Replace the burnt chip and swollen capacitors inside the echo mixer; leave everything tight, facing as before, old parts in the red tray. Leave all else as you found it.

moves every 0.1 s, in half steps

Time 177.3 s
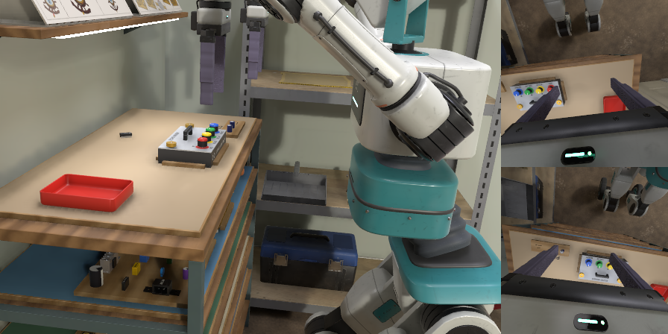C519 R508553598500600500491500400128e578495624 L485553515500600500490500401128e516498447

hold
R499502490
R497506476
R494512450
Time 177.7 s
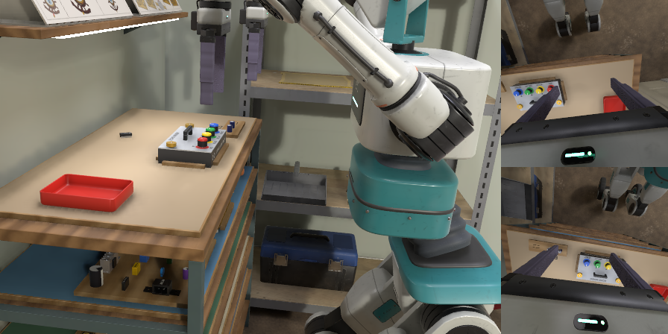C519 R508554594500600500491500400128e577494623 L485553515500600500490500401128e516498447

R492518420e464494486
R490522405e448504487
R488524403500502500500e443504483
R490520419e448506485
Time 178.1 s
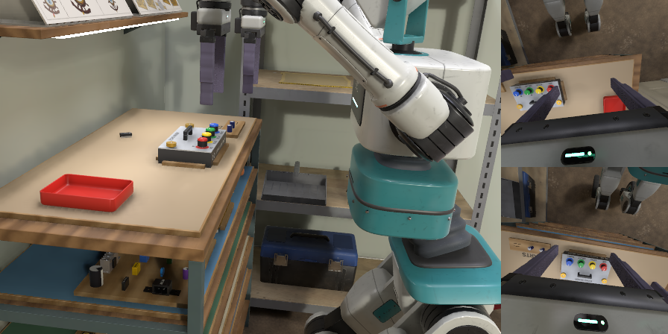C519 R506558577500600501490501401128e567493619 L485553515500600500490500401128e516498447

R495514442e461510493
R496508470e478510501
R499502490
R500500498
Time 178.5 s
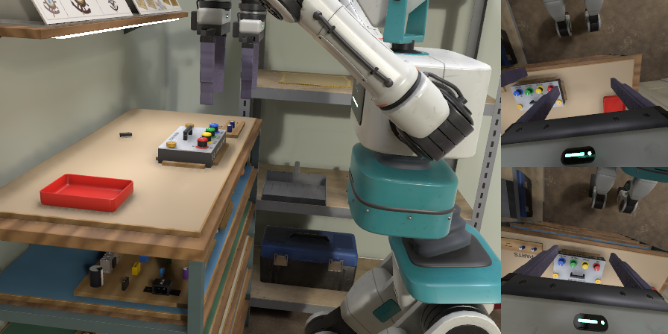C519 R505560569500600501490501401128e561494618 L485553515500600500490500401128e516497447

hold
hold
B500500498
B500500491
B500500482
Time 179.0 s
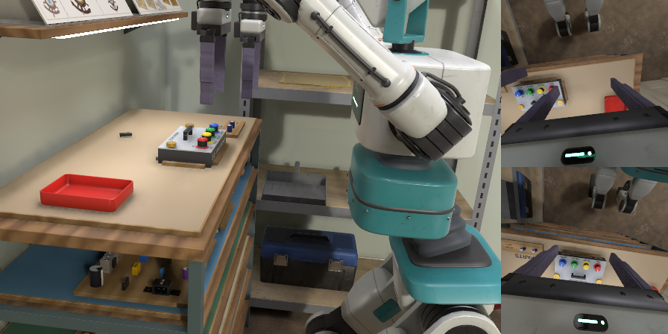C519 R506560570500600501488501401128e562494618 L485553516500600500488500401128e515498448

B500500473
L500500502 B500500464
B500500456
R502500502 B500500449
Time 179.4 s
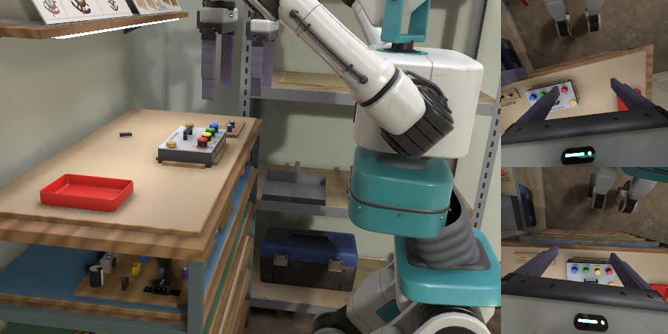C519 R514560580500600500476500403128e574494621 L487553529500600500477500403128e509498457

B500500443
L500500502 B500500437
B500500432
B500500427
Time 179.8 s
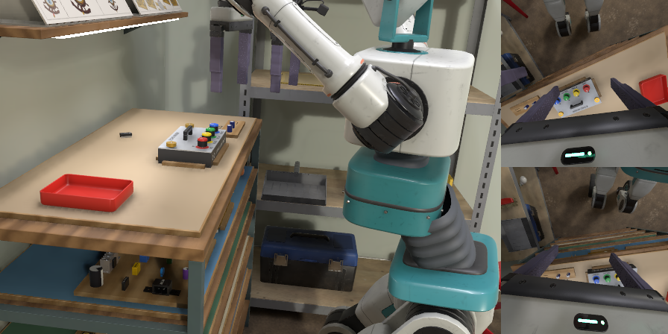C519 R528560593500600500460500408128e597494623 L493553548500600500460500408128e502498474

B500500424
B500500421
B500500420
B500500420
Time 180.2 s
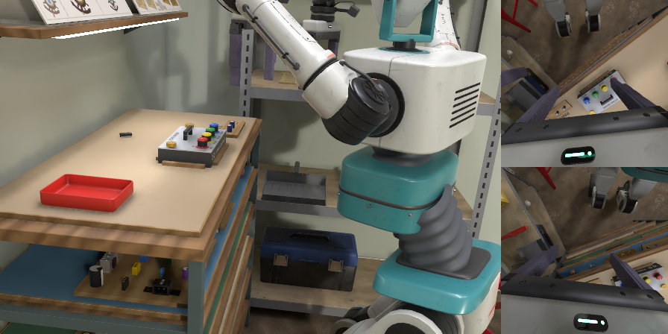C519 R554560608500600500437500422128e625494619 L508553574500600500437500422128e497498497

B500500421
B500500422
B500500425
B500500428
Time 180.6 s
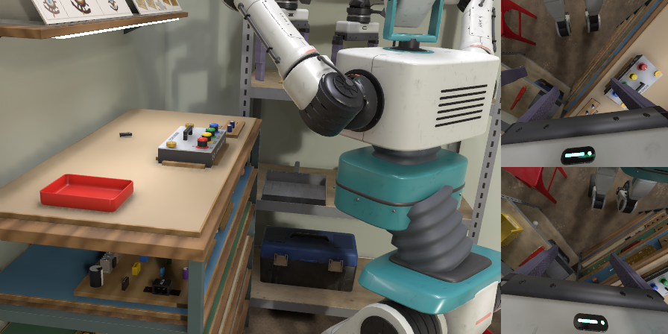C519 R580560615500600500420500440128e651494608 L527553592500600500421500439128e498498521

B500500433
B500500439
B500500445
R500500500500500500500 B500500452
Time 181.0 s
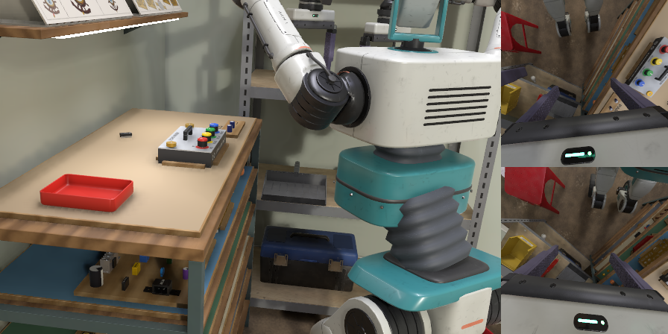C519 R600560616500600500411500455128e670494596 L544553603500600500411500455128e503498539

B500500459
B500500468
R498500500 L498500498 B500500476
B500500485
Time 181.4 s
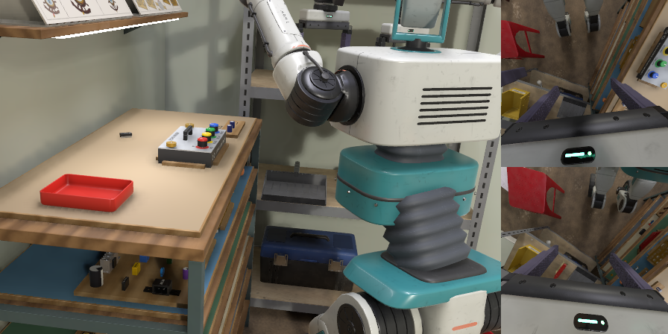C519 R610560615500600500407500464128e679494587 L553553607500600500407500463128e507498549

R498500500 B501500493
B507500495
B519500491
B534500483
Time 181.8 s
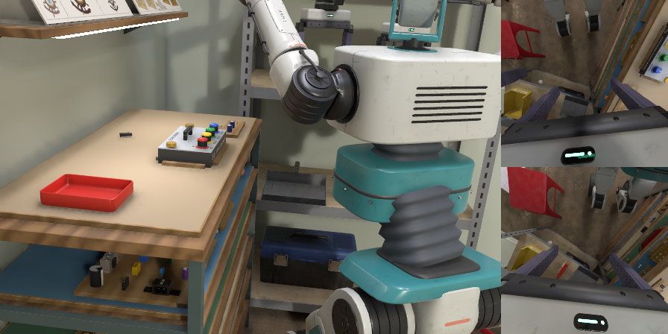C519 R611560619500600500406500466128e680494589 L553553613500600500406500466128e506497554

R499502504 B546499476
B554498471
B558498470
B558499470
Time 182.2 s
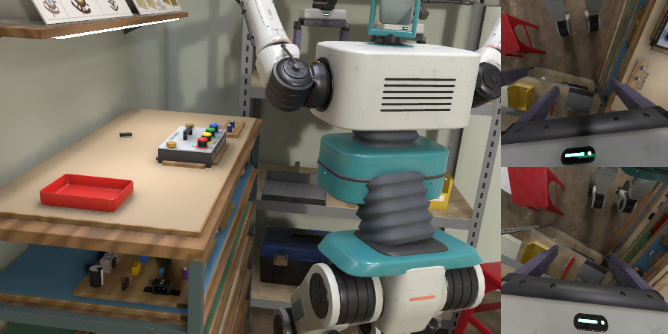C519 R613560640500600500403500474128e679494603 L555553639500600500403500474128e503498583

B554499472
B545499476
B533499482
B519499490
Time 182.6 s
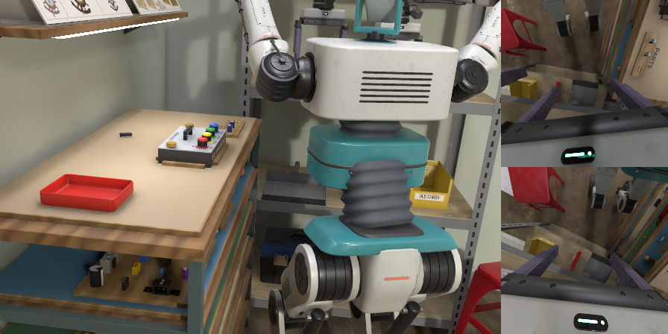C519 R616560657500600500402500481128e679494616 L558553659500600500402500480128e502498609

B506500498
B499500506
B498500515
B500500523
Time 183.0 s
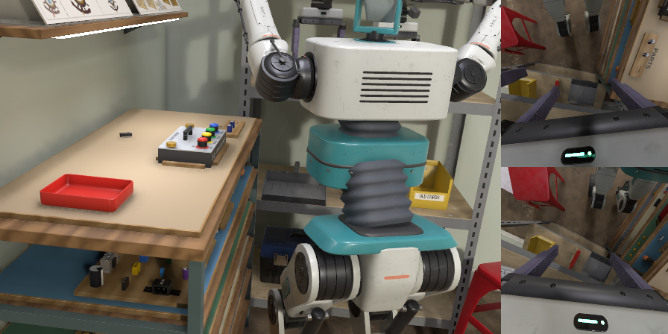C519 R613560657500600500402500478128e678494619 L555553658500600500403500478128e501498609

L496500502 B502500531
R498500500 B502500538
R498500500 B502500546
L500500498 B502500553
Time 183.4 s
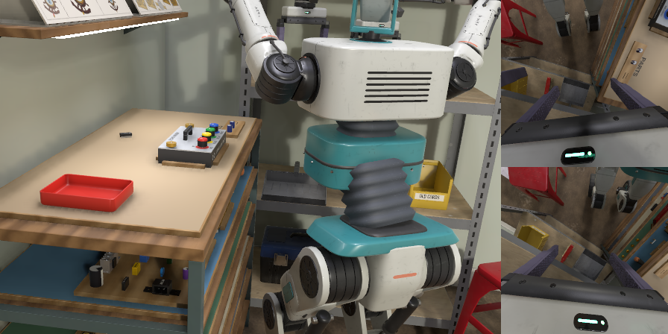C519 R599560661500600500406500466128e669494630 L541553655500600500406500466128e495498600

B502500559
R498500500 B502500564
B502500569
B502500573
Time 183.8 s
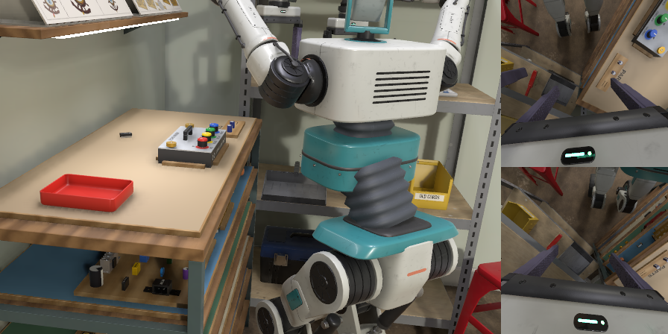C519 R576560663500600500415500448128e652494646 L521553645500600500415500447128e487498583

B502500576
B502501579
B503501581
L498500498 B503500581
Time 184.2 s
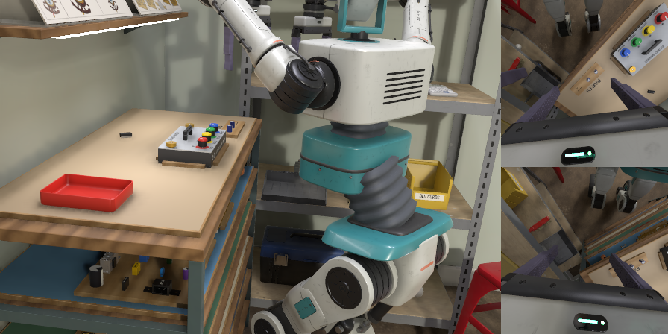C519 R552560660500600500428500431128e627494661 L502553631500600500428500430128e482498560

B502500581
B502500580
B502500578
B502500575
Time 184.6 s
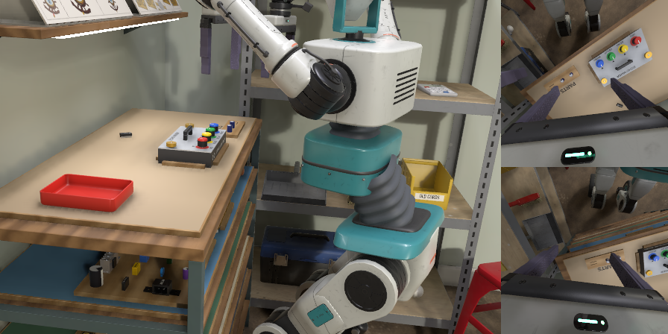C519 R523560649500600500450500414128e598494670 L483553607500600500450500413128e482498536

B502500571
B502500567
B502500562
B502500556
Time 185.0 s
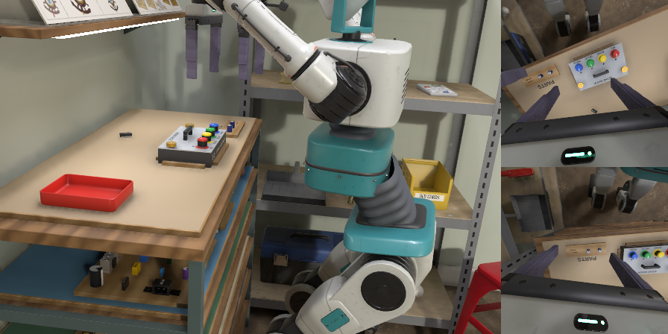C519 R506560638500600500466500406128e573494672 L474553590500600500466500406128e488498517

L500500502 B502500549
B501500542
R500500502 B501500535
B501500527
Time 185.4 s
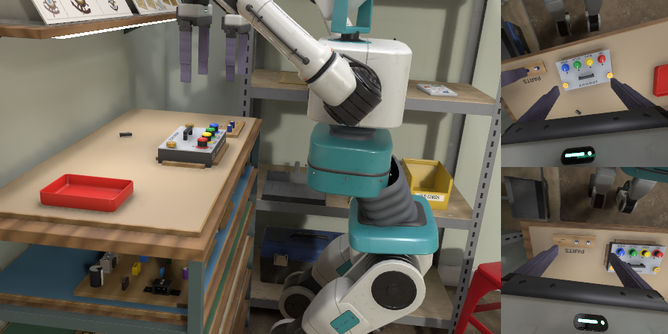C519 R495560627500600500479500402128e557494670 L470553576500600500479500402128e493498505

B500500519
L500500502 B500500511
R502500502
L500500502
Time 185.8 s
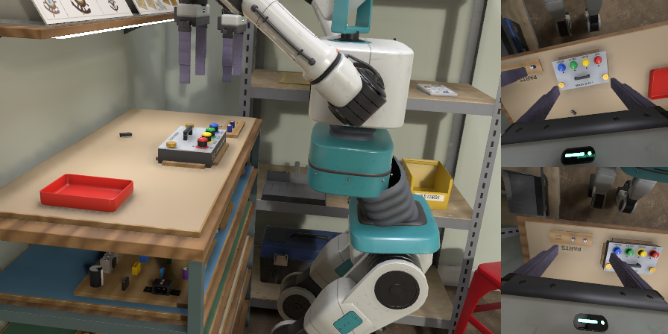C519 R493560624500600500483500401128e552494669 L469553572500600500483500401128e495498502

hold
hold
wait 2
R500500502
R502500502 B500500502
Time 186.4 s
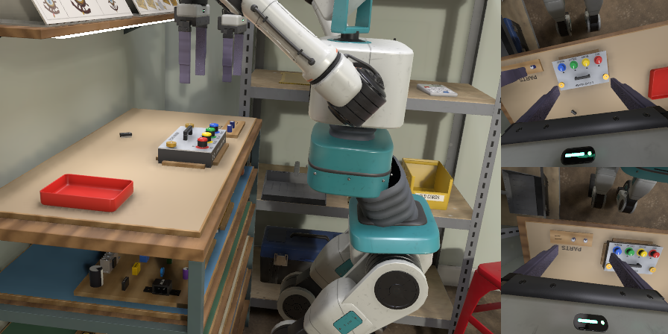C519 R493560625500600500483500402128e553494670 L469553572500600500483500401128e495498502

R502500502 L500500498 B500500503
R502500502500502500500 L499500496 B500500504
R502500504 L499500496500498500500 B500500505
R503500506 B500500506
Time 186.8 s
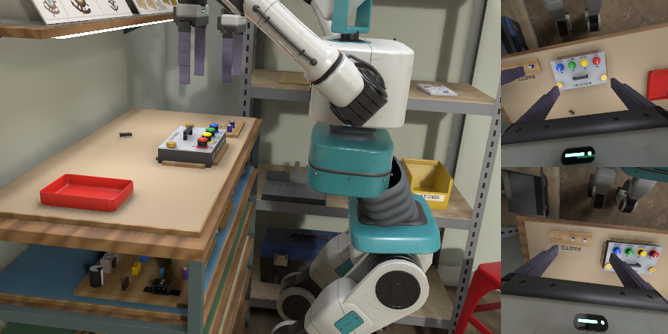C519 R492560624500600500483500401128e552495670 L469553570500600500485500401128e496498501

R505500505500502500500 L499500496 B500500507
R507500505 B500500507
R507500507500502500500 L499500496 B500500508
R507500509500504500500 B500500509
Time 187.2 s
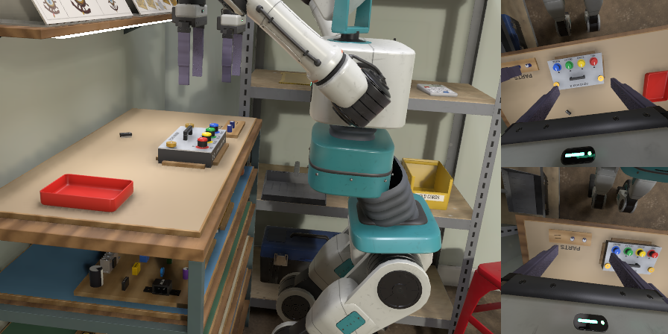C519 R492560624500600500484500401128e551495670 L469553566500600500488500401128e497498498

R507500511 L499500496500498500500 B500500511
R507500511500504500500 L499500496 B500500511
R509500511 L499500496 B500500512
R510500513500504500500 B500500513
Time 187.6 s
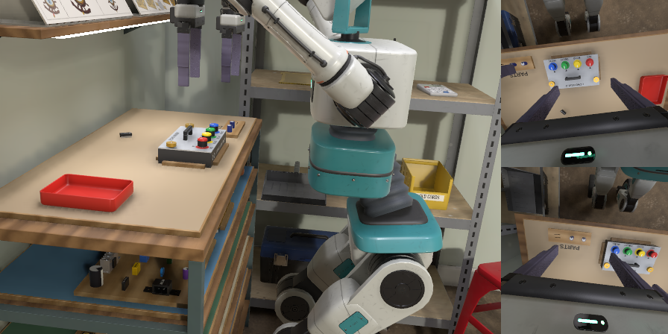C519 R491560623500600500484500401128e549496671 L468553562500600500491500400128e499498495

R510500515500506500500 L500500498 B500500514
R512500515 L499500496 B500500514
R514500516500504500500 L499500496500498500500 B500500514
R514500516500506498500 B500500515
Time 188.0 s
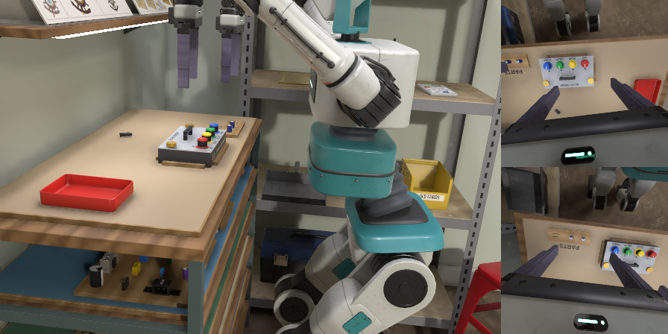C519 R491560623500600500485500401128e547498673 L468553556500600500497500400128e501498491

R512500519502506498500 B500500516
R512500519502506500500 L500500498 B500500517
R514500518500506500500 B500500517
R516500518500506500500 L502500498 B500500517
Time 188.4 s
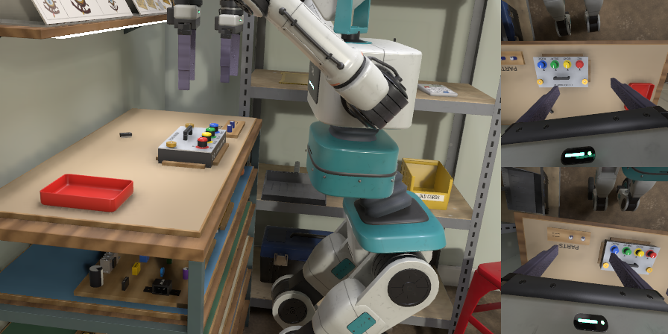C519 R491560622500600500486500401128e545500674 L468553551500600500502500400128e505498487

R517500520500508500500 B500500517
R517500522500508500500 L500498498 B500500518
R515500522500506500500 B500500518
R515500520500506500500 L500500498 B500500518
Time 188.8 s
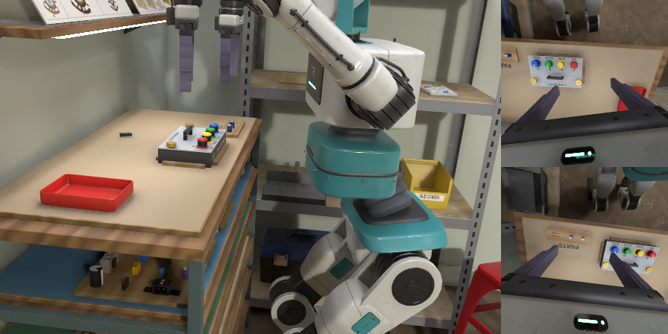C519 R490560622500600500486500401128e542503676 L469553544500600500508500400128e509498482

R517500520500508500500 B500500519
R519500522500508500500 L500500500500498500500 B500500519
R517500522502506500500 L500500500 B500500519
R517500522502506498500 B500500518
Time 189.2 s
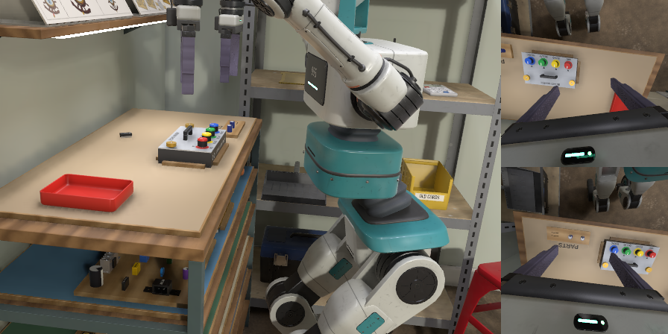C519 R490560622500600500486500401128e539506677 L469553537500600500515500401128e513498478

R517500522500508498500 B500500518
R517500524500508500500 B500500518
R517500524500508500500 B500500518
R517500522500508500500 B500500518
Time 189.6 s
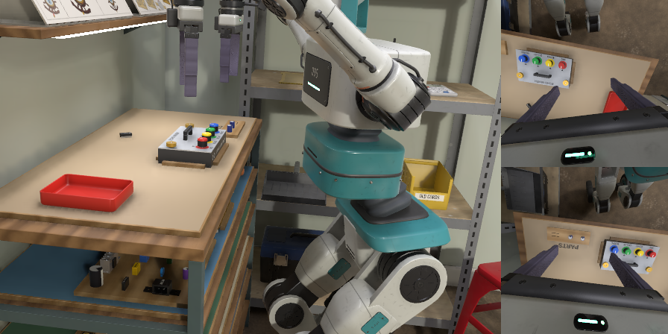C519 R490560622500600500485500401128e536511679 L471553531500600500520500402128e518498475

R517500520500506500500 B500500518
R517500520500506500500 B500500518
R517500522502506498500 L500500502 B500500517
R517500522502506500500 L500500502500502500500 B500500516
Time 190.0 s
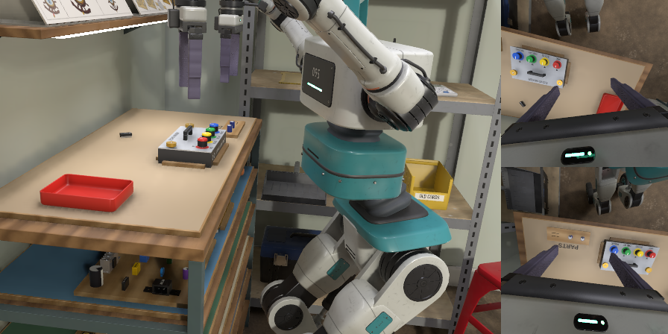C519 R490560622500600500486500401128e531517680 L472553526500600500525500403128e522498472

R517500520500508500500 L498500502 B500500516
R515500520500508500500 L498500502 B500500515
R514500518500506500500 B500500514
R514500518500506500500e513514508 L500500502 B500500514
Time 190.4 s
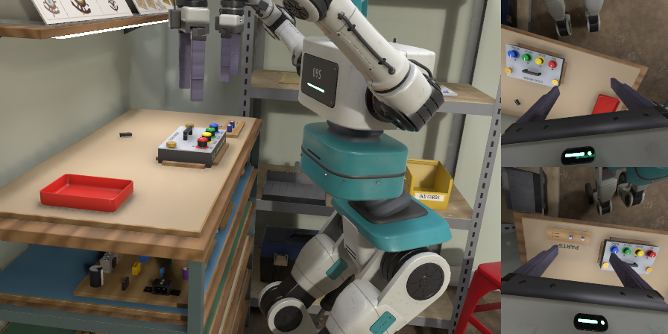C519 R491560622500600500485500401128e527523680 L473553521500600500529500404128e526498469

R514500518502506498500e523498507 L500500502 B500500514
R512500517500504498500e527496507 L500500502 B500500513
R512500517500504500500e529496506 B500500512
R512500517500506500500e527496507 L499500504500502500500 B500500511
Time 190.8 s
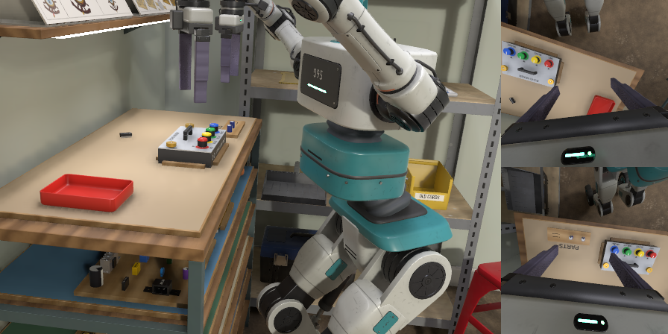C519 R491560623500600500485500401128e528523680 L475553518500600500533500405128e529498468

R512500515500506500500e523498505 B500500510
R510500513500504500500e521500505 L498500502 B500500509
R510500513502504500500e515502504 L498500502 B500500508
R509500511502504500500e515500504 B500500508
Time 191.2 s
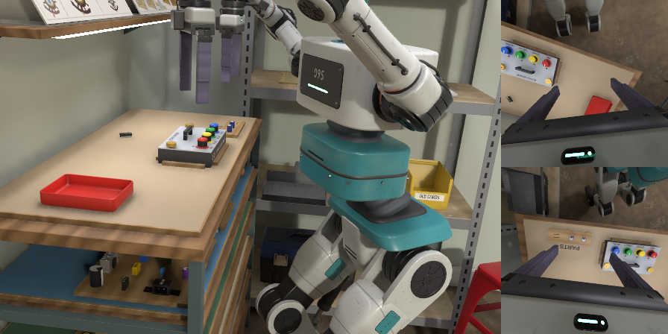C519 R491560623500600500484500401128e529524680 L475553515500600500534500406128e531498467

R507500509500504500500e513504504 L500500502 B500500507
R507500509e511506505 L499500504 B500500506
R507500509500502500500e509508505 L499500504500502500500 B500500505
R505500507500502500500e504508503 L499500504 B500500504
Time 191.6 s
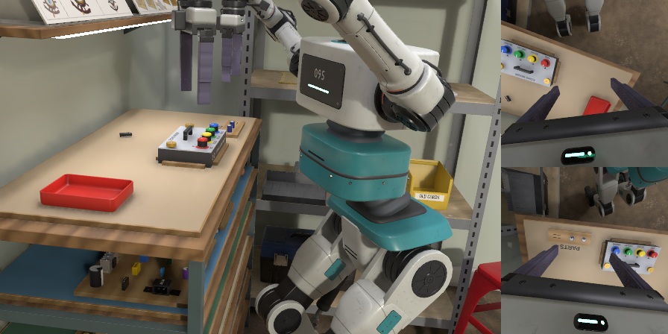C519 R492560623500600500484500401128e529525680 L476553514500600500535500406128e533498466

R505500505500502500500e502506502 L498500502
R505500505 L499500504 B500500501
R503500506500502500500 L499500504500502500500
hold
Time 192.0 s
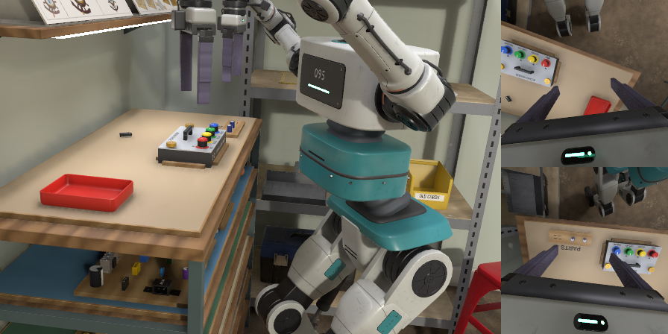C519 R492560624500600500483500401128e528527681 L476553515500600500535500406128e533498467

R500500502
R502500502 L500500502
hold
hold
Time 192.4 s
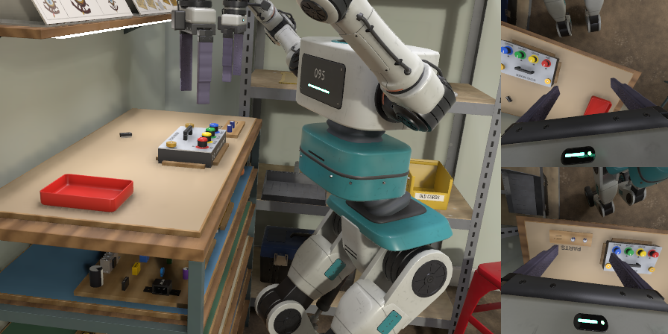C519 R492560624500600500483500401128e528527681 L476553515500600500535500406128e533498467

hold
hold
R500502498498500500500
R497504494496500499500
R495506491494498499500
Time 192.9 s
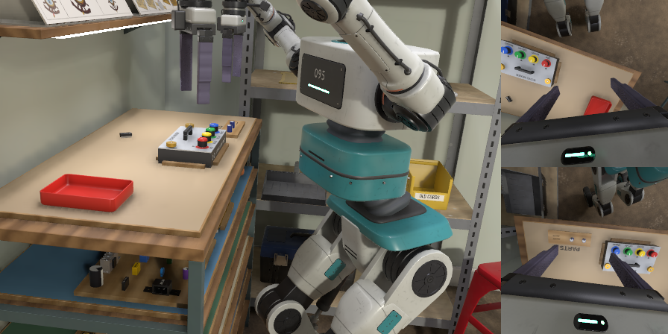C519 R492560624501600498483498401128e528528681 L476553515500600500535500406128e533498467

R492510487490498497500e492520503
R492514483488498498500
R489514477486496498500
R488516471483494496500e478534499
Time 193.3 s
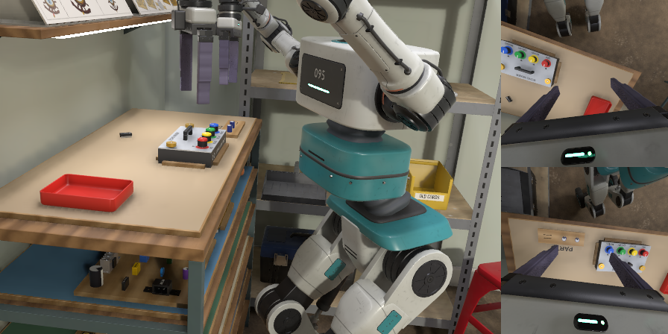C519 R490563619503599488486488402128e526533681 L476553515500600500535500406128e533498467

R487518465483492494500e471538498
R484516458483490494500e465536494
R486516451483490496500e461532491
R485514445483488496500e458532485
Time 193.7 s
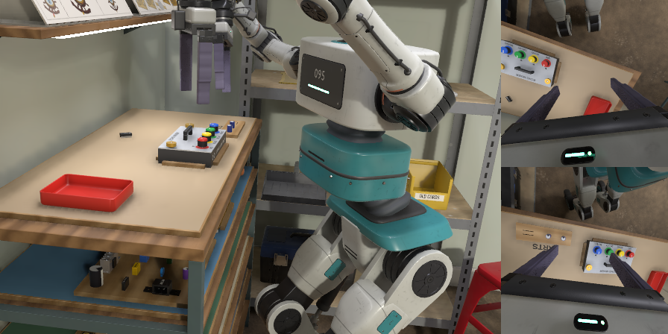C519 R487567610508597475492476403128e518541680 L476553515500600500535500406128e533498467

R486512439483484496500e453526480 Le502498500
R488512435485482496500e449520476
R487508429488482498500e444510469 Le500498502
R491508431492480499500e443500467 Le500500502
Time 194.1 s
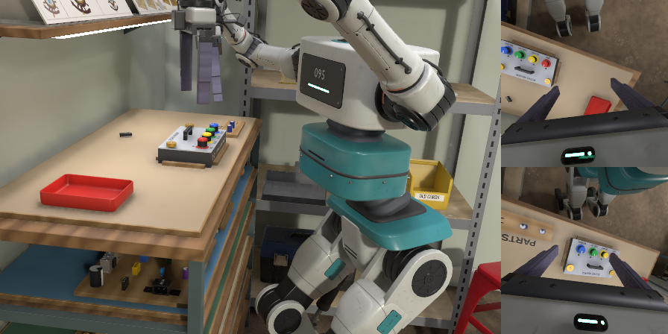C519 R484569595515593468505467406128e506546674 L476553515500600500535500406128e533497467

R493504432496480501500e445492463 Le500502500
R496504434500482502500e448482458
R496506440502482504500e454470459
R499506444505482505500e458466459
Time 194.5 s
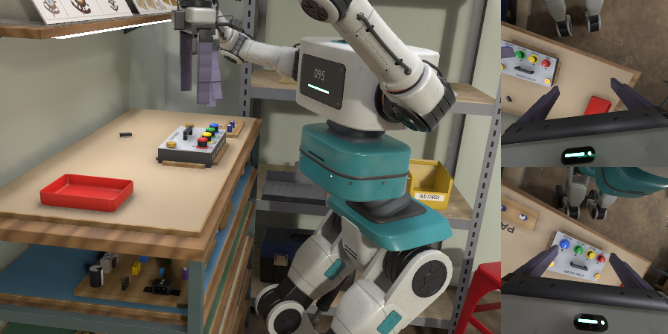C519 R483570583518594470517467407128e494542665 L476553515500600500535500406128e533498467

R498506452509484507500e462460458
R495506458511486507500e471450461
R493506465511488509500e479446464
R492508473513492510500e483448462
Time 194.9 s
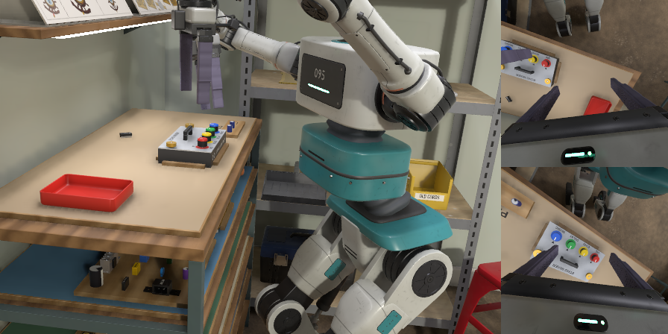C519 R482572572515597482530478407128e487531656 L476553515500600500535500406128e533498467

R490506481514494512500e490450467
R486506488514496512500e496450472
R485504492513498510500e501450474
R484502498511498511500e505454477
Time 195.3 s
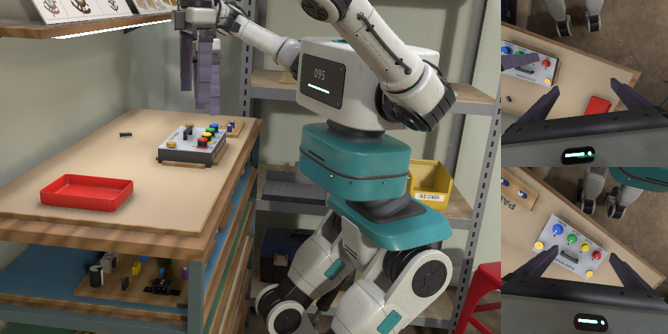C519 R478573570507600493534491407128e485520649 L476553515500600500535500406128e533498467

R486502500509498511500e506464483
R488502502509500509500e506468485
R488500504507502507500e506474487
R490500501505500505500e505482491
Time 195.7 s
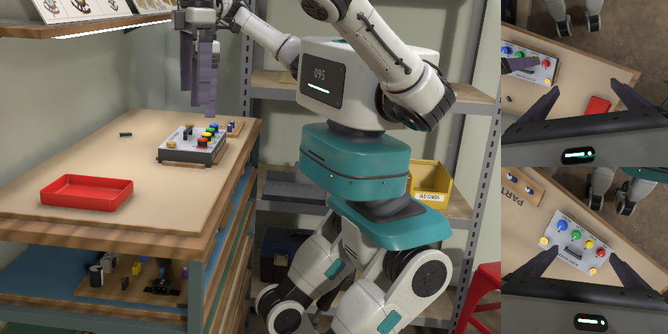C519 R476573570500600499535499406128e487512645 L476553515500600500535500406128e533498467

R494500501502500502500e503490494
hold
hold
hold
B500500497
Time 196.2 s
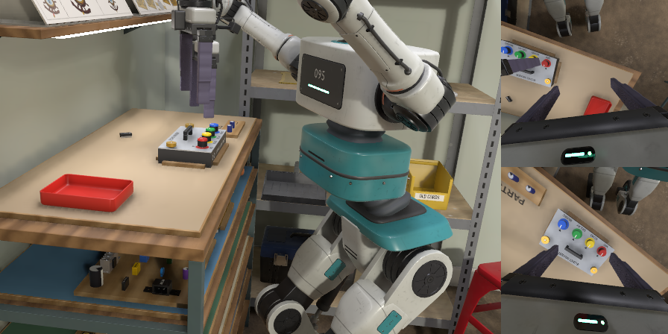C519 R475573570500600500535500406128e487511645 L476553515500600500535500406128e533498467

B500500487
B500500472
R500500502 B500500458
R501500504 L501500504 B500500446
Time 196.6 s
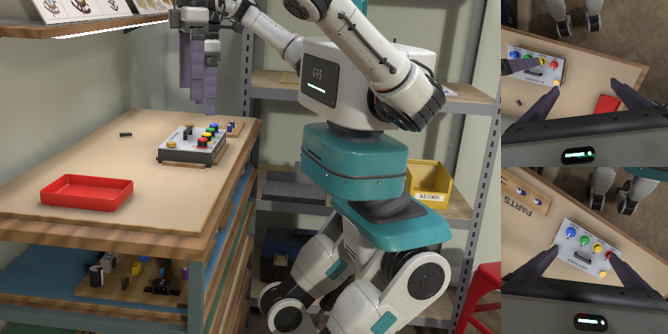C519 R477573580500600500525500403128e494511651 L472553525500600501525500403128e526498471

B500500437
L498500502 B500500431
B500500430
L500500500 B500500432
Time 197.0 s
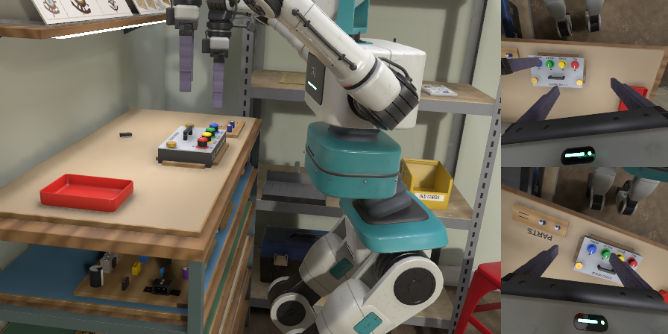C519 R485573601500600500505500400128e516511667 L468553549500600500505500400128e510498484

B500500438
B500500447
B500500458
L500500498 B500500472
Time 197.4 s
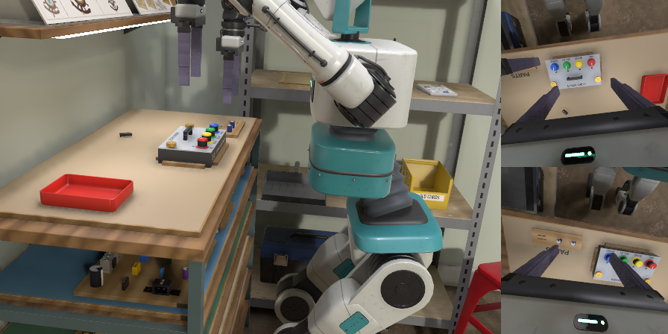C519 R493573615500600499489499401128e536511676 L469553565500600500489500401128e499498496

R500500498 B500500487
L499500496
hold
hold
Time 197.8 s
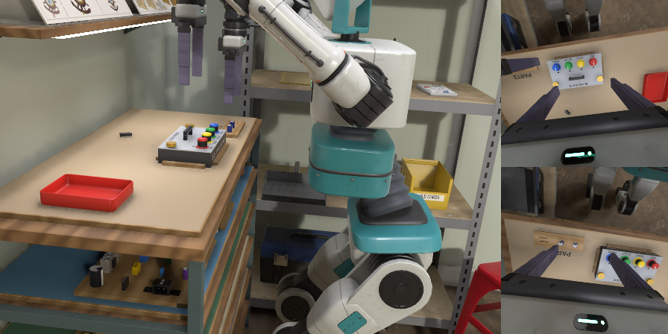C519 R494573616500600500488500401128e538511676 L469553566500600500488500401128e498498498

R500500500
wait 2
R493506481500500500460 L502514500508500499460
R484512456500500500460 L502532498520500497460
R472520421500500500460 L499552494534500496460
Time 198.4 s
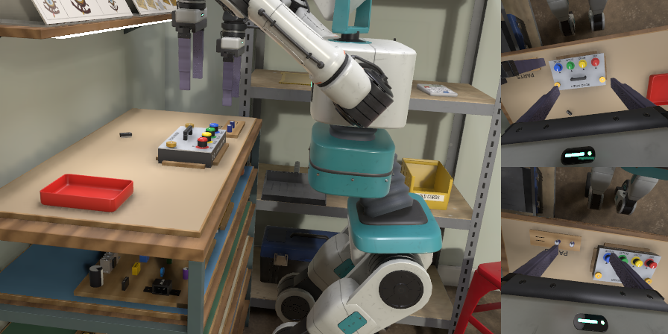C519 R492574611500600500488500401128e534510673 L469556566501600507488507401128e496500492

R464528396e425478421 L501568494544500494500
R459532384e423480405 L505574493550500494460
R461530386500498502460e429492404 L505572493550502494460
R470524411500500502460e448500424 L505570493550502494460
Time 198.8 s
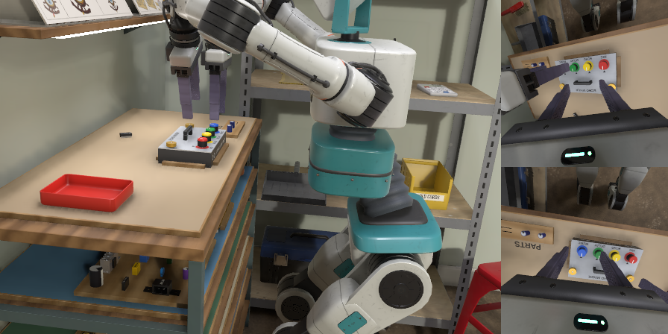C519 R484581587501600501489501401071e517507654 L470572565505591541489542410063e494515467

R480516442498500502463e472502451 L505566493546500496460
R490508473e489502479 L503552496532500498460
L502536498518500498477
L500520500508500499500
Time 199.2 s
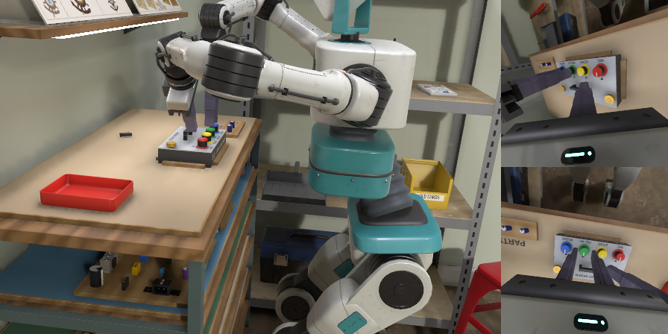C519 R481583579500600500489500401034e513507647 L470584564508577563490564423000e497531453

hold
hold
hold
hold
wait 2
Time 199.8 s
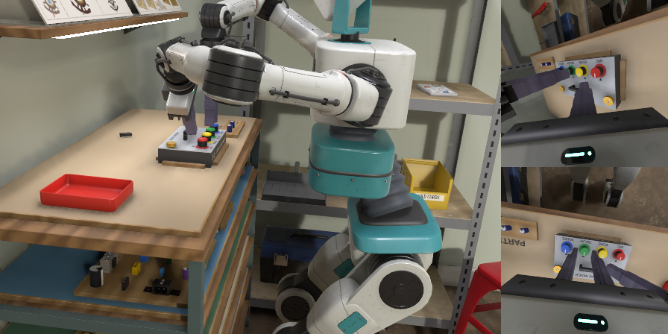C519 R481583580500600500489500401034e513507647 L470585563508577564490564424000e497532452

R498514500 L500512500
R496528501 L500524500
R498534500 L500532500e498506500
R500530500500500500466 L500532500
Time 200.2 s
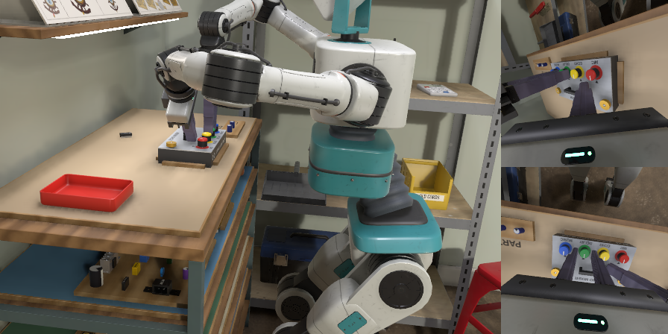C519 R481589580500600500489500401034e512509647 L470590563508577564490564424000e496533452

R500518500 L500528500
L502526500
L502528500
R498502500
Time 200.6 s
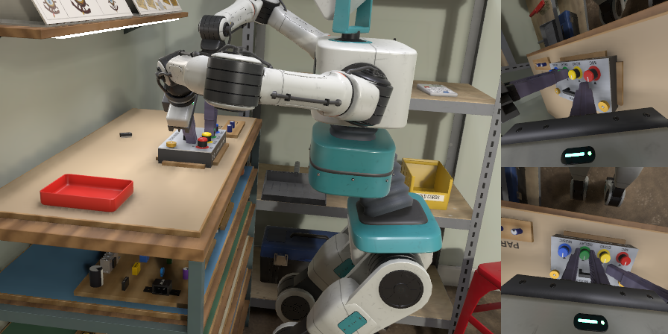C519 R481590580500600500489500401023e511510647 L470591563507576565489565425000e497534452

hold
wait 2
L502526500496500497500
hold
hold
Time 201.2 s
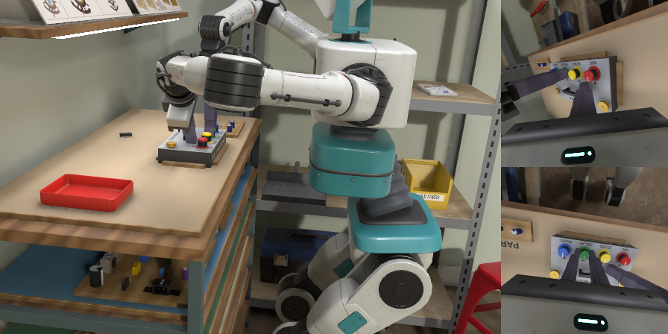C519 R481590580500600500489500401023e511510647 L470591563507575565490566425000e496534452

R498480500
R499462504
R497456521
R494478545
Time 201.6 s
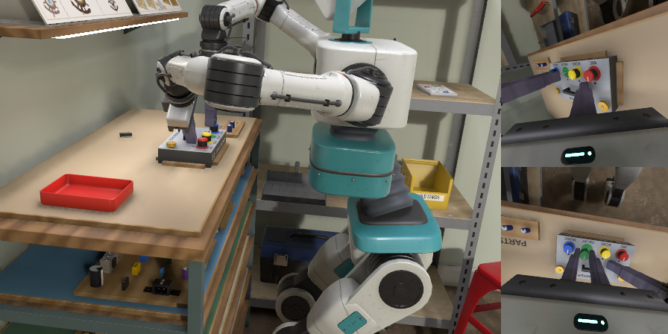C519 R481584583499600500489500401023e513508649 L470591563507575565490566425000e496534452

R490494576e531504552
R486502599e539512568
R486510611e542522573
R486518613e543528569
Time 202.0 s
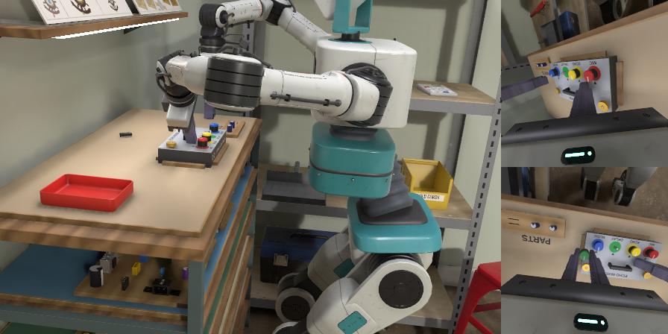C519 R479584601500600499489499401023e522511663 L470591563507575565490566425000e496534452

R486526609e542532561
R487536602e539532551
R490546578
R492554549
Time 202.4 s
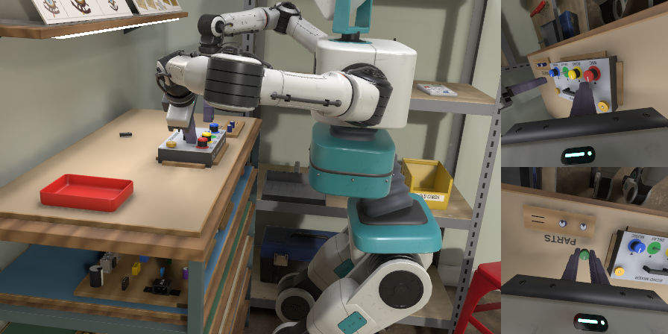C519 R476593624500600500489499401023e530518675 L470591563507575565490566425000e497534452

R495554523
R497548506500500500512
R498530500
hold
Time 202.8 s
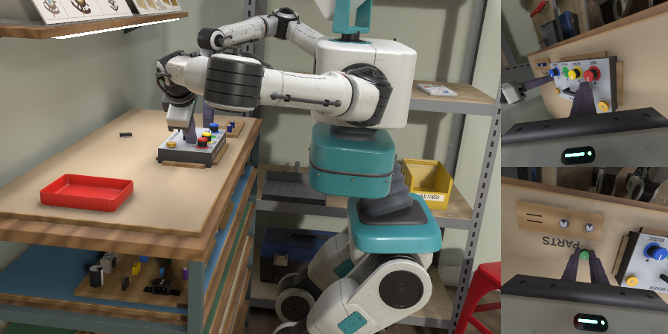C519 R476601626500600500489500401024e530523677 L470591563507575565490566425000e497534452

hold
hold
hold
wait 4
R494502501
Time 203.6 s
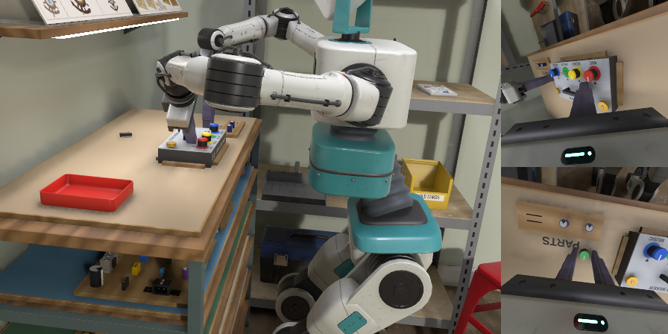C519 R476601625500600500489500401035e530523677 L470591564507575565490566425000e496534452

hold
hold
hold
R498480500
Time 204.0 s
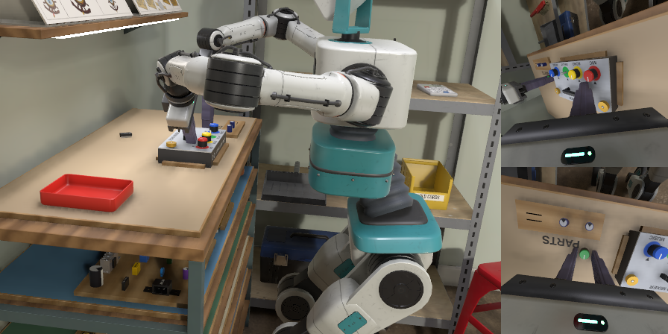C519 R476601625500600500489500401035e530523677 L470591564507575565490566425000e496534452

R499456496
R503448479
R507450457e487466473
R511458428e475462461
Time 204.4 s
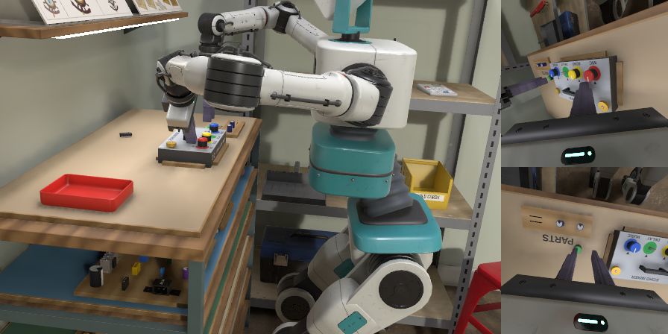C519 R477590621500600500489500401035e529518674 L470591564507576565490566425000e497534452

R516466405e465462448
R519474397
R518480401
R512494424
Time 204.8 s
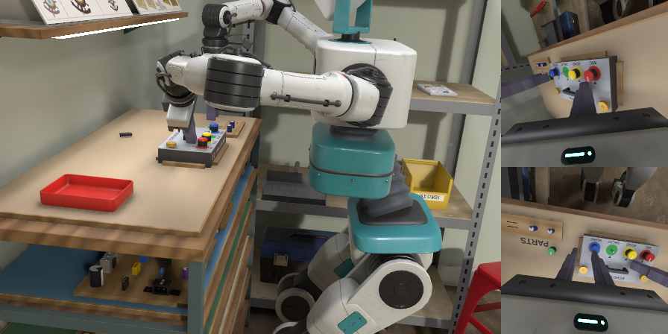C519 R481584599500600500489500401035e521510662 L470591564507575565490566425000e496534452

R508510449
R503530475
R499544494e489510495
R498532500
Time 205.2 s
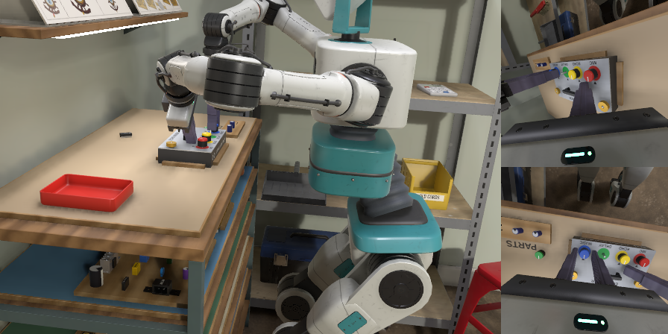C519 R482590592500600500489500401035e517511658 L470591564507576565490566425000e496534452

R498512500
hold
R498502502500500500465
hold
hold
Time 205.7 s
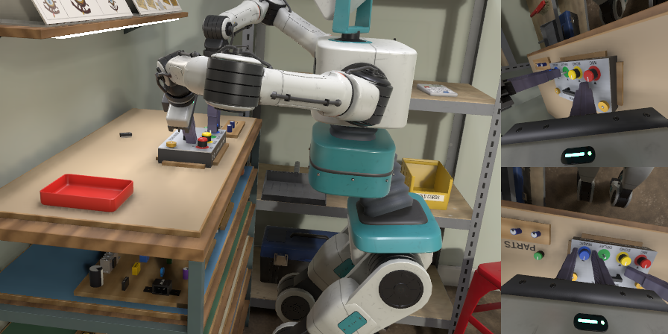C519 R482591592500600500489500401035e517511658 L470591564507575565490566425000e496534452

hold
hold
hold
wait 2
R496480501
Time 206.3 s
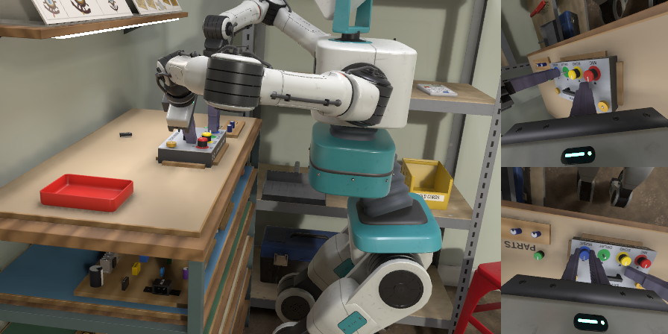C519 R482591592500600500489500401023e517511658 L470591564507575565490566425000e496534452

R495460505
R485462522
R472484548 L502522500
R457504576 L502502500
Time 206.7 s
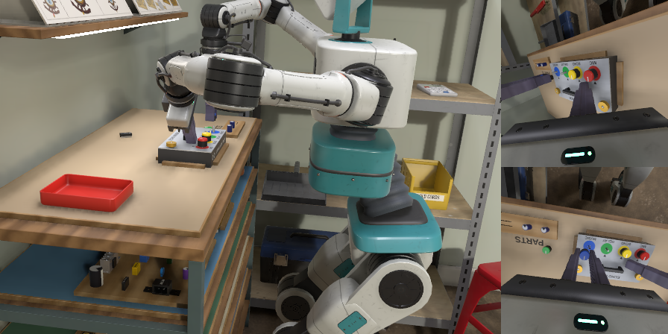C519 R479584597500600500489500401023e520511661 L470591564507575565490566425000e496534452

R446518598e519526540 L502480500494500499500
R441528608e519528538 L508456503482500500500
R443532604e512530531 L513444506470500504534
R456546582 L518464512458502505500
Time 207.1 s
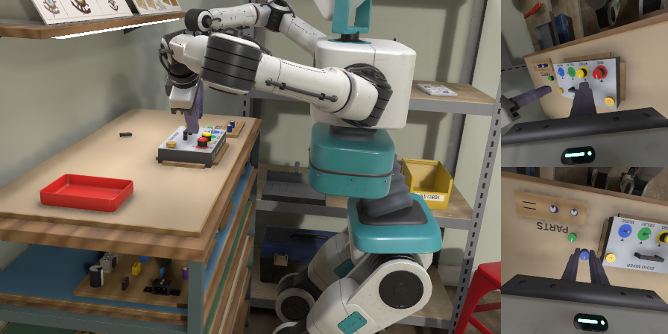C519 R467589620501600499489499401023e524517669 L472583564507583555490555417000e495525457

R471556556 L522490511448500507500e480418599
R485556528 L523504509444500507500e486420615
R495548507502500500512 L521506509446500507500e493434620
R500528498 L519508508454500506500e500454611
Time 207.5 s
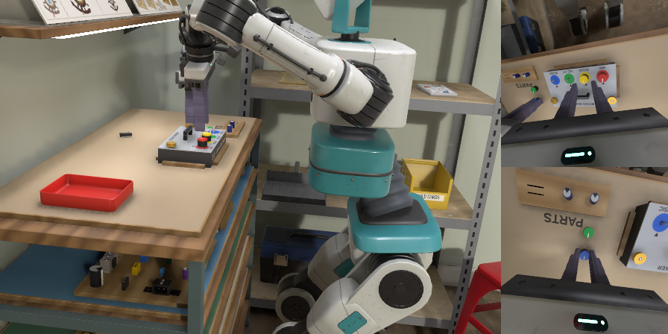C519 R463601627501600500489500401023e523523671 L477582566502598518487518402034e492509481

R500510498 L517506506462500505500e504470594
L511502505478500503500e503484556
hold
hold
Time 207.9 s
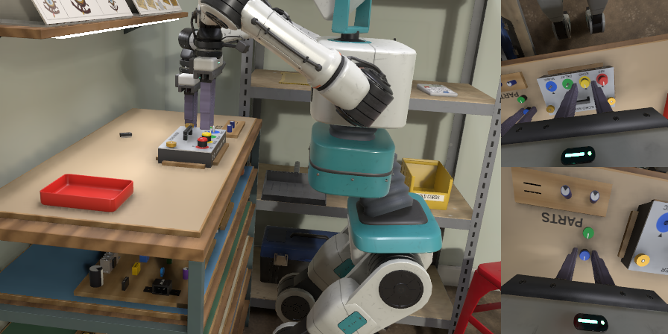C519 R463602627501600500489500401035e523523671 L479583567500600500487500401034e493505494

hold
hold
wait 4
R502500500
hold
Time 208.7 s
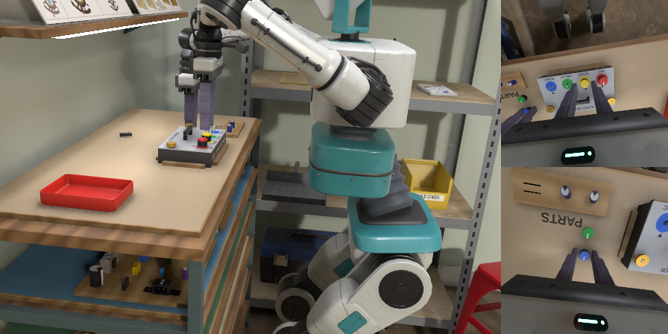C519 R463602627500600500489500401035e523523671 L479583567500600500487500401034e493505494

hold
hold
R500476500 L500516500
R501452496496500501465 L500530500
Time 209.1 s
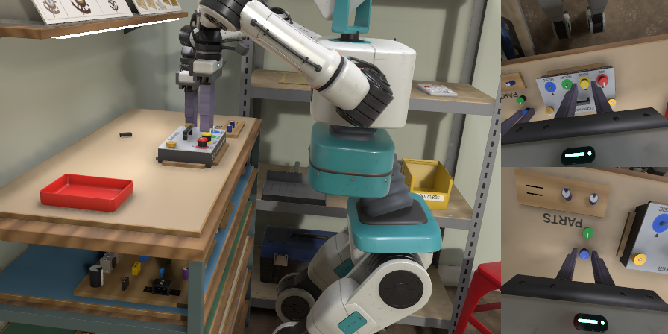C519 R463598627500600500489500401035e523522671 L479585567500600500487500401034e492505494

R507440473482500502500 L500536500
R513442448468500504500 L500532500500500500466
R517450425456500506500 L500518500
R519460413446500505500e532522532 L500506500
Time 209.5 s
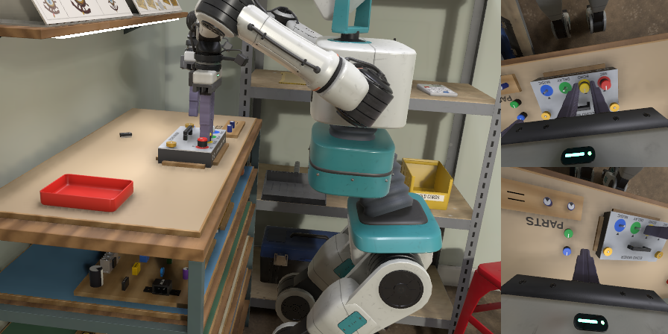C519 R466586614497596474489474404000e528523676 L479590567500600500487500401023e491508494

R521466409442500505500e533532534
R520472407444500505500e528538531
R526498402454500504500e515538520
R528524402466500502500e499534508
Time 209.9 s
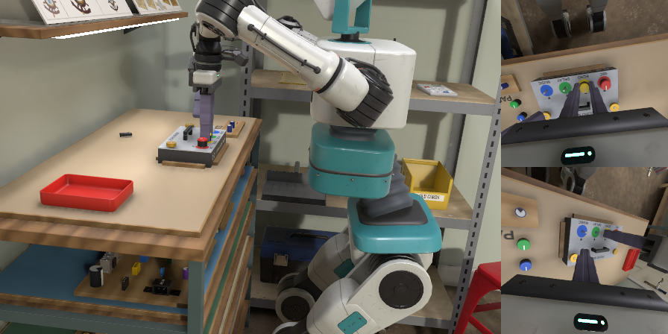C519 R471584593493580441491440420000e534530681 L479590567500600500487500401023e491508494

R519540429482500502500e492524501
R510546464494500501500e490518497
R504544487498500500500e494516499
R502534498
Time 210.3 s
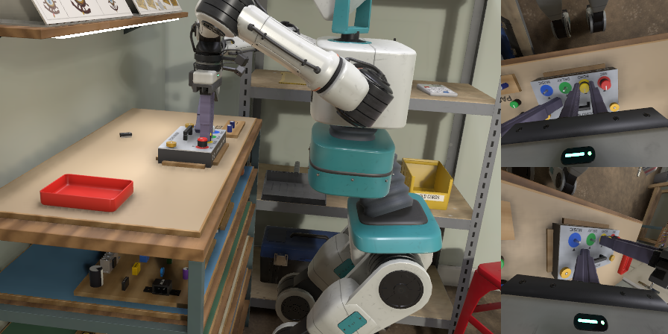C519 R473590586492576436492435424000e532534681 L479590567499600500487500401023e491508494

R500530500
hold
hold
L500480500
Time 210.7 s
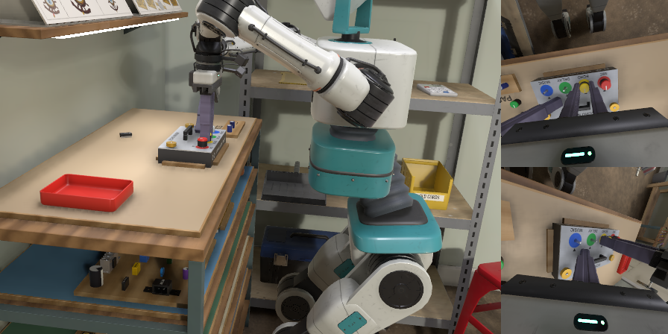C519 R473591586492575435492434425000e533535682 L479590567500600500487500401023e491508494

L499460496
L497458478e513478478
L494480452e513486458
L490494421500498498500e513498428
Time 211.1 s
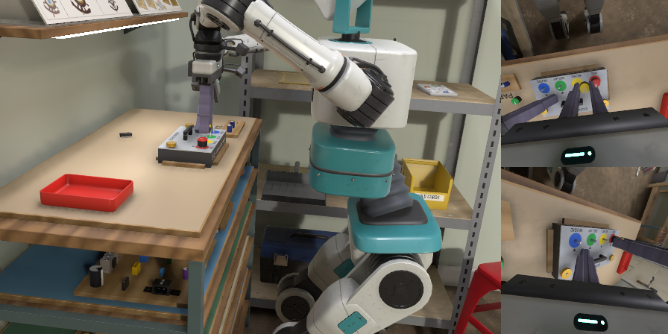C519 R473591586491575435492434425000e533535682 L479583560499600500487500401023e493505489

L487504397e516506405
L486520389e520516401
L489538397e521526411
L491554427e510530440
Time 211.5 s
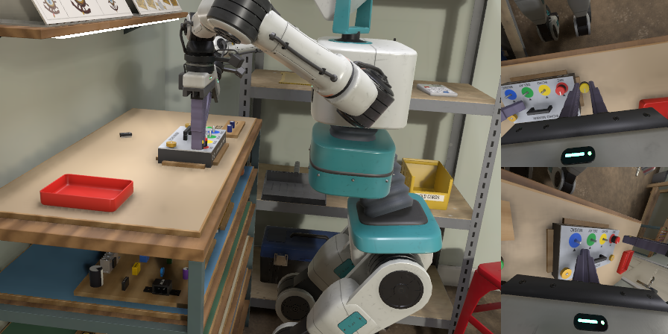C519 R473591586491575435492434425000e533535682 L476589537500600501488501401023e497509468

L493564459e498528470
L496562482
L498552496498500500512
L498530500
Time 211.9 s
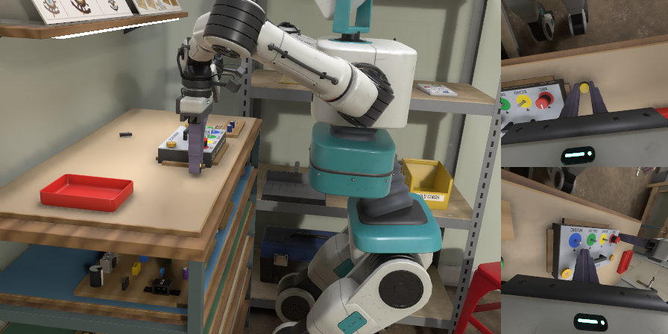C519 R473591586491575435492434425000e533535682 L476600534500600500488500401023e496514464

hold
hold
hold
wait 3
L494502501
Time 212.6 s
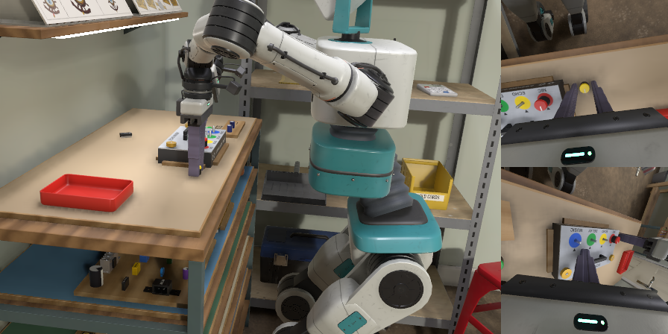C519 R473591586491575435492434425000e533535682 L476601534500600500488500401035e495515464

hold
hold
hold
L498478500
L498454502
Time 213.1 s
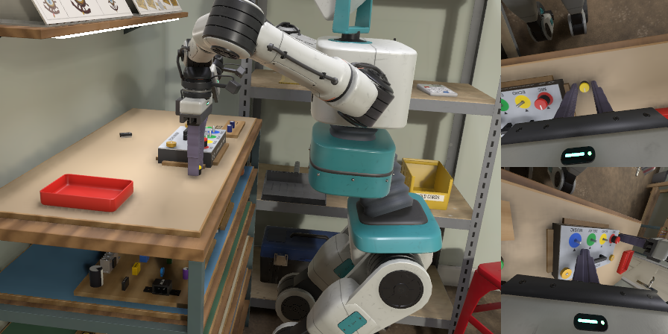C519 R473591586492575435492434425000e533535682 L475599534500600500488500401035e496514464

L498436518
L499432542e502464534
L503444570e494464561
L505464586e486474576
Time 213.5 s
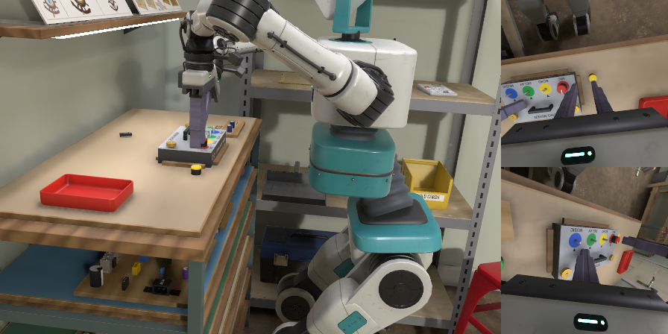C519 R473591586491575435492434425000e533535682 L476585543500600500488500401035e496507471

L504488576e485488569
L503508552e488498546
L499532526e489510522
L497544508502500500500e489516505
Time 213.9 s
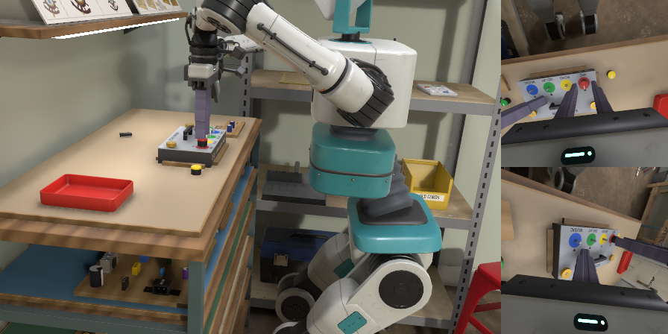C519 R473591586491575435492434425000e533535682 L477585555500600499488499401035e493506483

L498532500e494512499
L498512500
hold
L496502499500500500465
hold
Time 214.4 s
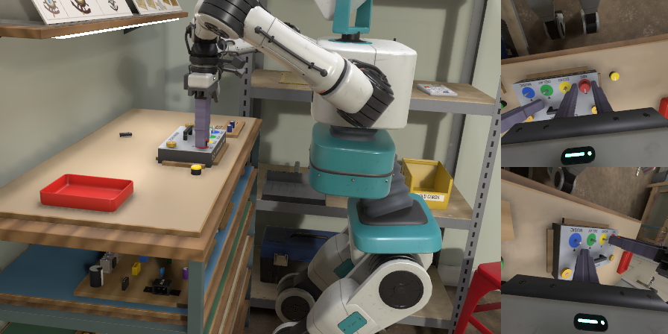C519 R473591586491575435492434425000e533535682 L477590555500600500488500401035e492508483

hold
L498502500
hold
hold
L498480500
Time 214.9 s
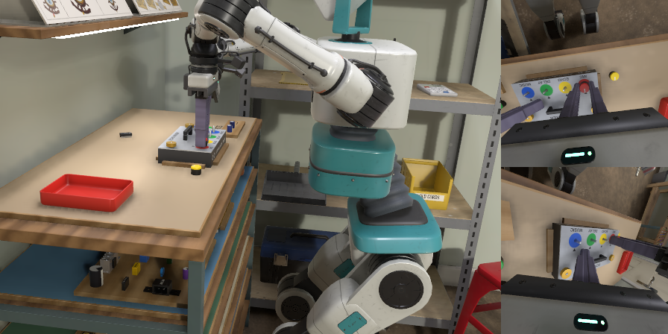C519 R473591586492575435492434425000e533535682 L477590555500600500488500401023e492508483

L499462496
L509462477
R500524500 L522484453
R500504500 L535510425e527498424
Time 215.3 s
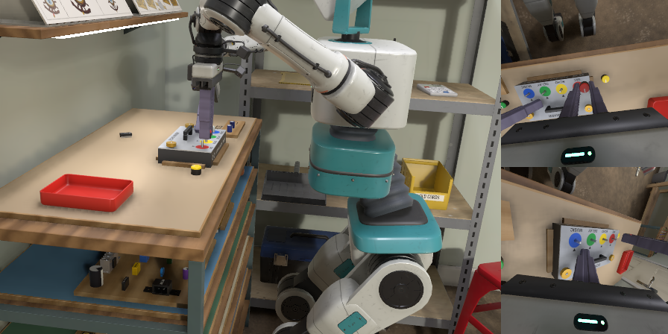C519 R473591586492575435492434425000e533535682 L481584548499600500488500401023e495506477

R500480500503502496500 L543534410500498498500e531508411
R500458500504516485500 L537554427
R498446502505532473535 L524566455
R495462509505548461500 L512564480
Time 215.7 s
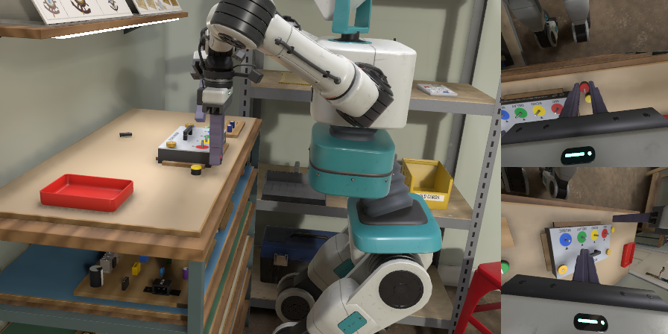C519 R473582586493578438469440427000e532530680 L487596534500600500489500401023e499510462

R493482509506562451500 L501552496500500500512
R495492507506568449500e493458481 L500530500
R495496509506572449500e495456480
R495500509506576449500e495460480
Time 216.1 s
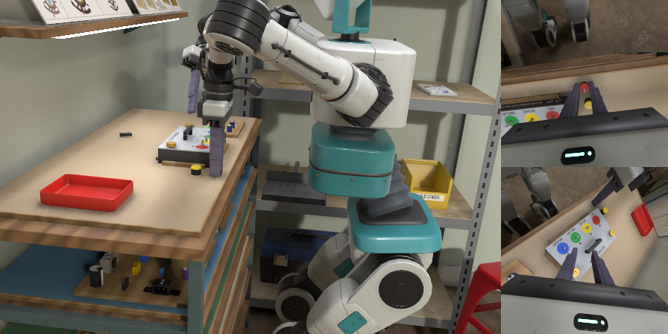C519 R472580588493584446418465456035e531521677 L488601534500600500489500401029e498513462

R493504509508580449500e493462477
R493504509508584449500e495460474
R495504509508588449500e496456472
R495504509508594451500e496454468
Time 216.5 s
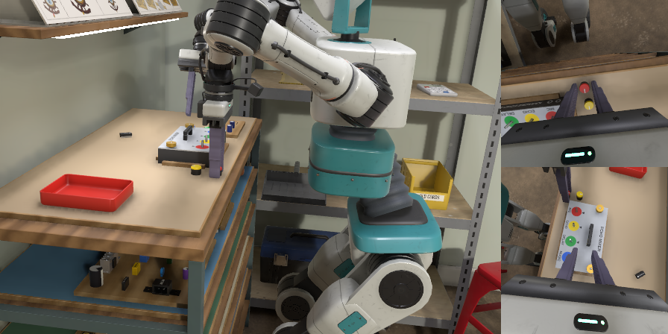C519 R471581590495589455401503517035e530512671 L488601534500600500489500401035e498513462

R493504509510596452500e497454464 L500496500
R493504511510598454500e494468469 L500478500
R493506511509600457500e491482477 L498458500500504500500
R493506511509602461500e489484477 L491450505500530500500
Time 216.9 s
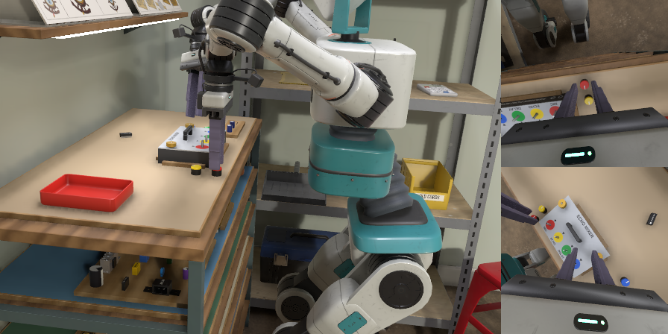C519 R469582592496593465445527579035e528505665 L487595534500600500485500401035e499511461

R493506511511602462500e489486477 L483454510500562500500
R493506509510604464500e487490477 L478466515500588500500e492504513
R493506509510604468500e487492479 L474478517500604500500e484510516
R495504511510604470500e488496481 L470482518500612500500e480516519
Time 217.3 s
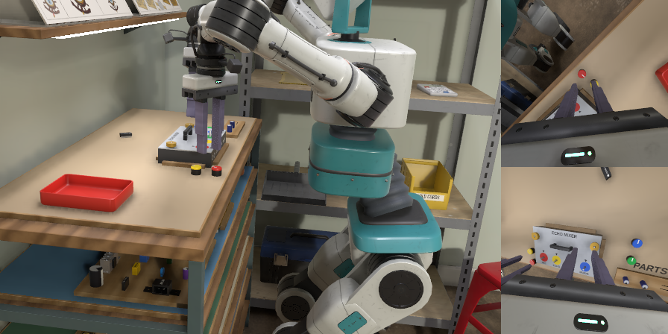C519 R468583594497597475525525594035e526502660 L482588537501600500425501434035e498512463

R495504511511606472500e489492477 L470486518500614500500e480520519
R493506511511608476500e489492475 L470488518500612502500e480520519
R493506509514608480500e487494475 L470488518500612502500e482520518
R493506509514608482500e487494475 L472490518500614500500e482520520
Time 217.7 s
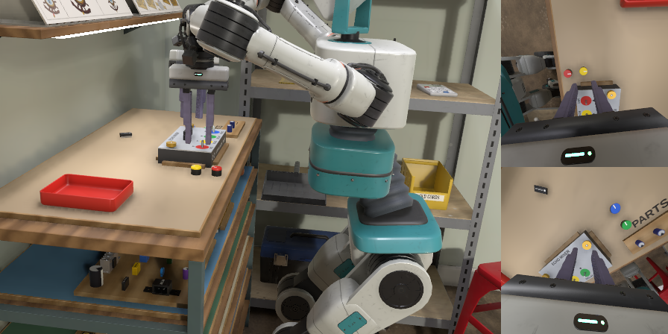C519 R466584597498599487588508546035e523501655 L476585541501600500401501513035e493516467

R493506511512608486500e487494475 L472494518500614500500e482518520
R493506511513606488500 L470494518500612502500e484518520
R495504511513602492500 L472496518500612502500e484520520
R497502506511584495500 L472500518500614502500e484520520
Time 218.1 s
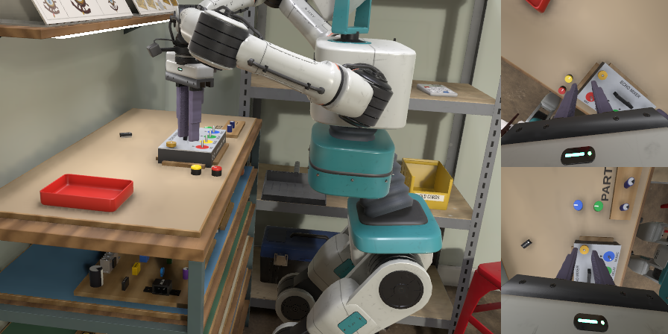C519 R465585599500600498596500471035e521497648 L469584545500600500445500584035e490520472

R497502504508560497500 L472502518502614500500e485520522
R497502504504532499500 L470502518500614500500e487520522
L470504518500614502500e487518526
L470504518500612502500e489518524
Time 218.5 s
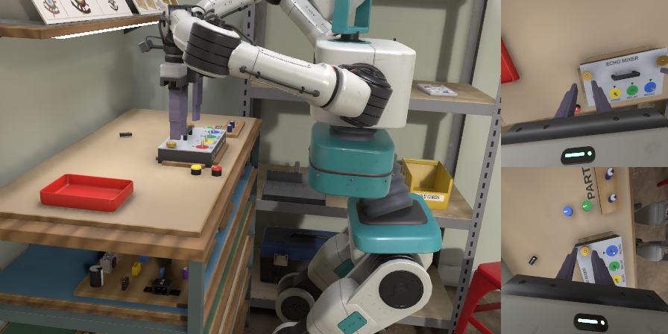C519 R465585600500600500587500452035e521495643 L463585549500600500528500596035e486525478

L472504518502608500500e491516521
L478504515502588500500
L485504510500562502500
L493502505500534502500
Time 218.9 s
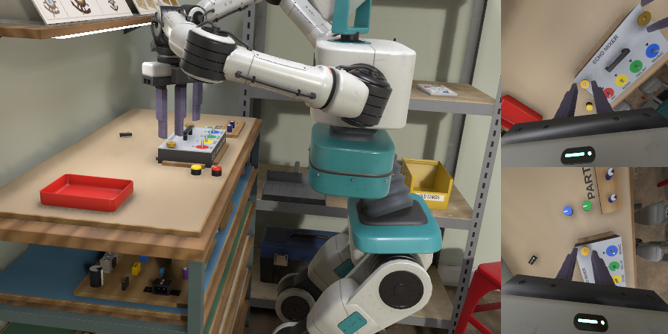C519 R465585600500600500588500452035e521495643 L459585552500600500576500564035e485528482

hold
hold
hold
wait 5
L502500500
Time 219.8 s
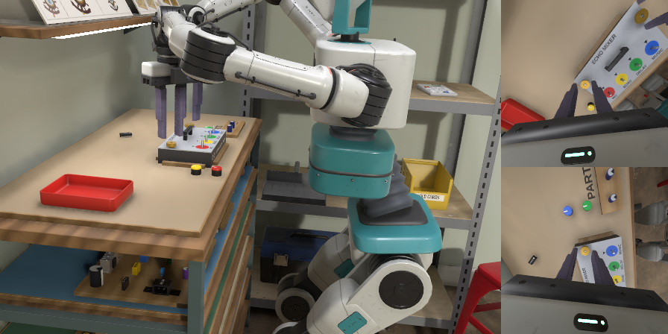C519 R465585600500600500588500452035e521495643 L459585552500600500578500563035e485528482

hold
hold
hold
R502512500500508500500 L502510500500510500500
R504522499500514500500 L504520498500520500500
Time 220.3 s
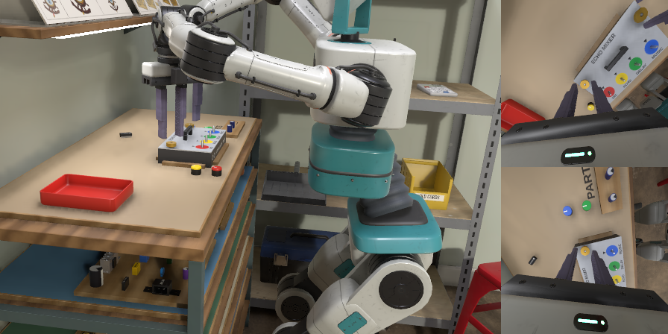C519 R465586600500600500587500450035e521495643 L459586552500600500579500561035e484529482

R502528498500510500500 L502528498500514500500
R500526500 L500528500
R500516500 L500518500500502500500
hold
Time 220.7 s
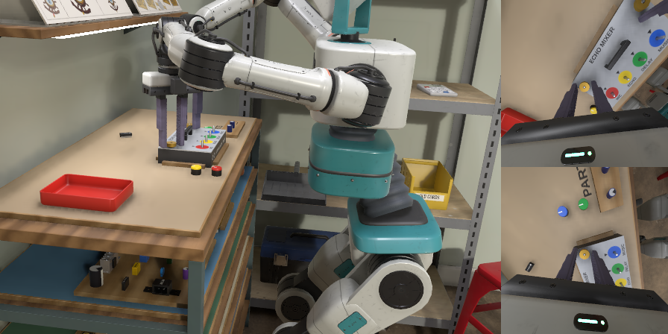C519 R465591599500600500584500446035e520496643 L459591552500600500583500556035e484531481

hold
R500500500500500500465 L500498500500500500465
hold
hold
hold
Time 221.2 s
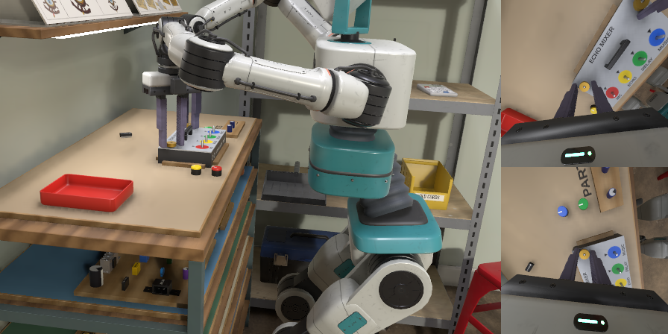C519 R465591599500600500584500446027e520496643 L459591552500600500584500555035e484531481

hold
hold
hold
hold
R500500500500452500500 L500500500500450500500e502488500
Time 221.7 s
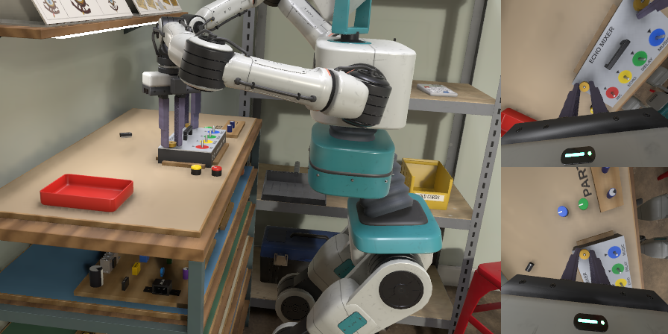C519 R465591599500600500587500450024e520496643 L459591552500600500581500559023e484531481

R500498498500402500500 L500498500500402498500
R500498498500386500500e483546542 L500498500500386498500
R500498500500386500500 L500498500500386500500
R500498500498386500500 L500498500500386500500e504482501
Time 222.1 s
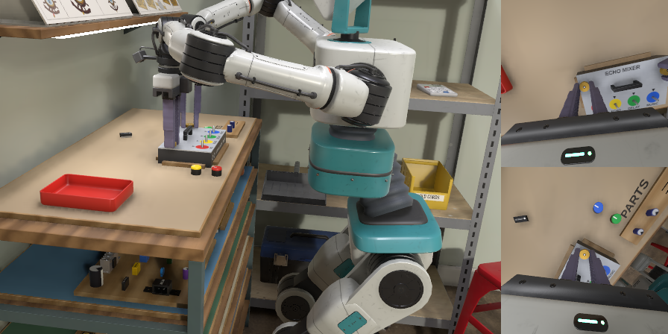C519 R465591599500600501594500533024e517504650 L459591552500600500508500600023e484529481

R500498500498386500500 L500498500500386500500
R500498500500386500500 L500498498498384500500
R500498500500384500500 L500498498498384500500e504484501
R500498500500384500500 L500498498498386500500
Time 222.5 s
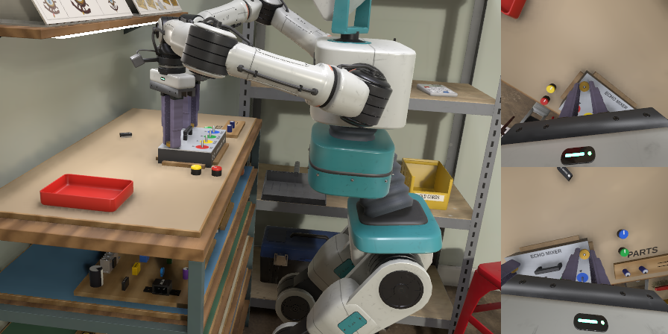C519 R465591599500600500535500594024e515510654 L459591552500600501429500570023e485526481

R500498500500386500500e495518509 L499498496498386500500e504482501
R500498500500386500500 L499498496498384500500
R500498500500386500500 L501498496498384498500e506478503
R500498500500386500500 L501498496498386498500
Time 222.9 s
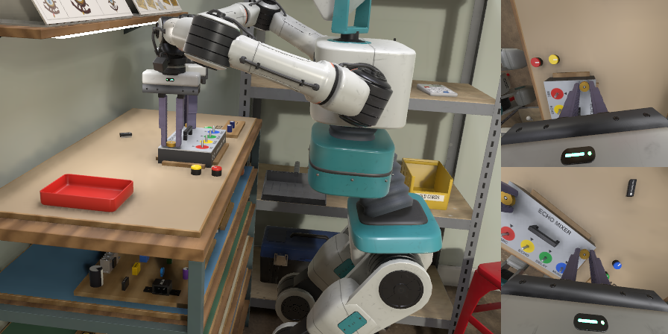C519 R465591599500600500451500587024e514515656 L459591552500600501400500491023e486522482

R500498500500384502500 L501498496498386498500
R500498500500384502500e497514506 L503498496498384498500e506480503
R500498500500386500500 L503498496500384498500
R500498500500386500500 L504498498500386498500e509478505
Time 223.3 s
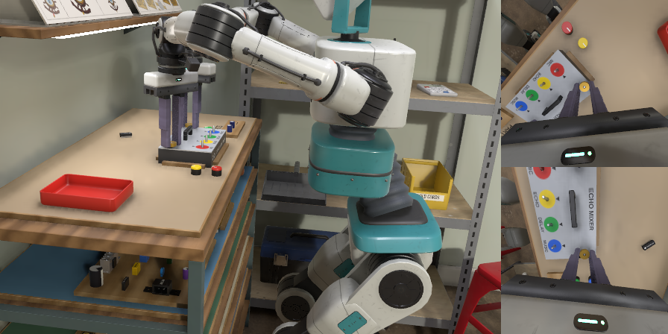C519 R465591599500600500402500519024e513519658 L459591552499600501443500418023e488518482

R500498500500384500500 L504498498500386498500
R500498500500384502500e496512502 L504498498500384498500
R500496500500386502500 L504496498500384498500
R502496500500386502500 L504496499500386498500e509476509
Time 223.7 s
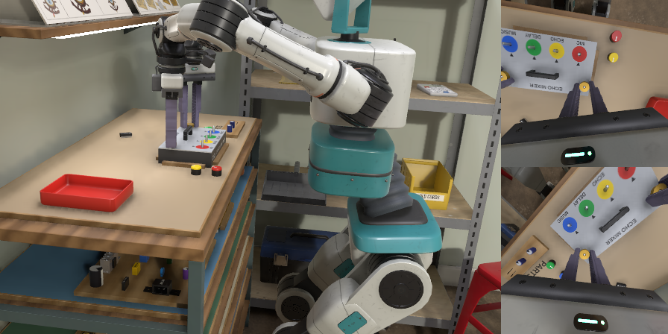C519 R465591599500600500422500437024e512523658 L459591552500600500527500404023e489514483

R502496500500386502500 L504496499500386498500
R502496500500384500500 L504496499500386498500e511474511
R500498500500392500510 L504496499500394500510
R500496500500434500500 L502496502500434500500
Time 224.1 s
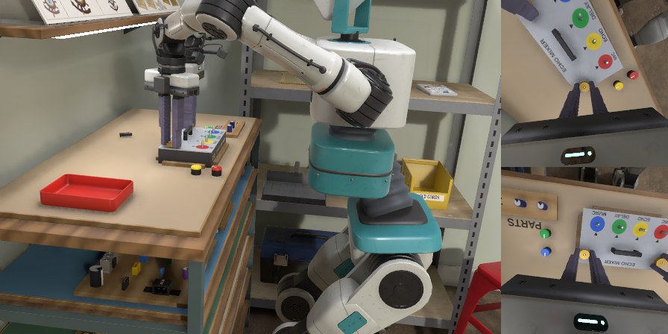C519 R465591599500600500486500401024e511526659 L459591552500600500584500446023e492508485

R500498500500478500500 L502496502500476500500
hold
R502498500500500500500
hold
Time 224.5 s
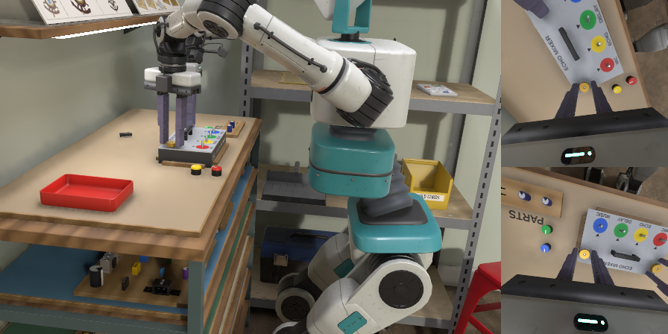C519 R465590599500600500496500400034e511526659 L459590552500600500590500456033e492508486

hold
hold
R500502500500548500500e504488499 L500502500500548498500
R500502500500598500500 L500502500500598498500e491520493
R500500498500614500500 L500502500500614500500
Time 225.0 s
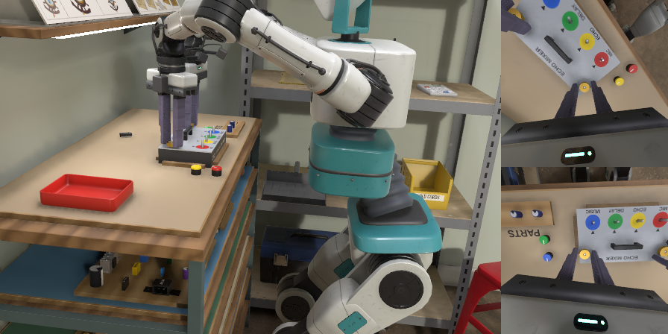C519 R465591599500600500461500408034e512524659 L459591552501600500568500427033e491510485

R502500500500614500500 L500502500500614502500
R500502500500614500500 L500502500500614500500e491522491
R500502500498614500500 L500502498500614500500
R500500500498616500500e506482497 L500500500500616500500e493518495
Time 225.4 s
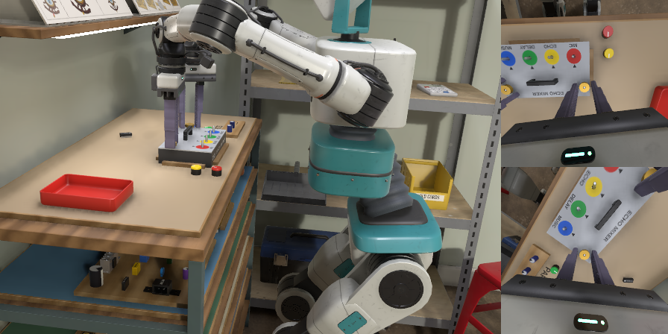C519 R465591599500600500404500471034e512522658 L459591552500600500488500401033e489516483

R500500500500616500500 L500500500500616500500
R500500500500614500500 L500500500500614500500
R500500500500614500500e505480495 L500502500500614500500e494516497
R500500500500614500500 L500500500500614500500
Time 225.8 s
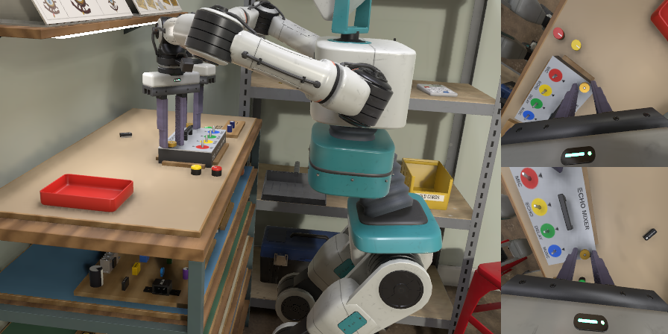C519 R465591599500600500416500554034e513518657 L459591552500600500416500445033e487520482

R500498500500614500500 L500500500500614500500
R500500500498616500500 L500500500500616500500e496514499
R498500500500616500500e507476491 L500500500500616500500
R500500500500614500500 L500498500500614500500
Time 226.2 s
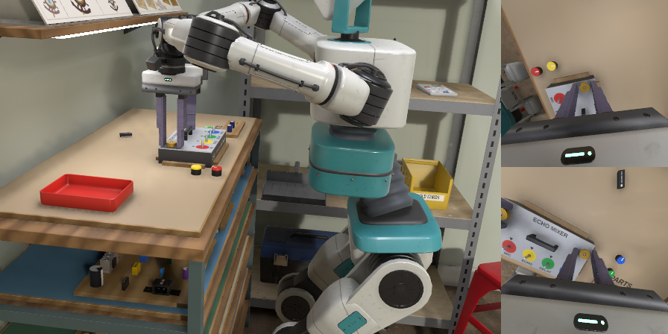C519 R465591599500600500488500599034e514513655 L459591552501600500404501529033e486523482

R500498500500614500500 L500500500500614500500
R500500500500614500500 L500500500502614500500e498512496
R500500500500614500500e508474485 L500502500502614500500
R500500500500614500500 L500500500500616502500
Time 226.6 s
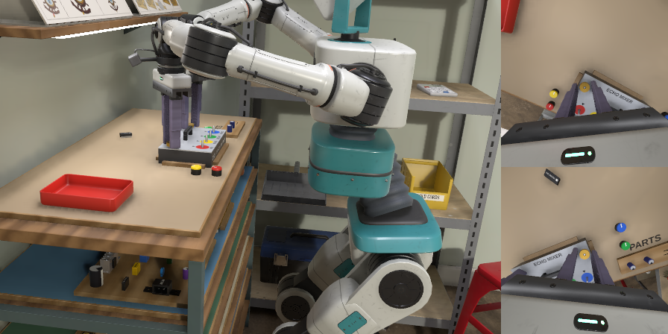C519 R465591599500600500568500573034e516508653 L459591552501600500461500592033e485527481

R500500500500616500500 L500500500500616502500
R500500500500616500500 L500500500500614500500e498508500
R500498500498614500500 L500500500500614500500
R500500500498614500500e511470478 L500500502500614500500
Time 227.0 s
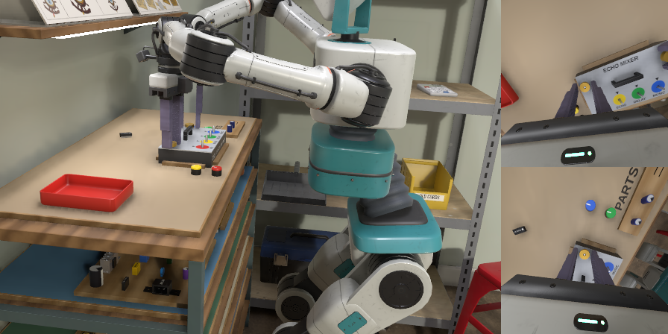C519 R465591599500600500600500505034e518503650 L459591552500600500535500594033e484529481

R500500500500606500466 L500500500500606500467
R500500500500566500500 L500500500500566500500
R500500500500524500500 L500500500500524500500
hold
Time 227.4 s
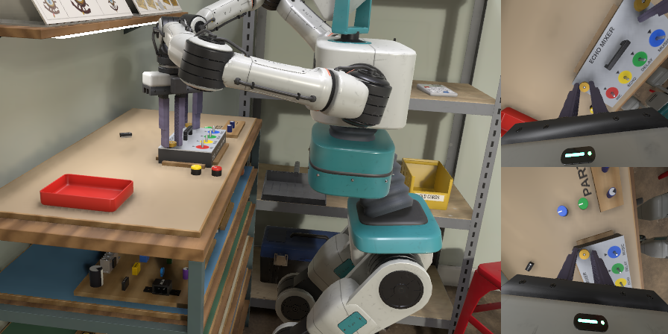C519 R465591599499600500584501446025e519499646 L459591552500600500583500555023e484532481

hold
hold
hold
hold
R500498500500450498500 L500498500500452500500e502488500
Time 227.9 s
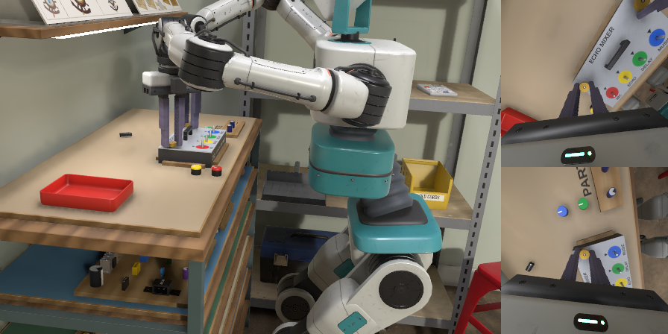C519 R465591599500600500587500450024e519499646 L459591552500600500581500559023e484531481

R500496500500402498500 L500498500500404500500
R500496500500386500500 L500498500500386500500e504486498
R500496500500386500500 L500498500500384500500
R500496500500386500500 L500498500500384500500e504486499
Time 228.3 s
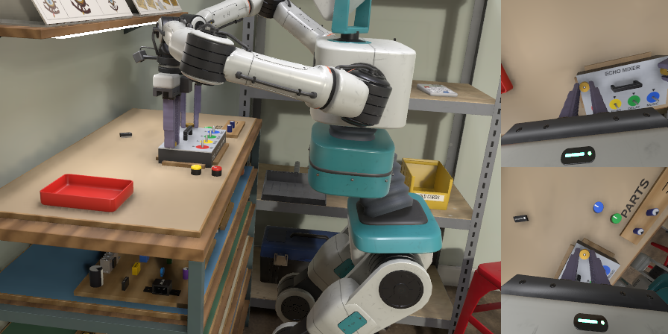C519 R465591599500600500597500523024e517505651 L459591552500600500519500598023e485529481

R500496500500386500500 L500498500500386500500
R500496500500386500500 L500498500500386500500
R500496500500386500500e496518513 L500498498500386500500e504482501
R500496500500386500500 L500498498500384500500
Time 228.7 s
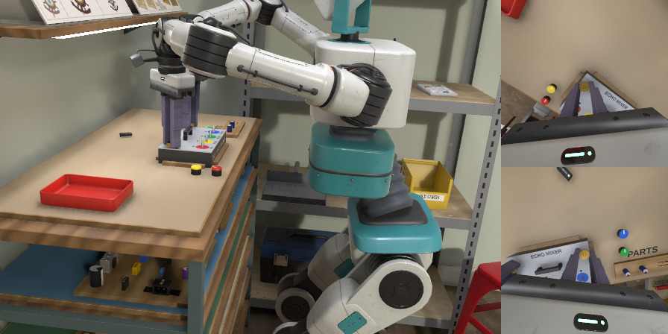C519 R465591599500600500536500593024e515510654 L459591552500600500429500571023e485526481

R500496500500384500500 L500498498498384500500
R500496500500384500500 L500498498498386500500e504482503
R502496500500386500500 L500496498498386500500
R502496500500386500500 L500496498498384500500e506480503
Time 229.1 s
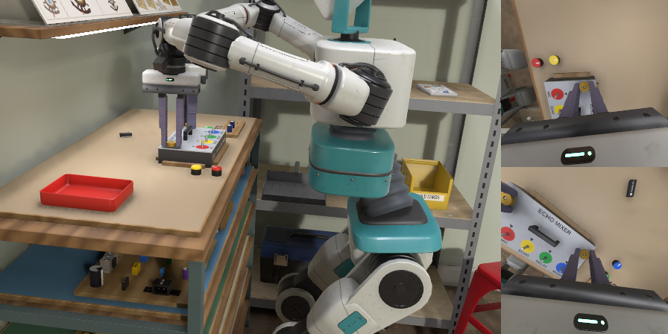C519 R465591599500600500452500587024e514515656 L459591552500600500400500491023e486522482

R502496500500384500500e499514506 L502496498500384500500
R502496500500384500500 L502496498500386500500
R502496500500386500500 L502496498498386498500e507478505
R502496500500386500500 L502496498500384498500
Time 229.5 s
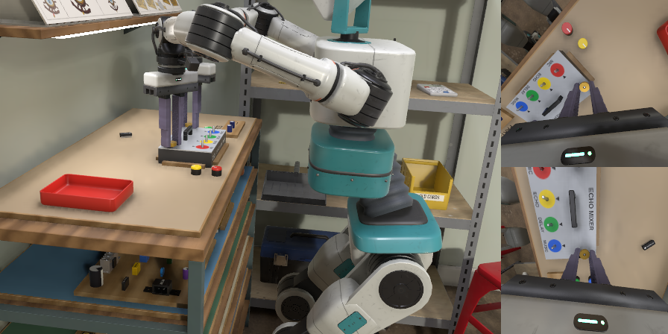C519 R465591599500600500402500519024e513519657 L459591552500600500443500418023e487518482

R502496500500386500500 L502496498500384500500e509476505
R502496500500384500500 L502496500500386500500
R502496500500384500500e499512504 L502496500500386500500
R502496500500386500500 L502496500500386498500e509476509
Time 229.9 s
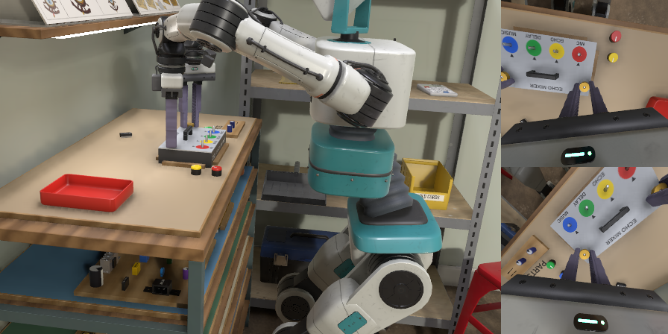C519 R465591599500600500422500437024e512523658 L459591552500600500526500403023e489514483

R502496500500386500500 L502496500500386498500
R502496500500384500500 L502496500498384500500e511474511
R502496500500392500510 L502496500498392500510
R502496500500434500500 L502496500498434500500
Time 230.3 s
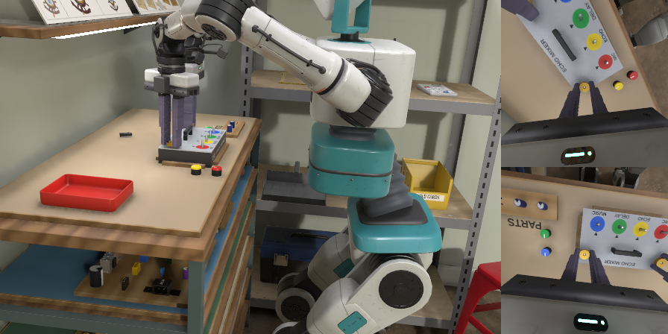C519 R465591599500600500486500401024e511526659 L459591552500600500585500447023e491509485

R502496500500478500500 L502496500500478500500
hold
R500500500500500500500
L500500500
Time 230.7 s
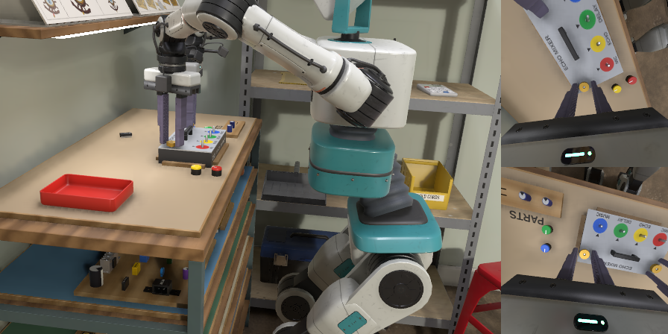C519 R465590599500600500496500400034e511526659 L459590552500600500589500455033e492508485

hold
hold
hold
R502502500500548500500 L500502500500548500500e498506498
R500502500500596500500e506482499 L500502500500596500500
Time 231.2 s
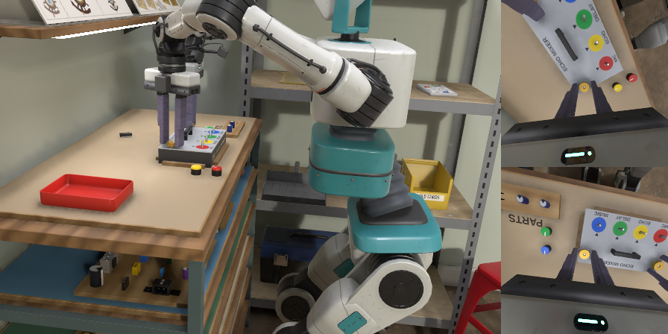C519 R465590599500600500491500400034e511526659 L459590552500600500587500451033e491509485

R500500500500614500500 L500502500500612500500
R500500500498616500500 L500502500500614500500
R500502500498614500500 L500502500500616500500e491522493
R500500500500614500500 L500500500500616500500
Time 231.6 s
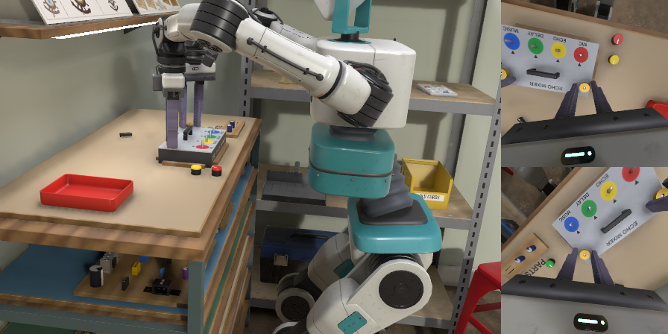C519 R465591599500600500413500451034e512523659 L459591552500600500510500400033e489514483

R500500500500616500500e503482494 L500500500500614500500
R500500500500616500500 L500502498500614500500e493518495
R500500500498614500500 L500500500500614500500
R500498500498614500500 L500500500500614500500
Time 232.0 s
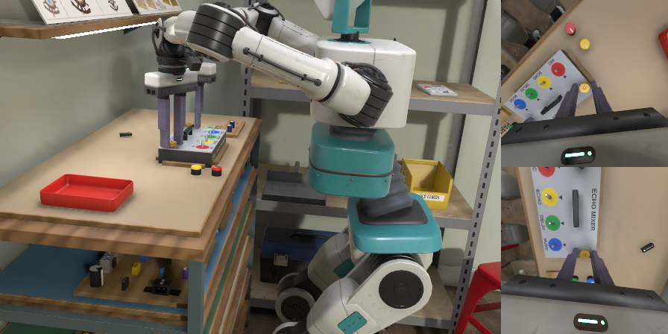C519 R465591599500600500406500535034e513519658 L459591552500600500430500429033e487519482

R500500500500614500500 L500500500500614500500e494518499
R500500500500614500500e505476491 L500500500500616500500
R500500500500616500500 L500500500500616500500
R500500500500616500500 L500500500500614500500e496514499
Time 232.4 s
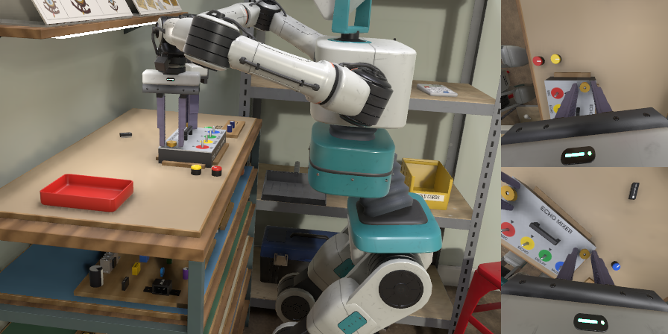C519 R465591599500600500467500594034e514515656 L459591552501600500400501508033e486523482

R500500498500614500500 L500500500500614500500
R500498500500614500500 L500500500500614500500e498512498
R500500500498614500500e509476489 L500500500502614500500
R498500500498614500500 L500500500502616500500
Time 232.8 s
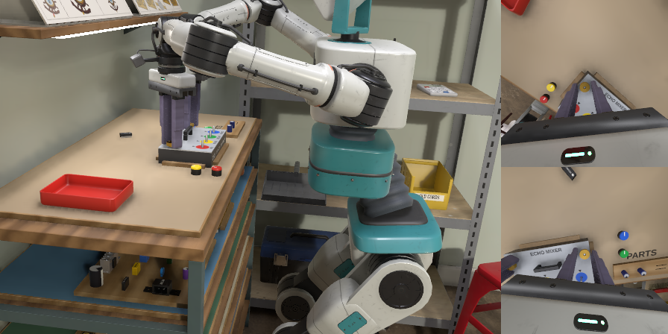C519 R465591599500600500551500586034e515510654 L459591552501600500442500581033e485526481

R500498500500614500500 L500500500500616502500
R500500500500616498500 L500500500500614502500e498508498
R500500500500614500500 L500500500500614500500
R500500500500614500500 L500500500500614500500
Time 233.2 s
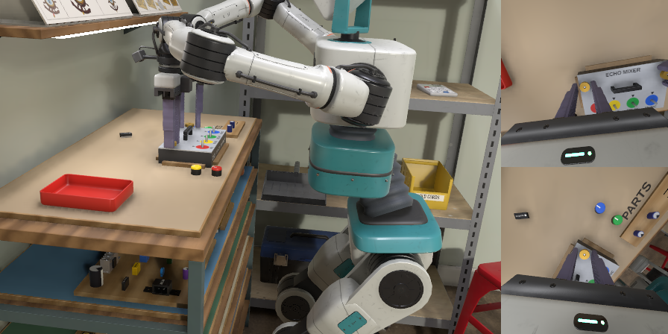C519 R465591599500600500599500516034e517505651 L459591552500600500525500597033e484529481

R500500500500614500500e511470476 L500500500500614500500e498510500
R500500500500606500466 L500500500500608500467
R500498500500566500500 L500500500500568500500
R500500500500524498500
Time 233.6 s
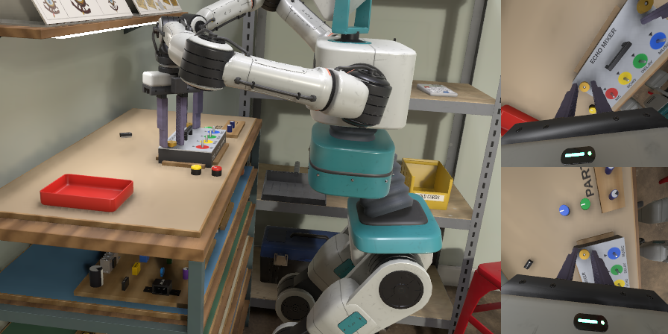C519 R465591599500600500585501448034e519500647 L459591552500600500583500556027e484531481

R500500500
hold
hold
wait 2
R500500500500452500500 L500498500500452500500e502490500
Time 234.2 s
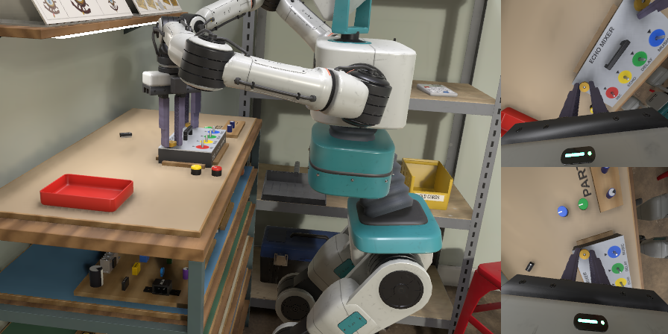C519 R465591599500600500584500446024e519500647 L459591552500600500583500555023e484531481

R500498500500402500500 L500498500500404500500
R500498500500386500500 L500498500500386500500e502486502
R500498500500386500500 L500498500500386500500
R500498500500386500500 L498496500500386500500e502488502
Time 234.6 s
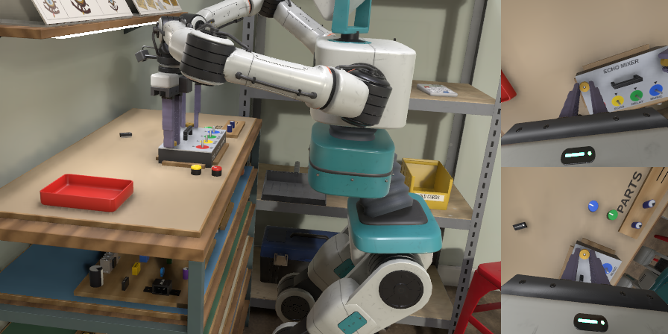C519 R465591599500600500597500522024e517505651 L459591552500600500519500598023e485529481

R500498500500386500500 L498496500500384500500
R500498500500384500500 L498496500500384500500e504482501
R500498500500384500500 L500496498500386500500
R500498500500386500500e495518511 L500496498500386500500
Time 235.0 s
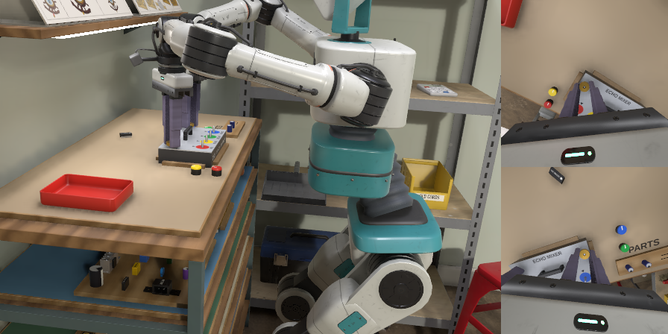C519 R465591599500600500545500589024e515511654 L459591552500600500437500578023e485526481

R500498500500386500500 L500496498498384500500
R500498500500386500500 L500496498498384500500e506480503
R500498500500386500500 L500496498498384500500
R500498500500384500500e497516506 L500496498498386500500e506480503
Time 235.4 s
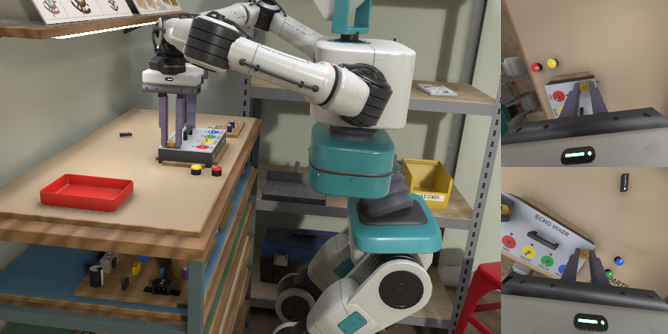C519 R465591599500600500472500596024e514516656 L459591552500600500401500513023e486523482

R500498500500384500500 L502496498500386500500
R500498500500386500500 L502496498500384500500e506478503
R500498500500386500500 L502496498498384498500
R500498500500384500500 L502496498500386498500e507478505
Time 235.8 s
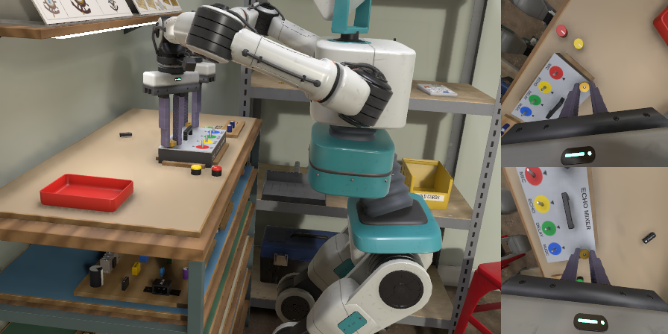C519 R465591599500600500404500529024e513520658 L459591552500600500435500424023e487519482

R500498500500386500500 L502496498500386500500
R500498500500386500500 L504496498500386500500e509476507
R502498500500384500500e498510502 L504496499500386498500
R502498500500384502500 L504496499500384498500
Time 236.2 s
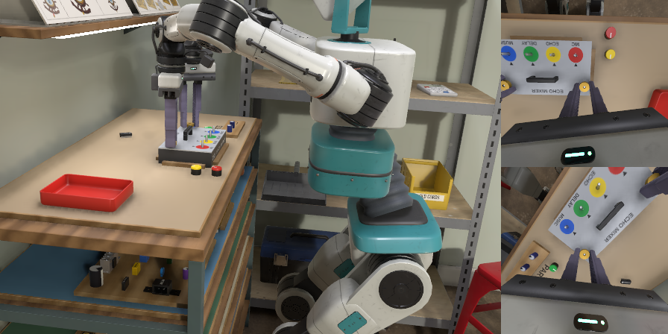C519 R465591599500600500416500446024e512523658 L459591552500600500515500401023e489514483

R502498500500386500500 L504496499500384500500e509476509
R502498500500386500500 L502496500500386500500
R502498500500392500510 L502496500500394498510e511476511
R502498500500432500500 L502496500500434500500
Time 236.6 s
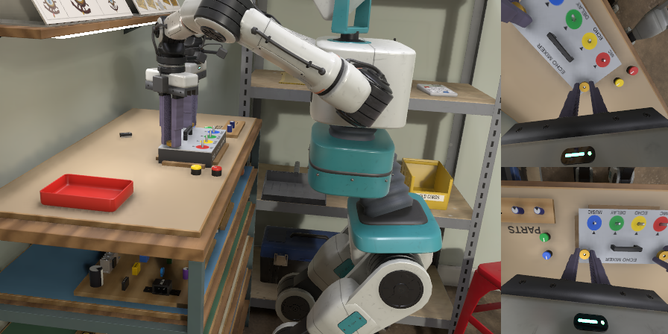C519 R465591599500600500485500401024e511526659 L459591552500600500584500446023e491509485

L502496502500476500500
hold
hold
hold
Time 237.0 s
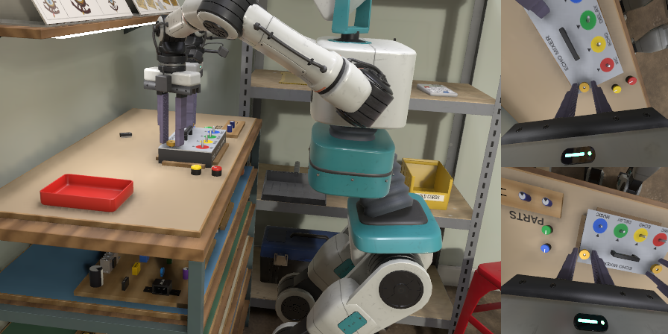C519 R465590599500600500495500400034e511527659 L459590552500600500590500456033e492508486

hold
R500500500
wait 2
R500500500500548500500 L500500498500548500500
R500500500500596500500e501486496 L500502500500598500500
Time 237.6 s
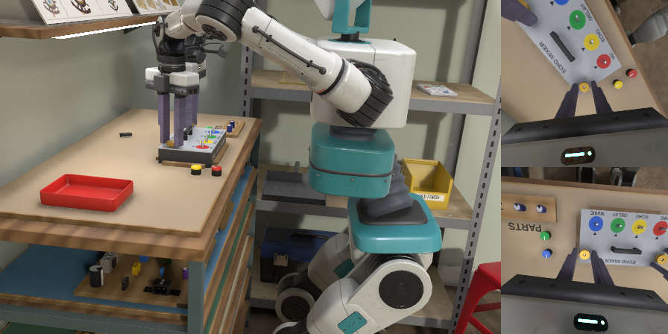C519 R465590599500600500471500404034e511526659 L459590552500600500576500435033e491509485

R500502498500612500500 L500502500500614500500
R498500500498614500500 L500502500500614500500e491520493
R500502500498616500500 L500502500500614500500
R500500500500616500500e503482496 L500500500500616500500
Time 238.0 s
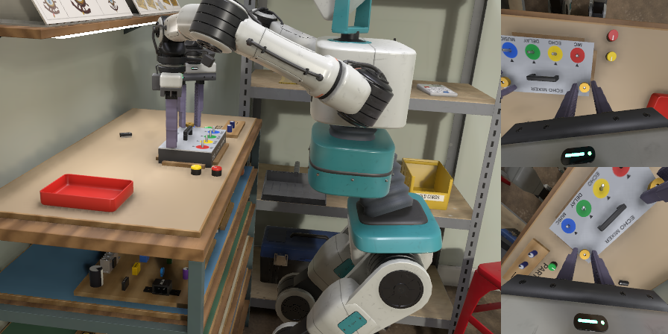C519 R465591599500600500408500461034e512523659 L459590552500600500499500400033e489514483

R500500498500614500500 L500500500500616500500
R500500500500614500500 L500500500500614500500e494516499
R500500500500614500500 L500502500500614500500
R498500500500616500500e505478493 L500500500500614500500
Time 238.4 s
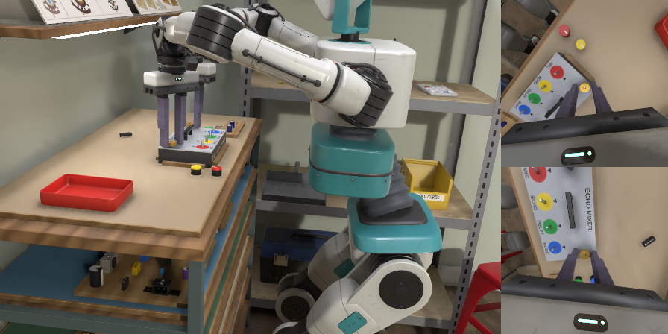C519 R465591599500600500411500545034e512520657 L459591552500600500423500437033e487519482

R500500500498616500500 L500500498500614500500
R500500500498614500500 L500500500500614500500e496514499
R500500500500614500500 L500500500500616500500
R500500500500614500500e505476489 L500500502500616500500e496512499
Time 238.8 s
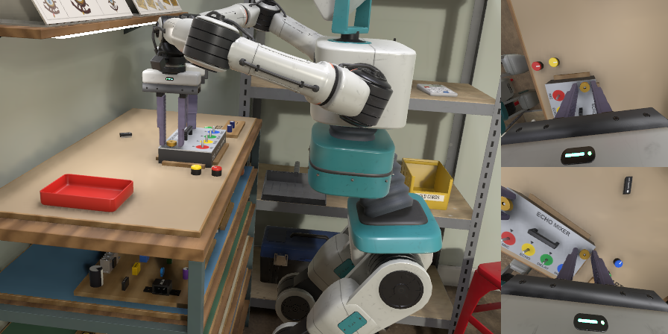C519 R465591599500600500477500597034e514516656 L459590552500600500402500519033e486523482

R500498500500614500500 L500500500500614500500
R500498500500614500500 L500500500500614500500
R500500500500616500500 L500500500500614500500e498512498
R500500500500616500500 L500500500500614500500
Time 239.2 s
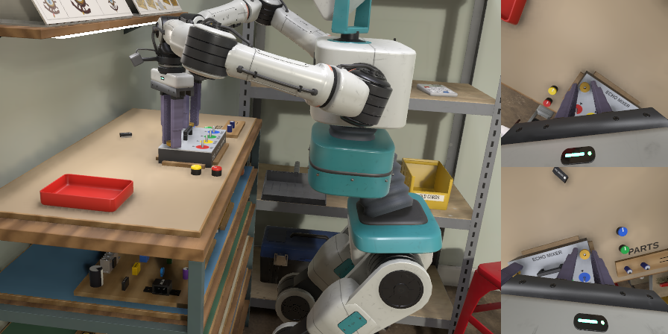C519 R465591599500600500560500580034e515511654 L459591552500600499451501587033e485526481

R500500500500614500500e508474487 L500500500502616500500
R500500500500614500500 L500500500502616500500
R500500500500614500500 L500500500500614500500e498508500
R500500500500614500500 L500500500500614500500
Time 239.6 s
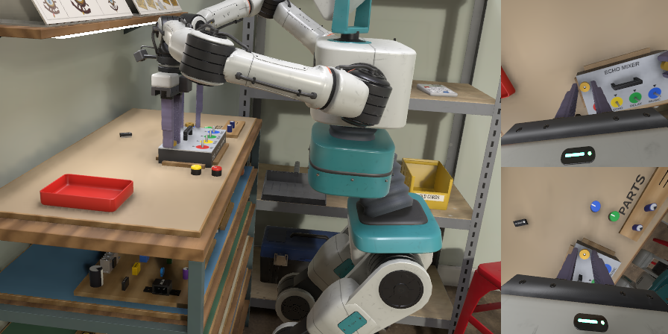C519 R465591599500600500600500506034e517505651 L459590552500600500535500594033e484529481

R500500500498614500500e511470478 L500500500500614500500
R500500500498606500466 L500502500500606500467
R500498500500566498500 L500500500500566500500e500502500
R500498500500524498500 L500500502500524500500
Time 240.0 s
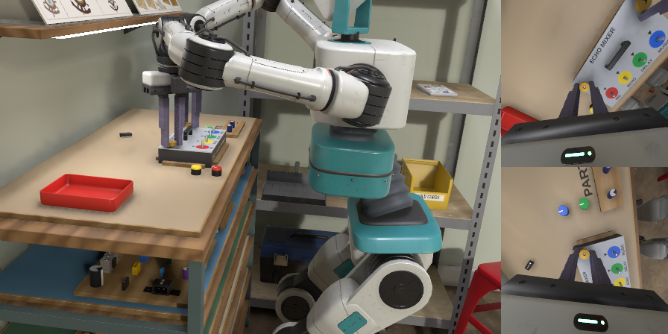C519 R465591599500600500584500446024e519500647 L459591552500600500583500556023e484531481

R500500502500504500500
hold
hold
R500500500500450500500 L500498500500452500500
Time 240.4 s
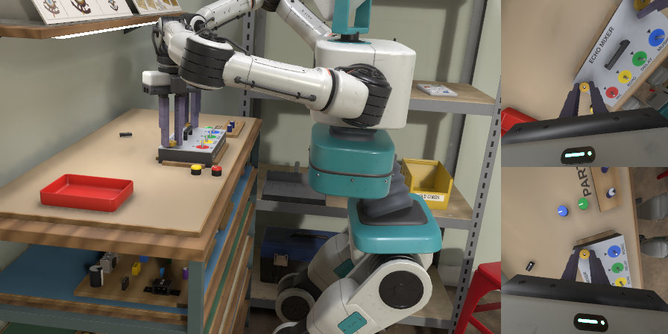C519 R465591599500600500587500450024e519500647 L459591552500600500581500559023e484531481

R500498500500402500500 L500498500500402500500
R500498500500386500500 L500496500500386500500e504484498
R500498500500386502500 L498496500500386500500
R500498502500386502500 L498496500500386500500
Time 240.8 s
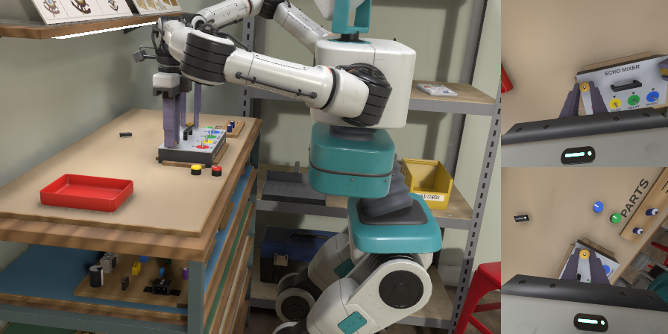C519 R465591599500600500594500533024e517506651 L459591552501600500509500600023e485529481

R500498502500386500500 L498496500500384500500e504482501
R500498500500386500500 L498496498498384500500
R500498500500386502500 L498496498498384500500
R500498500500386502500e495516511 L500496498498386500500e504484501
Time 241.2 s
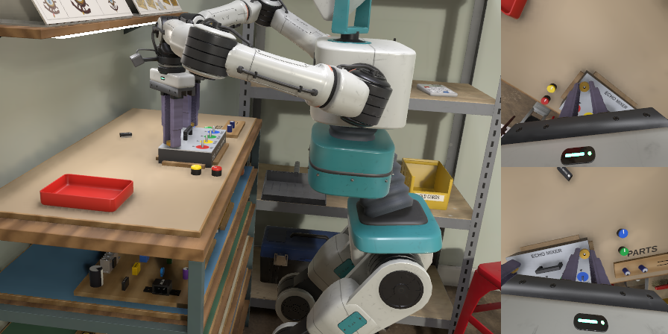C519 R465590599500600500536500593024e515512655 L459591552501600501429500570023e485526481

R500498500500384500500 L500496498498386500500
R498498500500384500500 L500496498498384500500e506480501
R498498500500386500500 L500496498498384500500
R500498500500386502500 L500496498498386500500e506480503
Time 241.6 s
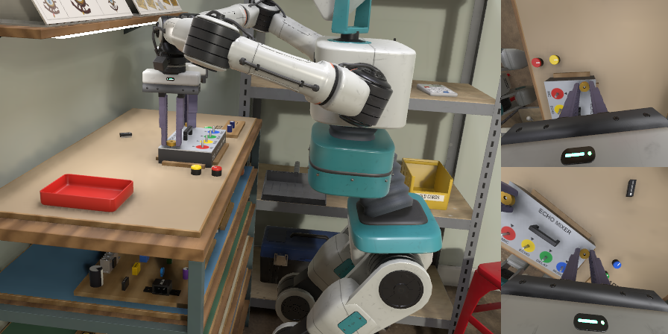C519 R465590599501600500451500587024e513516656 L459591552500600501400500491023e486523481

R500498500498386502500 L502496498498386498500
R500498498500384500500e497514504 L502496498498384498500e507478505
R500498498500384500500 L502496498500384500500
R500498498500386500500 L502496498500386500500
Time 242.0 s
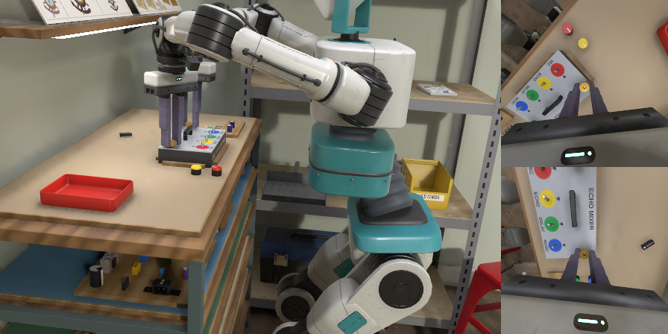C519 R465590600500600500404500529024e513520658 L459590552500600500435500424023e487518482

R500498498500386500500 L502496498500386498500e509476507
R502498498500384500500e499512504 L502496498500384498500
R502498498500384500500 L502496500500384498500
R502498498500386500500 L504496499500386500500
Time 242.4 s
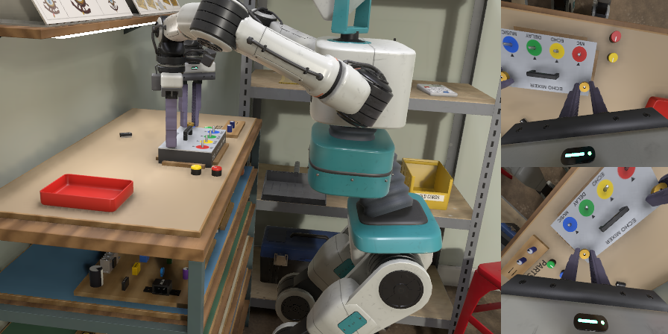C519 R465590600500600500422500437024e512523658 L459590552500600500527500404023e489514483

R502498498500386500500 L502496500500386500500e509476509
R502498498500384500500 L502496500500386498500
R502498498500392500510e498508500 L502496500500394500510
R502498500500434500500 L502496502500434500500
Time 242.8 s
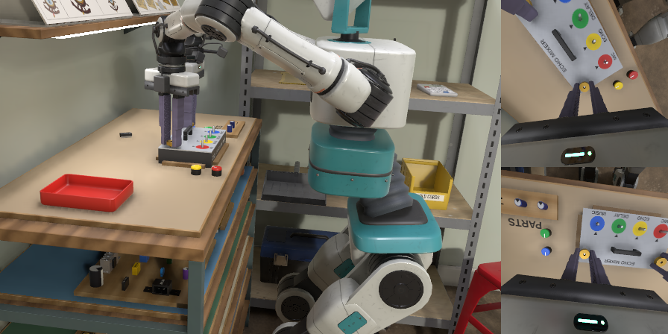C519 R465590599500600500491500400024e511526659 L459590551500600500587500451023e491509485

R502498500500476500500 L502496502500476500500
hold
hold
hold
R500500500
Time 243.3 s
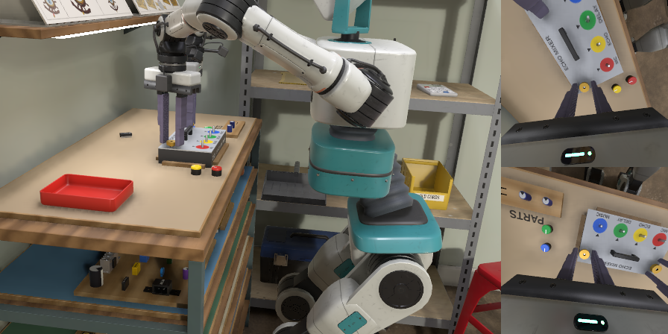C519 R465590599500600500496500400034e511526659 L459590552500600500590500456033e492508485

hold
hold
hold
R500502500500548500500 L500500500500548500500e496506499
R500502500500598498500 L500500500500596500500
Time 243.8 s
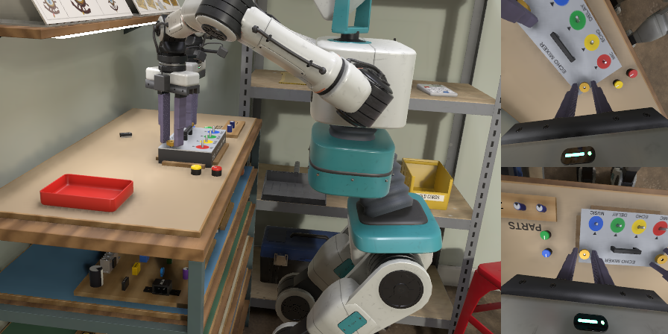C519 R465590599500600500471500404034e511526659 L459590552500600500576500435033e491509485

R500500500500614498500 L500502498500614500500
R500500500500614500500 L500502498500616500500e491522493
R500502500500614500500e506482499 L500502500500614500500
R500502500500616500500 L500502500500614500500
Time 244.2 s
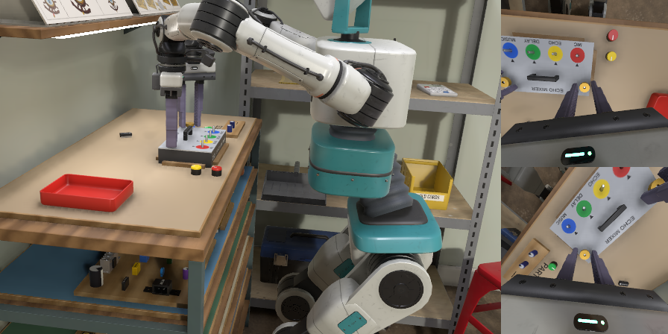C519 R465590599501600500413501450034e512523658 L459590552500600500510500400033e489514483

R500500500500616500500 L500502500500614500500
R500500500500614500500 L500500500500614500500e492520499
R500500500500614500500 L500500500498614500500
R500500500500616500500e507478495 L500500500500616500500e496516499
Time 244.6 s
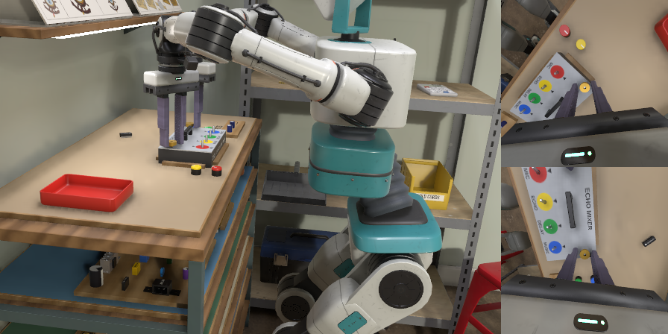C519 R465591599501600500411501545034e512520658 L459590552500600500423500437033e487519482

R500500500500616500500 L500500498500616500500
R500498500500614500500 L500500498500614500500
R500500500500614500500 L500500500500614500500e496514497
R500500500500614500500 L500500502500614500500
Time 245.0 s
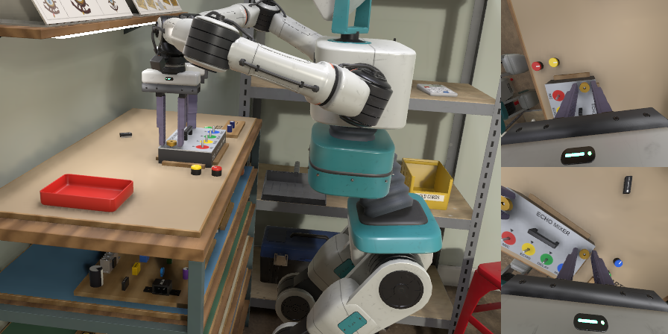C519 R465591599500600500477500597034e514516656 L459590552500600500402500518033e486523481

R500498498500614500500 L500500500500616500500
R500500500500614500500e507476489 L500500500500616500500e496512499
R500500500500614500500 L500500500500614500500
R500500500500614500500 L500500500500614500500
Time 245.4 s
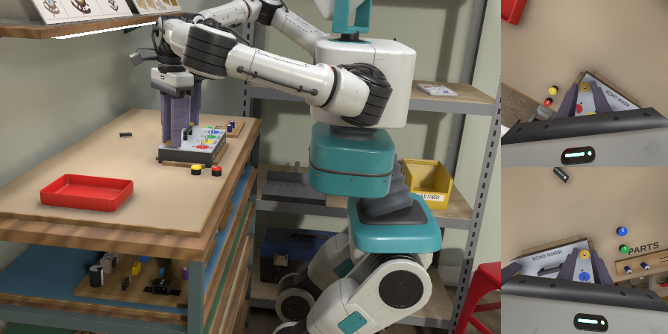C519 R465590599500600500560500580034e515511655 L459590552500600499451501587033e485526481

R500500500500616500500 L500500502502614500500e498512498
R500500500500616500500 L500500500502614500500
R500500500500614498500e508470481 L500500500500616500500e498508498
R500500500500614498500 L500500500500616500500
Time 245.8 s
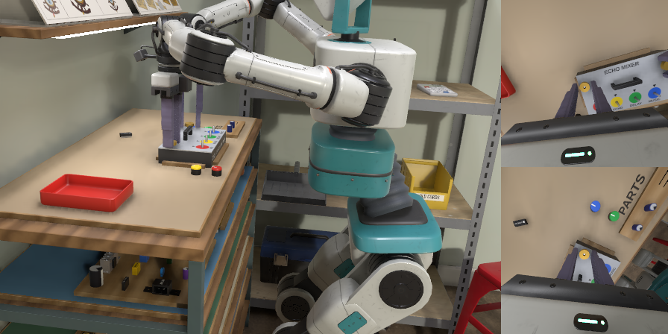C519 R465590599500600500600500506034e517506651 L459590552500600500536500593033e484529481

R500498500500614500500 L500500500500614500500
R500500500500606500467 L500500500500606500467e498512500
R500500500500566500500 L500500500500566500500
R500500500500524500500 L500500500500524500500
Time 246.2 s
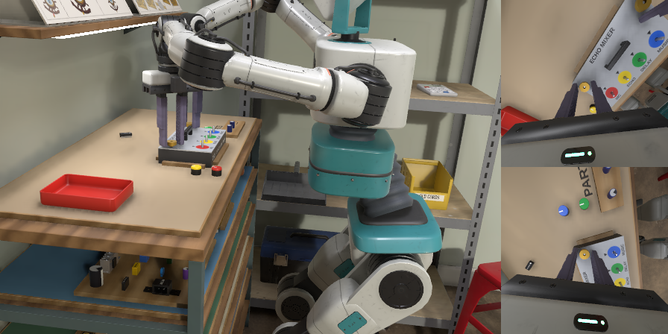C519 R465590599500600500584500446034e518501648 L459590552500600499583500555033e484531482

hold
hold
hold
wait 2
R500498500500450500500 L500500500500450500500e502494498
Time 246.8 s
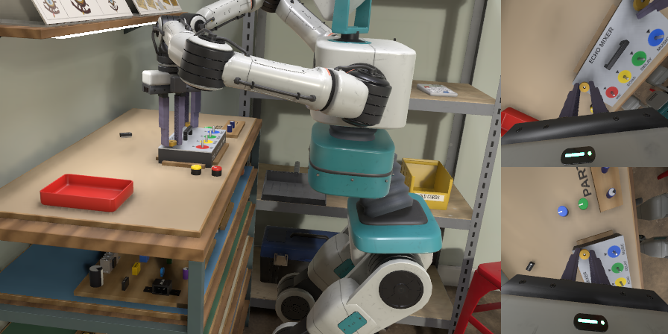C519 R465590599500600500584500446024e518501648 L459590552500600499584500555023e484531481

R500498500500402500500 L500498500500402500500
R500498500500388500500 L500498500500386500500e504486498
R500498500500386500500 L500498500500386500500
R500498500500386500500 L500498500500386500500e504484499
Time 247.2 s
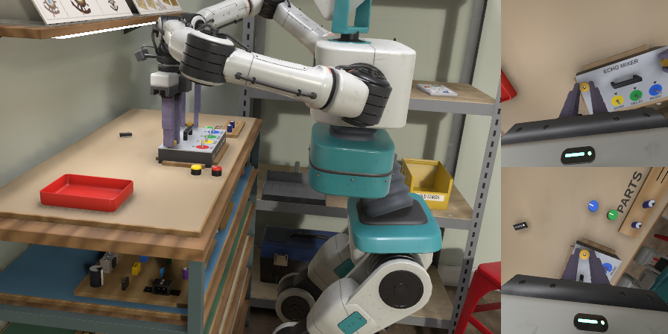C519 R465590599500600500597500523024e516506652 L459590552501600500519500598023e484529481

R500498500500386500500 L500498500500386500500
R500498500500384502500 L500498500498384500500
R500498500500384502500e495518511 L500498498498384500500e504484501
R500498500500386500500 L500498498500386500500
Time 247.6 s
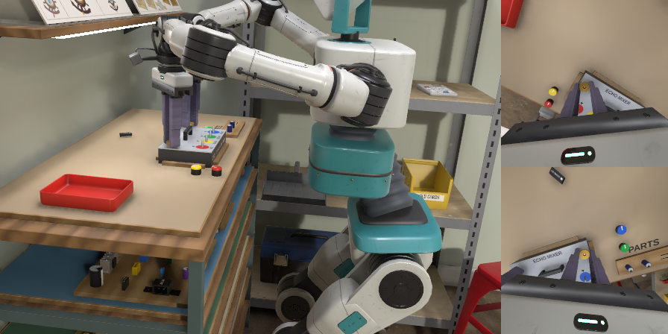C519 R465590599500600500545500589024e515512655 L459590552501600500437500578023e485526481

R500498500500386500500 L500498498498386500500e504482503
R500496500500386500500 L500498498498384500500
R500496500500386500500 L500498498498384500500e504484503
R500496500500386500500 L500498498498386500500
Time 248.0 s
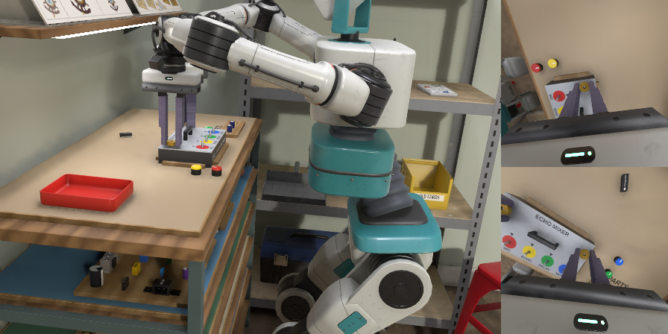C519 R465590599500600500461500592024e513516656 L459590552500600500400500502023e486523481

R500496500500384500500e497514506 L500498498498386500500e506478503
R502496500500384500500 L502498498498384500500
R502496500500386500500 L502496498498384500500e507478507
R502496500500386500500 L502496498500386498500
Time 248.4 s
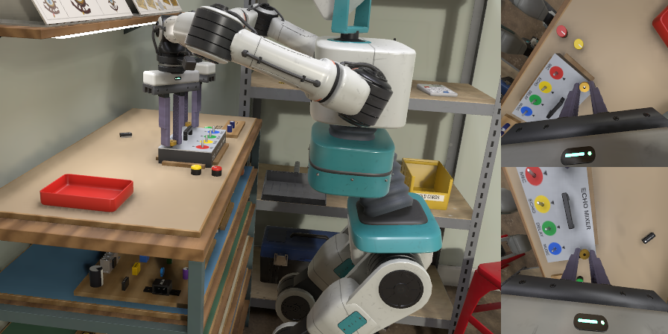C519 R465590599500600500404500530024e512520658 L459590552500600500435500424023e487518482

R502496500498384500500e499512504 L502496498500386500500e507478507
R502496500500384500500 L502496498498386500500
R502496500500386500500 L502496500500386498500e509476509
R502496500500386500500 L502498500500384498500
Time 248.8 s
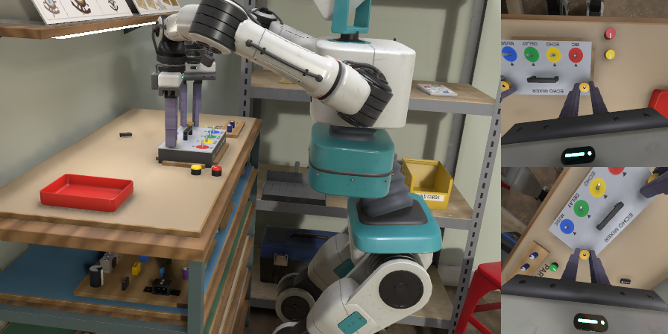C519 R465590599500600500416500446024e512524658 L459590552500600500515500401023e489514483

R500498500500384500500 L502496500498384500500
R500502500500384500500e496510501 L502500500500386500500e511476509
R500502500500394500500 L502500500500394500500
R500498500500434500500 L500498500500434500500
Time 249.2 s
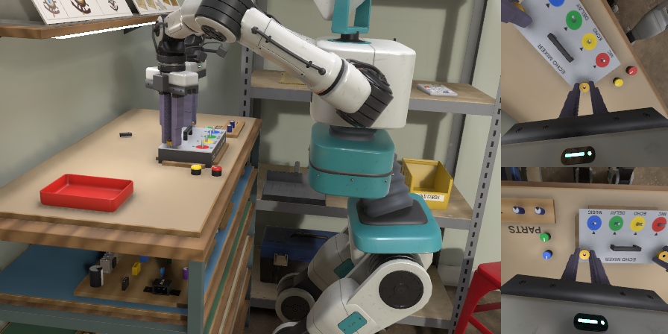C519 R465590599500600500485500401024e511526659 L459590552500600500584500447023e491509485

R500500500 L500500500500476500500
R500500498500496500500
hold
hold
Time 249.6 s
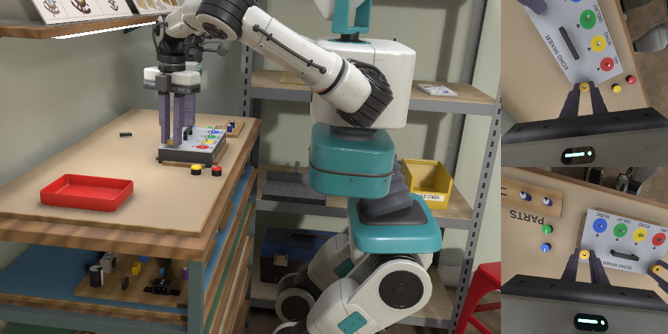C519 R465590599500600500496500400024e511527659 L459590552500600500590500456023e492508485

R502486500 L500484500
R502474504 L500472498
R503476520 L499476480
R503488540 L497490460
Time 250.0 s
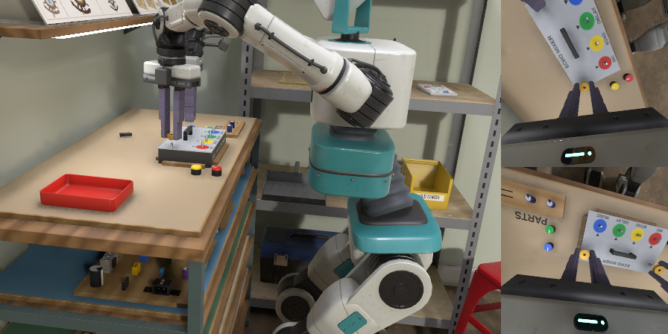C519 R466586601500600500496500400024e512525660 L459586550500600500590500456023e493507484

R506508560 L496508438e512500450
R509526571 L495526428e513506444
R507546554 L497546446e505516459
R504558528 L498560472
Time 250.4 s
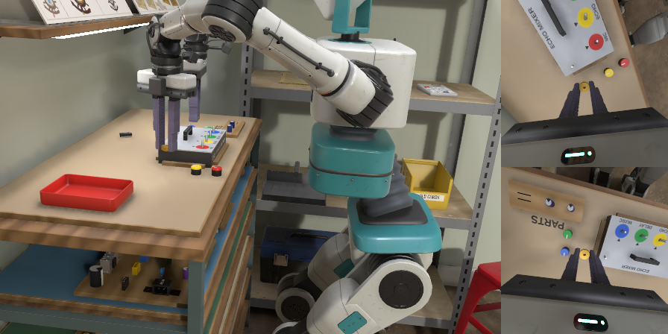C519 R467591614500600499496499400024e518529669 L458591537500600500590500456023e495509473

R502560512 L499560490
R500550502500500500512 L500550498500500500512
R500528500 L502528500
hold
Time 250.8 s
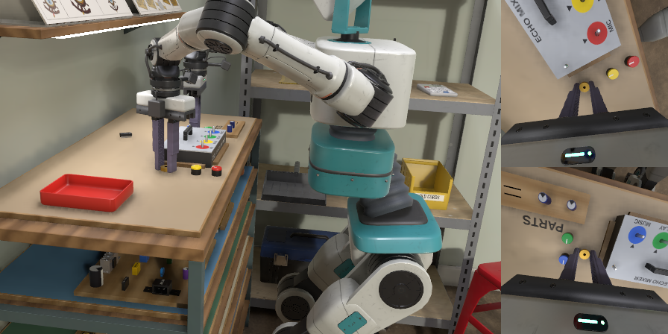C519 R467601615501600500496500400036e518534670 L458601536500600500590500456023e493513472

hold
hold
hold
R500496500 L500496500
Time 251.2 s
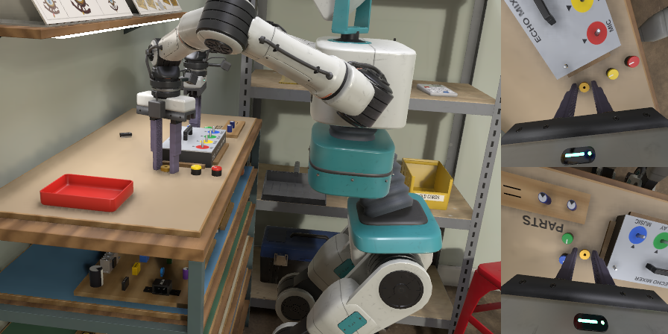C519 R467601615500600500496500400036e519534670 L458601536500600500590500456035e493513472

R500476500 L498476500
R500454498500500500465e504474498 L498454502500502500500
R500440498500504502500 L503438510500520500500
R500438498500508500500 L505434522500546500493
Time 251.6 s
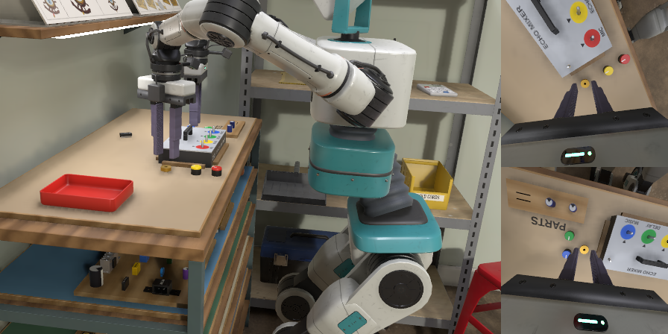C519 R467591615500600500494500400019e519529670 L458591537500600500584500446035e494510472

R500452500500510500500 L507450537500574500500e497490525
R500472500502510500500 L510472547500596500500e488500534
R500486500 L513486551500606500500e482510537
L511492551500606500500e482514537
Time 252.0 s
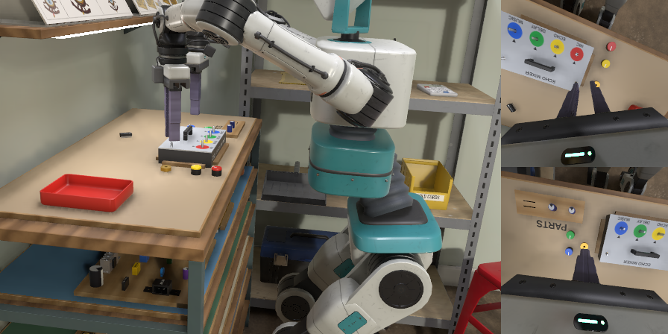C519 R467585615500600500488500401000e519526669 L461585547500600500527500404028e492510478

L509494553500606500500e483516539
L511494553500608500500e483516540
L511496551500608500500e485516540
L511496551500608500500e487516540
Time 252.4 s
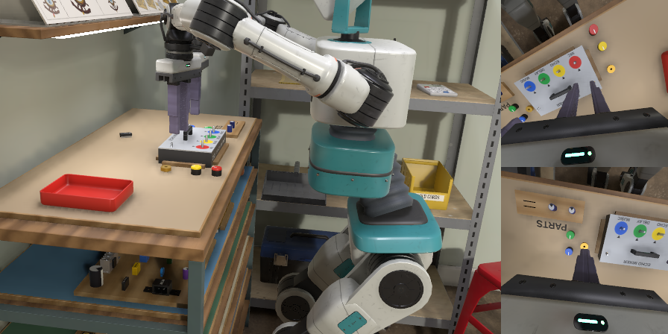C519 R467585615500600500488500401000e519526669 L463584557500600499457500410028e489514487

L511496553502606500500e489516540
L511496551502606500500e489518544
L511496551500606500500e492518545
L510498549500602500500e494514545
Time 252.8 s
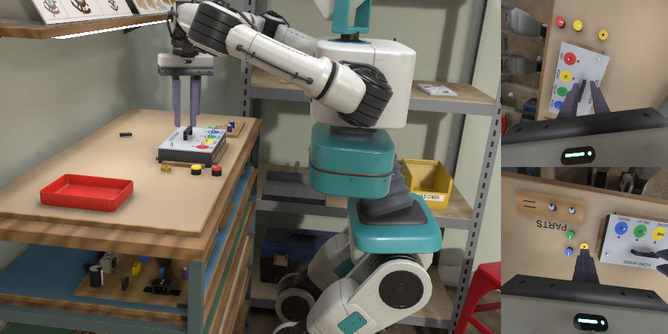C519 R467585615500600500488500401000e519526669 L465583569501600500405501469028e486518497

L509498537500580500500
L505498526500554500500
L502500512502526502500
L501500504502508502500
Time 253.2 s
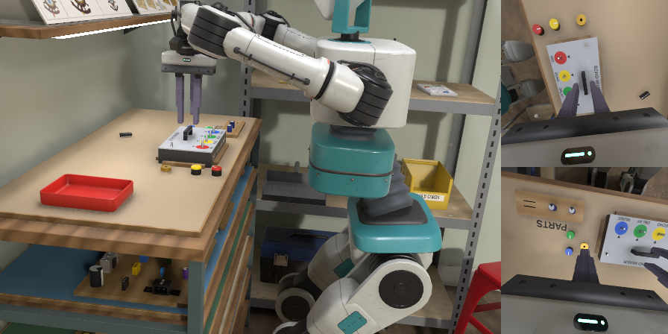C519 R467585615500600500488500401000e519526669 L467582575500600500401500512028e486519503

L500500500
hold
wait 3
L500514500
L498528502500498500500
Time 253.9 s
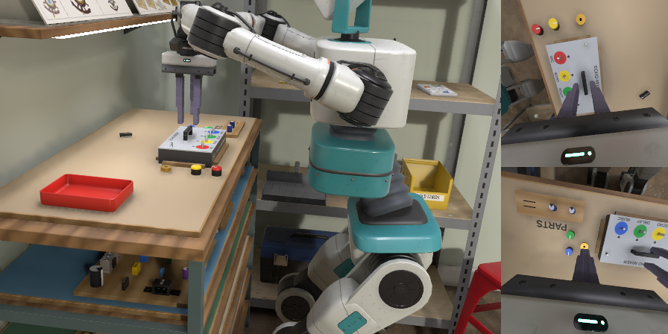C519 R467585615500600500488500401000e519526669 L467583575500600500401500513028e486520502

L498532502
L500528500
L500518498
L500506500
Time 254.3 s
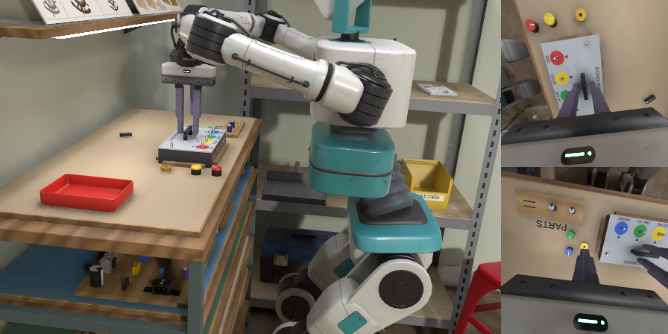C519 R467585615500600500488500401000e519526669 L467589575500600500401500512028e485523502

L500500500
L500500500500500500472
hold
hold
hold
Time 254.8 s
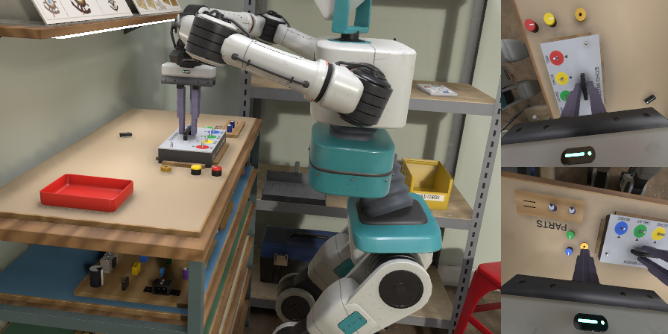C519 R467585615500600500488500401000e519526669 L466589575500600500401500512010e485523502

hold
hold
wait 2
L500490500
L500478500
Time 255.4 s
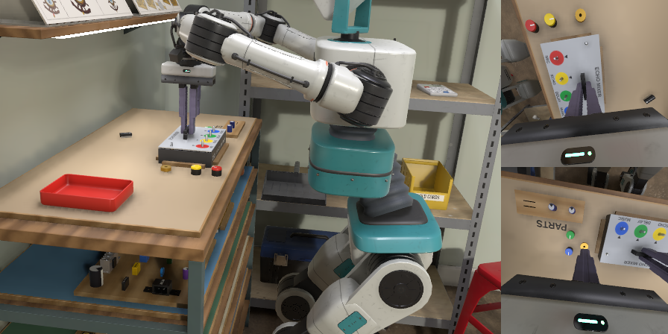C519 R467585615500600500488500401000e519526669 L466588575500600500401500512009e485523502

L500466500
L502460498e508476503
L499468478
L498480454
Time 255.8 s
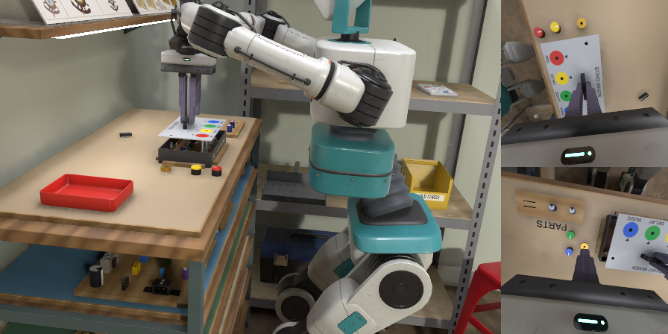C519 R467585615500600500488500401000e519526669 L466582573500600500401500512009e486519501

L496492420
L496500394e508500402
L497504381e516504391
L497504381498500498500e523508396
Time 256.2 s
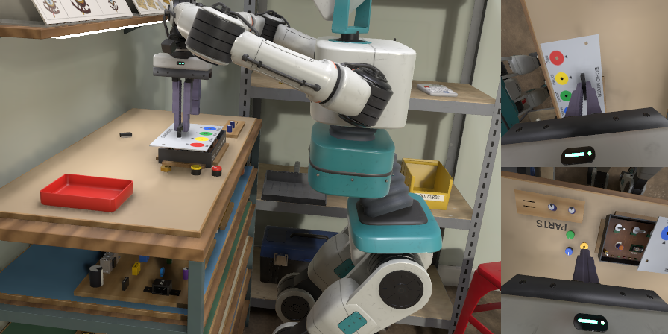C519 R467585615500600500488500401000e519526669 L465581549499600501401499512009e488519480

L497504381e529514399
L497504379e536518403
L495508380e543518408
L495512382e549518413
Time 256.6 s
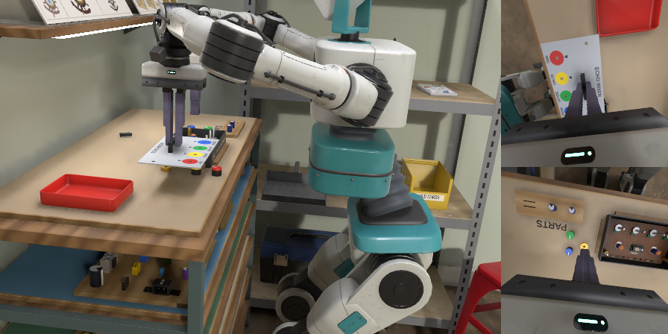C519 R467585615500600500488500401000e519526669 L464583526500600500401500512009e496523458

L495518386
R500500500 L496528392
L498542418
L499552448
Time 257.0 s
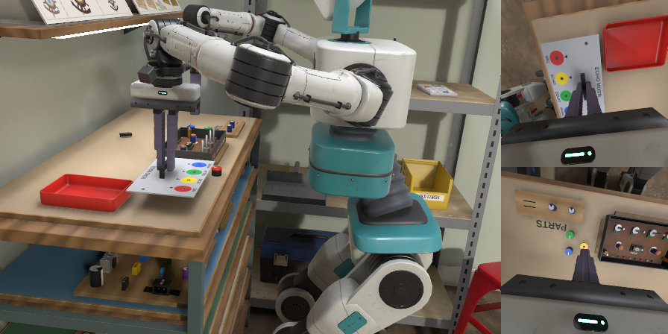C519 R467585615500600500488500401000e519526669 L463591502500600500401500512009e506530442

L499552476
L499546494500498500512
L500528500
L500508500500500500500
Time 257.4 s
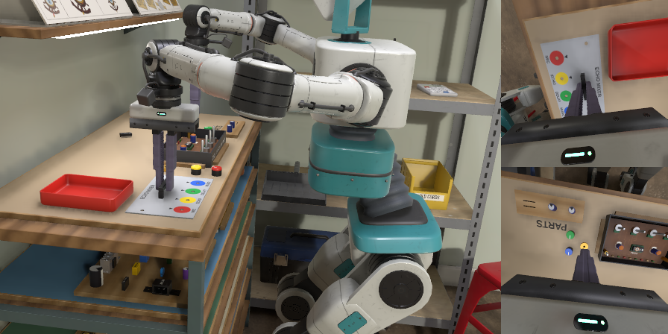C519 R467585615500600500488500401000e519526669 L463599500500600500401500511009e508534439

hold
hold
hold
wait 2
R500500500500500500535 L500478500
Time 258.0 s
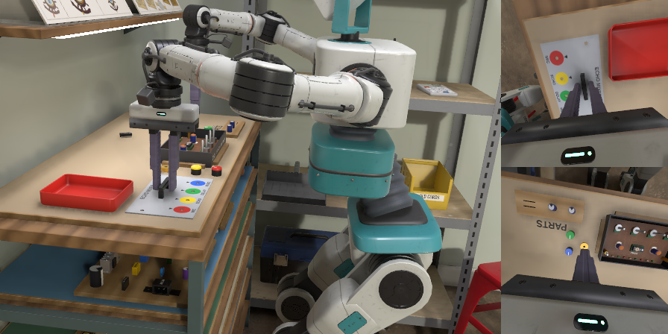C519 R467585615500600500488500401000e519526669 L463599500500600500401500511021e508534439

L501456504500502500500e499478506
L501460522500516500500
L502474544500534500521
L501484574500556500500
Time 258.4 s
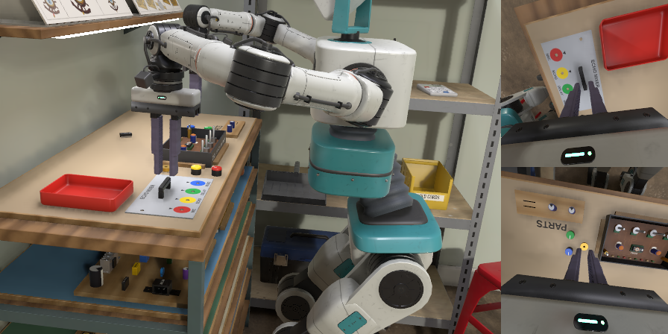C519 R467585615500600500488500401028e519526669 L463591505500600500403500524021e505530443

L503486602500576500500
L503488617500586500500e442480582
R500500498498500502465 L503490619500590500500
R502500482500500512500 L503488621500592500500
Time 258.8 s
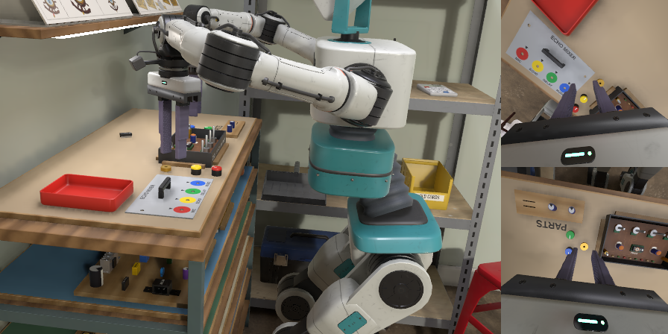C519 R467585615499600500488500401035e519526669 L464588529500600499436501577042e493527460

R505498463503500524500 L503488621502590500500
R506496439505500540500 L502488613502586500500e468494595
R508494420504500550500 L503490600502578500500e477494590
R511496414505500554500 L501492574502556502500e486498564
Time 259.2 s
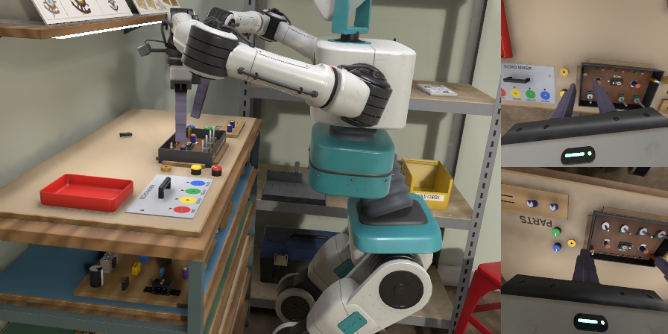C519 R468585602472596504488501401000e519523668 L465586554501600499495501600042e485526482

R513494412505500556500 L500496546502534502500e493502537
R518494403504500550500 L499498520502516502500e498500514
R522498400503500540500 L501500504502506500500
R520516419501500522500
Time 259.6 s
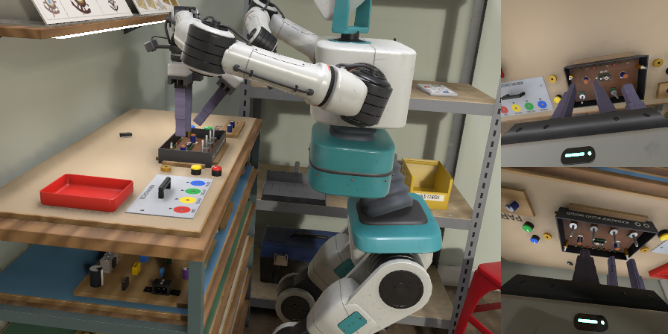C519 R472584582438578508488501401000e510516650 L465585560500600500512500599042e484526488

R515538446
R509556475
R503562494
R500554500
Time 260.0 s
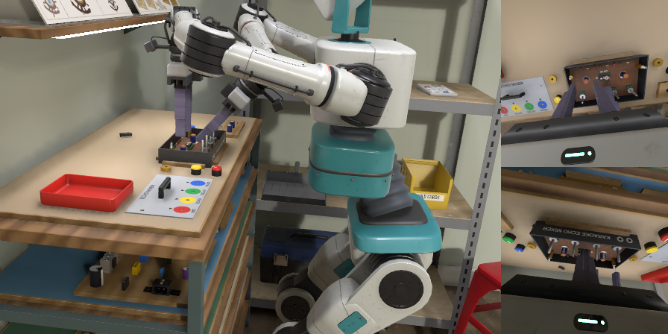C519 R474595574436577508488500401000e503521640 L465585560500600500512500599042e484526488

R500542500
R502526500
R500528500
hold
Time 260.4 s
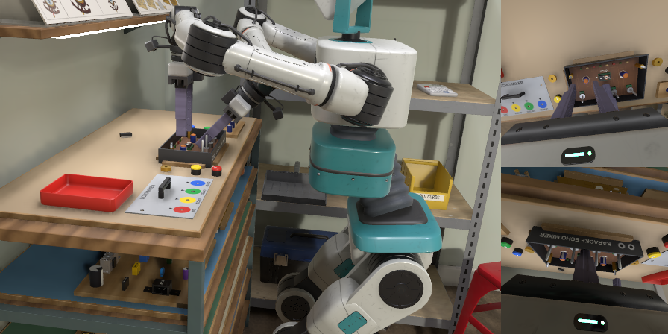C519 R474597574434575508488500401000e502523639 L466585560500600500512500599042e484526487

hold
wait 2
L494502501
hold
hold
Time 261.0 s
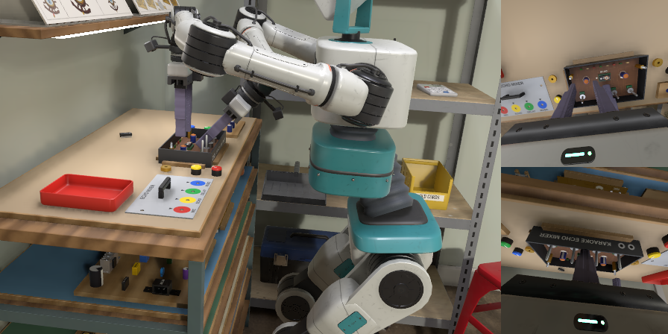C519 R474597574434575508488500401000e502523638 L465585560500600500512500599042e484526488

hold
L499504526
L501506552
L503512570
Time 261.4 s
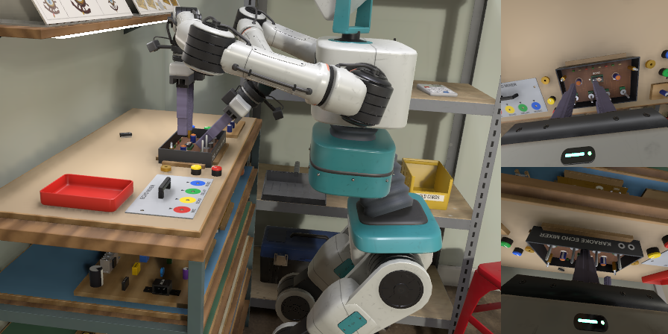C519 R474597574434575508488500401000e502523638 L466586567500600500512500599042e484526493

L503522570
L502536544e499510538
L498546512
L496542499
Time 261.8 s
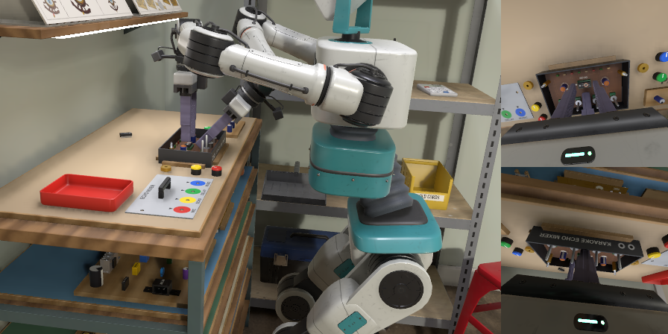C519 R474597574434575508488500401000e502523638 L467594575500600500512500599042e483529502

L498534498
L498520500
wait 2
L496500501500500500460
L496502501500500500460
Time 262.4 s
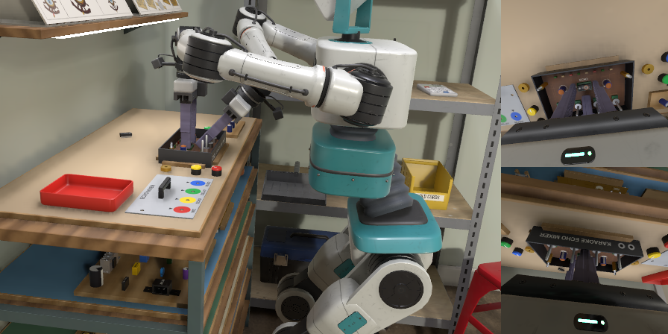C519 R474597574434575508488500401000e502523638 L467597575500600500512500599042e482531502

L498502500500500500460
hold
L498502498500500500468
hold
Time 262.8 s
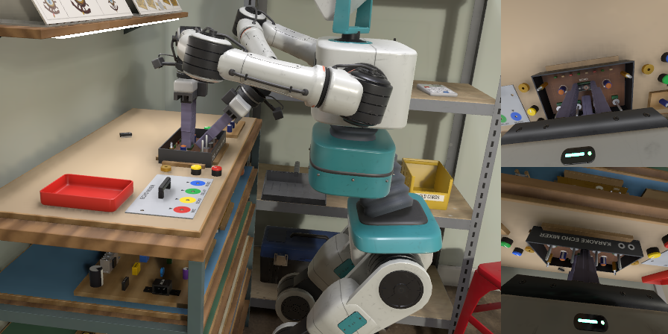C519 R474597574434575508488500401000e502523638 L467597575500600500512500599031e483531502

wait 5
L498488500
L498474500
L498450500
L496436497
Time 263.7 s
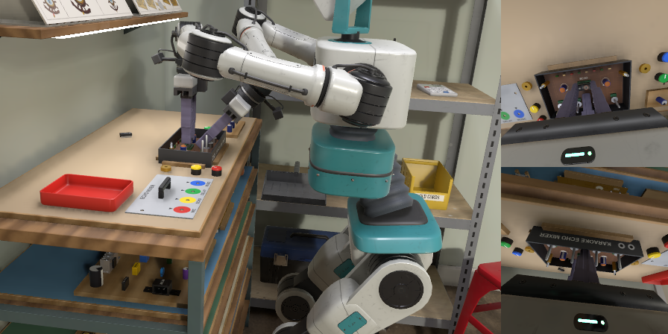C519 R474597574434575508488500401000e502523638 L467592575500600500512500599030e483529502

L489462477
L482482452500500500500e503484457
L472492421501500504500e505490427
L465500398501500506500e508500406
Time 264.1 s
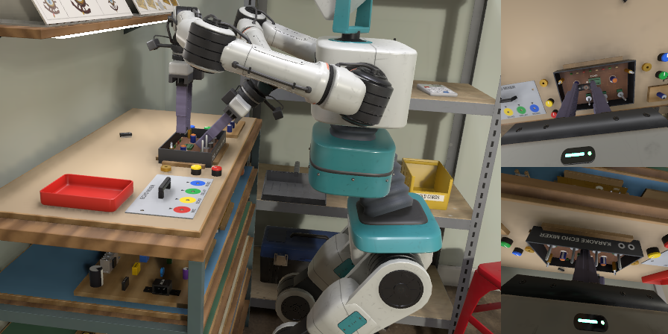C519 R474597574434575508488500401000e502523638 L463585565498600500512500599030e484526492

L461504386501500506500e513506399
L459504384499500504500e520508403
L459506384499500504500e527512408
L461508384499500506500e533514409
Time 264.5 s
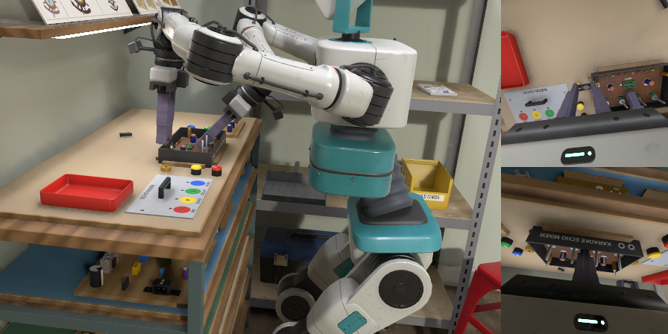C519 R474597574434575508488500401000e502523638 L455586540493600501512500599030e488528470

L461510384501500506500e537514415
L461512386501500506500e540514422
L459512386499500506500
L461512386499500506500
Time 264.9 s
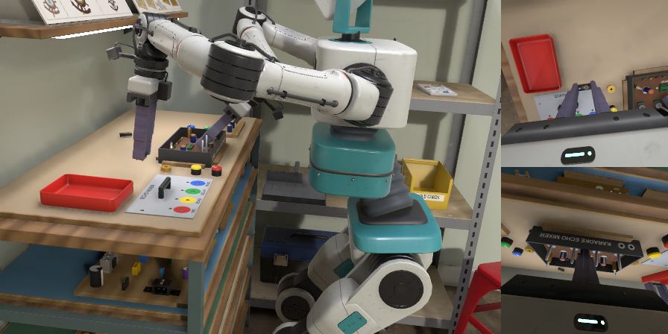C519 R474597574434575508488500401000e502523638 L447588514488599502512500599030e497531452

L461512388499500506500
L464510396499500506500
L472510423501498504500
L480512452501498504500e522502479
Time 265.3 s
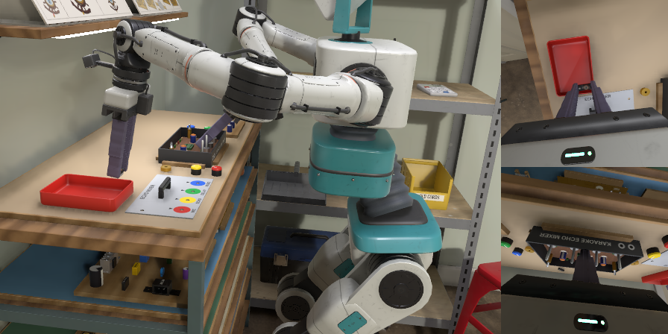C519 R474597574434575508488500401000e502523638 L440590493484599502512500599030e505536441

L489508477
hold
hold
hold
hold
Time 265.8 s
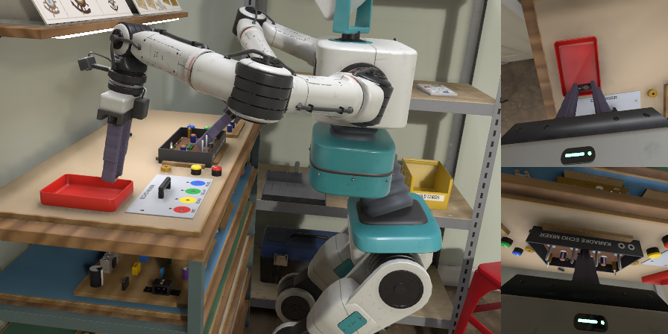C519 R474597574434575508488500401000e502523638 L439590490482598502512500599030e507535440

hold
L498504502
hold
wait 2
L496520501
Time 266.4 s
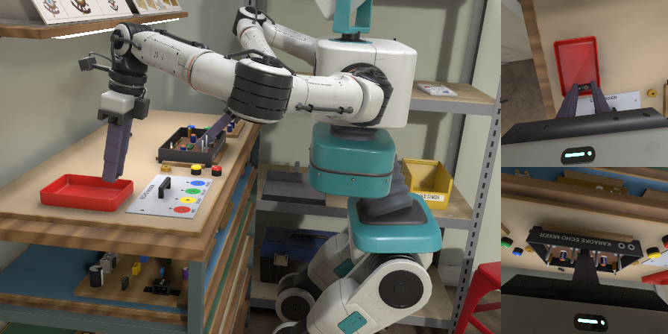C519 R474597574434575508488500401000e502523638 L439590490482598502512500599030e506535440

L496536501
L498542498
L498538498500500500511
L498524498
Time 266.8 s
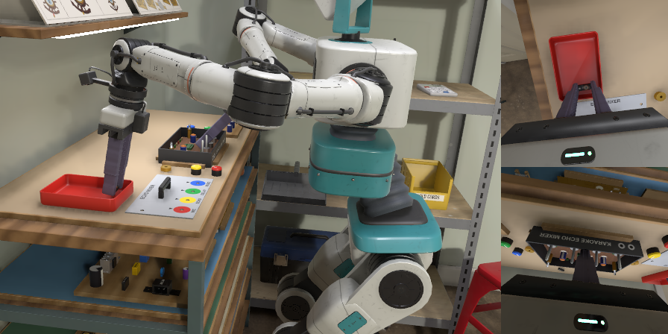C519 R474597574434575508488500401000e502523638 L439598490483598502512500599030e507538440

hold
hold
hold
hold
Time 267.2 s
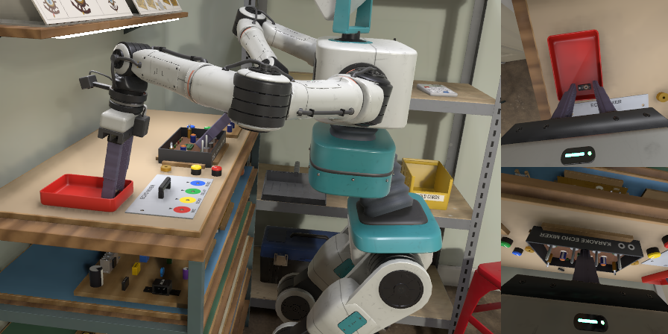C519 R474597574434575508488500401000e502523638 L439599490482598502512500599041e507538440

L496478501
L499454504
L505458524500500498500
L510478547499500496485
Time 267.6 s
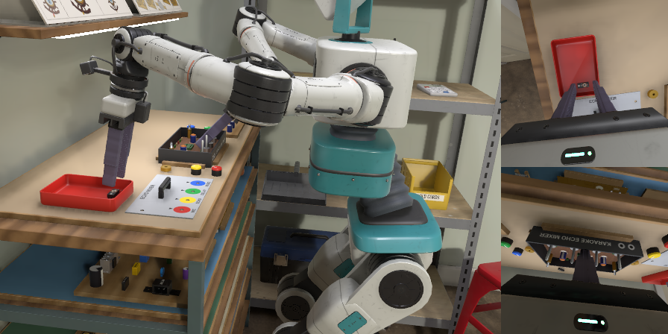C519 R474597574434575508488500401000e502523638 L439592492483598502512500599041e506536441

L518488576499500494500e470482534
L527494601499500494500e460482548
L530494611499500494500e455482558
L531494615501500494500e454482566
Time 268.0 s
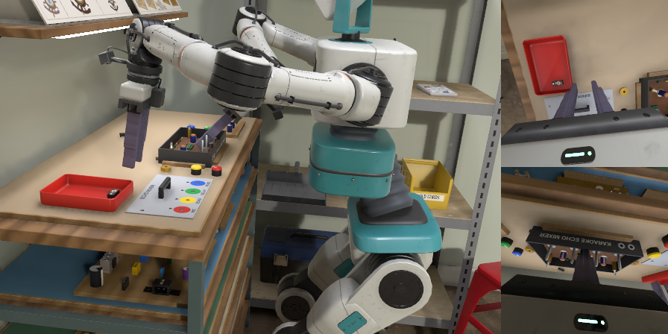C519 R474597574434575508488500401000e502523638 L445589512486599501512501599026e497532451

L531494615501500494500e457482572
L531496613501500494500e460484578
L529496613499500492500e463486585
L531498615499502492500e466488593
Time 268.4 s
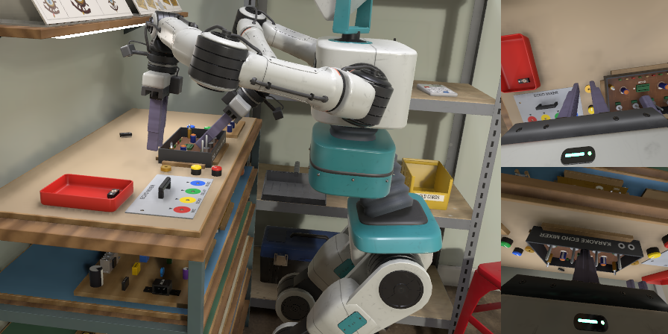C519 R474597574434575508488500401000e502523638 L453587537491600500512501599026e488528469

L531500615501502494500e473492590
L531502613501500494500e480494593
L529502613501500494500e485496601
L529502615501500494500e493498602
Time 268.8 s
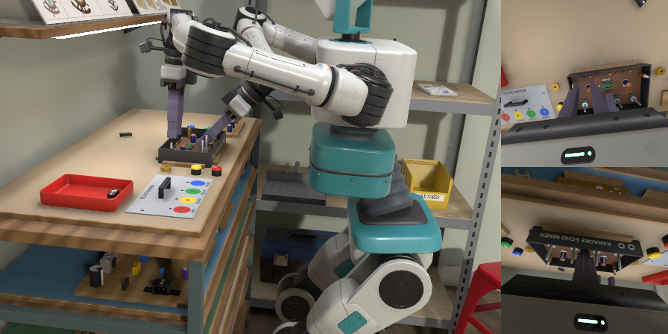C519 R474597574434575508488500401000e502523638 L461587563496600500512501599026e484527491

L529504613501500496500e499500605
L528504607501500496500e507502602
L523510586501500496500e510506579
L516518558
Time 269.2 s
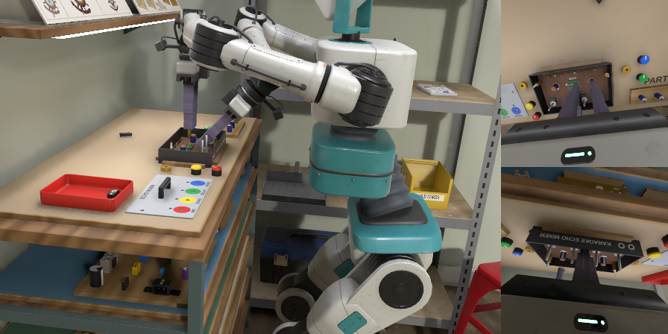C519 R474597574434575508488500401000e502523638 L468588585500600500512500599026e485527513

L504532528500500498500
L497544508
L496544501502500500500
L498536498502500500473
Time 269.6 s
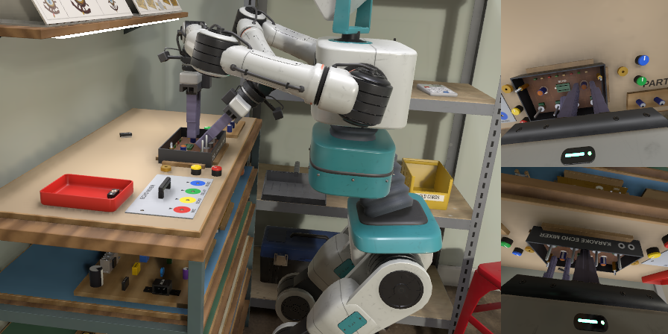C519 R474597574434575508488500401000e502523638 L469595589501600499512501599026e485531516

L498520498
L496508499500500500500
hold
L498502500
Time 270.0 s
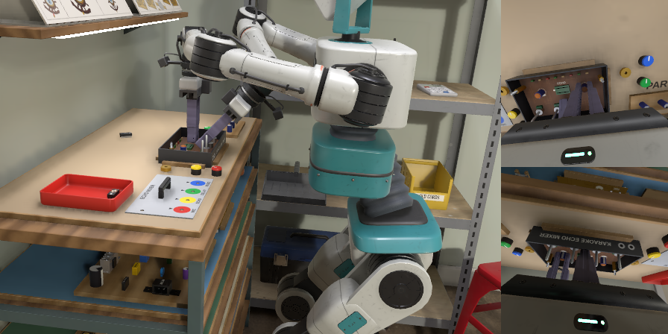C519 R474597574434575508488500401000e502523638 L468598589500600500512500599015e485533516

hold
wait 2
L498490500
L498478500
L498456500
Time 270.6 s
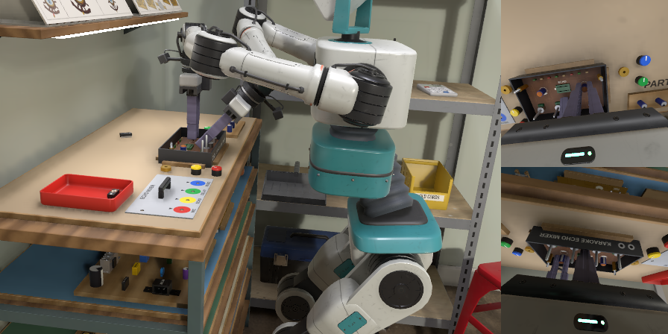C519 R474597574434575508488500401000e502523638 L469594589500600500512500599014e485532516

L496446497e508466499
L485456478500500502500
L474468453501500504500
L462484420501500508500
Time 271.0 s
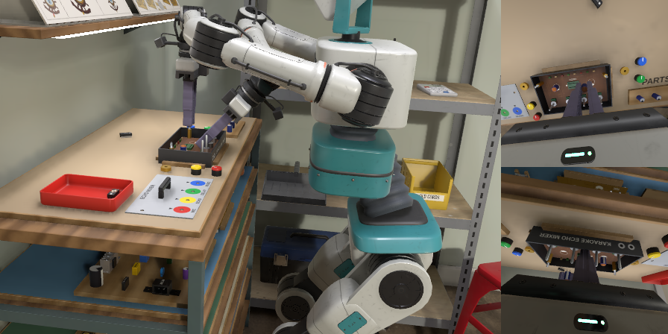C519 R474597574434575508488500401000e502523638 L465585582497600501512500599014e485526511

L453496397501500510500
L447502388501500510500e498496393
L445504388499500510500e507496398
L445504388499500510500e512502404
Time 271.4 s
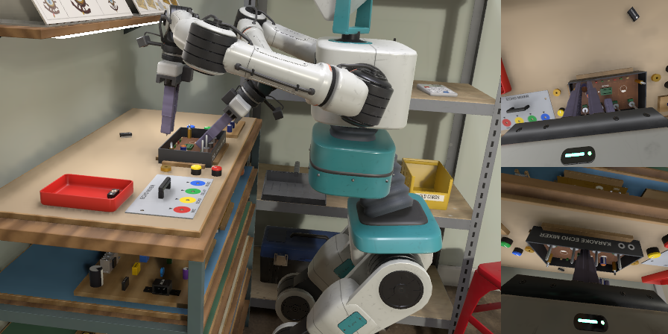C519 R474597574434575508488500401000e502523639 L454585557488599502512500599014e484525488

L447504388499500510500e518508403
L447508388499500510500e523512408
L445510388499500510500e529514412
L445512388502500512500e533518415
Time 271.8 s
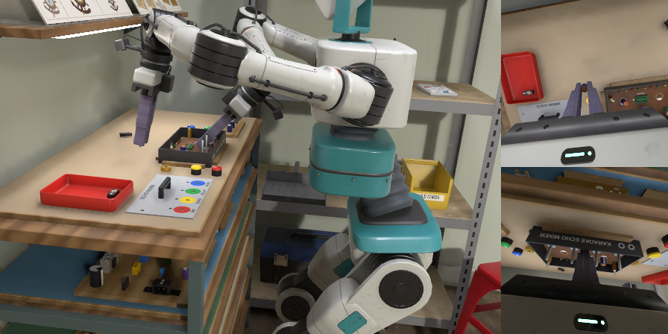C519 R474597574434575508488500401000e502523638 L442586533480598503513500599014e489528467

L448512390502500512500e536516423
L447512388499498510500
L446510390499500510500
L448512392502500512500
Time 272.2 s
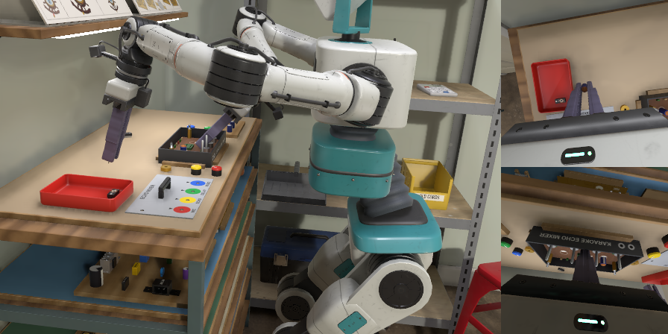C519 R474597574434575508488500401000e502523638 L432588511473596503513500599014e497532451

L451510399502500512500
L462510424501500508500
L476510453499500504500
L487506477498498502500
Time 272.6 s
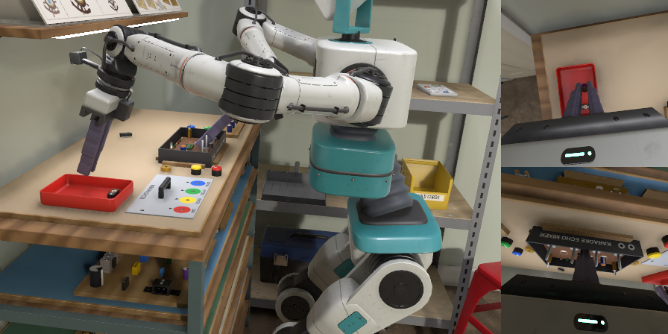C519 R474597574434575508488500401000e502523638 L424589494466594504513500599014e503536443

hold
L498504500500500500500
L498504502
hold
hold
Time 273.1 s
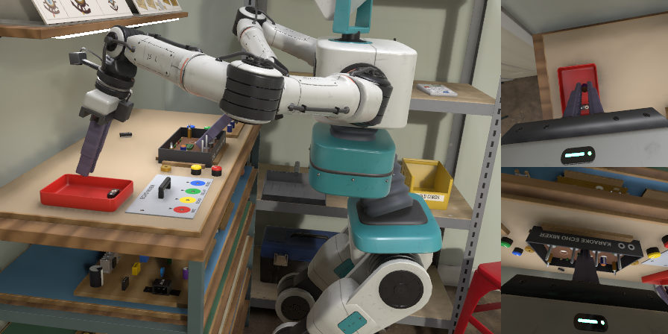C519 R474597574434575508488500401000e502523638 L424590493466594504512500599014e503536443

L496518501e500500500
L496534501e502504498
L498540500
L498538500500500500513
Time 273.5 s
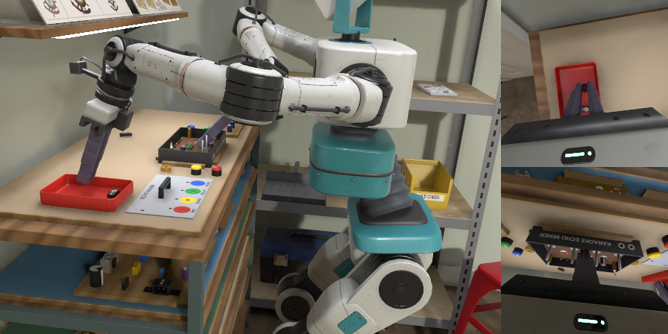C519 R474597574434575508488500401000e502523638 L424595494466594504512500599014e504537443

L498526500
hold
hold
hold
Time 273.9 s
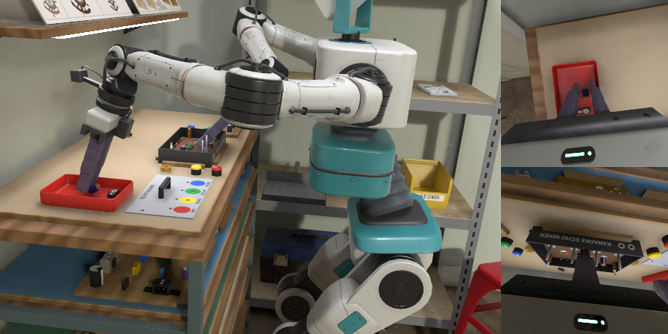C519 R474597574434575508488500401000e502523638 L424598494466594504512500599027e504538442

hold
hold
hold
L498504498
hold
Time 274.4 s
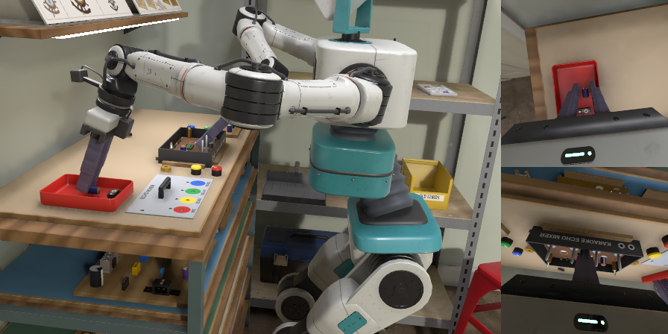C519 R474597574434575508488500401000e502523638 L424598494466594504512500599027e504538442

hold
hold
L496478499
L498456502
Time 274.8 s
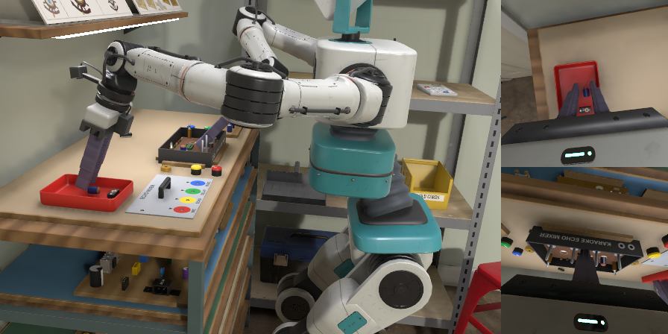C519 R474597574434575508488500401000e502523638 L424594493466594504512500599027e504538442

L509458521499500496500
L522478544499500492500
L537490572499500490500e478480529
L552494592498500486500e471476540
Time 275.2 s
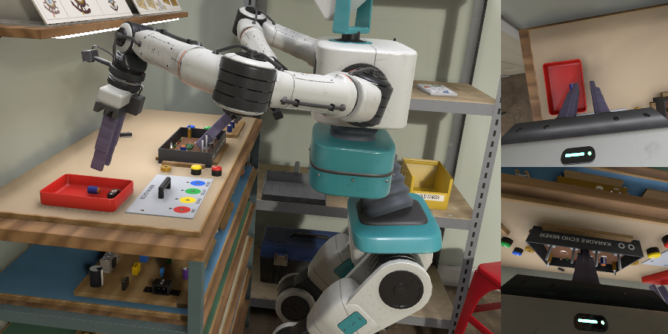C519 R474597574434575508488500401000e502523638 L431589505471596503512500599027e501534446

L560496603498500484500
L560498605500500484500
L560498605500500482500
L560498605498500482500e463482573
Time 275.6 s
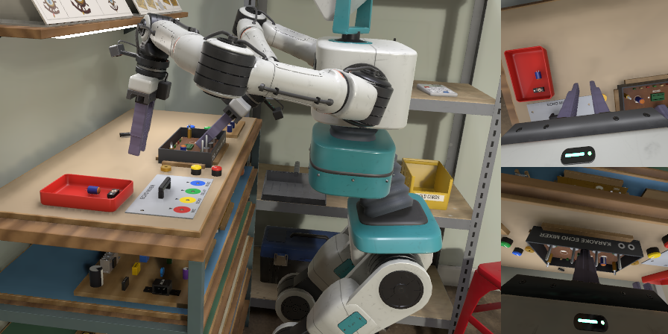C519 R474597574434575508488500401000e502523638 L445588528483599502512500599027e492530459

L558498606498500484500e467480577
L558498604500500484500e470486580
L558500604500500484500e472494584
L557504600500500484500e478496583
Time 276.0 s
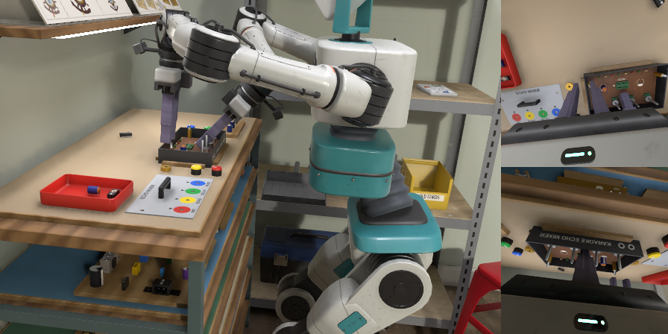C519 R474597574434575508488500401000e502523638 L457587548493600500512500599027e486527477

L544510579500500488500
L529518553501500492500
L513532527
L501544508
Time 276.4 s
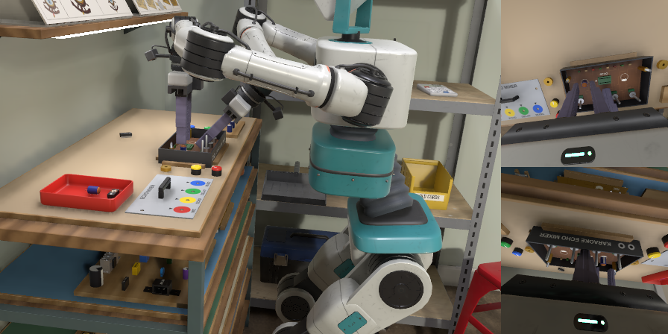C519 R474597574434575508488500401000e502523638 L465592561500600500512500599027e483529488

L496544501
L496536499500500498473
L498520498
L498508500
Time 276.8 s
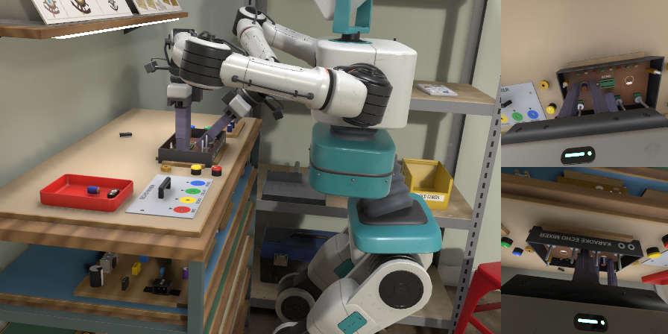C519 R474597574434575508488500401000e502523638 L465598561501600500512500599027e483532488

hold
hold
hold
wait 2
L496492501
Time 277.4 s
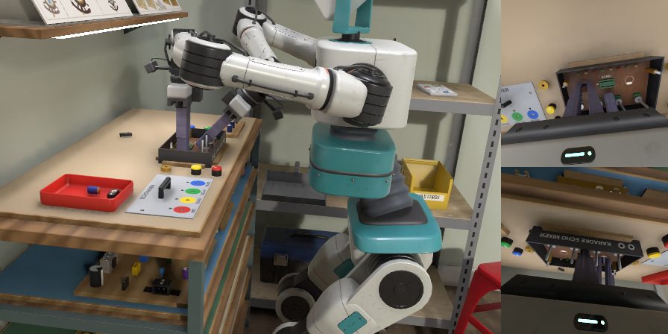C519 R474597574434575508488500401000e502523638 L465598561501600500512500599014e483532488

L496478501
L496456501e506470501
L493446495500500502500
L481454476501500506500
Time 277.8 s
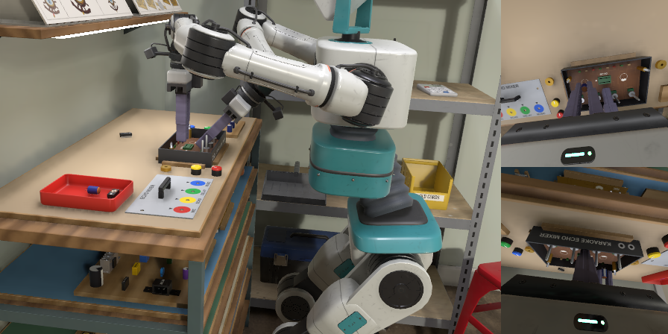C519 R474597574434575508488500401000e502523638 L464588560499600500512500599014e484528488

R500524500 L463468450501500510500
R502504500 L444486423502500514500
R500480500 L427498400501500520500
R494444503499502496500 L422506391501500524500e530506405
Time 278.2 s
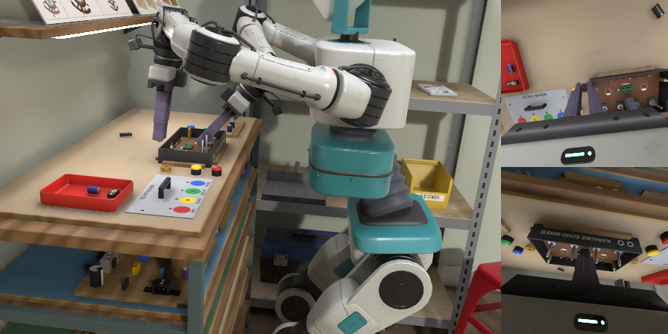C519 R474594574436577508488500401000e503522639 L451585542486599502512500599014e487527474

R485424510500506498540 L424508391501500524500e535506411
R464446521498518496540 L424510393503500524500
R442480532497528492540 L424512393503500524500
R419504545497538490540 L424512391501500524500
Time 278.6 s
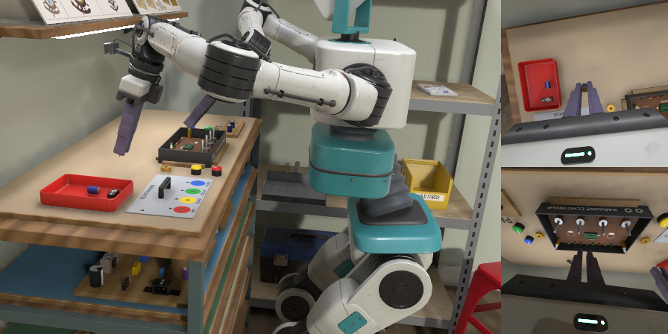C519 R464584580442580516472499404021e506517643 L434587518469595504512500599014e495531455

R402516557497548492533 L424510391501500522500
R397520560499552496500 L424510395501500522500e542518446
R396520558502550498500 L429510400503500522500
R396518558504550501500 L448508424502500518500
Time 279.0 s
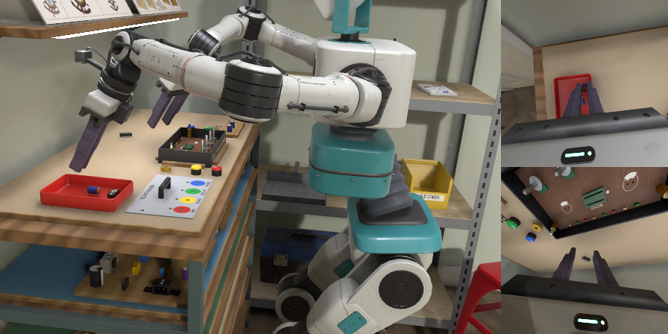C519 R445588591454582534442500419044e502522638 L419589498456589506513500599014e504536443

R396518558505550505500 L468508452502498512500
R406518552507546507500 L483504478499498506500
R413516547507540509500
R434516537507530509500
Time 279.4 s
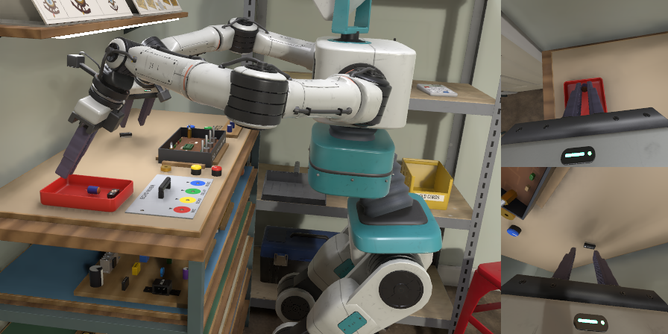C519 R424592603467579551417502444044e497530623 L414590492451587506512500599014e506538440

R457516524505520507500
R477510509503510506500
R490504501
hold
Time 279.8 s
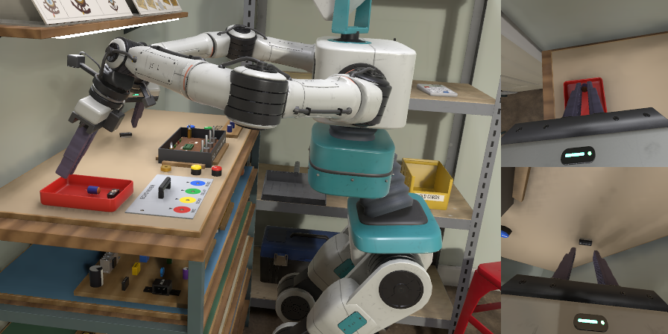C519 R418594606470577556412500453044e496534616 L415590492451587506512500599014e506537440

L500500500
R500500500
hold
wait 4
L502498502
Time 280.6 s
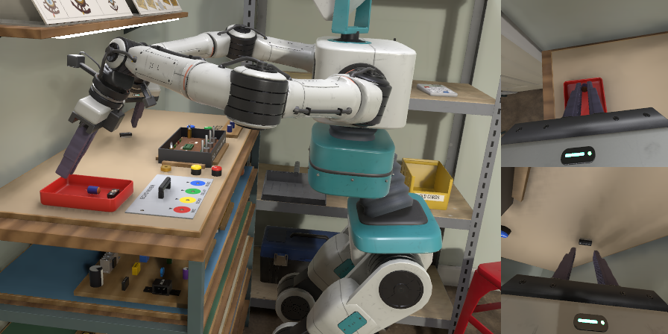C519 R418594606469577556412500453044e496534616 L415590492451587506512500599014e506537440

hold
hold
hold
R502508498500496500500 L504516499
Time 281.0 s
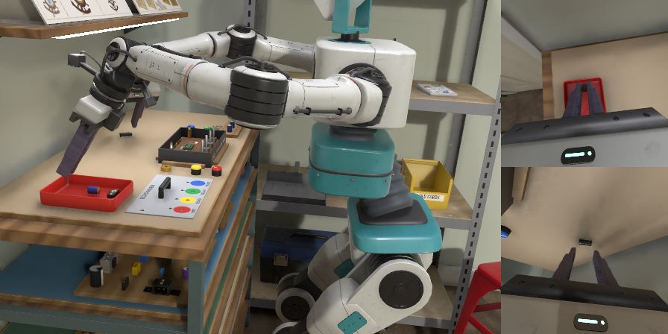C519 R418594606469577556412500452044e496534616 L415590492451587506512500599014e506537440

R504518498500492500500 L506532499
R504522498 L506540499
R502520500500498500500 L504536501
R500512498 L504522501
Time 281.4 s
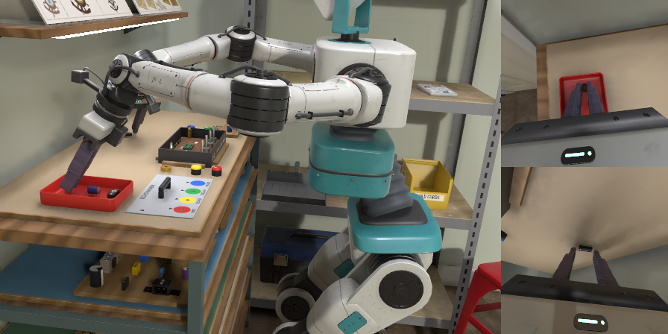C519 R419598606467577555414500449044e496535618 L416598492451587506512500599014e506540439

hold
hold
R500500500500500500460 L500500500500500500513
R500500500500500500460
R500500500500500500460
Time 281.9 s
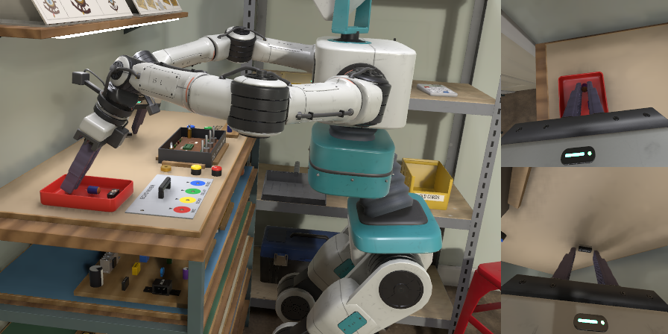C519 R419598606467577555414500449040e496535618 L416598492451587506512500599014e507540439

hold
R500500500500500500469
hold
hold
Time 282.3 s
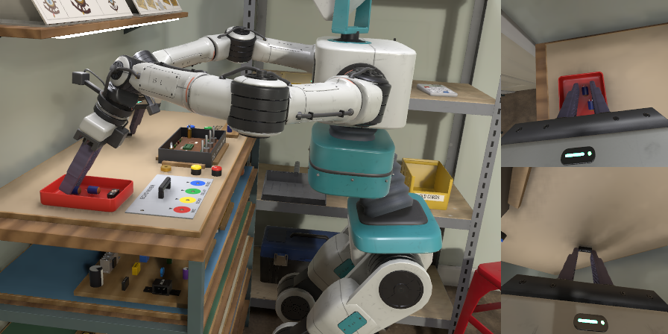C519 R419598606467577555414500449031e496535618 L416598492451587506512500599027e507540439

hold
hold
R500480500 L500478500
R504460503 L502456500502498500500
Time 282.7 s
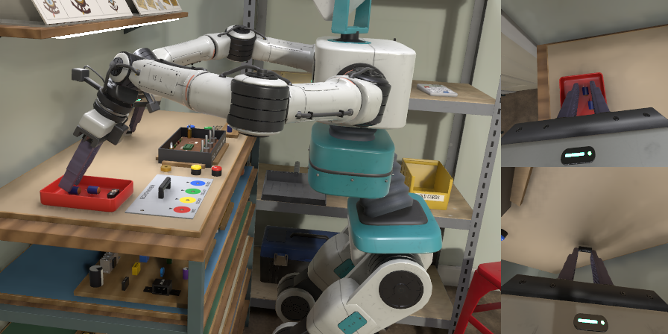C519 R419595606467577555414500449031e496534618 L416595492451587506512500599027e507540439

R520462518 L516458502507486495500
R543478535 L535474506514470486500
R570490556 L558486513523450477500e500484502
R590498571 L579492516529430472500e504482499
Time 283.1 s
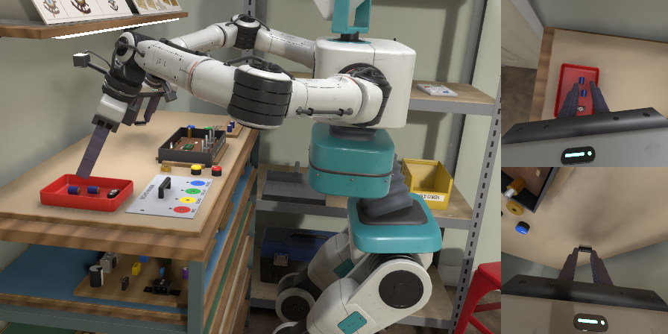C519 R430591615466576555414499448031e499528632 L426589494460592505482487597027e507537439

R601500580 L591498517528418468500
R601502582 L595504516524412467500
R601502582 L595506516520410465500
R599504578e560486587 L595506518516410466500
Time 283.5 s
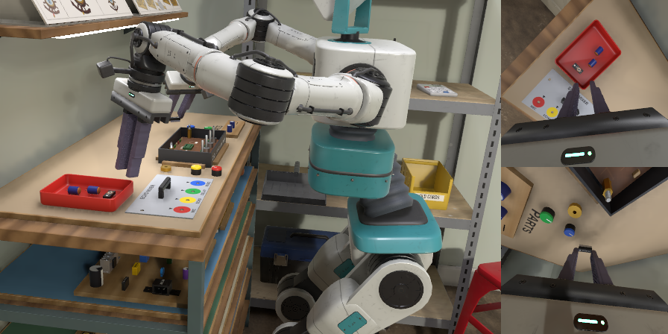C519 R452591632466576555414499448031e510524656 L447590497482598502423484561027e508535439

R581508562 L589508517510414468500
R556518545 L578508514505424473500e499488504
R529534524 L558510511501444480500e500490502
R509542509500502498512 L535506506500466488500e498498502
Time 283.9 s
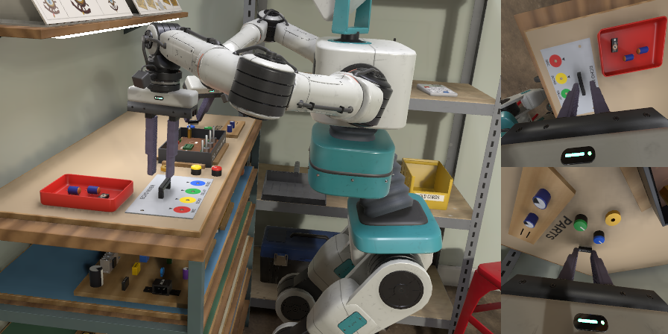C519 R463596640467577555414500449031e519524667 L462591500498600500401498516027e508533440

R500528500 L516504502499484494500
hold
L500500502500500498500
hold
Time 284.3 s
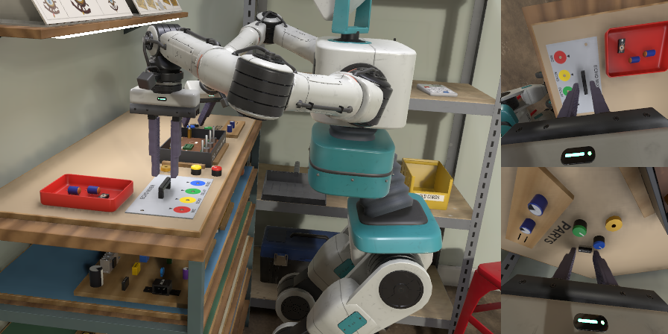C519 R463598640467577555414500449043e518526667 L463592500500600500401500511027e507534440

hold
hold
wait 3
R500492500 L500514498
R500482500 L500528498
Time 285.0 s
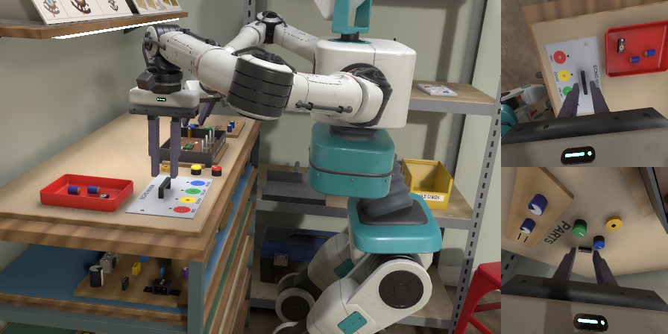C519 R463598640467577555414500449043e518526667 L463592500500600500401500512027e507534440

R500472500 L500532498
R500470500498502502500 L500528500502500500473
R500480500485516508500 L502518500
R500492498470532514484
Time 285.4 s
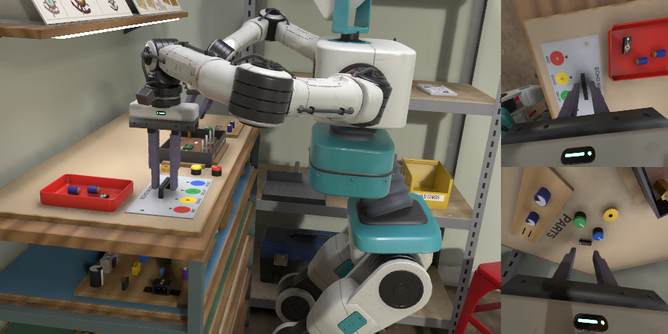C519 R463592640468579553411495454043e520524669 L463599500501600501401501512017e507536439

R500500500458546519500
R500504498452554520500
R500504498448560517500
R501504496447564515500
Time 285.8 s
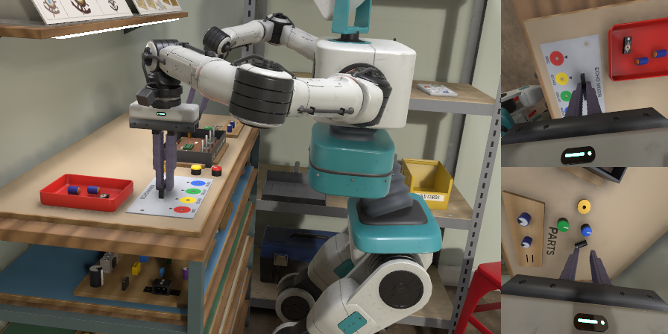C519 R463593640474590535404473498027e526528676 L463599500500600501401500512009e508536439

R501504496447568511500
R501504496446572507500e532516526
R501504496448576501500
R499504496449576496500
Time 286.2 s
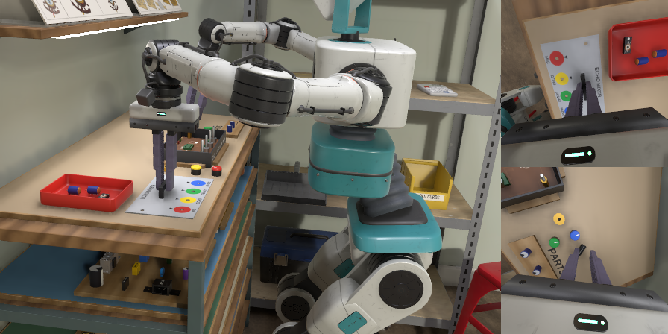C519 R463594639481598509421479558027e533532682 L463599500500600501401500512009e508536439

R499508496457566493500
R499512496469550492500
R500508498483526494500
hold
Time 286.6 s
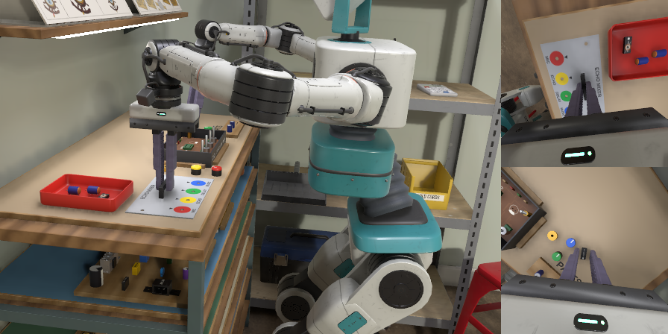C519 R463595638485599492448500586027e536535684 L463599500500600501401500512009e508536439

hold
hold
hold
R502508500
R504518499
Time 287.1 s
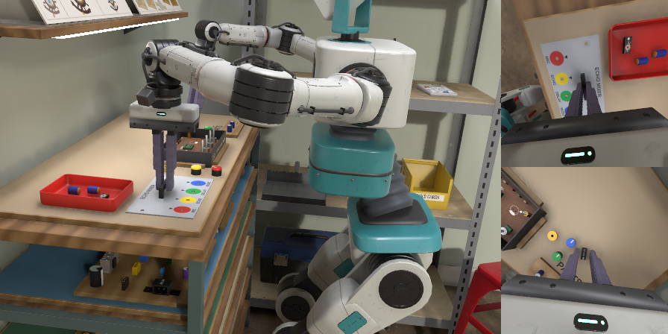C519 R463596638485599491449500586027e536536684 L463599500500600501401500512009e508536439

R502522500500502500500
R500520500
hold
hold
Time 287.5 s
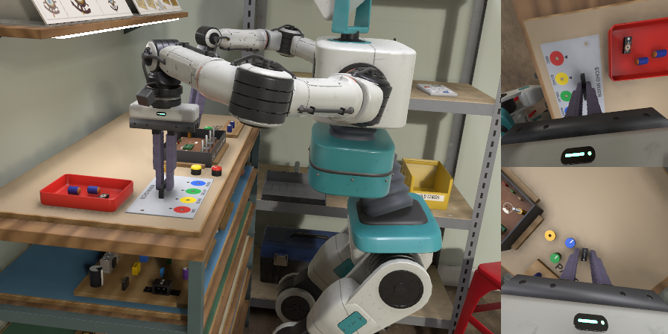C519 R463600638486599491450500586027e536537684 L463599500500600501401500512009e508536439

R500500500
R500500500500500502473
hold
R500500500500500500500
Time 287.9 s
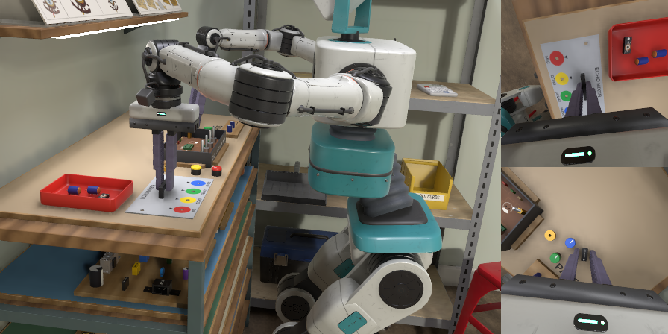C519 R463600638485598491449500586027e537537685 L463599500500600501401500512009e508536439

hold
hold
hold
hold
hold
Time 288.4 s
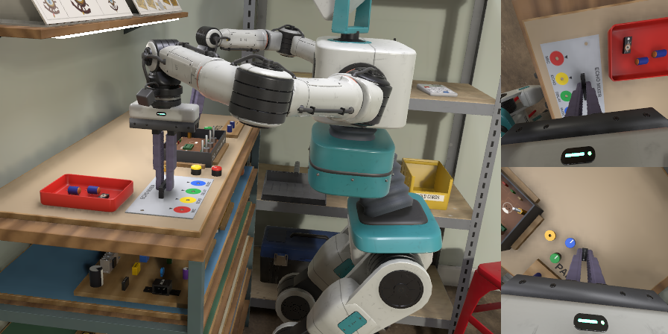C519 R463600638485598491449500586013e537537685 L463599500500600501401500512009e508536439

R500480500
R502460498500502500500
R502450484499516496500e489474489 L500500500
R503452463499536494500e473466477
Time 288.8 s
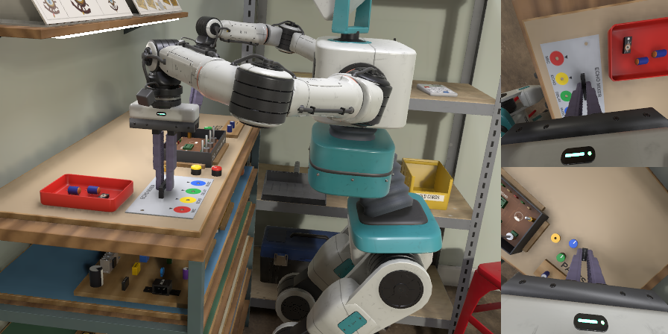C519 R464591635486599492458501591013e536534684 L463599500500600501401500512009e508536439

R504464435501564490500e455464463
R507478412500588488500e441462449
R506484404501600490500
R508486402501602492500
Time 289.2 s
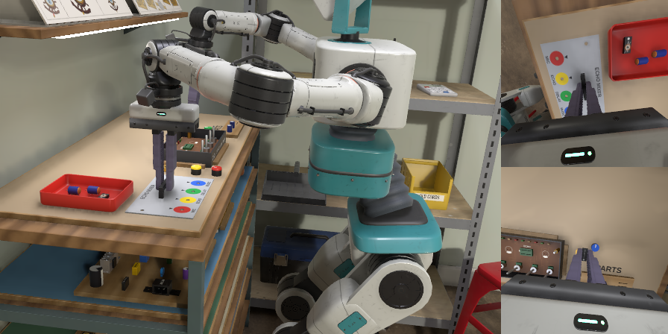C519 R465586616491600501522501597013e524526673 L463599500500600501401500512009e508536439

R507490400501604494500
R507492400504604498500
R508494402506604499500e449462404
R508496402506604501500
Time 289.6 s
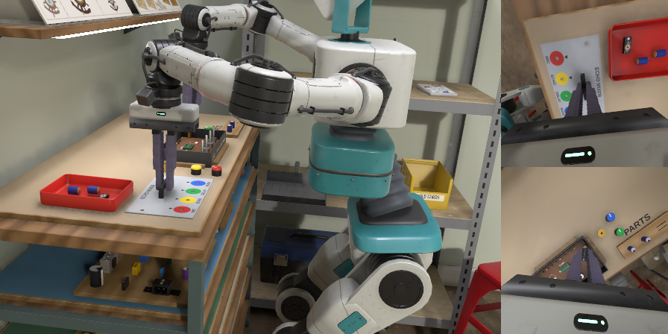C519 R466585595497599510585497553013e511518654 L463599500500600501401500512009e508536439

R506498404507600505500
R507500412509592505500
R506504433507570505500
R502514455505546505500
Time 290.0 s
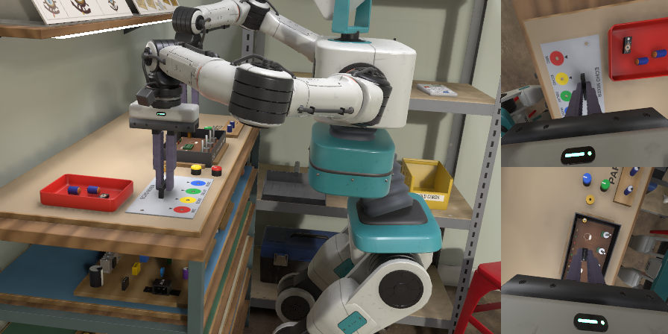C519 R467585578502599517600499495013e504514632 L463599500500600501401500512009e507536439

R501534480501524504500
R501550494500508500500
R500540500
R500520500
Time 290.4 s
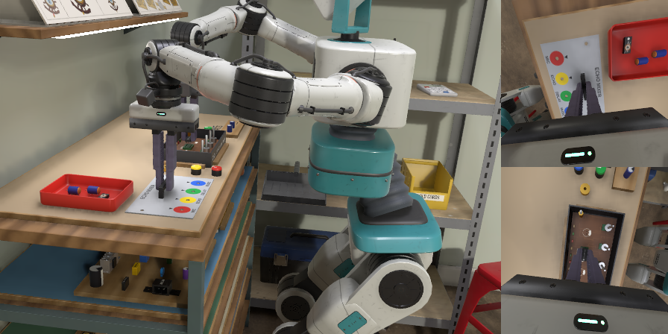C519 R468594576502598518599500488013e502517629 L463599500500600501401500512009e508536439

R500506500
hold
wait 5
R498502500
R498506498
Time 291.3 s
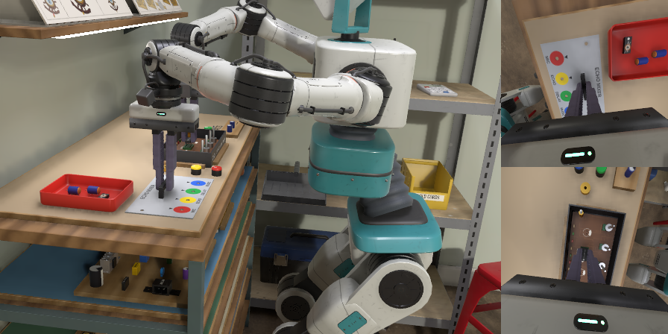C519 R467594576502598517599500489013e502517630 L463599500500600501401500512009e508536439

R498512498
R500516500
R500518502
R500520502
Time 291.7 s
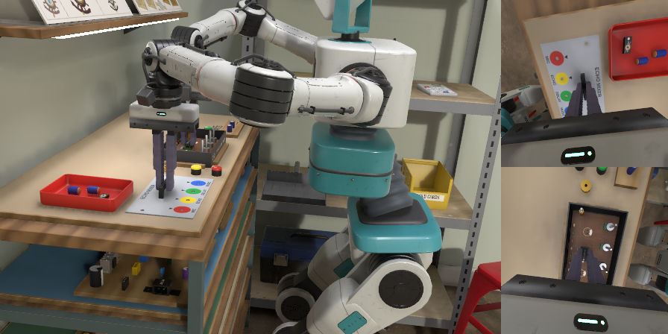C519 R467596576502598517599500489013e502518629 L463599500500600501401500512009e508536439

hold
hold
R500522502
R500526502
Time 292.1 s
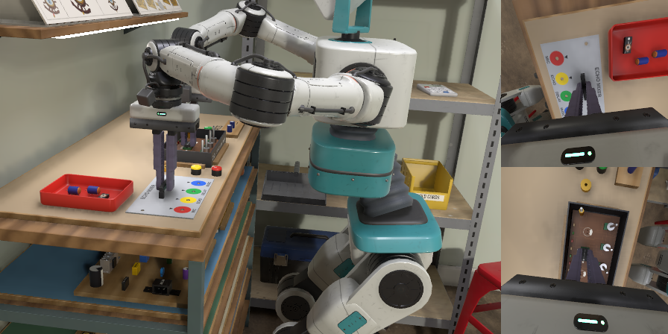C519 R467597576502598517599500488013e501519629 L463599500500600501401500512009e507536439

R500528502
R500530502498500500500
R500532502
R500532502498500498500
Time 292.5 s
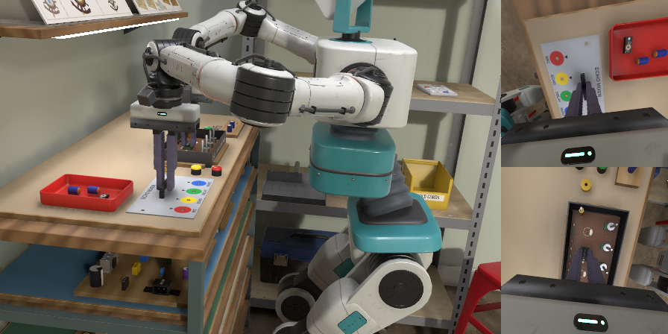C519 R467597576501598517599501489013e501519629 L463599500500600501401500512009e507536439

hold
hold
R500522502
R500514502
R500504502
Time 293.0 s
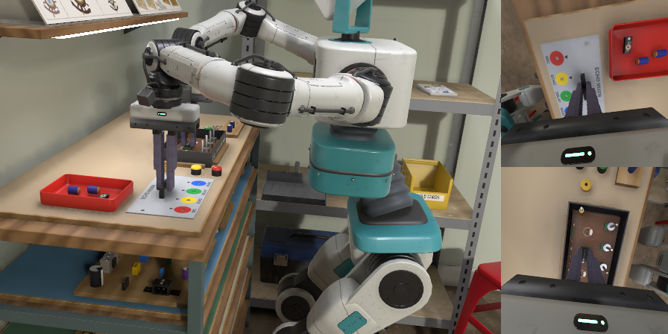C519 R467597576501598517599501489013e501519629 L463599500500600501401500512009e508536439

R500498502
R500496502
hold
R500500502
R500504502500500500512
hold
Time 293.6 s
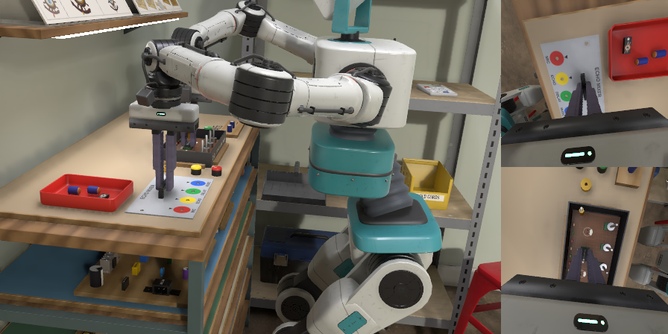C519 R467597576502599517599500489013e501519630 L463599499500600501401500512009e508536439

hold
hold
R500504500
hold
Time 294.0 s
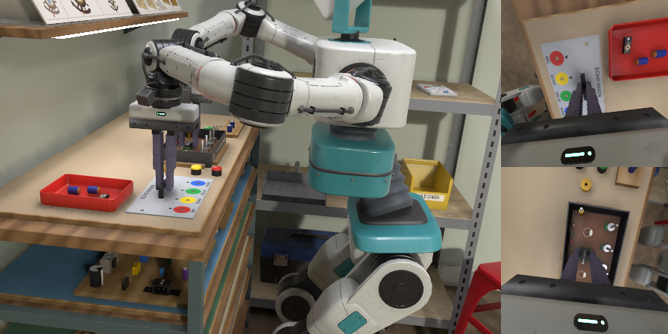C519 R467597576502599517599500489025e501519630 L463599500500600501401500512009e508536439

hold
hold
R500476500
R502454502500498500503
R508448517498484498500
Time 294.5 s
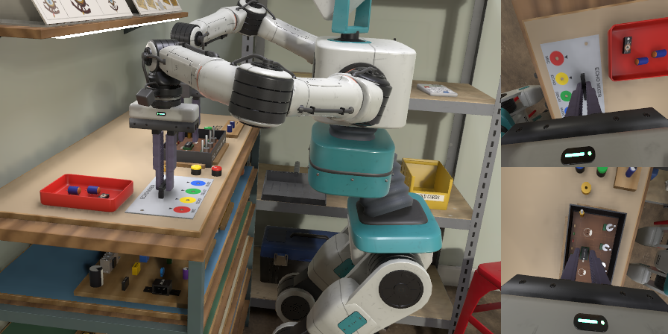C519 R467592576502599517599500489025e502517630 L463599500500600501401500512009e508536439

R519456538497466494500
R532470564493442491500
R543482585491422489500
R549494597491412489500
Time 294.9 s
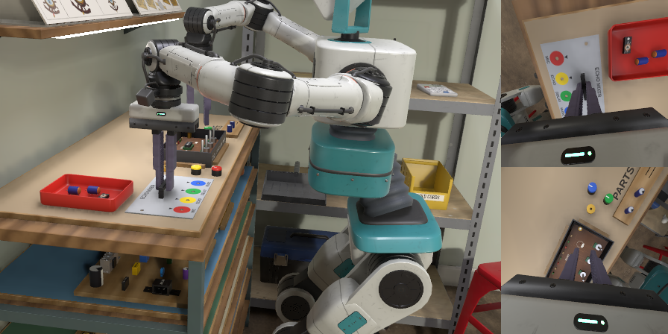C519 R473585586501599513597496523028e509515647 L463599500500600501401500512009e508536439

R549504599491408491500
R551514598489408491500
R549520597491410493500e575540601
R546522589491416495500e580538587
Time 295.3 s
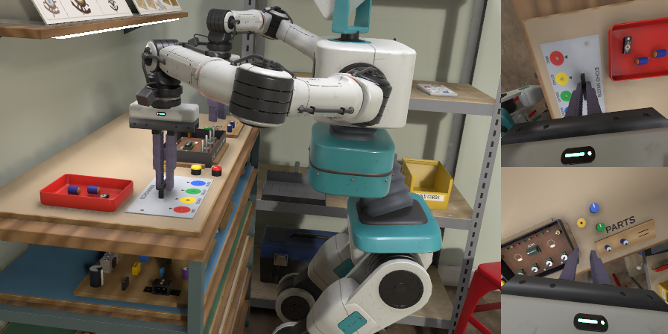C519 R485588610500600504553496585028e524523672 L463599500500600501401500512009e508536439

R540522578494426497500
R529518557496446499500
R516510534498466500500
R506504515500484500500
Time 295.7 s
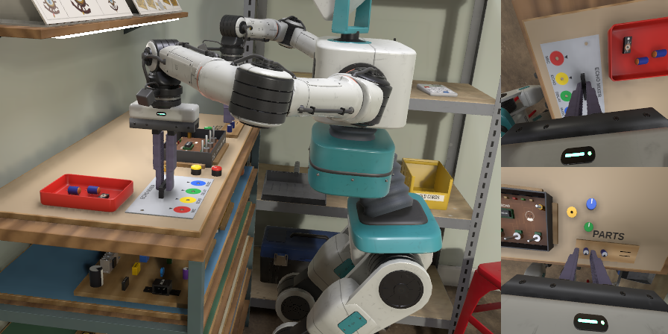C519 R492591623500600500514500599028e537530683 L463599500500600501401500512009e508536439

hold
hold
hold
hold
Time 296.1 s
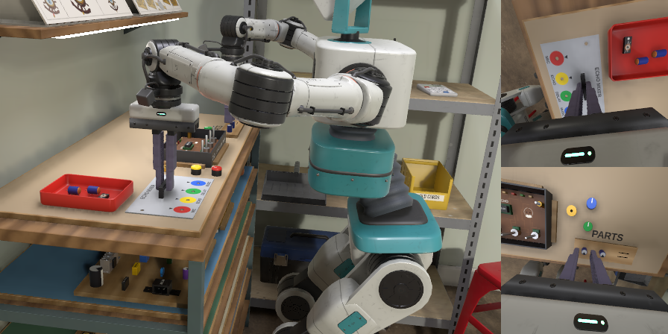C519 R492591624500600500512500599028e537530684 L463599500500600501401500512009e508536439

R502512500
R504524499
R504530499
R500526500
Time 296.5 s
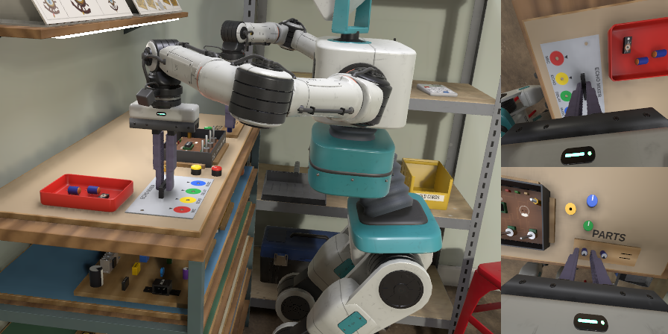C519 R493596624500600500512500599028e537532684 L463599500500600501401500512009e508536439

R500516500
hold
R500500500
R500500500500500500472
hold
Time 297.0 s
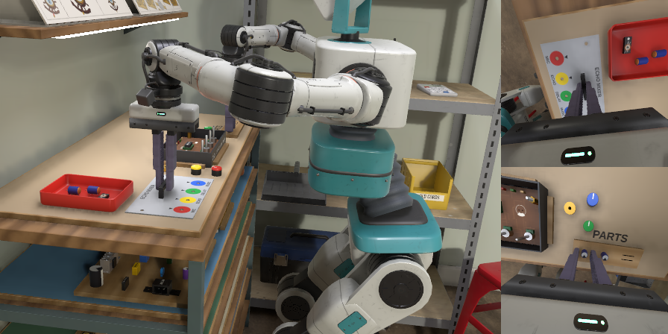C519 R493598624500600500512500599028e537533684 L463599500500600501401500512009e508536439

hold
hold
hold
hold
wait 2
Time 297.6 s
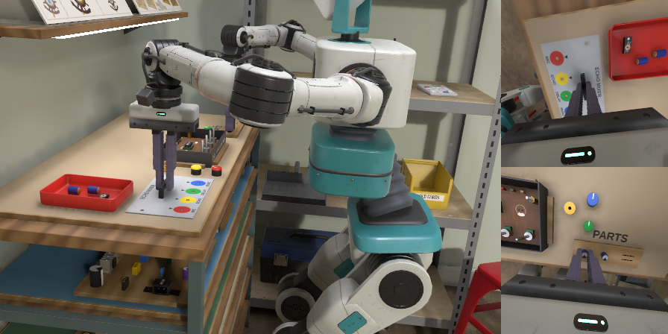C519 R493598624500600500512500599014e537533684 L463599500500600501401500512009e508536439

R500480500
R498460496
R489450473
R477448448e455460461
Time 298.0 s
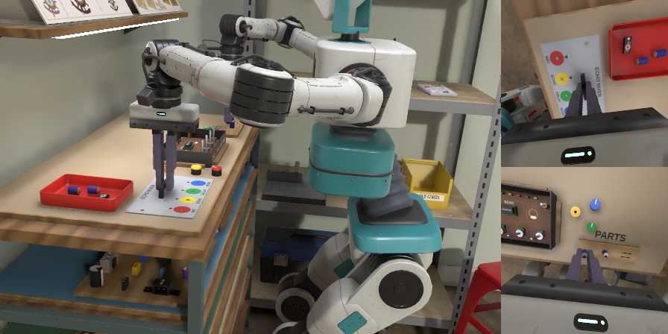C519 R491591621500600500512500599014e535530682 L463599500500600501401500512009e508536439

R465458418
R457468397
R453480387
R453488383
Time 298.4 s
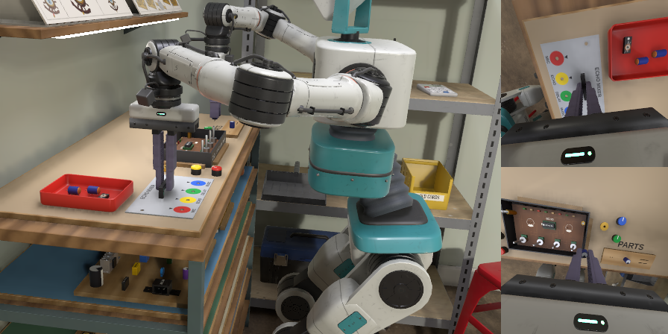C519 R481583597501600501512499599014e518522666 L463599500500600501401500512009e508536439

R453496383
R451500383
R451502385e454492391
R454502391e464494392
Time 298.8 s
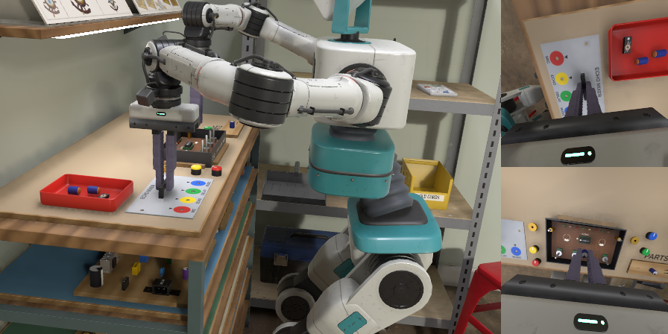C519 R471582572501600501512499599014e505519642 L463599500500600501401500512009e508537439

R461508412
R472518441
R484530472
R495538493
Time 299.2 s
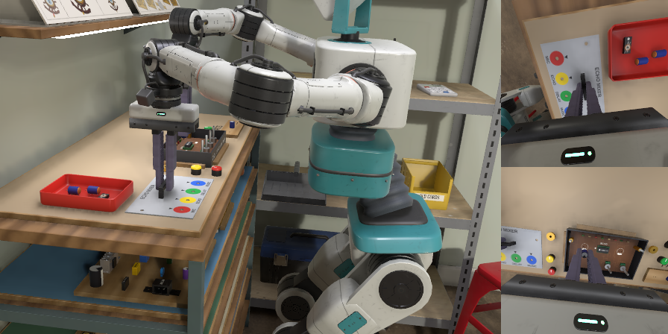C519 R466586561501600501512499599014e500521627 L463599500500600501401500512009e508536439

R498538500
R498534502
R500526502
R500516500
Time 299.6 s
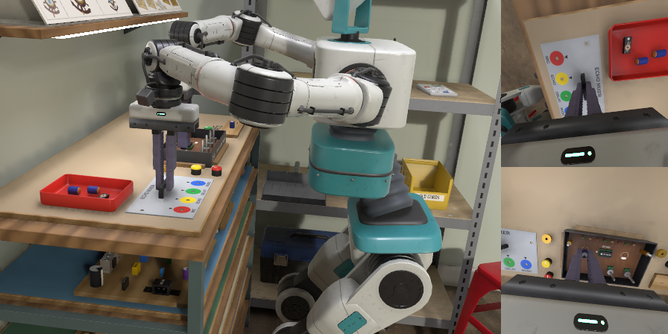C519 R466594561500600500512500599014e499525628 L463599500500600501401500512009e508536439

hold
hold
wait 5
R500502502500498500500
R500506502
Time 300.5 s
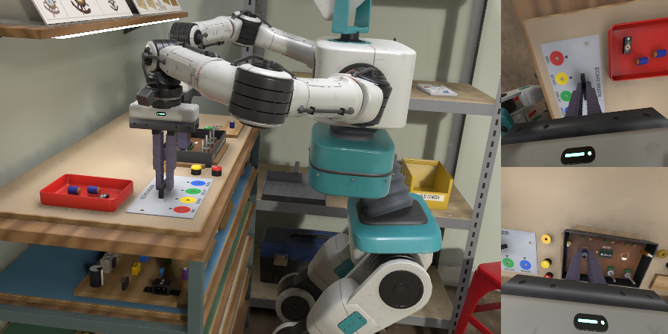C519 R466594561500600500511500599014e499525628 L463599500500600501401500512009e508536439

R500512502
R500518500
R500522500
R500524500
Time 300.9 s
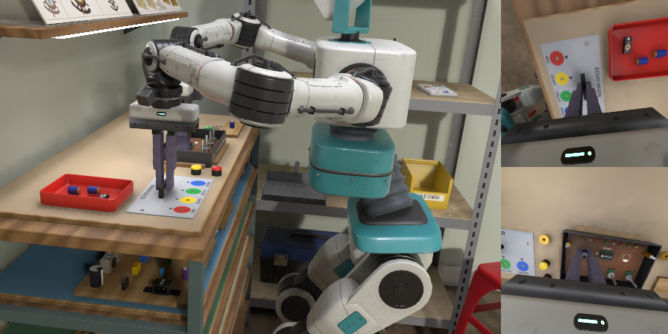C519 R466597561500600500511500599014e499527628 L463599500500600501401500512009e508536439

R500520502
hold
hold
R500508502
R500498502
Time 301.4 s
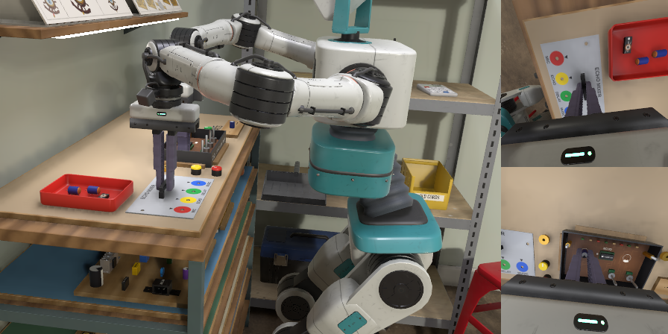C519 R466597561500600500511500599014e499527628 L463599500500600501401500512009e508536439

R500496500
R500496500500500500512
hold
hold
hold
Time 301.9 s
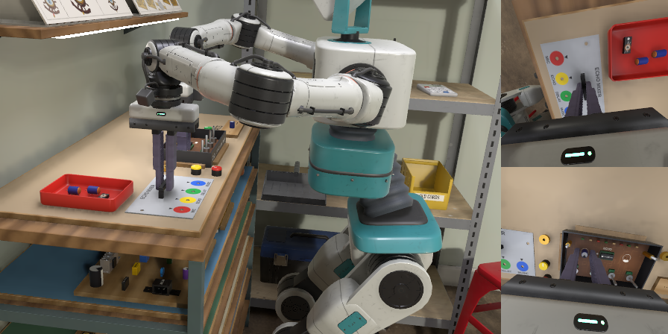C519 R466597561500600500511500599026e499526629 L463599500500600501401500512009e508536439

hold
hold
R500476500
R502454504
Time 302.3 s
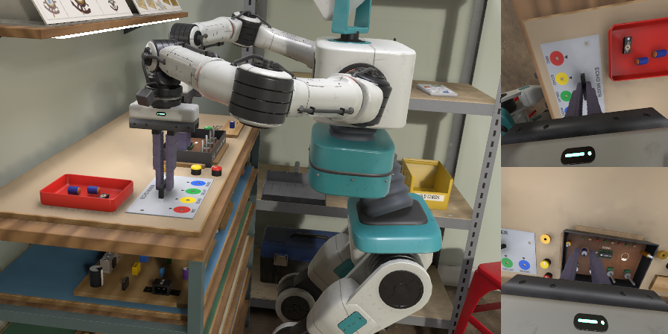C519 R466593561500600500511500599026e499525628 L463599500500600501401500512009e508536439

R509450521
R516460546
R526474579
R538490606
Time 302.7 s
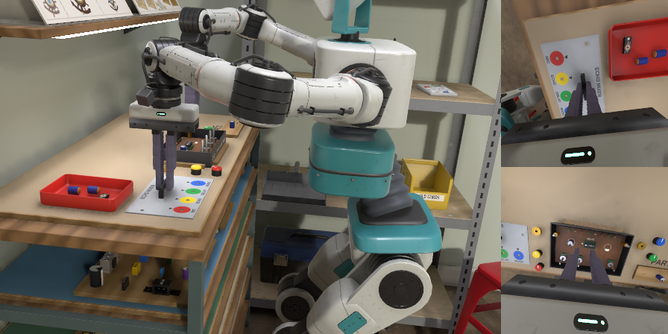C519 R470586574499600500511500599026e503521639 L463599500500600501401500512009e507536439

R543498617
R544500619
R544504621
R544508621e575514599
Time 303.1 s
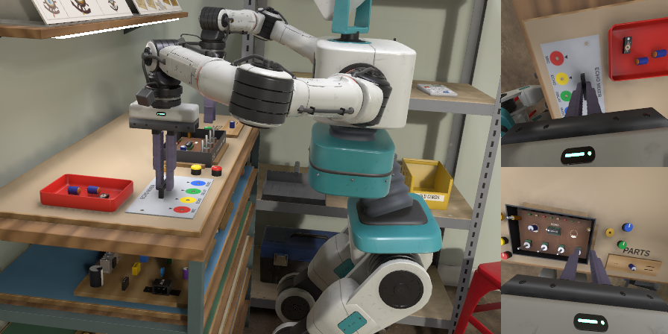C519 R480586600499600499511501599026e516523663 L463599500500600501401500512009e508536439

R544512621e582518590
R544516619e587528584
R541520618e592532575
R538520610502502498500
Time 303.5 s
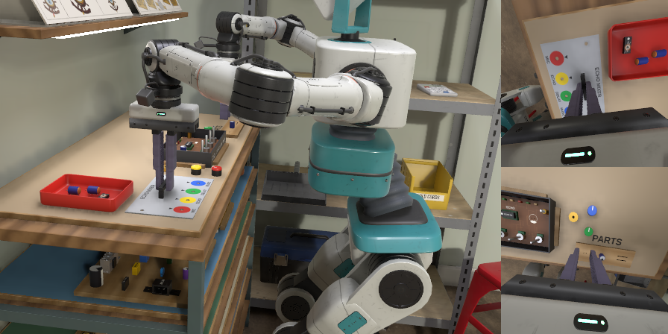C519 R489589623499600499511501599026e536529682 L463599500500600501401500512009e508536439

R531516583
R519510554
R510504527
hold
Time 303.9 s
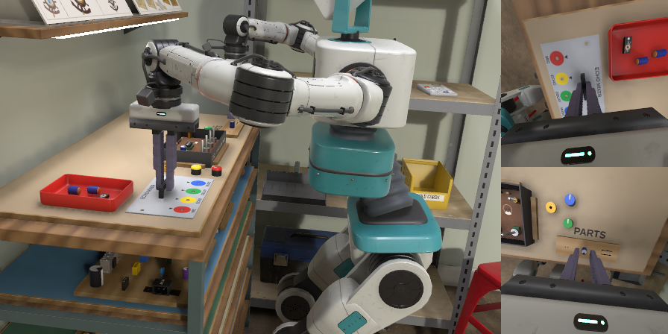C519 R494591636500600500512500599026e547533689 L463599500500600501401500512009e508536439

hold
hold
hold
R502512500
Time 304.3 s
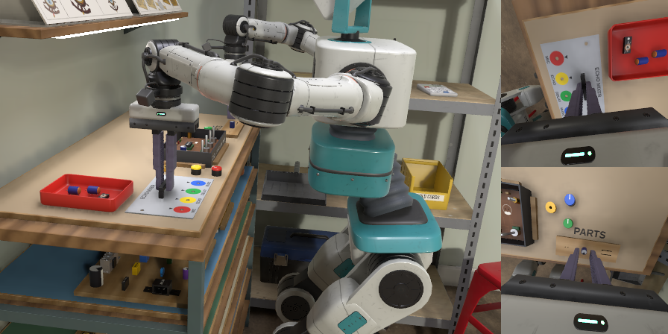C519 R493591636500600500512500599026e547533688 L463599500500600501401500512009e508536439

R504524499
R502530500
R502528500
R500516500
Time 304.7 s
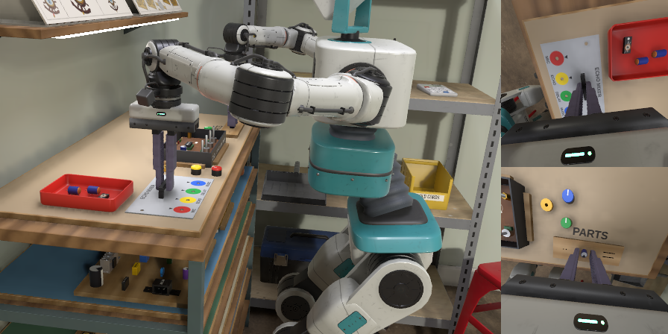C519 R494597636500600500512500599026e547535689 L463599500500600501401500512009e508536439

hold
hold
R500500500500500500474
hold
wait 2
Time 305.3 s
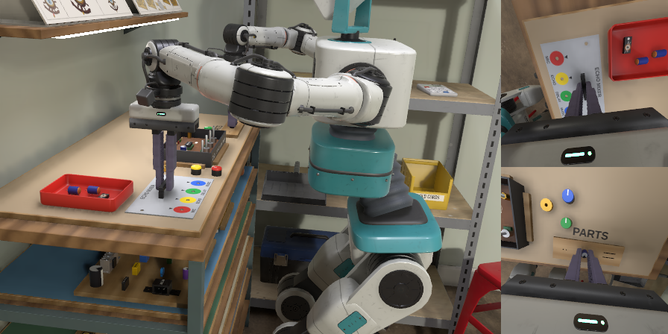C519 R494598636500600500512500599015e547535689 L463599500500600501401500512009e508536439

hold
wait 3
R500480500
R499462496
R489452477
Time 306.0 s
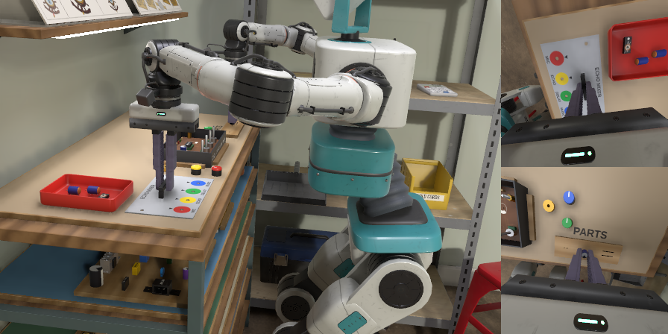C519 R494593636500600500512500599014e547534689 L463599500500600501401500512009e508536439

R476454453e452464472
R458464423
R447476402
R444482392
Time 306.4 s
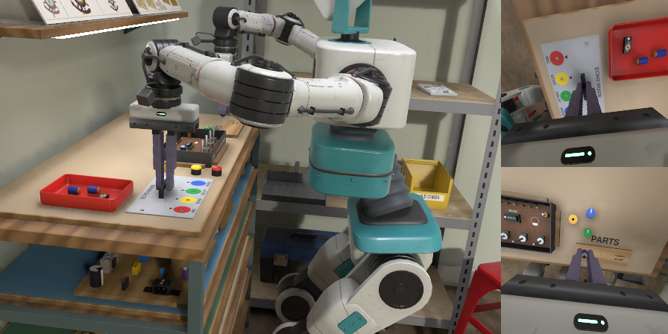C519 R487586623501600501512499599014e531526679 L463599500500600501401500512009e508536439

R444484390
R442488391498498502500
R444494396e434480412
R455504417
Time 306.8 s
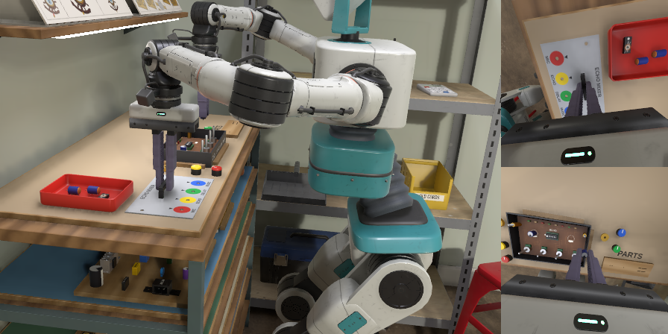C519 R473583597501600501511499599014e513521659 L463599500500600501401500512009e508536439

R468514442
R484528472
R493538493
R500540500
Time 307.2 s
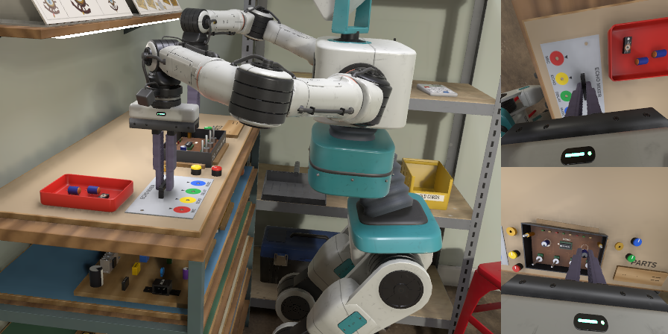C519 R469587589500600500511500599014e508523653 L463599500500600501401500512009e508536439

R500534500
R500524500
R500514502
R500506502
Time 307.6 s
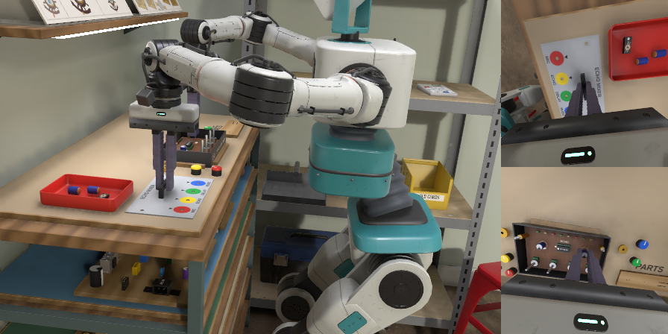C519 R469594589500600500511500599014e508526653 L463599500500600501401500512009e508536439

hold
hold
R500500500
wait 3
R500504500500498500500
R502506500500494500500
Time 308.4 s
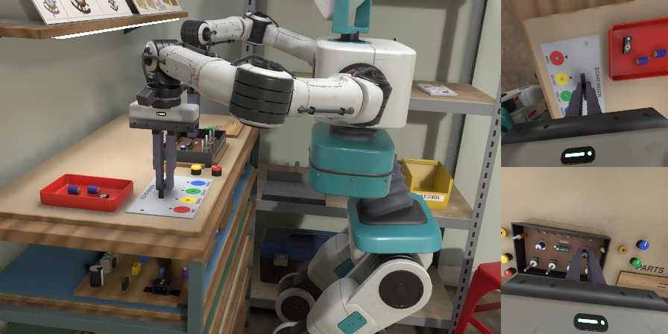C519 R469595589500600500510500600014e508526653 L463599500500600501401500512009e508536439

R502512500
R500518500
R500522500
R500524500
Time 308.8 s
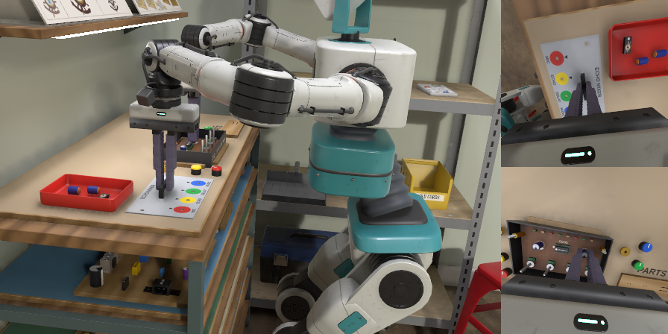C519 R469597589499600500508500600014e507527654 L463599500500600501401500512009e508536439

R500520500
hold
hold
R500508502
R500498502
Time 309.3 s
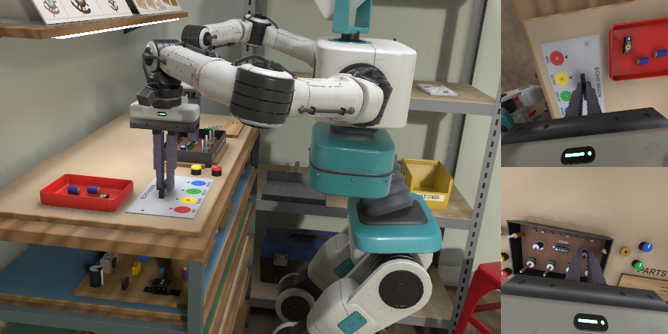C519 R469597589500600500508500600014e507527654 L463599500500600501401500512009e508536439

R500496502
R500496500500500500512
hold
hold
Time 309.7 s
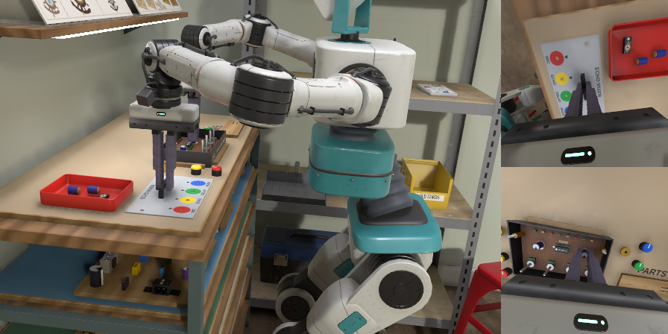C519 R469597589500600500508500600014e507528654 L463599500500600501401500512009e508536439

hold
hold
hold
R500476500 L500482500
R500456502500496500500 L501464504
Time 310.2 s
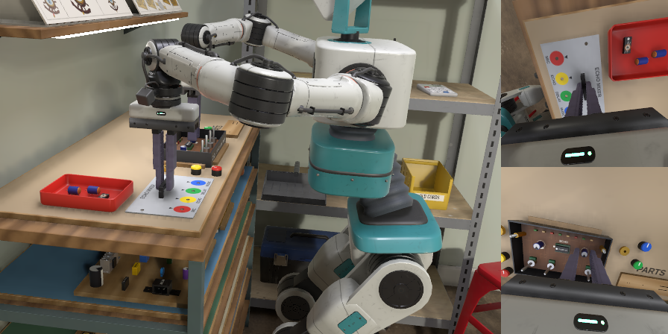C519 R469596589500600500508500600026e508526654 L463599500501600501401501512009e508536439

R500456514500476500500 L501446522
R499468526500450500509 L501436542
R501480540500424500500 L501444574498500500500e460464549
R502490548500404500500 L503462602e448462569
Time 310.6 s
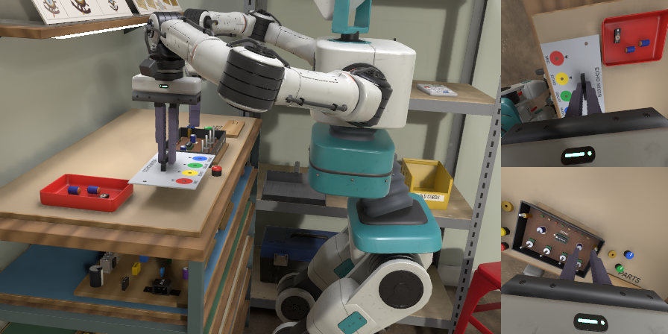C519 R469587594500600500473500596036e510525657 L463586509500600500401500512009e502530446

R499498555502396500500 L505478616e446468582
R499498555502394500500 L505488618
R501498552500394500500 L505494618
R501498552500394500500e522510531 L505496618
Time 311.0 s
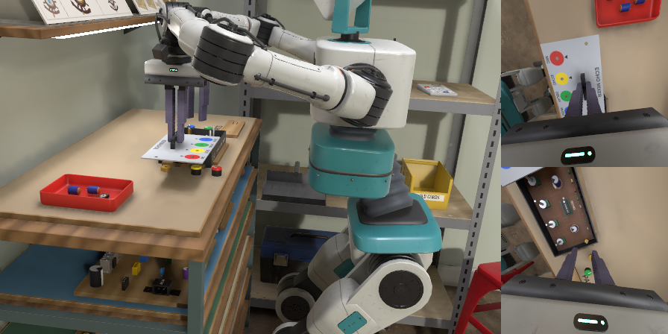C519 R469586604500600500418500557035e515529665 L464582531500600499401500512009e491525466

R501500552502394500500e524506529 L503496619
R501498552502394500500 L503496619
R501498552500394500500 L505496616e483488607
R499498553500396500500 L504496610502502502500e493488600
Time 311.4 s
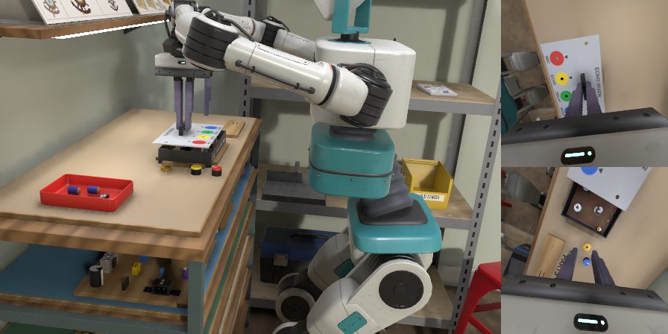C519 R469586617500600500405500470035e520531672 L466582561501600499401501512009e485522489

R501498554502396500500 L503496588e498494581
R501498552502394500500 L502498560
R500498550500394500500 L500502528
R500498548500400500500 L499506508
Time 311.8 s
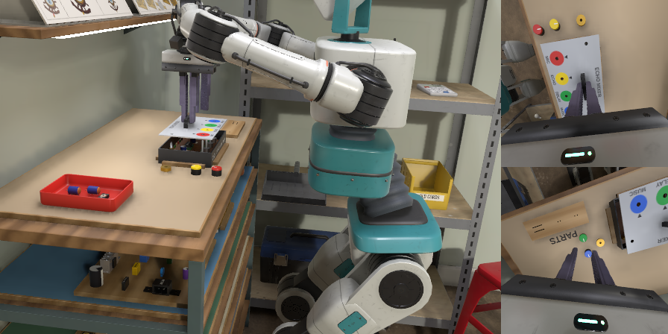C519 R469586629500600500455500411035e526534677 L467582575500600500401500512009e485522503

R499498538502422500500 L500506500
R499500524502448500500
R500500512500474500500
hold
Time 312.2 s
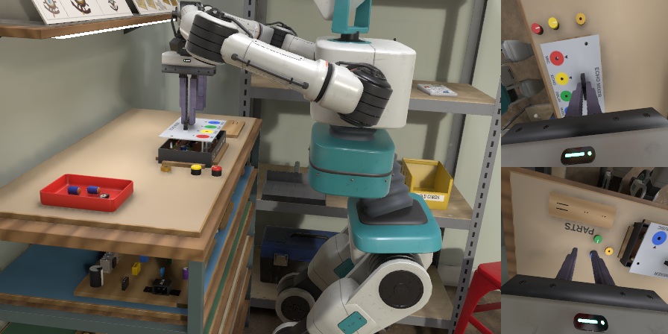C519 R469585635500600500495500400035e528536679 L467583575500600500401500512009e485522502

hold
hold
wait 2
L500500498
L500504498
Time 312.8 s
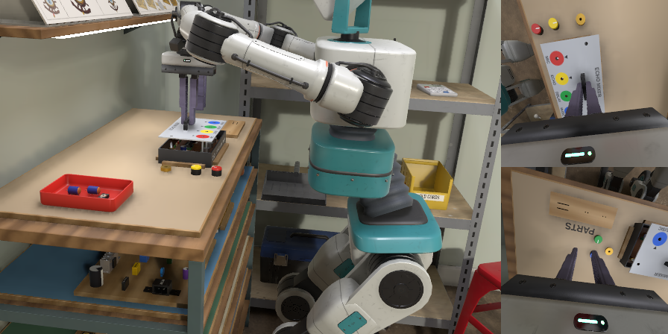C519 R469585635500600500495500400035e528536679 L467583575500600500401500512009e485522502

L500508498
L500510500
L500510500
L500510500
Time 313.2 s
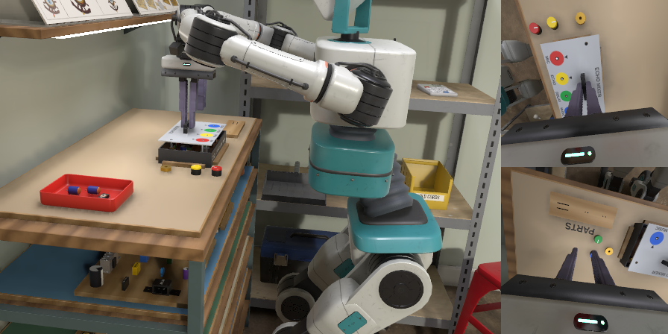C519 R469585635500600500495500400035e528536679 L466585575500600500401500512009e484524502

L500510500
hold
L502502500
hold
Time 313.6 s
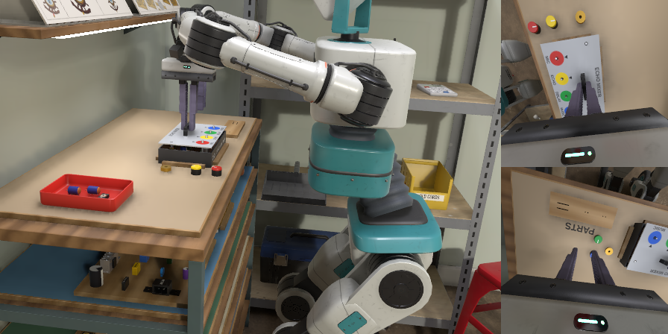C519 R469585635500600500495500400035e528536679 L467586575500600500401500512009e484524502

hold
L500510500
L500520500
L500514500
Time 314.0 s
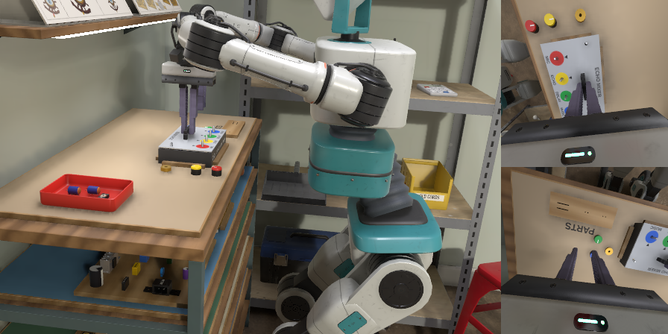C519 R469585635500600500495500400035e528536679 L467589575500600500401500512009e484526502

L500504500500498500519
hold
hold
hold
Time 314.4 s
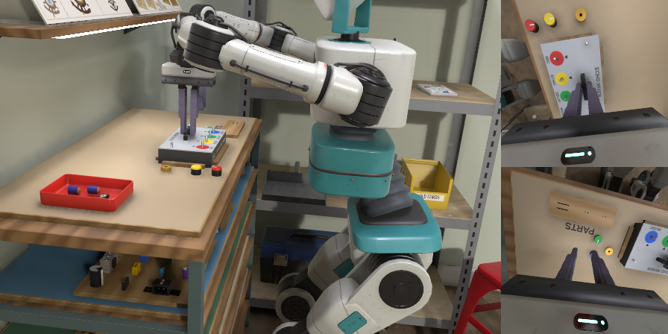C519 R469585635500600500495500400035e528536679 L467589575500600500401500512024e484526502

hold
hold
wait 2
R499506480 L500478500
R496514454 L500456498500496500500
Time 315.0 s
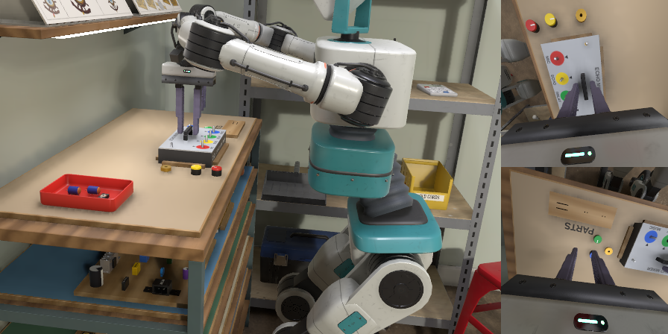C519 R469586634500600500495500400035e527536678 L467588575500600500401500511028e484525502

R492526424e462498469 L496462486500476500500e507474493
R490536408e452500458 L495482474500448498507e505480479
R493540428 L491496459500418498500e504486465
R495538462 L489504449500398500500e506486451
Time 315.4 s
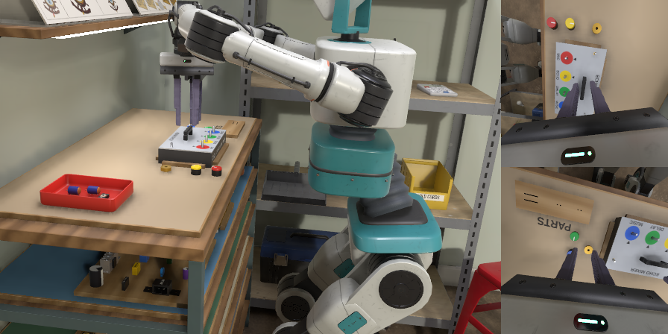C519 R467593617500600500496500400035e518537671 L465583569500600500403500474028e485521497

R498524486 L489506447500390500500e508486451
L489506445500388500500e508488453
L489506445500386498500e510488454
R500500502 L489506445500386498500e512488454
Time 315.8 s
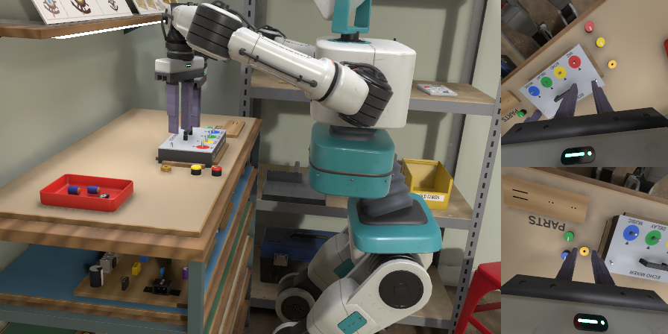C519 R467596615500600500495500400035e518538670 L463584558500600501456501410035e487518486

L489508445498388500500e513488458
R500500500 L489508445498388500500e515488458
L489510445500386500500e517488460
L489512445500388500500e517490460
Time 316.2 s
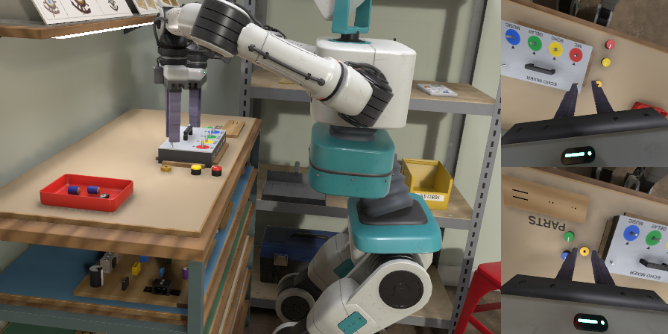C519 R467596615500600500495500400035e518538670 L460586545500600500539500408035e490515477

L489524449500394498500e514496464
L490538455500404498500e510502470
L494544470500438500500
L498540488500474500500
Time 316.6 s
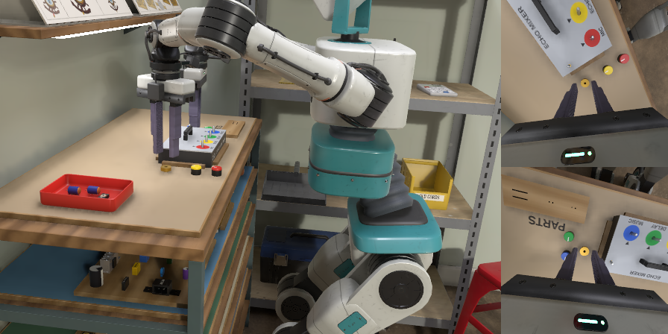C519 R467596615500600500495500400035e518538670 L458593536500600500588500452035e493516470

L500524498500492500500
hold
hold
hold
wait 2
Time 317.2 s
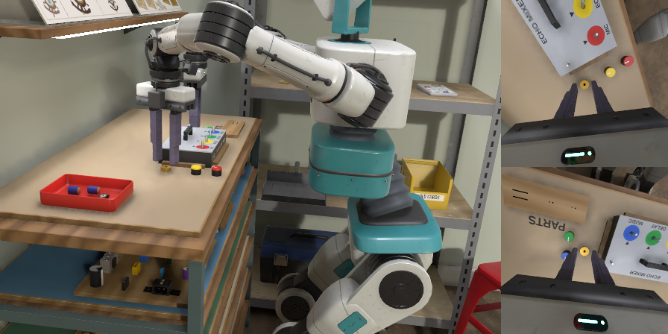C519 R467596615500600500495500400035e518538670 L458596536500600500590500456035e492517470

R500508500500486500500 L500510500500502500500
R500518500500472500500 L500520498
R500524500500478500500 L500524498500502500500
R500524500500490500500 L500522500
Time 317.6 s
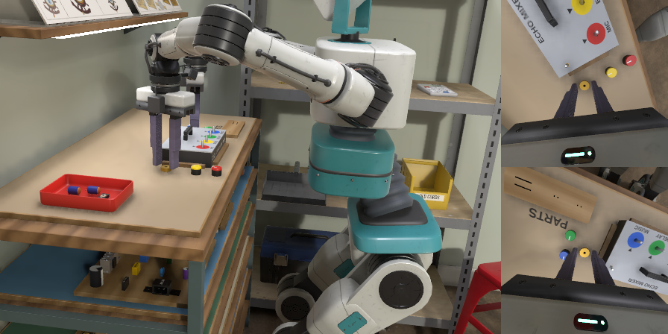C519 R467599615500600500509500400035e518540670 L458599536500600500589500454035e491518469

R500516500 L500514500
hold
hold
R500500500500500500465 L500500500500500500465
hold
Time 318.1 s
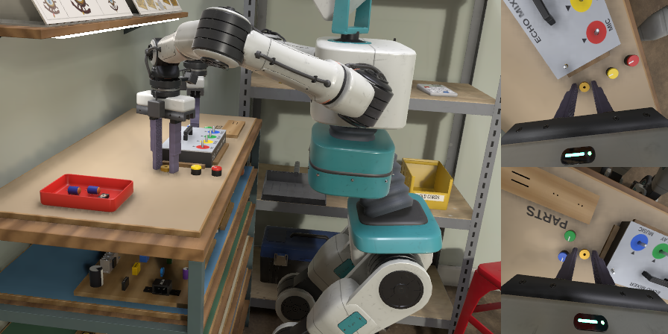C519 R467601615500600500510500401035e518541671 L458601536500600500589500454035e491519470

hold
hold
hold
hold
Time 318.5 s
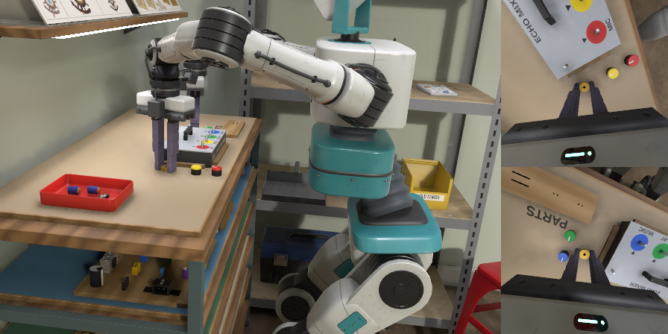C519 R467601615500600500510500401023e518541671 L458601536500600500589500454023e491519470

hold
hold
R500484500 L500484500
R500466498 L500466502
R499444492500502500500 L501444506
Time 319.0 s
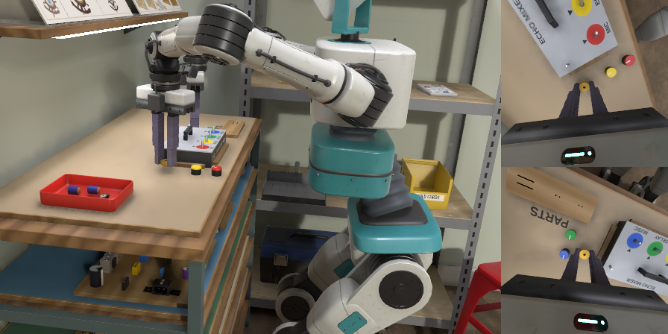C519 R467596615500600500510500401023e517539670 L458596536500600500589500454023e492518469

R498434482500506500500 L500432518e508468515
R496444456500512500500 L502444544e499468542
R494466434502518500500 L503466568498498500500
R492486435502516500500 L502484566
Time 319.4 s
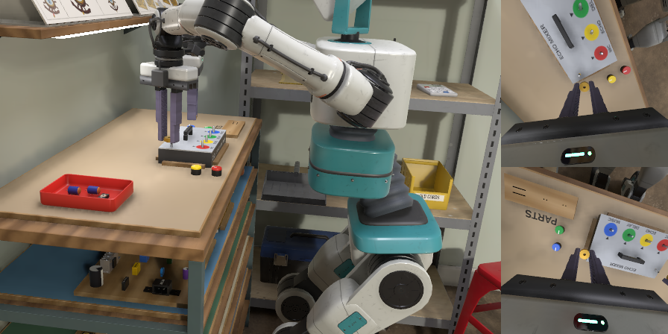C519 R466586606500600500502500400023e512533663 L458586545500600500589500455023e491512478

R494494450500512500500 L502496550
R497502474498508500500 L502504528502500500500
R499508492 L501508510
R500508500 L500506500
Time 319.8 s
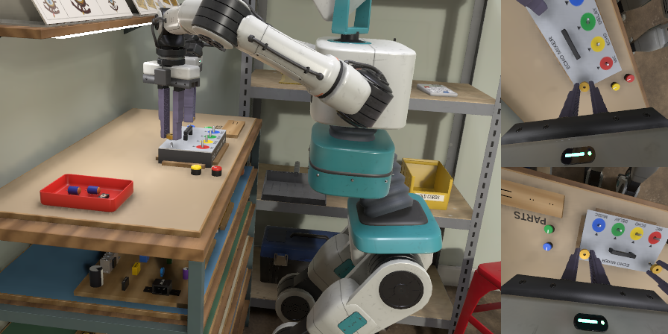C519 R465587599500600500495500400023e509533658 L459587552500600500589500455023e490512484

hold
hold
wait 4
R500502500 L500502500
R500506500 L502506500
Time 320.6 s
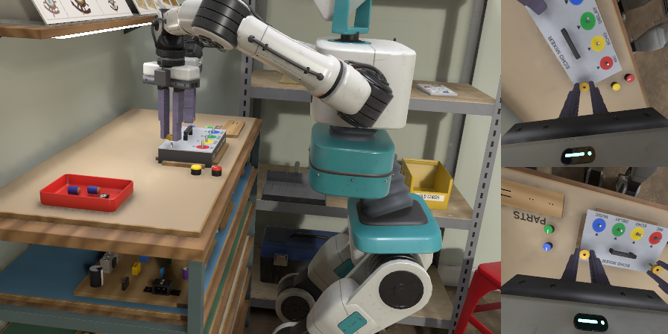C519 R465587599500600500496500400023e509533659 L459587552500600500589500455023e490513484

R500516500 L502516500
R500522500 L500522500
R500516500 L500516500
hold
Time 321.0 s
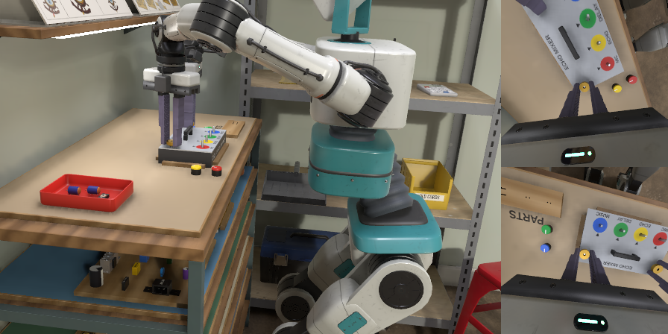C519 R465590599500600500495500400023e509535659 L459590552500600500589500455023e489514483

hold
R500502500500548500500e502492502 L500502500500548500500
R500502500500596500500 L500502500500596500500
R500502500500614500500 L500502500500614500500e493518495
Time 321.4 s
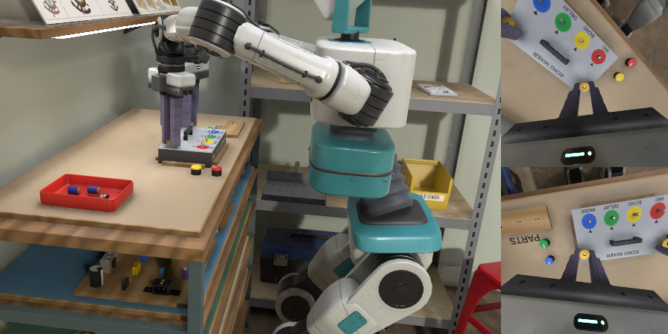C519 R465590599500600500451500413023e509534659 L459590552500600500560500420023e488516483

R500502500500614500500 L500502500500616500500
R500502500500614500500 L500502500500616500500
R500502498500616500500e502486500 L500502500500614500500e495516495
R500502498500616500500 L500502500500614500500
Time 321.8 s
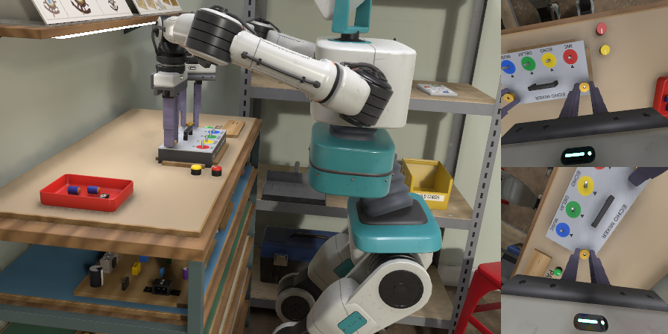C519 R465590600500600500402500482023e510531659 L459590552500600500477500403023e487520482

R500502498500614500500 L500502500500614500500
R500502498500614500500 L500500498500614500500e496516497
R498502498500614500500 L500500498500616500500
R498502498500614500500 L500500498500616500500e498514496
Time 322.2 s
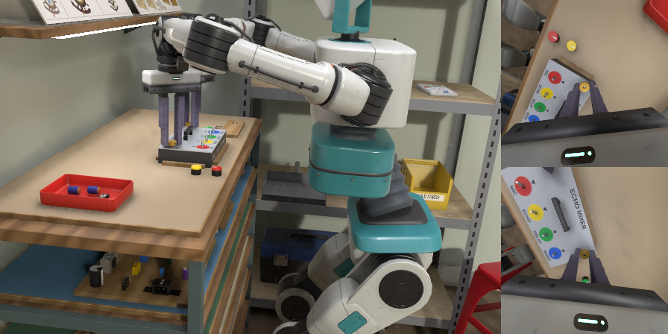C519 R465590599500600500416500554023e510529659 L459590552500600500416500446023e486524482

R498502498500616500500e504484498 L500500498500614500500
R498502498500616500500 L500500498500614500500
R498502498500614500500 L500500498500614500500e496514499
R498502500500614500500 L500500498500614500500
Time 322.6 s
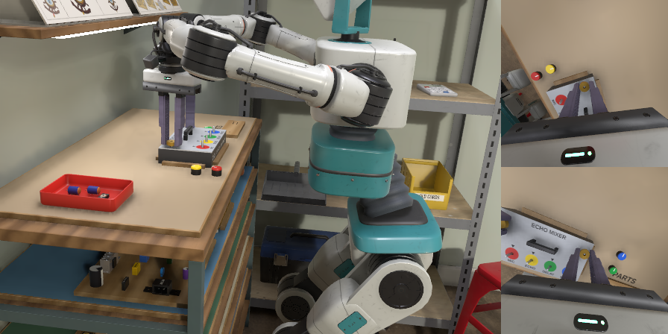C519 R465590599500600500498500600023e511526659 L459590552500600500408500539023e485527481

R498500500500616500500 L500500498500616500500e498510498
R498500500500616500500 L500500498500616500500
R498500500500614500500 L498500498500614500500
R498500500500614500500 L498500498500614500500e498508500
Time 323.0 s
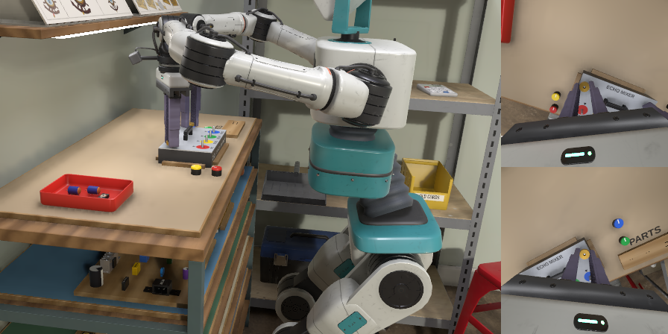C519 R465590599500600500575500566023e512524658 L459590552500600500471500596023e484530481

R498500500500616500500 L498500498500614500500
R498500500500616500500e506480497 L498500498500614500500
R498500500500608500500 L498500498500610500500
R498500502500578500500 L498500500500578500500
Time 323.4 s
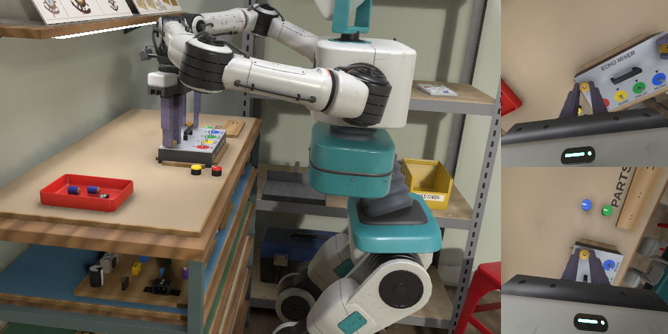C519 R465591599500600500599500490023e512520657 L459590552500600500551500586023e484532481

R498500502500544500500 L498500500500544500500
R498500502500530500500 L498500500500528500500e500496502
R498500502500526500500 L498500500500526500500
R498500502500526500500 L498500500500526500500
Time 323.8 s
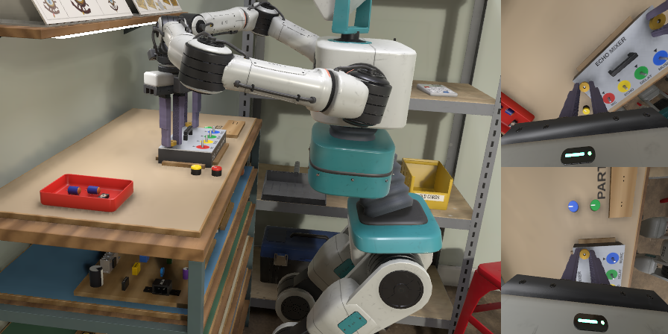C519 R465591599500600500594500467023e513519657 L459590552500600500569500572023e484533481

R498500502500526500500 L498500500500526500500
R498500502500526500500 L498500500500526500500
R502502498500524500500e512454482 L498500500500526500500
R500500500500520500510e524418467 L500500500500522500510
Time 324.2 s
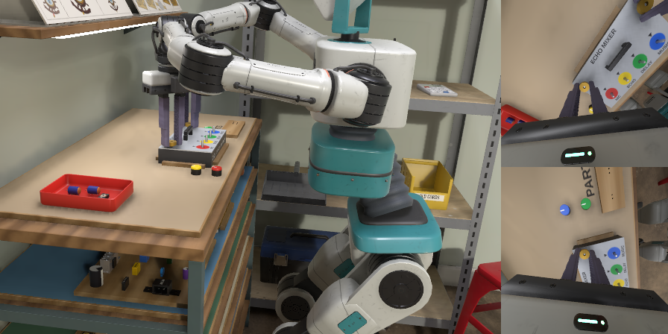C519 R465591599500600500586500449023e514515656 L459590552500600500582500557023e484533481

R498500502500512500500
hold
hold
hold
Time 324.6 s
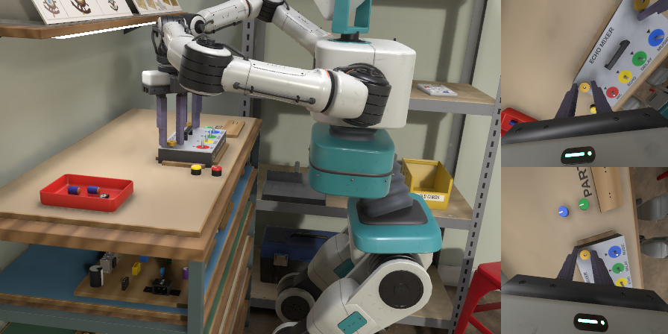C519 R465591600500600500584500446033e516508653 L459590552500600500583500555033e484533481

hold
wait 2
R500500500500452500500 L498500500500452500500
R500500498500404500500e495514509 L498500500500404500500e504488501
R500500500500386500500 L500500502500386500500
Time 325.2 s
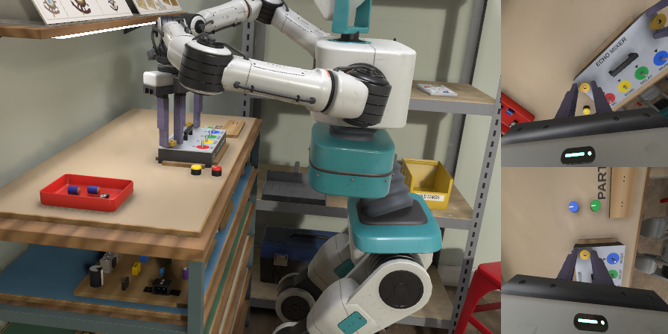C519 R465591599500600500598500479033e515510654 L459590552500600500559500581033e484532481

R500500500500384500500 L500500500500386500500
R500500500500386500500 L500500500500386500500e502486502
R500500500500386502500 L500500500500384500500
R502500500500386502500 L500498500500384500500
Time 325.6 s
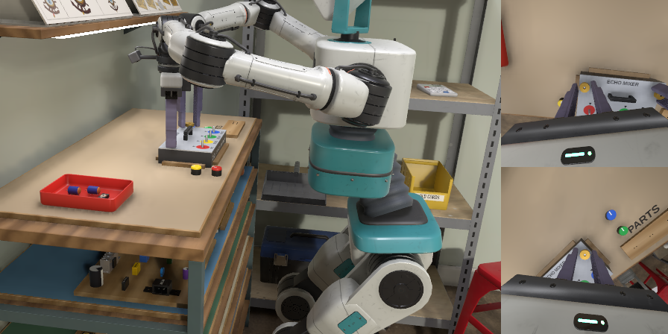C519 R465591599500600500579500561033e514515656 L459590552500600500476500597033e484530481

R500500500500386500500 L500500498500386500500e502488502
R500500500500384500500e497514504 L500500500500386500500
R500500500500384500500 L500500500500386500500
R500500500500386500500 L500500500500386498500
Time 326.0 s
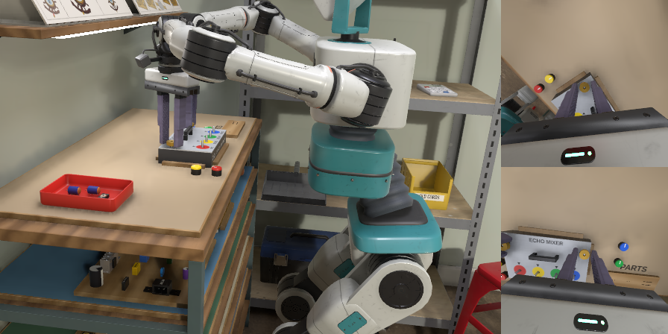C519 R465590599500600500503500600033e513519657 L459590552500600500410500544033e485527481

R500500500500386500500 L500500500500384498500e502486504
R500500500500386500500 L500500500500384500500
R500500500500386500500 L500498502500386500500e504484501
R500500500500384500500 L500500500500386500500
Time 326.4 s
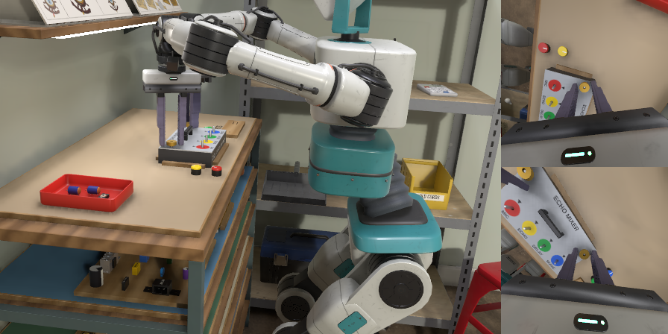C519 R465590599500600500426500567033e512523658 L459590552500600500409500460033e486524481

R500500500500384500500e498510502 L500500500500386500500e504482503
R500500500500386500500 L502500500500386500500
R500500500500386500500 L500500500500384500500
R500502500500386500500 L500500500500384500500e506482503
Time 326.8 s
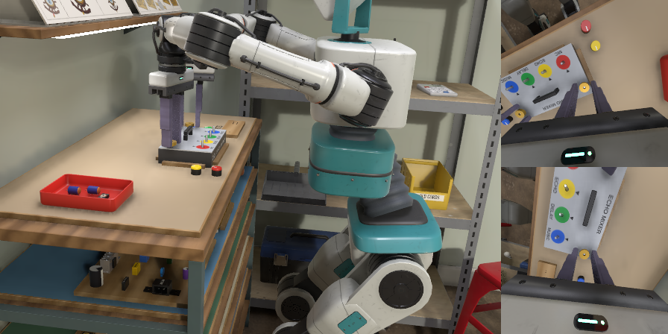C519 R465590599500600500401500486033e511526659 L459590552500600500472500404033e487521482

R500500500500386500500 L500500500500386500500
R502500500500384500500e498508500 L500500500500386500500e506478503
R500500498500384500500 L500500500502386500500
R500500500500386500500 L500500500502386500500
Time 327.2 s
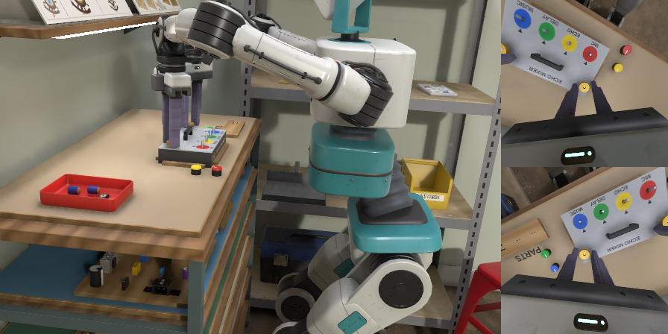C519 R465590599500600500447500415033e510528659 L459590552500600500556500417033e488517483

R500500500500394500467 L500500500500392500467e509480507
R500500500500434500500 L500500500500434500500
R500500500500476502500 L500498500500478500500
hold
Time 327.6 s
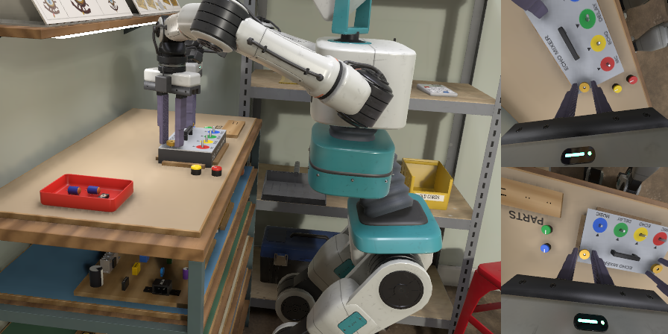C519 R465590599500600500496500400027e510531659 L459590552500600500589500455033e489514483

hold
L500500500500500500500
hold
hold
R500502500500548500500e502490500 L500502500500548500500
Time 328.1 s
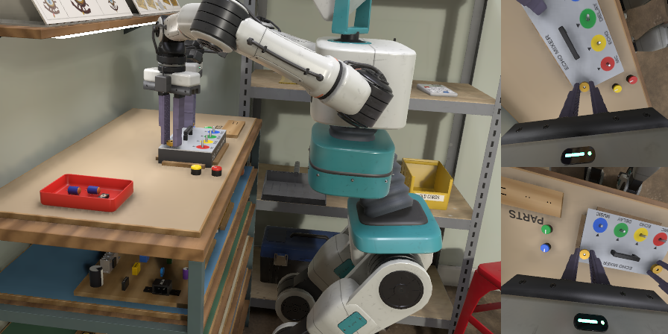C519 R465590599500600500491500400023e510530659 L459590552500600500587500451023e489514483

R500502500500598500500 L500502500500598500500
R500502500500614500500 L500502500500614500500
R500502500500614500500 L500502500500614500500e494518497
R500502500500614500500 L500502500500614500500
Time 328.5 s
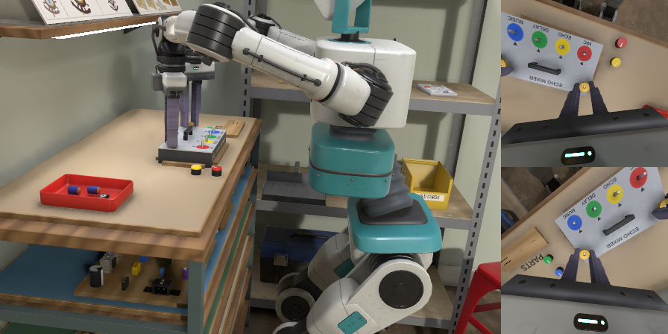C519 R465590599500600500419500441023e511528659 L459590552500600500520500402023e488518482

R500502500498616500500e504482498 L500502500500614500500
R500502500498616500500 L500502500500616500500
R500502500500614500500 L500502500500616500500e496514499
R498502500500614500500 L500502498500614500500
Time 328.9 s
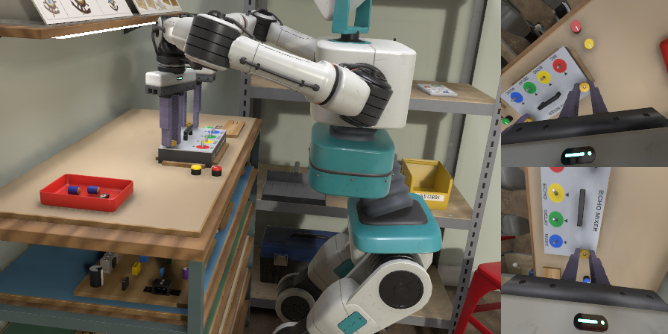C519 R465590599500600501401500514023e511524658 L459590552500600500446500416023e486522482

R498502500498616500500 L500502498500614500500
R498502500500616500500 L500502498500614500500e496514499
R498502500500614500500 L500502498500614500500
R498502500498614500500e506482497 L500502498500616500500
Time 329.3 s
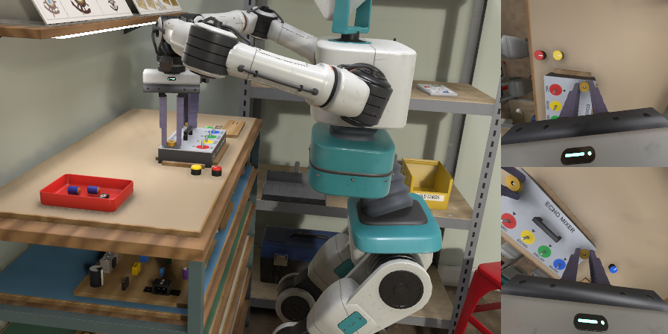C519 R465591599500600500447500585023e512522658 L459590552500600500401500486023e485526481

R498502500500616500500 L500502498500616500500e498510498
R498502500500616500500 L500502498500614500500
R498502500500614500500 L500502498500614500500
R498502500500614500500 L498502498500614500500e498512498
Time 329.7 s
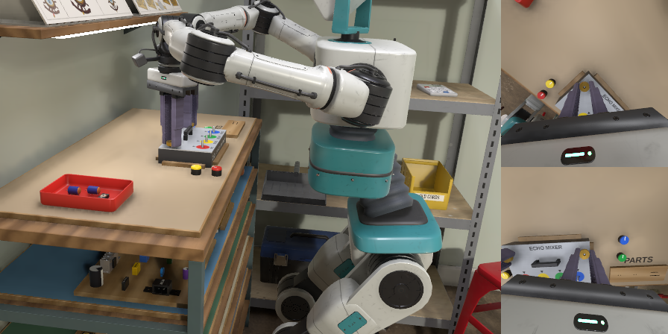C519 R465591599500600500541500591023e513518657 L459590552500600500434500575023e484529481

R498502500500616500500 L498502498500616500500
R498502500500616500500 L498502498500616500500
R498502500500614500500e507476493 L498502498500614500500e498508498
R498502500500614500500 L498502498500614500500
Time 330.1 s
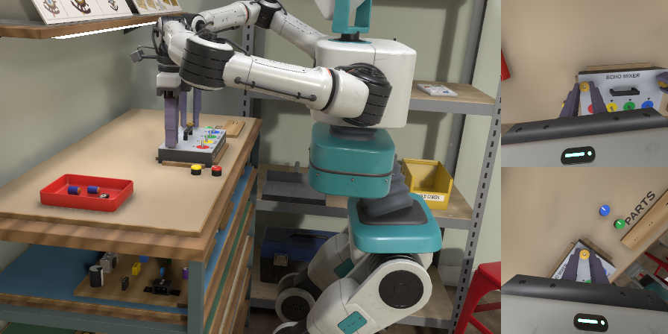C519 R465591599500600500596500528023e514514655 L459590552500600500515500599023e484531481

R498502500500616500500 L498502498500614500500
R498502500500616500500 L498502500500614500500e500508498
R498502500500606500510 L498502500500608500510
R498502500500566500500 L498502500500568500500
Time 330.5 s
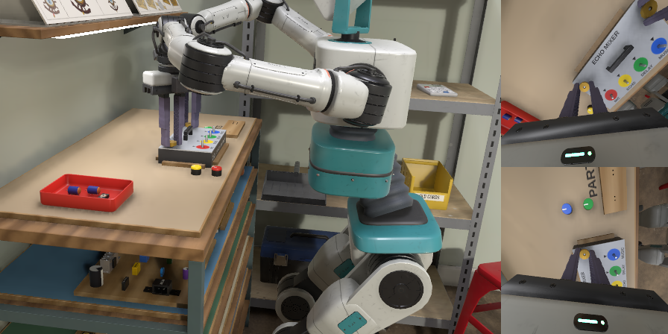C519 R465591599500600500587500450023e515509653 L459590552500600500581500558023e484533481

R498502500500524500500
hold
hold
hold
hold
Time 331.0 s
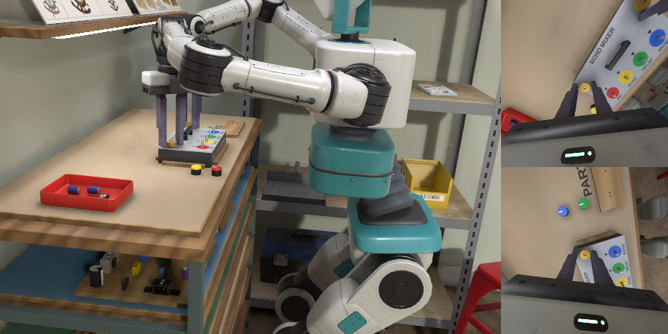C519 R465591599500600500584500446033e515509653 L459591552500600500583500555033e483534481

hold
R500500500500450500500 L500500500500452500500
R500498500500402500500 L500500500500404500500e502488500
R500500500500388500500 L500500500500388500500
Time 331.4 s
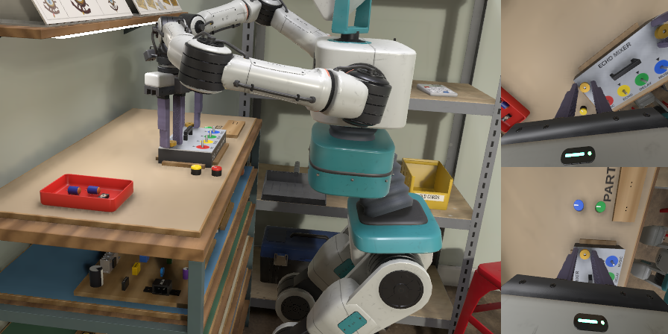C519 R465591599500600500600500490033e515511654 L459591552500600500550500587033e484533481

R500500500500386502500e497516508 L500498500500386500500
R502500500500384500500 L500500500500384500500
R502498500500384500500 L500500500500384500500e504484498
R500500500500386500500 L500500500500386500500
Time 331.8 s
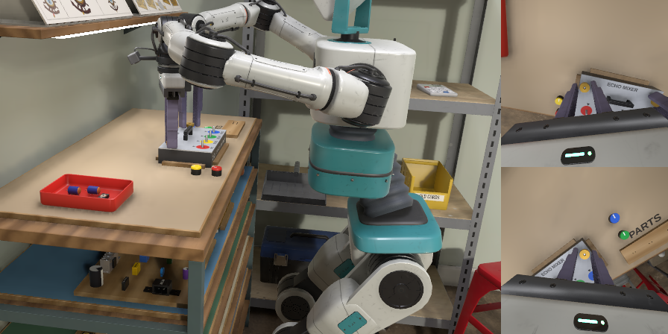C519 R465590599500600500571500570033e514515656 L459591552500600500466500594033e484530481

R500500500500386500500 L500498500500386500500
R500500500500386500500 L500500500500386500500e502488502
R500500500500386500500 L500500500500386500500
R500500500500386500500 L502500500500384500500
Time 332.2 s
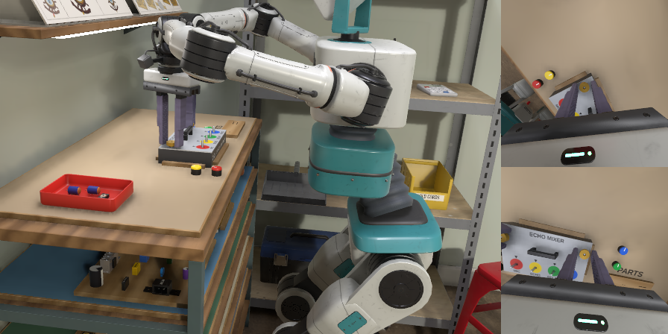C519 R465590599500600500493500600033e513520657 L459590552500600500406500534033e485528481

R500502500500384500500e499512504 L500500500500384500500e504486501
R500500500500384502500 L500500500500386500500
R500500500500386500500 L500500500500386500500e504484501
R500500500500386500500 L500500500500386498500
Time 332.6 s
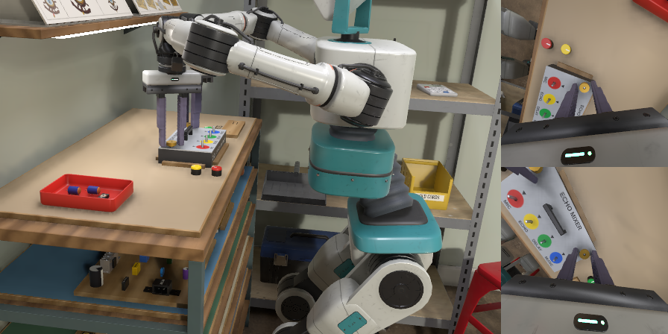C519 R465591599500600500419500558033e512523658 L459591552500600500413500450033e486525481

R500500500500386500500 L500500502500386498500e504482503
R500500500500386500500 L500500500500384500500
R500500500500384500500 L500500500500384500500
R500502500500384500500 L500500500500386500500e506482501
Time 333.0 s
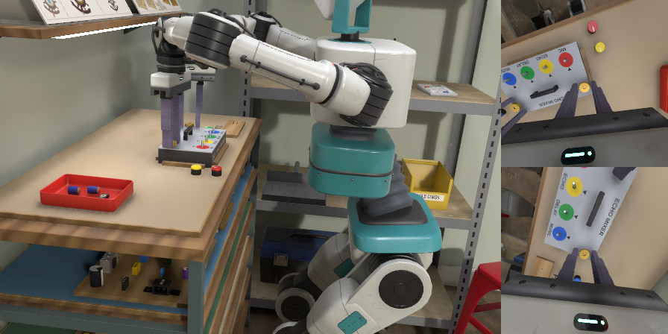C519 R465591599500600500403500475033e511526659 L459591552500600500483500401033e486522482

R500500500500386500500 L500500500500386500500
R500500500500386500500e498506498 L500498500500386500500
R500500500500386500500 L500500500500386500500e508480503
R500500500502386500500 L500500500500384500500
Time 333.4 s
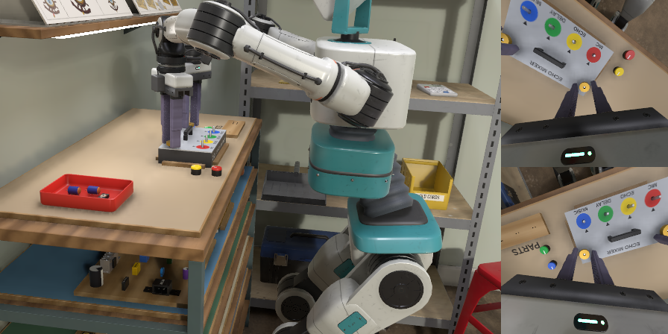C519 R465591599500600500456500410033e511528659 L459590552500600500564500423033e488517483

R500500500502392502467 L500500500500392500467
R500502498500432500500 L500500500500434500500e506484503
L500500500500478500500
hold
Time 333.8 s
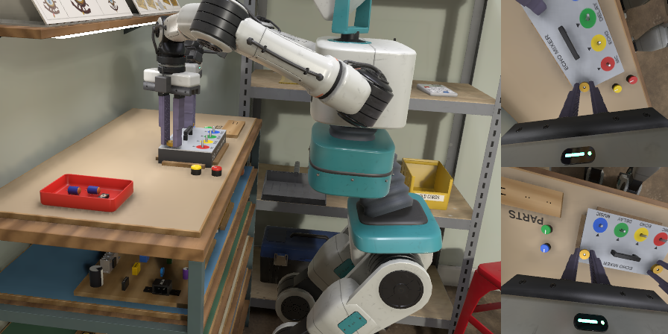C519 R465591599500600500496500400024e510530659 L459591552500600500589500455023e489514484

R500500500500500500500
hold
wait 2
R500500500500548500500 L500500500500548500500
R500500500500598500500 L500502500500596500500
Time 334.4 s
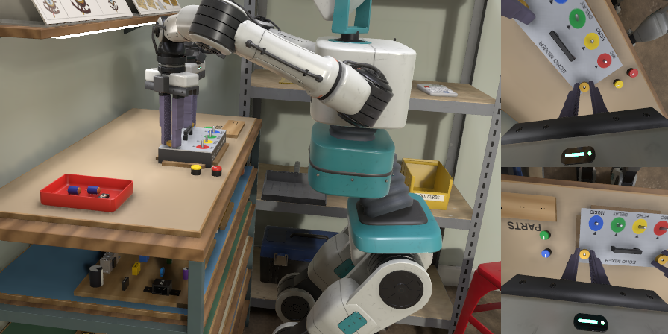C519 R465591599500600500471500404023e510530659 L459591552500600500575500434023e489515483

R500500500500614500500e504486499 L500502500502614500500e493520493
R500500500500614500500 L500502500500614500500
R500500500500614500500 L500502500500614500500
R500500500500614500500 L500502500500616500500e494518497
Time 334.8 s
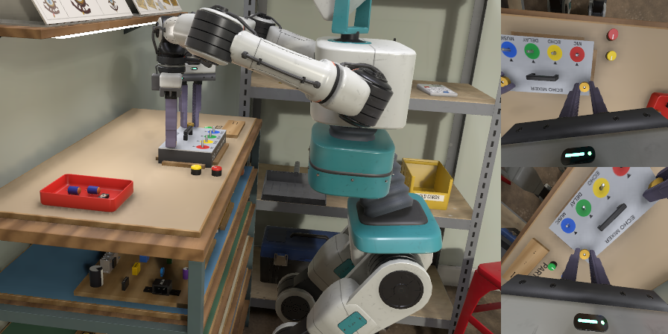C519 R465591599500600500408500460023e511528659 L459591552500600500498500400023e487520482

R500500500500616500500 L500502500500616500500
R500500500500616500500e504482498 L500502500500614500500
R500500498500614500500 L500502500500614500500
R500500498500614500500 L500502498500614500500e496514499
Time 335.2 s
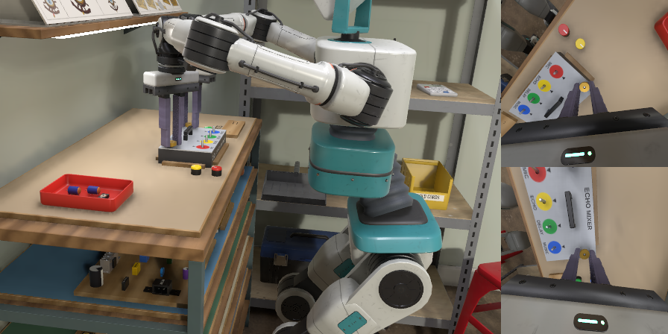C519 R465591599500600500411500545023e511524659 L459591552500600500422500437023e486524482

R500500500500616500500 L500502498500616500500
R498500500500616500500 L500502498500616500500
R498500500500614500500e506482497 L500502498500614500500e498512498
R498500500500614500500 L500502498500614500500
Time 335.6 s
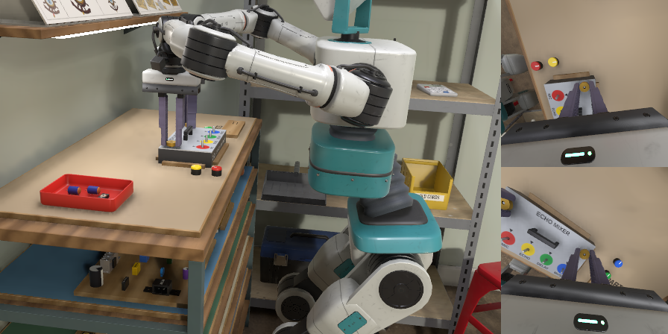C519 R465591599500600500477500597023e512521658 L459591552500600500402500519023e485527481

R498500500500616500500 L500502498500614500500
R498500500500616500500 L500502498500614500500e498510498
R498500500500614500500 L500502498500616500500
R498500500500614500500 L498502498500616500500
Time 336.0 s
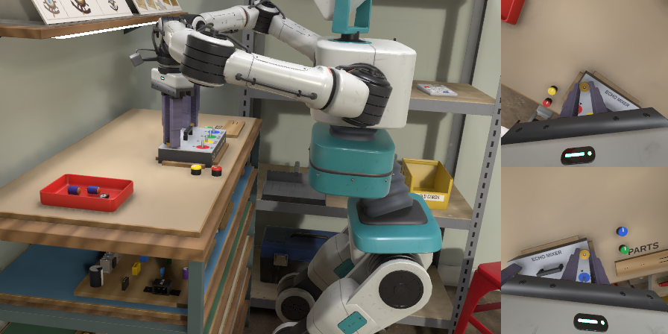C519 R465591599500600500550500586023e513518657 L459591552500600500442500582023e484530481

R498500500500616500500e507476493 L498502498500614500500e498508500
R498500500500616500500 L498502498500614500500
R498500500500614500500 L498502498500614500500
R498500500500614500500 L498502500500614500500e498506502
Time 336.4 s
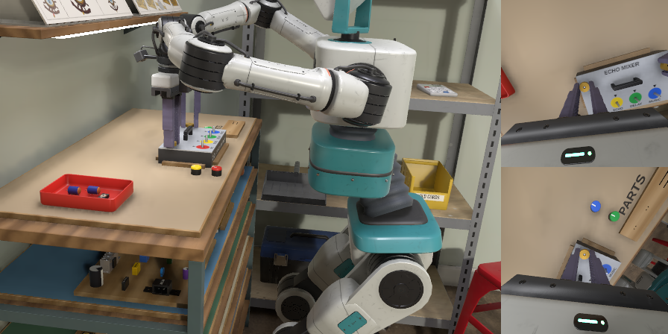C519 R465591599500600500600500506023e514513655 L459591552500600500535500594023e484532481

R498500500500614500500 L498502500500616500500
R498500500500608500510 L498502500500608500510
R498500500500568500500e507480491 L498502500500566500500
L498502500500524500500
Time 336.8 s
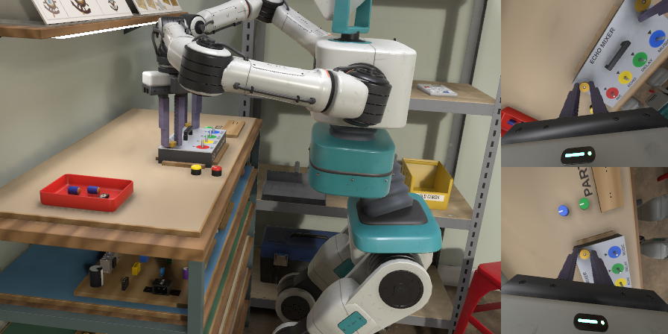C519 R465591599500600500585500447032e515509653 L459591552500600500583500556023e483534481

R500500500500502500500
hold
hold
hold
hold
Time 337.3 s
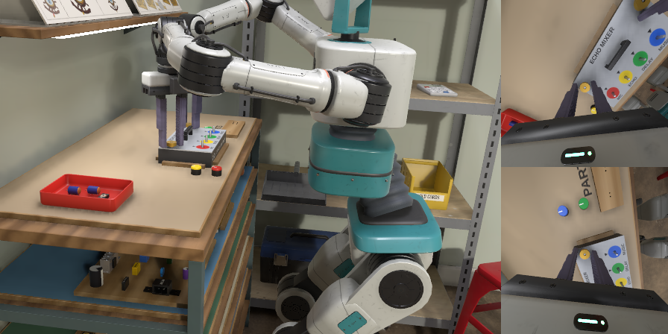C519 R465591599500600500584500446033e516508653 L459591552500600500584500555033e483534481

R500500500500452500500 L500498500500450500500
R500500500500404500500 L500498500500402500500e502488500
R500500502500386500500 L500500500500386500500
R500500500500386502500 L500500500500386500500
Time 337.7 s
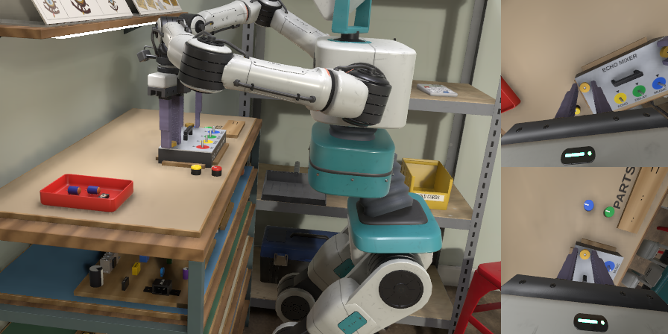C519 R465591599500600500600500501033e515512655 L459591552500600500540500592033e484532481

R502502500500386502500 L500498500500386500500e504486498
R500500500500384500500 L500498500500384500500
R500500502502384500500 L502500500500384500500
R500500500502386500500e497514504 L500500500500386500500e502488500
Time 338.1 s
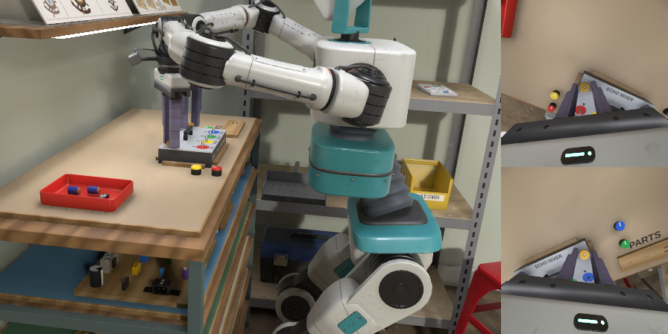C519 R465591599500600500555500584033e513517657 L459591552500600500446500584033e484530481

R500500498500386500500 L500500500500386500500
R500500500500386500500 L500500500500386500500e502486502
R500502500500386500500 L500500500500386500500
R500500500500384500500 L500500500500384500500e504484501
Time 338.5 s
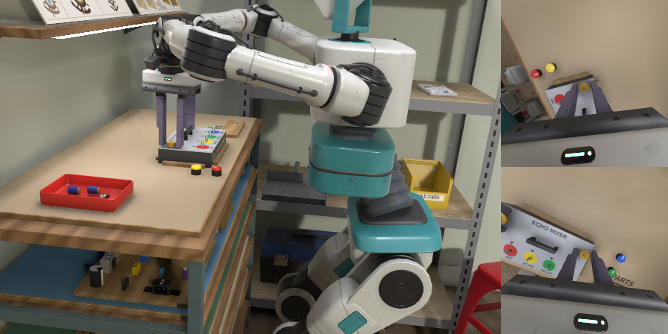C519 R465591599500600500471500596033e512521658 L459591552500600500401500513033e485527481

R500500500500384500500 L500502500500384498500
R500500500500386500500e499512504 L500498500500386498500
R500500500500386500500 L500500500500386500500
R500500500500386500500 L500500500500386500500e504484501
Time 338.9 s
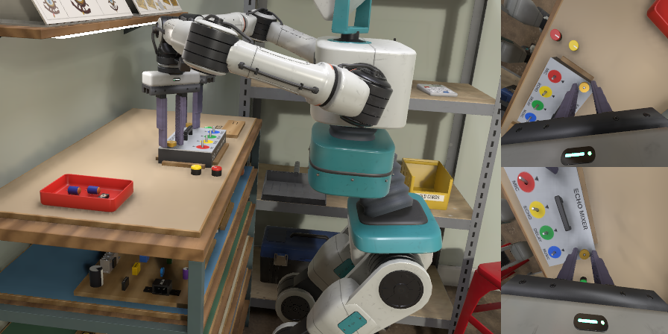C519 R465591599500600500408500539033e512524658 L459591552500600500426500432033e486524481

R500500500500386500500 L500500500500386500500
R500500500500386500500 L500500500500384500500e506480503
R500502500500384500500 L502500500500384500500
R500500500500384500500e498508500 L500498500500386500500
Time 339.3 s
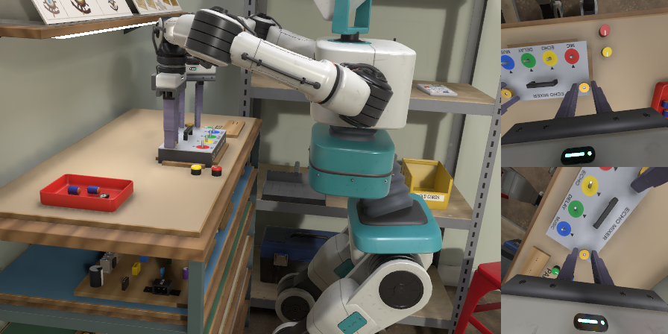C519 R465591599500600500406500465033e511528659 L459591552500600500494500400033e487520482

R500500500500386500500 L500500502500386500500
R500498500500386500500 L500500500500386500500e506480503
R500500500500386500500 L500500500500386500500
R500502500500394500467 L500500500502394500467e508478503
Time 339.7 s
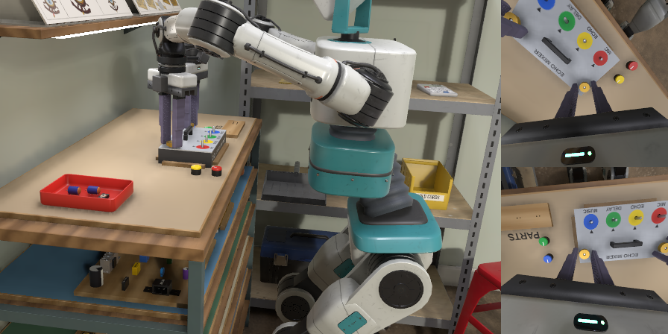C519 R465591599500600500476500403033e510530659 L459591552500600500579500438033e488516483

R500502500502434500500 L500500500502434500500
R500500500502476502500 L500498500500476500500
hold
L500500500
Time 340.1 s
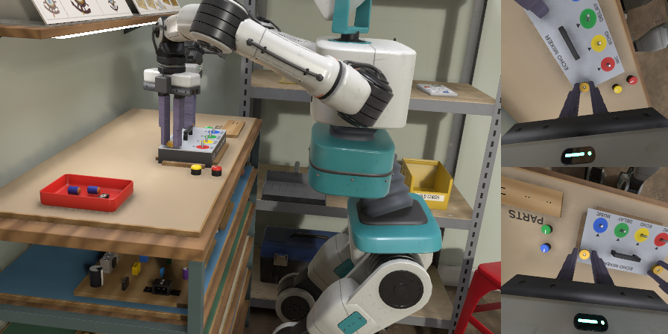C519 R465591599500600501496501400033e510530659 L459591552500600500589500455023e489514483

hold
hold
hold
hold
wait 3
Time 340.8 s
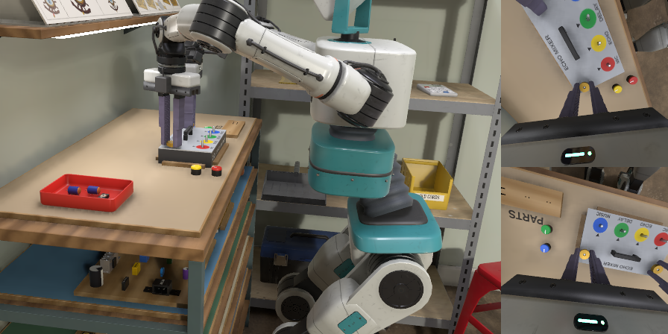C519 R465591599500600501496500400023e510530659 L459591552500600500589500455023e489514483

R500500500498548500500 L500502500500548500500
R500500500498596500500e502486498 L500502500500598500500
R500500500498614500500 L500502500500614500500
R500500500498614500500 L500502500500614500500e494518497
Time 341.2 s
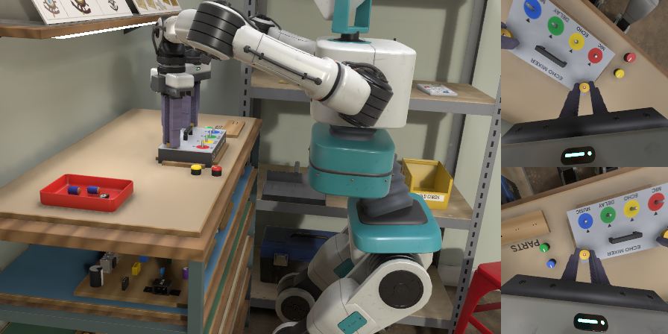C519 R465591599500600501442500419023e510528659 L459591552500600500550500414023e488518482

R500500500498614500500 L500502500500614500500
R500500500498616500500 L500502500500614500500
R500500500498616500500 L500502500500614500500e496516497
R500500500498614500500 L500502500500616500500
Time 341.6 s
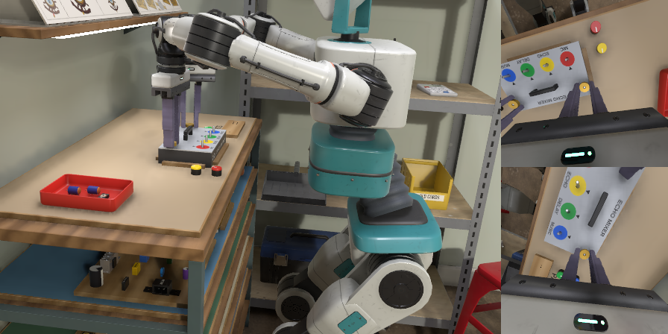C519 R465591599500600500400500492023e511526659 L459591552500600500467500406023e486522482

R500500500500614500500e504482498 L500502500500616500500
R500500500500616500500 L500502500500614500500
R500500500500616500500 L500502500500614500500e498512498
R500500500500614500500 L500502500500616500500
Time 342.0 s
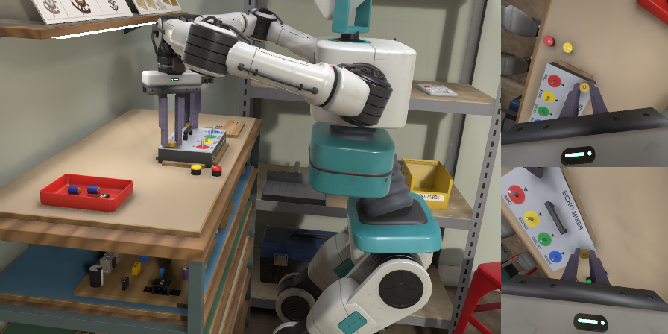C519 R465591599500600500430500571023e512523658 L459591552500600500406500465023e485525482

R498500500500614500500e503482496 L500502500500616500500
R498500500500616500500 L500502500500614500500
R498500500500616500500 L500502500500614500500e498512498
R498500500500614500500 L500502500500616500500
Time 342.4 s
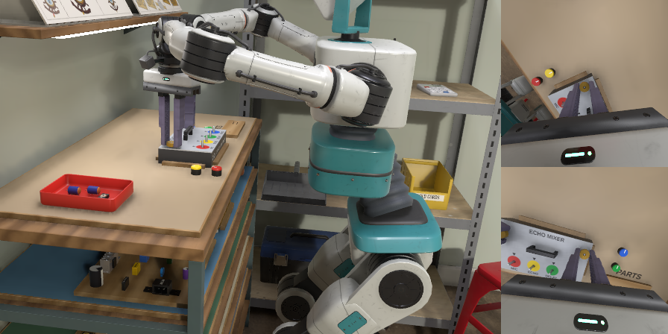C519 R465591599500600500510500600023e513520657 L459591552500600500413500549023e485528481

R498500500500614500500e505478495 L500502500500616500500e500510500
R498500500500616500500 L500502500500614500500
R498500500500616500500 L500502500500614500500
R498500500500614500500 L500502500500616500500e498510500
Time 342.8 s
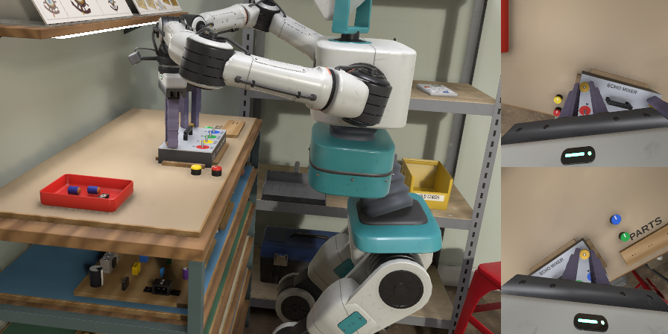C519 R465591599500600500583500556023e514516656 L459591552500600500482500598023e484531481

R498500500500614500500 L500502500500616500500
R498500500500614500500e507476491 L500502500500614500500
R498500500500616500500 L500502500500614500500
R498500500500608500510 L500502500500608500510e498506502
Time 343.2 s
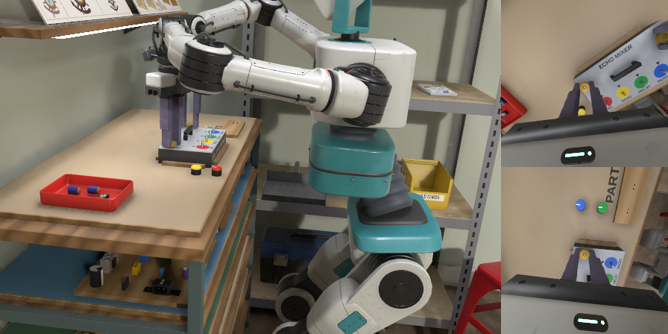C519 R465591599500600500596500473023e515511654 L459591552500600500564500577023e484533481

R498500500500566500500e507480491 L500502500500568500500
R498500500500522500500
hold
hold
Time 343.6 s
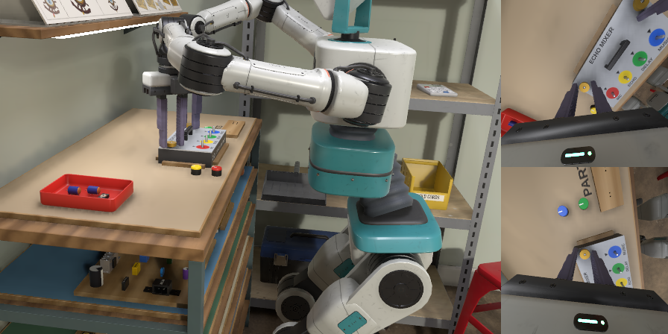C519 R465591599500600500584500446033e516508653 L459591552500600500584500555033e484533481

R502500500
R502500500500500500500
hold
hold
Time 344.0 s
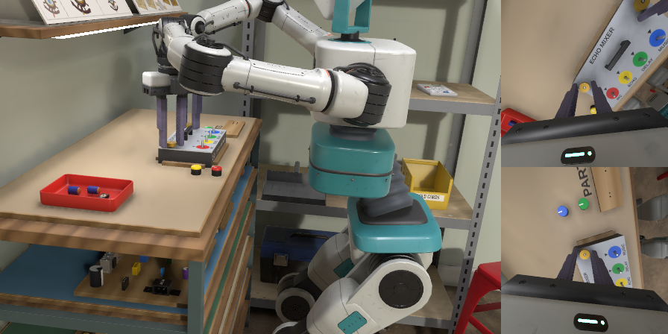C519 R465591599500600500584500446033e516508653 L459591552500600500583500555033e484533481

R500500500500452500500 L500500500500452500500
R500500500500402500500 L500500500500404500500
R500500500500386500500 L500500500500388500500e502490500
R500500500500386500500 L500498500500386500500
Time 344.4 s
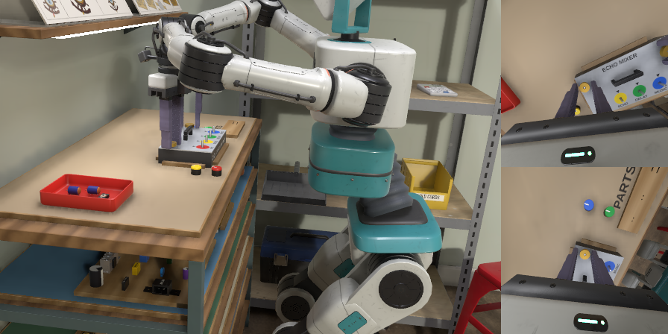C519 R465591599500600500599500512033e515512655 L459591552500600500530500595033e484533481

R500500500500386500500 L500498500500384500500e502486502
R500500500500386500500 L498500500500384500500
R500500502500386502500 L500500500500386500500
R500500500500384500500e497514506 L500500500500386500500e504488499
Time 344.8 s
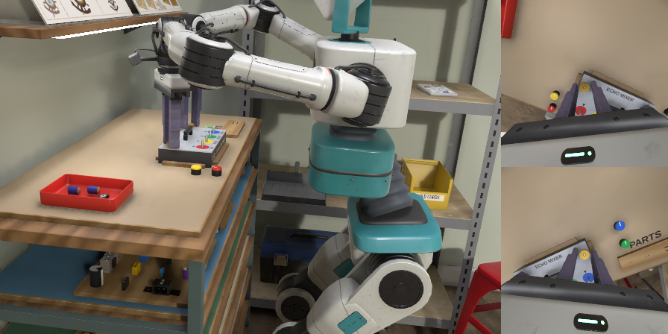C519 R465591599500600500564500577033e513517657 L459591552500600500456500590033e484531481

R500500500500384500500 L500500500500386500500
R500500498500386500500 L500498500500384500500e504486499
R500500500500386500500 L500500500500384500500
R500500500500386500500 L500500500500386500500e504486499
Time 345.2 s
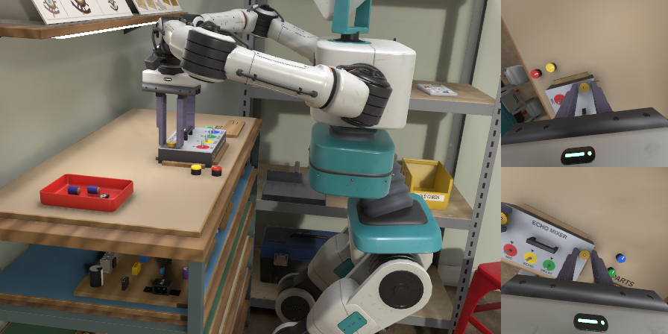C519 R465591599500600500482500598033e512521658 L459591552500600500403500523033e485528481

R500500500500386502500 L500500500500386500500
R500502500500384500500 L500500500500386500500e504484501
R500500500500384500500 L500500500500386500500
R500500500500386500500e498508502 L500500500500384500500
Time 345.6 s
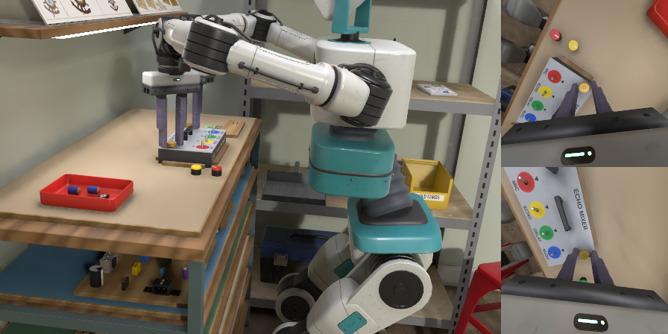C519 R465591599500600500408500539033e511525659 L459591552500600500426499432033e486524482

R500500500500386500500 L500500500502384500500
R500500500500386500500 L500500500502386500500e506482499
R500502500500386500500 L500500500500386498500
R500500500500384500500 L500498502500386498500
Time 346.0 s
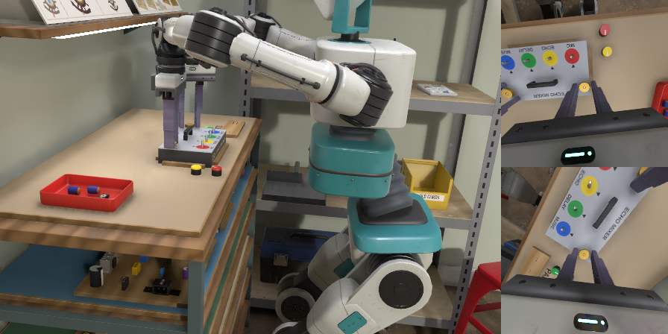C519 R465591599500600500411500455033e511527659 L459591552500600500504500400033e487521482

R502500500500384500500 L500500500500386500500e506480503
R500500500500386502500 L500500500500384500500
R500500500500386502500e498508500 L502500500500384500500
R500500500502394500467 L500500500500394500467
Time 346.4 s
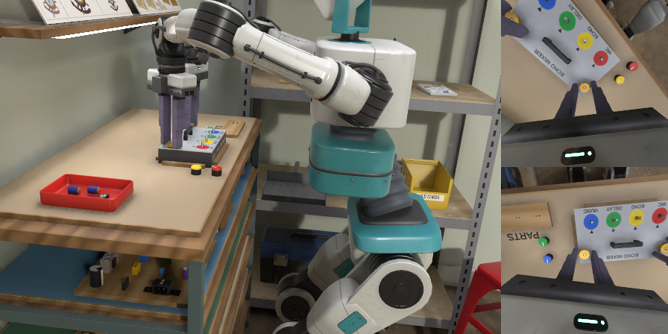C519 R465591599500600500476500403033e510530660 L459591552500600500579500439033e488517483

R500500500502434500500 L500500498500434500500
R500500500500476500500 L500500500e504490501
R500500500
hold
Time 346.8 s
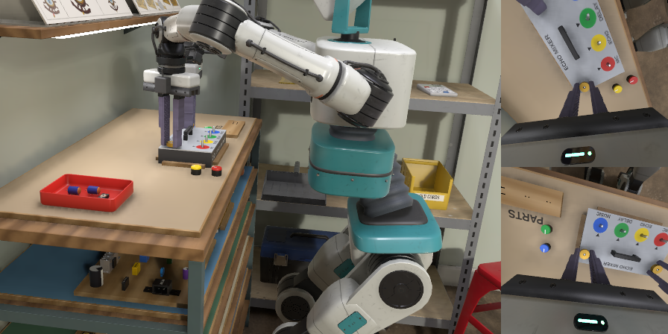C519 R465591599500600500496500400023e510531659 L459591552500600500589500455023e489515483

L500500500500500500500
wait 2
R500500500500544500500 L500500500500544500500
R500502500500588500500e504488501 L500500500500590500500
R500502500500604500500 L500502500500604500500
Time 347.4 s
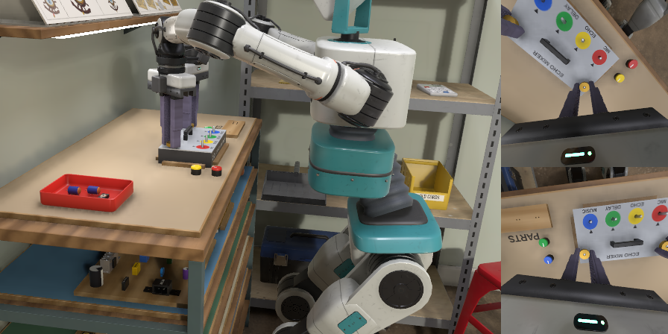C519 R465591599500600500455500411023e510529659 L459591552500600500562500422023e488517483

R500502500500606500500 L500502500500604500500e494518497
R500502500500606500500 L500502500500604500500
R500502500500604500500 L500502500500606500500e496514497
R500502500498604500500 L500502500500606500500
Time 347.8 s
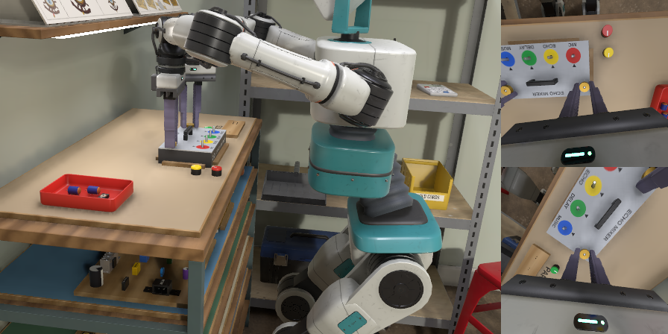C519 R465591599500600500405500470023e511527659 L459591552500600500488500401023e487521482

R500502500498606500500 L500502500500604500500
R500502500500606500500e504484498 L500502500500604500500e498514496
R500502500500604500500 L500502500500606500500
R500502500500604500500 L500502498500606500500
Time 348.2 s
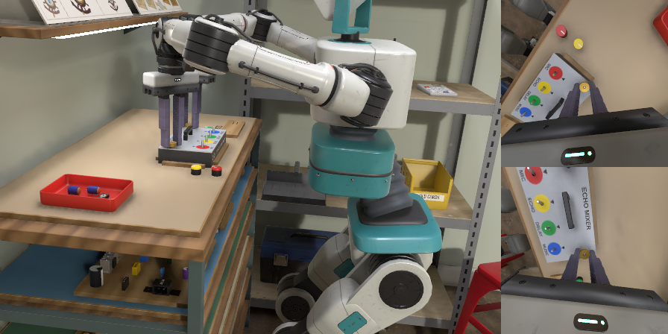C519 R465591599500600500408500539023e512524659 L459591552500600500427500432023e486524482

R498502500500606500500 L500502498500604500500e498512496
R498502500500606500500 L500502498500604500500
R498502500500606500500e503482496 L500502498500606500500
R498502500500606500500 L500502498500606500500
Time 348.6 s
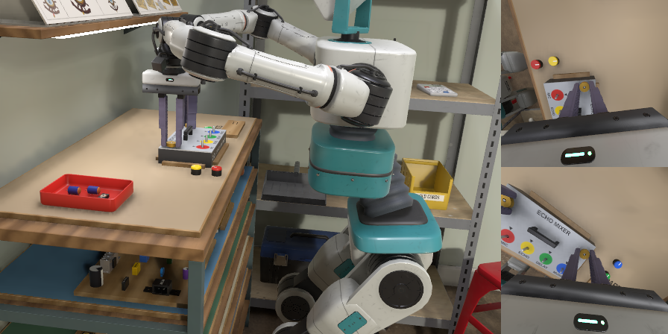C519 R465591599500600500473500596023e512521658 L459591552500600500401500515023e485527481

R498502500500604500500 L500502498500604500500e498510498
R498502500498604500500 L500502498500604500500
R498502500498606500500 L500502498500606500500
R498502500500606500500 L498502498500606500500e498508500
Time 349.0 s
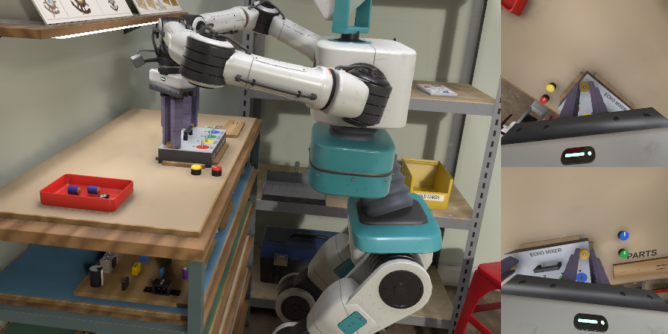C519 R465591599500600500550500586023e513518657 L459591552500600500442500581023e484530481

R498502500500602500500 L498502498500602500500
R498502500500586500500e505482493 L498502498500586500500
R498502500500568500500 L498502498500568500500
R498502500500560500500 L498502500500560500500
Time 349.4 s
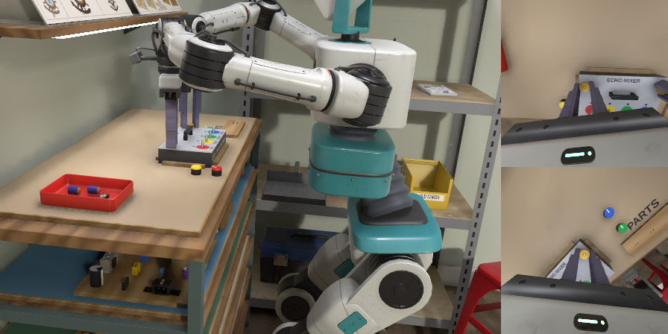C519 R465591599500600500591500542023e514515656 L459591552500600500499500600023e484532481

R498502500500560500500 L498502500500560500500e500500500
R498502500500562500500 L498502500500560500500
R498502500500558500500 L498502500500556500500
R498502500500536500500 L498502500500536500500
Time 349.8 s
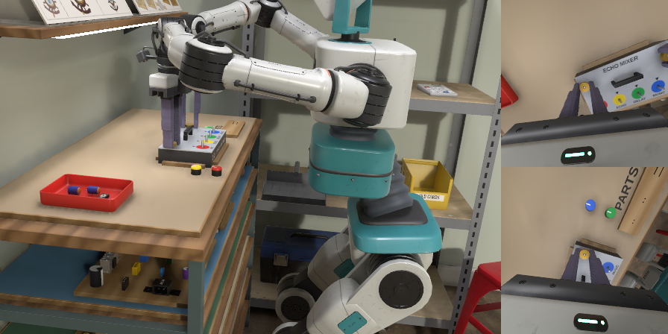C519 R465591599500600500600500502023e514513655 L459591552500600500538500592023e484532481

hold
L498502500500506500500
hold
hold
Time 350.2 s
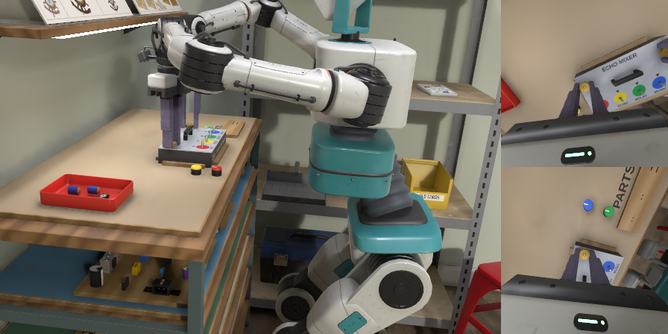C519 R465591599500600500600500500023e514512655 L459591552501600500541500591023e484533482

R498502500500502500512 L498502500500502502512
hold
hold
L500500500500502500500
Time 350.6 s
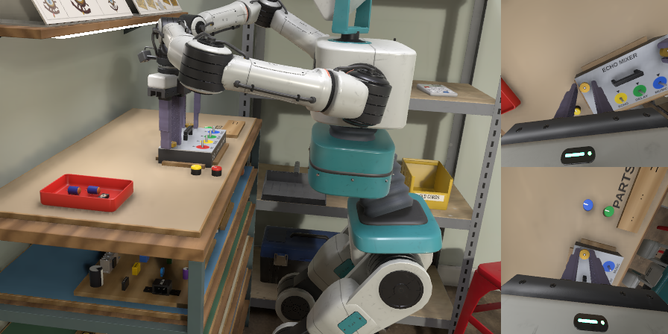C519 R465591599500600500600500500030e514512655 L459591552500600500541500591035e484533481

hold
R500500500
R502494500 L500496500
R502476500 L500478500
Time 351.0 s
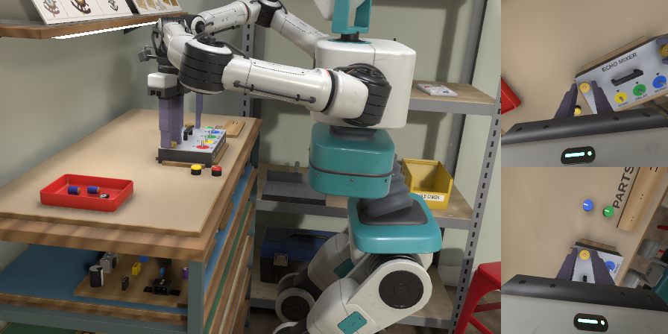C519 R465591599500600500600500499035e515512655 L459590552500600500542500591035e484533481

R500458502500498500500 L504460498500498500500
R505466511500480500500 L518468482500490500500
R511486527500458500500 L537492459500480500500e514492452
R518504544500430500500 L558518436500468500500e524500422
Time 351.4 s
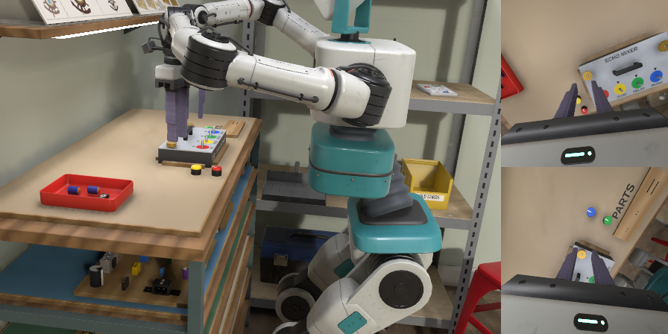C519 R467585604500600500598500522035e517511658 L465586545499600500532500595035e485530476

R523514557500408500500 L571536422500460498500
R526520565500398500500e534528558 L559542438500468498500
R526522565500394500500e537528556 L536538463500482498500
R524524563500396500500e537532550 L516522486500492498500
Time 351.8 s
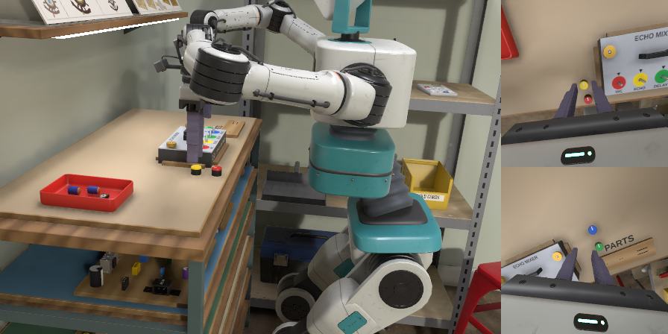C519 R473589617500600499554501584035e524517670 L475594534500600501512500599035e491533461

R523526557502404500500e534532544
R517524542502430500500
R509520525500460500500
R504514512500482500500
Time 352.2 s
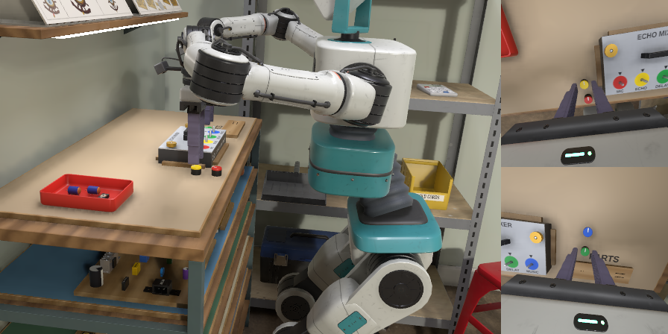C519 R476594626500600500512500599035e530523677 L475594534500600500511500599035e491533460

hold
hold
hold
hold
R502512500 L502514500
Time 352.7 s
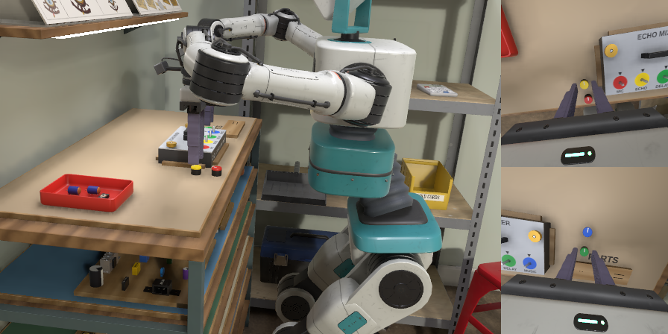C519 R476595626500600500511500599035e531524677 L475594534500600500512500599035e491533461

R504526499500498500500 L504528498
R504532499 L504534498
R502530500 L500530500
R500518500 L500518500
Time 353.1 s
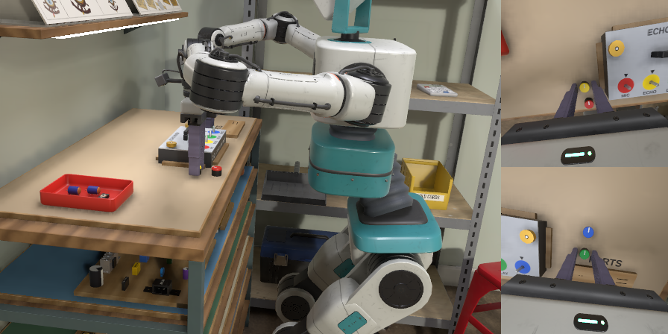C519 R477601626500600500510500599035e530526678 L476601534500600500512500599035e491537460

hold
R500500500
R500500500500500500465 L500500500500500500465
hold
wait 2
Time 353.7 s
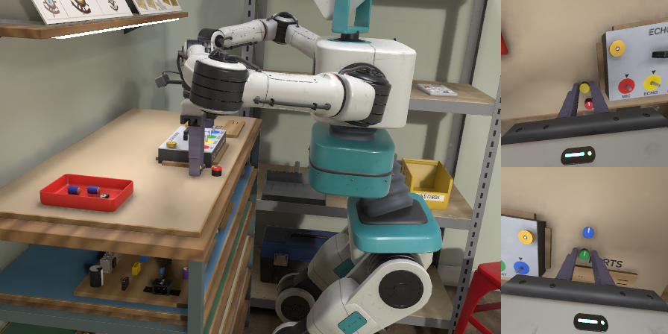C519 R476601626500600500510500599035e530526678 L476601534500600500512500599023e491537460

hold
hold
hold
hold
R500482500
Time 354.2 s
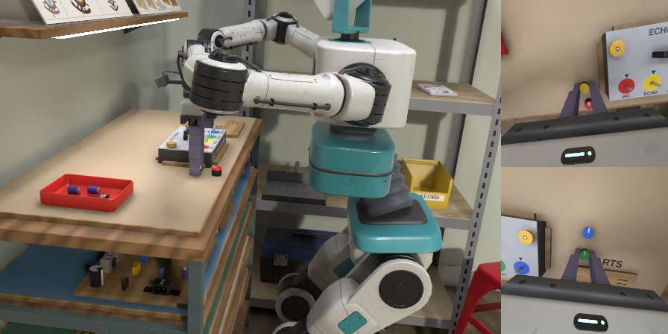C519 R477601626500600500510500599023e530526678 L476601534500600500512500599023e491537460

R502460498
R503444479
R505440457
R507448429e471460459
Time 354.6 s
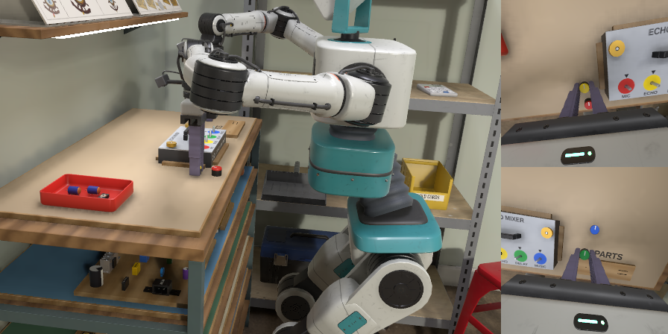C519 R477589619500600500510500599023e529522676 L476601534500600500512500599023e491537460

R508460404e459458445
R510474392e453464435
R512486390
R512492392
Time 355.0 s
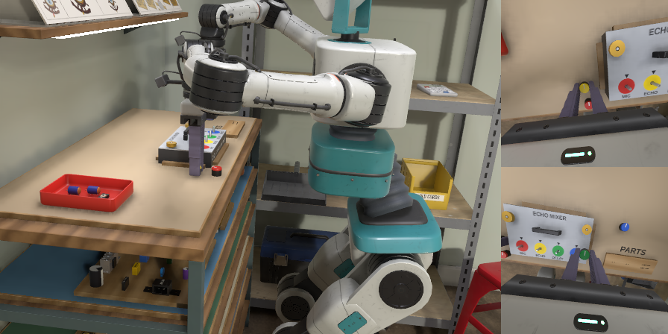C519 R479584595500600501510499599023e519514662 L476601534500600500512500599023e491537460

R511498398
R508502420
R505504447498502500500
R503506473
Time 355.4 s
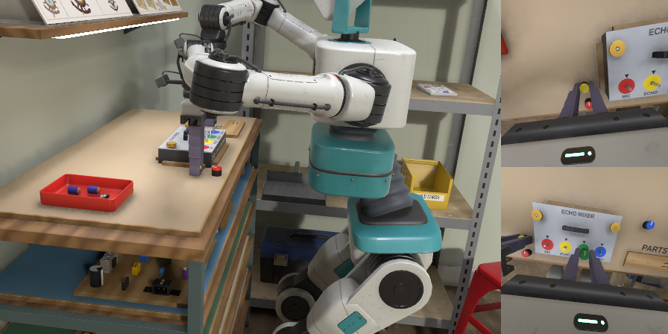C519 R481584580500600500511500599023e512511649 L476601534500600500512500599023e491537460

R501508492
R500506500
hold
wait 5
R498502500
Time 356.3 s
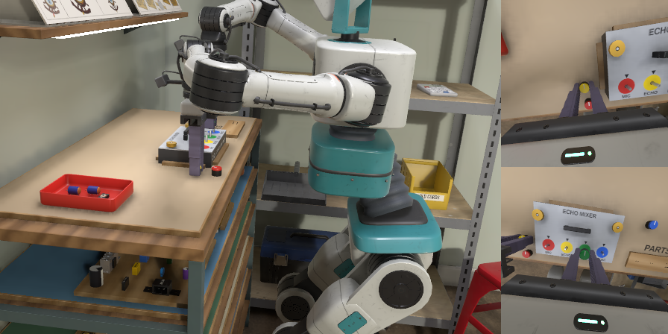C519 R481585580500600500511500599023e511512649 L476601534500600500512500599023e491537460

R498506500
R500512500
R502516500
R502512500
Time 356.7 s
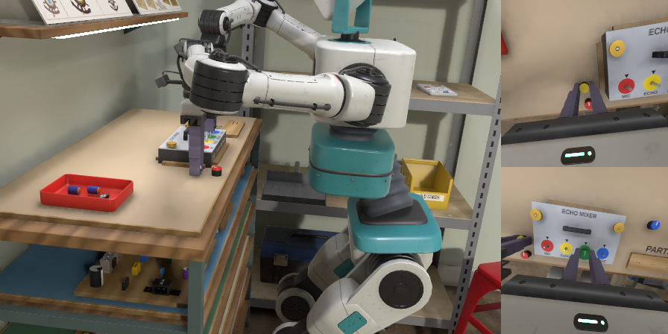C519 R481587580500600500511500599023e511513649 L476601534500600500512500599023e491537460

hold
hold
hold
R498508502
R498518502
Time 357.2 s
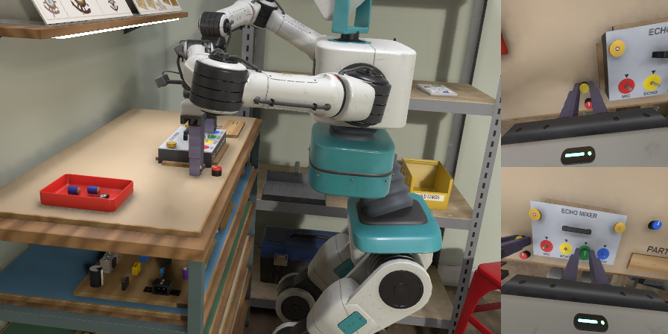C519 R481589580500600500511500599023e510513649 L476601534500600500512500599023e491537460

R500524500
R500524500
R500526500
hold
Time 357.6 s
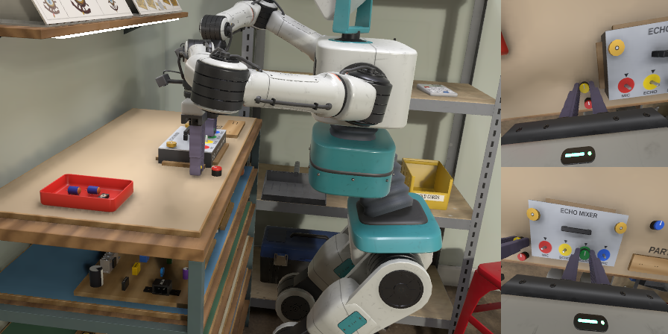C519 R481590580499600500512500599023e510514649 L476601534500600500512500599023e491537460

R500524502502498498500
hold
hold
R498510502
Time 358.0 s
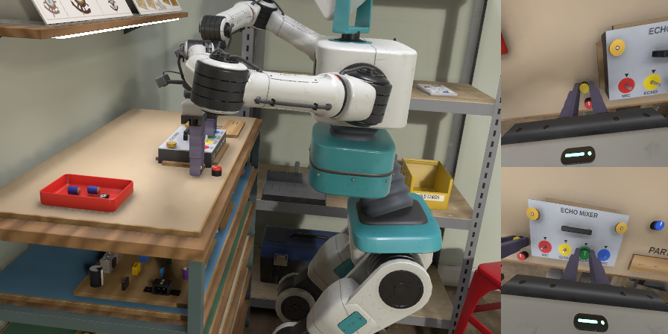C519 R481590580499600500511500599023e510514649 L476601534500600500512500599023e491537460

R498498502
R498496502
R498496500500500500512
hold
hold
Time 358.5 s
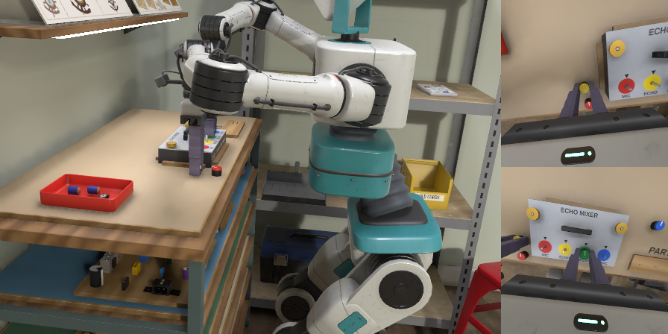C519 R481590580500600500511500599023e510514649 L476601534500600500512500599023e491537460

hold
hold
R500498500
hold
hold
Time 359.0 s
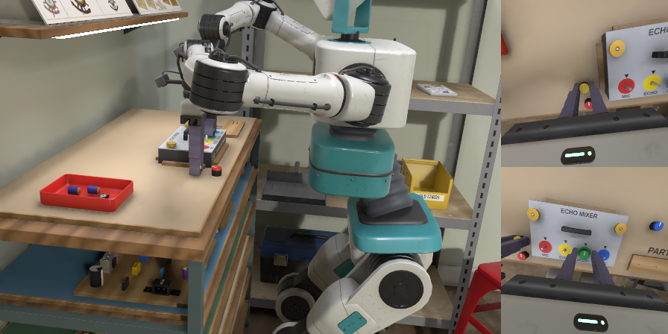C519 R481590580500600500511500599035e510514649 L476601534500600500512500599023e491537460

R502476500 L500480500
R501456504 L500458502
R491464523e516484514 L502438516
R480484549 L503430536
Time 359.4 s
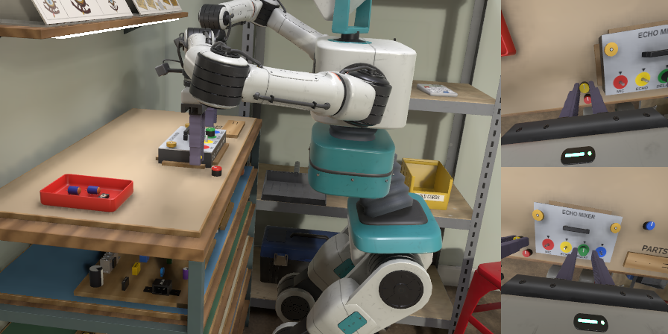C519 R481584580500600500511500599035e512511650 L476595534500600500512500599023e491533461

R468500583 L505442568e478460567
R459512606 L506462596e472464594
R457520618 L508482610e473476604
R456526616 L508494606e480486599
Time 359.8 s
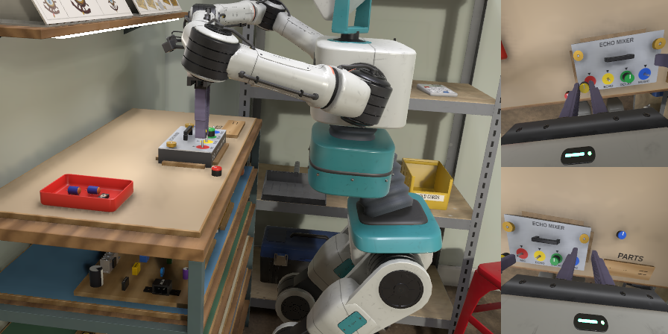C519 R472585603500600500511500599035e518516663 L478584554501600499512501599023e485526480

R458532612 L506502582502502502500
R463536604 L505504556
R473534574502502502500 L502506528
R483528542 L499508508
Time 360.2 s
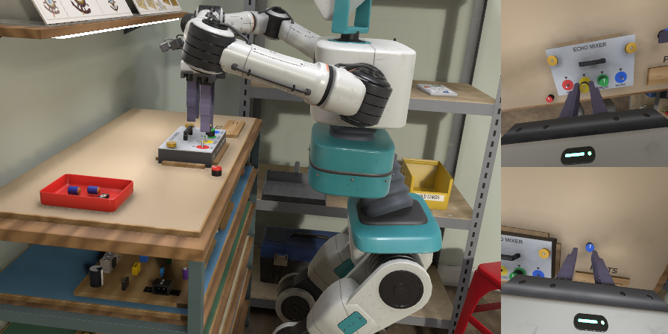C519 R465592625500600499511501599035e523523672 L479584567500600500513500599023e484526493

R492514517
L500504498
R500500500
hold
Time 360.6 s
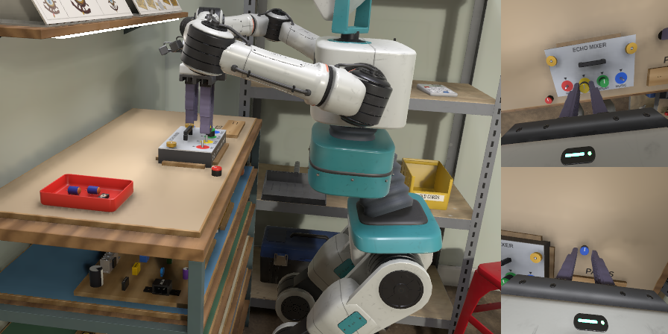C519 R464594627500600500512500599035e524524672 L479585567500600500513500599023e484526492

hold
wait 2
R500514498 L502502500
R500526500 L502506500
R500532502 L502512500
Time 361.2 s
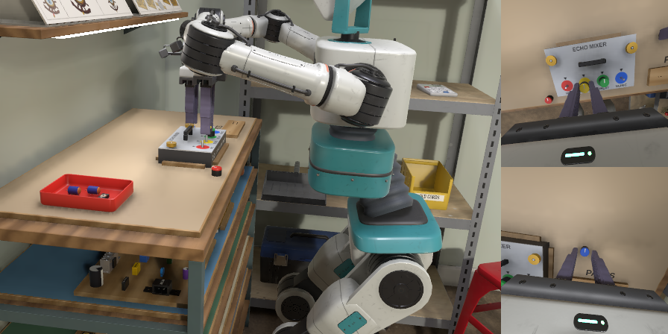C519 R464596627500600500511500599035e523525672 L479586567500600500513500599023e484526492

R498530500 L500514500
R500520500 L500510500
L500504500
hold
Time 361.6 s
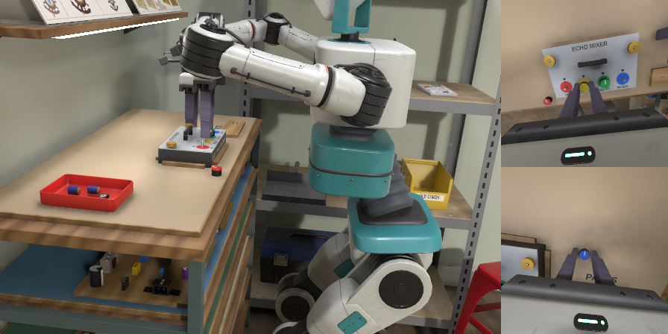C519 R464601627500600500511500599035e523527673 L479588567500600500513500599023e483528492

R500498500500500500465
hold
hold
hold
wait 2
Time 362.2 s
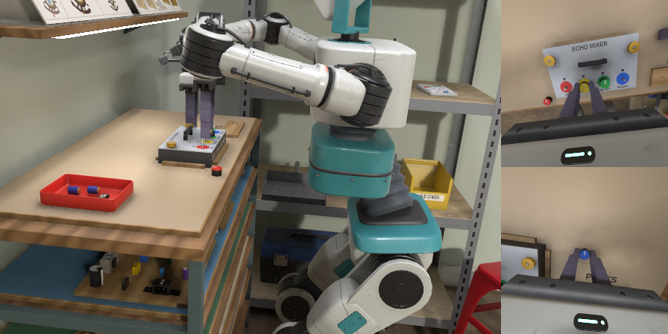C519 R464601627500600500511500599023e523527673 L479588567500600500513500599023e483528492

hold
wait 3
L500508500
L500518500
L500524500
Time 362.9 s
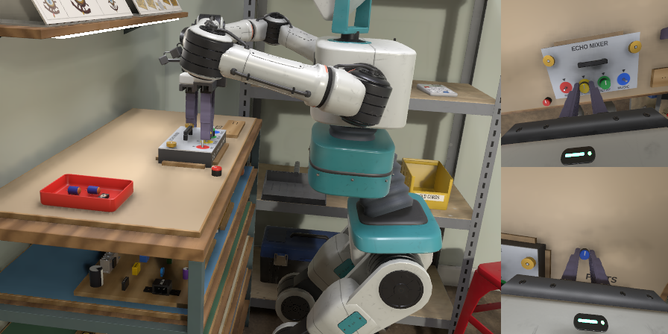C519 R464601627500600500511500599023e523527673 L479590567500600500513500599023e483528492

L500524500
L500526500
hold
hold
hold
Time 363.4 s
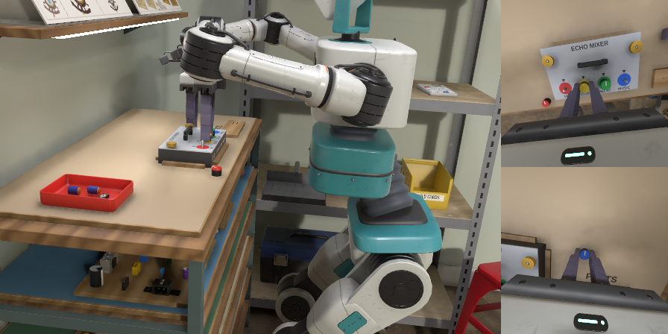C519 R464601627499600500511500599023e523527673 L479590567499600501512499599023e483529492

L500510500
L500498500
L500496500
L500494500500500500512
hold
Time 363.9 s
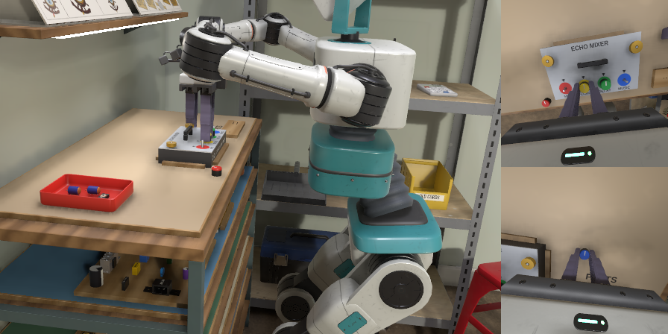C519 R464601627500600500511500599023e523527673 L479590567500600500513500599023e483529492

hold
hold
hold
hold
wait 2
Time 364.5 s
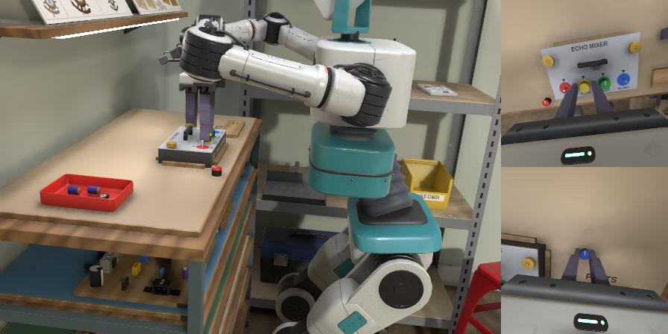C519 R464601627500600500511500599023e523527673 L479589567500600501512500599035e483529492

hold
hold
hold
R500482500 L500480500e504482501
R501460496 L501458496
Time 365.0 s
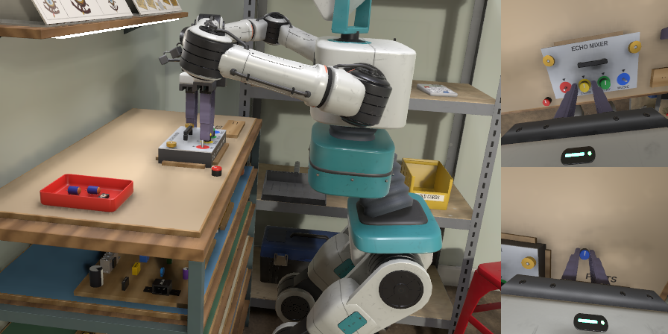C519 R463600627500600500511500599023e523526673 L479588567500600500512500599035e483527492

R513442476e503468490 L507462475500510500500
R526440452 L514484450500522500500
R541448424 L522502417500536500500
R554462402500500498500 L528514392500548500500
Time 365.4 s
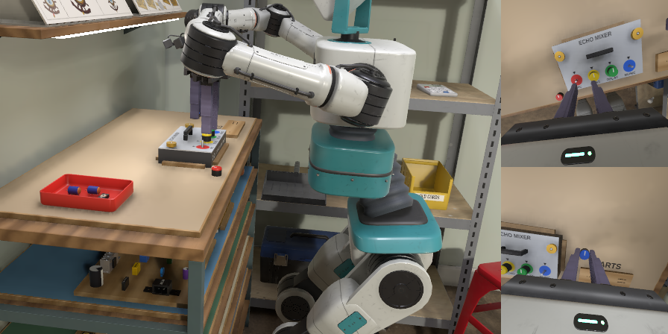C519 R467589620499600500512500599023e523519670 L481583559500600501524500597035e485526482

R559474392 L532532387500550498500e526532392
R557484396 L529546397498544498500e532532403
R546494419 L519548431498532498500
R533502443 L511538462498518498500
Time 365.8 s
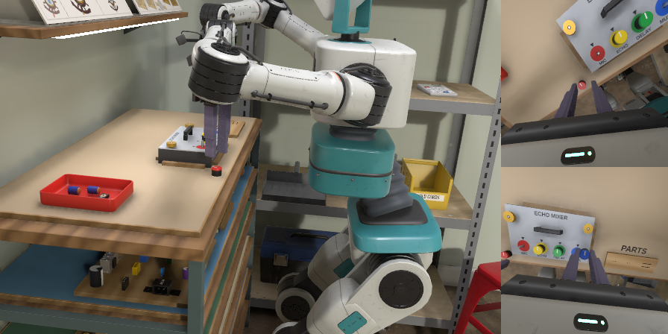C519 R481584596500600501512499599023e518513661 L487591535500600501557500582035e491534461

R517506472 L504522485
R505508491
R500506500 L500500502500500500500
L500500500
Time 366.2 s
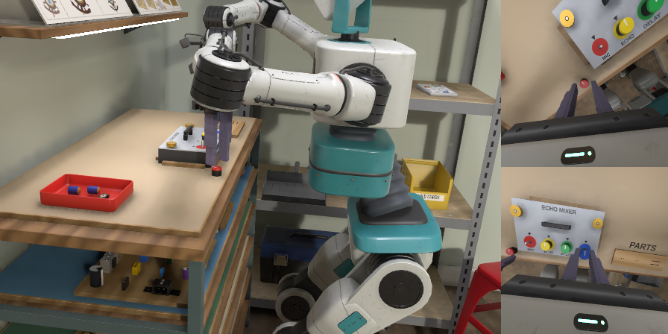C519 R483585592500600500512500599023e517513659 L488594534500600500560500580035e492535459

L500500500
hold
hold
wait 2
R498504500500502500500 L500502500500472500500
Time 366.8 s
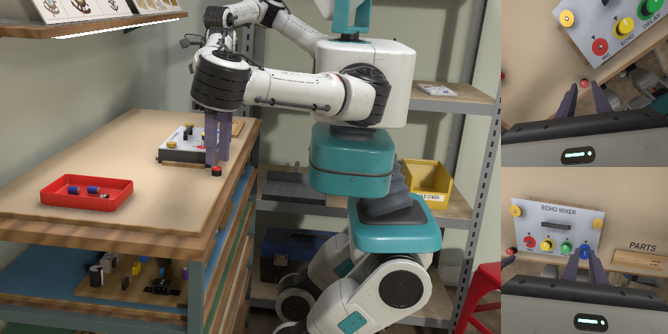C519 R483585592500600500511500599023e517513659 L488594534500600500560500580035e492535459

R498508500 L500504500500444500500
R500514500 L500510500500432500500
R500516500 L500518500500436500500
R500510500 L500530498500460500500e502504498
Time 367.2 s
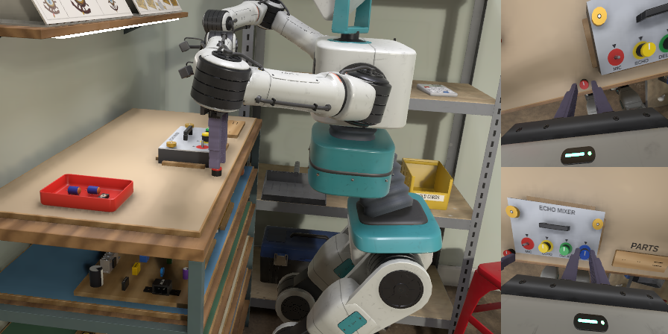C519 R482588592500600500512500599023e516514659 L488597534500600500518500598035e492536459

L500534498500486500465
L500520500
hold
hold
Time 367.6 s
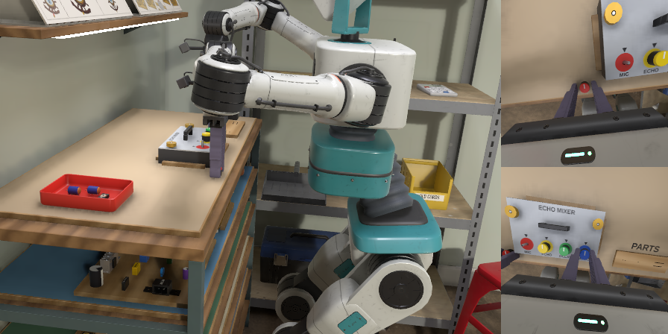C519 R482588592500600500512500599023e516515659 L488601533500600500512500599035e492537458

L500500500
hold
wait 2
R500508500
R500518500e500498500
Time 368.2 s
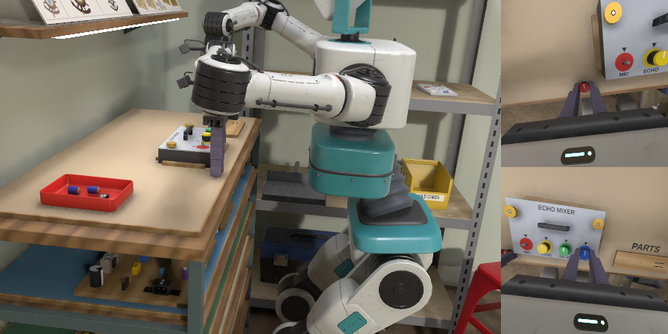C519 R482589592500600500512500599023e516515659 L488601533500600500512500599023e492537458

R500526500e498504500
R500524500e496508502
R500526502
hold
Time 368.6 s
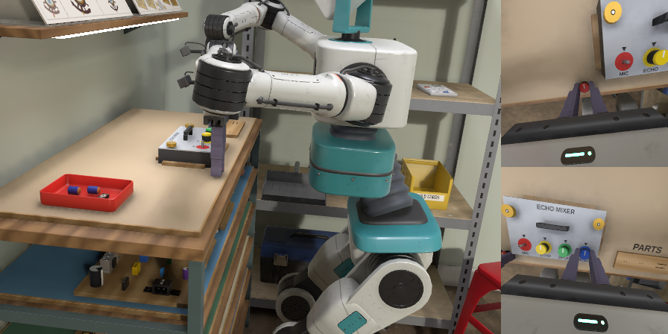C519 R483590592499600500512500599023e516515659 L488601533500600500512500599023e492537458

hold
hold
R500510500
R500498500
R500496500
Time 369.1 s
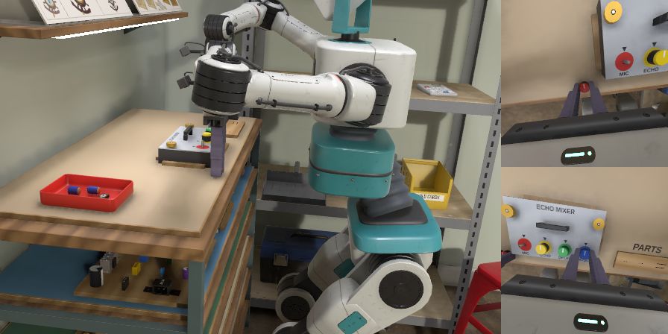C519 R483590592500600500512500599023e516515659 L488601533501600500512500599023e492537458

R500496500500500500512
hold
hold
hold
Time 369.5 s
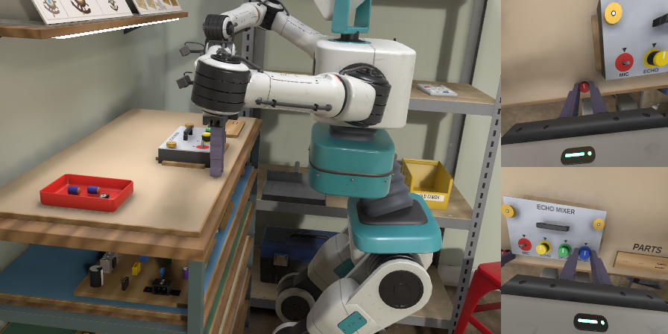C519 R483590592500600500512500599029e516515659 L488601533500600500512500599023e492537458

hold
hold
R500484502 L500482500
R501468506 L499460504
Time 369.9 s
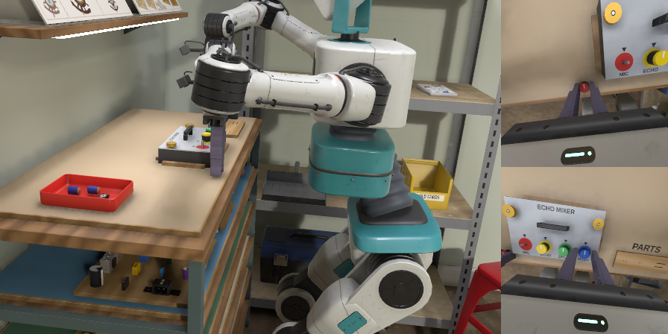C519 R482588592500600500512500599035e516514659 L488600533500600500512500599023e492536458

R505460526 L490438517
R509462553500500500525 L482428537
R513470583 L468440567
R517480603 L457462588
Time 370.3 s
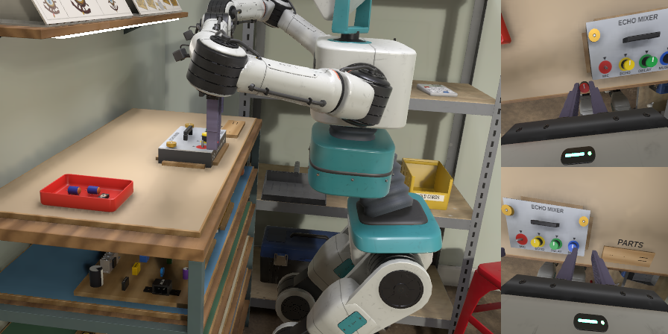C519 R484580603499600500512500599035e524513667 L484586542501600500512500599023e488530468

R518484609 L462484579e476484582
R519486600 L473498556e487490556
R515488573 L485506528e495498523
R508492545 L495510509
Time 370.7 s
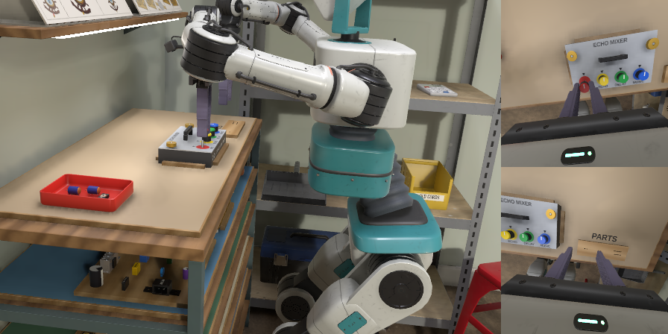C519 R488577624499600499512501599060e538519680 L478584555501600500512500599023e485527481

R503498522
L500504498
hold
hold
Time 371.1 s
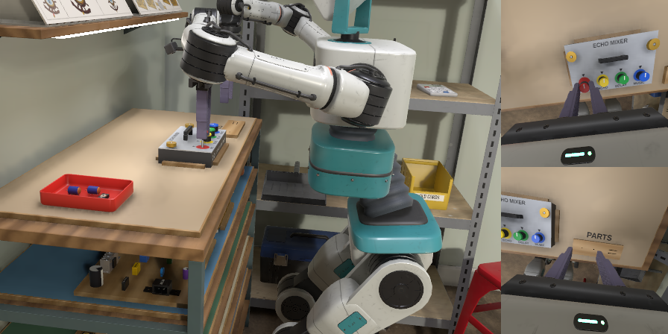C519 R489577627500600500512500599060e540519681 L478585555500600500512500599023e485528481

hold
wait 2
L500500500500502500500
L498504500
L498510500
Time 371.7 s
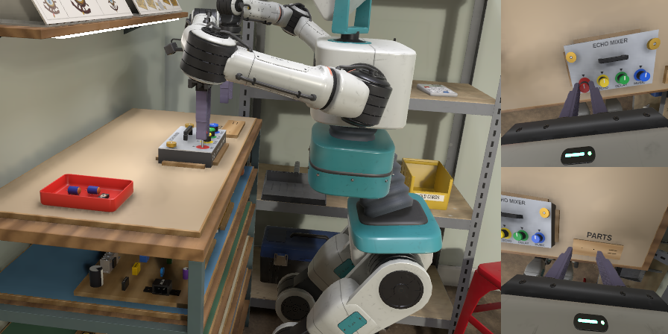C519 R489577627500600500512500599060e540519681 L478586555500600500513500599023e485528481

L500516500
hold
hold
hold
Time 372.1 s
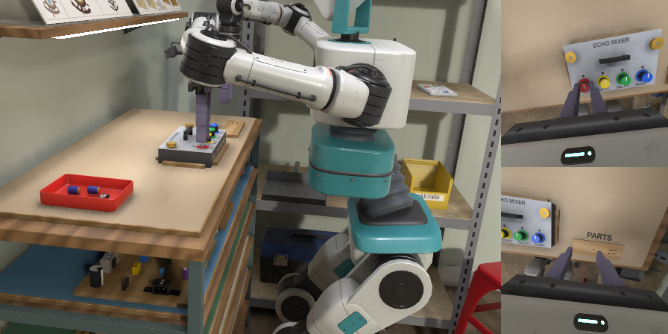C519 R489577627500600500512500599060e540519681 L478588555500600500513500599023e485529480

L500510500
L500520500
L500524500
L500524500
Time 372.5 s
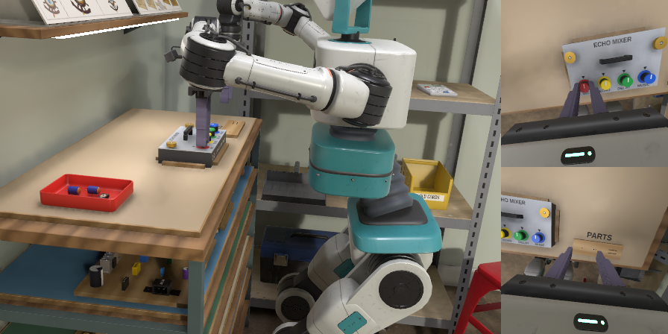C519 R489576627500600500512500599060e540519681 L478590555500600500513500599023e484531480

R498500500 L500524500
hold
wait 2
L500510498
L500498498
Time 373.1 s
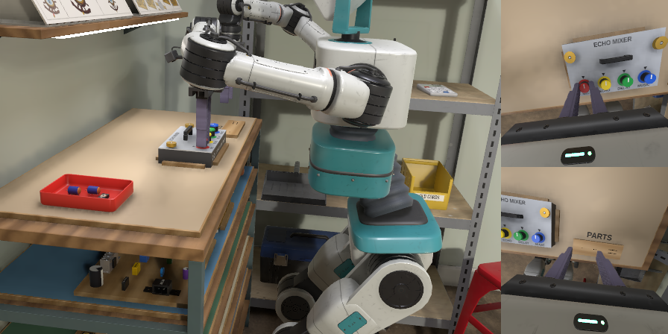C519 R489576627500600500512500599060e539519681 L478590555500600500512500599023e484531480

L500496500
L500496500498500500512
hold
hold
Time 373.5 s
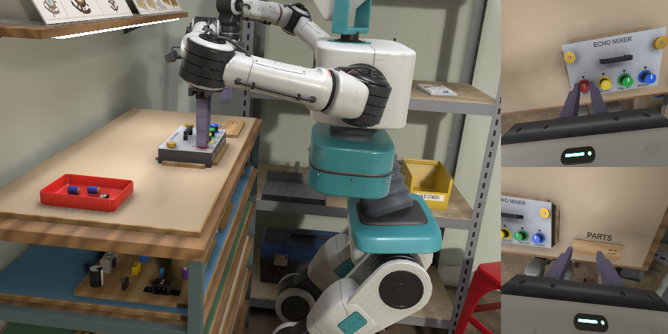C519 R489576627500600500512500599060e539519681 L478590555500600500513500599029e484531480

L500496500
hold
hold
L500484498
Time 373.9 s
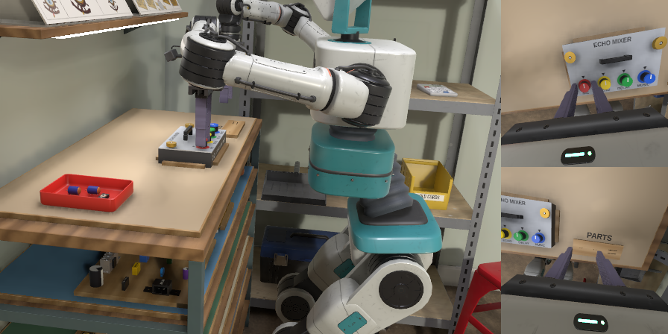C519 R489576627500600500512500599060e539519681 L478589555500600499513501599035e484530481

L499468494
L499460474e511478474
L497462446500500500525e518482449
L495470416e527494424
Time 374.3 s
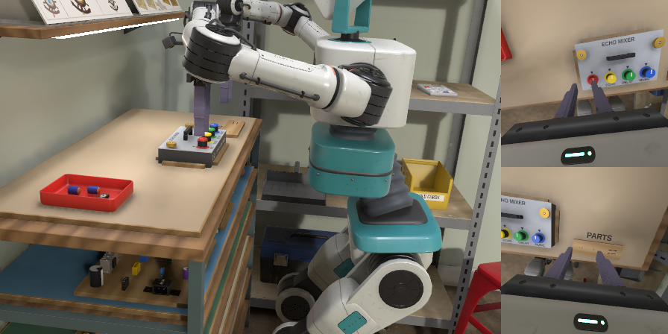C519 R489576627500600500512500599060e539519681 L477581546500600500513500599035e487527475

L495480396e535508409
L494482392e543508408
L495484400
L497488426
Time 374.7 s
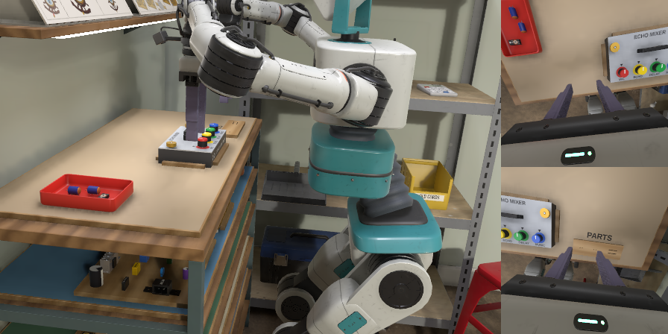C519 R489576627500600500512500599060e540519681 L476577526500600500513500599060e495528456

L498494454
L499498478
hold
hold
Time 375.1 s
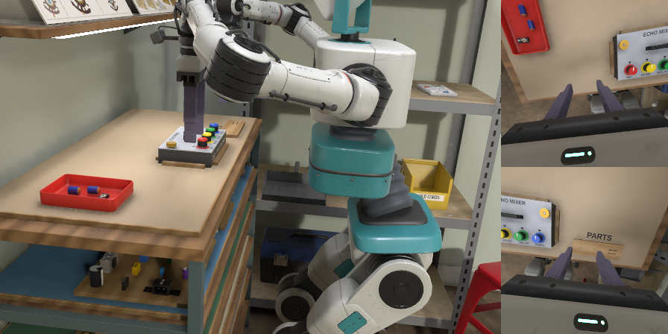C519 R489576627500600500512500599060e540519681 L476576520500600500513500599060e498529451

L500500500500500500500
hold
hold
hold
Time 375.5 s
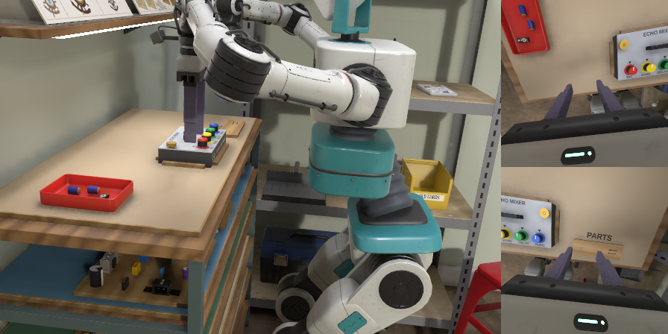C519 R489576627500600500512500599060e539519681 L476576520500600500513500599060e498529451

hold
hold
hold
hold
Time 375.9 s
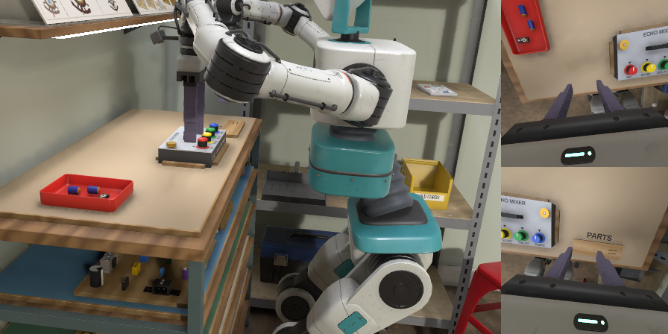C519 R489576627500600500512500599060e539519681 L476576520500600500513500599060e498529451

hold
hold
hold
hold
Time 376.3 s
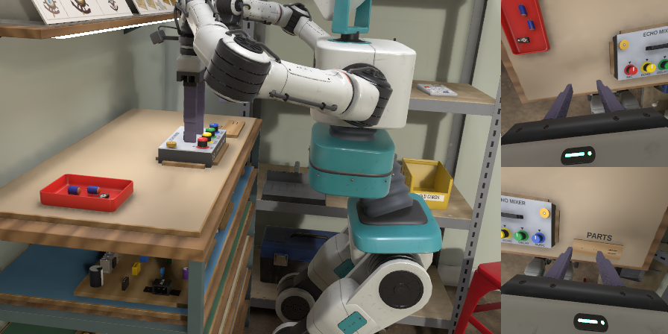C519 R489576627500600500512500599060e539519681 L476576520500600500513500599060e498529451

done
